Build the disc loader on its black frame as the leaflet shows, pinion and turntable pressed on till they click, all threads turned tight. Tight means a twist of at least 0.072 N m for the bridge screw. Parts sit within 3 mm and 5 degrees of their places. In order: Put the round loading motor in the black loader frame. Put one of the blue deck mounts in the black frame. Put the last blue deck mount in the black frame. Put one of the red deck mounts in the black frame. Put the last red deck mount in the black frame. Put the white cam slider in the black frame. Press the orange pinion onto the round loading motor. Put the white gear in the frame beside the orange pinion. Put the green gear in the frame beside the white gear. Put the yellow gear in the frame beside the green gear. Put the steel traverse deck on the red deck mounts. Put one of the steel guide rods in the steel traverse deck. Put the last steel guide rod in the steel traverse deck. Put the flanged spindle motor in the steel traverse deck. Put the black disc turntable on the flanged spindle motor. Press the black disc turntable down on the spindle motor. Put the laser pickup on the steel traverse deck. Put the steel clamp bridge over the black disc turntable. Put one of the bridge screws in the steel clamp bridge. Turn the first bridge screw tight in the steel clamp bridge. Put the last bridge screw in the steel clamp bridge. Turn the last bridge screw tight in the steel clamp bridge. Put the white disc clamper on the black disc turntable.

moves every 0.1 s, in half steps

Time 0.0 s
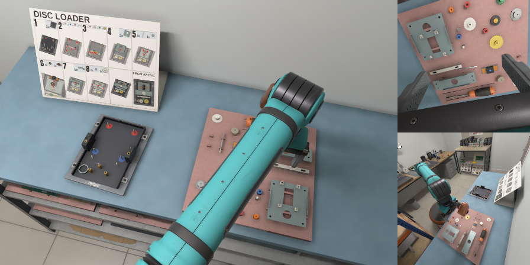C558 R544675342500600500403500526110

R498498499
R495490507
R491478518500500500460
R485474546500500500460
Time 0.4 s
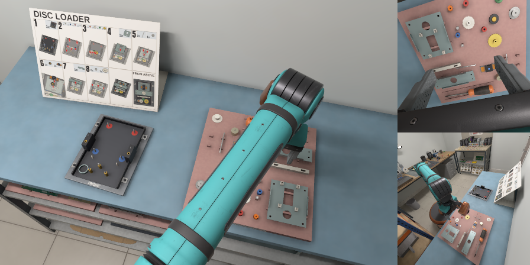C558 R543673344500600500403500526078

R476476576500500500460
R470486604500500500462
R465494619
R463504623
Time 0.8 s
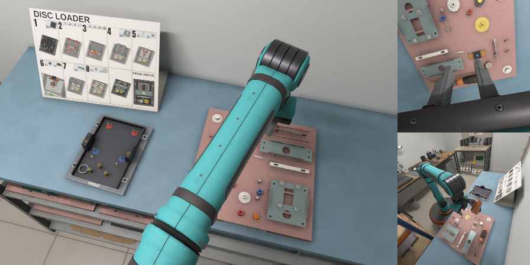C558 R539671361500600499403500526032

R464514621
R467536614
R469562602
R474588582
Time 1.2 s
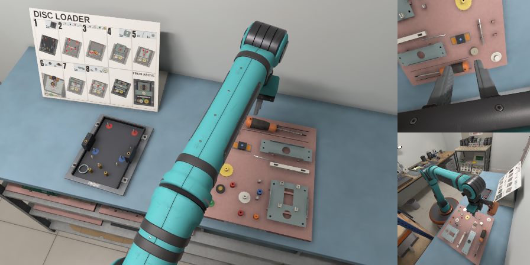C558 R533678381500600499403500526032

R479606563
R484616543
R491622531
R493618519
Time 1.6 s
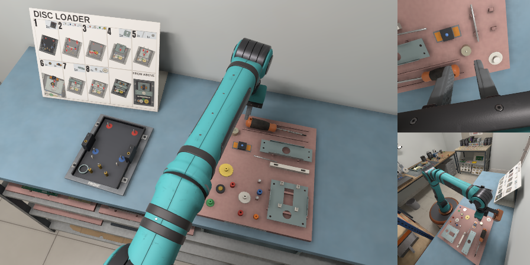C558 R531699389500600499403500526032

R496606511
R497584503
R497562501
R498540499
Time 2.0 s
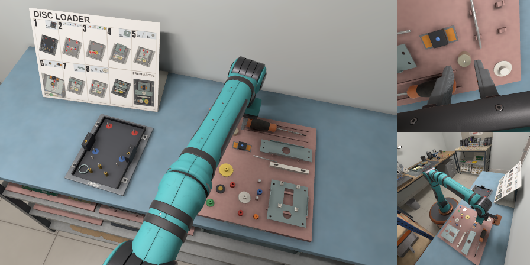C558 R531714390500600500403500526032

hold
hold
hold
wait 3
R497494497
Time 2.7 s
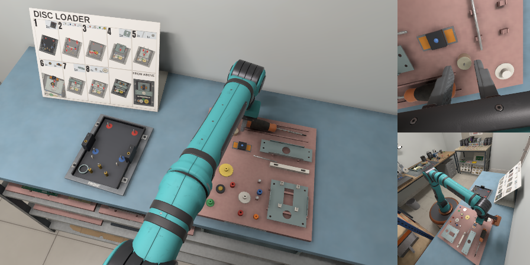C558 R531715390500600500403500526032

hold
hold
hold
R498500499
R498506499
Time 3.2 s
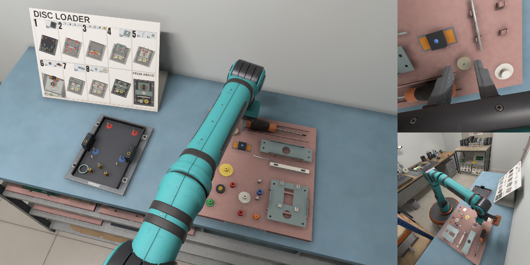C558 R531715390500600500403500526032

R498512499
R498518499
R498520499
R498522499
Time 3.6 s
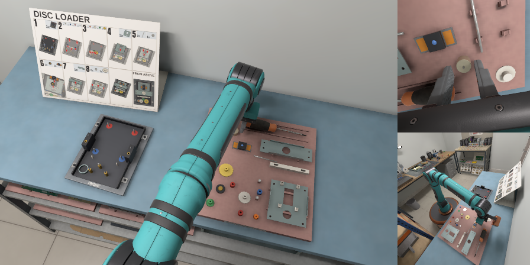C558 R530718390500600500403500526032

R498520499
R498514499
R499508497
R499504497
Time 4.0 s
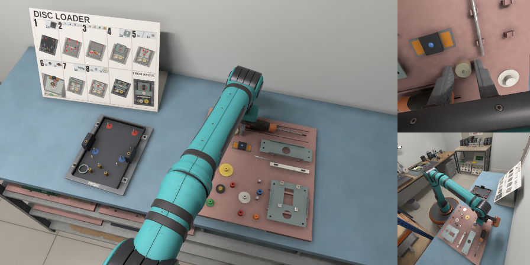C558 R530721390500600500403500526032

hold
hold
R500498500500500500468
hold
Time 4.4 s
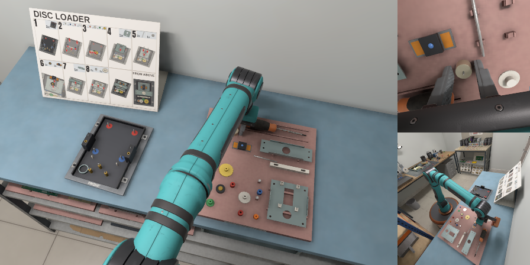C558 R530722390500600500403500526032

hold
hold
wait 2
R495478496500496500500
R487458495500492500500
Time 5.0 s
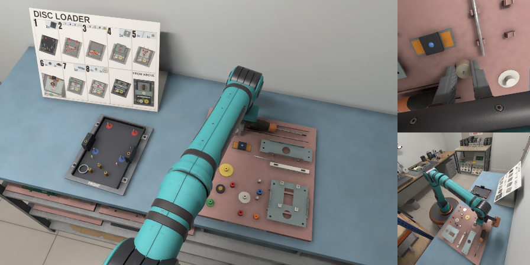C558 R531721390500600500403500525023

R460438487501486498500
R431432479501480498500
R403440469500474500500
R385454464500470500500
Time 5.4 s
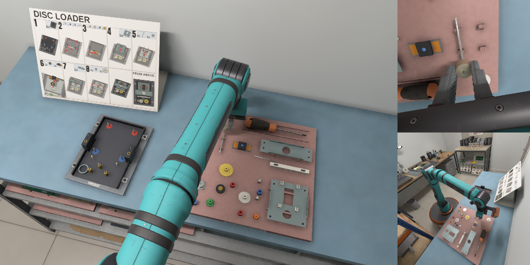C558 R518710387501600500401501512023

R377470463499466502500
R371482461499464502500
R372488460499464502500
R370492459499464502500
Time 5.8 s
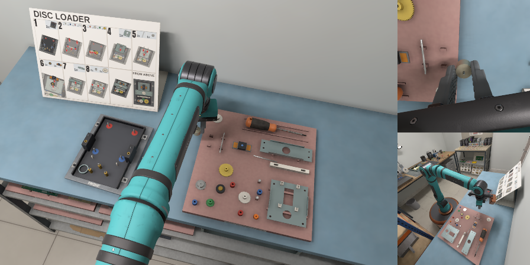C558 R496707380501600500400501491023

R372496460499462502500
R371498461499460502500
R371498461499460502500
R370498461499460502500
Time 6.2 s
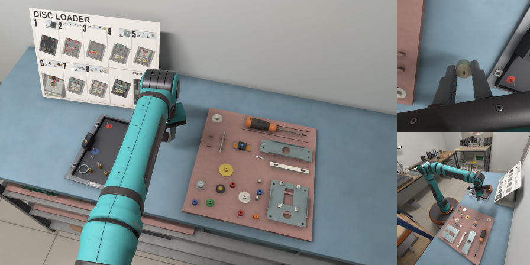C558 R474707374501600499405501468023

R370498459501460503500
R372500460501460503500
R372498460501462503500
R371498461499462502500
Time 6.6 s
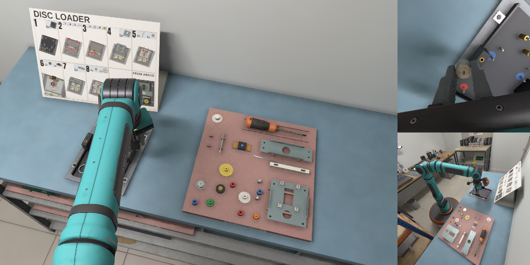C558 R455707368501600500414501448023

R371498461500464500500
R371498461500464500500
R371500461499466502500
R375500463499468502500
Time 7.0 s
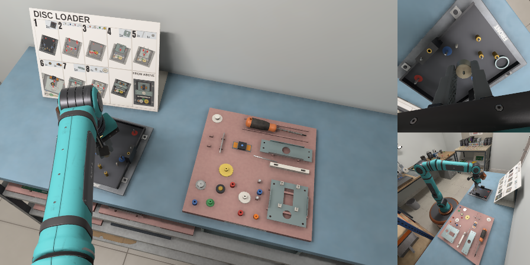C558 R432707362501600500428501431023

R385504464499472502500
R403510469499478502500
R432520477499484502500
R460526487499490502500
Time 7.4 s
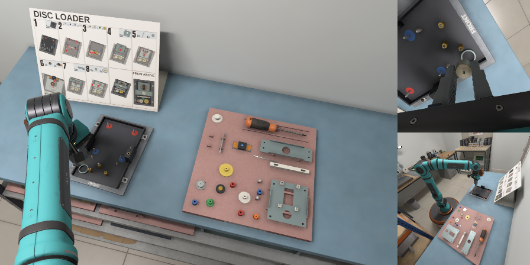C558 R414710356501600500439501421023

R483520494
R495510496
hold
hold
hold
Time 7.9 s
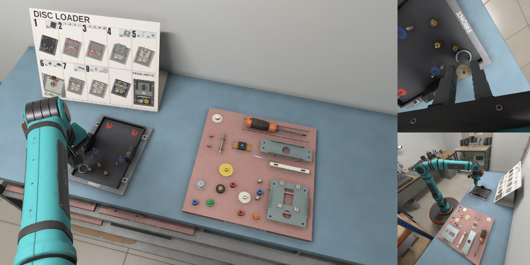C558 R412712356501600500440500420023

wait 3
R503498497
hold
hold
R503496499
hold
hold
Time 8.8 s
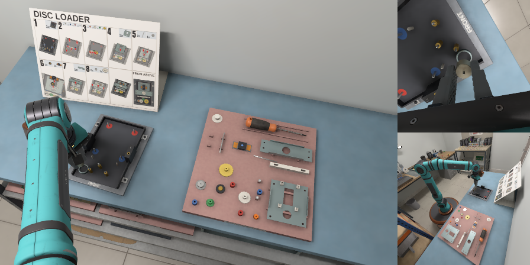C558 R413712356501600500440500420023

R501508498
R499520497
R499530497
R501532496
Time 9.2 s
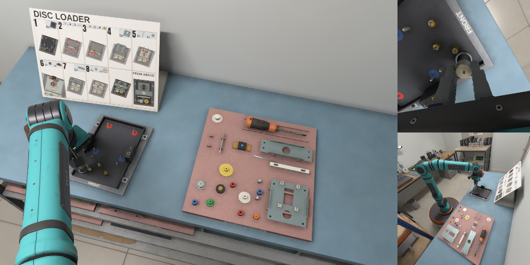C558 R412716356501600499440500420023

R501530496
R501524498
R501516498
R501510498
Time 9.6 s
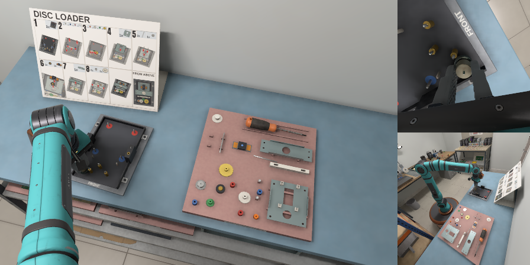C558 R412720356501600499440500420023

R501508498
R501510498
R501510498
hold
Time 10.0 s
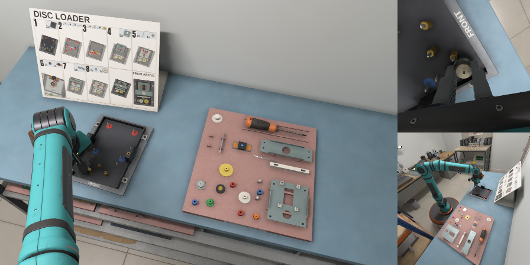C558 R412722356501600500440500420023

hold
hold
R501500498500500500510
R501500498500500500507
hold
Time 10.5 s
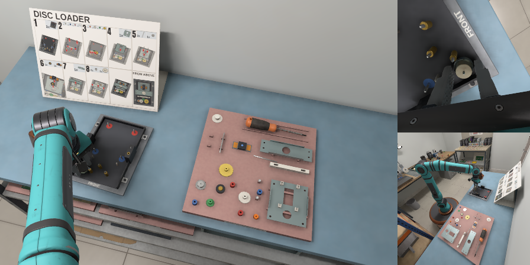C558 R412722356501600500440500420032

hold
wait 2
R503476497
R509458493
R537448475502502501500
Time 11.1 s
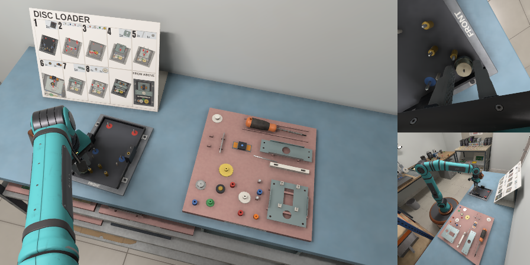C558 R413720355501600499440500420030

R568456455502504501494
R596470437
R609484429500504500500
R615494429500506500500
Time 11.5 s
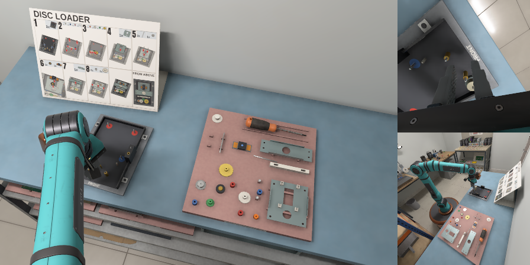C558 R424714348500600500439500421024

R619496431500506500500
R621498436500506500500
R625498444498506499500
R630498454499506497500
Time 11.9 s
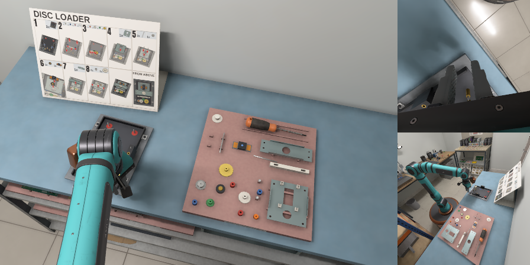C558 R447714336499600500436500424024

R633498463499506497500
R634498472501508498500
R635500481
R636500490501506498500
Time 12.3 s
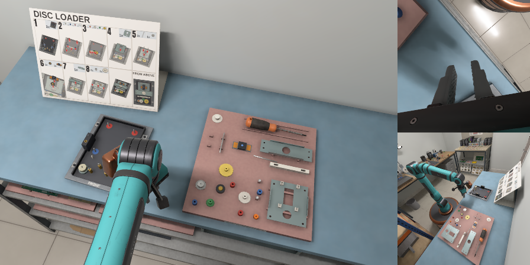C558 R467714331499600500433499426024

R636500495499506497500
R625504497499506497500
R608512497
R576520496
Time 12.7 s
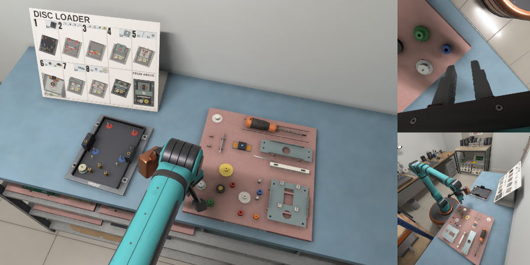C558 R492715330499600500430499428024

R548526498
R522520497
R509510499501502498500
hold
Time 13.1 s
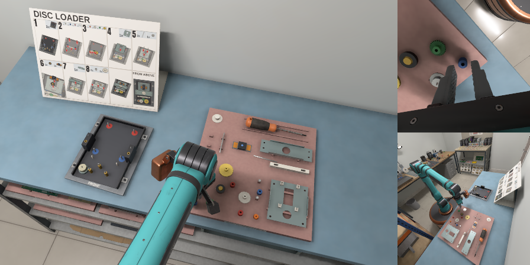C558 R498719330499600500430500429024

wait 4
R498498499
hold
hold
hold
R501506498
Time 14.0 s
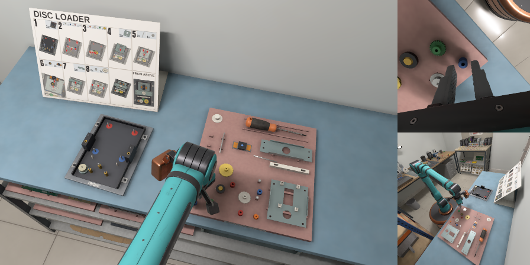C558 R498719330500600500429500429024

R503512497
R503516497
R501516498
R500514500
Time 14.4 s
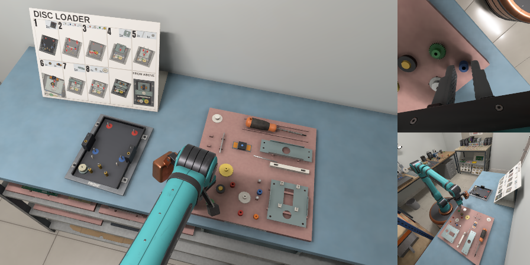C558 R498721330500600500429500429024

R500512500
R499508497
R499506497
hold
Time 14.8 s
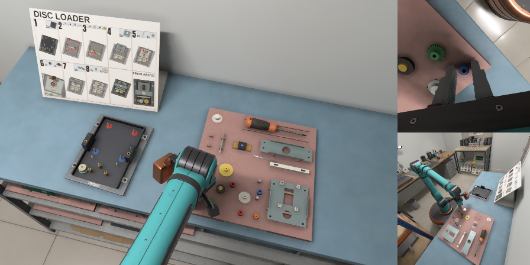C558 R498723330500600500429500429024

hold
R501498498500498500477
hold
hold
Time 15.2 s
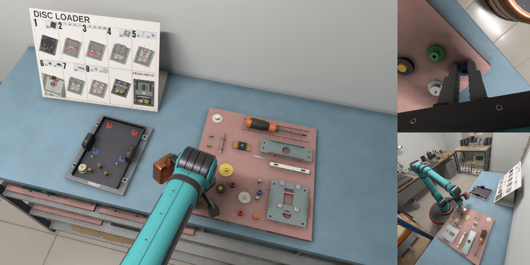C558 R498724330500600500430500429014

hold
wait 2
R494480500
R485462505
R458448521500502500500
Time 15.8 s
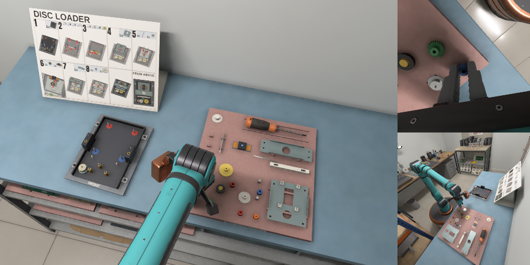C558 R497720330500600500430500429014

R429446536
R403458550
R388470557
R382484559
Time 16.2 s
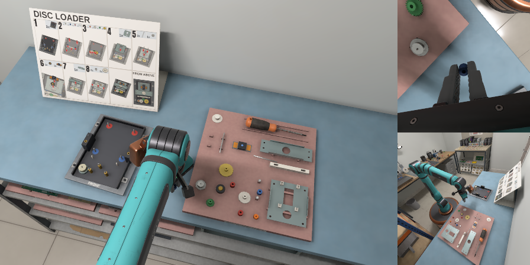C558 R483714338501600500429500429014

R380492560
R380498560501502503500
R377498562
R377498562
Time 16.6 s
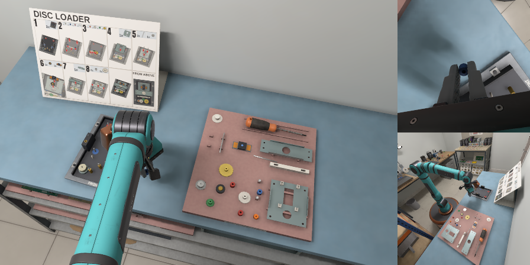C558 R460713350500600500429500430014

R379498562
R379500562
R380500560501502503500
R380500560
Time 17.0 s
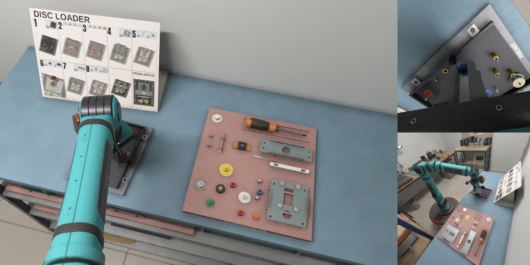C558 R439713361500600500428500430014

R382500559
R393506554
R406512547
R435520532
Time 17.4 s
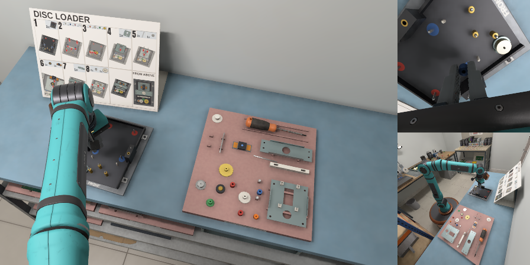C558 R421714370500600500428500431014

R462526518
R485520507
hold
R501500498500502500500
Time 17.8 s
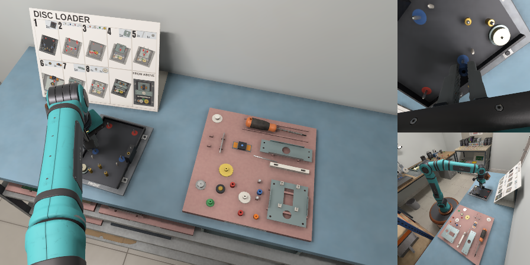C558 R418717372499600500428500431014

hold
R501498498
hold
R501500498
R503502499501500498500
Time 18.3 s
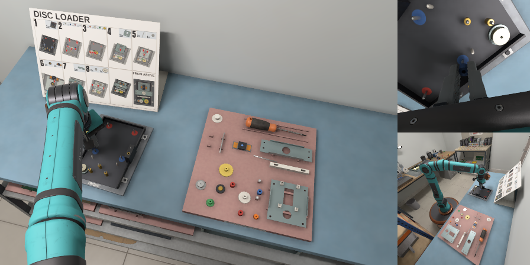C558 R418718372500600500427500431014

R503504499
R501506498
R501508498
R501510498
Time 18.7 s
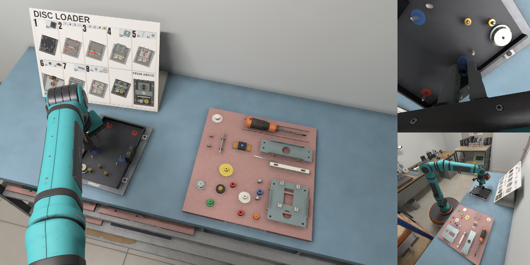C558 R418719372500600500427501431014

R503514499
R501516498
R501518498
R501516498
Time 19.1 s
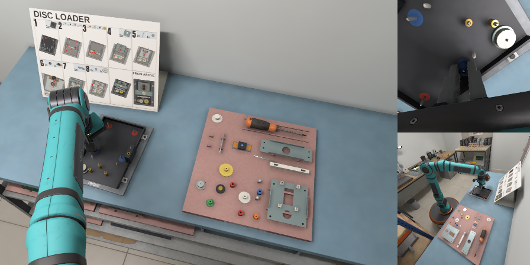C558 R418722372501600500427501431014

R501514498
R501508498
R501504498
hold
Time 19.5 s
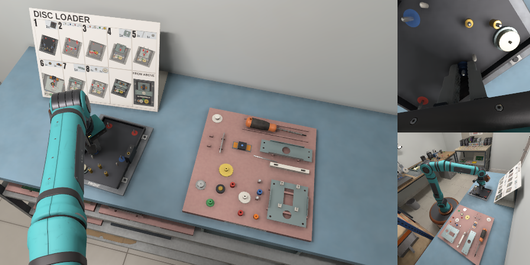C558 R418724372501600500427501431014

hold
R501500498500500500510
R501500498500500500507
hold
hold
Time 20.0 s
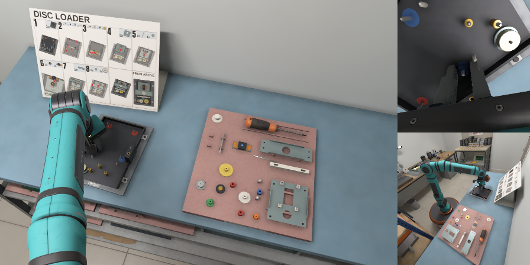C558 R418725372501600500427501431021

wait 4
R503496497
hold
hold
hold
R503476497
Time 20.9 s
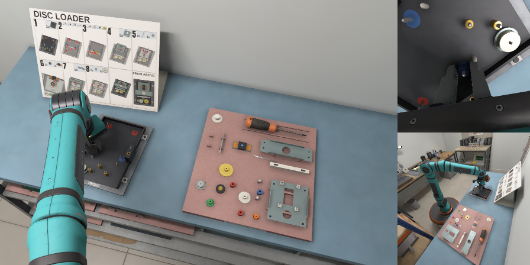C558 R418724372501600500427501431021

R508454496500502500500
R532430495500508500500
R560422494500516500503
R595432492500524500500
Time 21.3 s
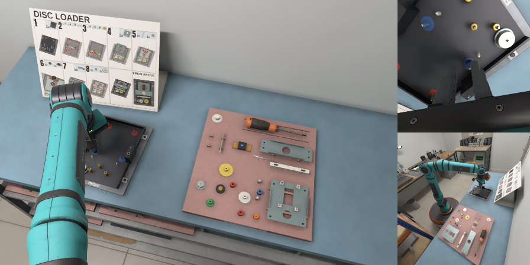C558 R421717372501600500426501433023

R617448490500528500500
R632468489500532500500
R636482488500532500500
R640490485500534500500
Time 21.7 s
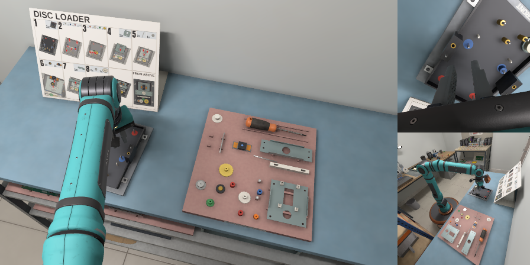C558 R444708370500600500414500449024

R640496485501534498500
R638498483501536498500
R638498478501536498500
R637498474501538498500
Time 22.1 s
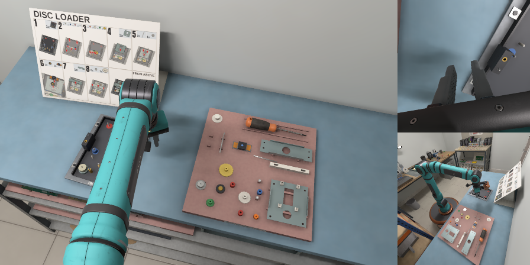C558 R465708368500600500406500465024

R637498469501538498500
R635500464499538497500
R634500460498538499500
R631500456498538499500
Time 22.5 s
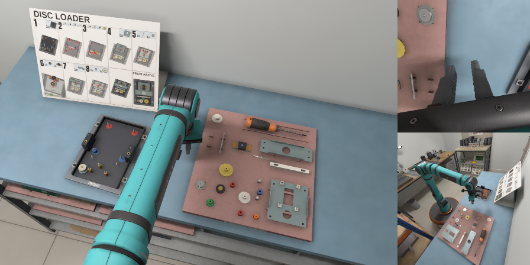C558 R491708362499600500400499490024

R630498452501538498500
R628498447501536498500
R628500442501536498500
R626500442499534497500
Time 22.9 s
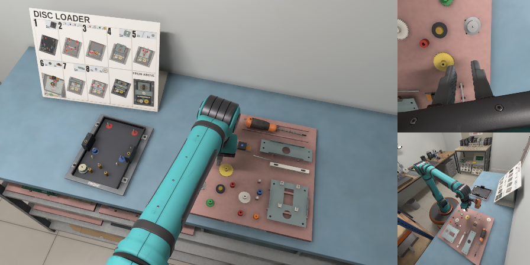C558 R513708354499600501401499513024

R626502440499534497500
R625508439499532497500
R620516440499530497500
R605530447499526497500
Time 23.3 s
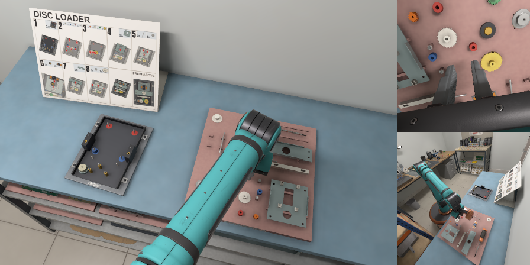C558 R535709344499600500405499532024

R585542459498520499500
R553548472500514500500
R526546486501508498500
R507530494
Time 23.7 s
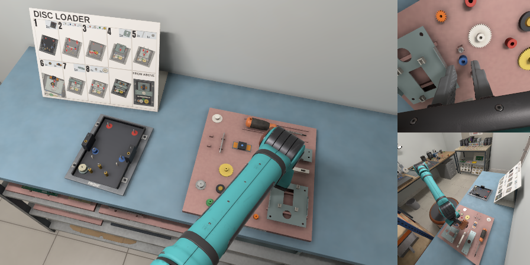C558 R547717338499600500409499541024

R501514498
hold
hold
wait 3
R496498501
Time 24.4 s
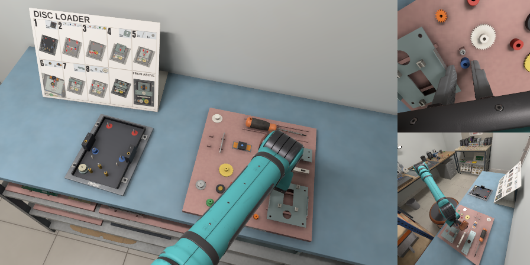C558 R547719338500600500409500542024

R494498500
hold
hold
hold
R498504499
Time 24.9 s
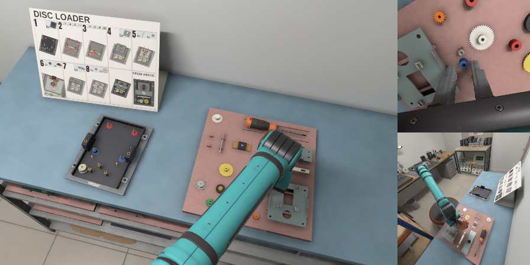C558 R546719338500600500409500542024

R498510499
R498516499
R499516497
R499514497
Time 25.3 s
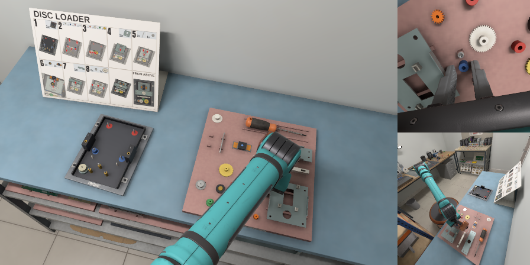C558 R546722338500600500409500542024

R497512497
R498508499
R498504499
hold
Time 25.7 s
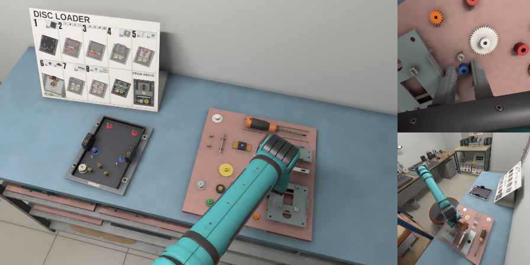C558 R546723338500600500409500542024

R498498499500502500477
hold
R498498499
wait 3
R499480497
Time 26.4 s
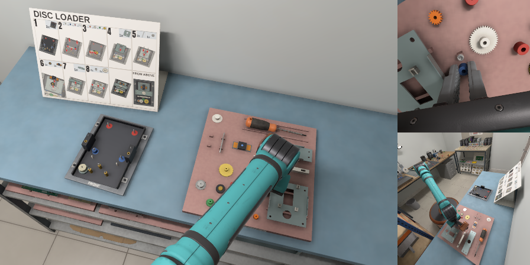C558 R546723338500600500409500542014

R496456499
R492424499500502500500
R480406501500508500500
R453404511500514500500
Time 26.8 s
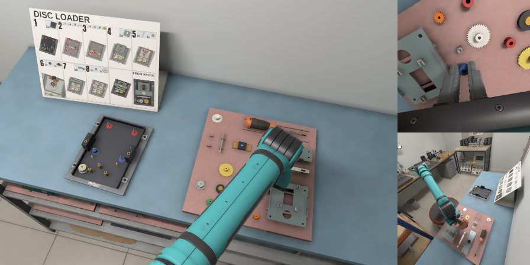C558 R545713338500600500410500544014

R425414517500520500500
R397432524500524500500
R383450528500526500500
R376468529499526502500
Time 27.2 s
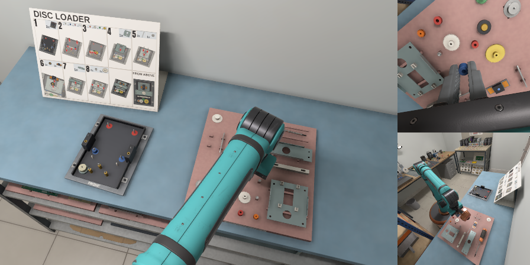C558 R533702342501600500416500554014

R376478531499528502500
R374486530499530502500
R374492530502532501500
R372494530502532501500
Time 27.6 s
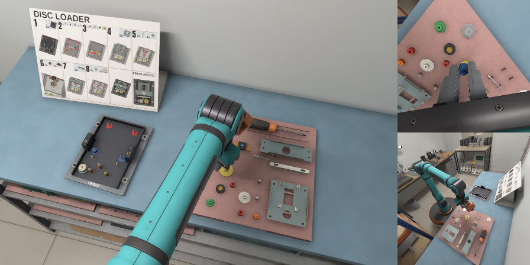C558 R512698347501600499426501567014

R372496530502532501500
R371498532501532503500
R373500532501532503500
R374500530499532502500
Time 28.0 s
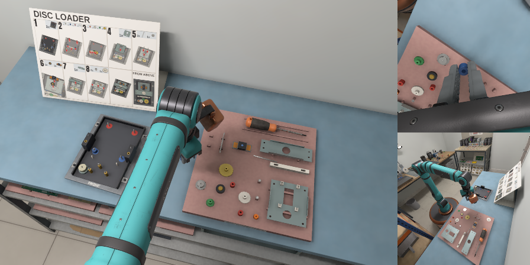C558 R487697353501600500443500582014

R374500530499532502500
R371502532499530502500
R373504532502530501500
R374508530502528501500
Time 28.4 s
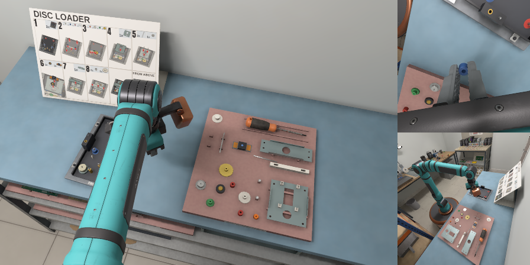C558 R465698359501600500459501591014

R376516529501526503500
R383536528499524502500
R397556526499522502500
R430572517499516502500
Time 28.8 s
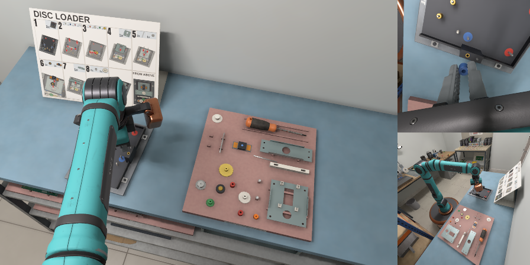C558 R445703364501600500473501596014

R463580508501510503500
R489572500
R498554499
R501530498
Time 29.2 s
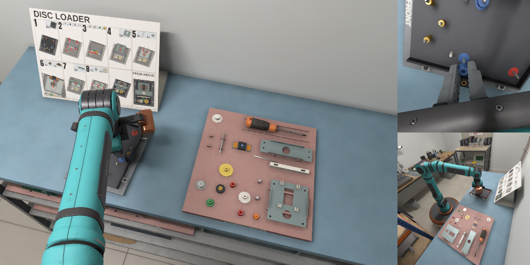C558 R440716365500600500477500597014

hold
hold
hold
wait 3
R503498497
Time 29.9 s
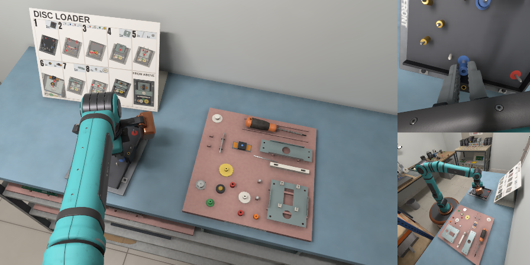C558 R440717366500600500477500597014

hold
hold
hold
R501500498
R501504498
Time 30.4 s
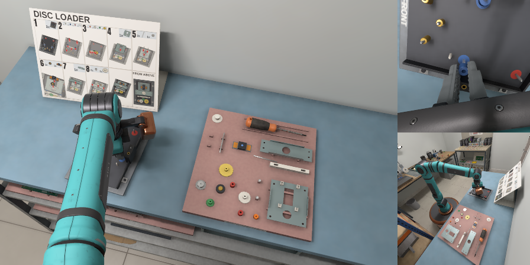C558 R440718365500600500477500597014

R501506498
R501506498
R501508498
R501512498
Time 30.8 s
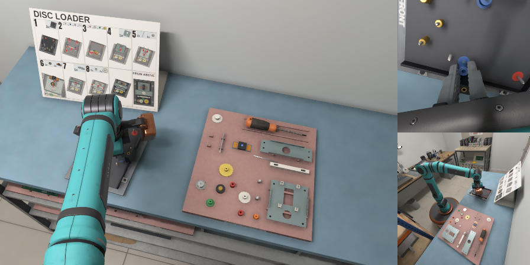C558 R440719365500600500477500597014

R501516498
R501516498
R501516498
R501516498
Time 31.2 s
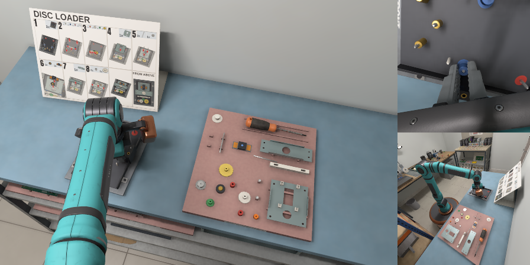C558 R440723365500600500477500597014

R501512498
R501506498
hold
hold
R501500498500500500510
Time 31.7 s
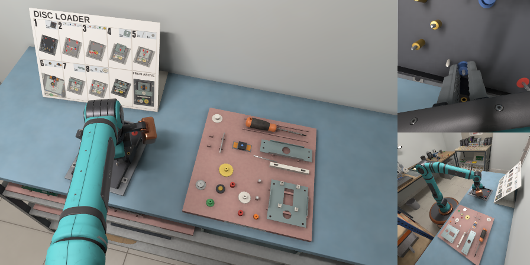C558 R440724365500600500477500597014

R501500498500500500507
hold
hold
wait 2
R501478498
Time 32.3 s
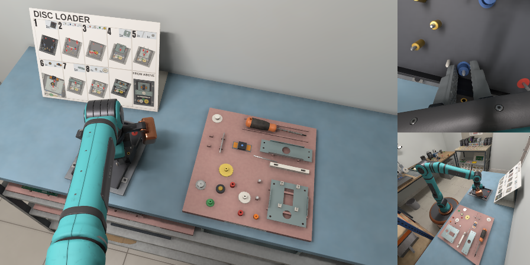C558 R440724365500600500477500597021

R501456496
R504424495500498500500
R510404489500494500503
R527396474500488500500
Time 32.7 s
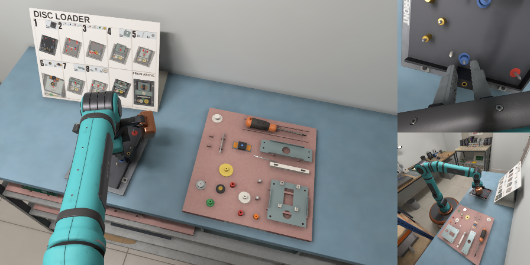C558 R441714365500600500476500597024

R548406451500484500500
R570428432500480500500
R585450420500478500500
R591474414500476500500
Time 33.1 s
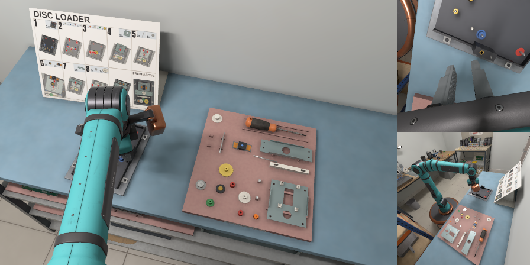C558 R449701357500600500467500594024

R596488414500476500500
R601496418501474498500
R606498426501474498500
R613498441499474497500
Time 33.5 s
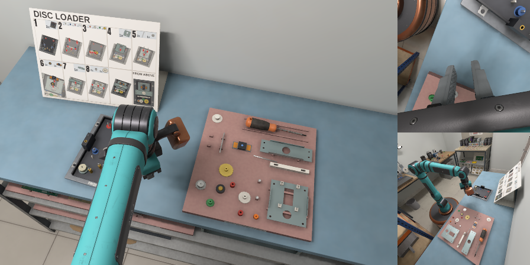C558 R468699341499600501451499587024

R621498455498474499500
R625498473499472497500
R628500487501472498500
R628500504501474498500
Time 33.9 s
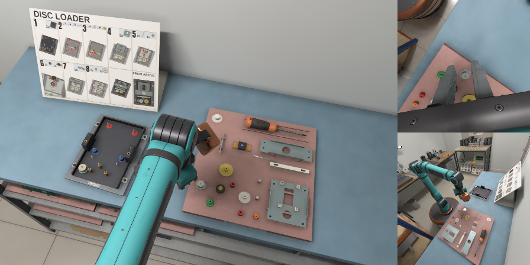C558 R486699336499600500440499580024

R630502518501474498500
R628508528499474497500
R625518531499476497500
R615538529499476497500
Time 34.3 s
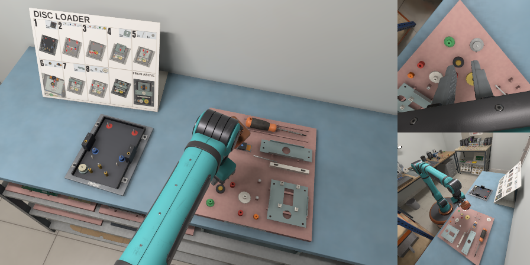C558 R511700339499600500427499568024

R603556527501478498500
R576572519501482498500
R549578512501486498500
R521570506501490498500
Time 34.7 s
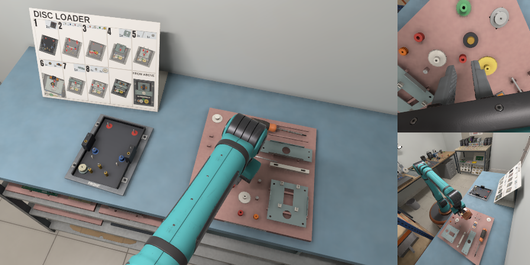C558 R525710343499600500420499560024

R508552503
R500530500
hold
hold
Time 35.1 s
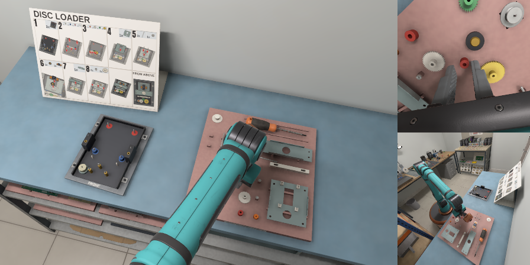C558 R527718344500600500418500557024

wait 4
R498498499
hold
hold
R498506499
R498512499
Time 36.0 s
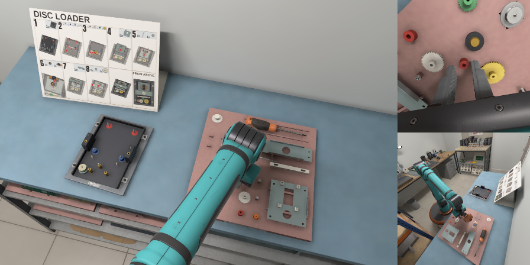C558 R527719344500600500418500557024

R498516499
R499514497
R499512497
R499512497
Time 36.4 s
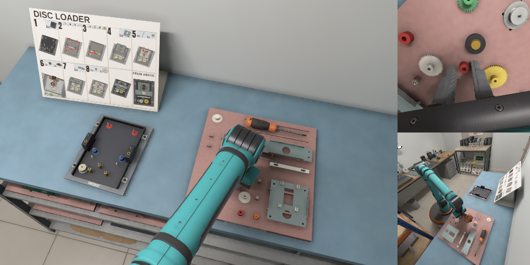C558 R527722344500600500418500557024

R498510499
R498506499
hold
hold
R499498497500500500476
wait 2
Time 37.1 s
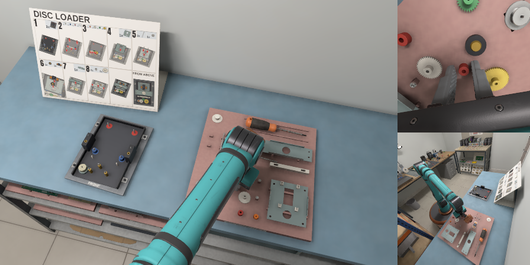C558 R527724344500600500418500557024

hold
hold
hold
hold
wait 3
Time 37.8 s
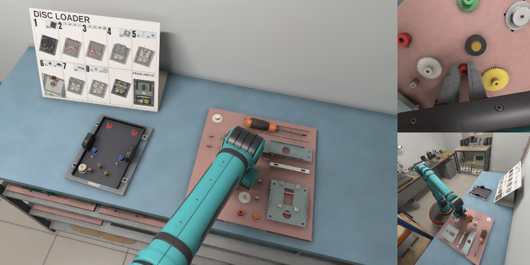C558 R527724344500600500418500557013

R493480502
R485460505
R458446521
R427446535
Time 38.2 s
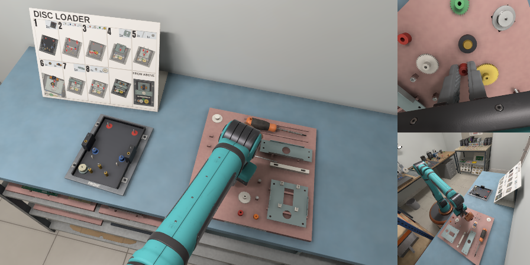C558 R523717346500600500418500557013

R401458549
R388472557500502500500
R382484559
R380492560
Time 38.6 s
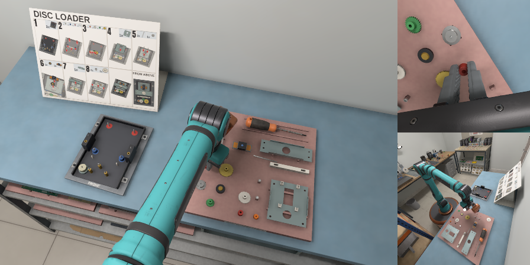C558 R504713356501600500418501558013

R378496560
R377496562501502503500
R379498562
R380498560
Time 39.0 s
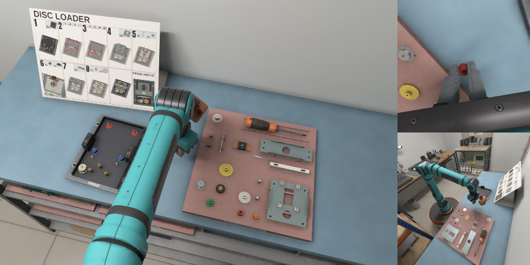C558 R483713367501600500419501558013

R380498560
R380500560
R380500560
R380498560499502502500
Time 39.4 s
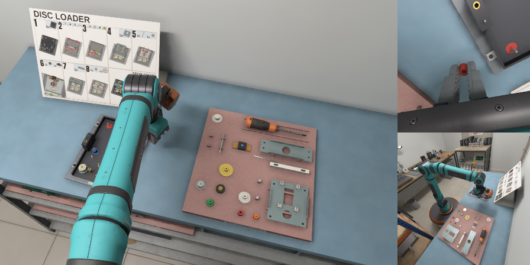C558 R462713377501600500419501558013

R380498560
R379498562
R379500562502502501500
R382502559
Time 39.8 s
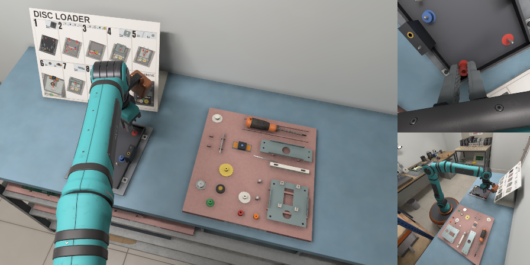C558 R441713388501600500420501559013

R393504553
R409510545
R437520532
R463526519
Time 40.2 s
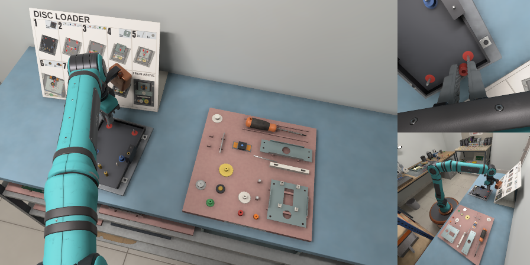C558 R427715395501600500420501560013

R486520508
R496508501
hold
hold
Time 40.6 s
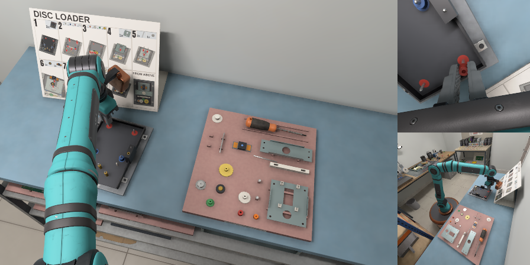C558 R425717397500600500420500560013

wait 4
R503496497
hold
hold
R503498497
hold
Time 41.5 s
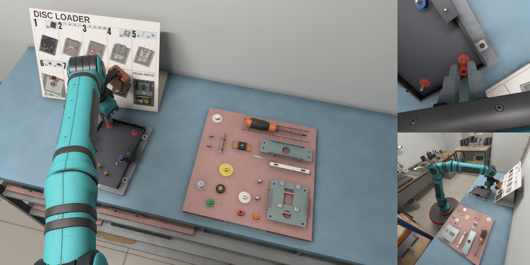C558 R426717396500600500420500560013

hold
hold
R501500498
R501502498
R501506498
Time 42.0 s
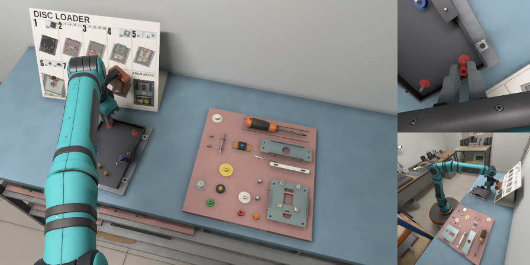C558 R426718396500600500420500560013

R501506498
R501510496
R501512496
R501514498
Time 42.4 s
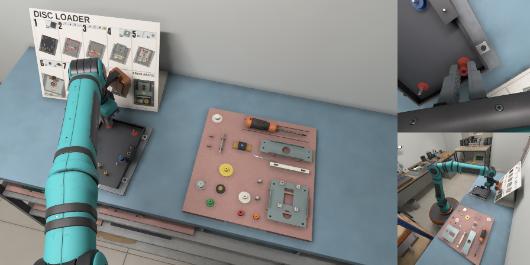C558 R426720396500600500420500560013

R501516498
R501516498
R501514498
R501510498
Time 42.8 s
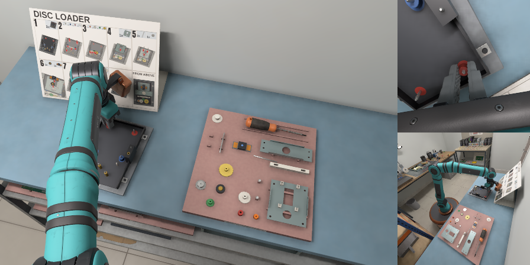C558 R426723396500600500420500560013

R501506496
hold
hold
hold
R503498499500500500510
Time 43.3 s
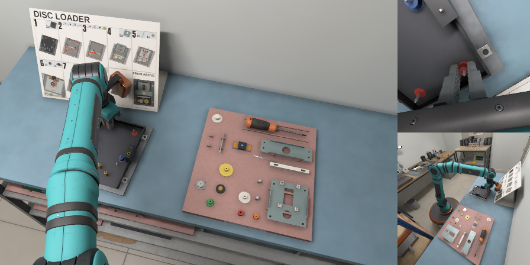C558 R426724396500600500420500560013

R503498499500500500507
hold
R501498498
hold
hold
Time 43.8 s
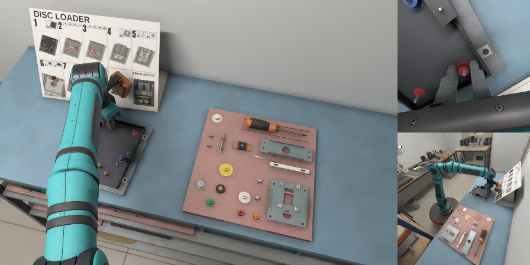C558 R426724396500600500420500560020

R501476498
R506456496
R524432481
R547424464500500500503
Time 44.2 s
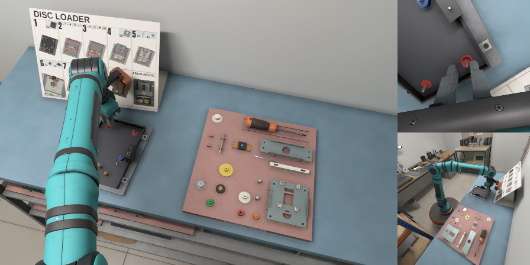C558 R427719396500600500420500560020

R573430446
R592448434
R604468425
R609480423500498500500
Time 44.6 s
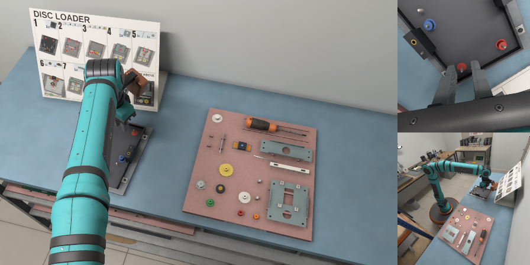C558 R443709384500600500420500560023

R610488421
R610494421
R610496421
R610498421
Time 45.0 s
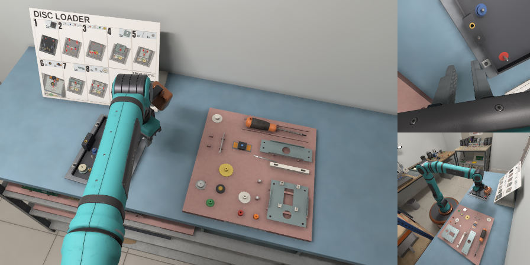C558 R460708372499600501419499559023

R610498421
R610498421498498499500
R610498421
R610498421
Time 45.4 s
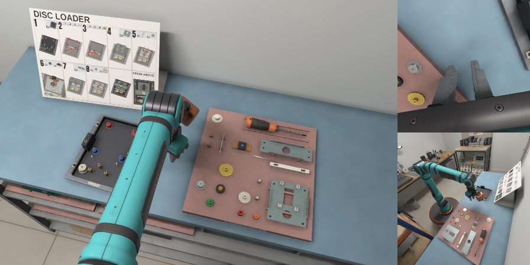C558 R481708357499600500419499558023

R610498421
R610498421
R610498421501498498500
R612498422
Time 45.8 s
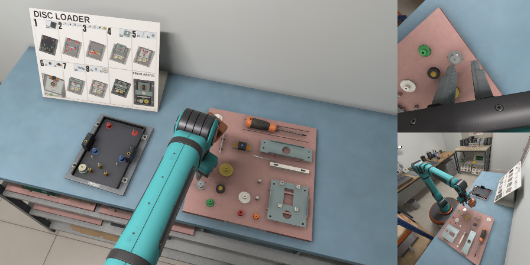C558 R500708344499600500418499558023

R610500421
R610502421
R609508423
R606516426499498497500
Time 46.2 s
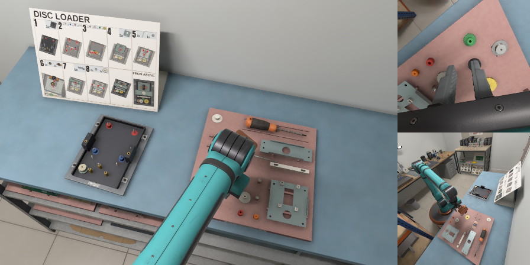C558 R519709331499600501418499558023

R592530434
R572542448
R546546468
R523544483
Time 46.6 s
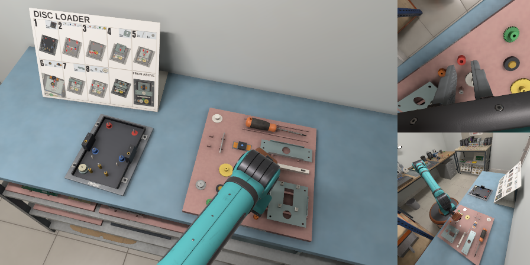C558 R530715323499600501418499557023

R507528494
hold
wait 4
R498498499
R496498499
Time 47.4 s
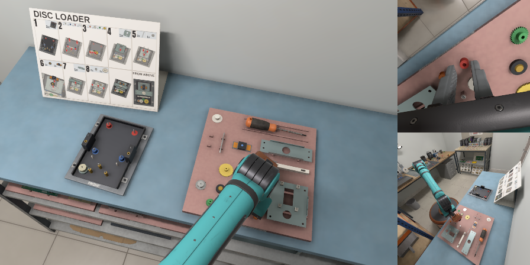C558 R531719322500600500418500557023

hold
R496498499
R498498499
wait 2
R498504499
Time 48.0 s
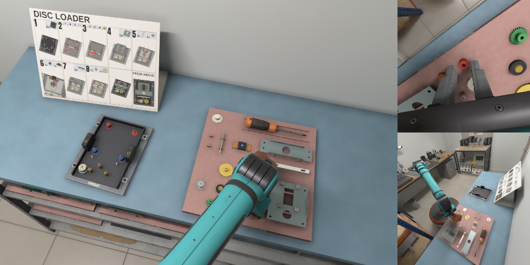C558 R531719322500600500418500557023

R499512497
R499516497
R501516498
R498512499
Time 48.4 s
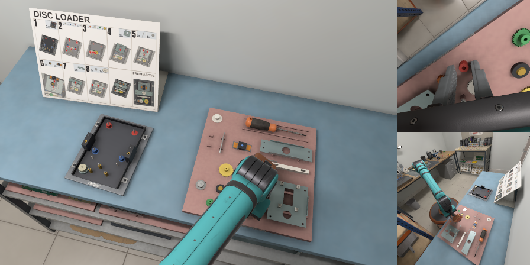C558 R531721322500600500418500557023

R498512499
R498510499
hold
R499502497
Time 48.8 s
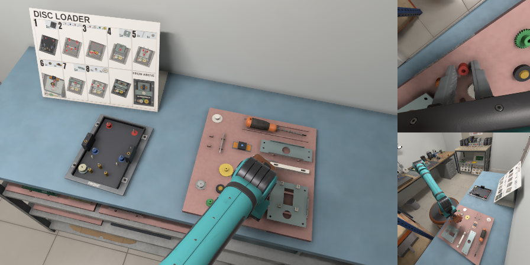C558 R531723322500600500418500557023

hold
R499498497500500500477
hold
hold
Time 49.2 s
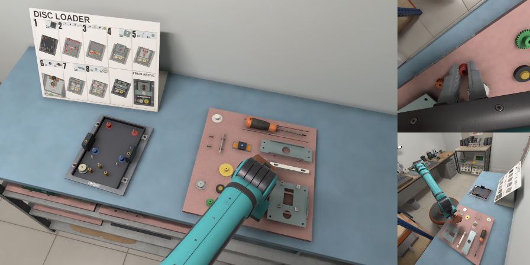C558 R531724322500600500418500557013

hold
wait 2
R495480502
R488462509
R466448524
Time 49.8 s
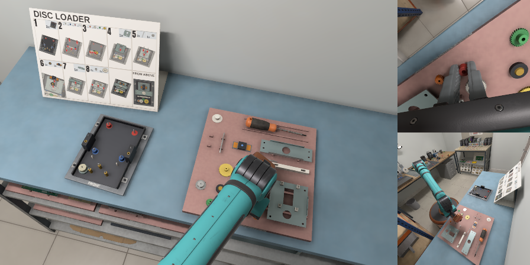C558 R531721323500600500418500557013

R442448543
R420458562500502500500
R407470573
R401482579
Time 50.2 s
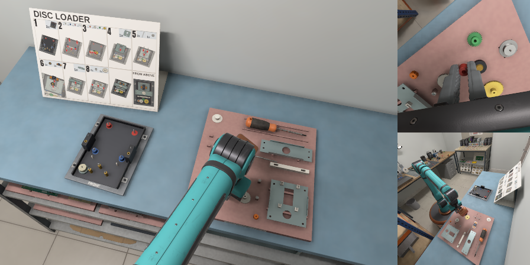C558 R517713334501600500418501558013

R399490578
R398496580
R398498580
R398500580501502503500
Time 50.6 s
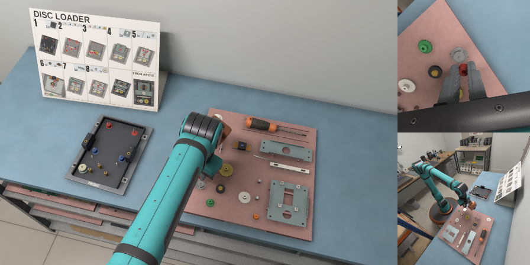C558 R499713348501600500418501558013

R398498580
R398500580
R399500578
R398500580
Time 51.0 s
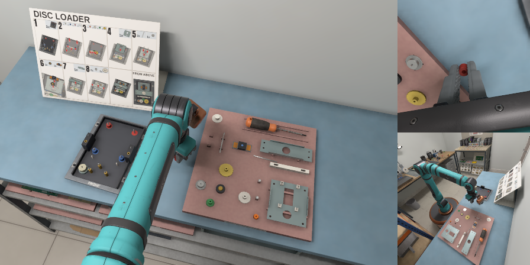C558 R482713362500600500419500558013

R398498580502502501500
R398498580
R399498578
R399500578499502502500
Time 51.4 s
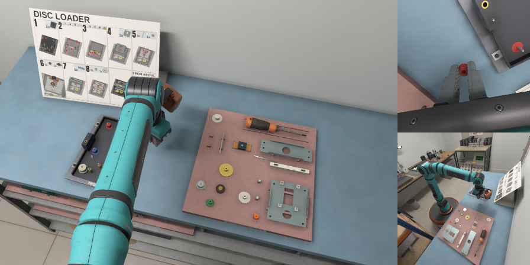C558 R465712376501600500419500559013

R402502577
R411506569
R425512560
R449520539
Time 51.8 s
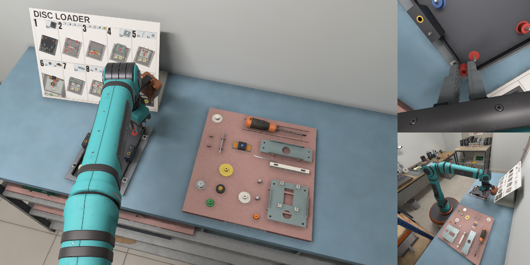C558 R451714387500600499420501560013

R470524523
R488520509
hold
hold
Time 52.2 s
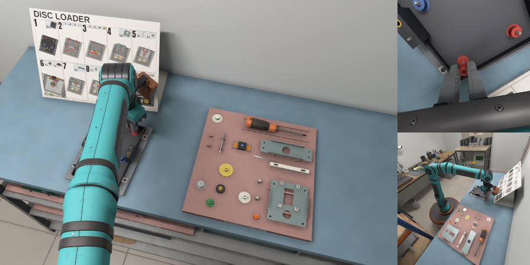C558 R447717390500600500420500560013

hold
hold
hold
R503498497
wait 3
R501500498
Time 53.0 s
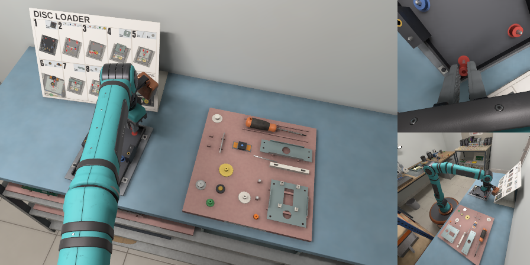C558 R447718390500600500420500560013

R501502498
R501504498
R501506498
R501510496
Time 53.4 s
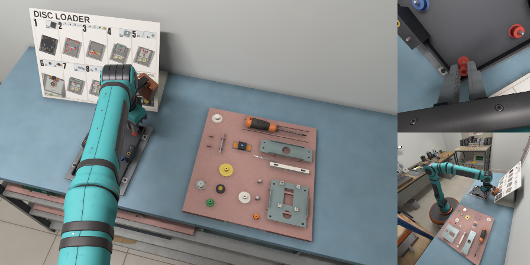C558 R447719390500600500420500560013

R501512498
R501514498
R501516498
R501516496
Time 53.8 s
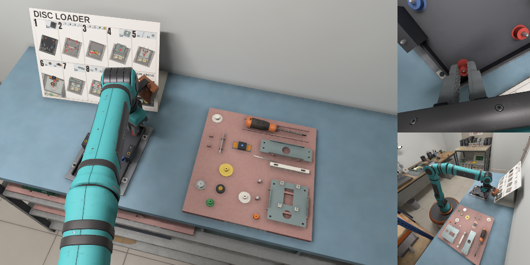C558 R447722390500600500420500560013

R501516496
R503510499
R503506499
hold
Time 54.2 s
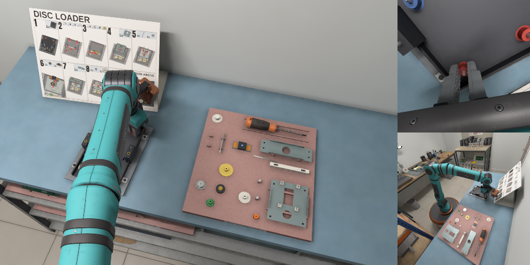C558 R448724390500600500420500560013

hold
R501498498
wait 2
R501498498500500500510
R501498498500500500507
hold
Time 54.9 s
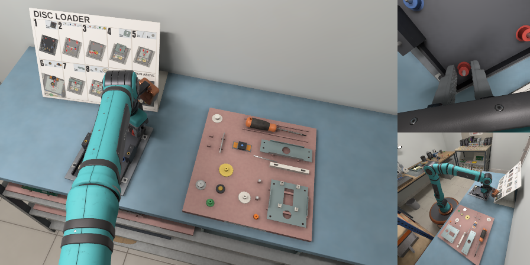C558 R448724390500600500420500560020

hold
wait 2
R501478498
R506456496502502501500
R531436490502508501500
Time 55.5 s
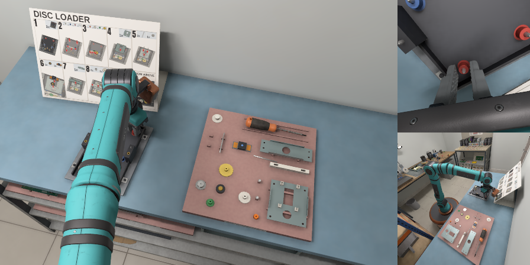C558 R448723390500600500420500560020

R562432482500516500500
R595444473500522500500
R616464468500526500500
R628482466500530500500
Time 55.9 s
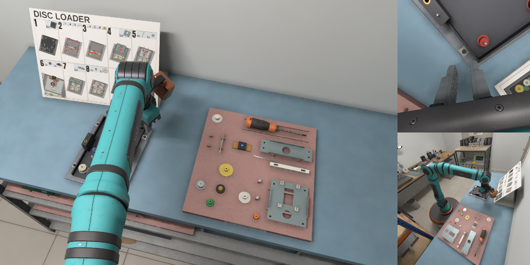C558 R461712386499600500427499569020

R630490465500532500500
R632496465499532497500
R633498463499534497500
R633498463499534497500
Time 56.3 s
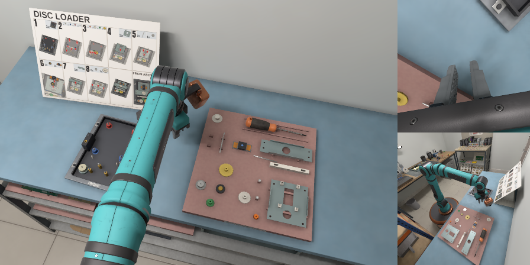C558 R484711381499600500442499581020

R633498463501536498500
R630498465501536498500
R630500465501536498500
R632500465499536497500
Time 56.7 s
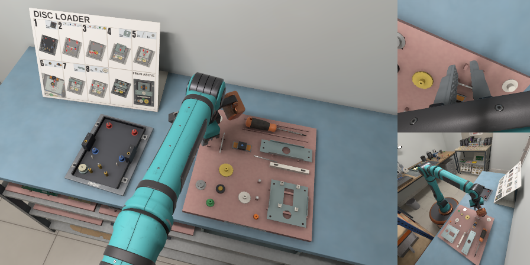C558 R504711375499600501458499591020

R633500463498538499500
R633498463498538499500
R632498465499536497500
R632498465499536497500
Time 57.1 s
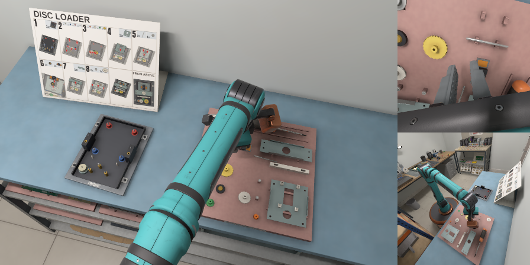C558 R529711369499600500482500598020

R630500465499534497500
R630500465501534498500
R630500465501532498500
R630502465501530498500
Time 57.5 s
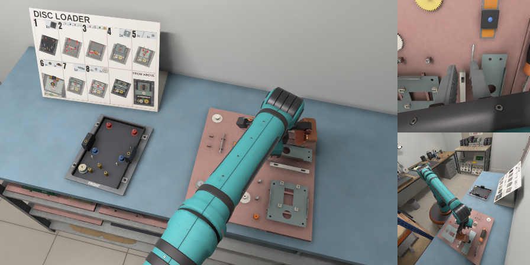C558 R552711363499600501503499600020

R628504466498530499500
R615516470498526499500
R597524474499522497500
R562534482499514497500
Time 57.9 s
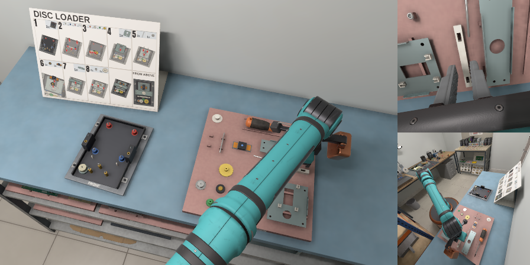C558 R573714358499600500519500598020

R531534490501508498500
R510526495
hold
hold
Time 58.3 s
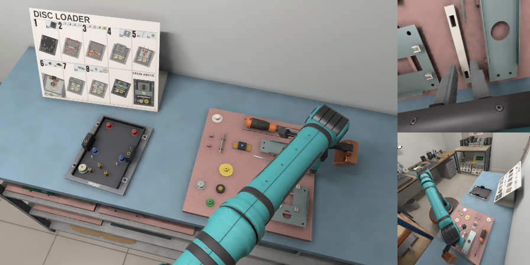C558 R577719357499600500522500597020

R498498499
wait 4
R494496500
hold
hold
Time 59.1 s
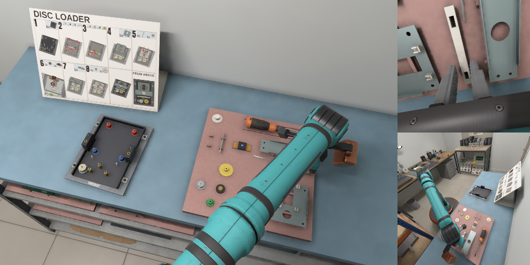C558 R577719357500600500522500597020

hold
hold
R498504499
R498510499
R498514499
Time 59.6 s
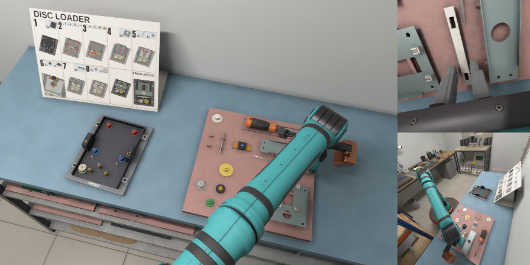C558 R577719357500600500522500597020

R498514499
R498512499
R498512499
R496508499
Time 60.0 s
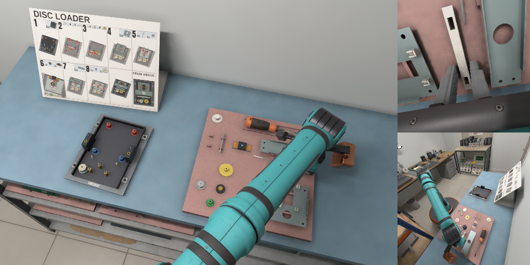C558 R577722357500600500522500597020

R496506499
hold
hold
R499498497500502500480
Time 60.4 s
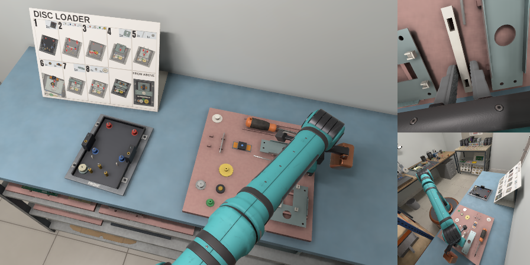C558 R577724357500600500522500597020

hold
hold
hold
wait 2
R494478500
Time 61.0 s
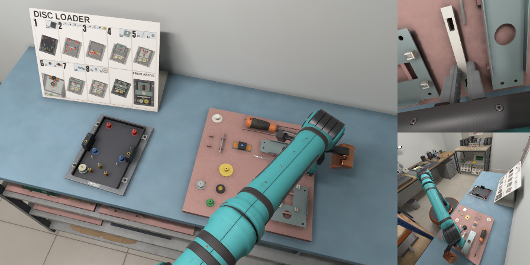C558 R577724357500600500523500597011

R485458499
R458440499
R425436500
R395448502
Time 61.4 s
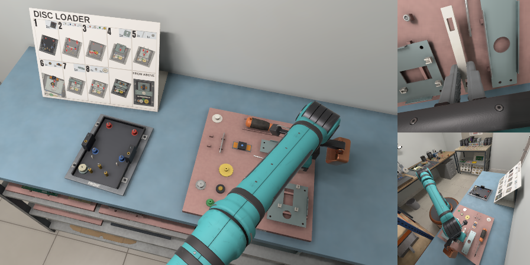C558 R569715357500600500523500597011

R377462504
R369478503500502500500
R366486504
R365492502499502502500
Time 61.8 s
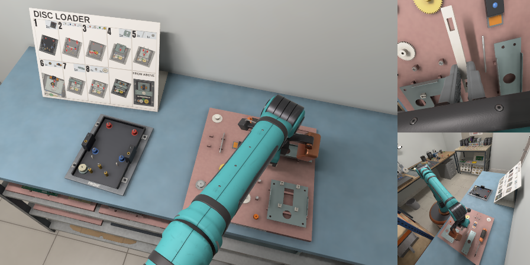C558 R546711358501600500524500597011

R364496504
R364498504499502502500
R364498504
R364498504
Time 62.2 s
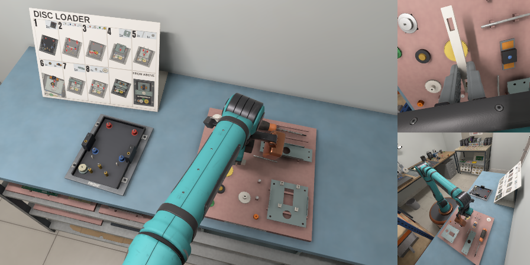C558 R526711359500600500525500597011

R364498504502502501500
R364498504
R365496502501502503500
R365498502
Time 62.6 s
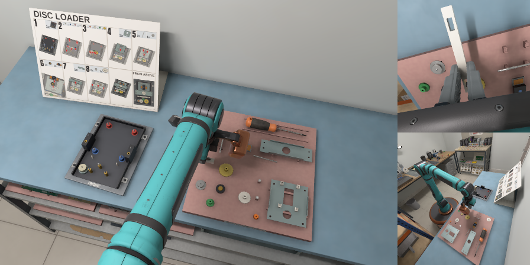C558 R500711359500600500526500597011

R364498504499502502500
R364498504
R364498504501502503500
R365498502501502503500
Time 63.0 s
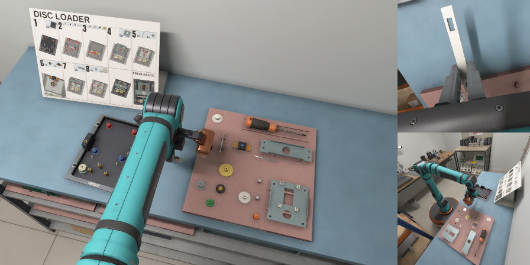C558 R480711360501600500527500596011

R364498504
R364498504
R366498504499502502500
R366500504
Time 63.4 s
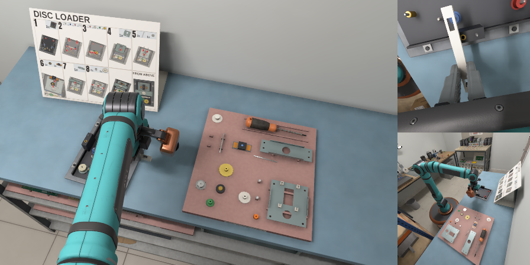C558 R453711361500600500528500596011

R369504503
R384516502501502503500
R406528502
R442536502
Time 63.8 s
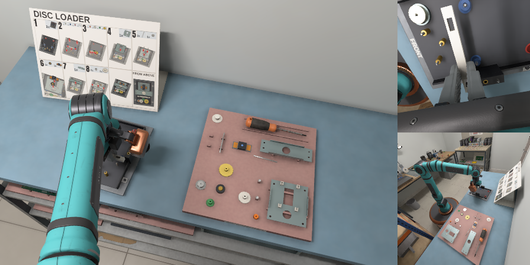C558 R436713361500600500529500596011

R472538500
R492526499
hold
hold
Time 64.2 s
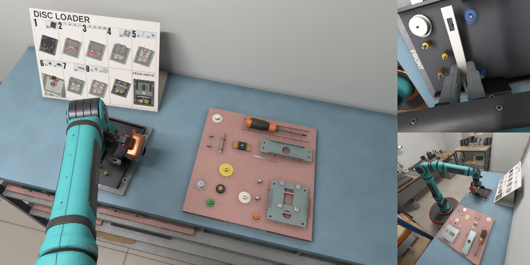C558 R432719361499600500529500596011

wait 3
R503498499
R505498498
hold
hold
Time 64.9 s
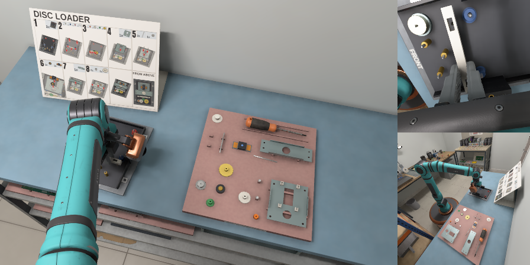C558 R432719361499600500529500596011

hold
R501500498501500498500
R501504498
R501506498
R501506498
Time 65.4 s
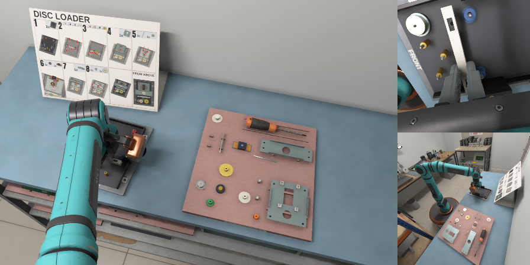C558 R433720362500600501529499596011

R501508498
R501510498
R501512498
R501512498
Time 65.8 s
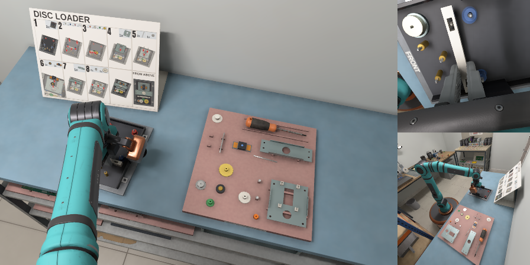C558 R433722362500600500529499596011

R501512498
R501512498
R501508498
R501504496
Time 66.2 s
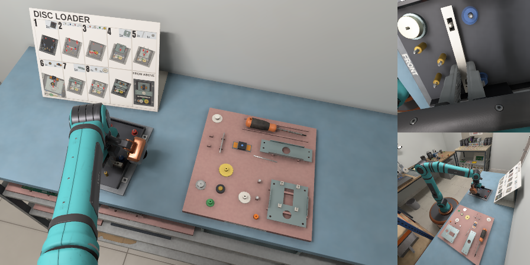C558 R433724362500600501529499596011

hold
hold
hold
R501500498500498500510
R501500498500498500507
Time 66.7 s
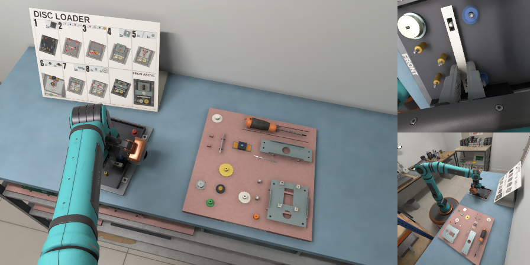C558 R433724361500600501529499596011

hold
hold
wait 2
R503478497
R510458491
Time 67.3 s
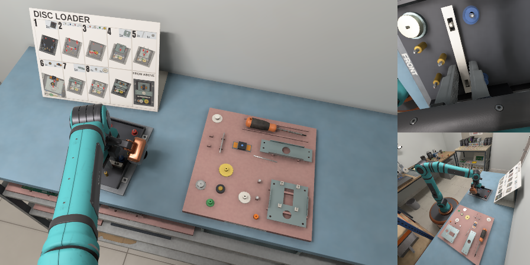C558 R433724361500600500528500596018

R531448469
R557450444500500500503
R579464423
R590478412
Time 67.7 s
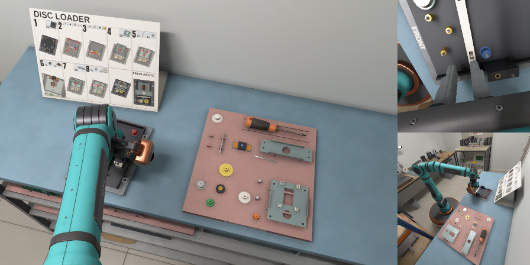C558 R441716354500600501528499596021

R596490407
R598494408
R600496409
R603498412499498497500
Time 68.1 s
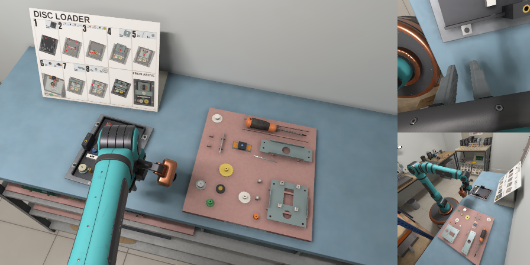C558 R457715338499600501528500596021

R607500418
R612500426
R619498437
R622498447
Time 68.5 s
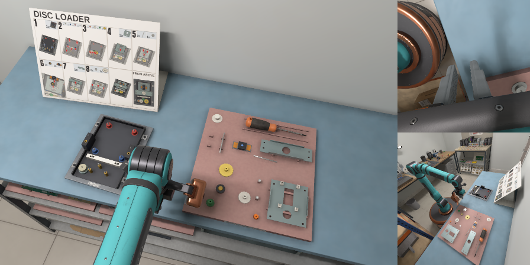C558 R476715325499600500527500596021

R627498457
R629500466499498497500
R634498479
R635498488
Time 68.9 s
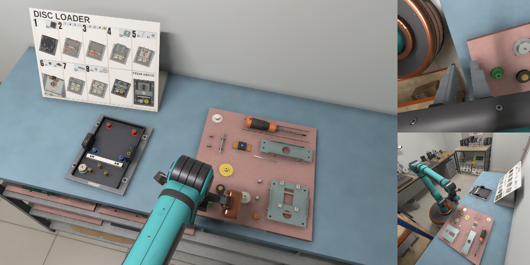C558 R498715319499600500527500596021

R636498496
R634498500501498498500
R635500503
R633502504
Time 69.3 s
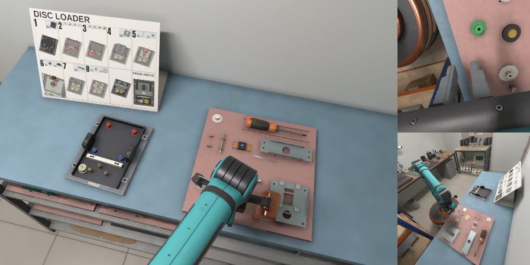C558 R518715319499600500526500597021

R622506504
R603510504
R574520502
R544524501
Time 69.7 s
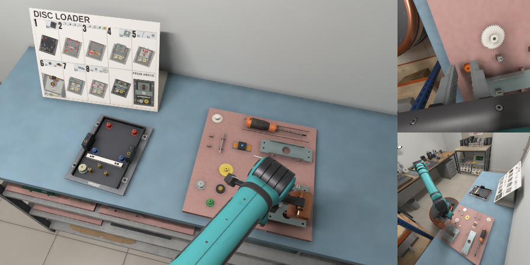C558 R540717320499600501526500597021

R522520499
hold
hold
hold
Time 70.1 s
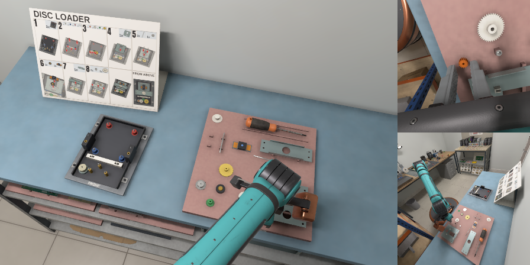C558 R543719320500600500526500597021

hold
hold
R496498501
hold
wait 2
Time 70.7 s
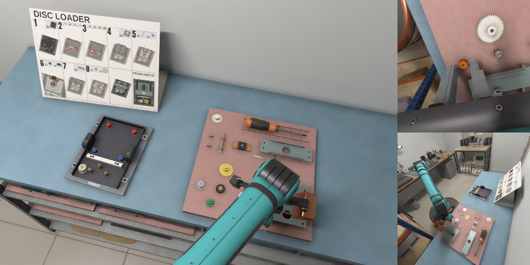C558 R542720320500600500526500597021

hold
R496504499
R496510499
R496516499
R499518497
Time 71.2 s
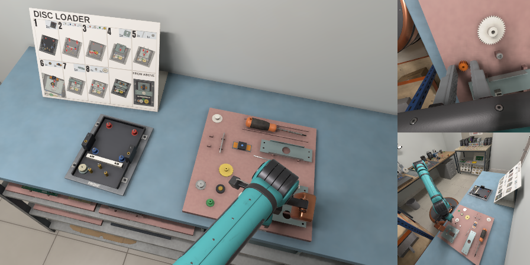C558 R542721320500600500526500597021

R499516497
R499512497
hold
R498502499
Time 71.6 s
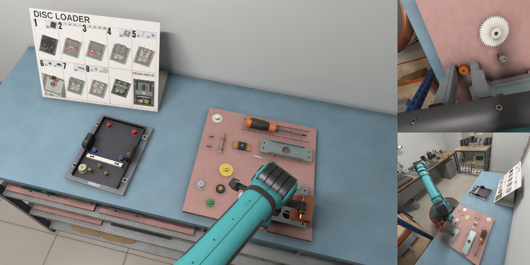C558 R542724320500600500526500597021

hold
R498498499500498500479
hold
hold
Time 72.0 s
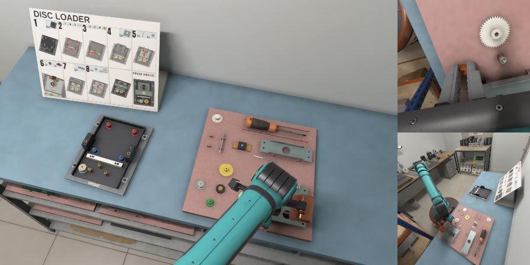C558 R542724320500600500525500597011

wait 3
R494480500
R484460503
R456444509500502500500
R425444517
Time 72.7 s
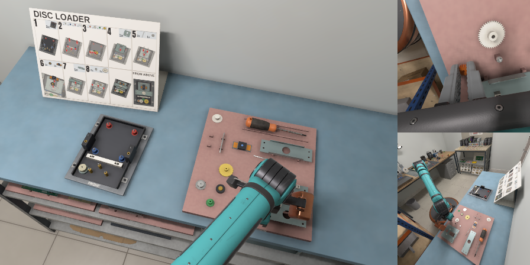C558 R541720320500600500525500597011

R397454526
R382468531
R372480534
R371490534
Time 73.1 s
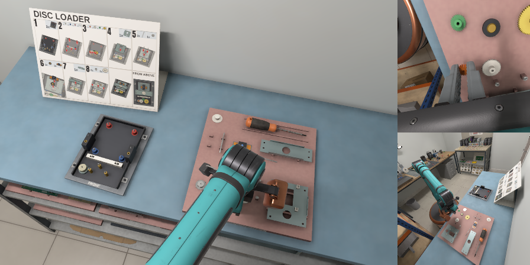C558 R524713325501600500526500597011

R371494534
R371498534
R370498535501502503500
R370500535
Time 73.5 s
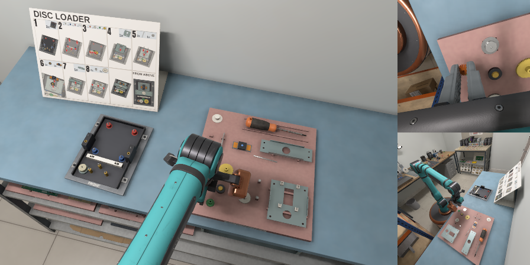C558 R501712331501600500526500597011

R370498535
R369498533
R369498533
R371500534
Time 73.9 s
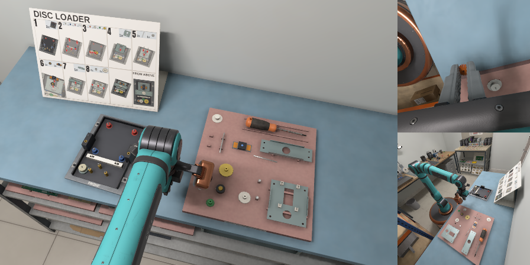C558 R476712338501600500527500596011

R370500535499502502500
R370500535
R370500535
R371498534
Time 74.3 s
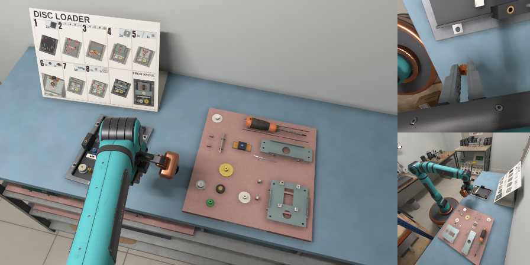C558 R457712344501600500528500596011

R371498534
R370500535
R370500535501502503500
R372500534
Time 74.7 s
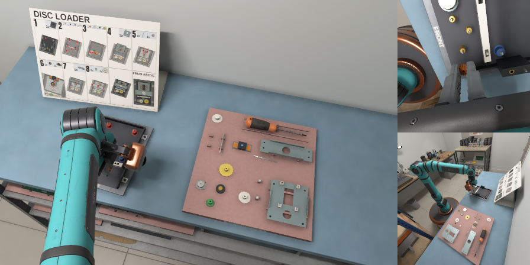C558 R432712351501600500528500596011

R385506530
R401512526
R432522518
R460526511
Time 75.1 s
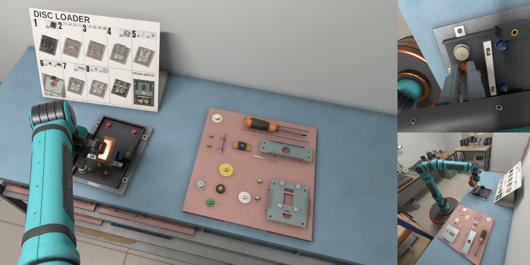C558 R414714355500600500529500596011

R482520502
hold
hold
hold
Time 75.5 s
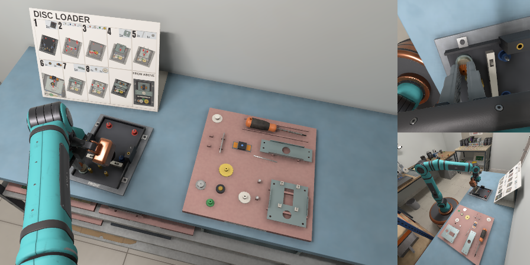C558 R412717356500600500529500596011

hold
hold
R503498499
hold
R503498497
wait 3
R503500499
R503502499
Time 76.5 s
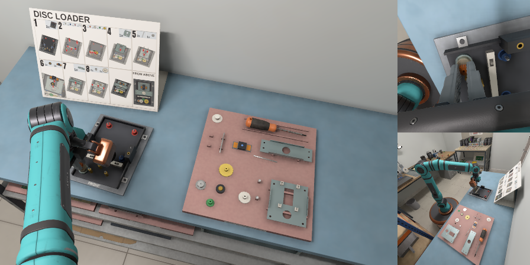C558 R412717356500600500529500596011

R501506496
R501506496
R501508496
R501508498
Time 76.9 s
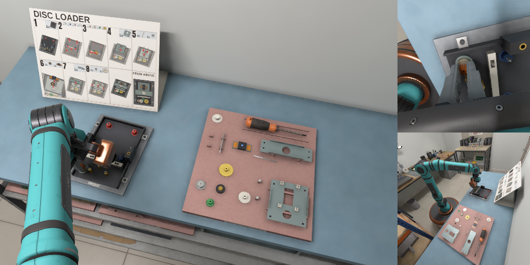C558 R412719356500600500529500596011

R501508498
hold
hold
R501500498
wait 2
R501504498
R501510498
R501514498
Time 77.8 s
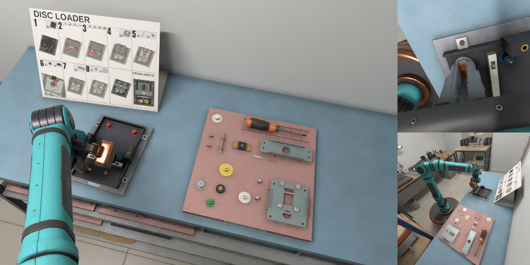C558 R412720356500600500529500596011

R501518498
hold
hold
R501508498
R501500498
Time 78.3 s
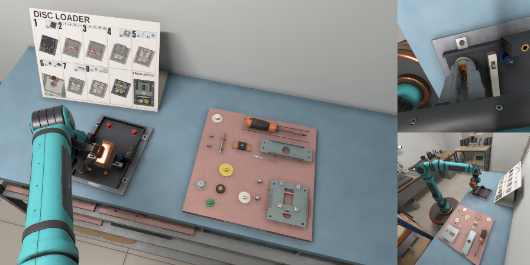C558 R412720356500600500529500596011

R501494498
R501490498
hold
R501490498
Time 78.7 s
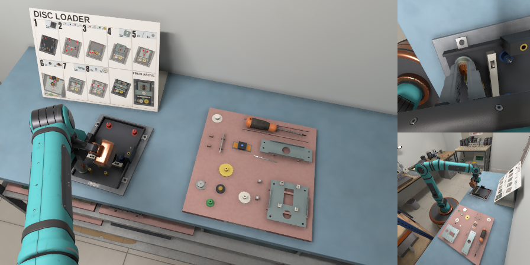C558 R412719356500600500529500596011

hold
hold
hold
R501500498
R501504498
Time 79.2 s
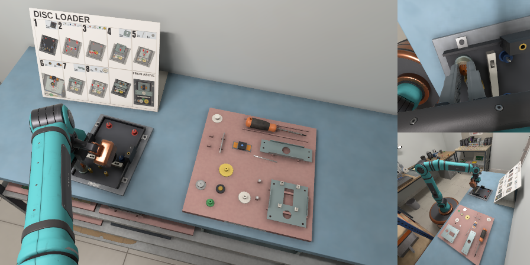C558 R412719356500600500529500596011

hold
R501504498
hold
hold
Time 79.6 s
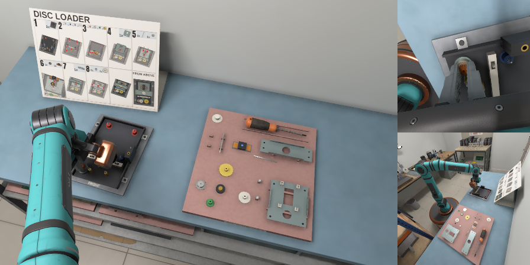C558 R412720356500600500529500596011

hold
R501498498500500500510
R501498498500500500506
hold
hold
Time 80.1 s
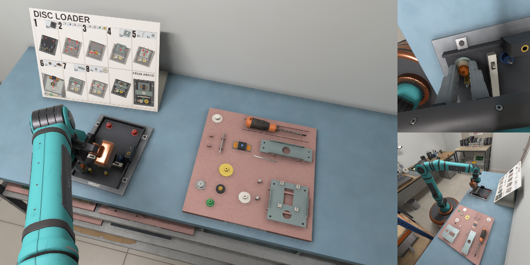C558 R412720356500600500529500596017

hold
hold
R506480496
R517464494
R551460489
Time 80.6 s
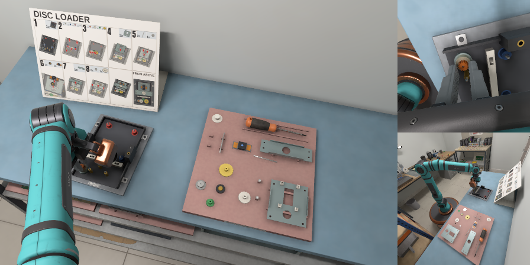C558 R414717356500600500529500596017

R585468482500500500503
R613480477
R626490476
R630496475
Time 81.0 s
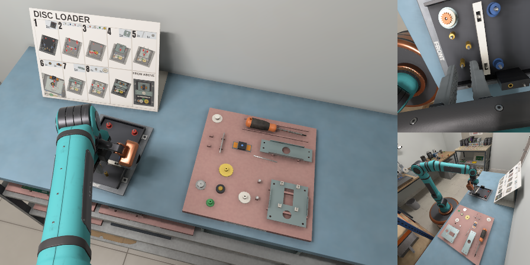C558 R432714352499600500529500596020

R632498476501498498500
R631498473
R631498473501498498500
R631498473
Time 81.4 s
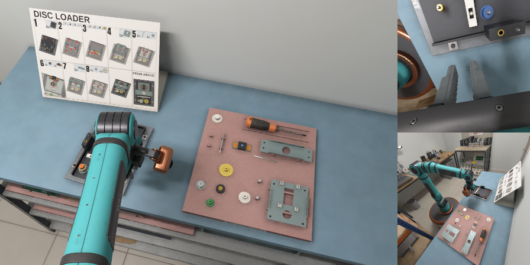C558 R455714348499600500527500596020

R632498476
R632498476
R632498476
R633498474501498498500
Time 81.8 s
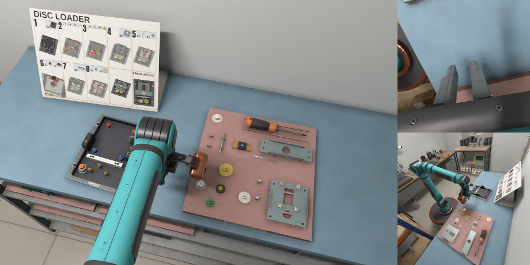C558 R475714345499600500527500596020

R633498474
R633498474
R632498476
R632498476
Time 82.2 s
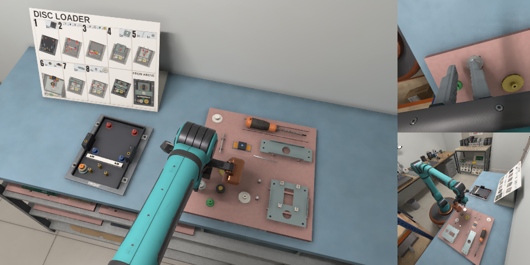C558 R501714340499600501526500596020

R630498475499498497500
R630500475
R628500477
R619504478
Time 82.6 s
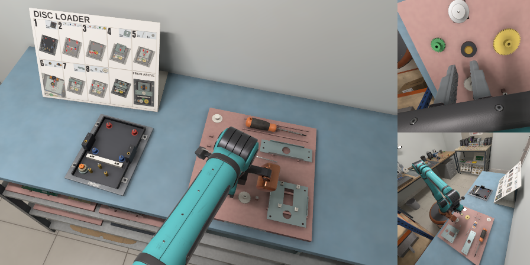C558 R523714337499600500526500597020

R601510480
R571520486
R541524492
R518520496
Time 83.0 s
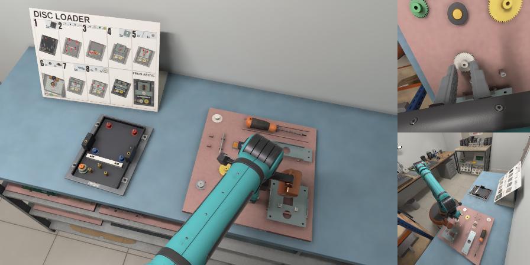C558 R535717334499600500526500597020

hold
hold
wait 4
R496498499
hold
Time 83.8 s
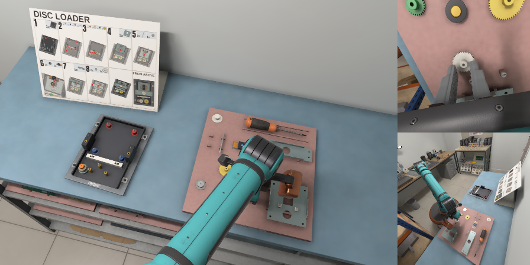C558 R535718334500600500526500597020

hold
hold
R498504499
R498510499
R498518499
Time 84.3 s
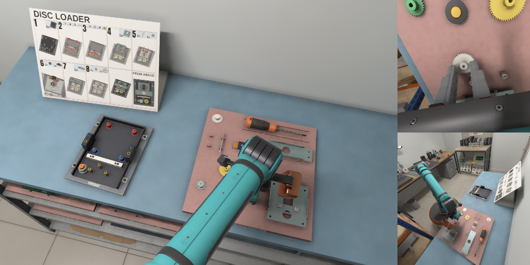C558 R535720334500600500526500597020

R498518499
R499516497
R499510497
R499506497
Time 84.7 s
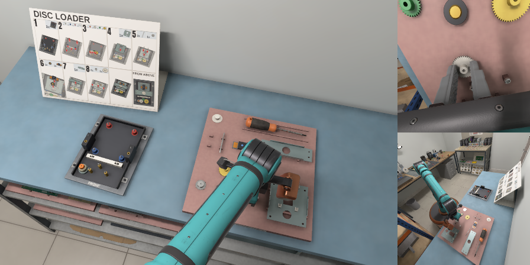C558 R535723334500600500526500597020

hold
hold
R498498499500500500480
hold
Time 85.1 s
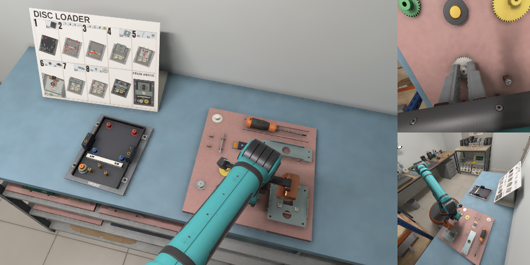C558 R535723334500600500526500597012

hold
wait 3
R494476500
R483456500
R453438506
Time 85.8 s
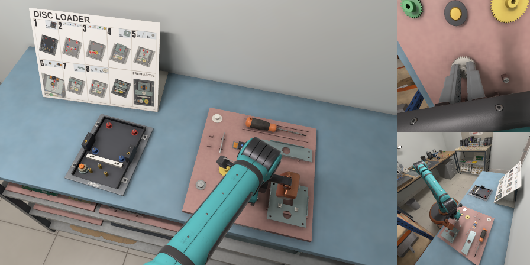C558 R535721335500600500526500597010

R419438511
R389450517
R372464519
R365478521
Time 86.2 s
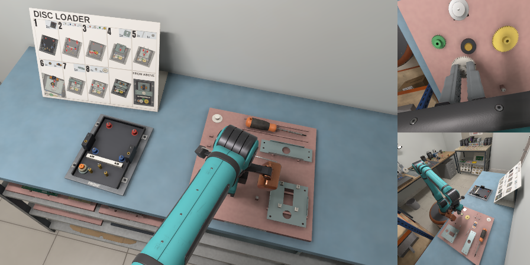C558 R518711337501600500526500597010

R360488521499502502500
R360494521
R359498523501502503500
R360498521
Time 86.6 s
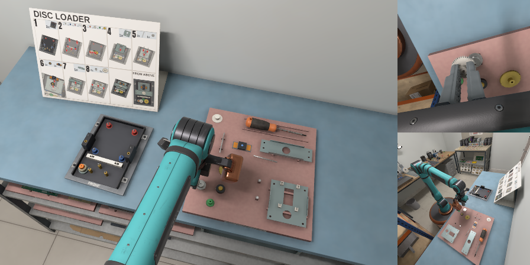C558 R494710341501600499527500596010

R360498521
R360500521
R360500521499502502500
R360500521
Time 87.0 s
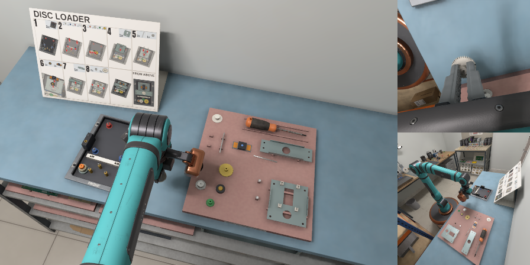C558 R473710345501600500527500596010

R359498523
R361498524
R362500522501502503500
R360500521
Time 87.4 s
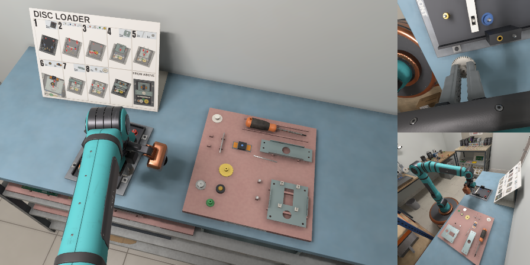C558 R446710349501600500528500596010

R363500520
R374506520
R391512518
R421522512
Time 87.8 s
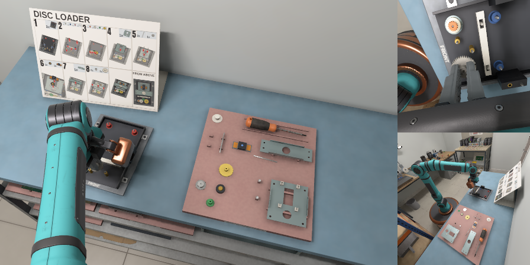C558 R424711353501600500529500596010

R453526506
R480520501
R494510500
hold
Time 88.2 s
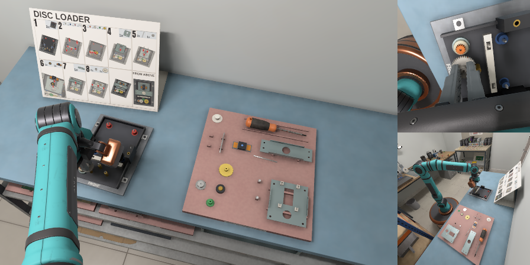C558 R418715354500600500529500596010

hold
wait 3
R503498497
hold
R503498497
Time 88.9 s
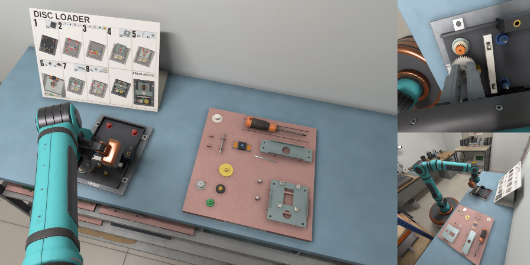C558 R418715354500600500529500596010

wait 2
R503500499
R503504499
R503506499
R501506498
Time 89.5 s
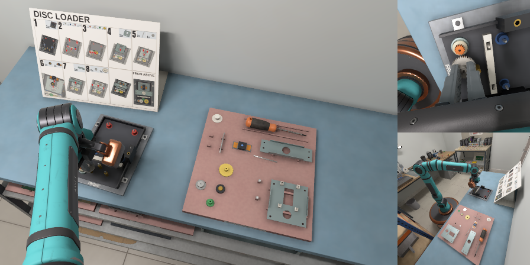C558 R418716354500600500529500596010

R501506498
R501508498
R501510496
R501510498
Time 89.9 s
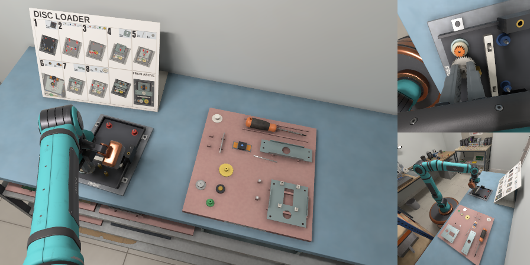C558 R418718354500600500529500596010

R501506498
R501504498
hold
hold
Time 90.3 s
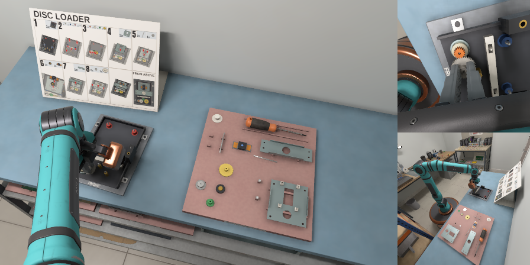C558 R418719354500600500529500596010

R501498498500500500510
R501498498500500500507
hold
hold
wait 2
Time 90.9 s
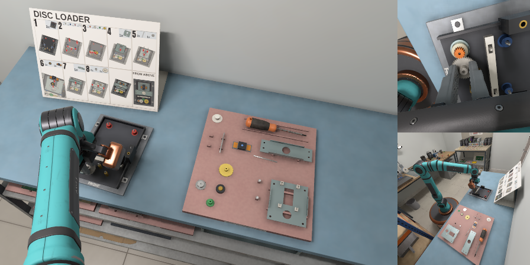C558 R418719354500600500529500596017

R508480496
R520464492500496500500
R553460483500490500500
R589470473500482500503
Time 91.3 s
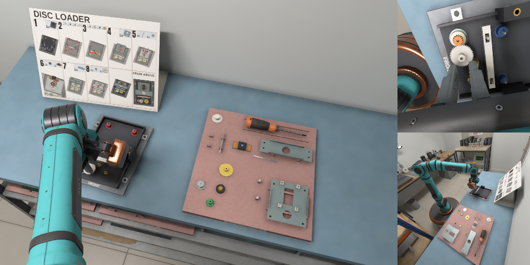C558 R423714353500600500525500597019

R617482466500476500500
R630490465500472500500
R633496463500470500500
R635498462501470498500
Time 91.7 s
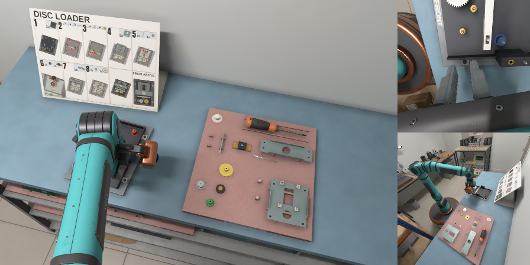C558 R442713348499600500511500599020

R635498462501468498500
R635498462501466498500
R635498462501466498500
R635498462501466498500
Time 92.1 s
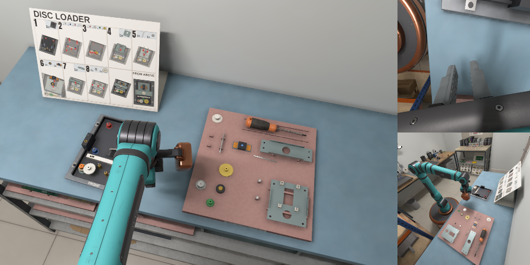C558 R466713342498600500491500600020

R635500462499466496500
R635500464499468496500
R633500463499470497500
R631502463501472498500
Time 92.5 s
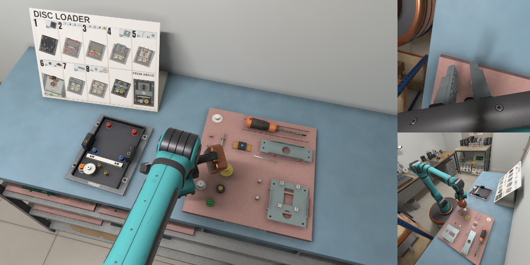C558 R492713335499600500470500595020

R621508466501474498500
R605516470501478498500
R573526480499484497500
R543530488499490497500
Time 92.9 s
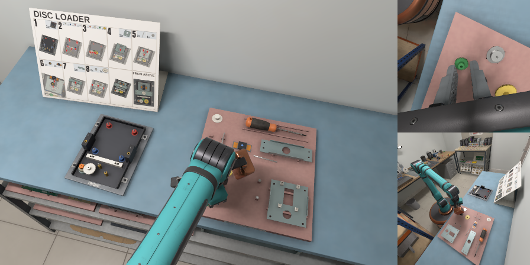C558 R508716330499600500459500591020

R519522494
hold
R501502496
hold
hold
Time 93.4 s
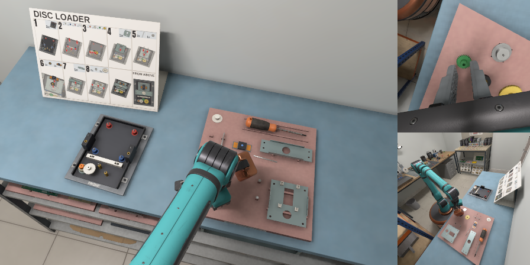C558 R510718330500600500457500591020

hold
hold
hold
R496498499
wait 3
R501504498
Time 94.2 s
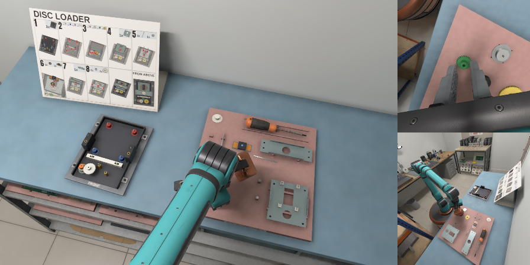C558 R509718330500600500457500591020

R501512498
R501518498
R498520499
R498516499
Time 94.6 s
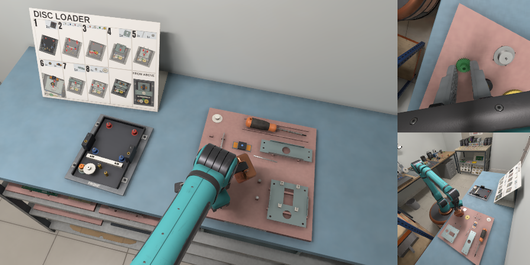C558 R510722330500600500457500591020

R498510499
R499506497
hold
hold
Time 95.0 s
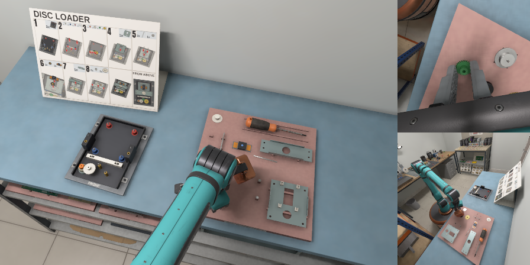C558 R509723330500600500457500591020

hold
R500498500500500500480
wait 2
R499498497
hold
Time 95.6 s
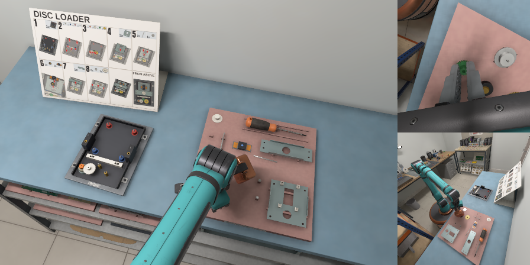C558 R510723330500600500457500591010

hold
R496478501
R487458502
R460442511
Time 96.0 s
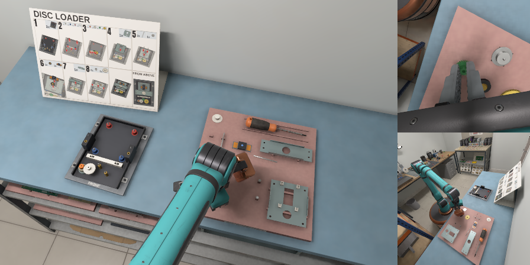C558 R508719330500600500457500591010

R429438521
R399448531
R384462536502502501500
R375478539
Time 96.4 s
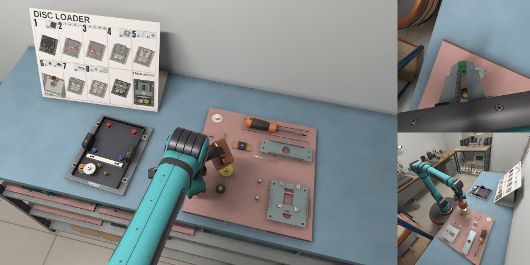C558 R492711336501600500458500591010

R373488539
R370494540499502502500
R370496540
R370498540
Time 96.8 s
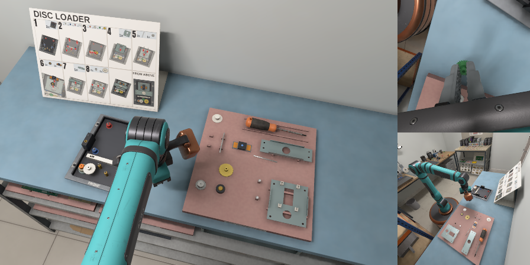C558 R472710342501600500459501591010

R370498540
R372500541501502503500
R372500541
R372500541
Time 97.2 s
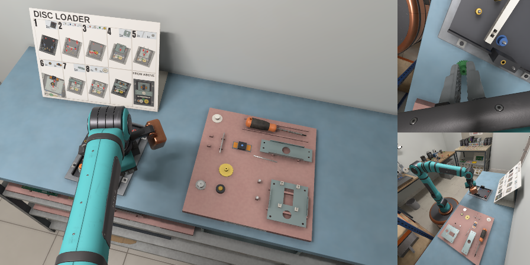C558 R447710350501600500460500591010

R373500539499502502500
R385506535
R402512530
R431522519
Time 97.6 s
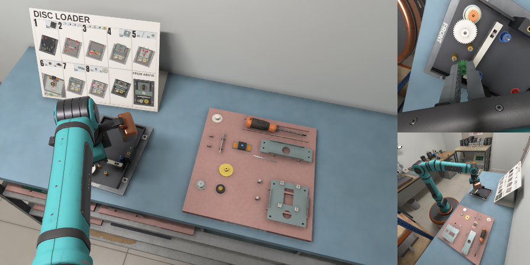C558 R428711356501600499460501592010

R459526513
R483522505
R496510501
hold
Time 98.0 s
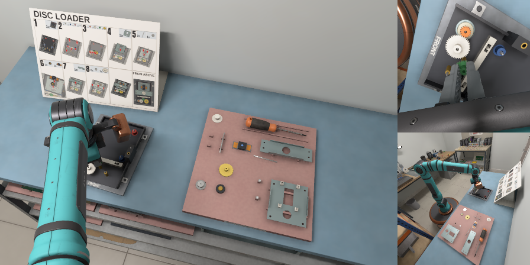C558 R425715357500600499460501592010

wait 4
R503496499
hold
hold
hold
R501502498
R501504498
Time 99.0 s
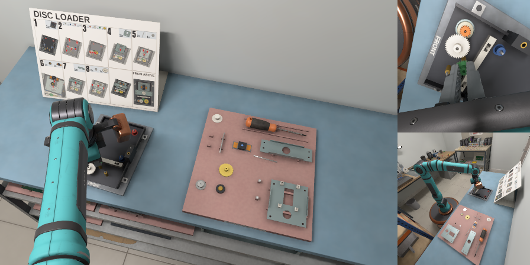C558 R425715358500600499460501592010

R501506498
R501506498
R501508496
R501508496
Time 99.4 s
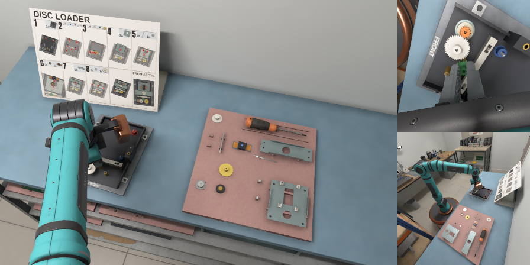C558 R425717358500600499460501592010

R501510498
R501510498
R501508498
hold
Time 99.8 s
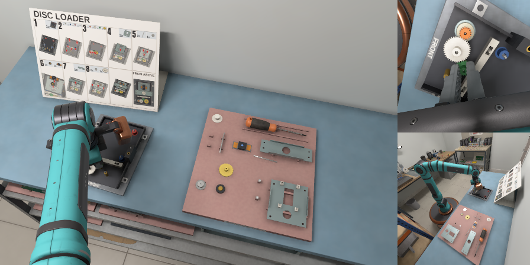C558 R425718358500600499460501592010

R501500498
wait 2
R501498498500500500510
R501498498500500500507
hold
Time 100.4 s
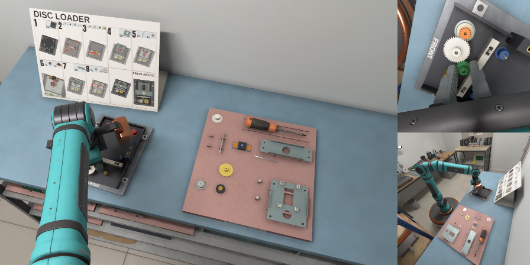C558 R425719358500600499460501592017

R501498496
hold
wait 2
R505480498
R515466499
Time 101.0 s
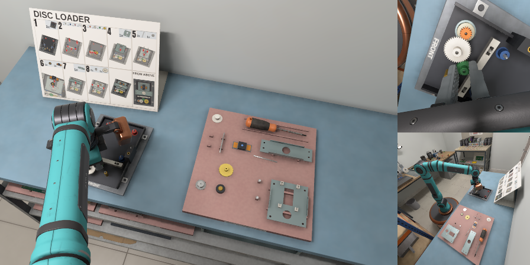C558 R425718357500600499460501592017

R548460498502496501500
R582470498500492500503
R610480496500488500500
R623490496500488500500
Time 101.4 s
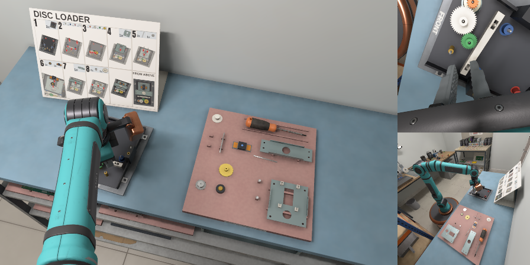C558 R434713357500600500458500591020

R629496496500486500500
R631498497501486498500
R631498497501484498500
R630498494501484498500
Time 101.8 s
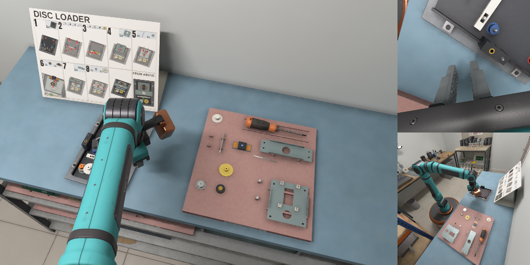C558 R456713357499600499450500587020

R630498494501484498500
R629498496501484498500
R629498496501484498500
R629498496501484498500
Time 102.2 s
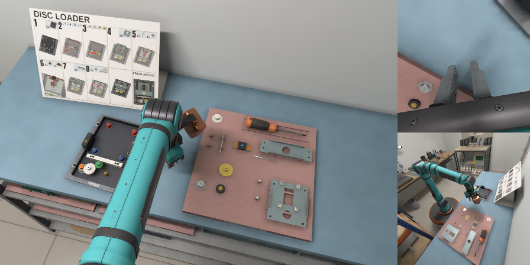C558 R481713357499600500441500581020

R631498497501484498500
R631500497501486498500
R629502496501486498500
R625504497501486498500
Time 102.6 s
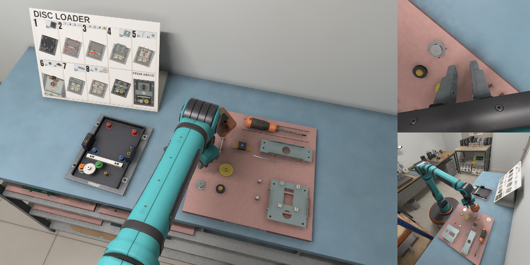C558 R503713356499600500434499575020

R612510496501488498500
R595518496499490497500
R565524498
R539528499
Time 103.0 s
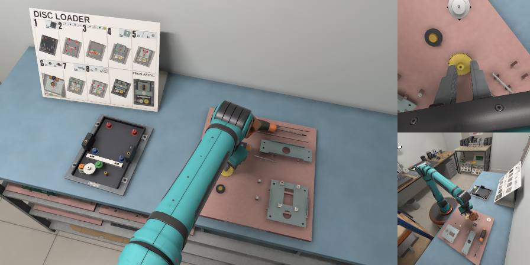C558 R520715356500600500430500571020

R515520499501498498500
hold
hold
R498498499500500500500
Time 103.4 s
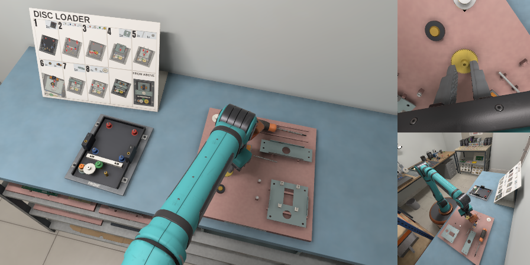C558 R523718356500600500429500570020

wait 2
R499498497
hold
R497498497
hold
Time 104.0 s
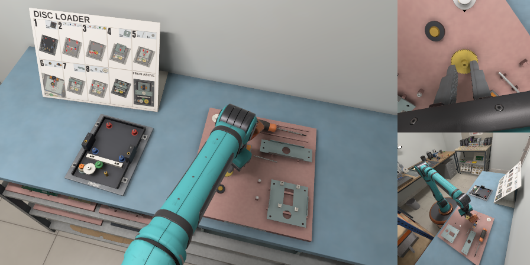C558 R522718356500600500429500570020

hold
hold
R498506499
R498512499
R498518499
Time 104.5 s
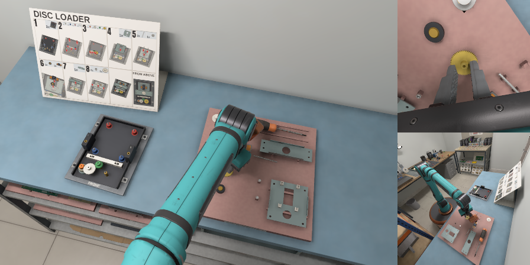C558 R522719356500600500429500570020

R498518499
R498516499
R501512498
hold
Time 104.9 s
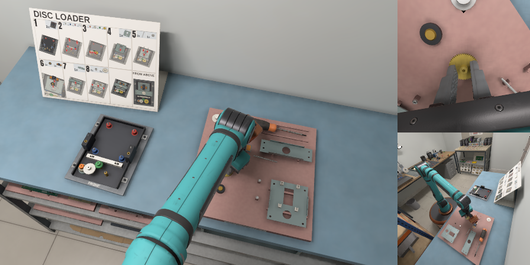C558 R522723356500600500429500570020

hold
R498498499
R498498499500500500480
hold
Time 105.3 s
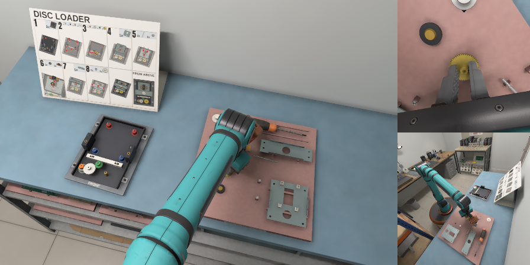C558 R522723356500600500429500570017

hold
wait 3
R494478498
R484458496
R455440496
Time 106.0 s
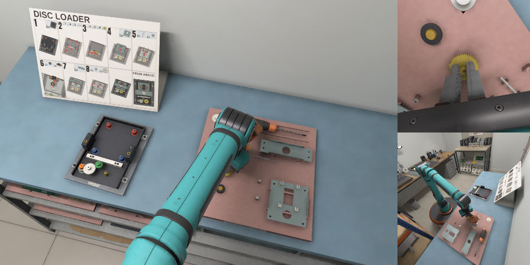C558 R522722356500600500429500570011

R421436495
R390448492
R374462490500502500500
R367478492
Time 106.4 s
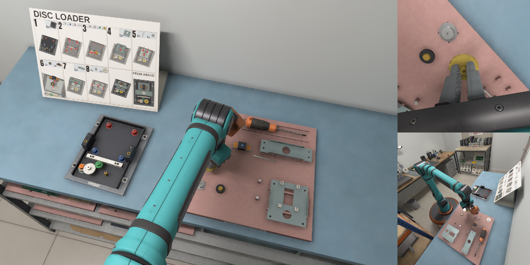C558 R508712356501600500429501570011

R363488490
R362494492501502503500
R363496490
R363498490
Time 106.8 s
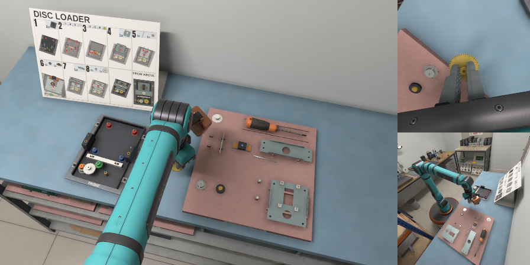C558 R485710354501600500430501571011

R361498490499502502500
R360498491
R360498491499502502500
R363498490
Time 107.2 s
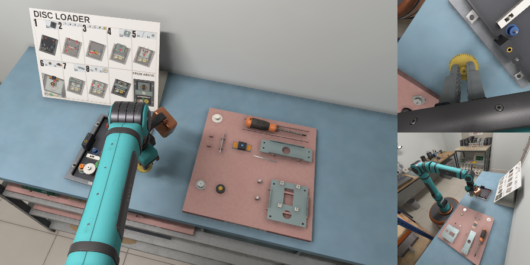C558 R458710353501600500431501572011

R366500489
R376506491
R392512492499502502500
R423520495
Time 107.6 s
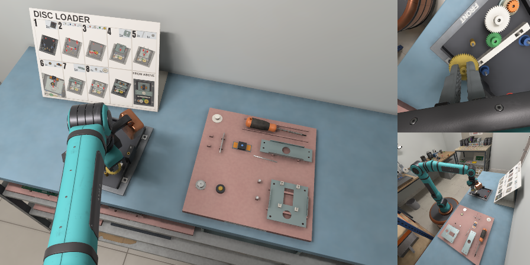C558 R436711351501600500431501572011

R455526496
R480520497
R494510498
hold
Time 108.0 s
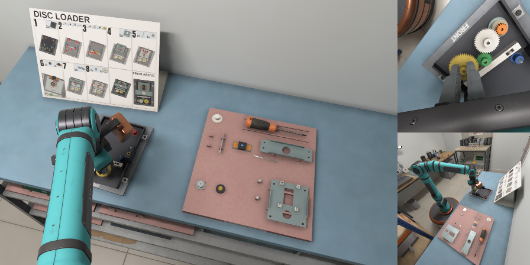C558 R430714351500600499432501573011

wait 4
R503498499
hold
hold
hold
R501500498
R501504498
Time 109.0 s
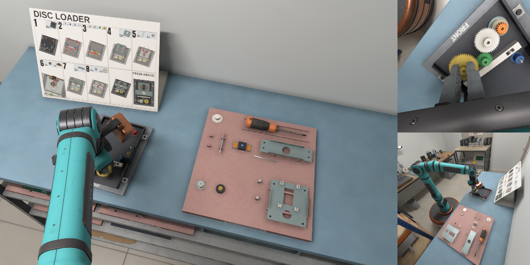C558 R431715351500600499432500573011

R501506498
R501506498
R501506498
R501508498
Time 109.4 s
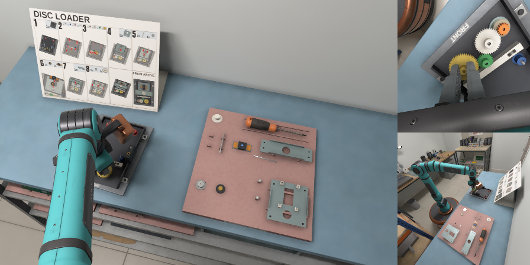C558 R431716351500600499432501573011

R501510498
R501510498
R501506498
R501504498
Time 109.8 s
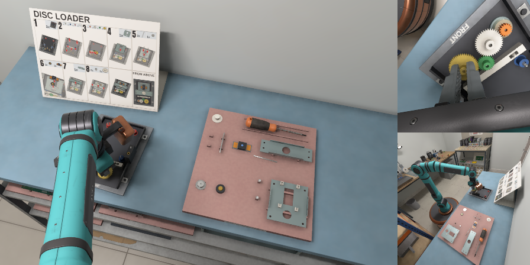C558 R431718351500600499432501573011

hold
hold
hold
R501498498502500501510
R501498498502500501507
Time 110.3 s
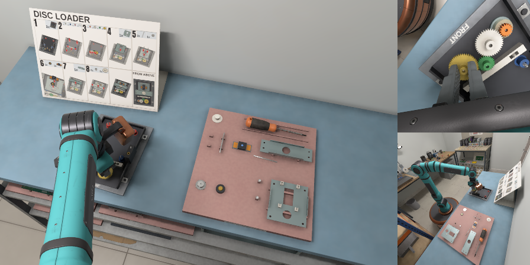C558 R431719351500600499432500573014

hold
R501498498500500500500
hold
hold
R503478497
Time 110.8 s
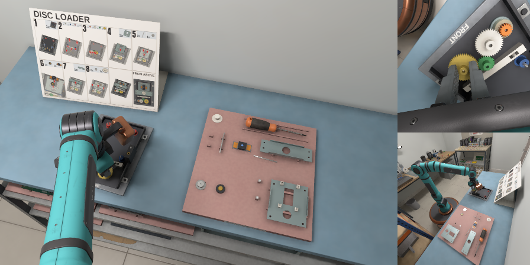C558 R431719351500600500432500573018

R512458496500498500500
R545448489500494500500
R579452482500490500540
R611466477500488500540
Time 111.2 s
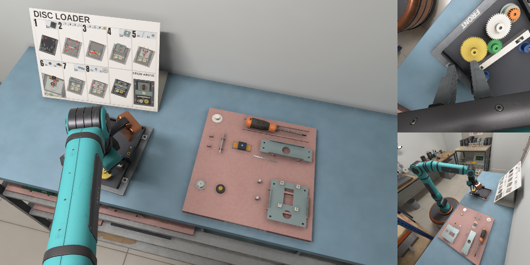C558 R439711350500600500429500570032

R627480474500486500540
R633492474500486500522
R634496472501484498500
R634498472501484498500
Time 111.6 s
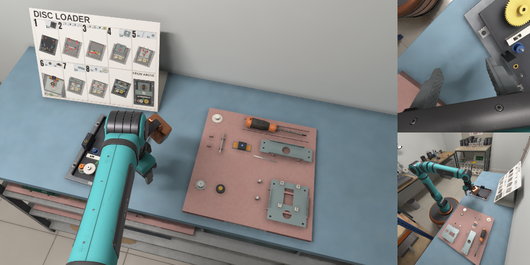C558 R462709346499600500423499564065

R634498472501484498500
R636498473501482498500
R636498473501482498500
R636498473499482497500
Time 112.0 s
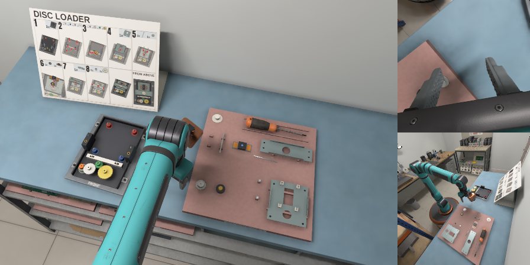C558 R485709341499600500417499555065

R636500473499482497500
R636500473499482497500
R636500473501480498500
R636498473501480498500
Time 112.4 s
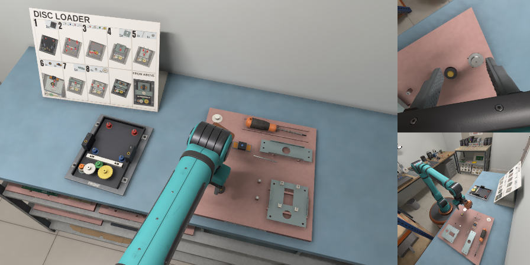C558 R508709337499600500411499546065

R636498473501482498500
R634498472499482497500
R633500474499482497500
R635498475499482497500
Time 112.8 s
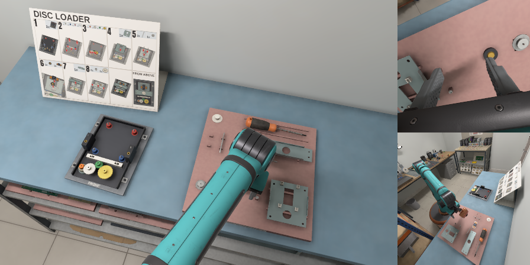C558 R531709333499600500407499536065

R635500475501484498500
R636502473501486498500
R631506473499486497500
R618516475499488497500
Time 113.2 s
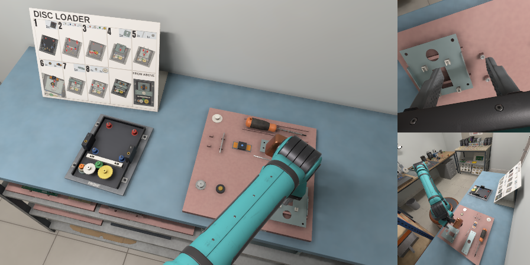C558 R554710328499600500404499527065

R599526481499488497500
R565534485
R534536493
R512524496
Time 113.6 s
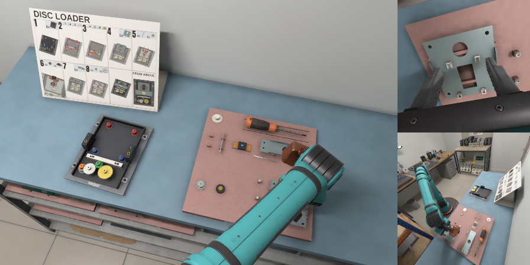C558 R565715326499600500403499523065

hold
hold
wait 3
R496498499
R494498500
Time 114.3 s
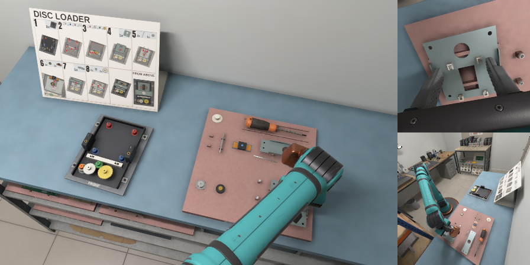C558 R566717326500600500403500523065

hold
R496496501
hold
hold
R498504499500498500500
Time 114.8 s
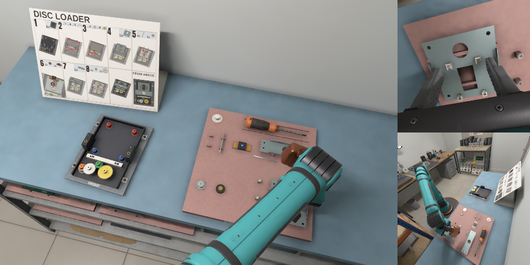C558 R565717326500600500403500523065

R498512499
R498518499
R498518499
R498514499
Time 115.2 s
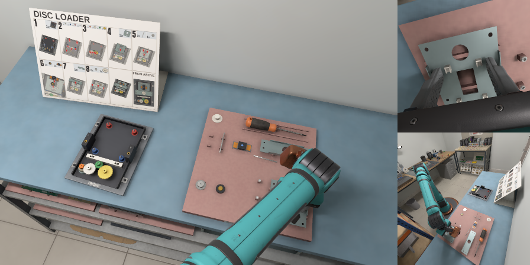C558 R565720327500600500403500522065

R498510499
R498506499
hold
hold
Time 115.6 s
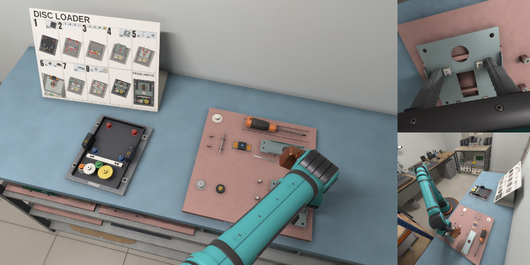C558 R565722327500600500403500522065

R498498499500500500460
R498496499500500500460
R498496499500500500460
R497496497500500500490
R497496497500500500490
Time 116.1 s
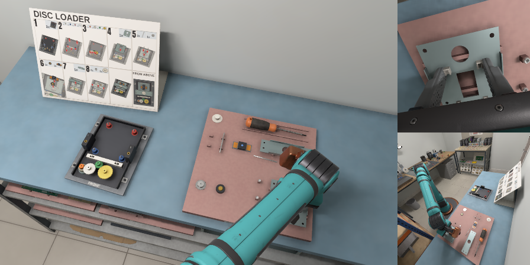C558 R566722327500600500403500522056

R497498497500500500490
R498498499
hold
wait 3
R496476499
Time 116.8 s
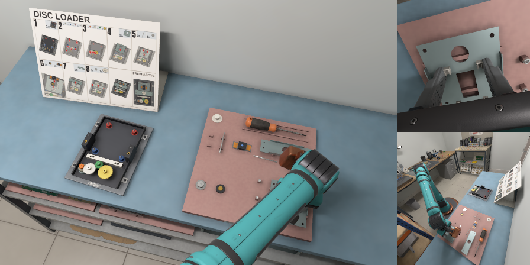C558 R565722327500600500403500522056

R489456502
R466434511
R436426523
R407434534
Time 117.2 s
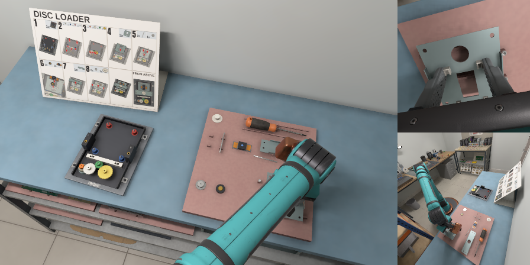C558 R559711329500600499403500522056

R387450542
R377468544502502501500
R372482547
R370490546
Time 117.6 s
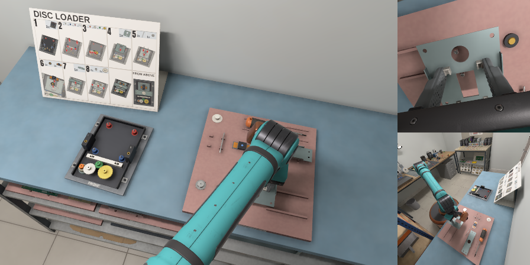C558 R538706337500600500403500523056

R370494548500502500500
R371496549
R371496549501502503500
R372498547501502503500
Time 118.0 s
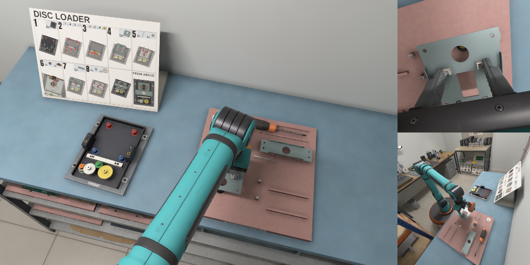C558 R516706346501600499403501524056

R370498546
R370498548502504501500
R370498548
R371498549
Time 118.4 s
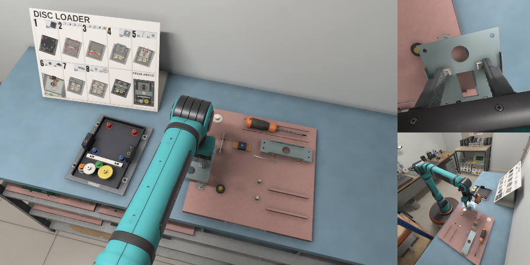C558 R494706354501600500403501526056

R372500547499502502500
R372500547
R371500549
R371498549501502503500
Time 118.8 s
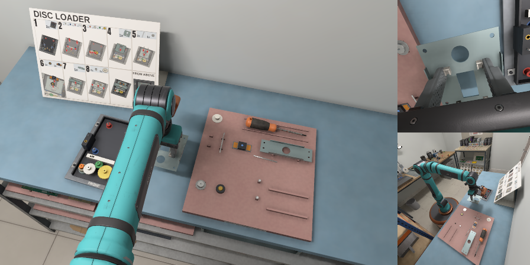C558 R472706363501600499404501526056

R371498549
R372498547501502503500
R371500549
R372504547499502502500
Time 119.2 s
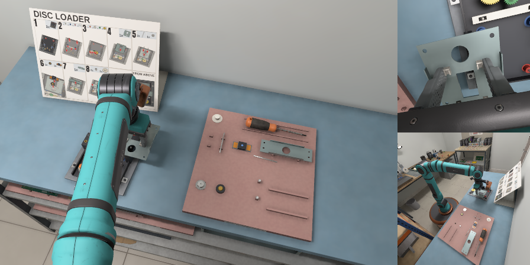C558 R450706371500600500404500527056

R377512546
R399530538
R426546528502502501500
R458552515
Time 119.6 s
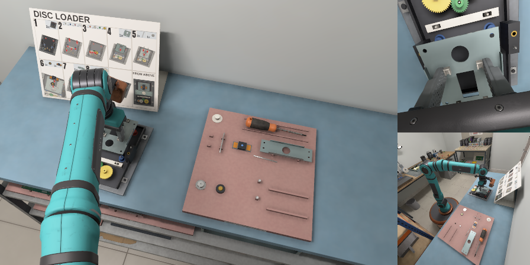C558 R433711378500600499404501528056

R481546506
R496530501
hold
hold
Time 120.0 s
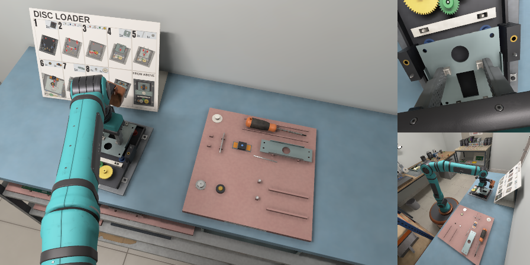C558 R431717378500600500404500529056

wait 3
R503498497
R505496498
R505496498
hold
hold
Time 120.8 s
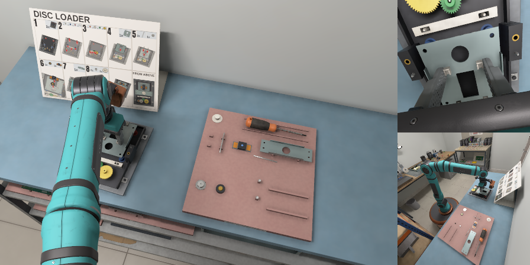C558 R432717378500600500404500529056

hold
R501502496
R501508496
R501510498
R501508498
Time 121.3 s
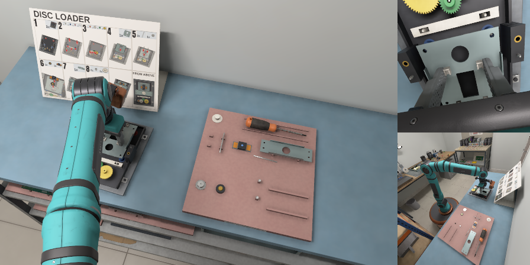C558 R432718378500600500404500529056

R501508498
R501508496
R501508496
R501506498
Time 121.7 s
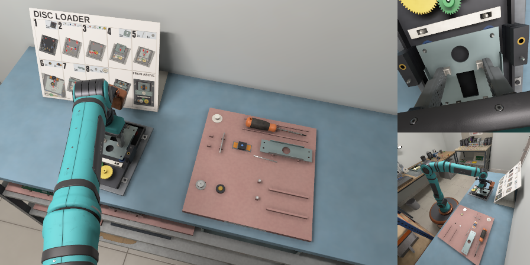C558 R432720378500600500404500529056

R501504498
R501502498
hold
hold
R503498499500500500510
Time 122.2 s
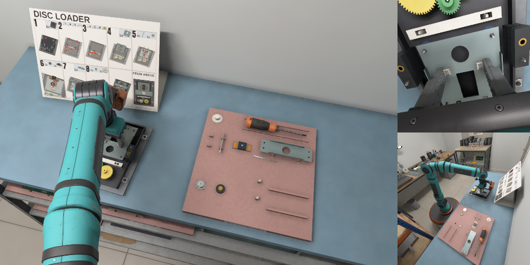C558 R432721378500600500404500529056

R503498499500500500506
hold
hold
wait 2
R503478499
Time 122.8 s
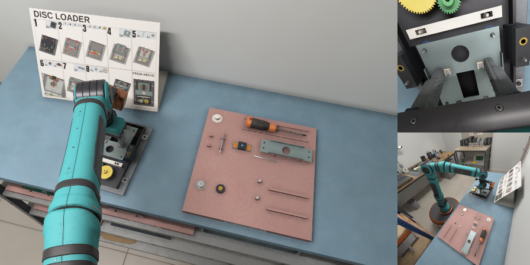C558 R432721378500600500404500529062

R511458500
R541444511
R576446519500498500460
R606462530500498500460
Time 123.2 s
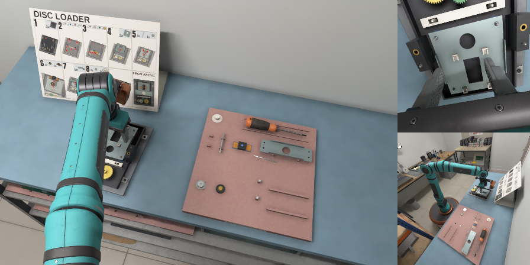C558 R436715379500600500404500528061

R624478535500496500462
R630488535
R633494532
R636496524501498498500
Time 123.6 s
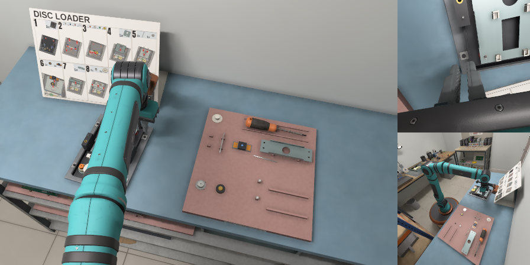C558 R459711386499600500404499527012

R638498514501496498500
R637498503
R636498495
R636500484501498498500
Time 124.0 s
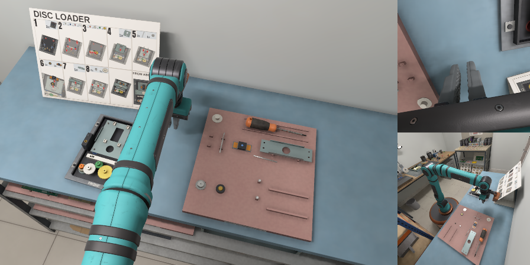C558 R483711388499600500403499525012

R637500476501496498500
R635500469
R629504466
R616514468
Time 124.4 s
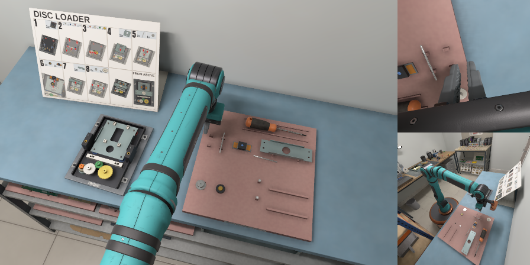C558 R506711384499600500403499523012

R598526472501498498500
R564534481
R534536489
R513526494
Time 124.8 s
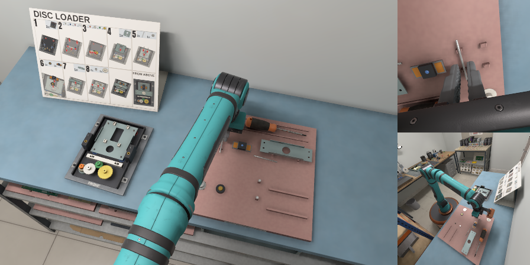C558 R519716380500600501403499523012

R503512497498500499500
hold
hold
hold
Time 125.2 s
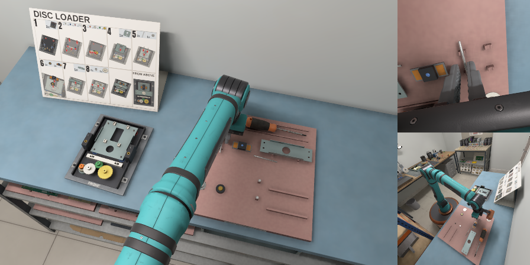C558 R520719380500600500403500523012

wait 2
R496498499
hold
R496498499
hold
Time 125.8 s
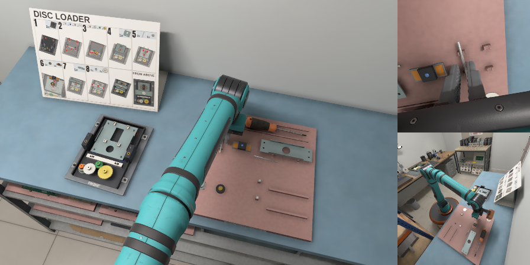C558 R520719380500600500403500523012

hold
R498504499
R498510499
R498514499
R498514499
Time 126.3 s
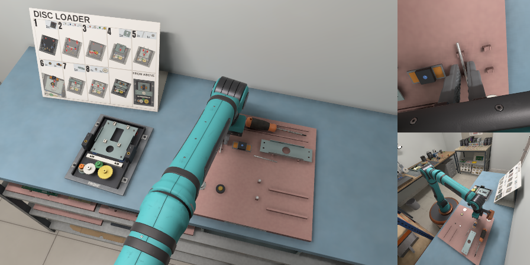C558 R520720380500600500403500523012

R498510499
R499506497
R499502497
hold
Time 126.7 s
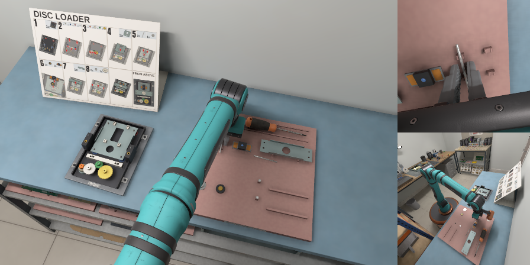C558 R520722380500600500403500523012

hold
R498498499500500500488
hold
hold
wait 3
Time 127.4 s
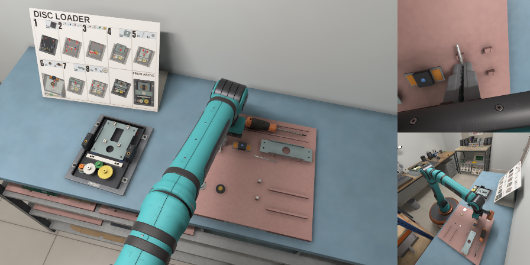C558 R520722380500600500403500523003

R496476499
R487456500
R457440501
R422440503
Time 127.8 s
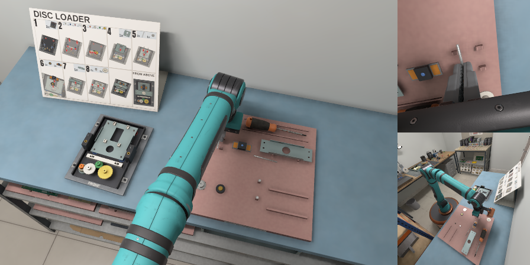C558 R517717380500600500403500523003

R389454506500502500500
R371468508
R362484509500504500500
R360492510
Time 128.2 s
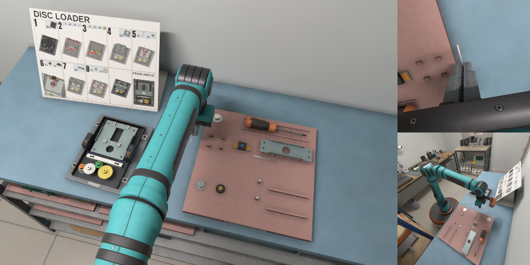C558 R494711382501600500403501524003

R360496510501504503500
R361496509
R361498507501504503500
R361498509
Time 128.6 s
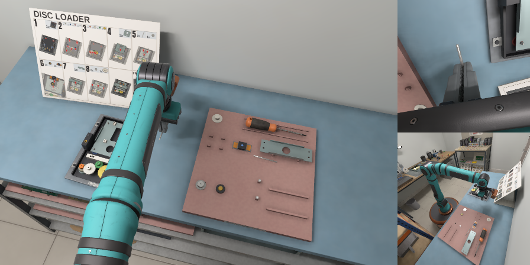C558 R473710384500600500403500526003

R361500509500504500500
R360500510
R361502509
R365504508499502502500
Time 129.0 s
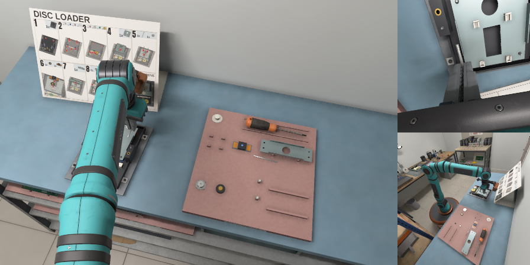C558 R446711386501600500404501527003

R378514507
R397526507
R432536505501502503500
R463538501
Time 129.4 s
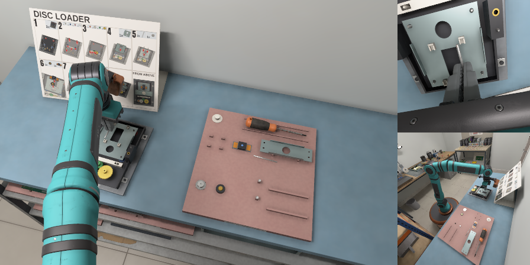C558 R429715387501600500404501528003

R488526498
hold
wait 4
R503498499
R504496499
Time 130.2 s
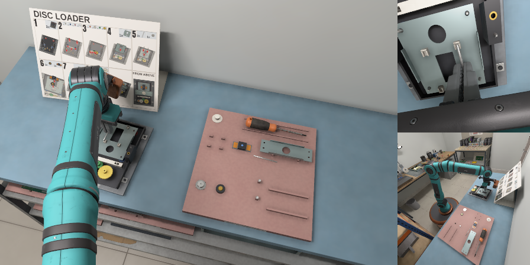C558 R428718387500600500404500529003

hold
hold
hold
R501500496
R501504496
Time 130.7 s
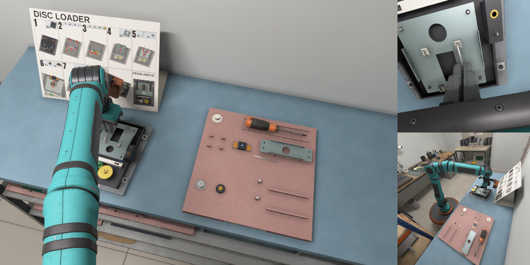C558 R429718387500600500404500529003

R501506496
R501506498
R501504498
R501502498
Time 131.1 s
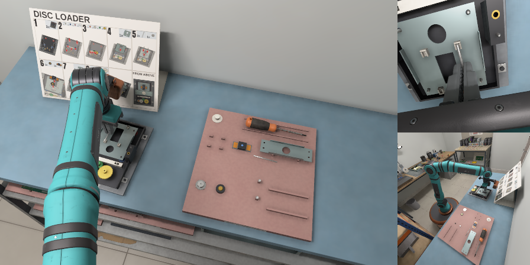C558 R429720387500600500404500529003

R501502498
hold
R501500496
hold
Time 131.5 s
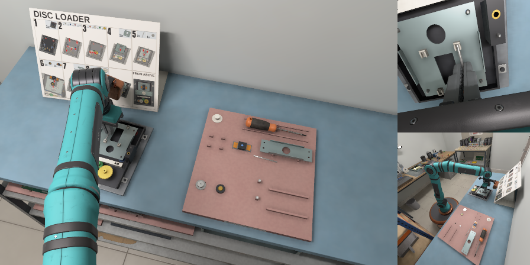C558 R428720387500600500404500529003

hold
hold
R503498499500502500510
R501498498500502500507
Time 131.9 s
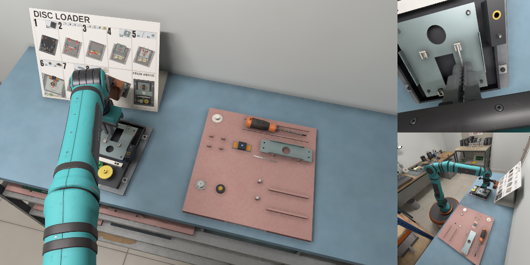C558 R429720387500600500404500529013

hold
hold
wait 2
R510482497500502500500
R524468494500506500500
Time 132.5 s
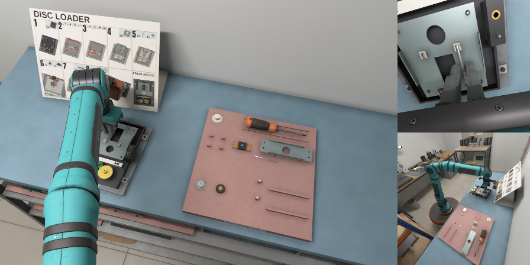C558 R429720387500600500405500530010

R555464488500516500500
R589472484500526500500
R614484480500534500500
R625494480500540500500
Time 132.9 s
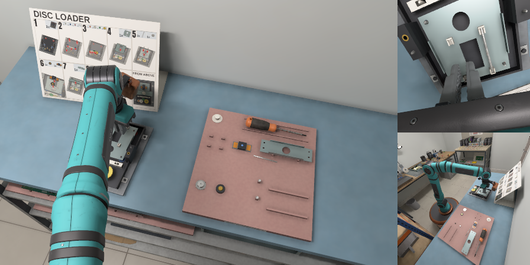C558 R441715385500600500409500542010

R627496478500542500500
R628498477501544498500
R625498478501544498500
R622498476501546498500
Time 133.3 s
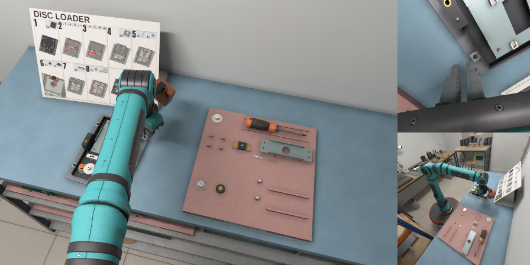C558 R463715382499600500423499564010

R619498478499546497500
R616498479499546497500
R616498481501546498500
R614498480500544500500
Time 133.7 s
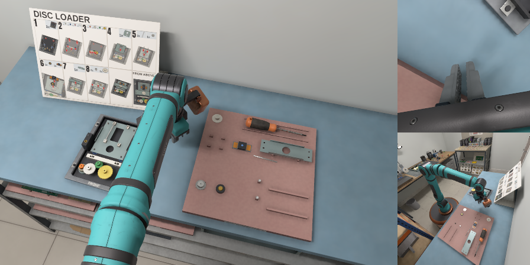C558 R483715379500600500444500583010

R614498480500544500500
R614498480499544497500
R614498480499546497500
R615498478499546497500
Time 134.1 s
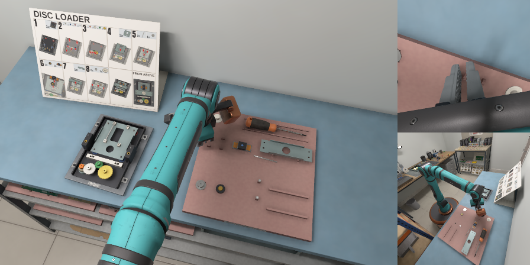C558 R503715375499600500468500595010

R616498479501546498500
R618498479501546498500
R623498479501544498500
R625498478498544499500
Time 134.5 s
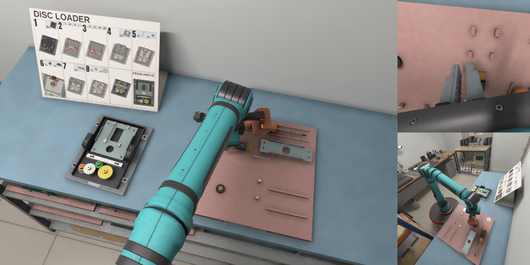C558 R524715372499600501495499600010

R627500478498544499500
R625502480499542497500
R613510482501536498500
R596514482501528498500
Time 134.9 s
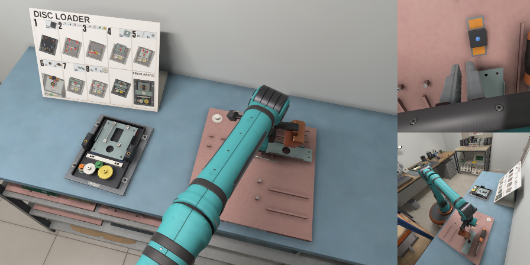C558 R545716368499600500520500598010

R566524488501520498500
R537526492499512497500
R514520497
hold
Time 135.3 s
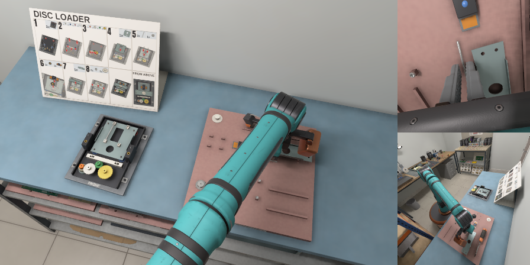C558 R554720367500600500529500596010

R501502498500502500500
hold
hold
hold
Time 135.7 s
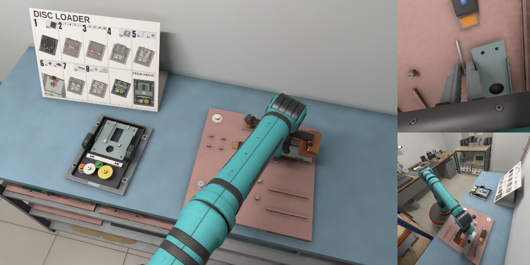C558 R555721367500600500530500595010

hold
hold
R494498500
hold
hold
R496496499
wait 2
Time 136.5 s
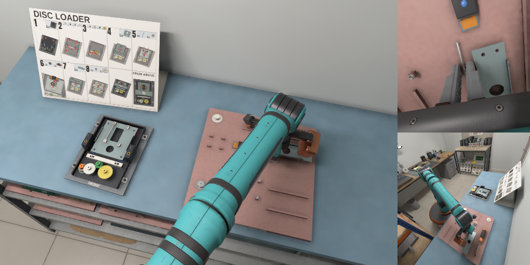C558 R554721367500600500530500595010

R497500497
R497502497
R497506497
R499510497
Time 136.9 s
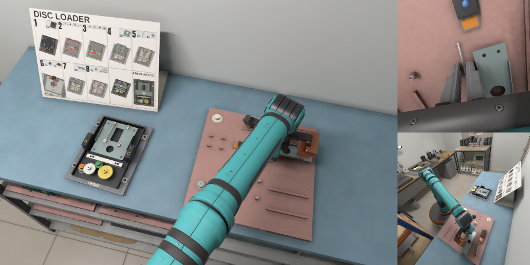C558 R554722367500600500530500595010

R498512499
R498512499
R498508499
R498504499
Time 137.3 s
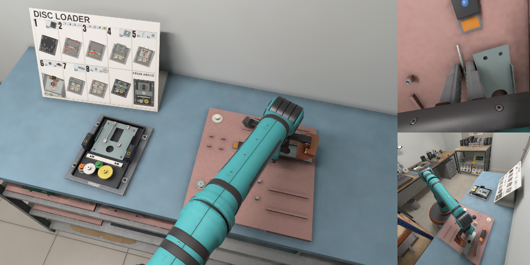C558 R554724367500600500530500595010

hold
hold
hold
R499498497500500500490
hold
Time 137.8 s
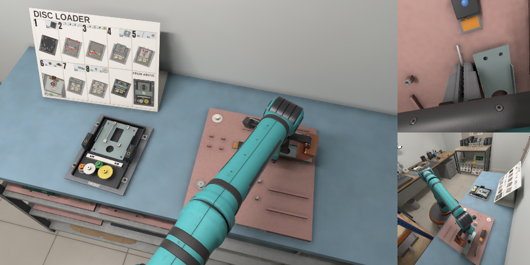C558 R554724367500600500530500595003

hold
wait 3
R494476500500498500500
R483456505500492500500
R454442515501480498500
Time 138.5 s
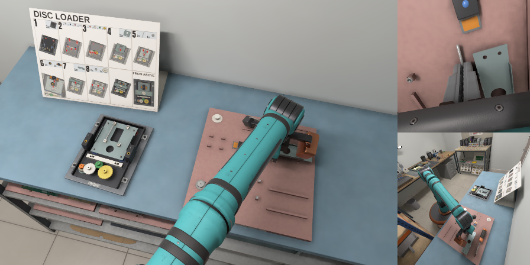C558 R553721367500600500528500596003

R419444528501470498500
R392458539500460500500
R380472543500456500500
R377486544499452502500
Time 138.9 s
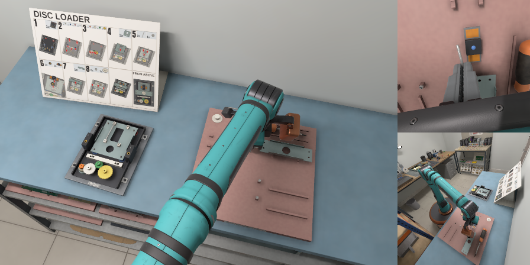C558 R540714372501600500511500599003

R380494543501452503500
R382496538501452503500
R385498535502452501500
R386498531500452500500
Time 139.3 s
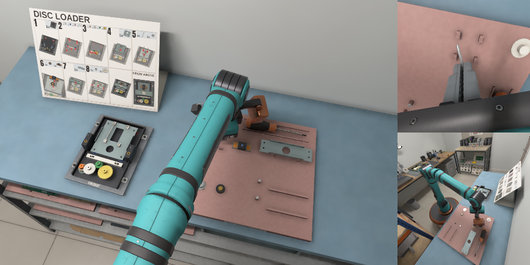C558 R520713379500600500482500598003

R388498527500452500500
R388498521499452502500
R388498516501452503500
R387498512501452503500
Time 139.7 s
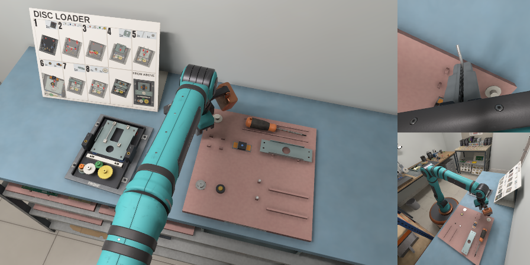C558 R498713384501600499451501587003

R386498509502452501500
R383498504500452500500
R382498502499452502500
R380498496499452502500
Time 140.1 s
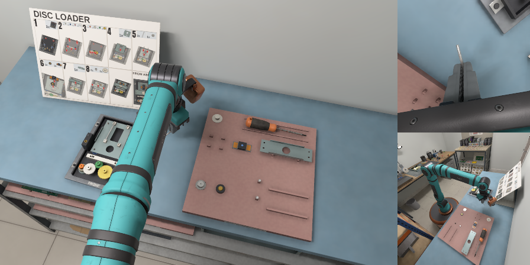C558 R478713386501600500428501569003

R377498493501452503500
R371498491501452503500
R369498490501452503500
R376504491500458500500
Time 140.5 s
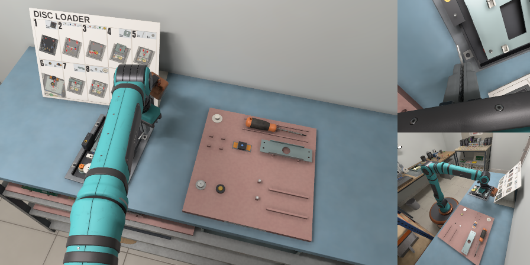C558 R456713385501600500411501546003

R391510490500466500500
R424520493499476502500
R455526494499484502500
R482520498
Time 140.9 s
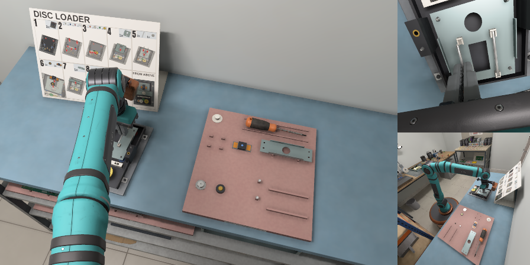C558 R440717384501600500404501530003

R494510498
hold
hold
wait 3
R503496497
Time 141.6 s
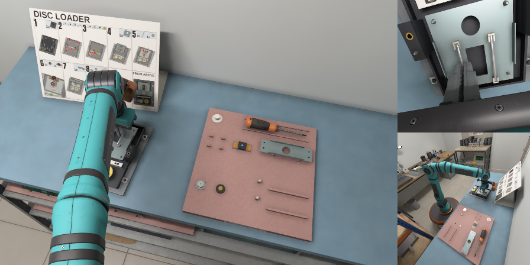C558 R439718384501600500404501528003

R506496496
hold
hold
hold
R501500498
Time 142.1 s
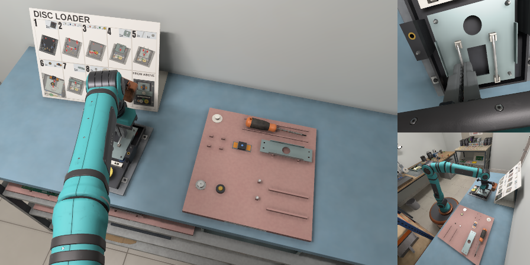C558 R440718384501600500404501528003

R501504498
R501506498
R501506498
R501504498
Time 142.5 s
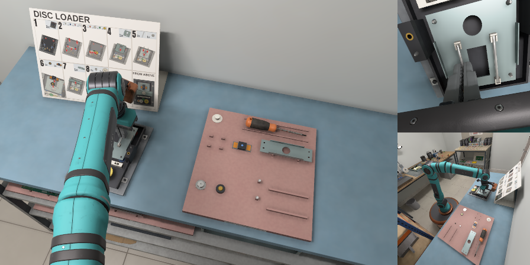C558 R440719384501600500404501528003

R501502498
R501502498
hold
R501500498
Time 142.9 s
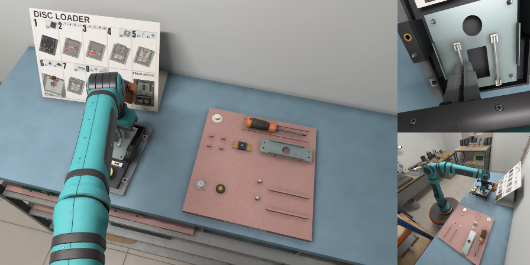C558 R440720384501600500404501528003

hold
hold
R501498496502500501510
R501498496502500501507
hold
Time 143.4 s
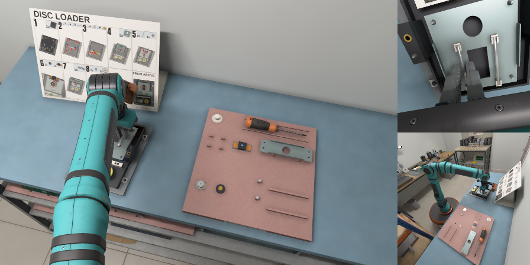C558 R440720384500600500404500528010

hold
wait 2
R508480496
R519464494
R550458486500498500500
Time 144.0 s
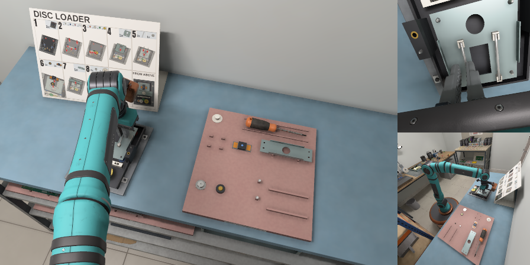C558 R442717383500600500404500528010

R580464478500498500518
R608476473
R621486467
R623494460
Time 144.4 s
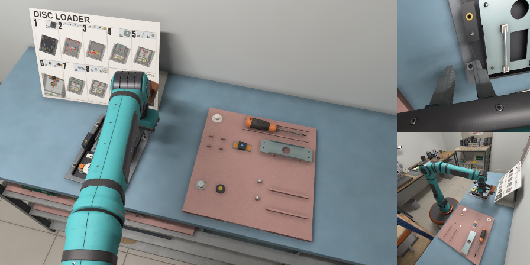C558 R460713379500600501404500528028

R622498453498498499500
R617498443
R612498432
R604496419501498498500
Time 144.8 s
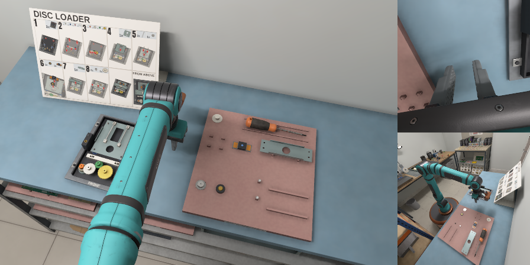C558 R480713369500600500404500527028

R596498412
R588498405
R583500402
R574504410
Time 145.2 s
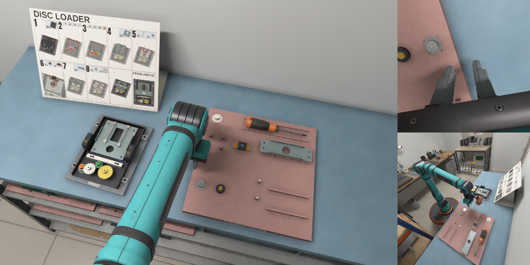C558 R494713355500600500404500526028

R561510422498498499500
R541520445
R525524467
R511520483
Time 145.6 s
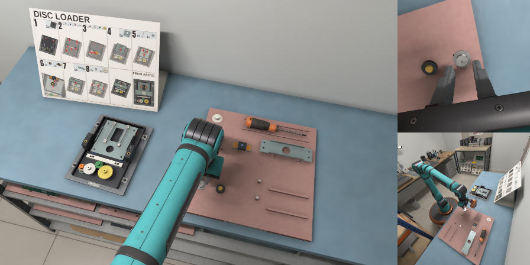C558 R503717345500600500403500525028

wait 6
R498498499
hold
hold
hold
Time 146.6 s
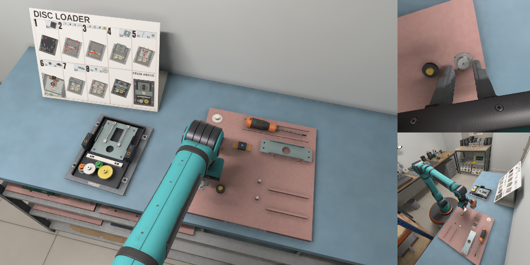C558 R503718344500600500403500525028

R499506497
R499512497
R499518497
R501518498
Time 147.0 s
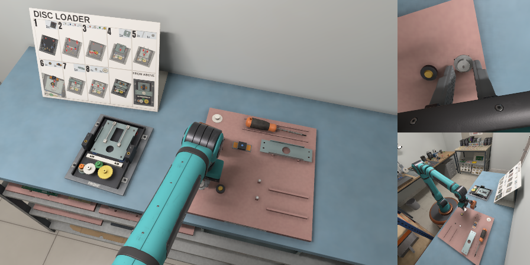C558 R502720344500600499403500525028

R501516498
R500516500
R498512499
R498508499
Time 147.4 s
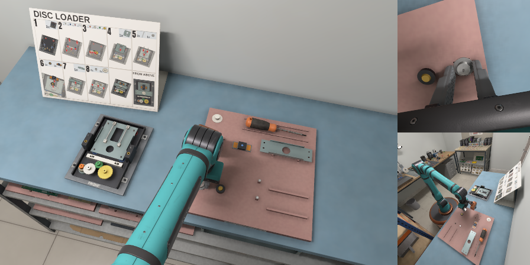C558 R503723344500600499403500525028

R499504497
hold
hold
R499498497502500501472
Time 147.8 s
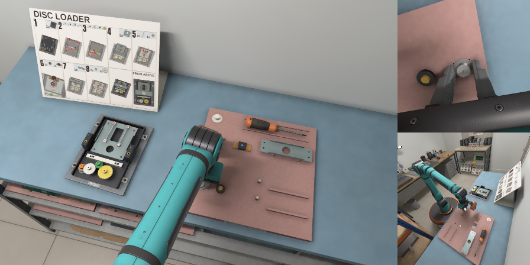C558 R503724344500600500403500525026

hold
hold
hold
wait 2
R500478500
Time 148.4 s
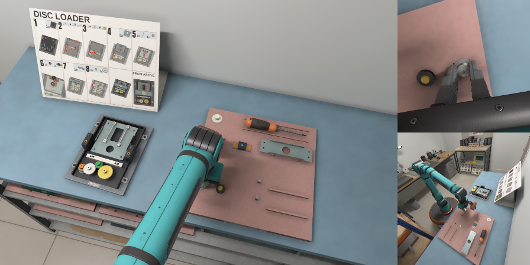C558 R503724344500600500403500525018

R498456499
R485428505
R466414511
R434422523500502500500
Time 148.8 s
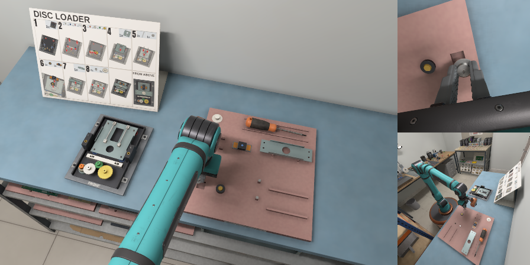C558 R499712345500600500403500525018

R407442534
R387466542
R379482545
R377492546499502502500
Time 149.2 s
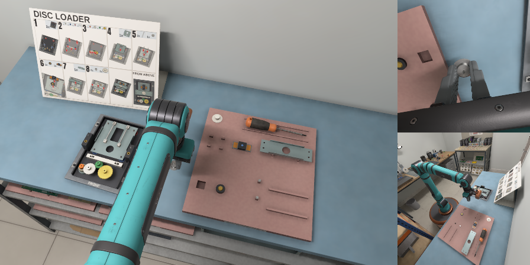C558 R480706353501600500404501526018

R377496546
R377498546
R377498546502502501500
R377500546
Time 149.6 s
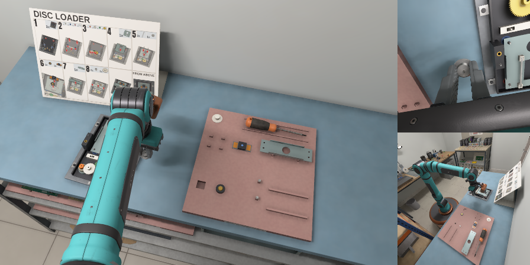C558 R459706361501600500404501527018

R377504546
R378510547501502503500
R383518547
R399532538
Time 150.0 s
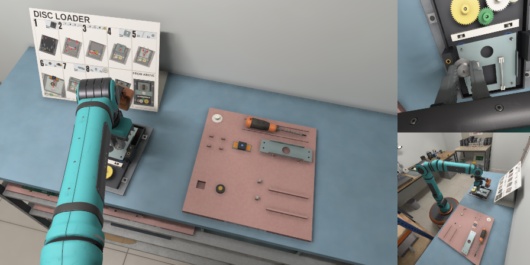C558 R438708369501600500404500528018

R421544529
R453548517
R478544507
R493528502
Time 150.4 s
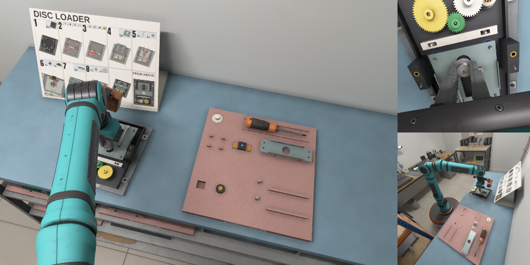C558 R430715372500600500404500528018

hold
hold
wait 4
R503496497
hold
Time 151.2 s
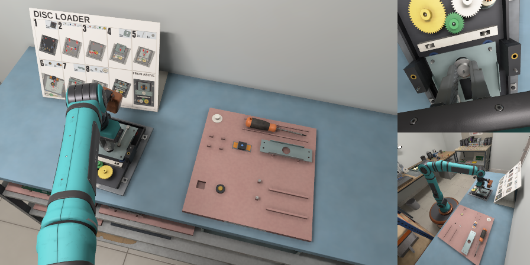C558 R430717372500600500404500528018

hold
hold
R503500499
R503504497
R503506497
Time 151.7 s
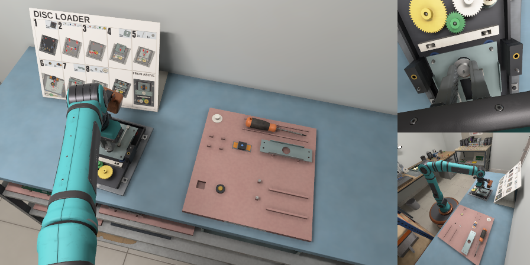C558 R430718372500600500404500528018

R501506496
R501506498
R501506498
R501508498
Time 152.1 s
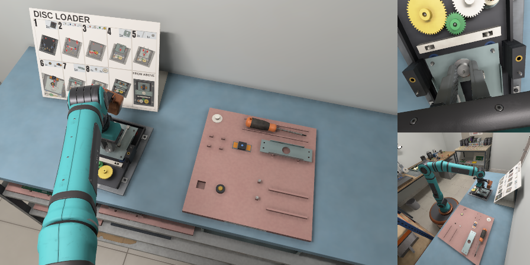C558 R430719372500600500404500528018

R501508498
R501506498
hold
R501500498
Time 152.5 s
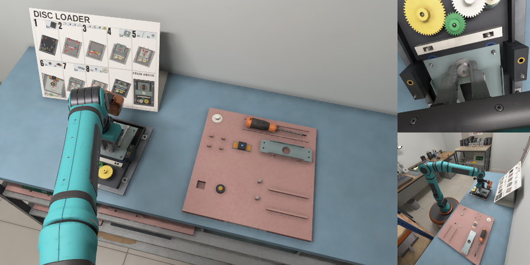C558 R430721372500600501404500528018

hold
hold
R501498498500502500510
R501498498500502500507
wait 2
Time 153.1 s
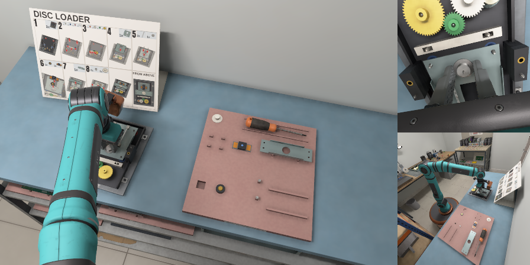C558 R430721372500600500404500529028

hold
hold
hold
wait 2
R503478497
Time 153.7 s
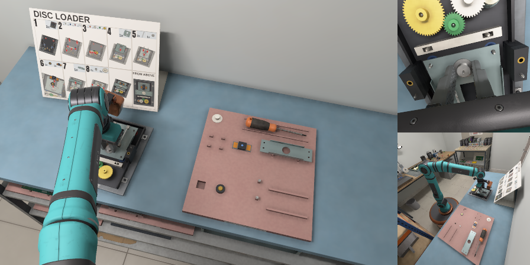C558 R430721372500600500404500529025

R507460494
R529446479
R556446459500498500511
R583460441
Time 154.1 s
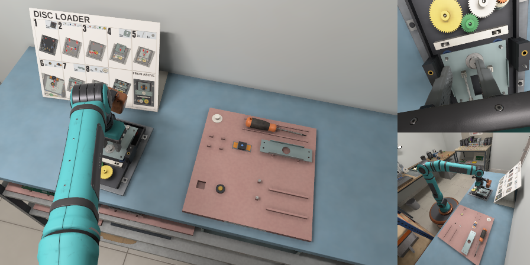C558 R436713368500600500404500529036

R598474429
R606488426
R609494425
R613496431500498500500
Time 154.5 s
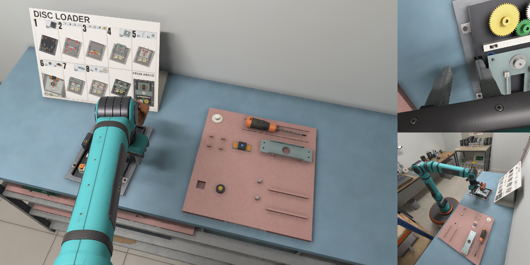C558 R454711356499600500404499528036

R615498436
R619500443499498497500
R622498451
R626498459499498497500
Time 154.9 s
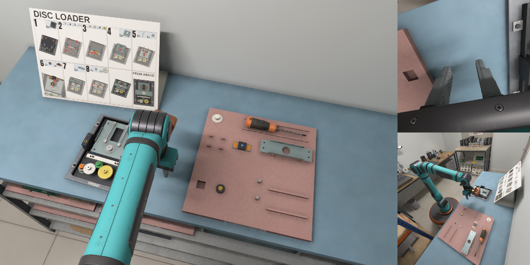C558 R472711348499600500404499527036

R628498466
R629498475
R630500482501498498500
R631504486
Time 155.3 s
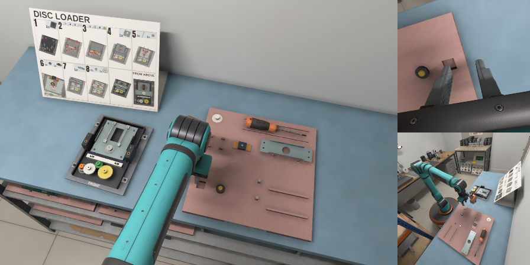C558 R497711343499600500404499526036

R626510487
R613522488
R591534491499498497500
R560540494
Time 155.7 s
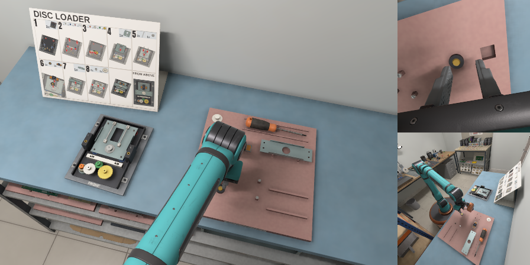C558 R515715341499600500403499526036

R531538496
R511526498
hold
R498502499
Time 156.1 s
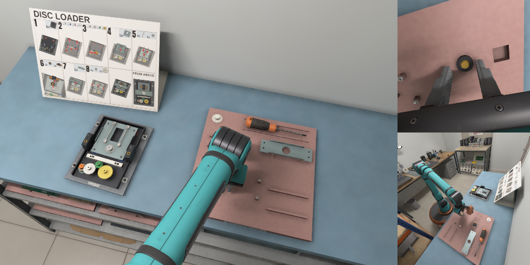C558 R518719341500600500403500525036

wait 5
R498498499
hold
hold
R498504499
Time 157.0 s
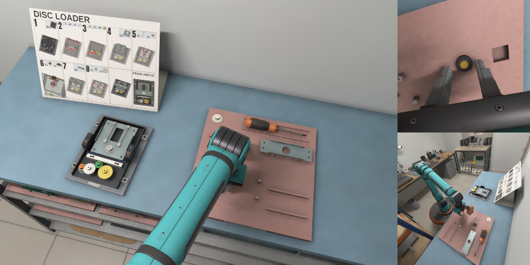C558 R518720341500600500403500525036

R496510499
R498518499
R498520499
R499518497
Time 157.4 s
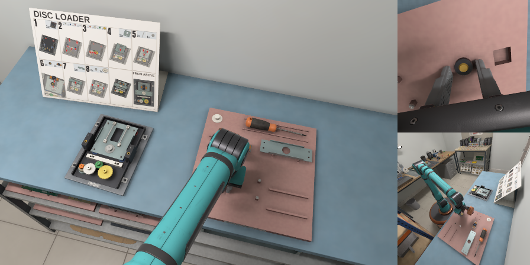C558 R517722341500600500403500525036

R499512497
hold
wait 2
R498498499500502500464
hold
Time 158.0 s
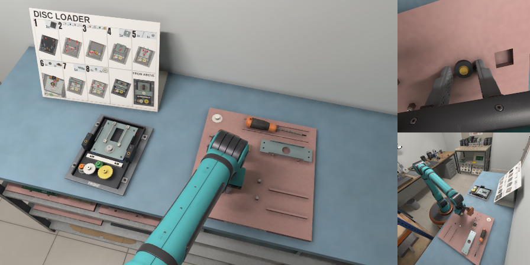C558 R517724341500600500403500525036

hold
hold
hold
hold
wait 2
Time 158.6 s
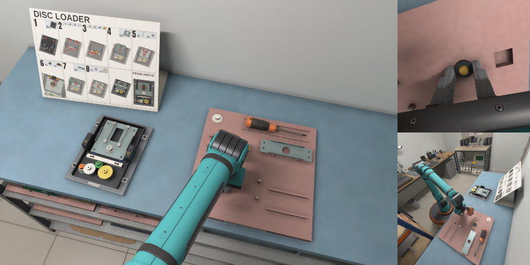C558 R517724341500600500403500526027

R496480499
R490460498
R466442500
R435436502
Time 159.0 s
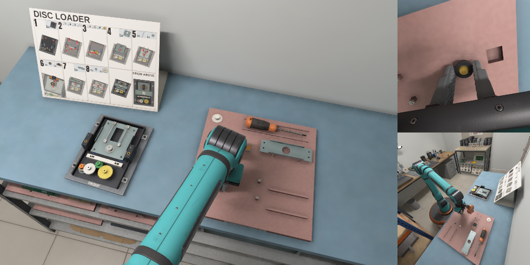C558 R515719341500600500403500526027

R406446506
R386462509
R375480510
R372490513499502502500
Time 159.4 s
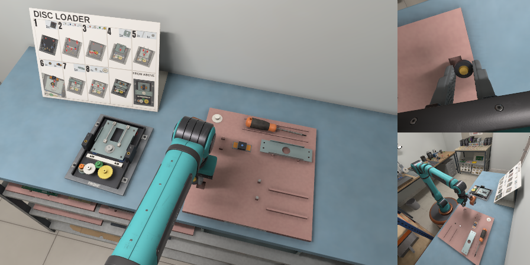C558 R495712343501600500403501526027

R372496517
R372498523
R374500530501502503500
R376500537
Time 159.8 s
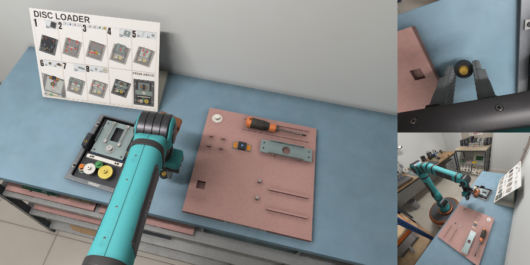C558 R473711347500600500404501527027

R379498545
R383498553
R386500561500502500500
R390500566
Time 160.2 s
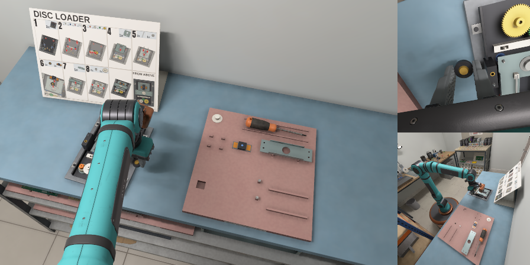C558 R455711355501600500404501528027

R394500570
R397502571501502503500
R406508564
R421514554
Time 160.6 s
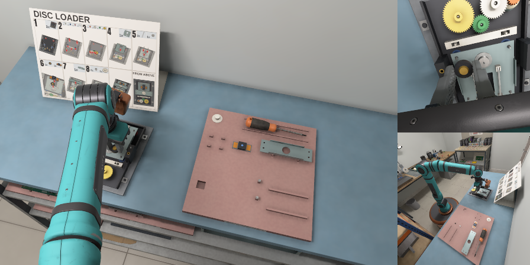C558 R436712369501600500404501529027

R446520538
R469526521
R488518509
hold
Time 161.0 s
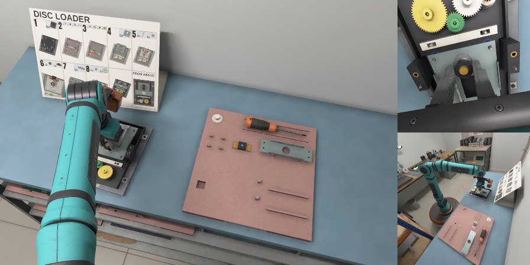C558 R430716372500600500404500529027

hold
hold
R501498498
hold
hold
R503498497
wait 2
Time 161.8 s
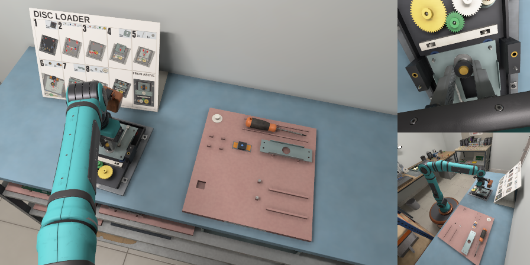C558 R430716373500600500404500529027

hold
R501500498
R501504496
R501506496
R501506496
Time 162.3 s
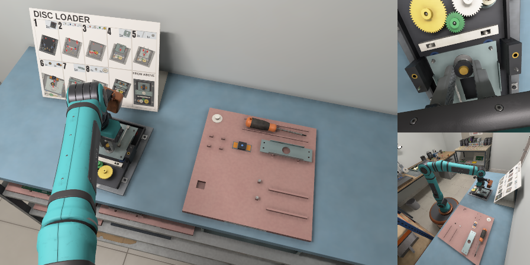C558 R430717373500600500404500529027

R501506498
R501506498
R501506498
hold
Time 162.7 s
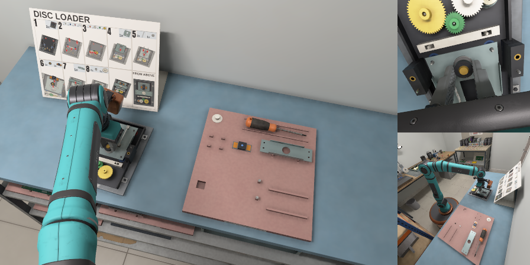C558 R430719373500600500404500529027

hold
R501500498500500500510
R501500498500500500507
R501498498
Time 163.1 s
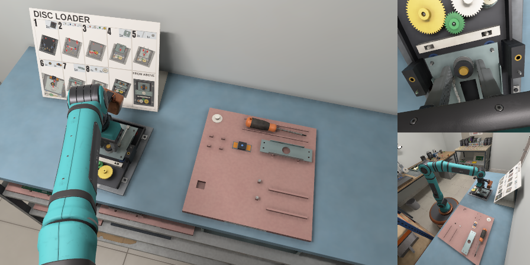C558 R430719373500600500404500529034

R501486496
R501476496
R501478498
hold
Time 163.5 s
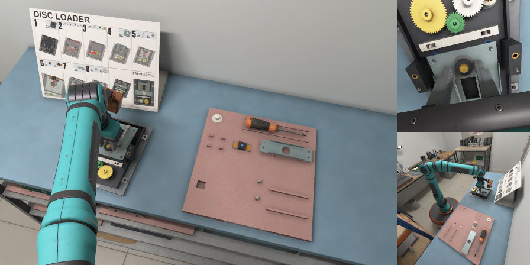C558 R430716372500600500404500529034

hold
hold
R501496496500500500483
hold
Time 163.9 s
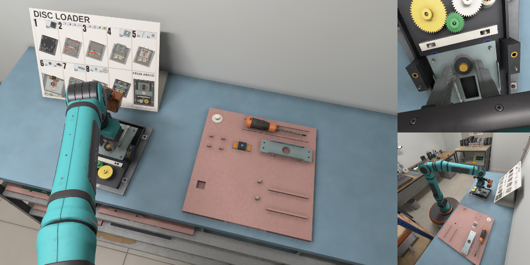C558 R430716373500600500404500529028

hold
hold
R503504499
R503514499
R501522498
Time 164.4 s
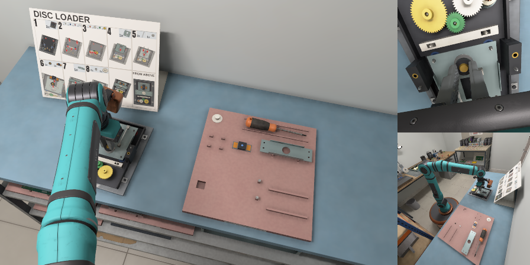C558 R430717372500600500404500529017

R501524498
R501526498
hold
R501520498
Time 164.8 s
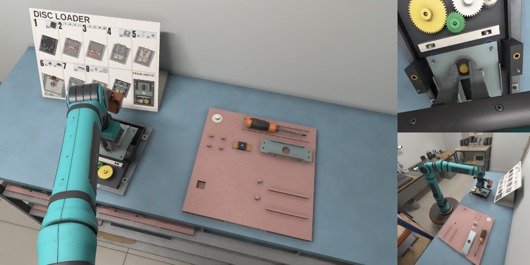C558 R430718372500600500404500529017

R501508498
R501498498
R501494498
R501492498
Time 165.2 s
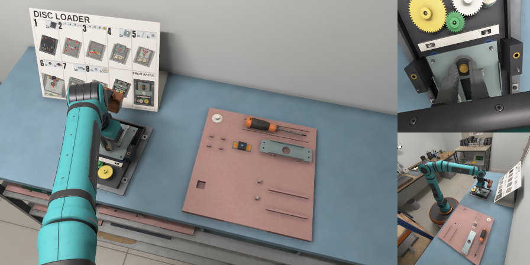C558 R430718373500600500404500529017

hold
R499494496500500500517
hold
hold
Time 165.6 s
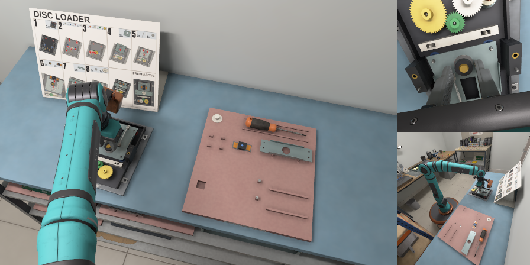C558 R430717372500600499404500529034

hold
R501500498
R501506498
R503508499
R503508499
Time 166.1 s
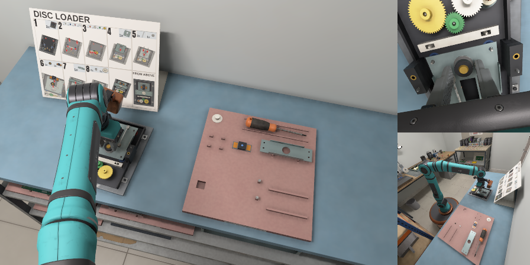C558 R430718373500600499404500529034

hold
R501500496
hold
R501498496502500501466
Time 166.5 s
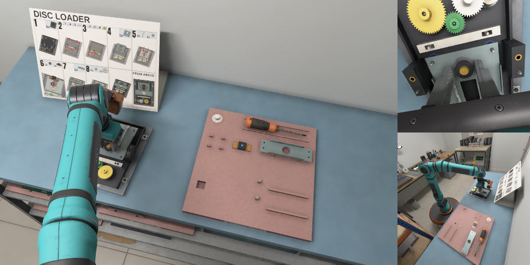C558 R430719372500600499404500529034

R501498498
hold
hold
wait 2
R501494498
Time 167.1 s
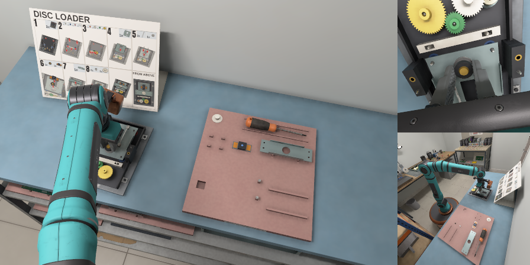C558 R430719372500600500404500529027

R501492498
R501490498
hold
hold
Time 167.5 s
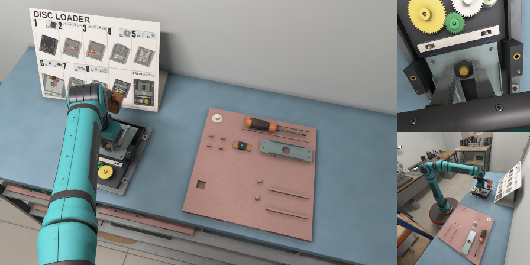C558 R430718373500600500404500529027

hold
R501500498
R501502498
R501504498
hold
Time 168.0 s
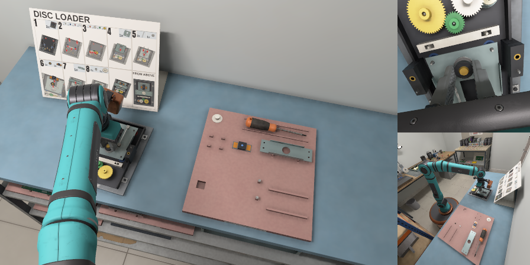C558 R430719373500600500404500529027

R501500496
hold
hold
hold
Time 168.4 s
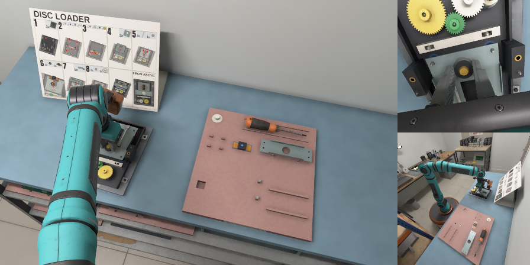C558 R430719372500600500404500529027

R501498498500500500510
R501498498500500500507
hold
hold
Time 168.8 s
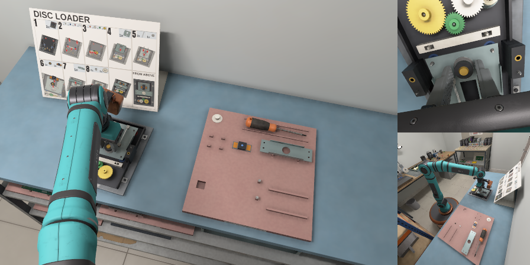C558 R430719372500600500404500529034

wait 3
R503480499
R511462500
R540450500
R574452502
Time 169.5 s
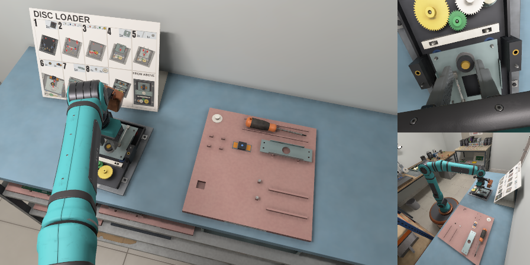C558 R431715373500600500404500529034

R606464502500498500500
R620478504
R626490504
R629496503500498500500
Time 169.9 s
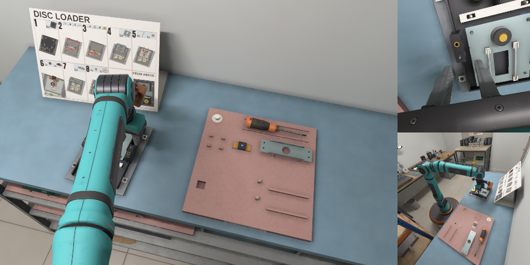C558 R449710373499600500404499528034

R631498503
R631498503501496498500
R631498503
R631498503
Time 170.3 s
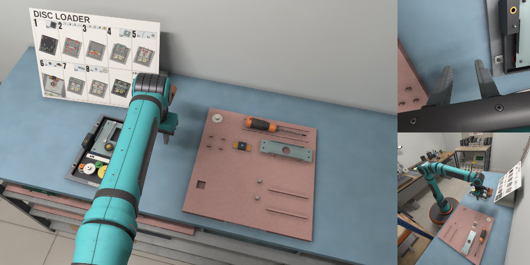C558 R474710375499600500404499526034

R631498503501498498500
R630498505
R630498505499496497500
R630498505
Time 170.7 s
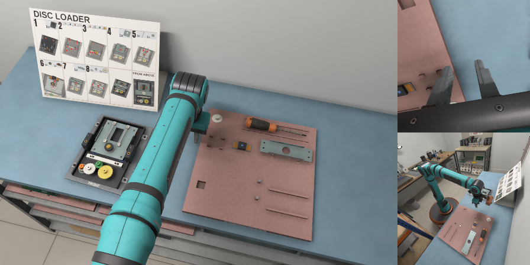C558 R496710376499600500403499525034

R631500503
R631500503501498498500
R628506504
R624512505501498498500
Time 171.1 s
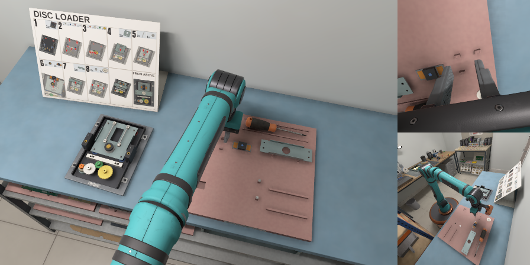C558 R519710377499600500403500524034

R609524504
R589534503501498498500
R555538501
R526536499
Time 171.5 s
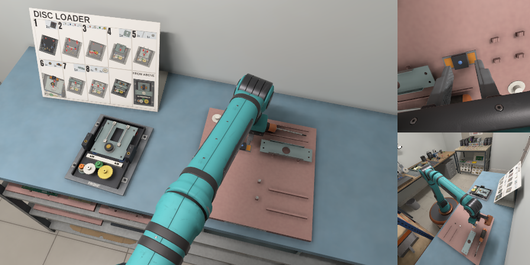C558 R534715377500600500403500523034

R507524498
hold
hold
hold
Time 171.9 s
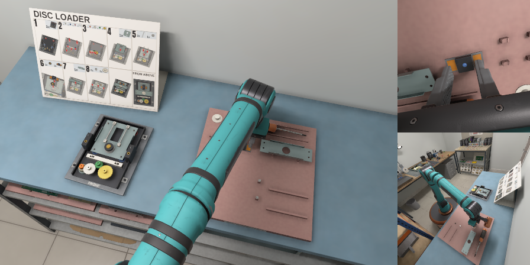C558 R536719377500600500403500523034

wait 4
R496498499
hold
hold
hold
R498504499
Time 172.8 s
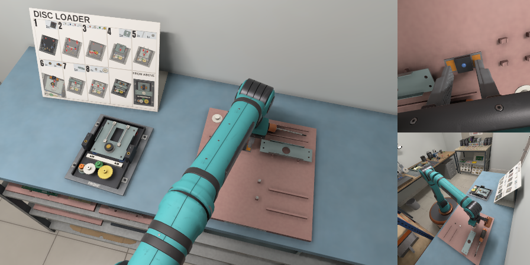C558 R536719377500600500403500523034

R498510499500498500500
R498516499
R498516499
R498514499
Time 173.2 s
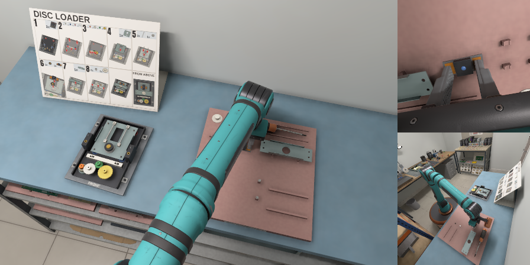C558 R536722378500600500402500522034

R499508497
R499504497
hold
hold
R498498499500500500466
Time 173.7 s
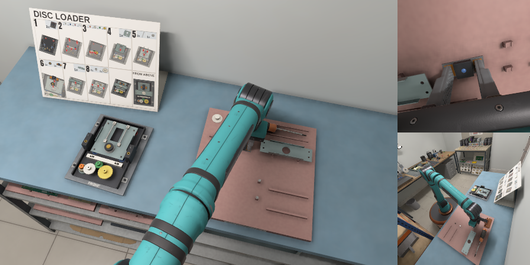C558 R536723377500600500402500522034

hold
hold
hold
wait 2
R494476498
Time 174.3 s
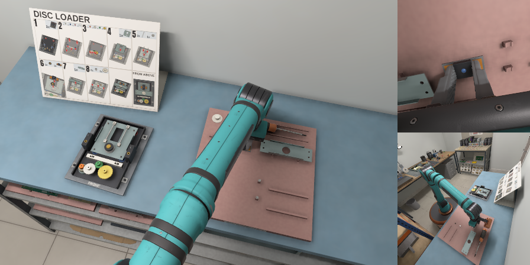C558 R536723378500600500402500522025

R486456497
R457438490500502500500
R425438485
R392450482
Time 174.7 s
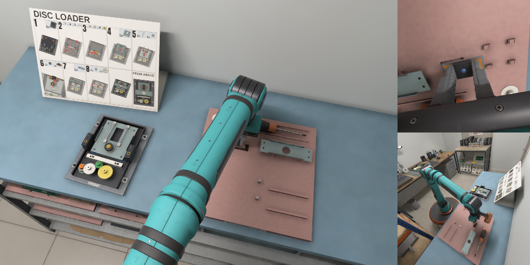C558 R530715377500600500403500523025

R373466479500502500500
R365482478
R363492480
R363496484499502502500
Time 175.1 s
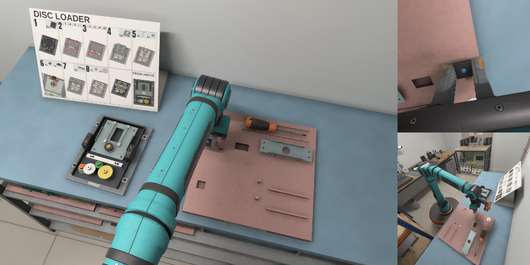C558 R505711373501600500403501524025

R361498490
R362498498499504502500
R362498505
R363498514502504501500
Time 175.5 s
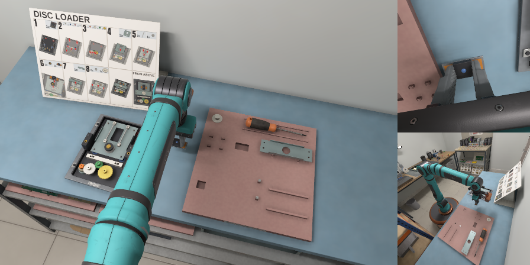C558 R481711373501600499403501525025

R363498520
R364498527
R366498534499502502500
R368498541
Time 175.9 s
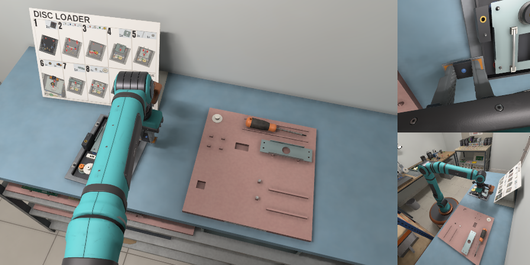C558 R458711378501600500404501527025

R370500542
R382506538501502503500
R398510533
R428520523
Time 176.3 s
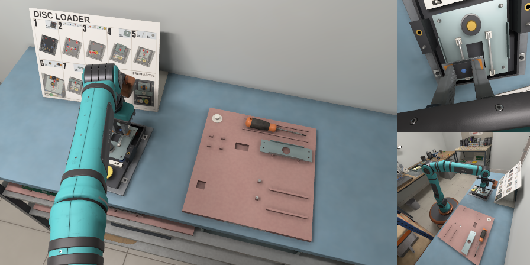C558 R438712384501600500404501527025

R457526514
R481520506
hold
hold
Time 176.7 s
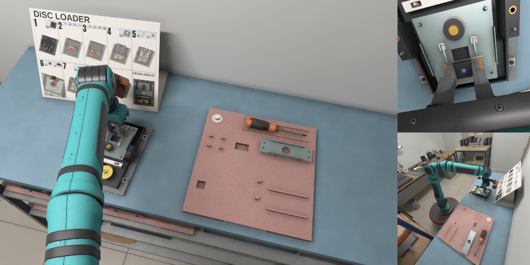C558 R434716386500600500404500528025

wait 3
R503498497
hold
hold
R503496497
hold
hold
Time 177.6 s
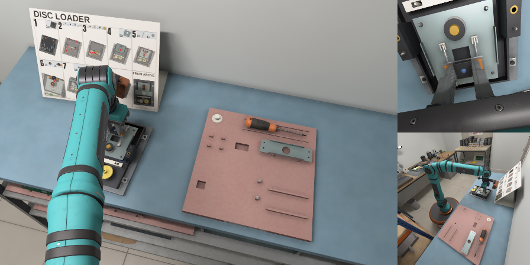C558 R434716386500600500404500528025

hold
R501500498498502499500
R501504498
R501506498498502499500
R503506499
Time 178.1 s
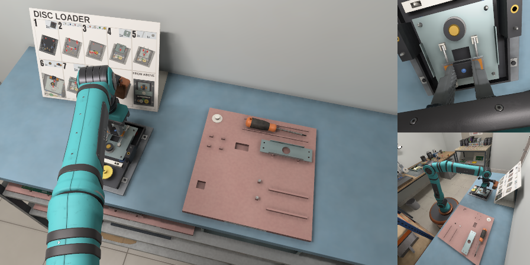C558 R434717386500600499404501528025

R503504499
R501504498
R501504498
hold
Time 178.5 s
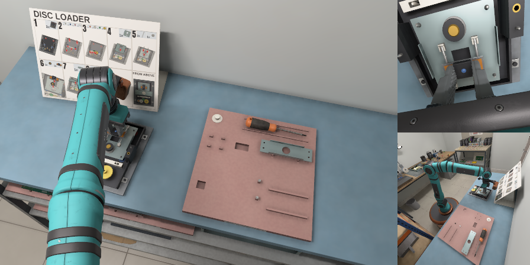C558 R434718386500600499404501529025

hold
hold
R501498496500500500510
R501498496500500500506
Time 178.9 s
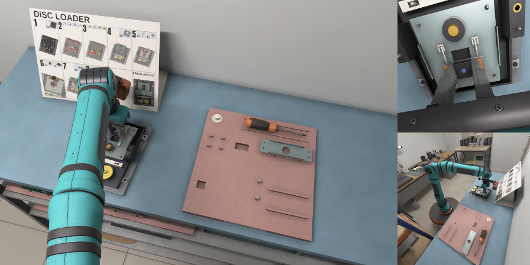C558 R434718386500600499404501529031

hold
R501498498
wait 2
R505478498500502500500
R514460497500506500500
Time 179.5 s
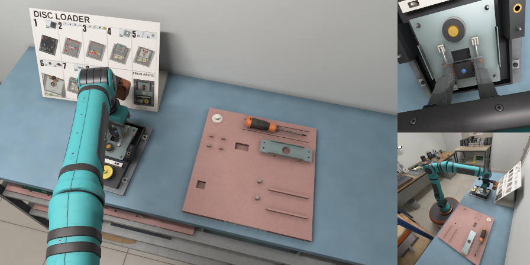C558 R434718386500600499404501529031

R547448494500514500500
R583454490502522501523
R615468489500530500500
R629482485500536500500
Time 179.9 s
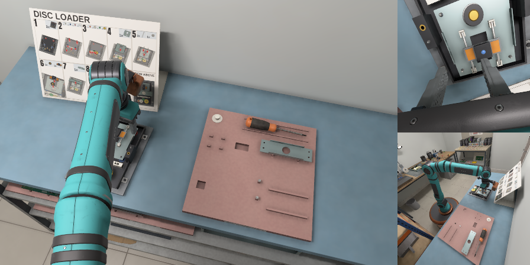C558 R446710385500600499408500540054

R635490486500538500500
R635496486501540498500
R638498484501542498500
R637498486501544498500
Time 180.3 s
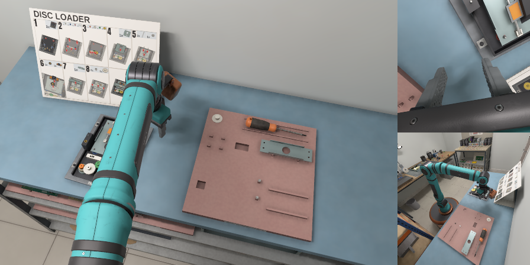C558 R469709383499600499420500560054

R637498486501546498500
R635498486501546498500
R635498486501546498500
R637498486501546498500
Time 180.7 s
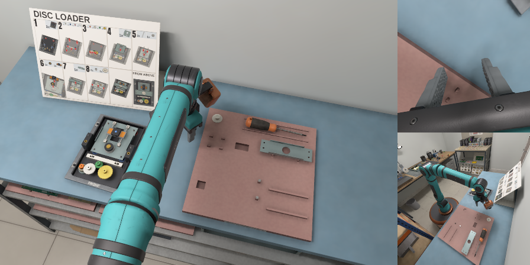C558 R492709380499600500440500580054

R637498486501546498500
R637500486501548498500
R635498486499548497500
R635498486499546497500
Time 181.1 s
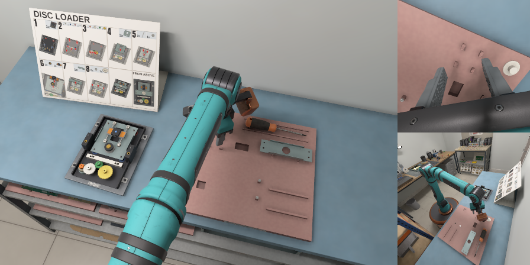C558 R516709378499600500465500594054

R635498486499544497500
R637498486501544498500
R635498486501544498500
R636500488501542498500
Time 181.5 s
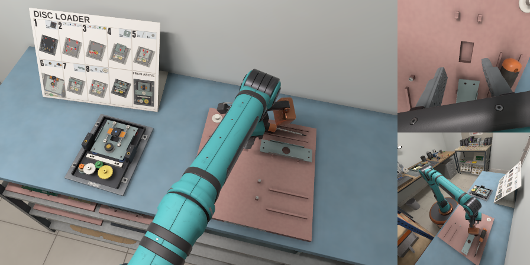C558 R540709376499600500491500600054

R635502488499540497500
R633506487499538497500
R617514488499532497500
R598524489501526498500
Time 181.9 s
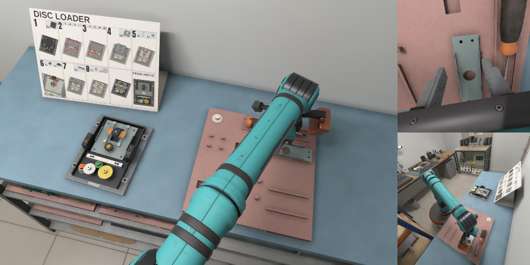C558 R560710374499600500511500599054

R564534494501518498500
R536536496501512498500
R511524498
hold
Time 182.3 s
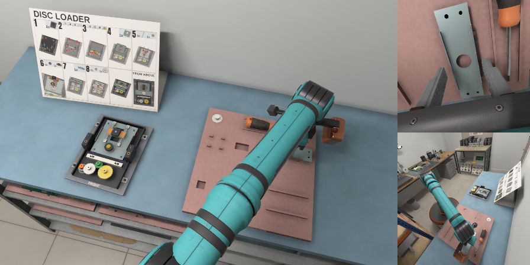C558 R571717373500600500522500597054

hold
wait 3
R496498499
R494498500
hold
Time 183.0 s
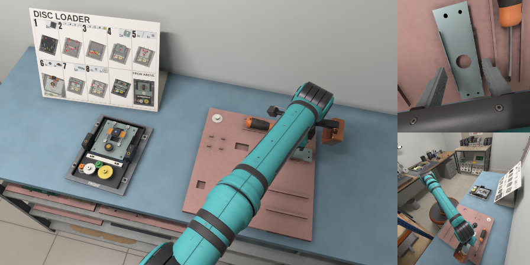C558 R571717373500600500523500597054

hold
hold
R498504499
R498510499
R498514499
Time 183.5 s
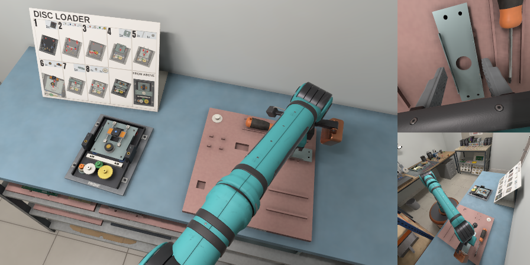C558 R571718373500600500522500597054

R498514499
R496512499
R496512499
R498508499
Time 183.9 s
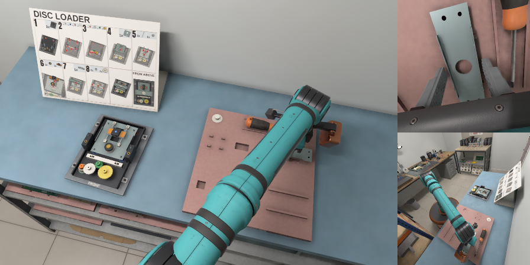C558 R571721374500600500522500597054

R498506499
hold
hold
hold
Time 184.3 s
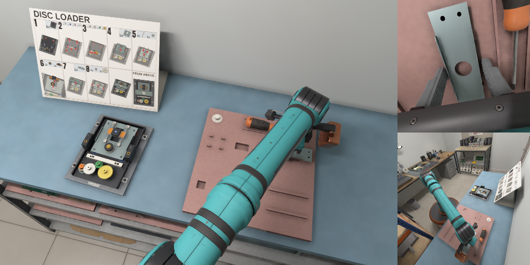C558 R571722374500600500522500597054

R499496497500500500460
R499496497500500500460
R499496497500500500490
R496496499500500500490
R496496499500500500490
hold
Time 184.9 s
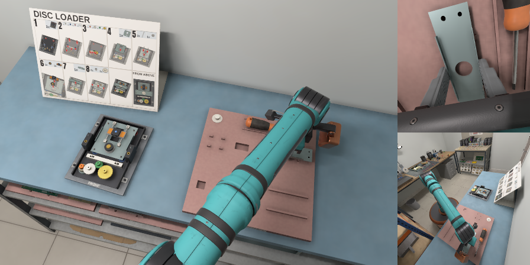C558 R571722374500600500522500597045

hold
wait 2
R494476498
R485456499
R456436499
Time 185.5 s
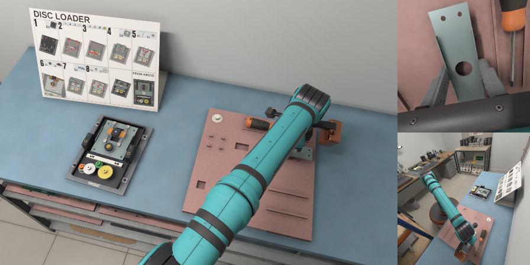C558 R570719373500600500523500597045

R423430500
R392440499500502500500
R373454498
R365472497
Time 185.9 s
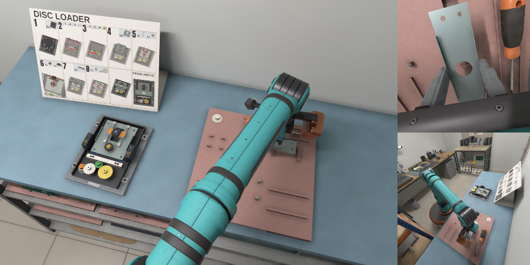C558 R552709373500600500523500597045

R360482498
R360488498499502502500
R358492497
R358496497
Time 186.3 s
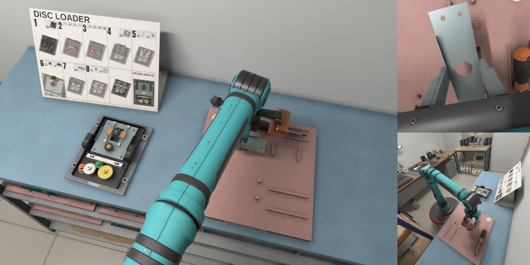C558 R528707373500600500524500597045

R358498497500502500500
R360498498
R360498498502502501500
R360498498501502503500
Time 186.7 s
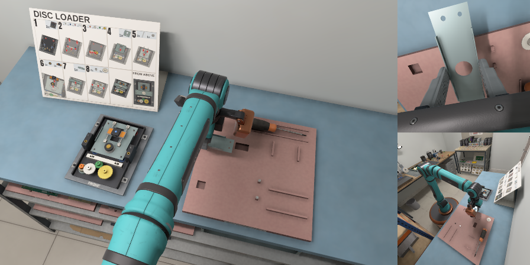C558 R503707373501600500525500597045

R358498497
R358498497499502502500
R360498498
R360496498499502502500
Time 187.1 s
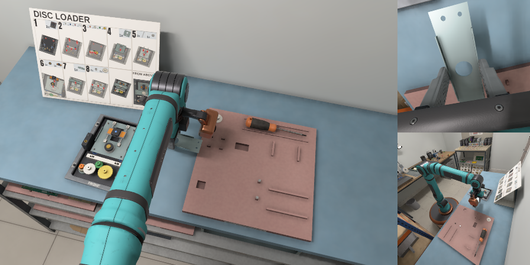C558 R479707373501600500526500596045

R360498498501502503500
R360498500
R360498500501502503500
R360498498499502502500
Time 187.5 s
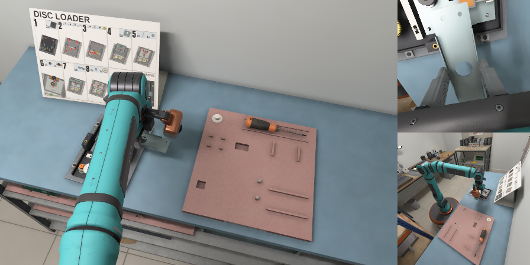C558 R455707373500600500528500596045

R362500498
R373504498
R392510499
R424520498
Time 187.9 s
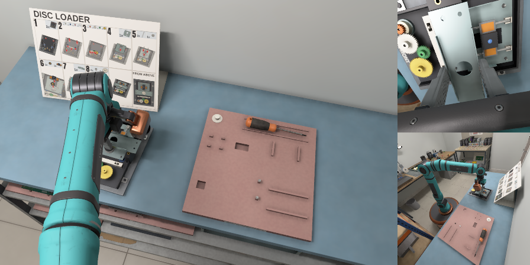C558 R436708373500600500528500596045

R454526498502502501500
R479522499
hold
hold
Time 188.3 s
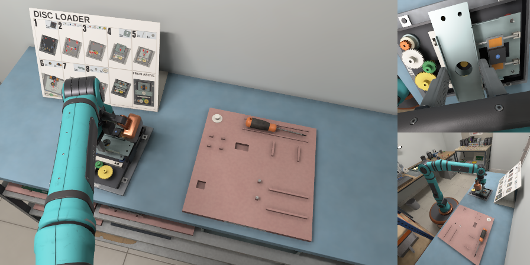C558 R430712373500600500529500596045

hold
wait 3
R505496498
hold
hold
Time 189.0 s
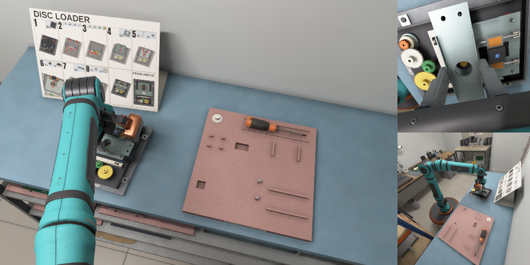C558 R430712373500600500529500596045

hold
R501498498
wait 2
R501500496
R501504496
R501506496
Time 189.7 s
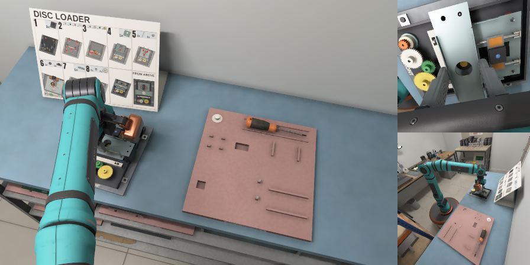C558 R430713373500600500529500596045

R501506498
R501506498
R501508498
R501506498
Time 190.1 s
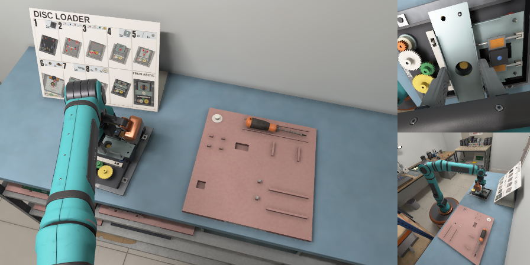C558 R430714373500600500529500596045

R503504499
hold
hold
R501498498
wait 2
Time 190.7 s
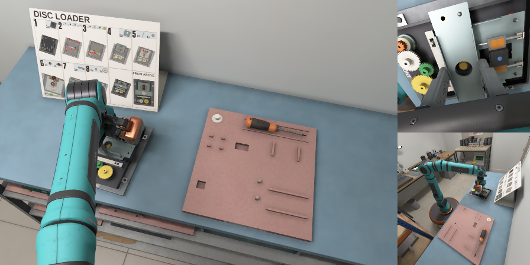C558 R430715373500600500529500596045

R501498498500498500510
R501498498500498500506
hold
hold
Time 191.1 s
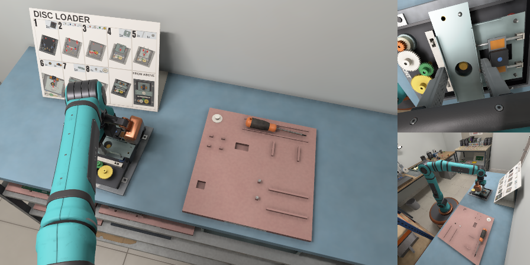C558 R430715373500600500528500596051

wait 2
R506480496500498500500
R517464494500494500500
R550458486500484500500
R587468479500472500466
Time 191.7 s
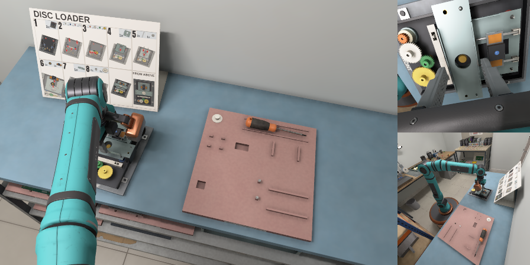C558 R433711372500600500525500597051

R614482474500462500500
R624490471500458500500
R622494470500454500500
R619496471500454500500
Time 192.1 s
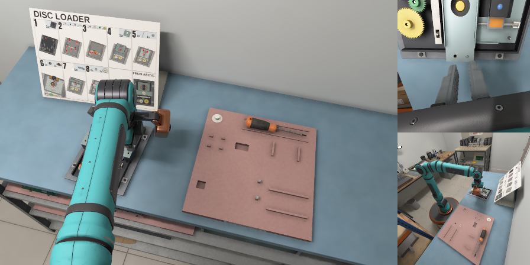C558 R453709368499600500501500600017

R617498472501454498500
R612498473501454498500
R610498474501454498500
R608498473501452498500
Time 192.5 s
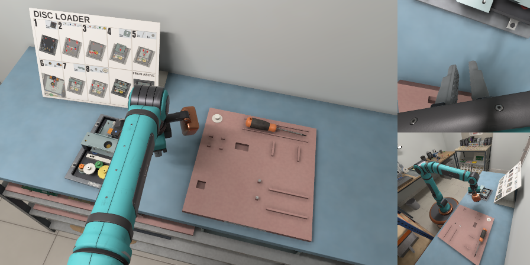C558 R473708363499600500473500596017

R605498475501452498500
R605498475501454498500
R603498474501454498500
R603498474501454498500
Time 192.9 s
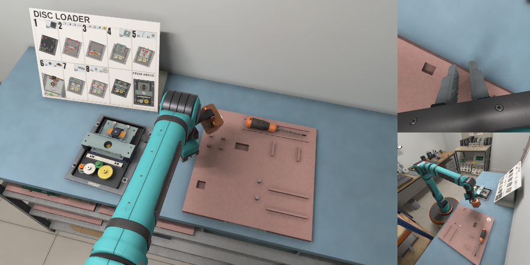C558 R491709359499600500447499585017

R603498474499454497500
R605498475498454499500
R607498475500454500500
R609498476500454500500
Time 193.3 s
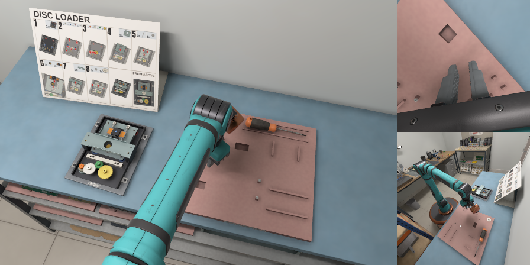C558 R509709355499600500426499567017

R611498475501454498500
R614500474501454498500
R619506471501454498500
R619512471501454498500
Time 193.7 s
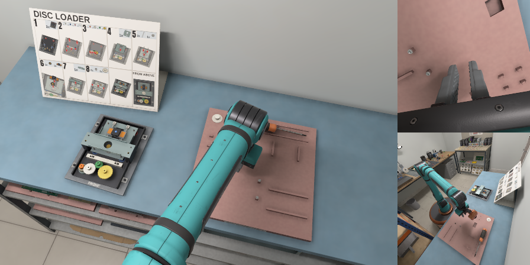C558 R529709351499600500410499544017

R608526473499460497500
R589536477499466497500
R559540485501476498500
R531538492500484500500
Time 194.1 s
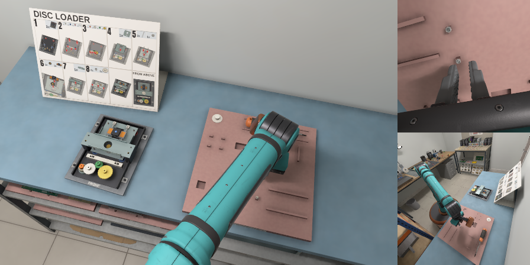C558 R546715347500600500403500523017

R510524495
hold
hold
R498498499501500498500
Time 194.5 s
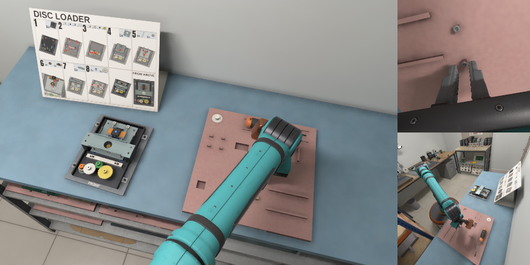C558 R547718347499600500402499520017

hold
hold
R499504497
R499512497
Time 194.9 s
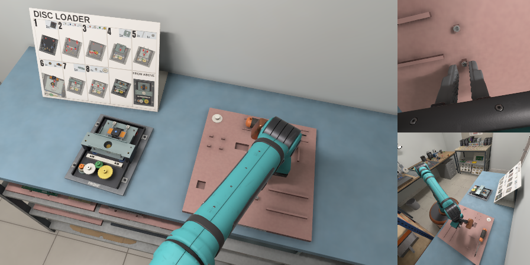C558 R547718347500600500402500520017

R499516497
R498514499
R498510499
hold
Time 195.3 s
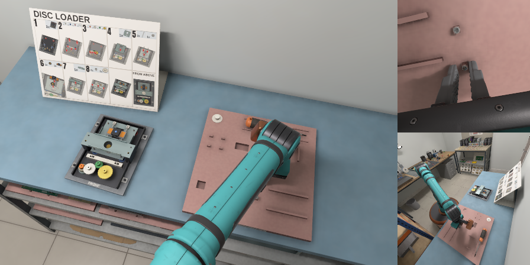C558 R547721347500600500402500520017

R498502499
hold
R498498499500500500483
hold
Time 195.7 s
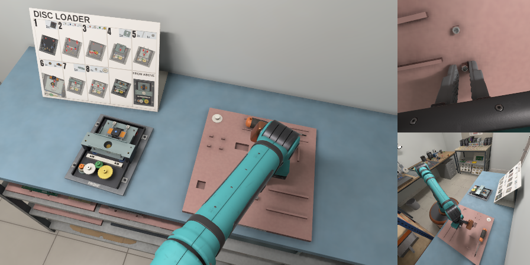C558 R547722347500600500402500520017

hold
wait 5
R496498499
hold
hold
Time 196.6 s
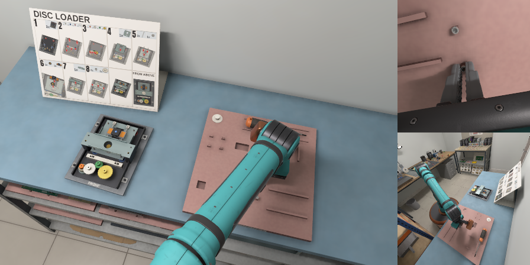C558 R547722347500600500402500520008

R496478499500498500500
R492458499500494500500
R468436505500482500500
R441430510500470500500
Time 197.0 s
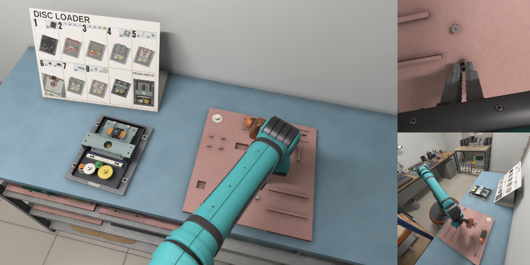C558 R546716347500600500401500516008

R413438517500460500500
R397454520500456500500
R392472520500454500500
R392482520499454502500
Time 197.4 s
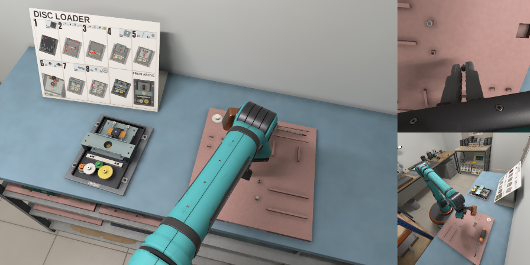C558 R530708351501600500400501491008

R395490519499454502500
R399494520501454503500
R401496519501454503500
R403498520502454501500
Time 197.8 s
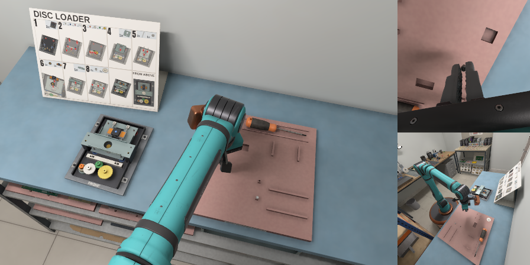C558 R512706354500600500407500463008

R406500519500454500500
R408500519499454502500
R408498518499454502500
R408498518501456503500
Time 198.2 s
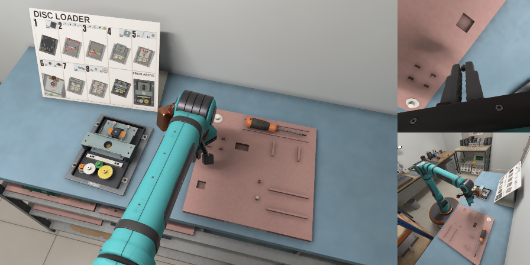C558 R496707358500600500421500439008

R408498518502454501500
R410498518502454501500
R410498518499454502500
R413498517499454502500
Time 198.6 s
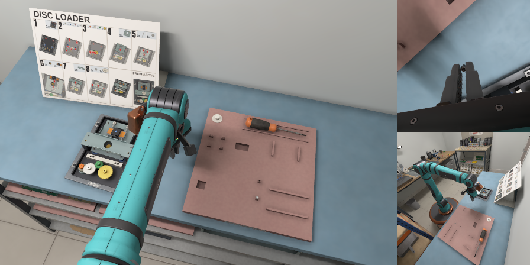C558 R480707361501600500440500420008

R411498516499454502500
R411498516499454502500
R410498518499456502500
R410498518502456501500
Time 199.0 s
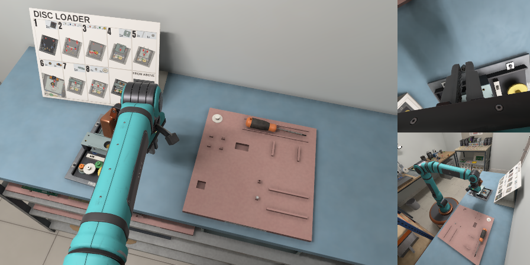C558 R465706364500600500465500406008

R408498518502454501500
R406498517502454501500
R404498518499454502500
R403498520499454502500
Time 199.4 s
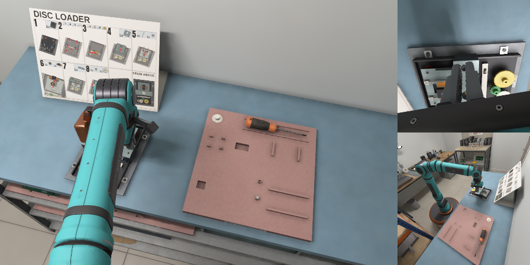C558 R449707368501600500492500400008

R399498520499454502500
R397498520499454502500
R392498522499454502500
R390498521499456502500
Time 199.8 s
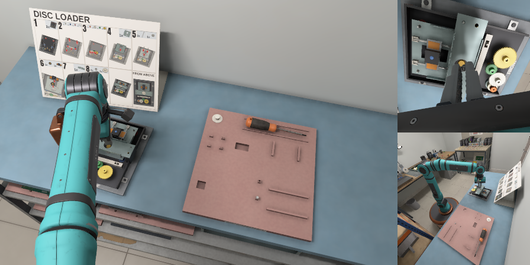C558 R431707372500600500520500402008

R394504521500460500500
R408512518500466500500
R436520513501474503500
R462526505501484503500
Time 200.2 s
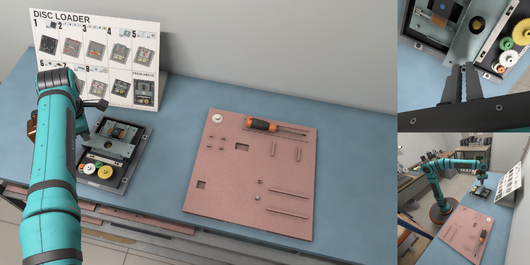C558 R414709375501600499540499409008

R485518501501492503500
R494508498
hold
hold
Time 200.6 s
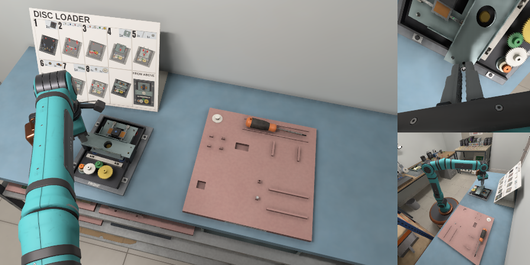C558 R412711376500600500544500410008

hold
hold
hold
R505496498
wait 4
R501500496501500498500
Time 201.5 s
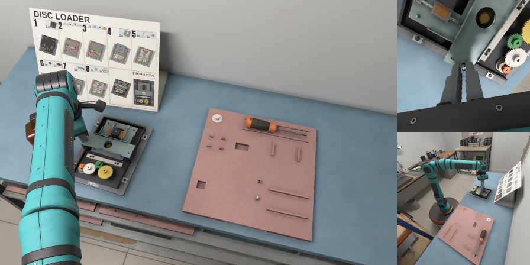C558 R412711376500600500544500410008

R501504496
R501506498
R501506498
R501506498
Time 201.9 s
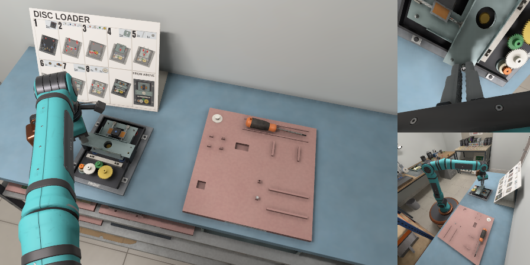C558 R412712376501600500544500410008

R501506498
R501504498
R501502498
R501500498
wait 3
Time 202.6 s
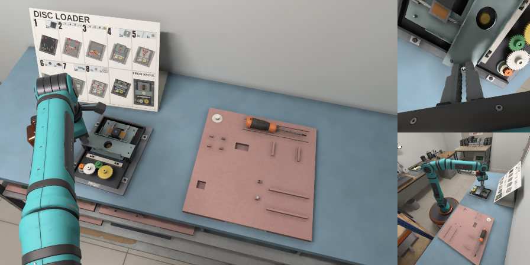C558 R412714376501600500544500410008

R501500498499506502500
R501500498499542502500
R501500498499584502500
R501500498502614501500
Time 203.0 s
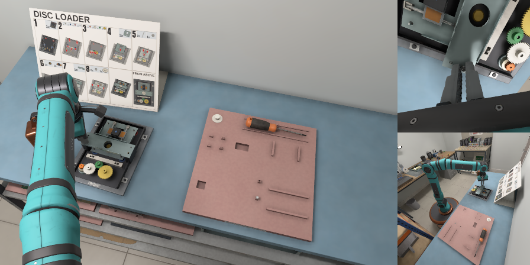C558 R412714376500600499524499403008

R501500498502626501500
R501500498502628501500
R501500498500628500500
R501500498500628500500
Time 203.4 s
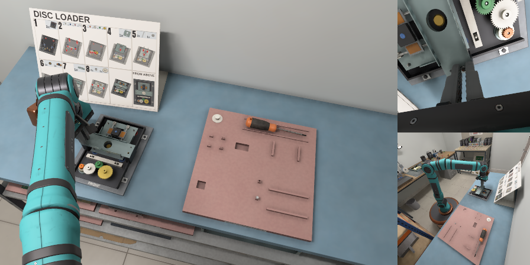C558 R412714376500600500451500413008

R501500498500628500500
R501500498502630501500
R501500498500630500500
R501500498501630498500
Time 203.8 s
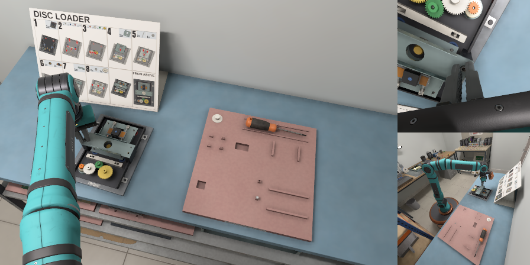C558 R412714376500600500407500463008

R503500499501628498500
R503500499501628498500
R501500498500628500500
R501500498500630500500
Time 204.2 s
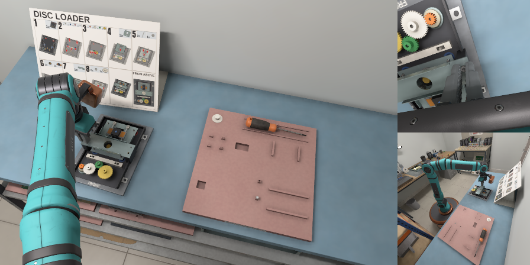C558 R413714376500600500412500547008

R501500498500630500500
R501500498501630498500
R501500498501628498500
R501500496500628500500
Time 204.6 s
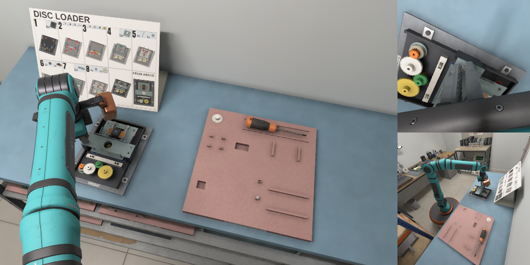C558 R413714376500600500470500595008

R501500496500628500500
R501500496500630500500
R501500498500630500500
R501500498500630500500
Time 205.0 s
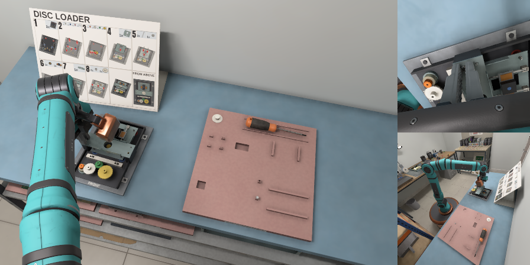C558 R413714376500600500536500593008

R501500498500622500500
R501500498500586500500
hold
hold
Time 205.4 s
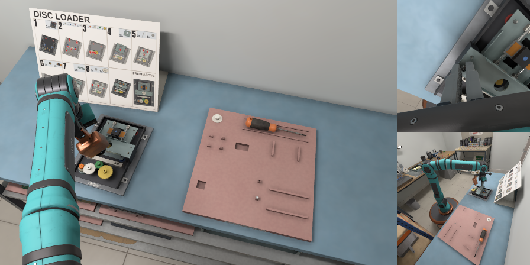C558 R413714376500600500586500552008

hold
hold
R501500498500500500510
R501500498500500500505
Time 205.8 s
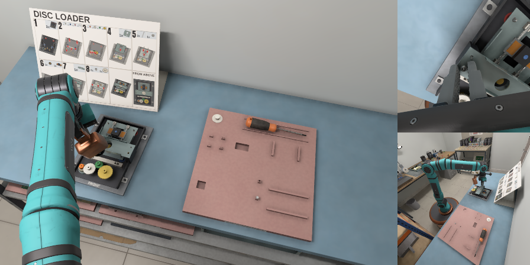C558 R413714376500600500586500551014

hold
hold
R501496496499498502500
R501492498499486502500
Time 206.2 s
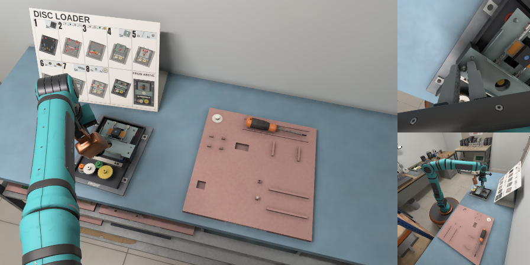C558 R412714376500600500586500551013

R501488498500466500500
R501486498500430500500
R501490498502396501500
R503492499502374501500
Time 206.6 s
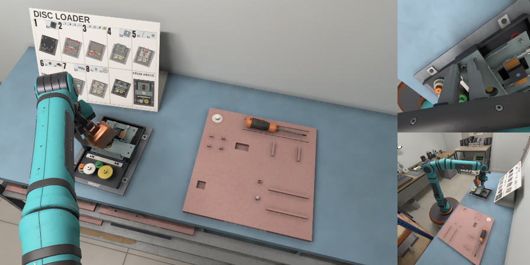C558 R412713376500600500563500578013

R503496499500366500500
R501496498500364500500
R501498498500364500500
R501498496502364501500
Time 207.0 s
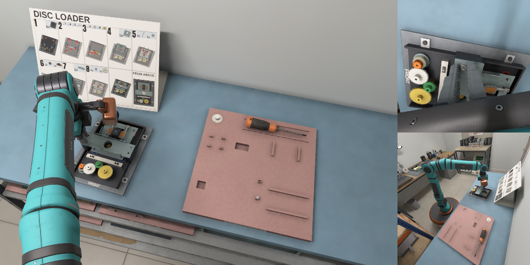C558 R412712376500600500477501597013

R501498496502364501500
R501496496502364501500
R501496498500364500500
R501496498500364500500
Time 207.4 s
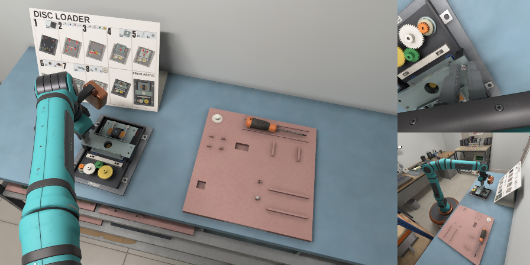C558 R412712376500600500413500549013

R501498498500364500500
R503498499500364500500
R503498497499364502500
R503496497499364502500
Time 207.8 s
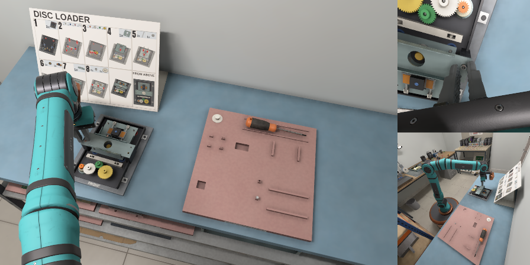C558 R412713376500600500405500469013

R501496498499364502500
R501496498502364501500
R501498498500366500500
R501498496500366500500
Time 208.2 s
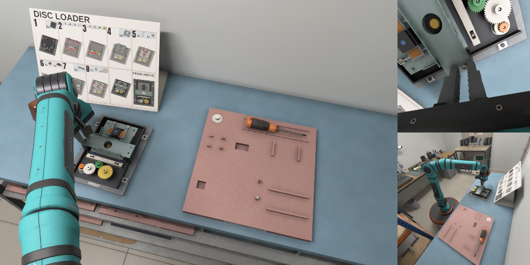C558 R412712376501600500457500410013

R501498498500364500500
R501496498499364502500
R503496499499364502500
R503496499500364500500
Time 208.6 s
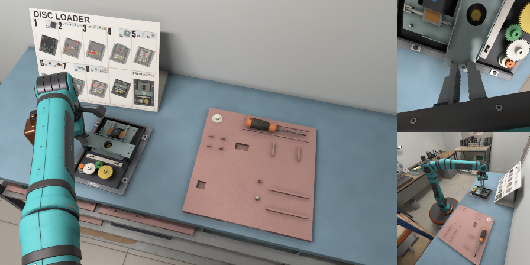C558 R412712376500600500527500404013

R501498498500364500500
R501500498500364500500
R501500498498370499500
R501504498500394500500
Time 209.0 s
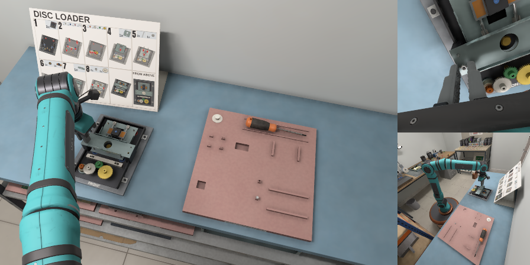C558 R412713376500600500593500462013

R501506496500426500500
R501504496500460500500
hold
hold
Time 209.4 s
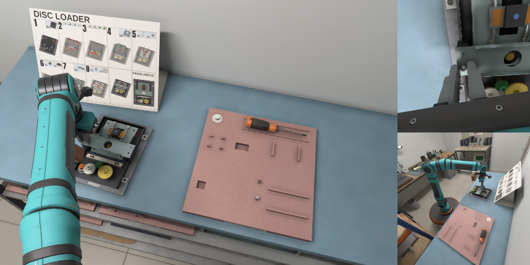C558 R412714376500600500599500486013

R501498498500500500487
hold
hold
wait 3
R501498498500544500500
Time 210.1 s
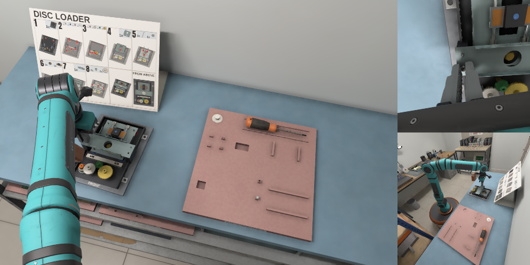C558 R412714376500600500599500486007

R501498498500588500500
R501498498500622500500
R501498498502630501500
R501498498502632501500
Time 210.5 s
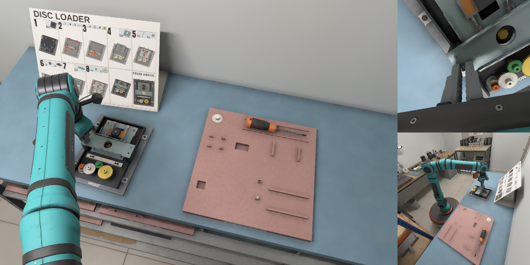C558 R413714376500600500573500432007

R501498498502632501500
R501498498500632500500
R501498498500632500500
R501498498500634500500
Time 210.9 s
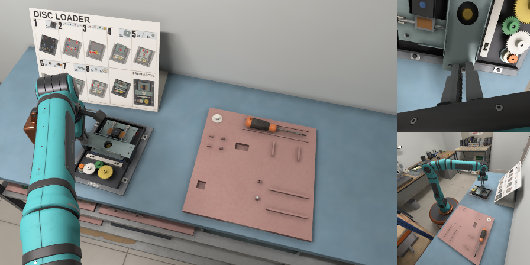C558 R413714376500600499502499400007

R501498498502634501500
R501498498502632501500
R501498498502632501500
R501498498502632501500
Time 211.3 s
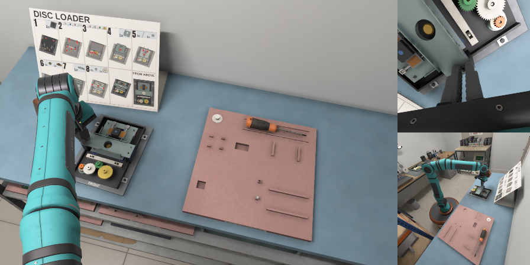C558 R412714376500600500429500429007

R501498498500632500500
R501498498501632498500
R501498498501632498500
R501498498501634498500
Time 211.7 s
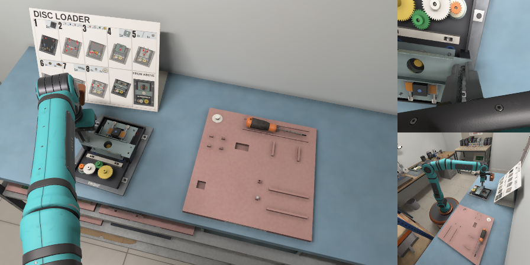C558 R413714376500600500400500501007

R501498498500634500500
R501498498500634500500
R501498498500632500500
R501498498501632498500
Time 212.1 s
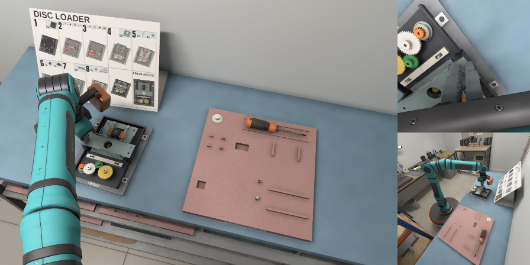C558 R413714376500600500432500573007

R501498498501632498500
R501498498500632500500
R501498498500632500500
R501498498500632500500
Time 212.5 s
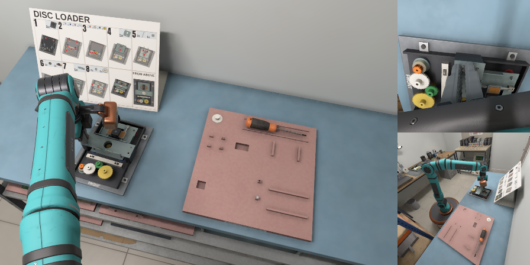C558 R413714376500600500495500600007

R501498498500632500500
R501498498500634500500
R501498498500626500500
R501498498500588500500
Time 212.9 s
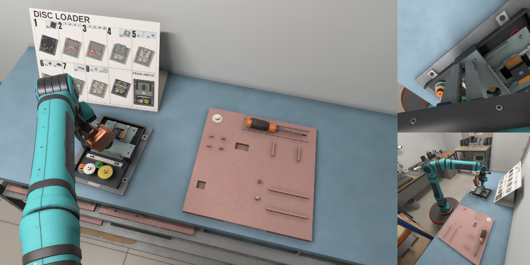C558 R413714376500600500568500573007

R501498498500546500500
hold
hold
hold
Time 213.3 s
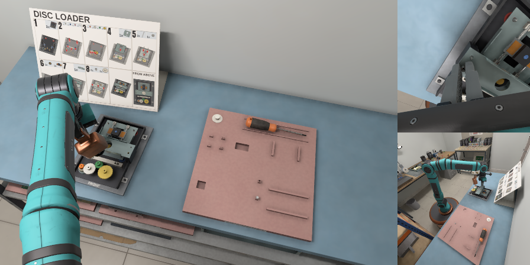C558 R413714376500600500587500550007

hold
R501498498502500501510
R501498498502500501505
hold
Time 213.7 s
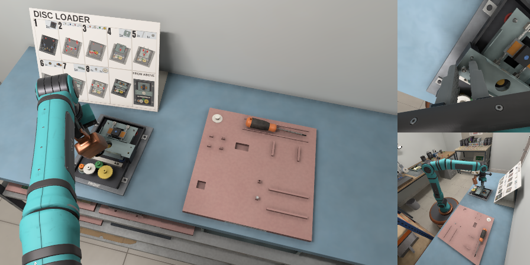C558 R412714376500600500587500550017

hold
R501494496500490500500
R501490498500476500500
R501488498500446500500
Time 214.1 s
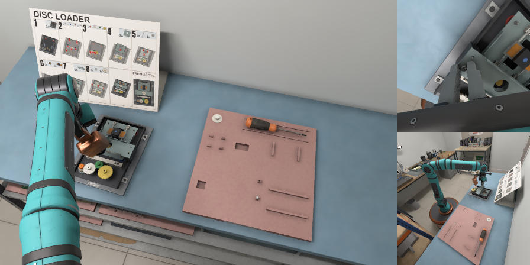C558 R412714376500600500584500555012

R501490498500412500500
R503492499500384500500
R503494499500370500500
R501496498500364500500
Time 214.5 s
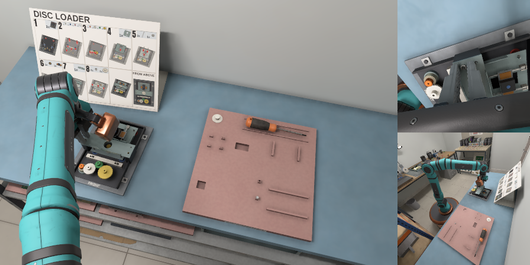C558 R413713376500600500537500593012

R501498496500364500500
R501498496500364500500
R501498496500364500500
R501496498500364500500
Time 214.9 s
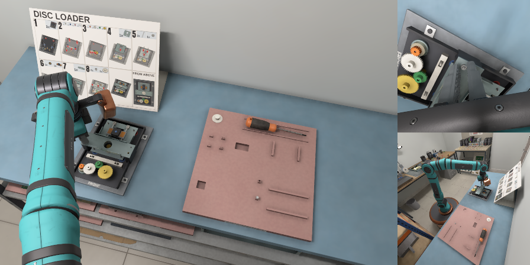C558 R412713376500600500448501586012

R501496498502364501500
R501496498501364503500
R503498497499364502500
R503498499500364500500
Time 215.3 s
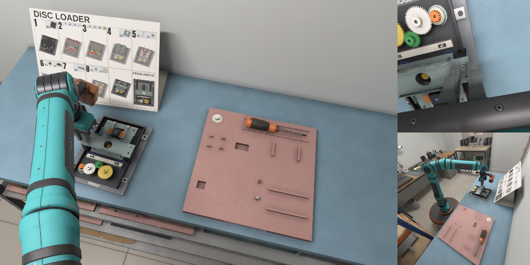C558 R413713376500600500402500520012

R501498498500364500500
R501496498502364501500
R501496496499366502500
R503496497499366502500
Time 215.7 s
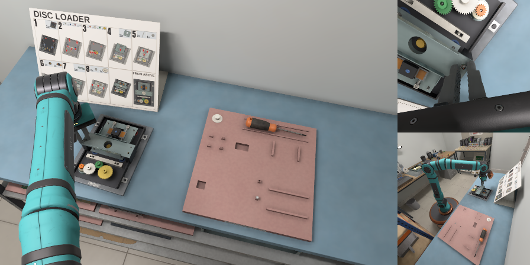C558 R412713376500600500418500442012

R503498499500364500500
R501498498500364500500
R501498498500364500500
R501496498499364502500
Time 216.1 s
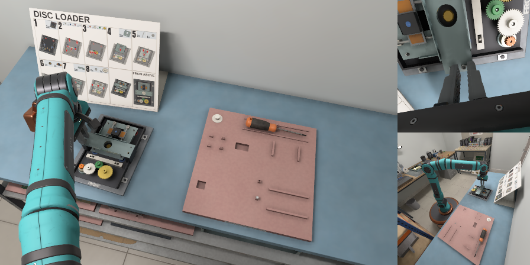C558 R412713376500600500487500401012

R501496498499364502500
R501496498500364500500
R501498498500364500500
R501498498500364500500
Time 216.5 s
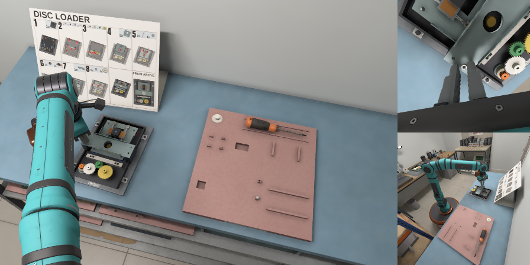C558 R412713376500600500555500417012

R503500497500364500500
R503502497500380500500
R501506496500410500500
R501506498500444500500
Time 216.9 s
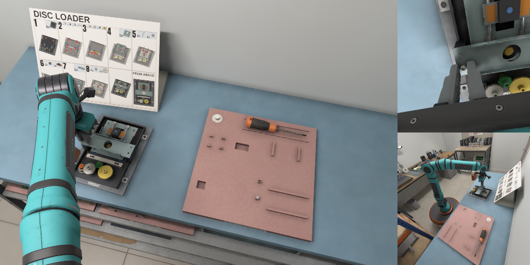C558 R413714376500600500598500479012

hold
hold
hold
R501496498500500500488
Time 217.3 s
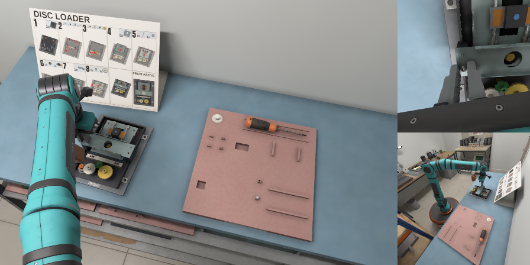C558 R413714376500600500599500486012

hold
hold
hold
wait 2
R501496498500544500500
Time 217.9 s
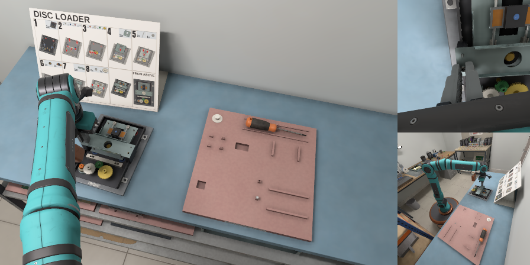C558 R413714376500600500599500486008

R501498498500588500500
R501498498500622500500
R501498498500630500500
R501498498500632500500
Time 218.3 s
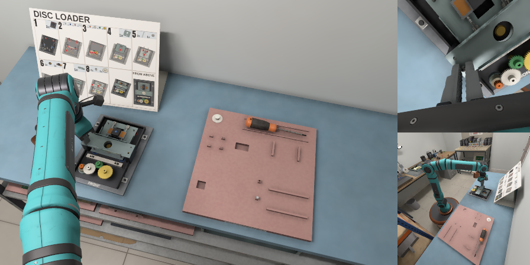C558 R413714376500600499566499425008

R501498498502632501500
R501498498502632501500
R501498498502634501500
R501498498502634501500
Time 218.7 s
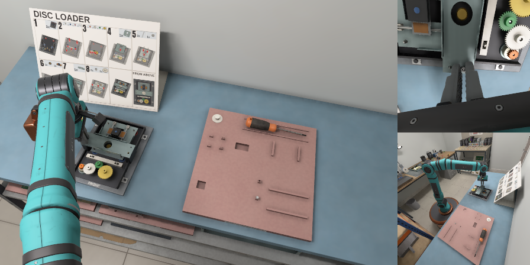C558 R413714376500600500492500400008

R501498498502632501500
R501498498502632501500
R501498498502632501500
R501498498500634500500
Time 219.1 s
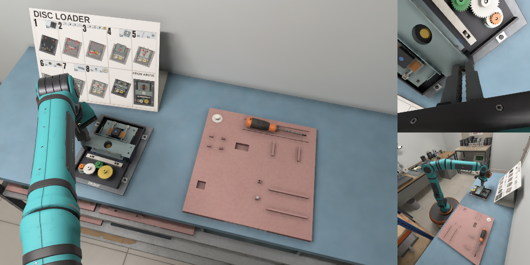C558 R413714376500600500423500437008

R501498498500632500500
R501498498501632498500
R501498498501632498500
R501498498501634498500
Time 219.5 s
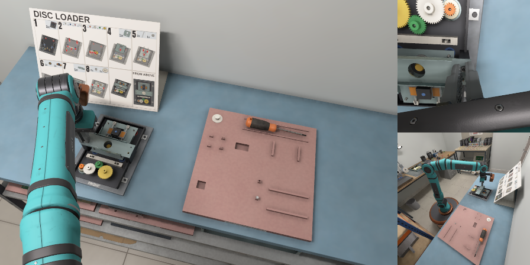C558 R413714376500600500401500511008

R501498498500634500500
R501498498501632498500
R501498498501632498500
R501498498501632498500
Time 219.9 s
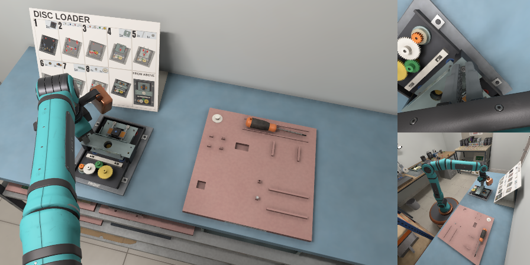C558 R412714376500600500439500580008

R501498498500632500500
R501498498500632500500
R501498498500632500500
R501498498500634500500
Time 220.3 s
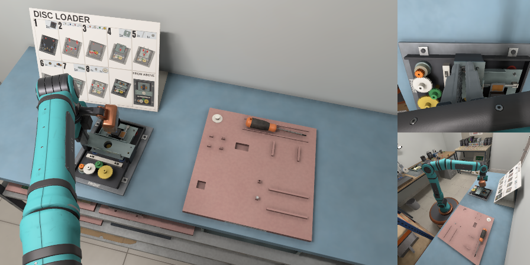C558 R412714376500600500505500600008

R501498498500634500500
R501498498500632500500
R501498498500624500500
R501498498500588500500
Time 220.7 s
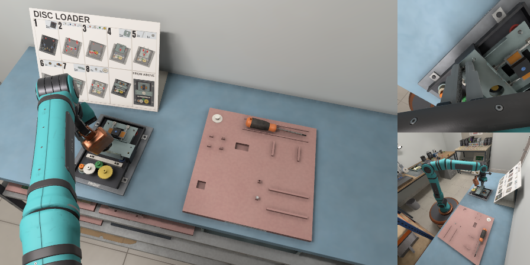C558 R412714376500600500580500560008

R501498498500546500500
hold
hold
hold
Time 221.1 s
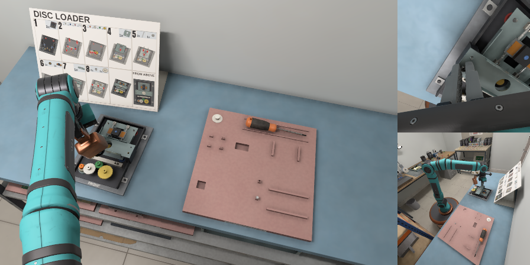C558 R413714376500600500586500550008

R501498498500500500510
R501498498500500500505
hold
hold
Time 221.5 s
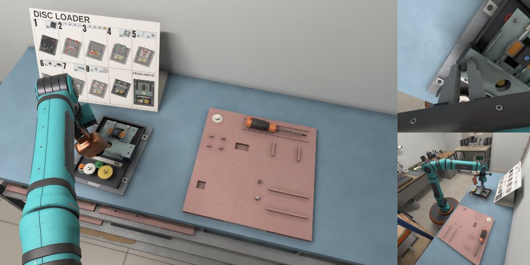C558 R412714376501600500586500550013

R503496497501498503500
R501492496501484503500
R501488496500464500500
R501488498500428500500
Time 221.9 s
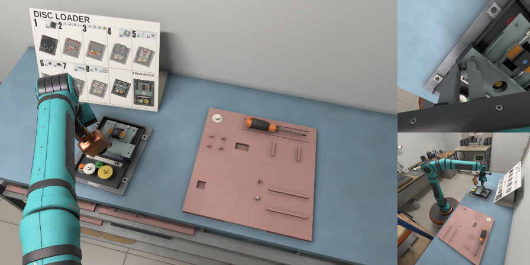C558 R412713376500600500579500561013

R501490498500396500500
R501494498500376500500
R501496498500368500500
R501498498500364500500
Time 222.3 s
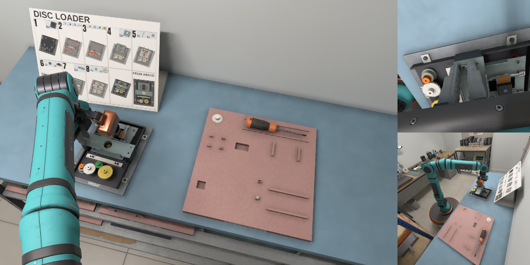C558 R412713376500600499518501598013

R503498499502364501500
R503496497502364501500
R501496496502364501500
R501496498500364500500
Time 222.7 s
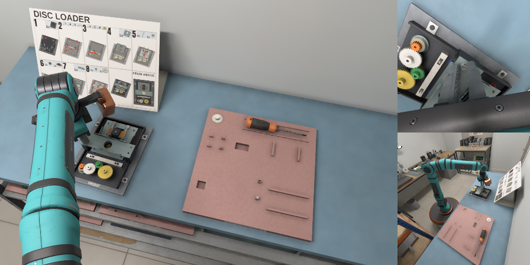C558 R412713376500600500440500580013

R501498498500364500500
R501498498500364500500
R501498496502364501500
R501496496499364502500
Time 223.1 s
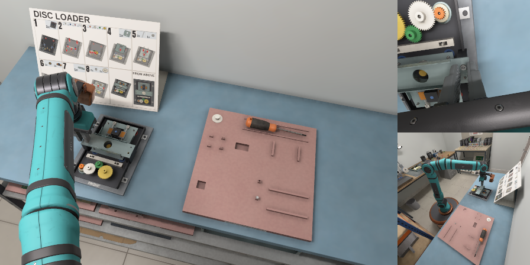C558 R412713376501600500401501510013

R503496499499364502500
R503496499499364502500
R503498499500364500500
R501498496500364500500
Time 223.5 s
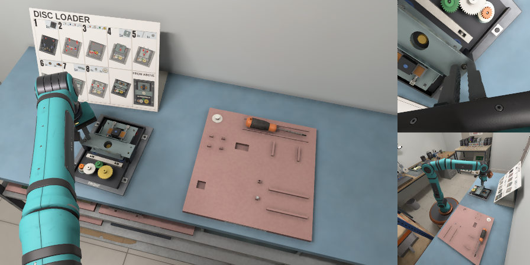C558 R413713376501600500425500434013

R501498498500364500500
R501496498499364502500
R501496498499366502500
R501496498499366502500
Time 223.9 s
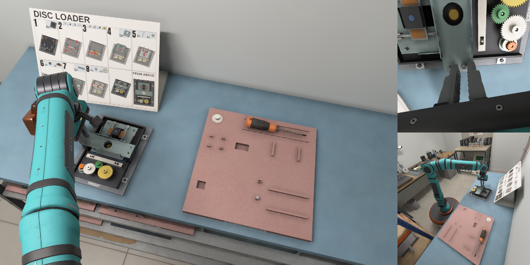C558 R412713376500600500497500400013

R501498498500364500500
R503498499500364500500
R503498499500364500500
R501498496500364500500
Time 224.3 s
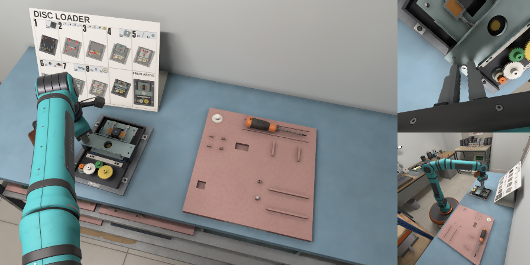C558 R413713376500600500564500423013

R501500496500370500500
R501504496500394500500
R501506498500426500500
R501504498500460500500
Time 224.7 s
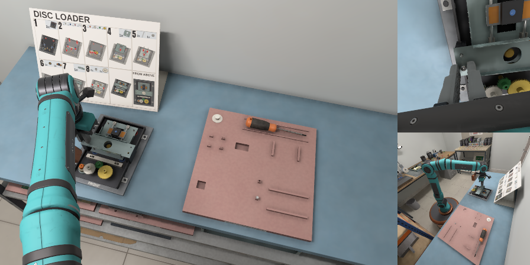C558 R412714376500600500598500482013

hold
hold
R501498498500500500488
hold
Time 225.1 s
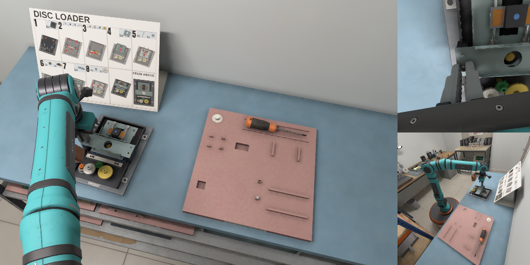C558 R413714376500600500599500486008

R501498498500500500500
hold
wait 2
R501498498500544500500
R501498498500588500500
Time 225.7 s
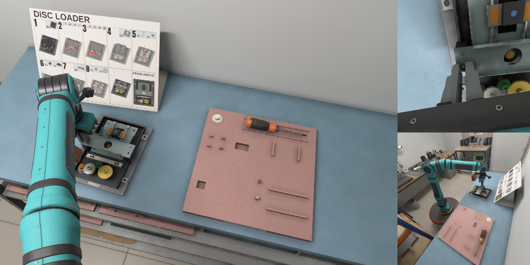C558 R413714376500600500596500473007

R501498498500622500500
R501498498500630500500
R501498498502632501500
R501498498502632501500
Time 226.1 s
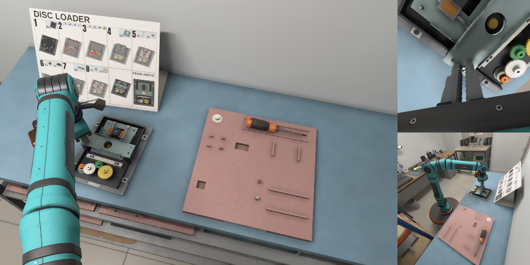C558 R413714376501600499558499419007

R501498498502632501500
R501498498502632501500
R501498498502634501500
R501498498502634501500
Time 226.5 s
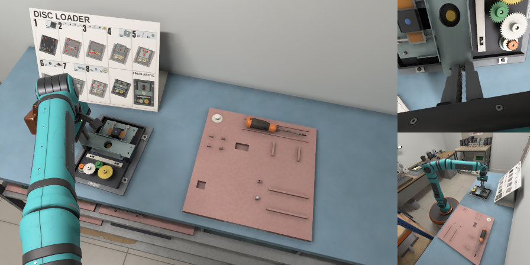C558 R413714376500600500472500404007

R501498498502632501500
R501498498502632501500
R501498498502632501500
R501498498500632500500
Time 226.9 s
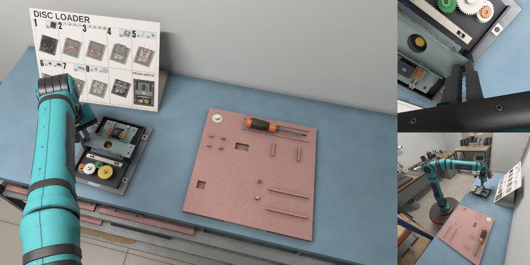C558 R413714376500600500417500445007

R501498498500632500500
R501498498500634500500
R501498498501634498500
R501498498501632498500
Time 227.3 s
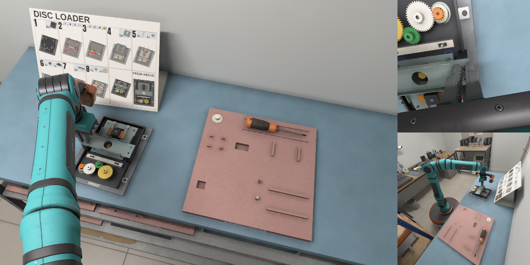C558 R413714376500600500402500522007

R501498498501632498500
R501498498500632500500
R501498498500632500500
R501498498500632500500
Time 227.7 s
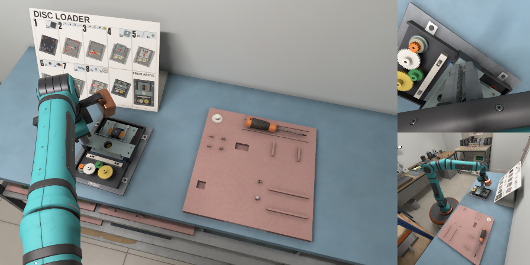C558 R413714376500600500447500585007

R501498498501634498500
R501498498500634500500
R501498498500632500500
R501498498500632500500
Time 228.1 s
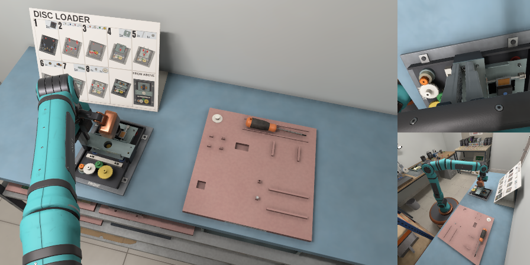C558 R413714376500600500525500597007

R501498498500632500500
R501498498500626500500
R501498498500588500500
R501498498500546500500
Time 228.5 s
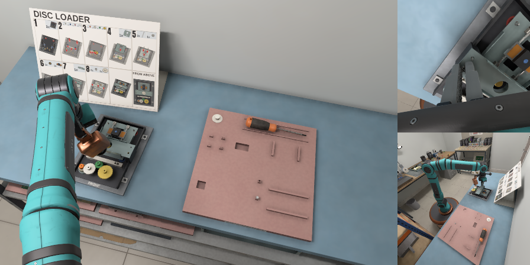C558 R413714376501600500585499553007

hold
hold
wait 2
R501498498499500502510
R501498498499500502505
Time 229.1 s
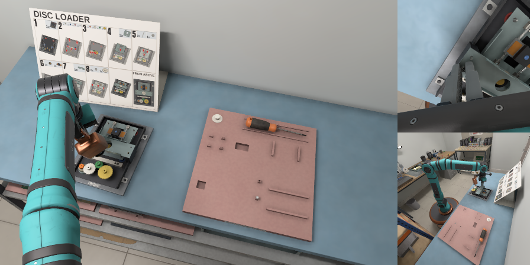C558 R413714376500600500587500550014

hold
hold
R501494496502492501500
R501490498502476501500
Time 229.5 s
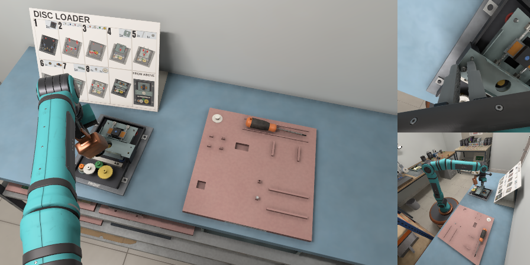C558 R412714376500600499586500550012

R501488498500446500500
R501490498500412500500
R501492498500384500500
R501494498502370501500
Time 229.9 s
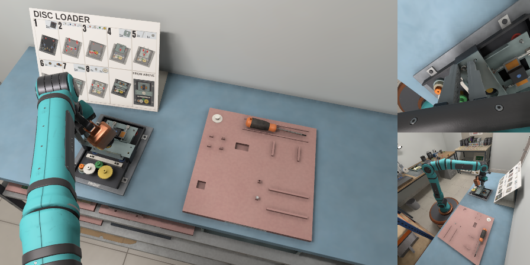C558 R412713376500600499563501578012

R503496497502366501500
R503498497502366501500
R501498496500366500500
R501496498500364500500
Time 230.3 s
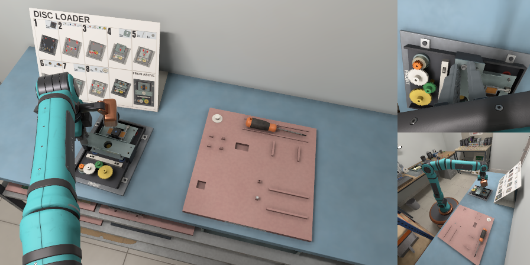C558 R413713376500600500478500597012

R501496498500364500500
R501496498502364501500
R501498498502366501500
R501498498502366501500
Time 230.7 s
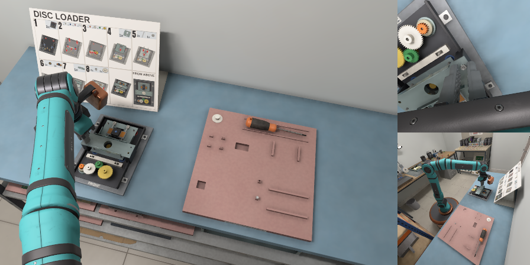C558 R412713376500600500413500550012

R503498499500366500500
R503496497500366500500
R503496497499364502500
R501496496499364502500
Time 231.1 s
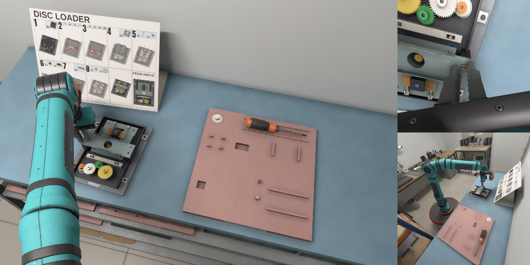C558 R412713376501600500404500472012

R501498498499364502500
R501498498500366500500
R501498498500366500500
R501496498500366500500
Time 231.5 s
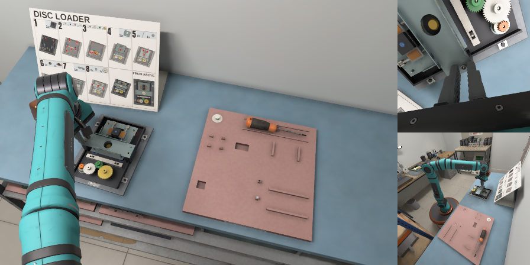C558 R412713376501600500455500411012

R501496498499366502500
R503496499499366502500
R503498499499364502500
R501498498500364500500
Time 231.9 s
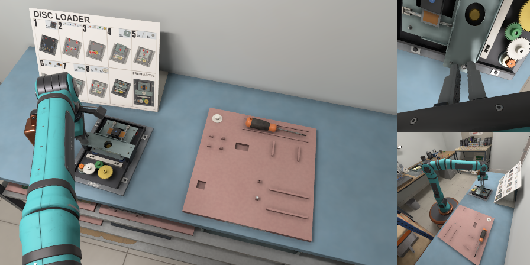C558 R413713376500600500534500406012

R501498498500364500500
R501500496500366500500
R501502496500382500500
R501504496500410500500
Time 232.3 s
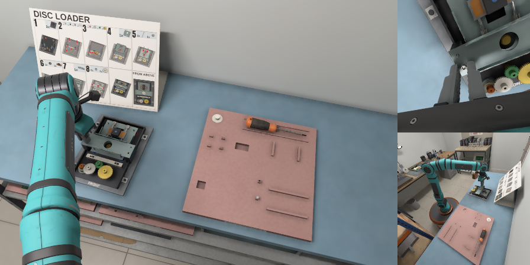C558 R413713376500600500591500459012

R501504498500444500500
R501502498500472500500
hold
hold
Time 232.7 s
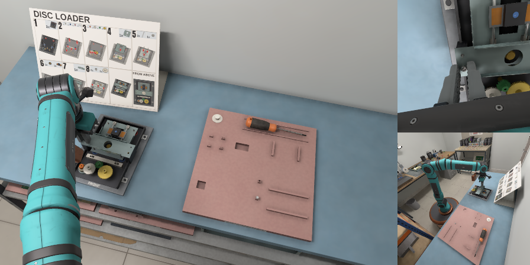C558 R412714376500600500599500483012

R501498498500500500488
hold
R501498498
hold
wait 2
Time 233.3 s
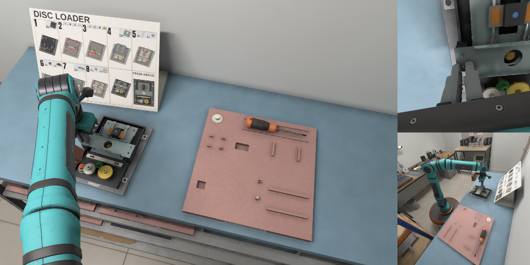C558 R413714376500600500599500483008

R501498498500544500500
R501498498500590500500
R501498498500622500500
R501498498500630500500
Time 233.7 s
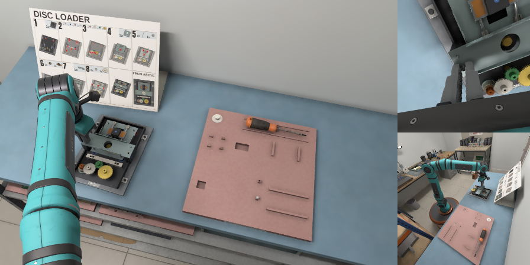C558 R413714376500600500588500453008

R501498498500630500500
R501498498502632501500
R501498498502632501500
R501498498502632501500
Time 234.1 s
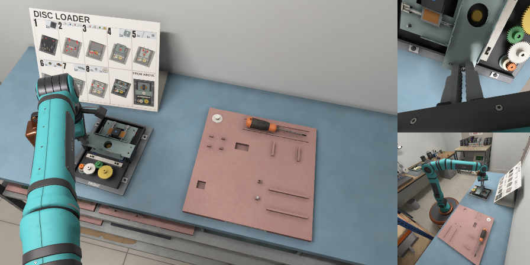C558 R413714376500600500519500402008

R501498498502632501500
R501498498502632501500
R501498498502632501500
R501498498500632500500
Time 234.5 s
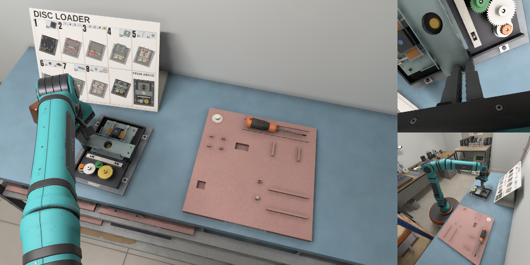C558 R413714376500600500443500418008

R501498498500632500500
R501498498500632500500
R501498498501632498500
R501498498501632498500
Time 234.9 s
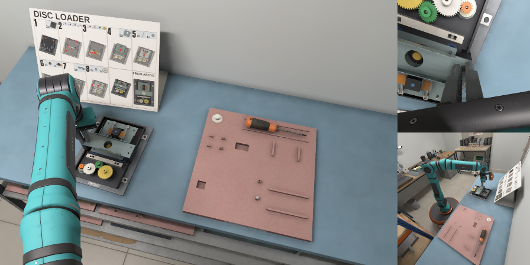C558 R413714376500600499401500484007

R501498498501630498500
R501498498503630499500
R501498498501632498500
R501498498500632500500
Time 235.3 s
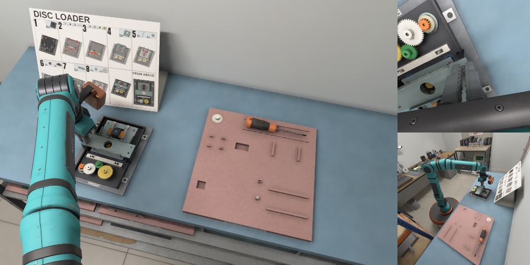C558 R413714376500600500414500550008

R501498498500632500500
R501498498500632500500
R501498498500632500500
R501498498500632500500
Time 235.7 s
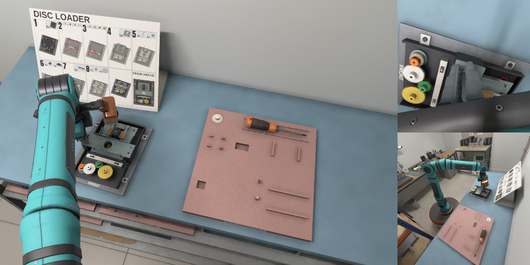C558 R413714376500600500476500597008

R501498498500632500500
R501498498500634500500
R501498498500634500500
R501498498500626500500
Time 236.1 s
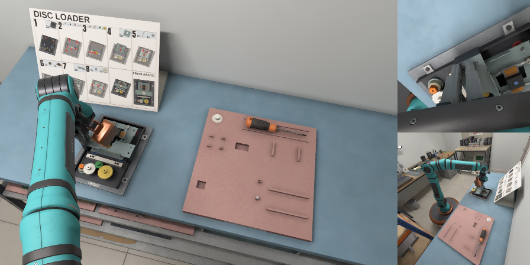C558 R412714376500600500561500579008

R501498496500588500500
hold
hold
hold
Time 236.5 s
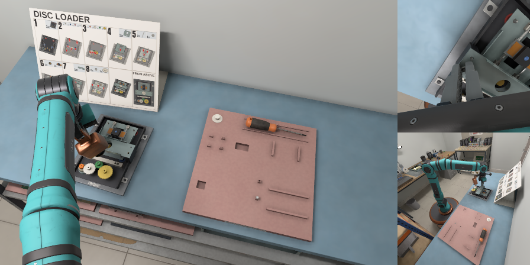C558 R412714376500600501586499551008

hold
R501498496499500502510
R501498496499500502505
hold
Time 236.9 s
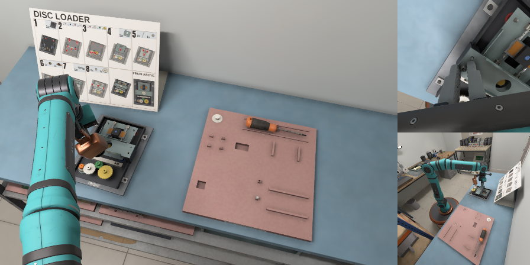C558 R412715376500600500587500550012

hold
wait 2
R510482495500496500500
R527468491500490500500
R561464480500480500500
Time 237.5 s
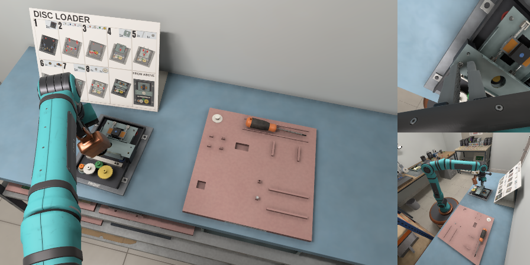C558 R415712375500600500585500553013

R592472470500470500505
R616484462500462500500
R625492456501456498500
R627496457501454498500
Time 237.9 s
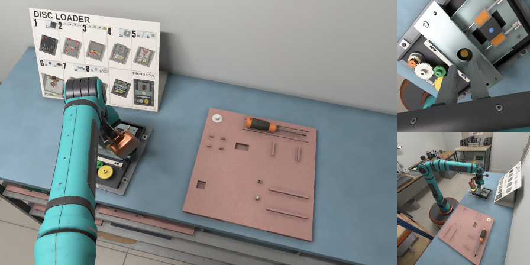C558 R434709369499600500570500571018

R624498458501452498500
R621498459501452498500
R617498460499452497500
R614496461499452497500
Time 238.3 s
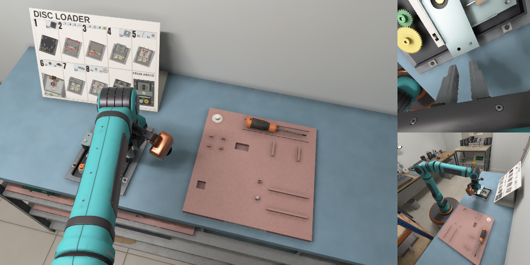C558 R455709362500600500547500588018

R612498462499452497500
R609498463501452498500
R607498463501452498500
R607498463500452500500
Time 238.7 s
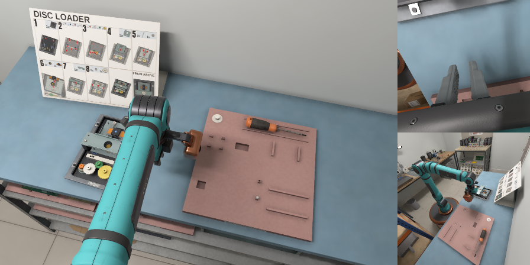C558 R471709357500600500523500597018

R607498463500452500500
R607498465501452498500
R609498465501452498500
R609498463499454497500
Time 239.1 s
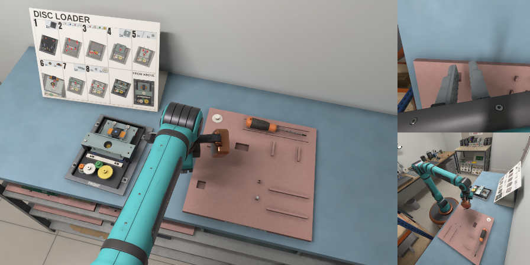C558 R492709350499600500491500600018

R611498464499454497500
R612498462501452498500
R614498463501452498500
R616498462501452498500
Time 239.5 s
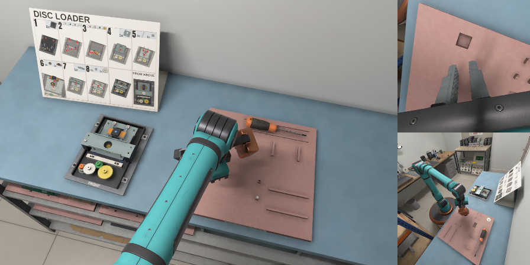C558 R512709344500600500463500593018

R621498461499452497500
R626502459499452497500
R626508459501454498500
R614520461500460500500
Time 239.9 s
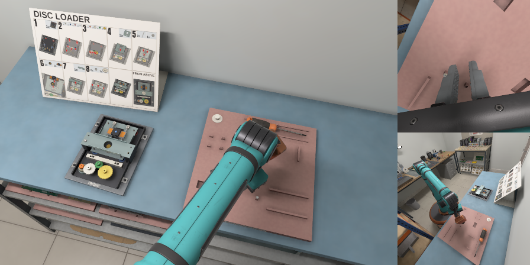C558 R533710337500600500439500579018

R595530467500466500500
R566538477499476497500
R536538488499484497500
R513526494
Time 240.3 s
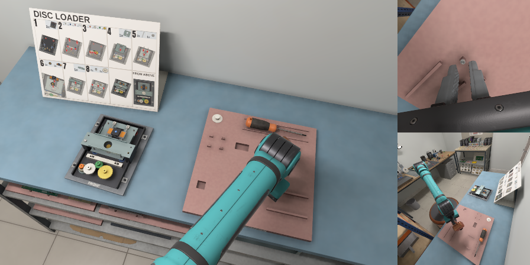C558 R544715334500600500429500570018

hold
R499502497
hold
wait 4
R496498501
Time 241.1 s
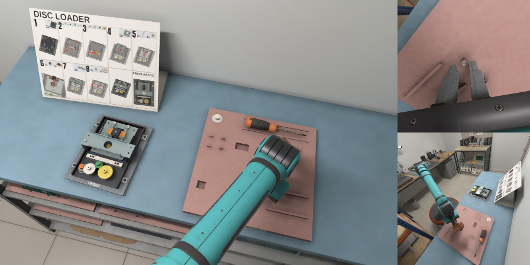C558 R544717334500600500428501569018

hold
hold
hold
hold
R499506497502498501500
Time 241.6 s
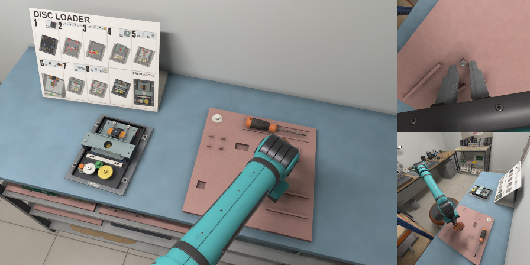C558 R544717334500600500428501569018

R499516497
R499518497
R499516497
R499510497
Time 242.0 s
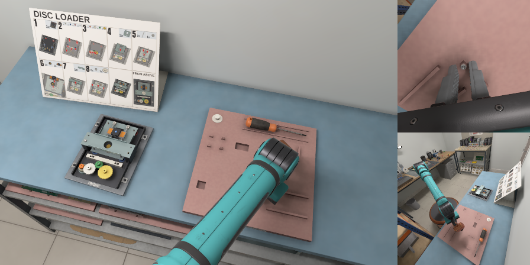C558 R544720334500600500427500569018

R497506497
R496502499
hold
R498498499
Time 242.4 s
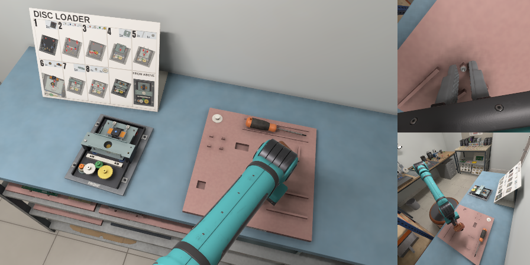C558 R544722334500600500427500569018

R498498499500500500483
hold
hold
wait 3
R498478499500498500500
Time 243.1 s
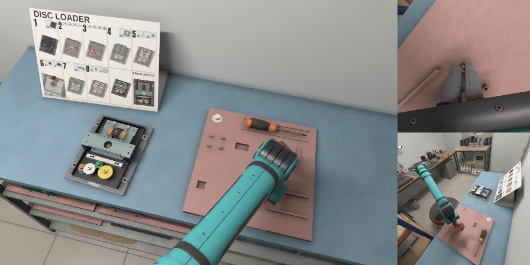C558 R544722334500600500427500569008

R494458500500494500500
R472438507500480500500
R448432515500468500500
R423440523500458500500
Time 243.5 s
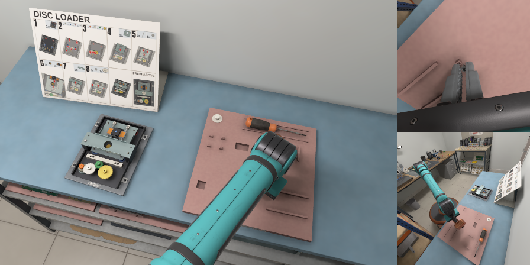C558 R540713335500600500421500561008

R411456527500456500500
R407470528502454501500
R409482528502454501500
R411488527501454503500
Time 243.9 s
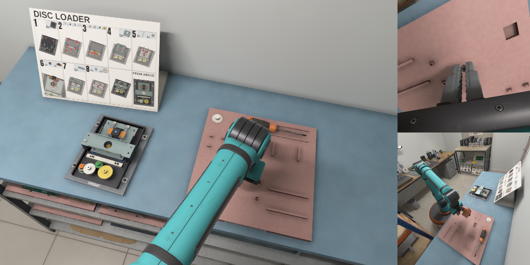C558 R527707339501600500409501541008

R414492526499454502500
R416494527499454502500
R416498525500454500500
R418498525502454501500
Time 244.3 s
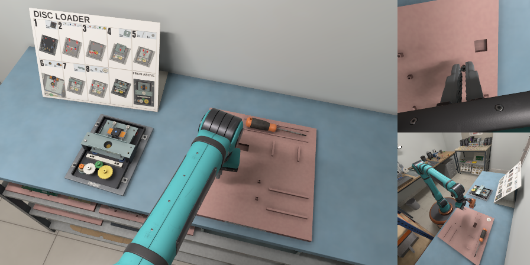C558 R512706344500600500401500514008

R419498524502454501500
R421498524501454503500
R421500524499454502500
R421500524499454502500
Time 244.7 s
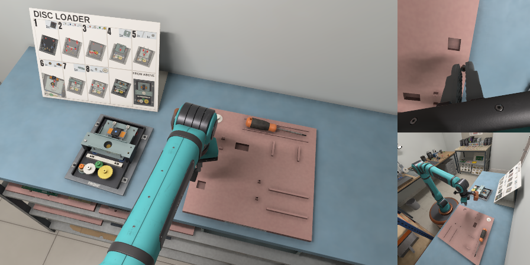C558 R498706348500600500401500486008

R418500525500454500500
R418498525502454501500
R418498525501454503500
R418498525499454502500
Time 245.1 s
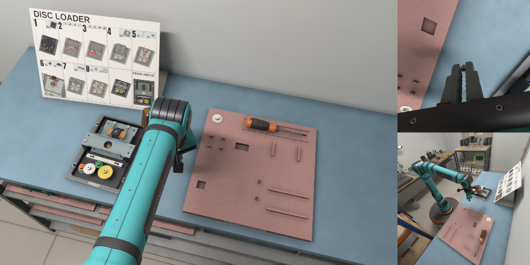C558 R484706353501600500409501459008

R416498525499454502500
R414498526500454500500
R411498527502454501500
R409498528502454501500
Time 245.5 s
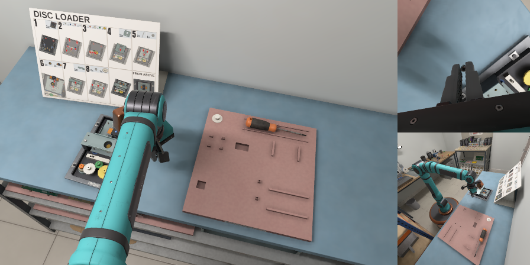C558 R468706359501600500426500433008

R406500530499456502500
R406504530499458502500
R413512528499462502500
R436520519501472503500
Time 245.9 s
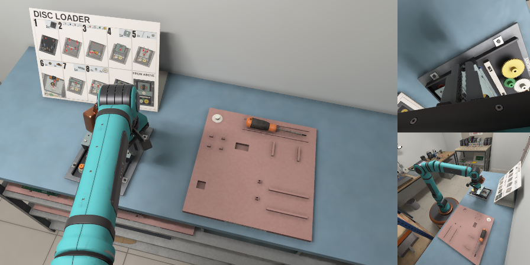C558 R452708364501600500446500416008

R462524510501482503500
R484520503
R496510501500496500500
hold
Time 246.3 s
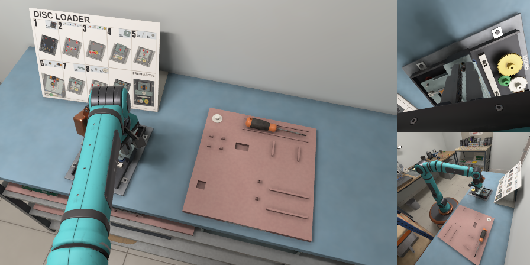C558 R447711366500600500453500412008

R501498498
hold
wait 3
R503498497
hold
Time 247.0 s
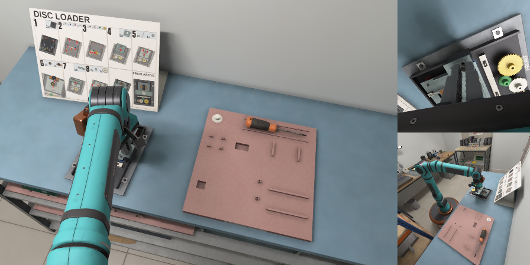C558 R447711365500600500453500412008

hold
hold
R503500499
R503502499
R503504499
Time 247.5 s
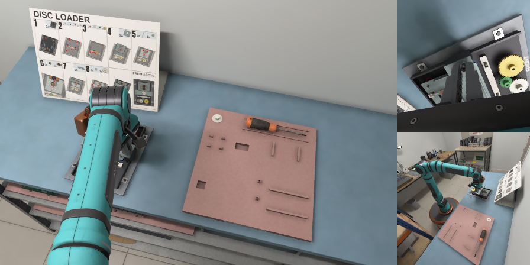C558 R447712366500600500453500412008

R501506496
R501506496
R501506498
R501504498
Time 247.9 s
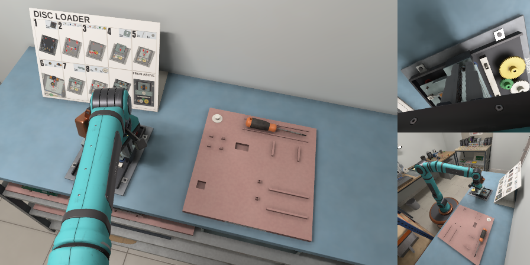C558 R447713365500600500453500412008

R501504498
hold
hold
R501500498500544500500
R501500498500588500500
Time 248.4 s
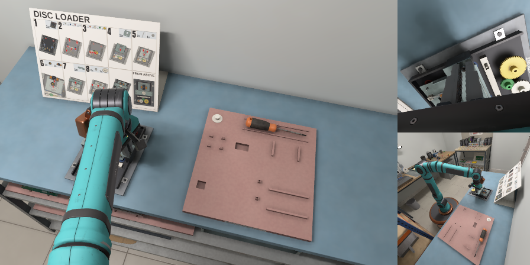C558 R447714366500600500452500412008

R501500498500618500500
R501500498500628500500
R501500498501630498500
R501500496501630498500
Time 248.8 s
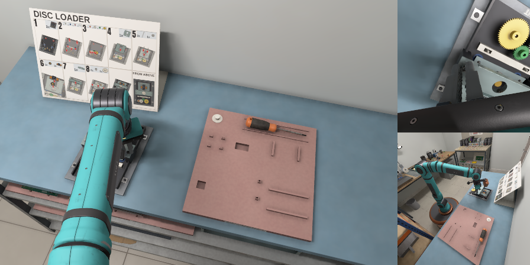C558 R447714365500600500408499462008

R501500496501630498500
R501500496500630500500
R501500496500630500500
R501500496500630500500
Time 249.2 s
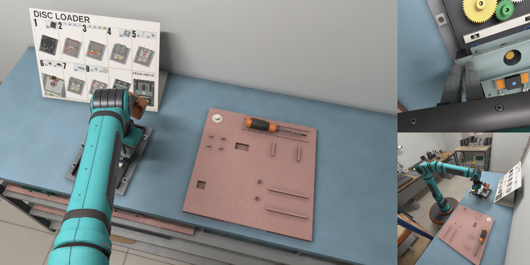C558 R447714365499600500411499546008

R501500496501632498500
R501500496498632499500
R501500496498630499500
R501500496498630499500
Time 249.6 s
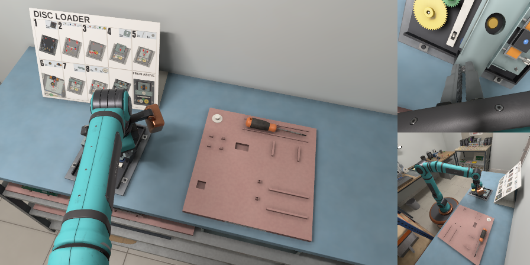C558 R447714366500600501470499595008

R501500496498630499500
R501500496498632499500
R501500496498632499500
R501500496500630500500
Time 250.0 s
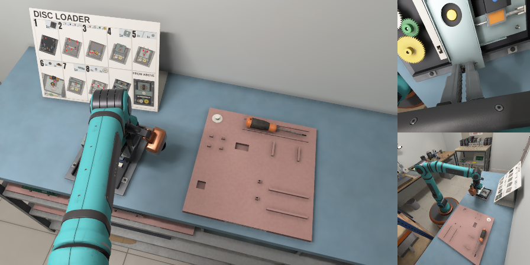C558 R447714366500600501538499593008

R501500496500630500500
R501500496499624502500
R501500496497588501500
hold
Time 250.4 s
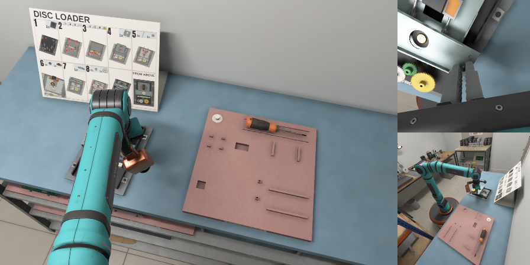C558 R447714366500600501593500537008

hold
R501500496500504500500
hold
hold
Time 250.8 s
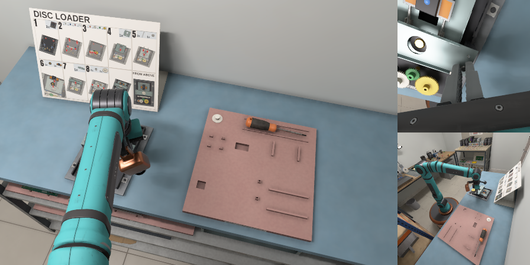C558 R447714366500600501595500531008

hold
R501500496498500499510
R501500496498500499505
hold
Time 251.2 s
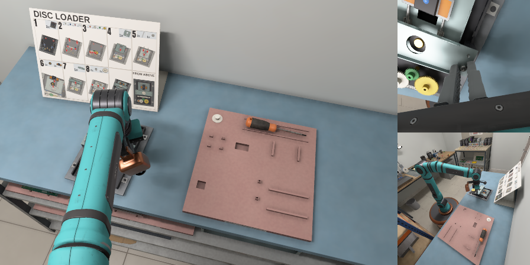C558 R447714365500600500595500531013

hold
R501494498500492500500
R501490498500476500500
R501488498500448500500
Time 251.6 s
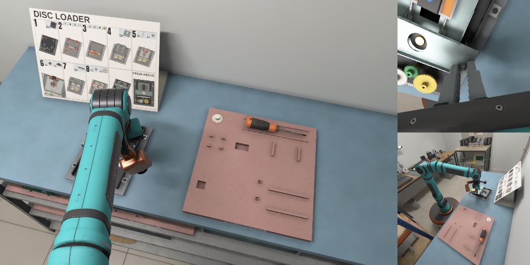C558 R447714365500600500594500535013

R501488498500414500500
R501492498500388500500
R501496498500374500500
R501498498502370501500
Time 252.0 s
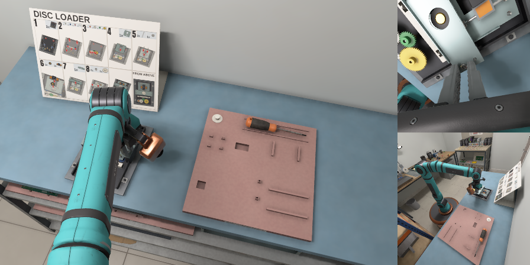C558 R447712365500600500549500587013

R501498498502370501500
R501496498500370500500
R501496498500370500500
R501498498500370500500
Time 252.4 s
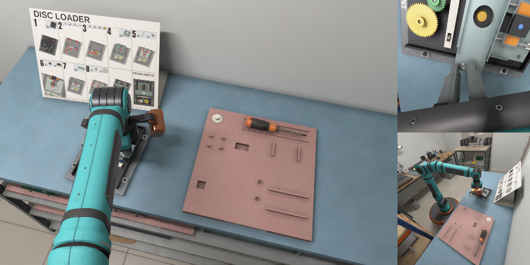C558 R447712366500600500473500596013

R501498498502370501500
R501498498502370501500
R501498498500370500500
R501498498500370500500
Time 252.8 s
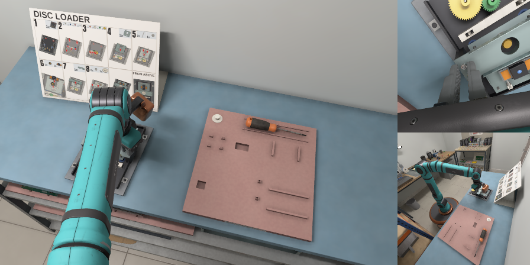C558 R447712366500600500413500549013

R501498498500370500500
R501496496502370501500
R501496496500370500500
R501498498500370500500
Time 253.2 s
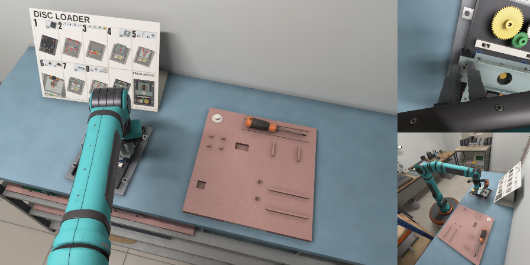C558 R447712365501600500404501473013

R501498498500370500500
R501498498499370502500
R501498498499370502500
R501498498500370500500
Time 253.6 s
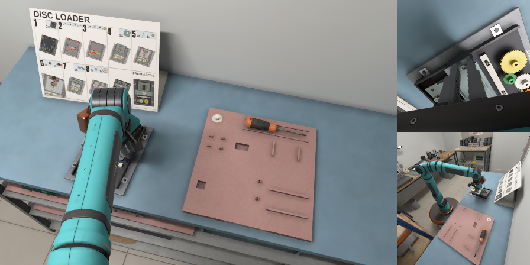C558 R447712365500600500451500413013

R501498498500370500500
R501496498500370500500
R501498498500370500500
R501498498500370500500
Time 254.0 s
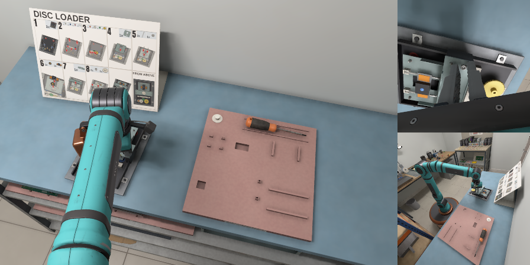C558 R447712365500600501527501404013

R501498498500370500500
R501498498498370499500
R501500498498370499500
R501502498500384500500
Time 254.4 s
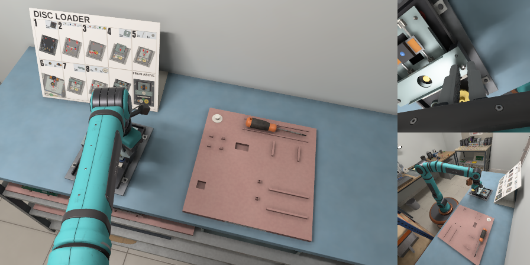C558 R447713365500600500587500451013

R501506498500412500500
R501506498500444500500
hold
hold
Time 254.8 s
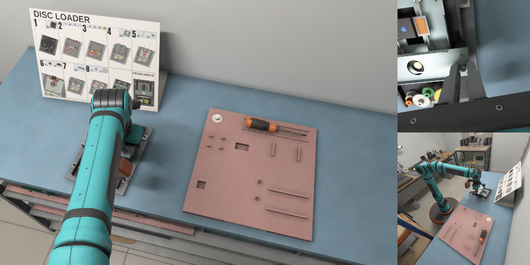C558 R447714366500600500598500482013

hold
R501496498501500498487
hold
hold
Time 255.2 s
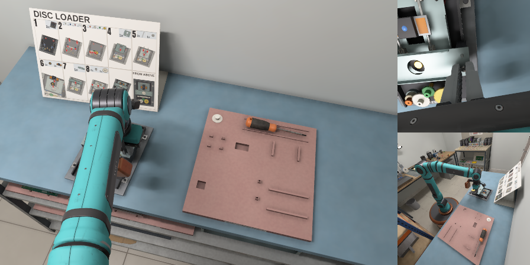C558 R447714366500600500598500483008

hold
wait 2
R501498496500546500500
R501498496502592501500
R501498496502626501500
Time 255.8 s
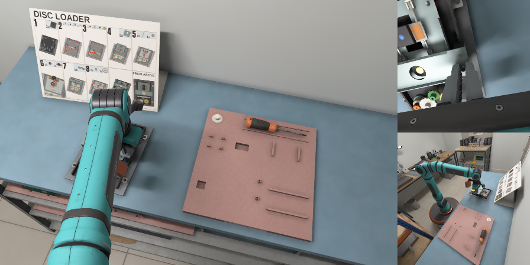C558 R447714366500600500592500461008

R501498496500636500500
R501498496499638502500
R501498496499638502500
R501498498500638500500
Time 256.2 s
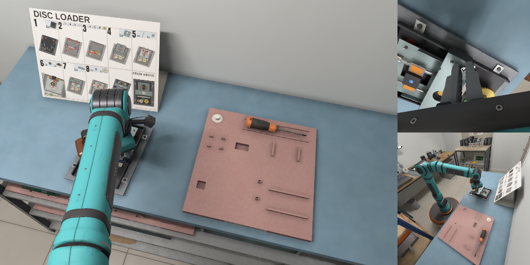C558 R447714366500600500534500406008

R501498498500638500500
R501498498500638500500
R501498498502636501500
R501498498502636501500
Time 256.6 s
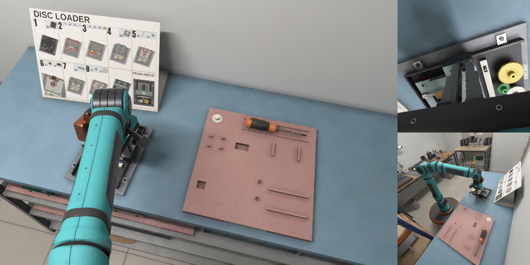C558 R447714365500600499454499411008

R501498498503636499500
R501498498501636498500
R501498498501636498500
R501498498500638500500
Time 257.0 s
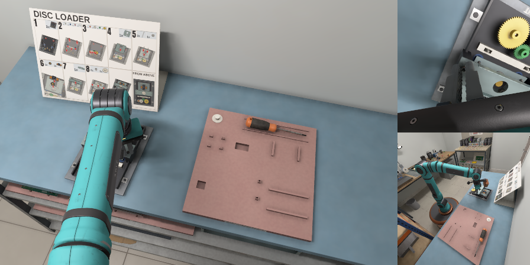C558 R447714365500600500407500464008

R501498498502638501500
R501498498501638498500
R501498498501636498500
R501498498500636500500
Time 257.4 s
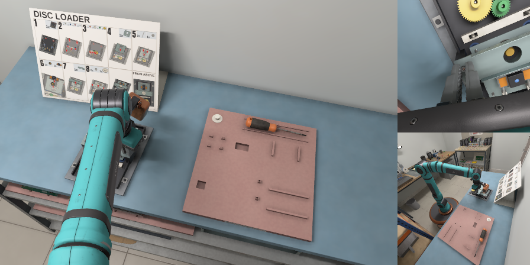C558 R447714365500600500416500554008

R501498498500636500500
R501498498500636500500
R503498499500636500500
R503498499500638500500
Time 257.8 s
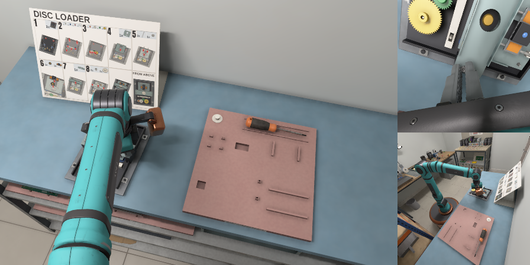C558 R447714366500600501482499598008

R503498497498638499500
R501498496498638499500
R501498496498636499500
R501498496498636499500
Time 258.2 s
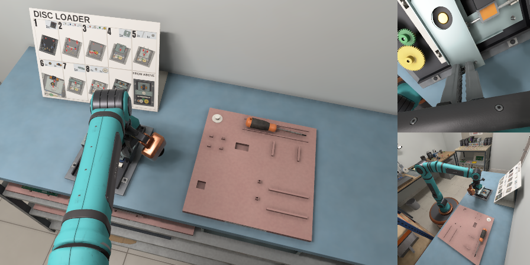C558 R447714366500600501561500580008

R501498496498628499500
R501496496500590500500
R501496496500548500500
hold
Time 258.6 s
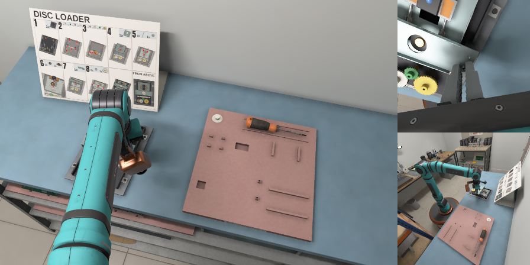C558 R447714366500600501594499534008

hold
hold
hold
R501496496500498500510
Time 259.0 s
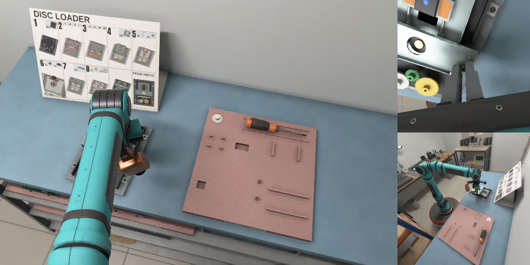C558 R447714366500600501595500530008

R501496496500498500505
hold
hold
R500498500498492499500
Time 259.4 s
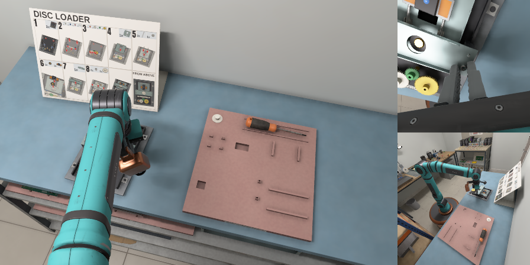C558 R447714365500600501595500531013

R501492498500476500500
R501490498500448500500
R501490498500414500500
R501492498500388500500
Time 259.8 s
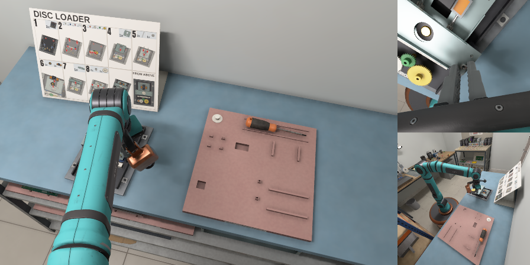C558 R447713365500600500584500555013

R501496498500374500500
R501496496500370500500
R501498498500370500500
R501498498500370500500
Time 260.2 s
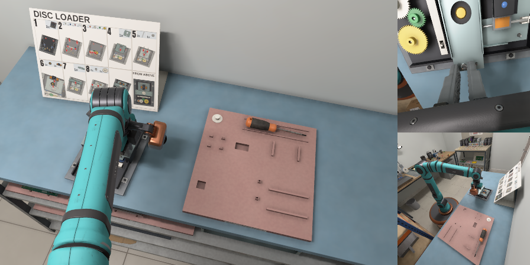C558 R447712365500600500513500599013

R501498498500370500500
R501498498500370500500
R501498498502370501500
R501498498502370501500
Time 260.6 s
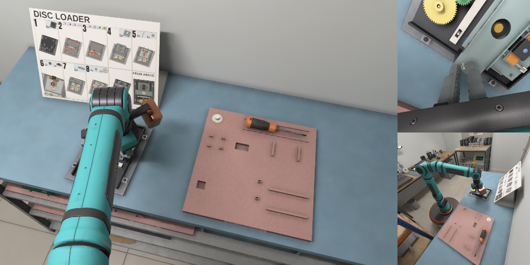C558 R447713366500600500439500579013

R501498496502370501500
R501496496500370500500
R501498498500370500500
R501498498500370500500
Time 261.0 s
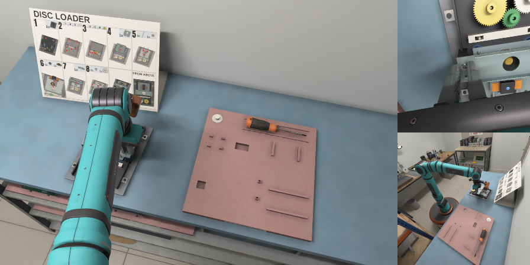C558 R447713365500600500401500512013

R501498498500370500500
R501496498500370500500
R501496498500370500500
R501498498499370502500
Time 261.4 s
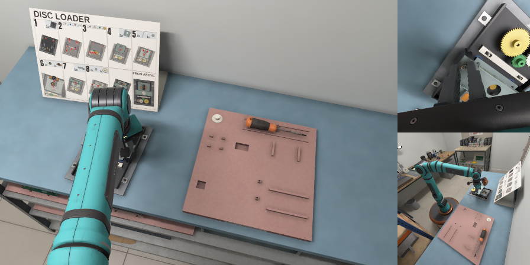C558 R447712365501600500416501446013

R501498498499370502500
R501498498499370502500
R501498498500370500500
R501498498500370500500
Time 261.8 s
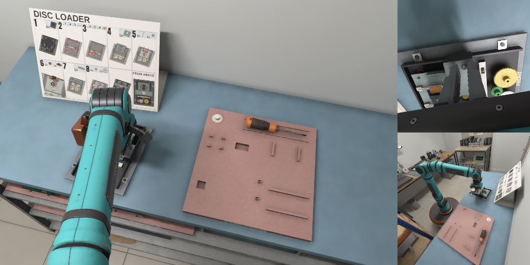C558 R447712365500600500479500402013

R501498498500370500500
R501498498500370500500
R501498498500370500500
R501498498500370500500
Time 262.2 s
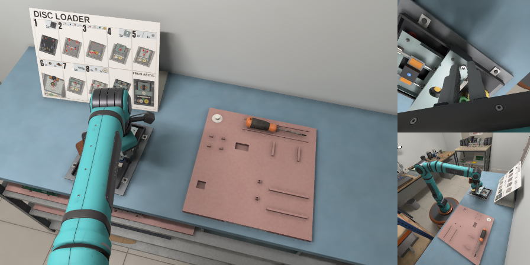C558 R447713365500600500562500422013

R501500498500370500500
R501502498500384500500
R501506498500412500500
R501506498500444500500
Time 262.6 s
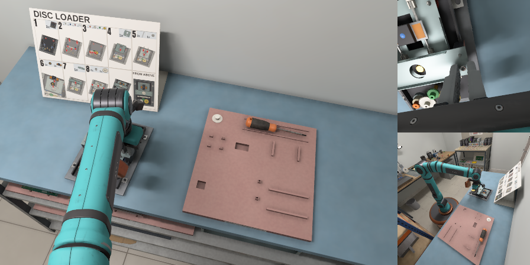C558 R447714365499600500597501475013

hold
R499498497501490498500
hold
R501496498500500500487
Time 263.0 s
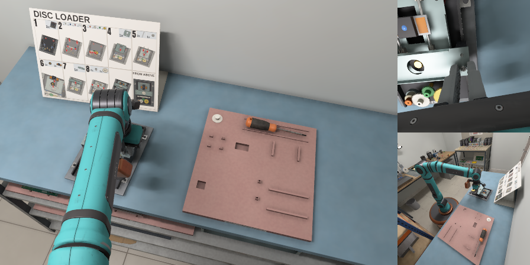C558 R447714365500600500598500483013

R501498498
hold
hold
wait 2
R501498498500546500500
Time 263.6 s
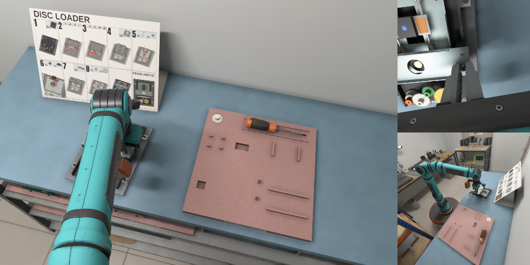C558 R447714365500600500598500483008

R501498498500592500500
R501498498500626500500
R503498499500634500500
R503498499500636500500
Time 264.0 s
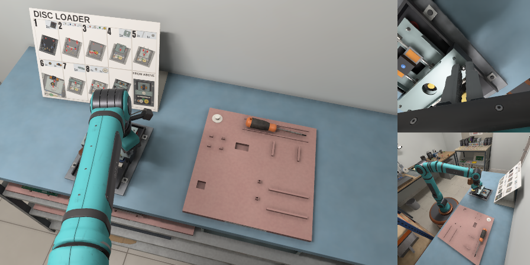C558 R447714365500600500561500421008

R503498499500636500500
R503498499500636500500
R503498499503638499500
R503498497503638499500
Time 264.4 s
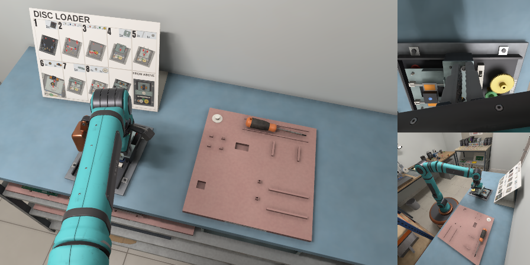C558 R447714366500600500483500401008

R501498496503638499500
R501498496500636500500
R501498496500636500500
R501498496500636500500
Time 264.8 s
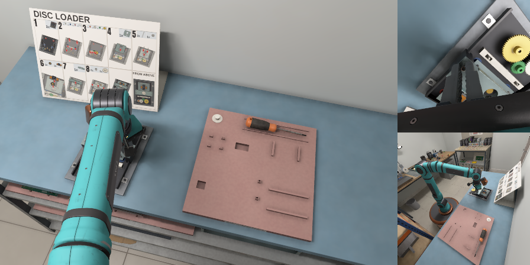C558 R447714366500600500416500446008

R501498496501636498500
R501498496501638498500
R501498496500638500500
R501498496500638500500
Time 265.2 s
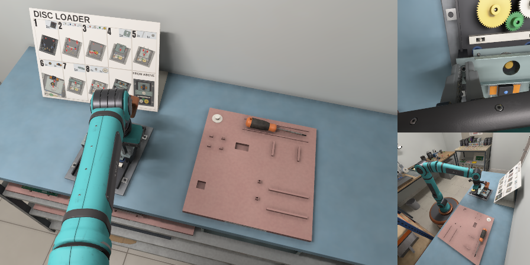C558 R447714366500600500403500525008

R501498496500636500500
R501498496500636500500
R501498496498636499500
R501498496498636499500
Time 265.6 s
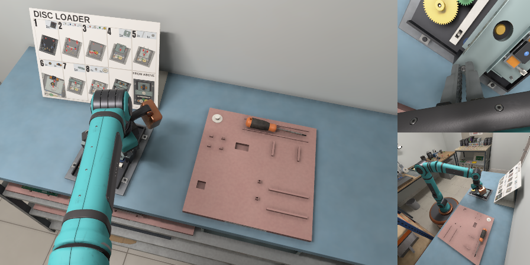C558 R447714366500600501453499588008

R501498496498636499500
R501498498498638499500
R501498498500638500500
R501498498500638500500
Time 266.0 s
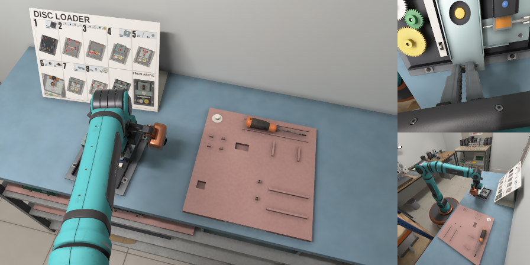C558 R447714365500600501533499594008

R501498498500636500500
R501498498500636500500
R501498498499628502500
R501498498499592502500
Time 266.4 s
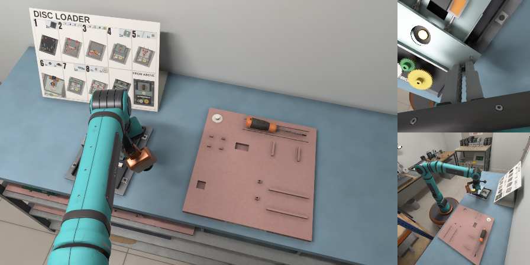C558 R447714365500600501591500542008

hold
hold
hold
hold
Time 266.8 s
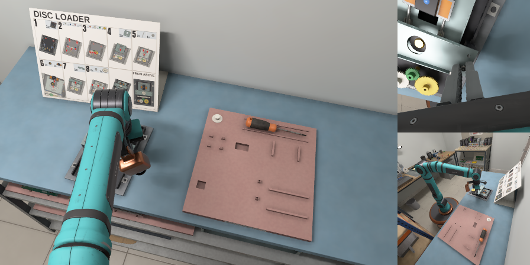C558 R447714365500600500595500531008

R501498498500500500510
R501498498500500500505
R501498498500498500500
R501494498501484498500
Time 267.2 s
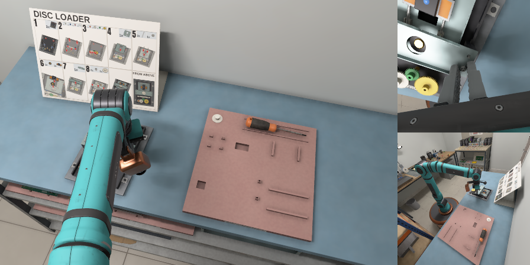C558 R447714366500600500595500531013

R501490498501464498500
R501488498500430500500
R501490496500400500500
R501494496500380500500
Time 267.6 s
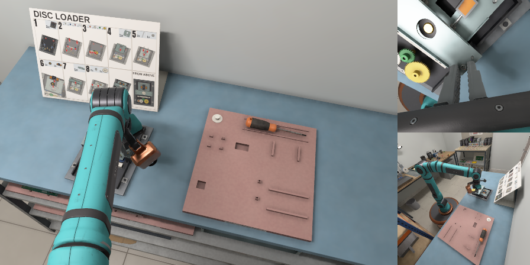C558 R447713366500600500572500569013

R501498498500372500500
R501498498500370500500
R501498498500370500500
R501498498502370501500
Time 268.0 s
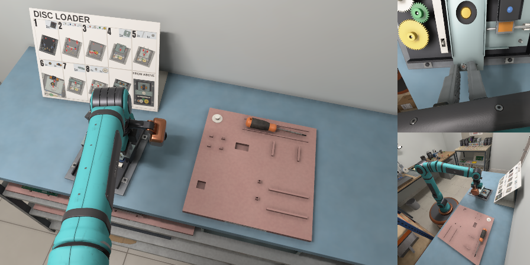C558 R447713366500600500503500600013

R499498497502370501500
R501498498500370500500
R501496498500370500500
R501498498500370500500
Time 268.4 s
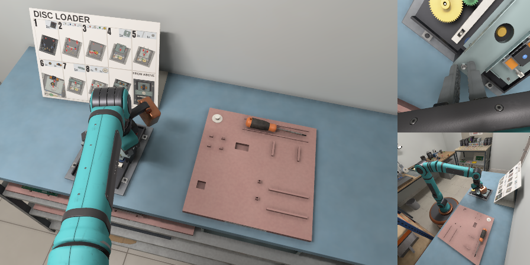C558 R447713366500600500438500579013

R501498496502370501500
R501498496502370501500
R501496496500370500500
R501496498500370500500
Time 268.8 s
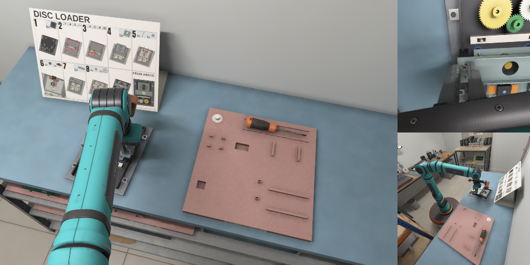C558 R447713365500600500400500502013

R501498498500370500500
R501498498500370500500
R501498498500370500500
R501498498499370502500
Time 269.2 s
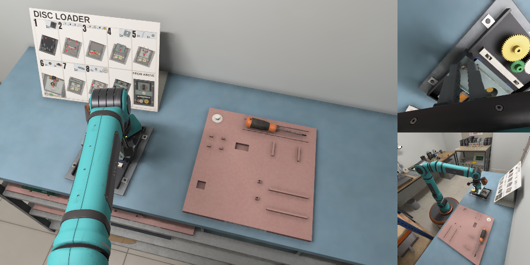C558 R447713365501600500428501431013

R501498498499370502500
R501498498500370500500
R501498498500370500500
R501498498500370500500
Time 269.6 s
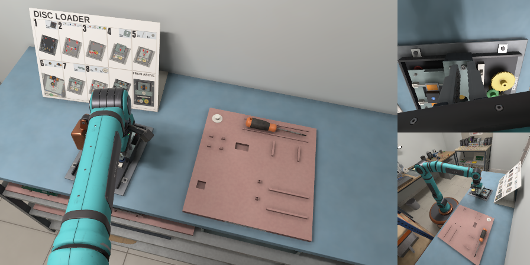C558 R447713365500600501498501400013

R501498498500370500500
R501498498500370500500
R501496498498370499500
R501498498498370499500
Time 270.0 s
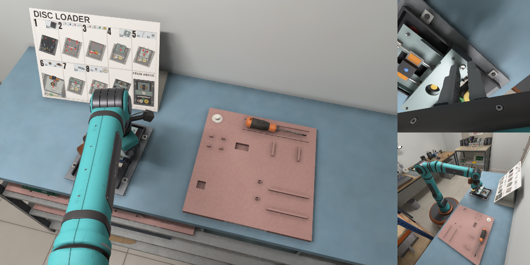C558 R447713365500600500570500428013

R501500498500374500500
R501504498500398500500
R501506498500428500500
R501504498501460498500
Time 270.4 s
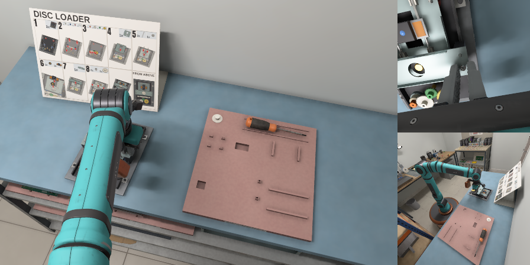C558 R447714365500600500598500478013

hold
R499498497
R501498498500500500487
hold
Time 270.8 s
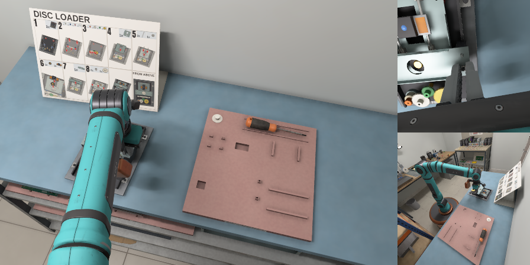C558 R447714365500600500598500483008

hold
hold
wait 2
R501498498500546500500
R501498498500592500500
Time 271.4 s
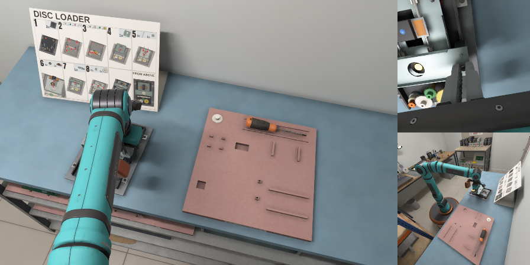C558 R447714365500600500595500469008

R501498498500626500500
R503498499500634500500
R503498499502636501500
R503498499502638501500
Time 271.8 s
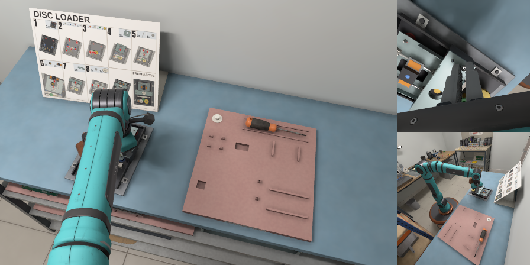C558 R447714365500600500553500415008

R503498499502638501500
R503498499500636500500
R503498497500636500500
R503498497501636498500
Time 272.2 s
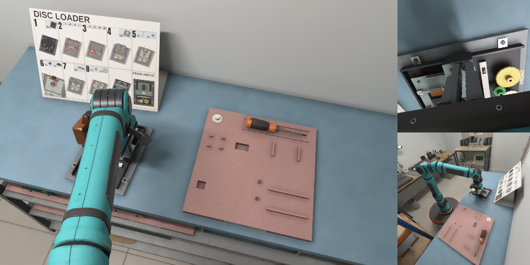C558 R447714366500600499473499404008

R503498497501638498500
R503498497501638498500
R503498497501638498500
R501498496501636498500
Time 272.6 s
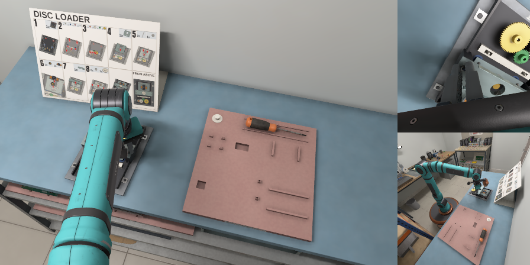C558 R447714366500600500407500464008

R501498496501636498500
R501498496501636498500
R501498496500636500500
R501498496500636500500
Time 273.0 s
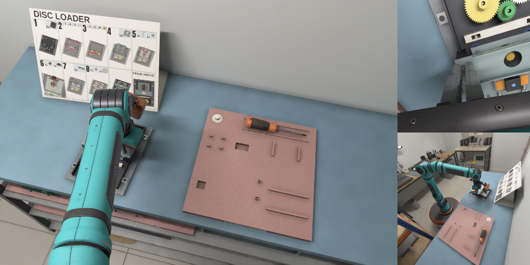C558 R447714366500600500410500544008

R501498496500638500500
R501498496500638500500
R501498496500638500500
R501498496498636499500
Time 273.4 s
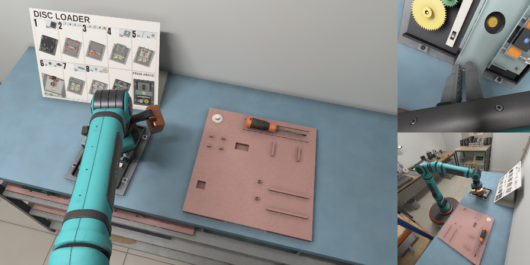C558 R447714366499600501463499593008

R501498498498636499500
R501498498498636499500
R501498498498636499500
R501498498500638500500
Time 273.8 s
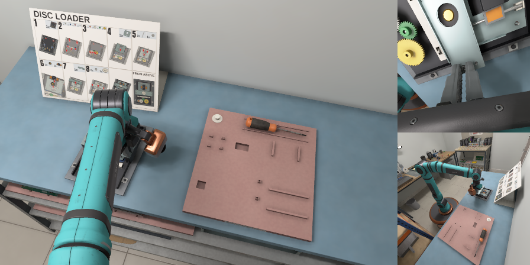C558 R447714365500600500552500586008

R501498498500638500500
R501498498500630500500
R501498498500590500500
R501498498500546500500
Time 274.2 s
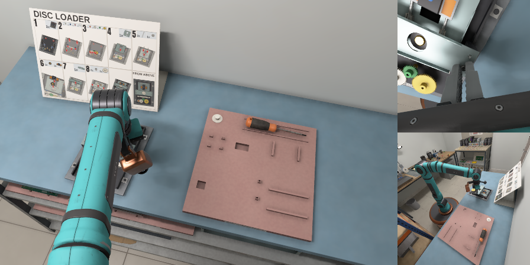C558 R447714365501600500593500537008

hold
hold
hold
R501498498500500500510
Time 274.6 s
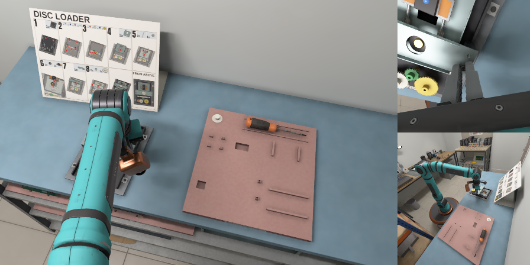C558 R447714365500600500595500531008

R501498498500500500505
R501498498500498500500
R501494498502484501500
R501490498502466501500
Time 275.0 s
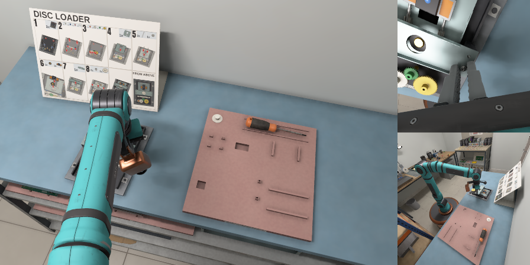C558 R447714365500600500593500535013

R501488498500432500500
R501490498500400500500
R501494498500380500500
R501496498500372500500
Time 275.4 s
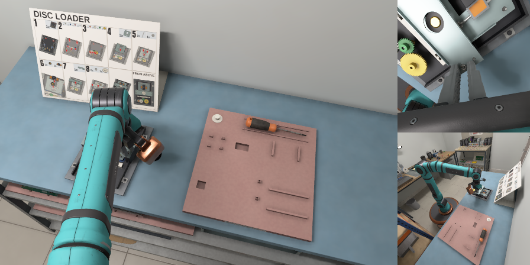C558 R447713366500600500566500575013

R501498498500370500500
R501498498500370500500
R501498496500370500500
R499498496500372500500
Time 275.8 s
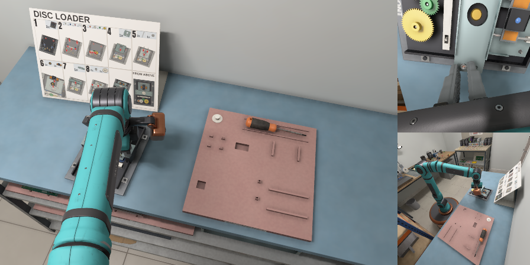C558 R447713366500600500484500599013

R499498497500372500500
R501498498502372501500
R501498498502370501500
R501498496502370501500
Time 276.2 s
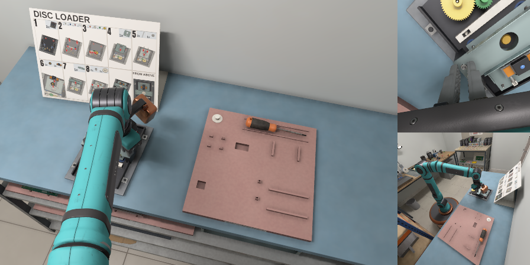C558 R447713365500600500419500559013

R501498498500370500500
R501498498500370500500
R501496498500370500500
R501496498500372500500
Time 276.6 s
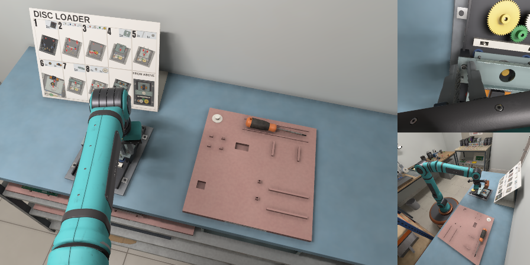C558 R447713365500600500401500484013

R501496498500372500500
R501498498500372500500
R501498498499370502500
R501498498499370502500
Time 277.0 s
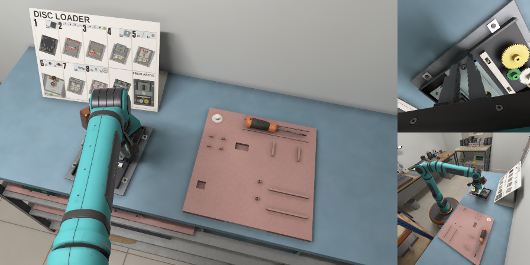C558 R447713365500600500441500419013

R501498498500370500500
R501498498500370500500
R501498498500370500500
R501498498500372500500
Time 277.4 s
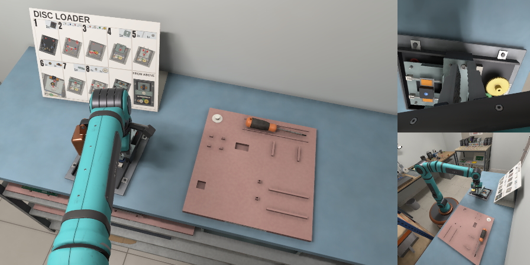C558 R447713365500600500516500401013

R501498498500372500500
R501498498500372500500
R501498498498370499500
R501500498498374499500
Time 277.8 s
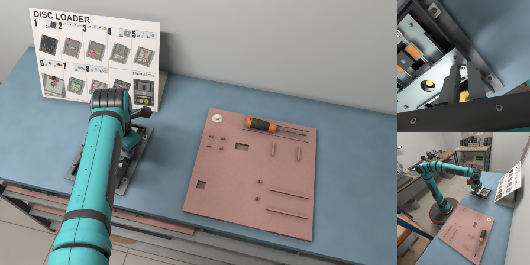C558 R447713365500600500580500441013

R501504498500398500500
R501506498500428500500
R501504498500460500500
hold
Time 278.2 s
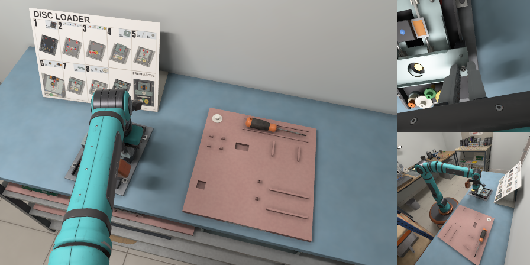C558 R447714366500600500598500478013

hold
R501498498501500498488
hold
hold
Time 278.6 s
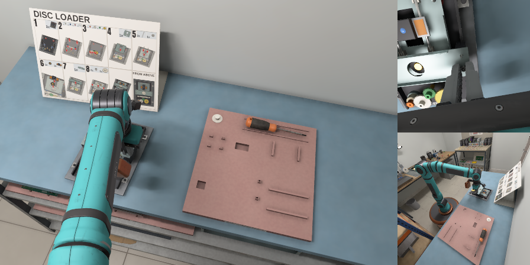C558 R447714366500600500598500479008

hold
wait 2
R501498496500546500500
R501498496502592501500
R501498496502626501500
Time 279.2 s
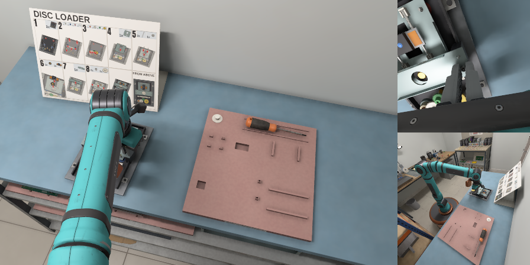C558 R447714366501600500586500449008

R501498498499634502500
R501498498499636502500
R501498498499636502500
R501498498502636501500
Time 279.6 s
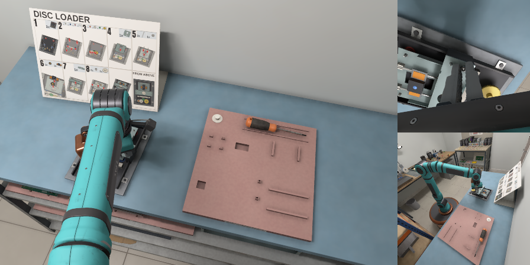C558 R447714366500600500522500402008

R501498498502636501500
R501498498502636501500
R501498498500636500500
R501498498500636500500
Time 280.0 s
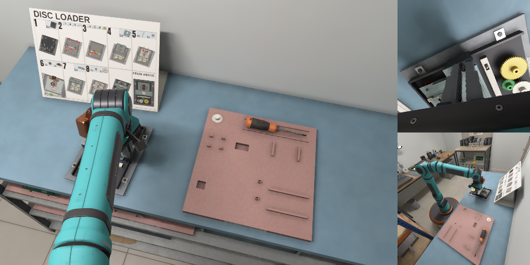C558 R447714365500600500443500418008

R501498498501636498500
R501498498501636498500
R501498498501636498500
R501498498503636499500
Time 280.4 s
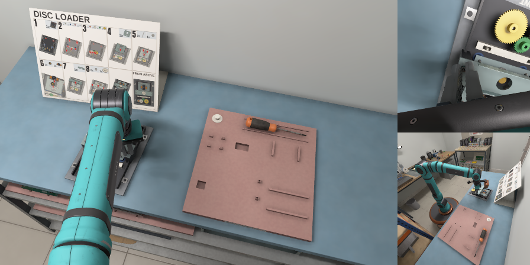C558 R447714365500600499401500486008

R501498498503636499500
R501498498501636498500
R501498498500636500500
R501498498500636500500
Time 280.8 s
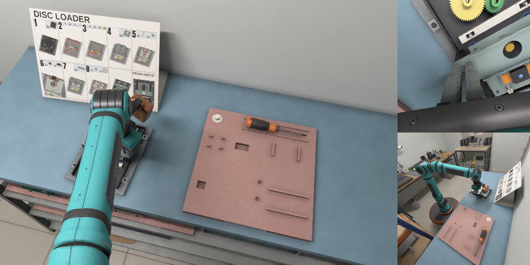C558 R447714365500600500422500563008

R501498498500636500500
R501498498500636500500
R501498498500636500500
R501498498500636500500
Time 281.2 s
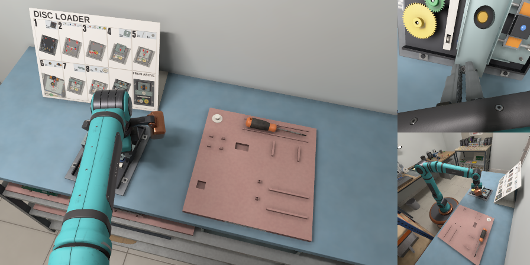C558 R447714366500600500483499599008

R501498498498636499500
R501498498498636499500
R501498498500636500500
R501498498500636500500
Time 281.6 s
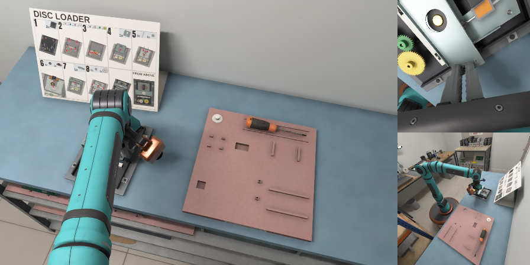C558 R447714365500600500560500580008

R501498498500630500500
R501498498499592502500
R501498498500548500500
hold
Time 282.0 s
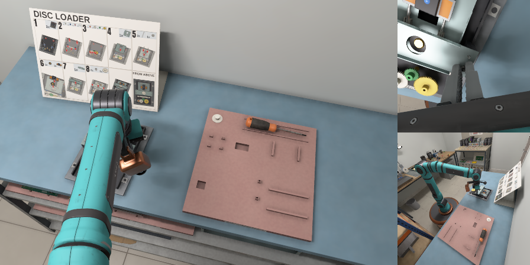C558 R447714366500600500595500531007

hold
hold
hold
R501498498500500500510
R501498498500500500505
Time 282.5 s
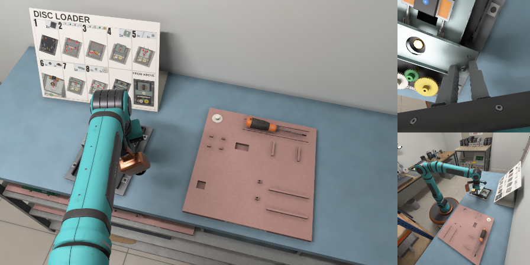C558 R447714366500600500595500530016

hold
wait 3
R510482502500498500500
R522468510500496500500
R552466527500490500500
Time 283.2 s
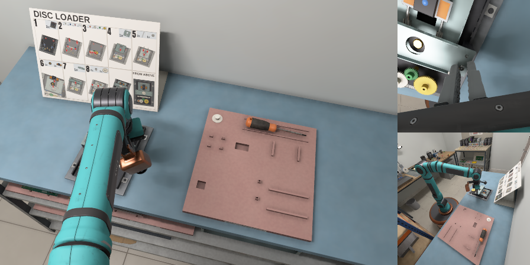C558 R449712366500600500595500532012

R582474543500486500512
R605486557500482500500
R615494564500480500500
R617498564502478501500
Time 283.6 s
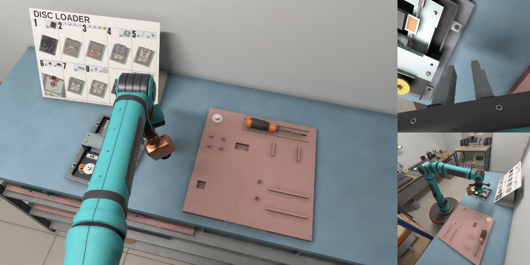C558 R464709375500600500591500541024

R619498565502476501500
R619498565501476498500
R619498565501476498500
R619500565501476498500
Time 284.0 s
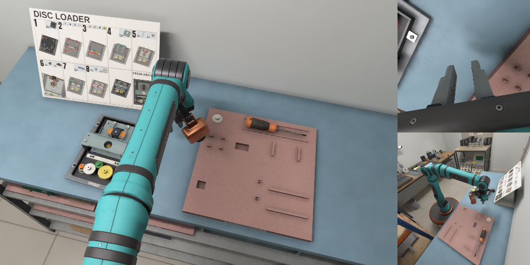C558 R482709385499600500586501552024

R619500565501476498500
R619506565501476498500
R615512564501478498500
R603524557501480498500
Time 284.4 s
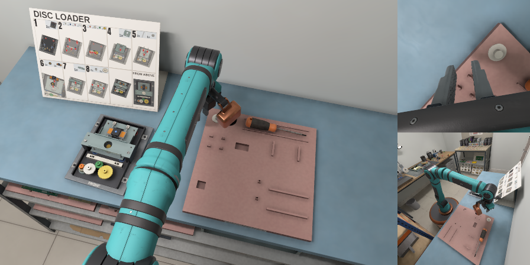C558 R505710398499600500576501565024

R583534545503484499500
R555540531503490499500
R529538515501494498500
R511526504
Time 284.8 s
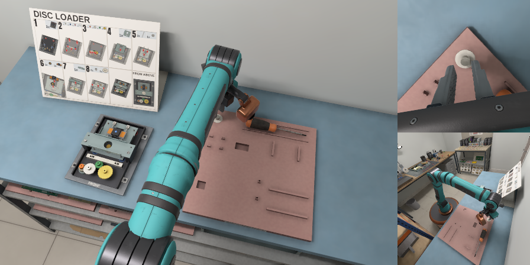C558 R516716405499600500571500570024

R502512501
hold
hold
hold
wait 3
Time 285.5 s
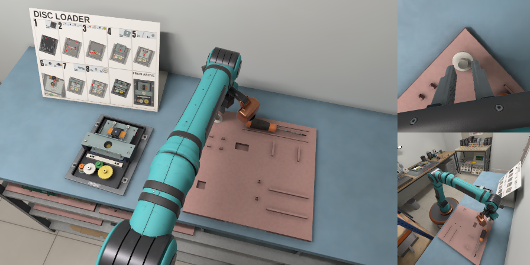C558 R517719405500600500571500571024

R496498499
hold
hold
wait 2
R501504498
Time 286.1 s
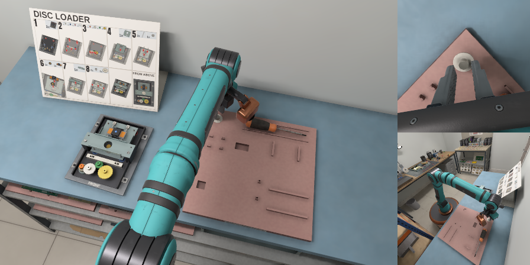C558 R517719405500600500571500571024

R499510497
R499514497
R499514497
R499514497502498501500
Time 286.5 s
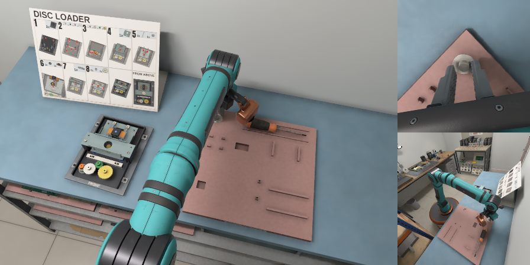C558 R517721405500600500571500571024

R498512499
R498510499
R500506500500500500500
R501502498
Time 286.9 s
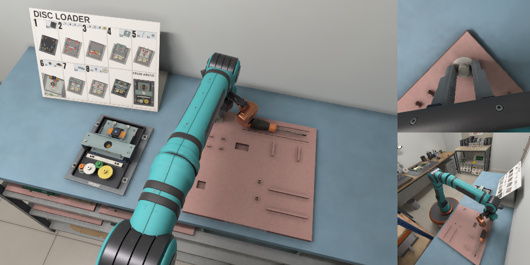C558 R517723405500600501570500571024

hold
R499496497500500500476
hold
hold
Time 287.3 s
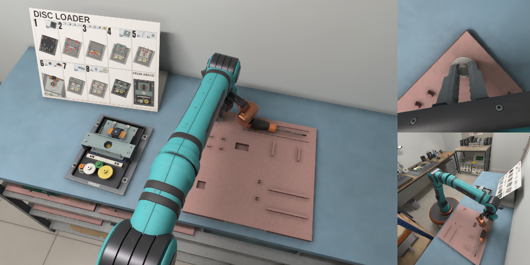C558 R517723405500600500570500571015

hold
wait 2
R499480497
R493460495
R474436488
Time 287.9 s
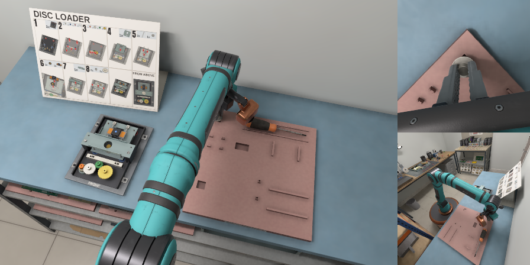C558 R516720405500600500570500571015

R450426480
R422430469500502500500
R401444462
R388462457
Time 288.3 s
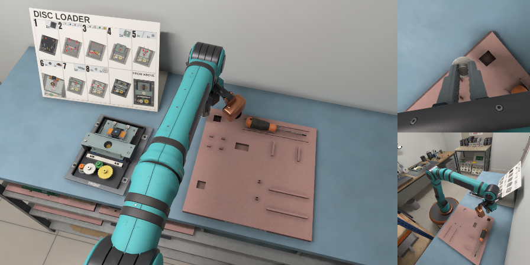C558 R505710401500600500571499571015

R382474455
R381482454
R381490454499502502500
R381494452
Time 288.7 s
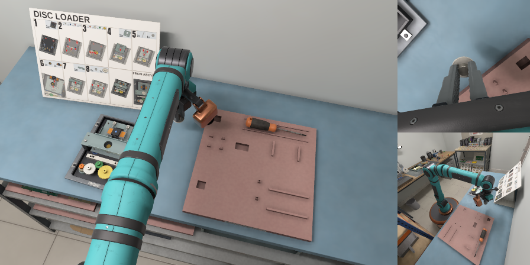C558 R485706393500600500571499570015

R381496452
R379498452
R379496452
R381498454499502502500
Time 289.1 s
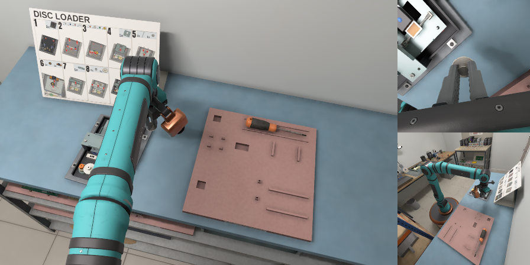C558 R461706384500600500572500570015

R381498454
R382498455
R385500454
R396504458
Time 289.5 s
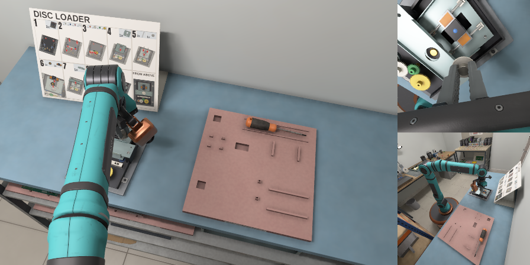C558 R443706378500600500572500569015

R411512463
R439520475
R465524485
R486520493500502500500
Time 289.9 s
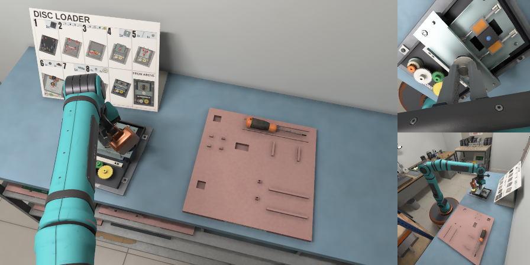C558 R431710373500600500572500569015

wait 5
R503496499
hold
R503498497
R503498497
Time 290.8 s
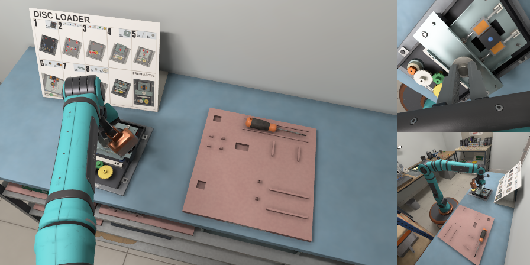C558 R430711373500600500573500569015

hold
hold
hold
R501500498
R501504498
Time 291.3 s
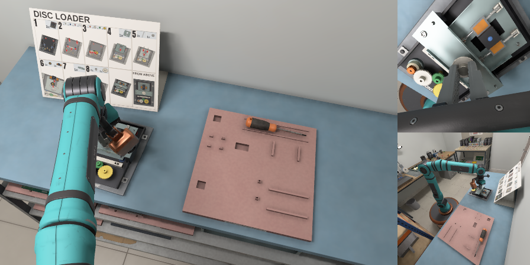C558 R431711373500600500573500569015

R501506498
R501506498
R501506498
R501506498
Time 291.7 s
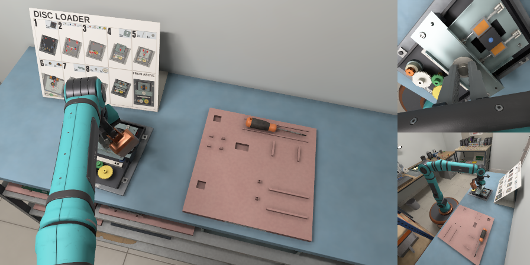C558 R430713373500600500573500569015

R501506498
hold
hold
hold
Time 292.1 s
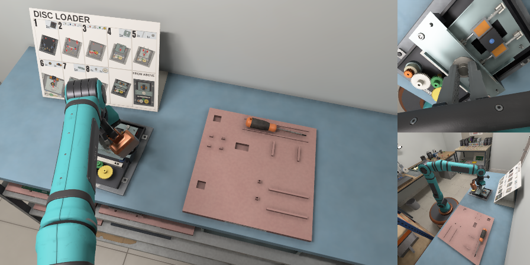C558 R430714373500600500573500569015

R501498496502500501510
R501498496502500501507
hold
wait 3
R503486499
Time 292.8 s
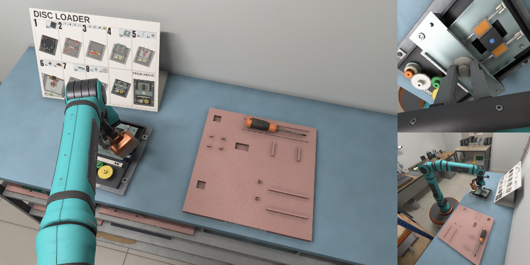C558 R430714373500600501573500569020

R503472499
R503444499
R501416496
R501392496
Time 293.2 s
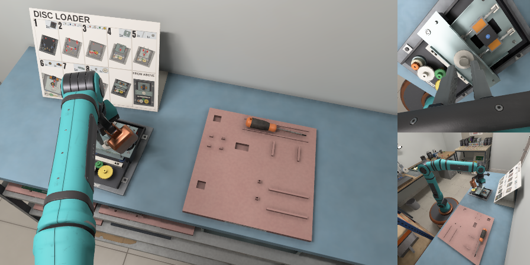C558 R431707373500600501573500569022

R501400498
R502404501
R503410499500500500538
R501428498
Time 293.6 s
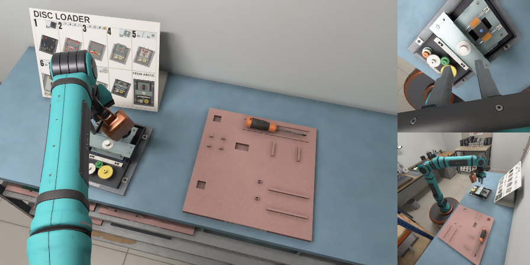C558 R431689373500600501573500569045

R501448498
R501470498
hold
hold
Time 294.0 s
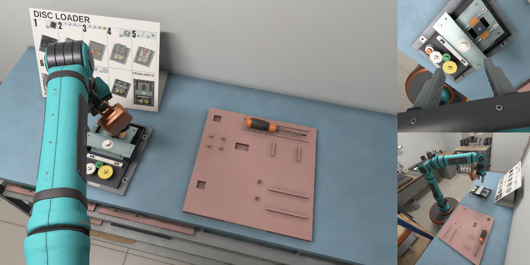C558 R431684373500600501573500569060

hold
hold
hold
hold
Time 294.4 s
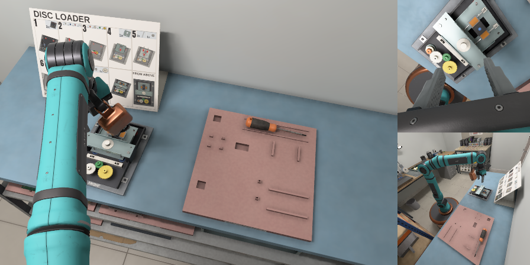C558 R431684373500600501573500569060

hold
hold
hold
hold
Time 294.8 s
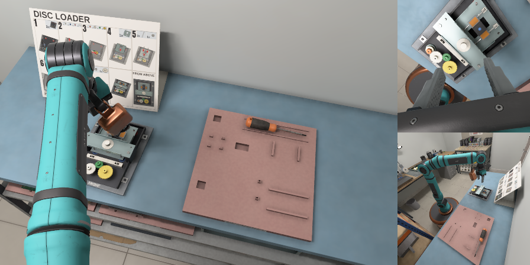C558 R431684373500600501573500569060

done
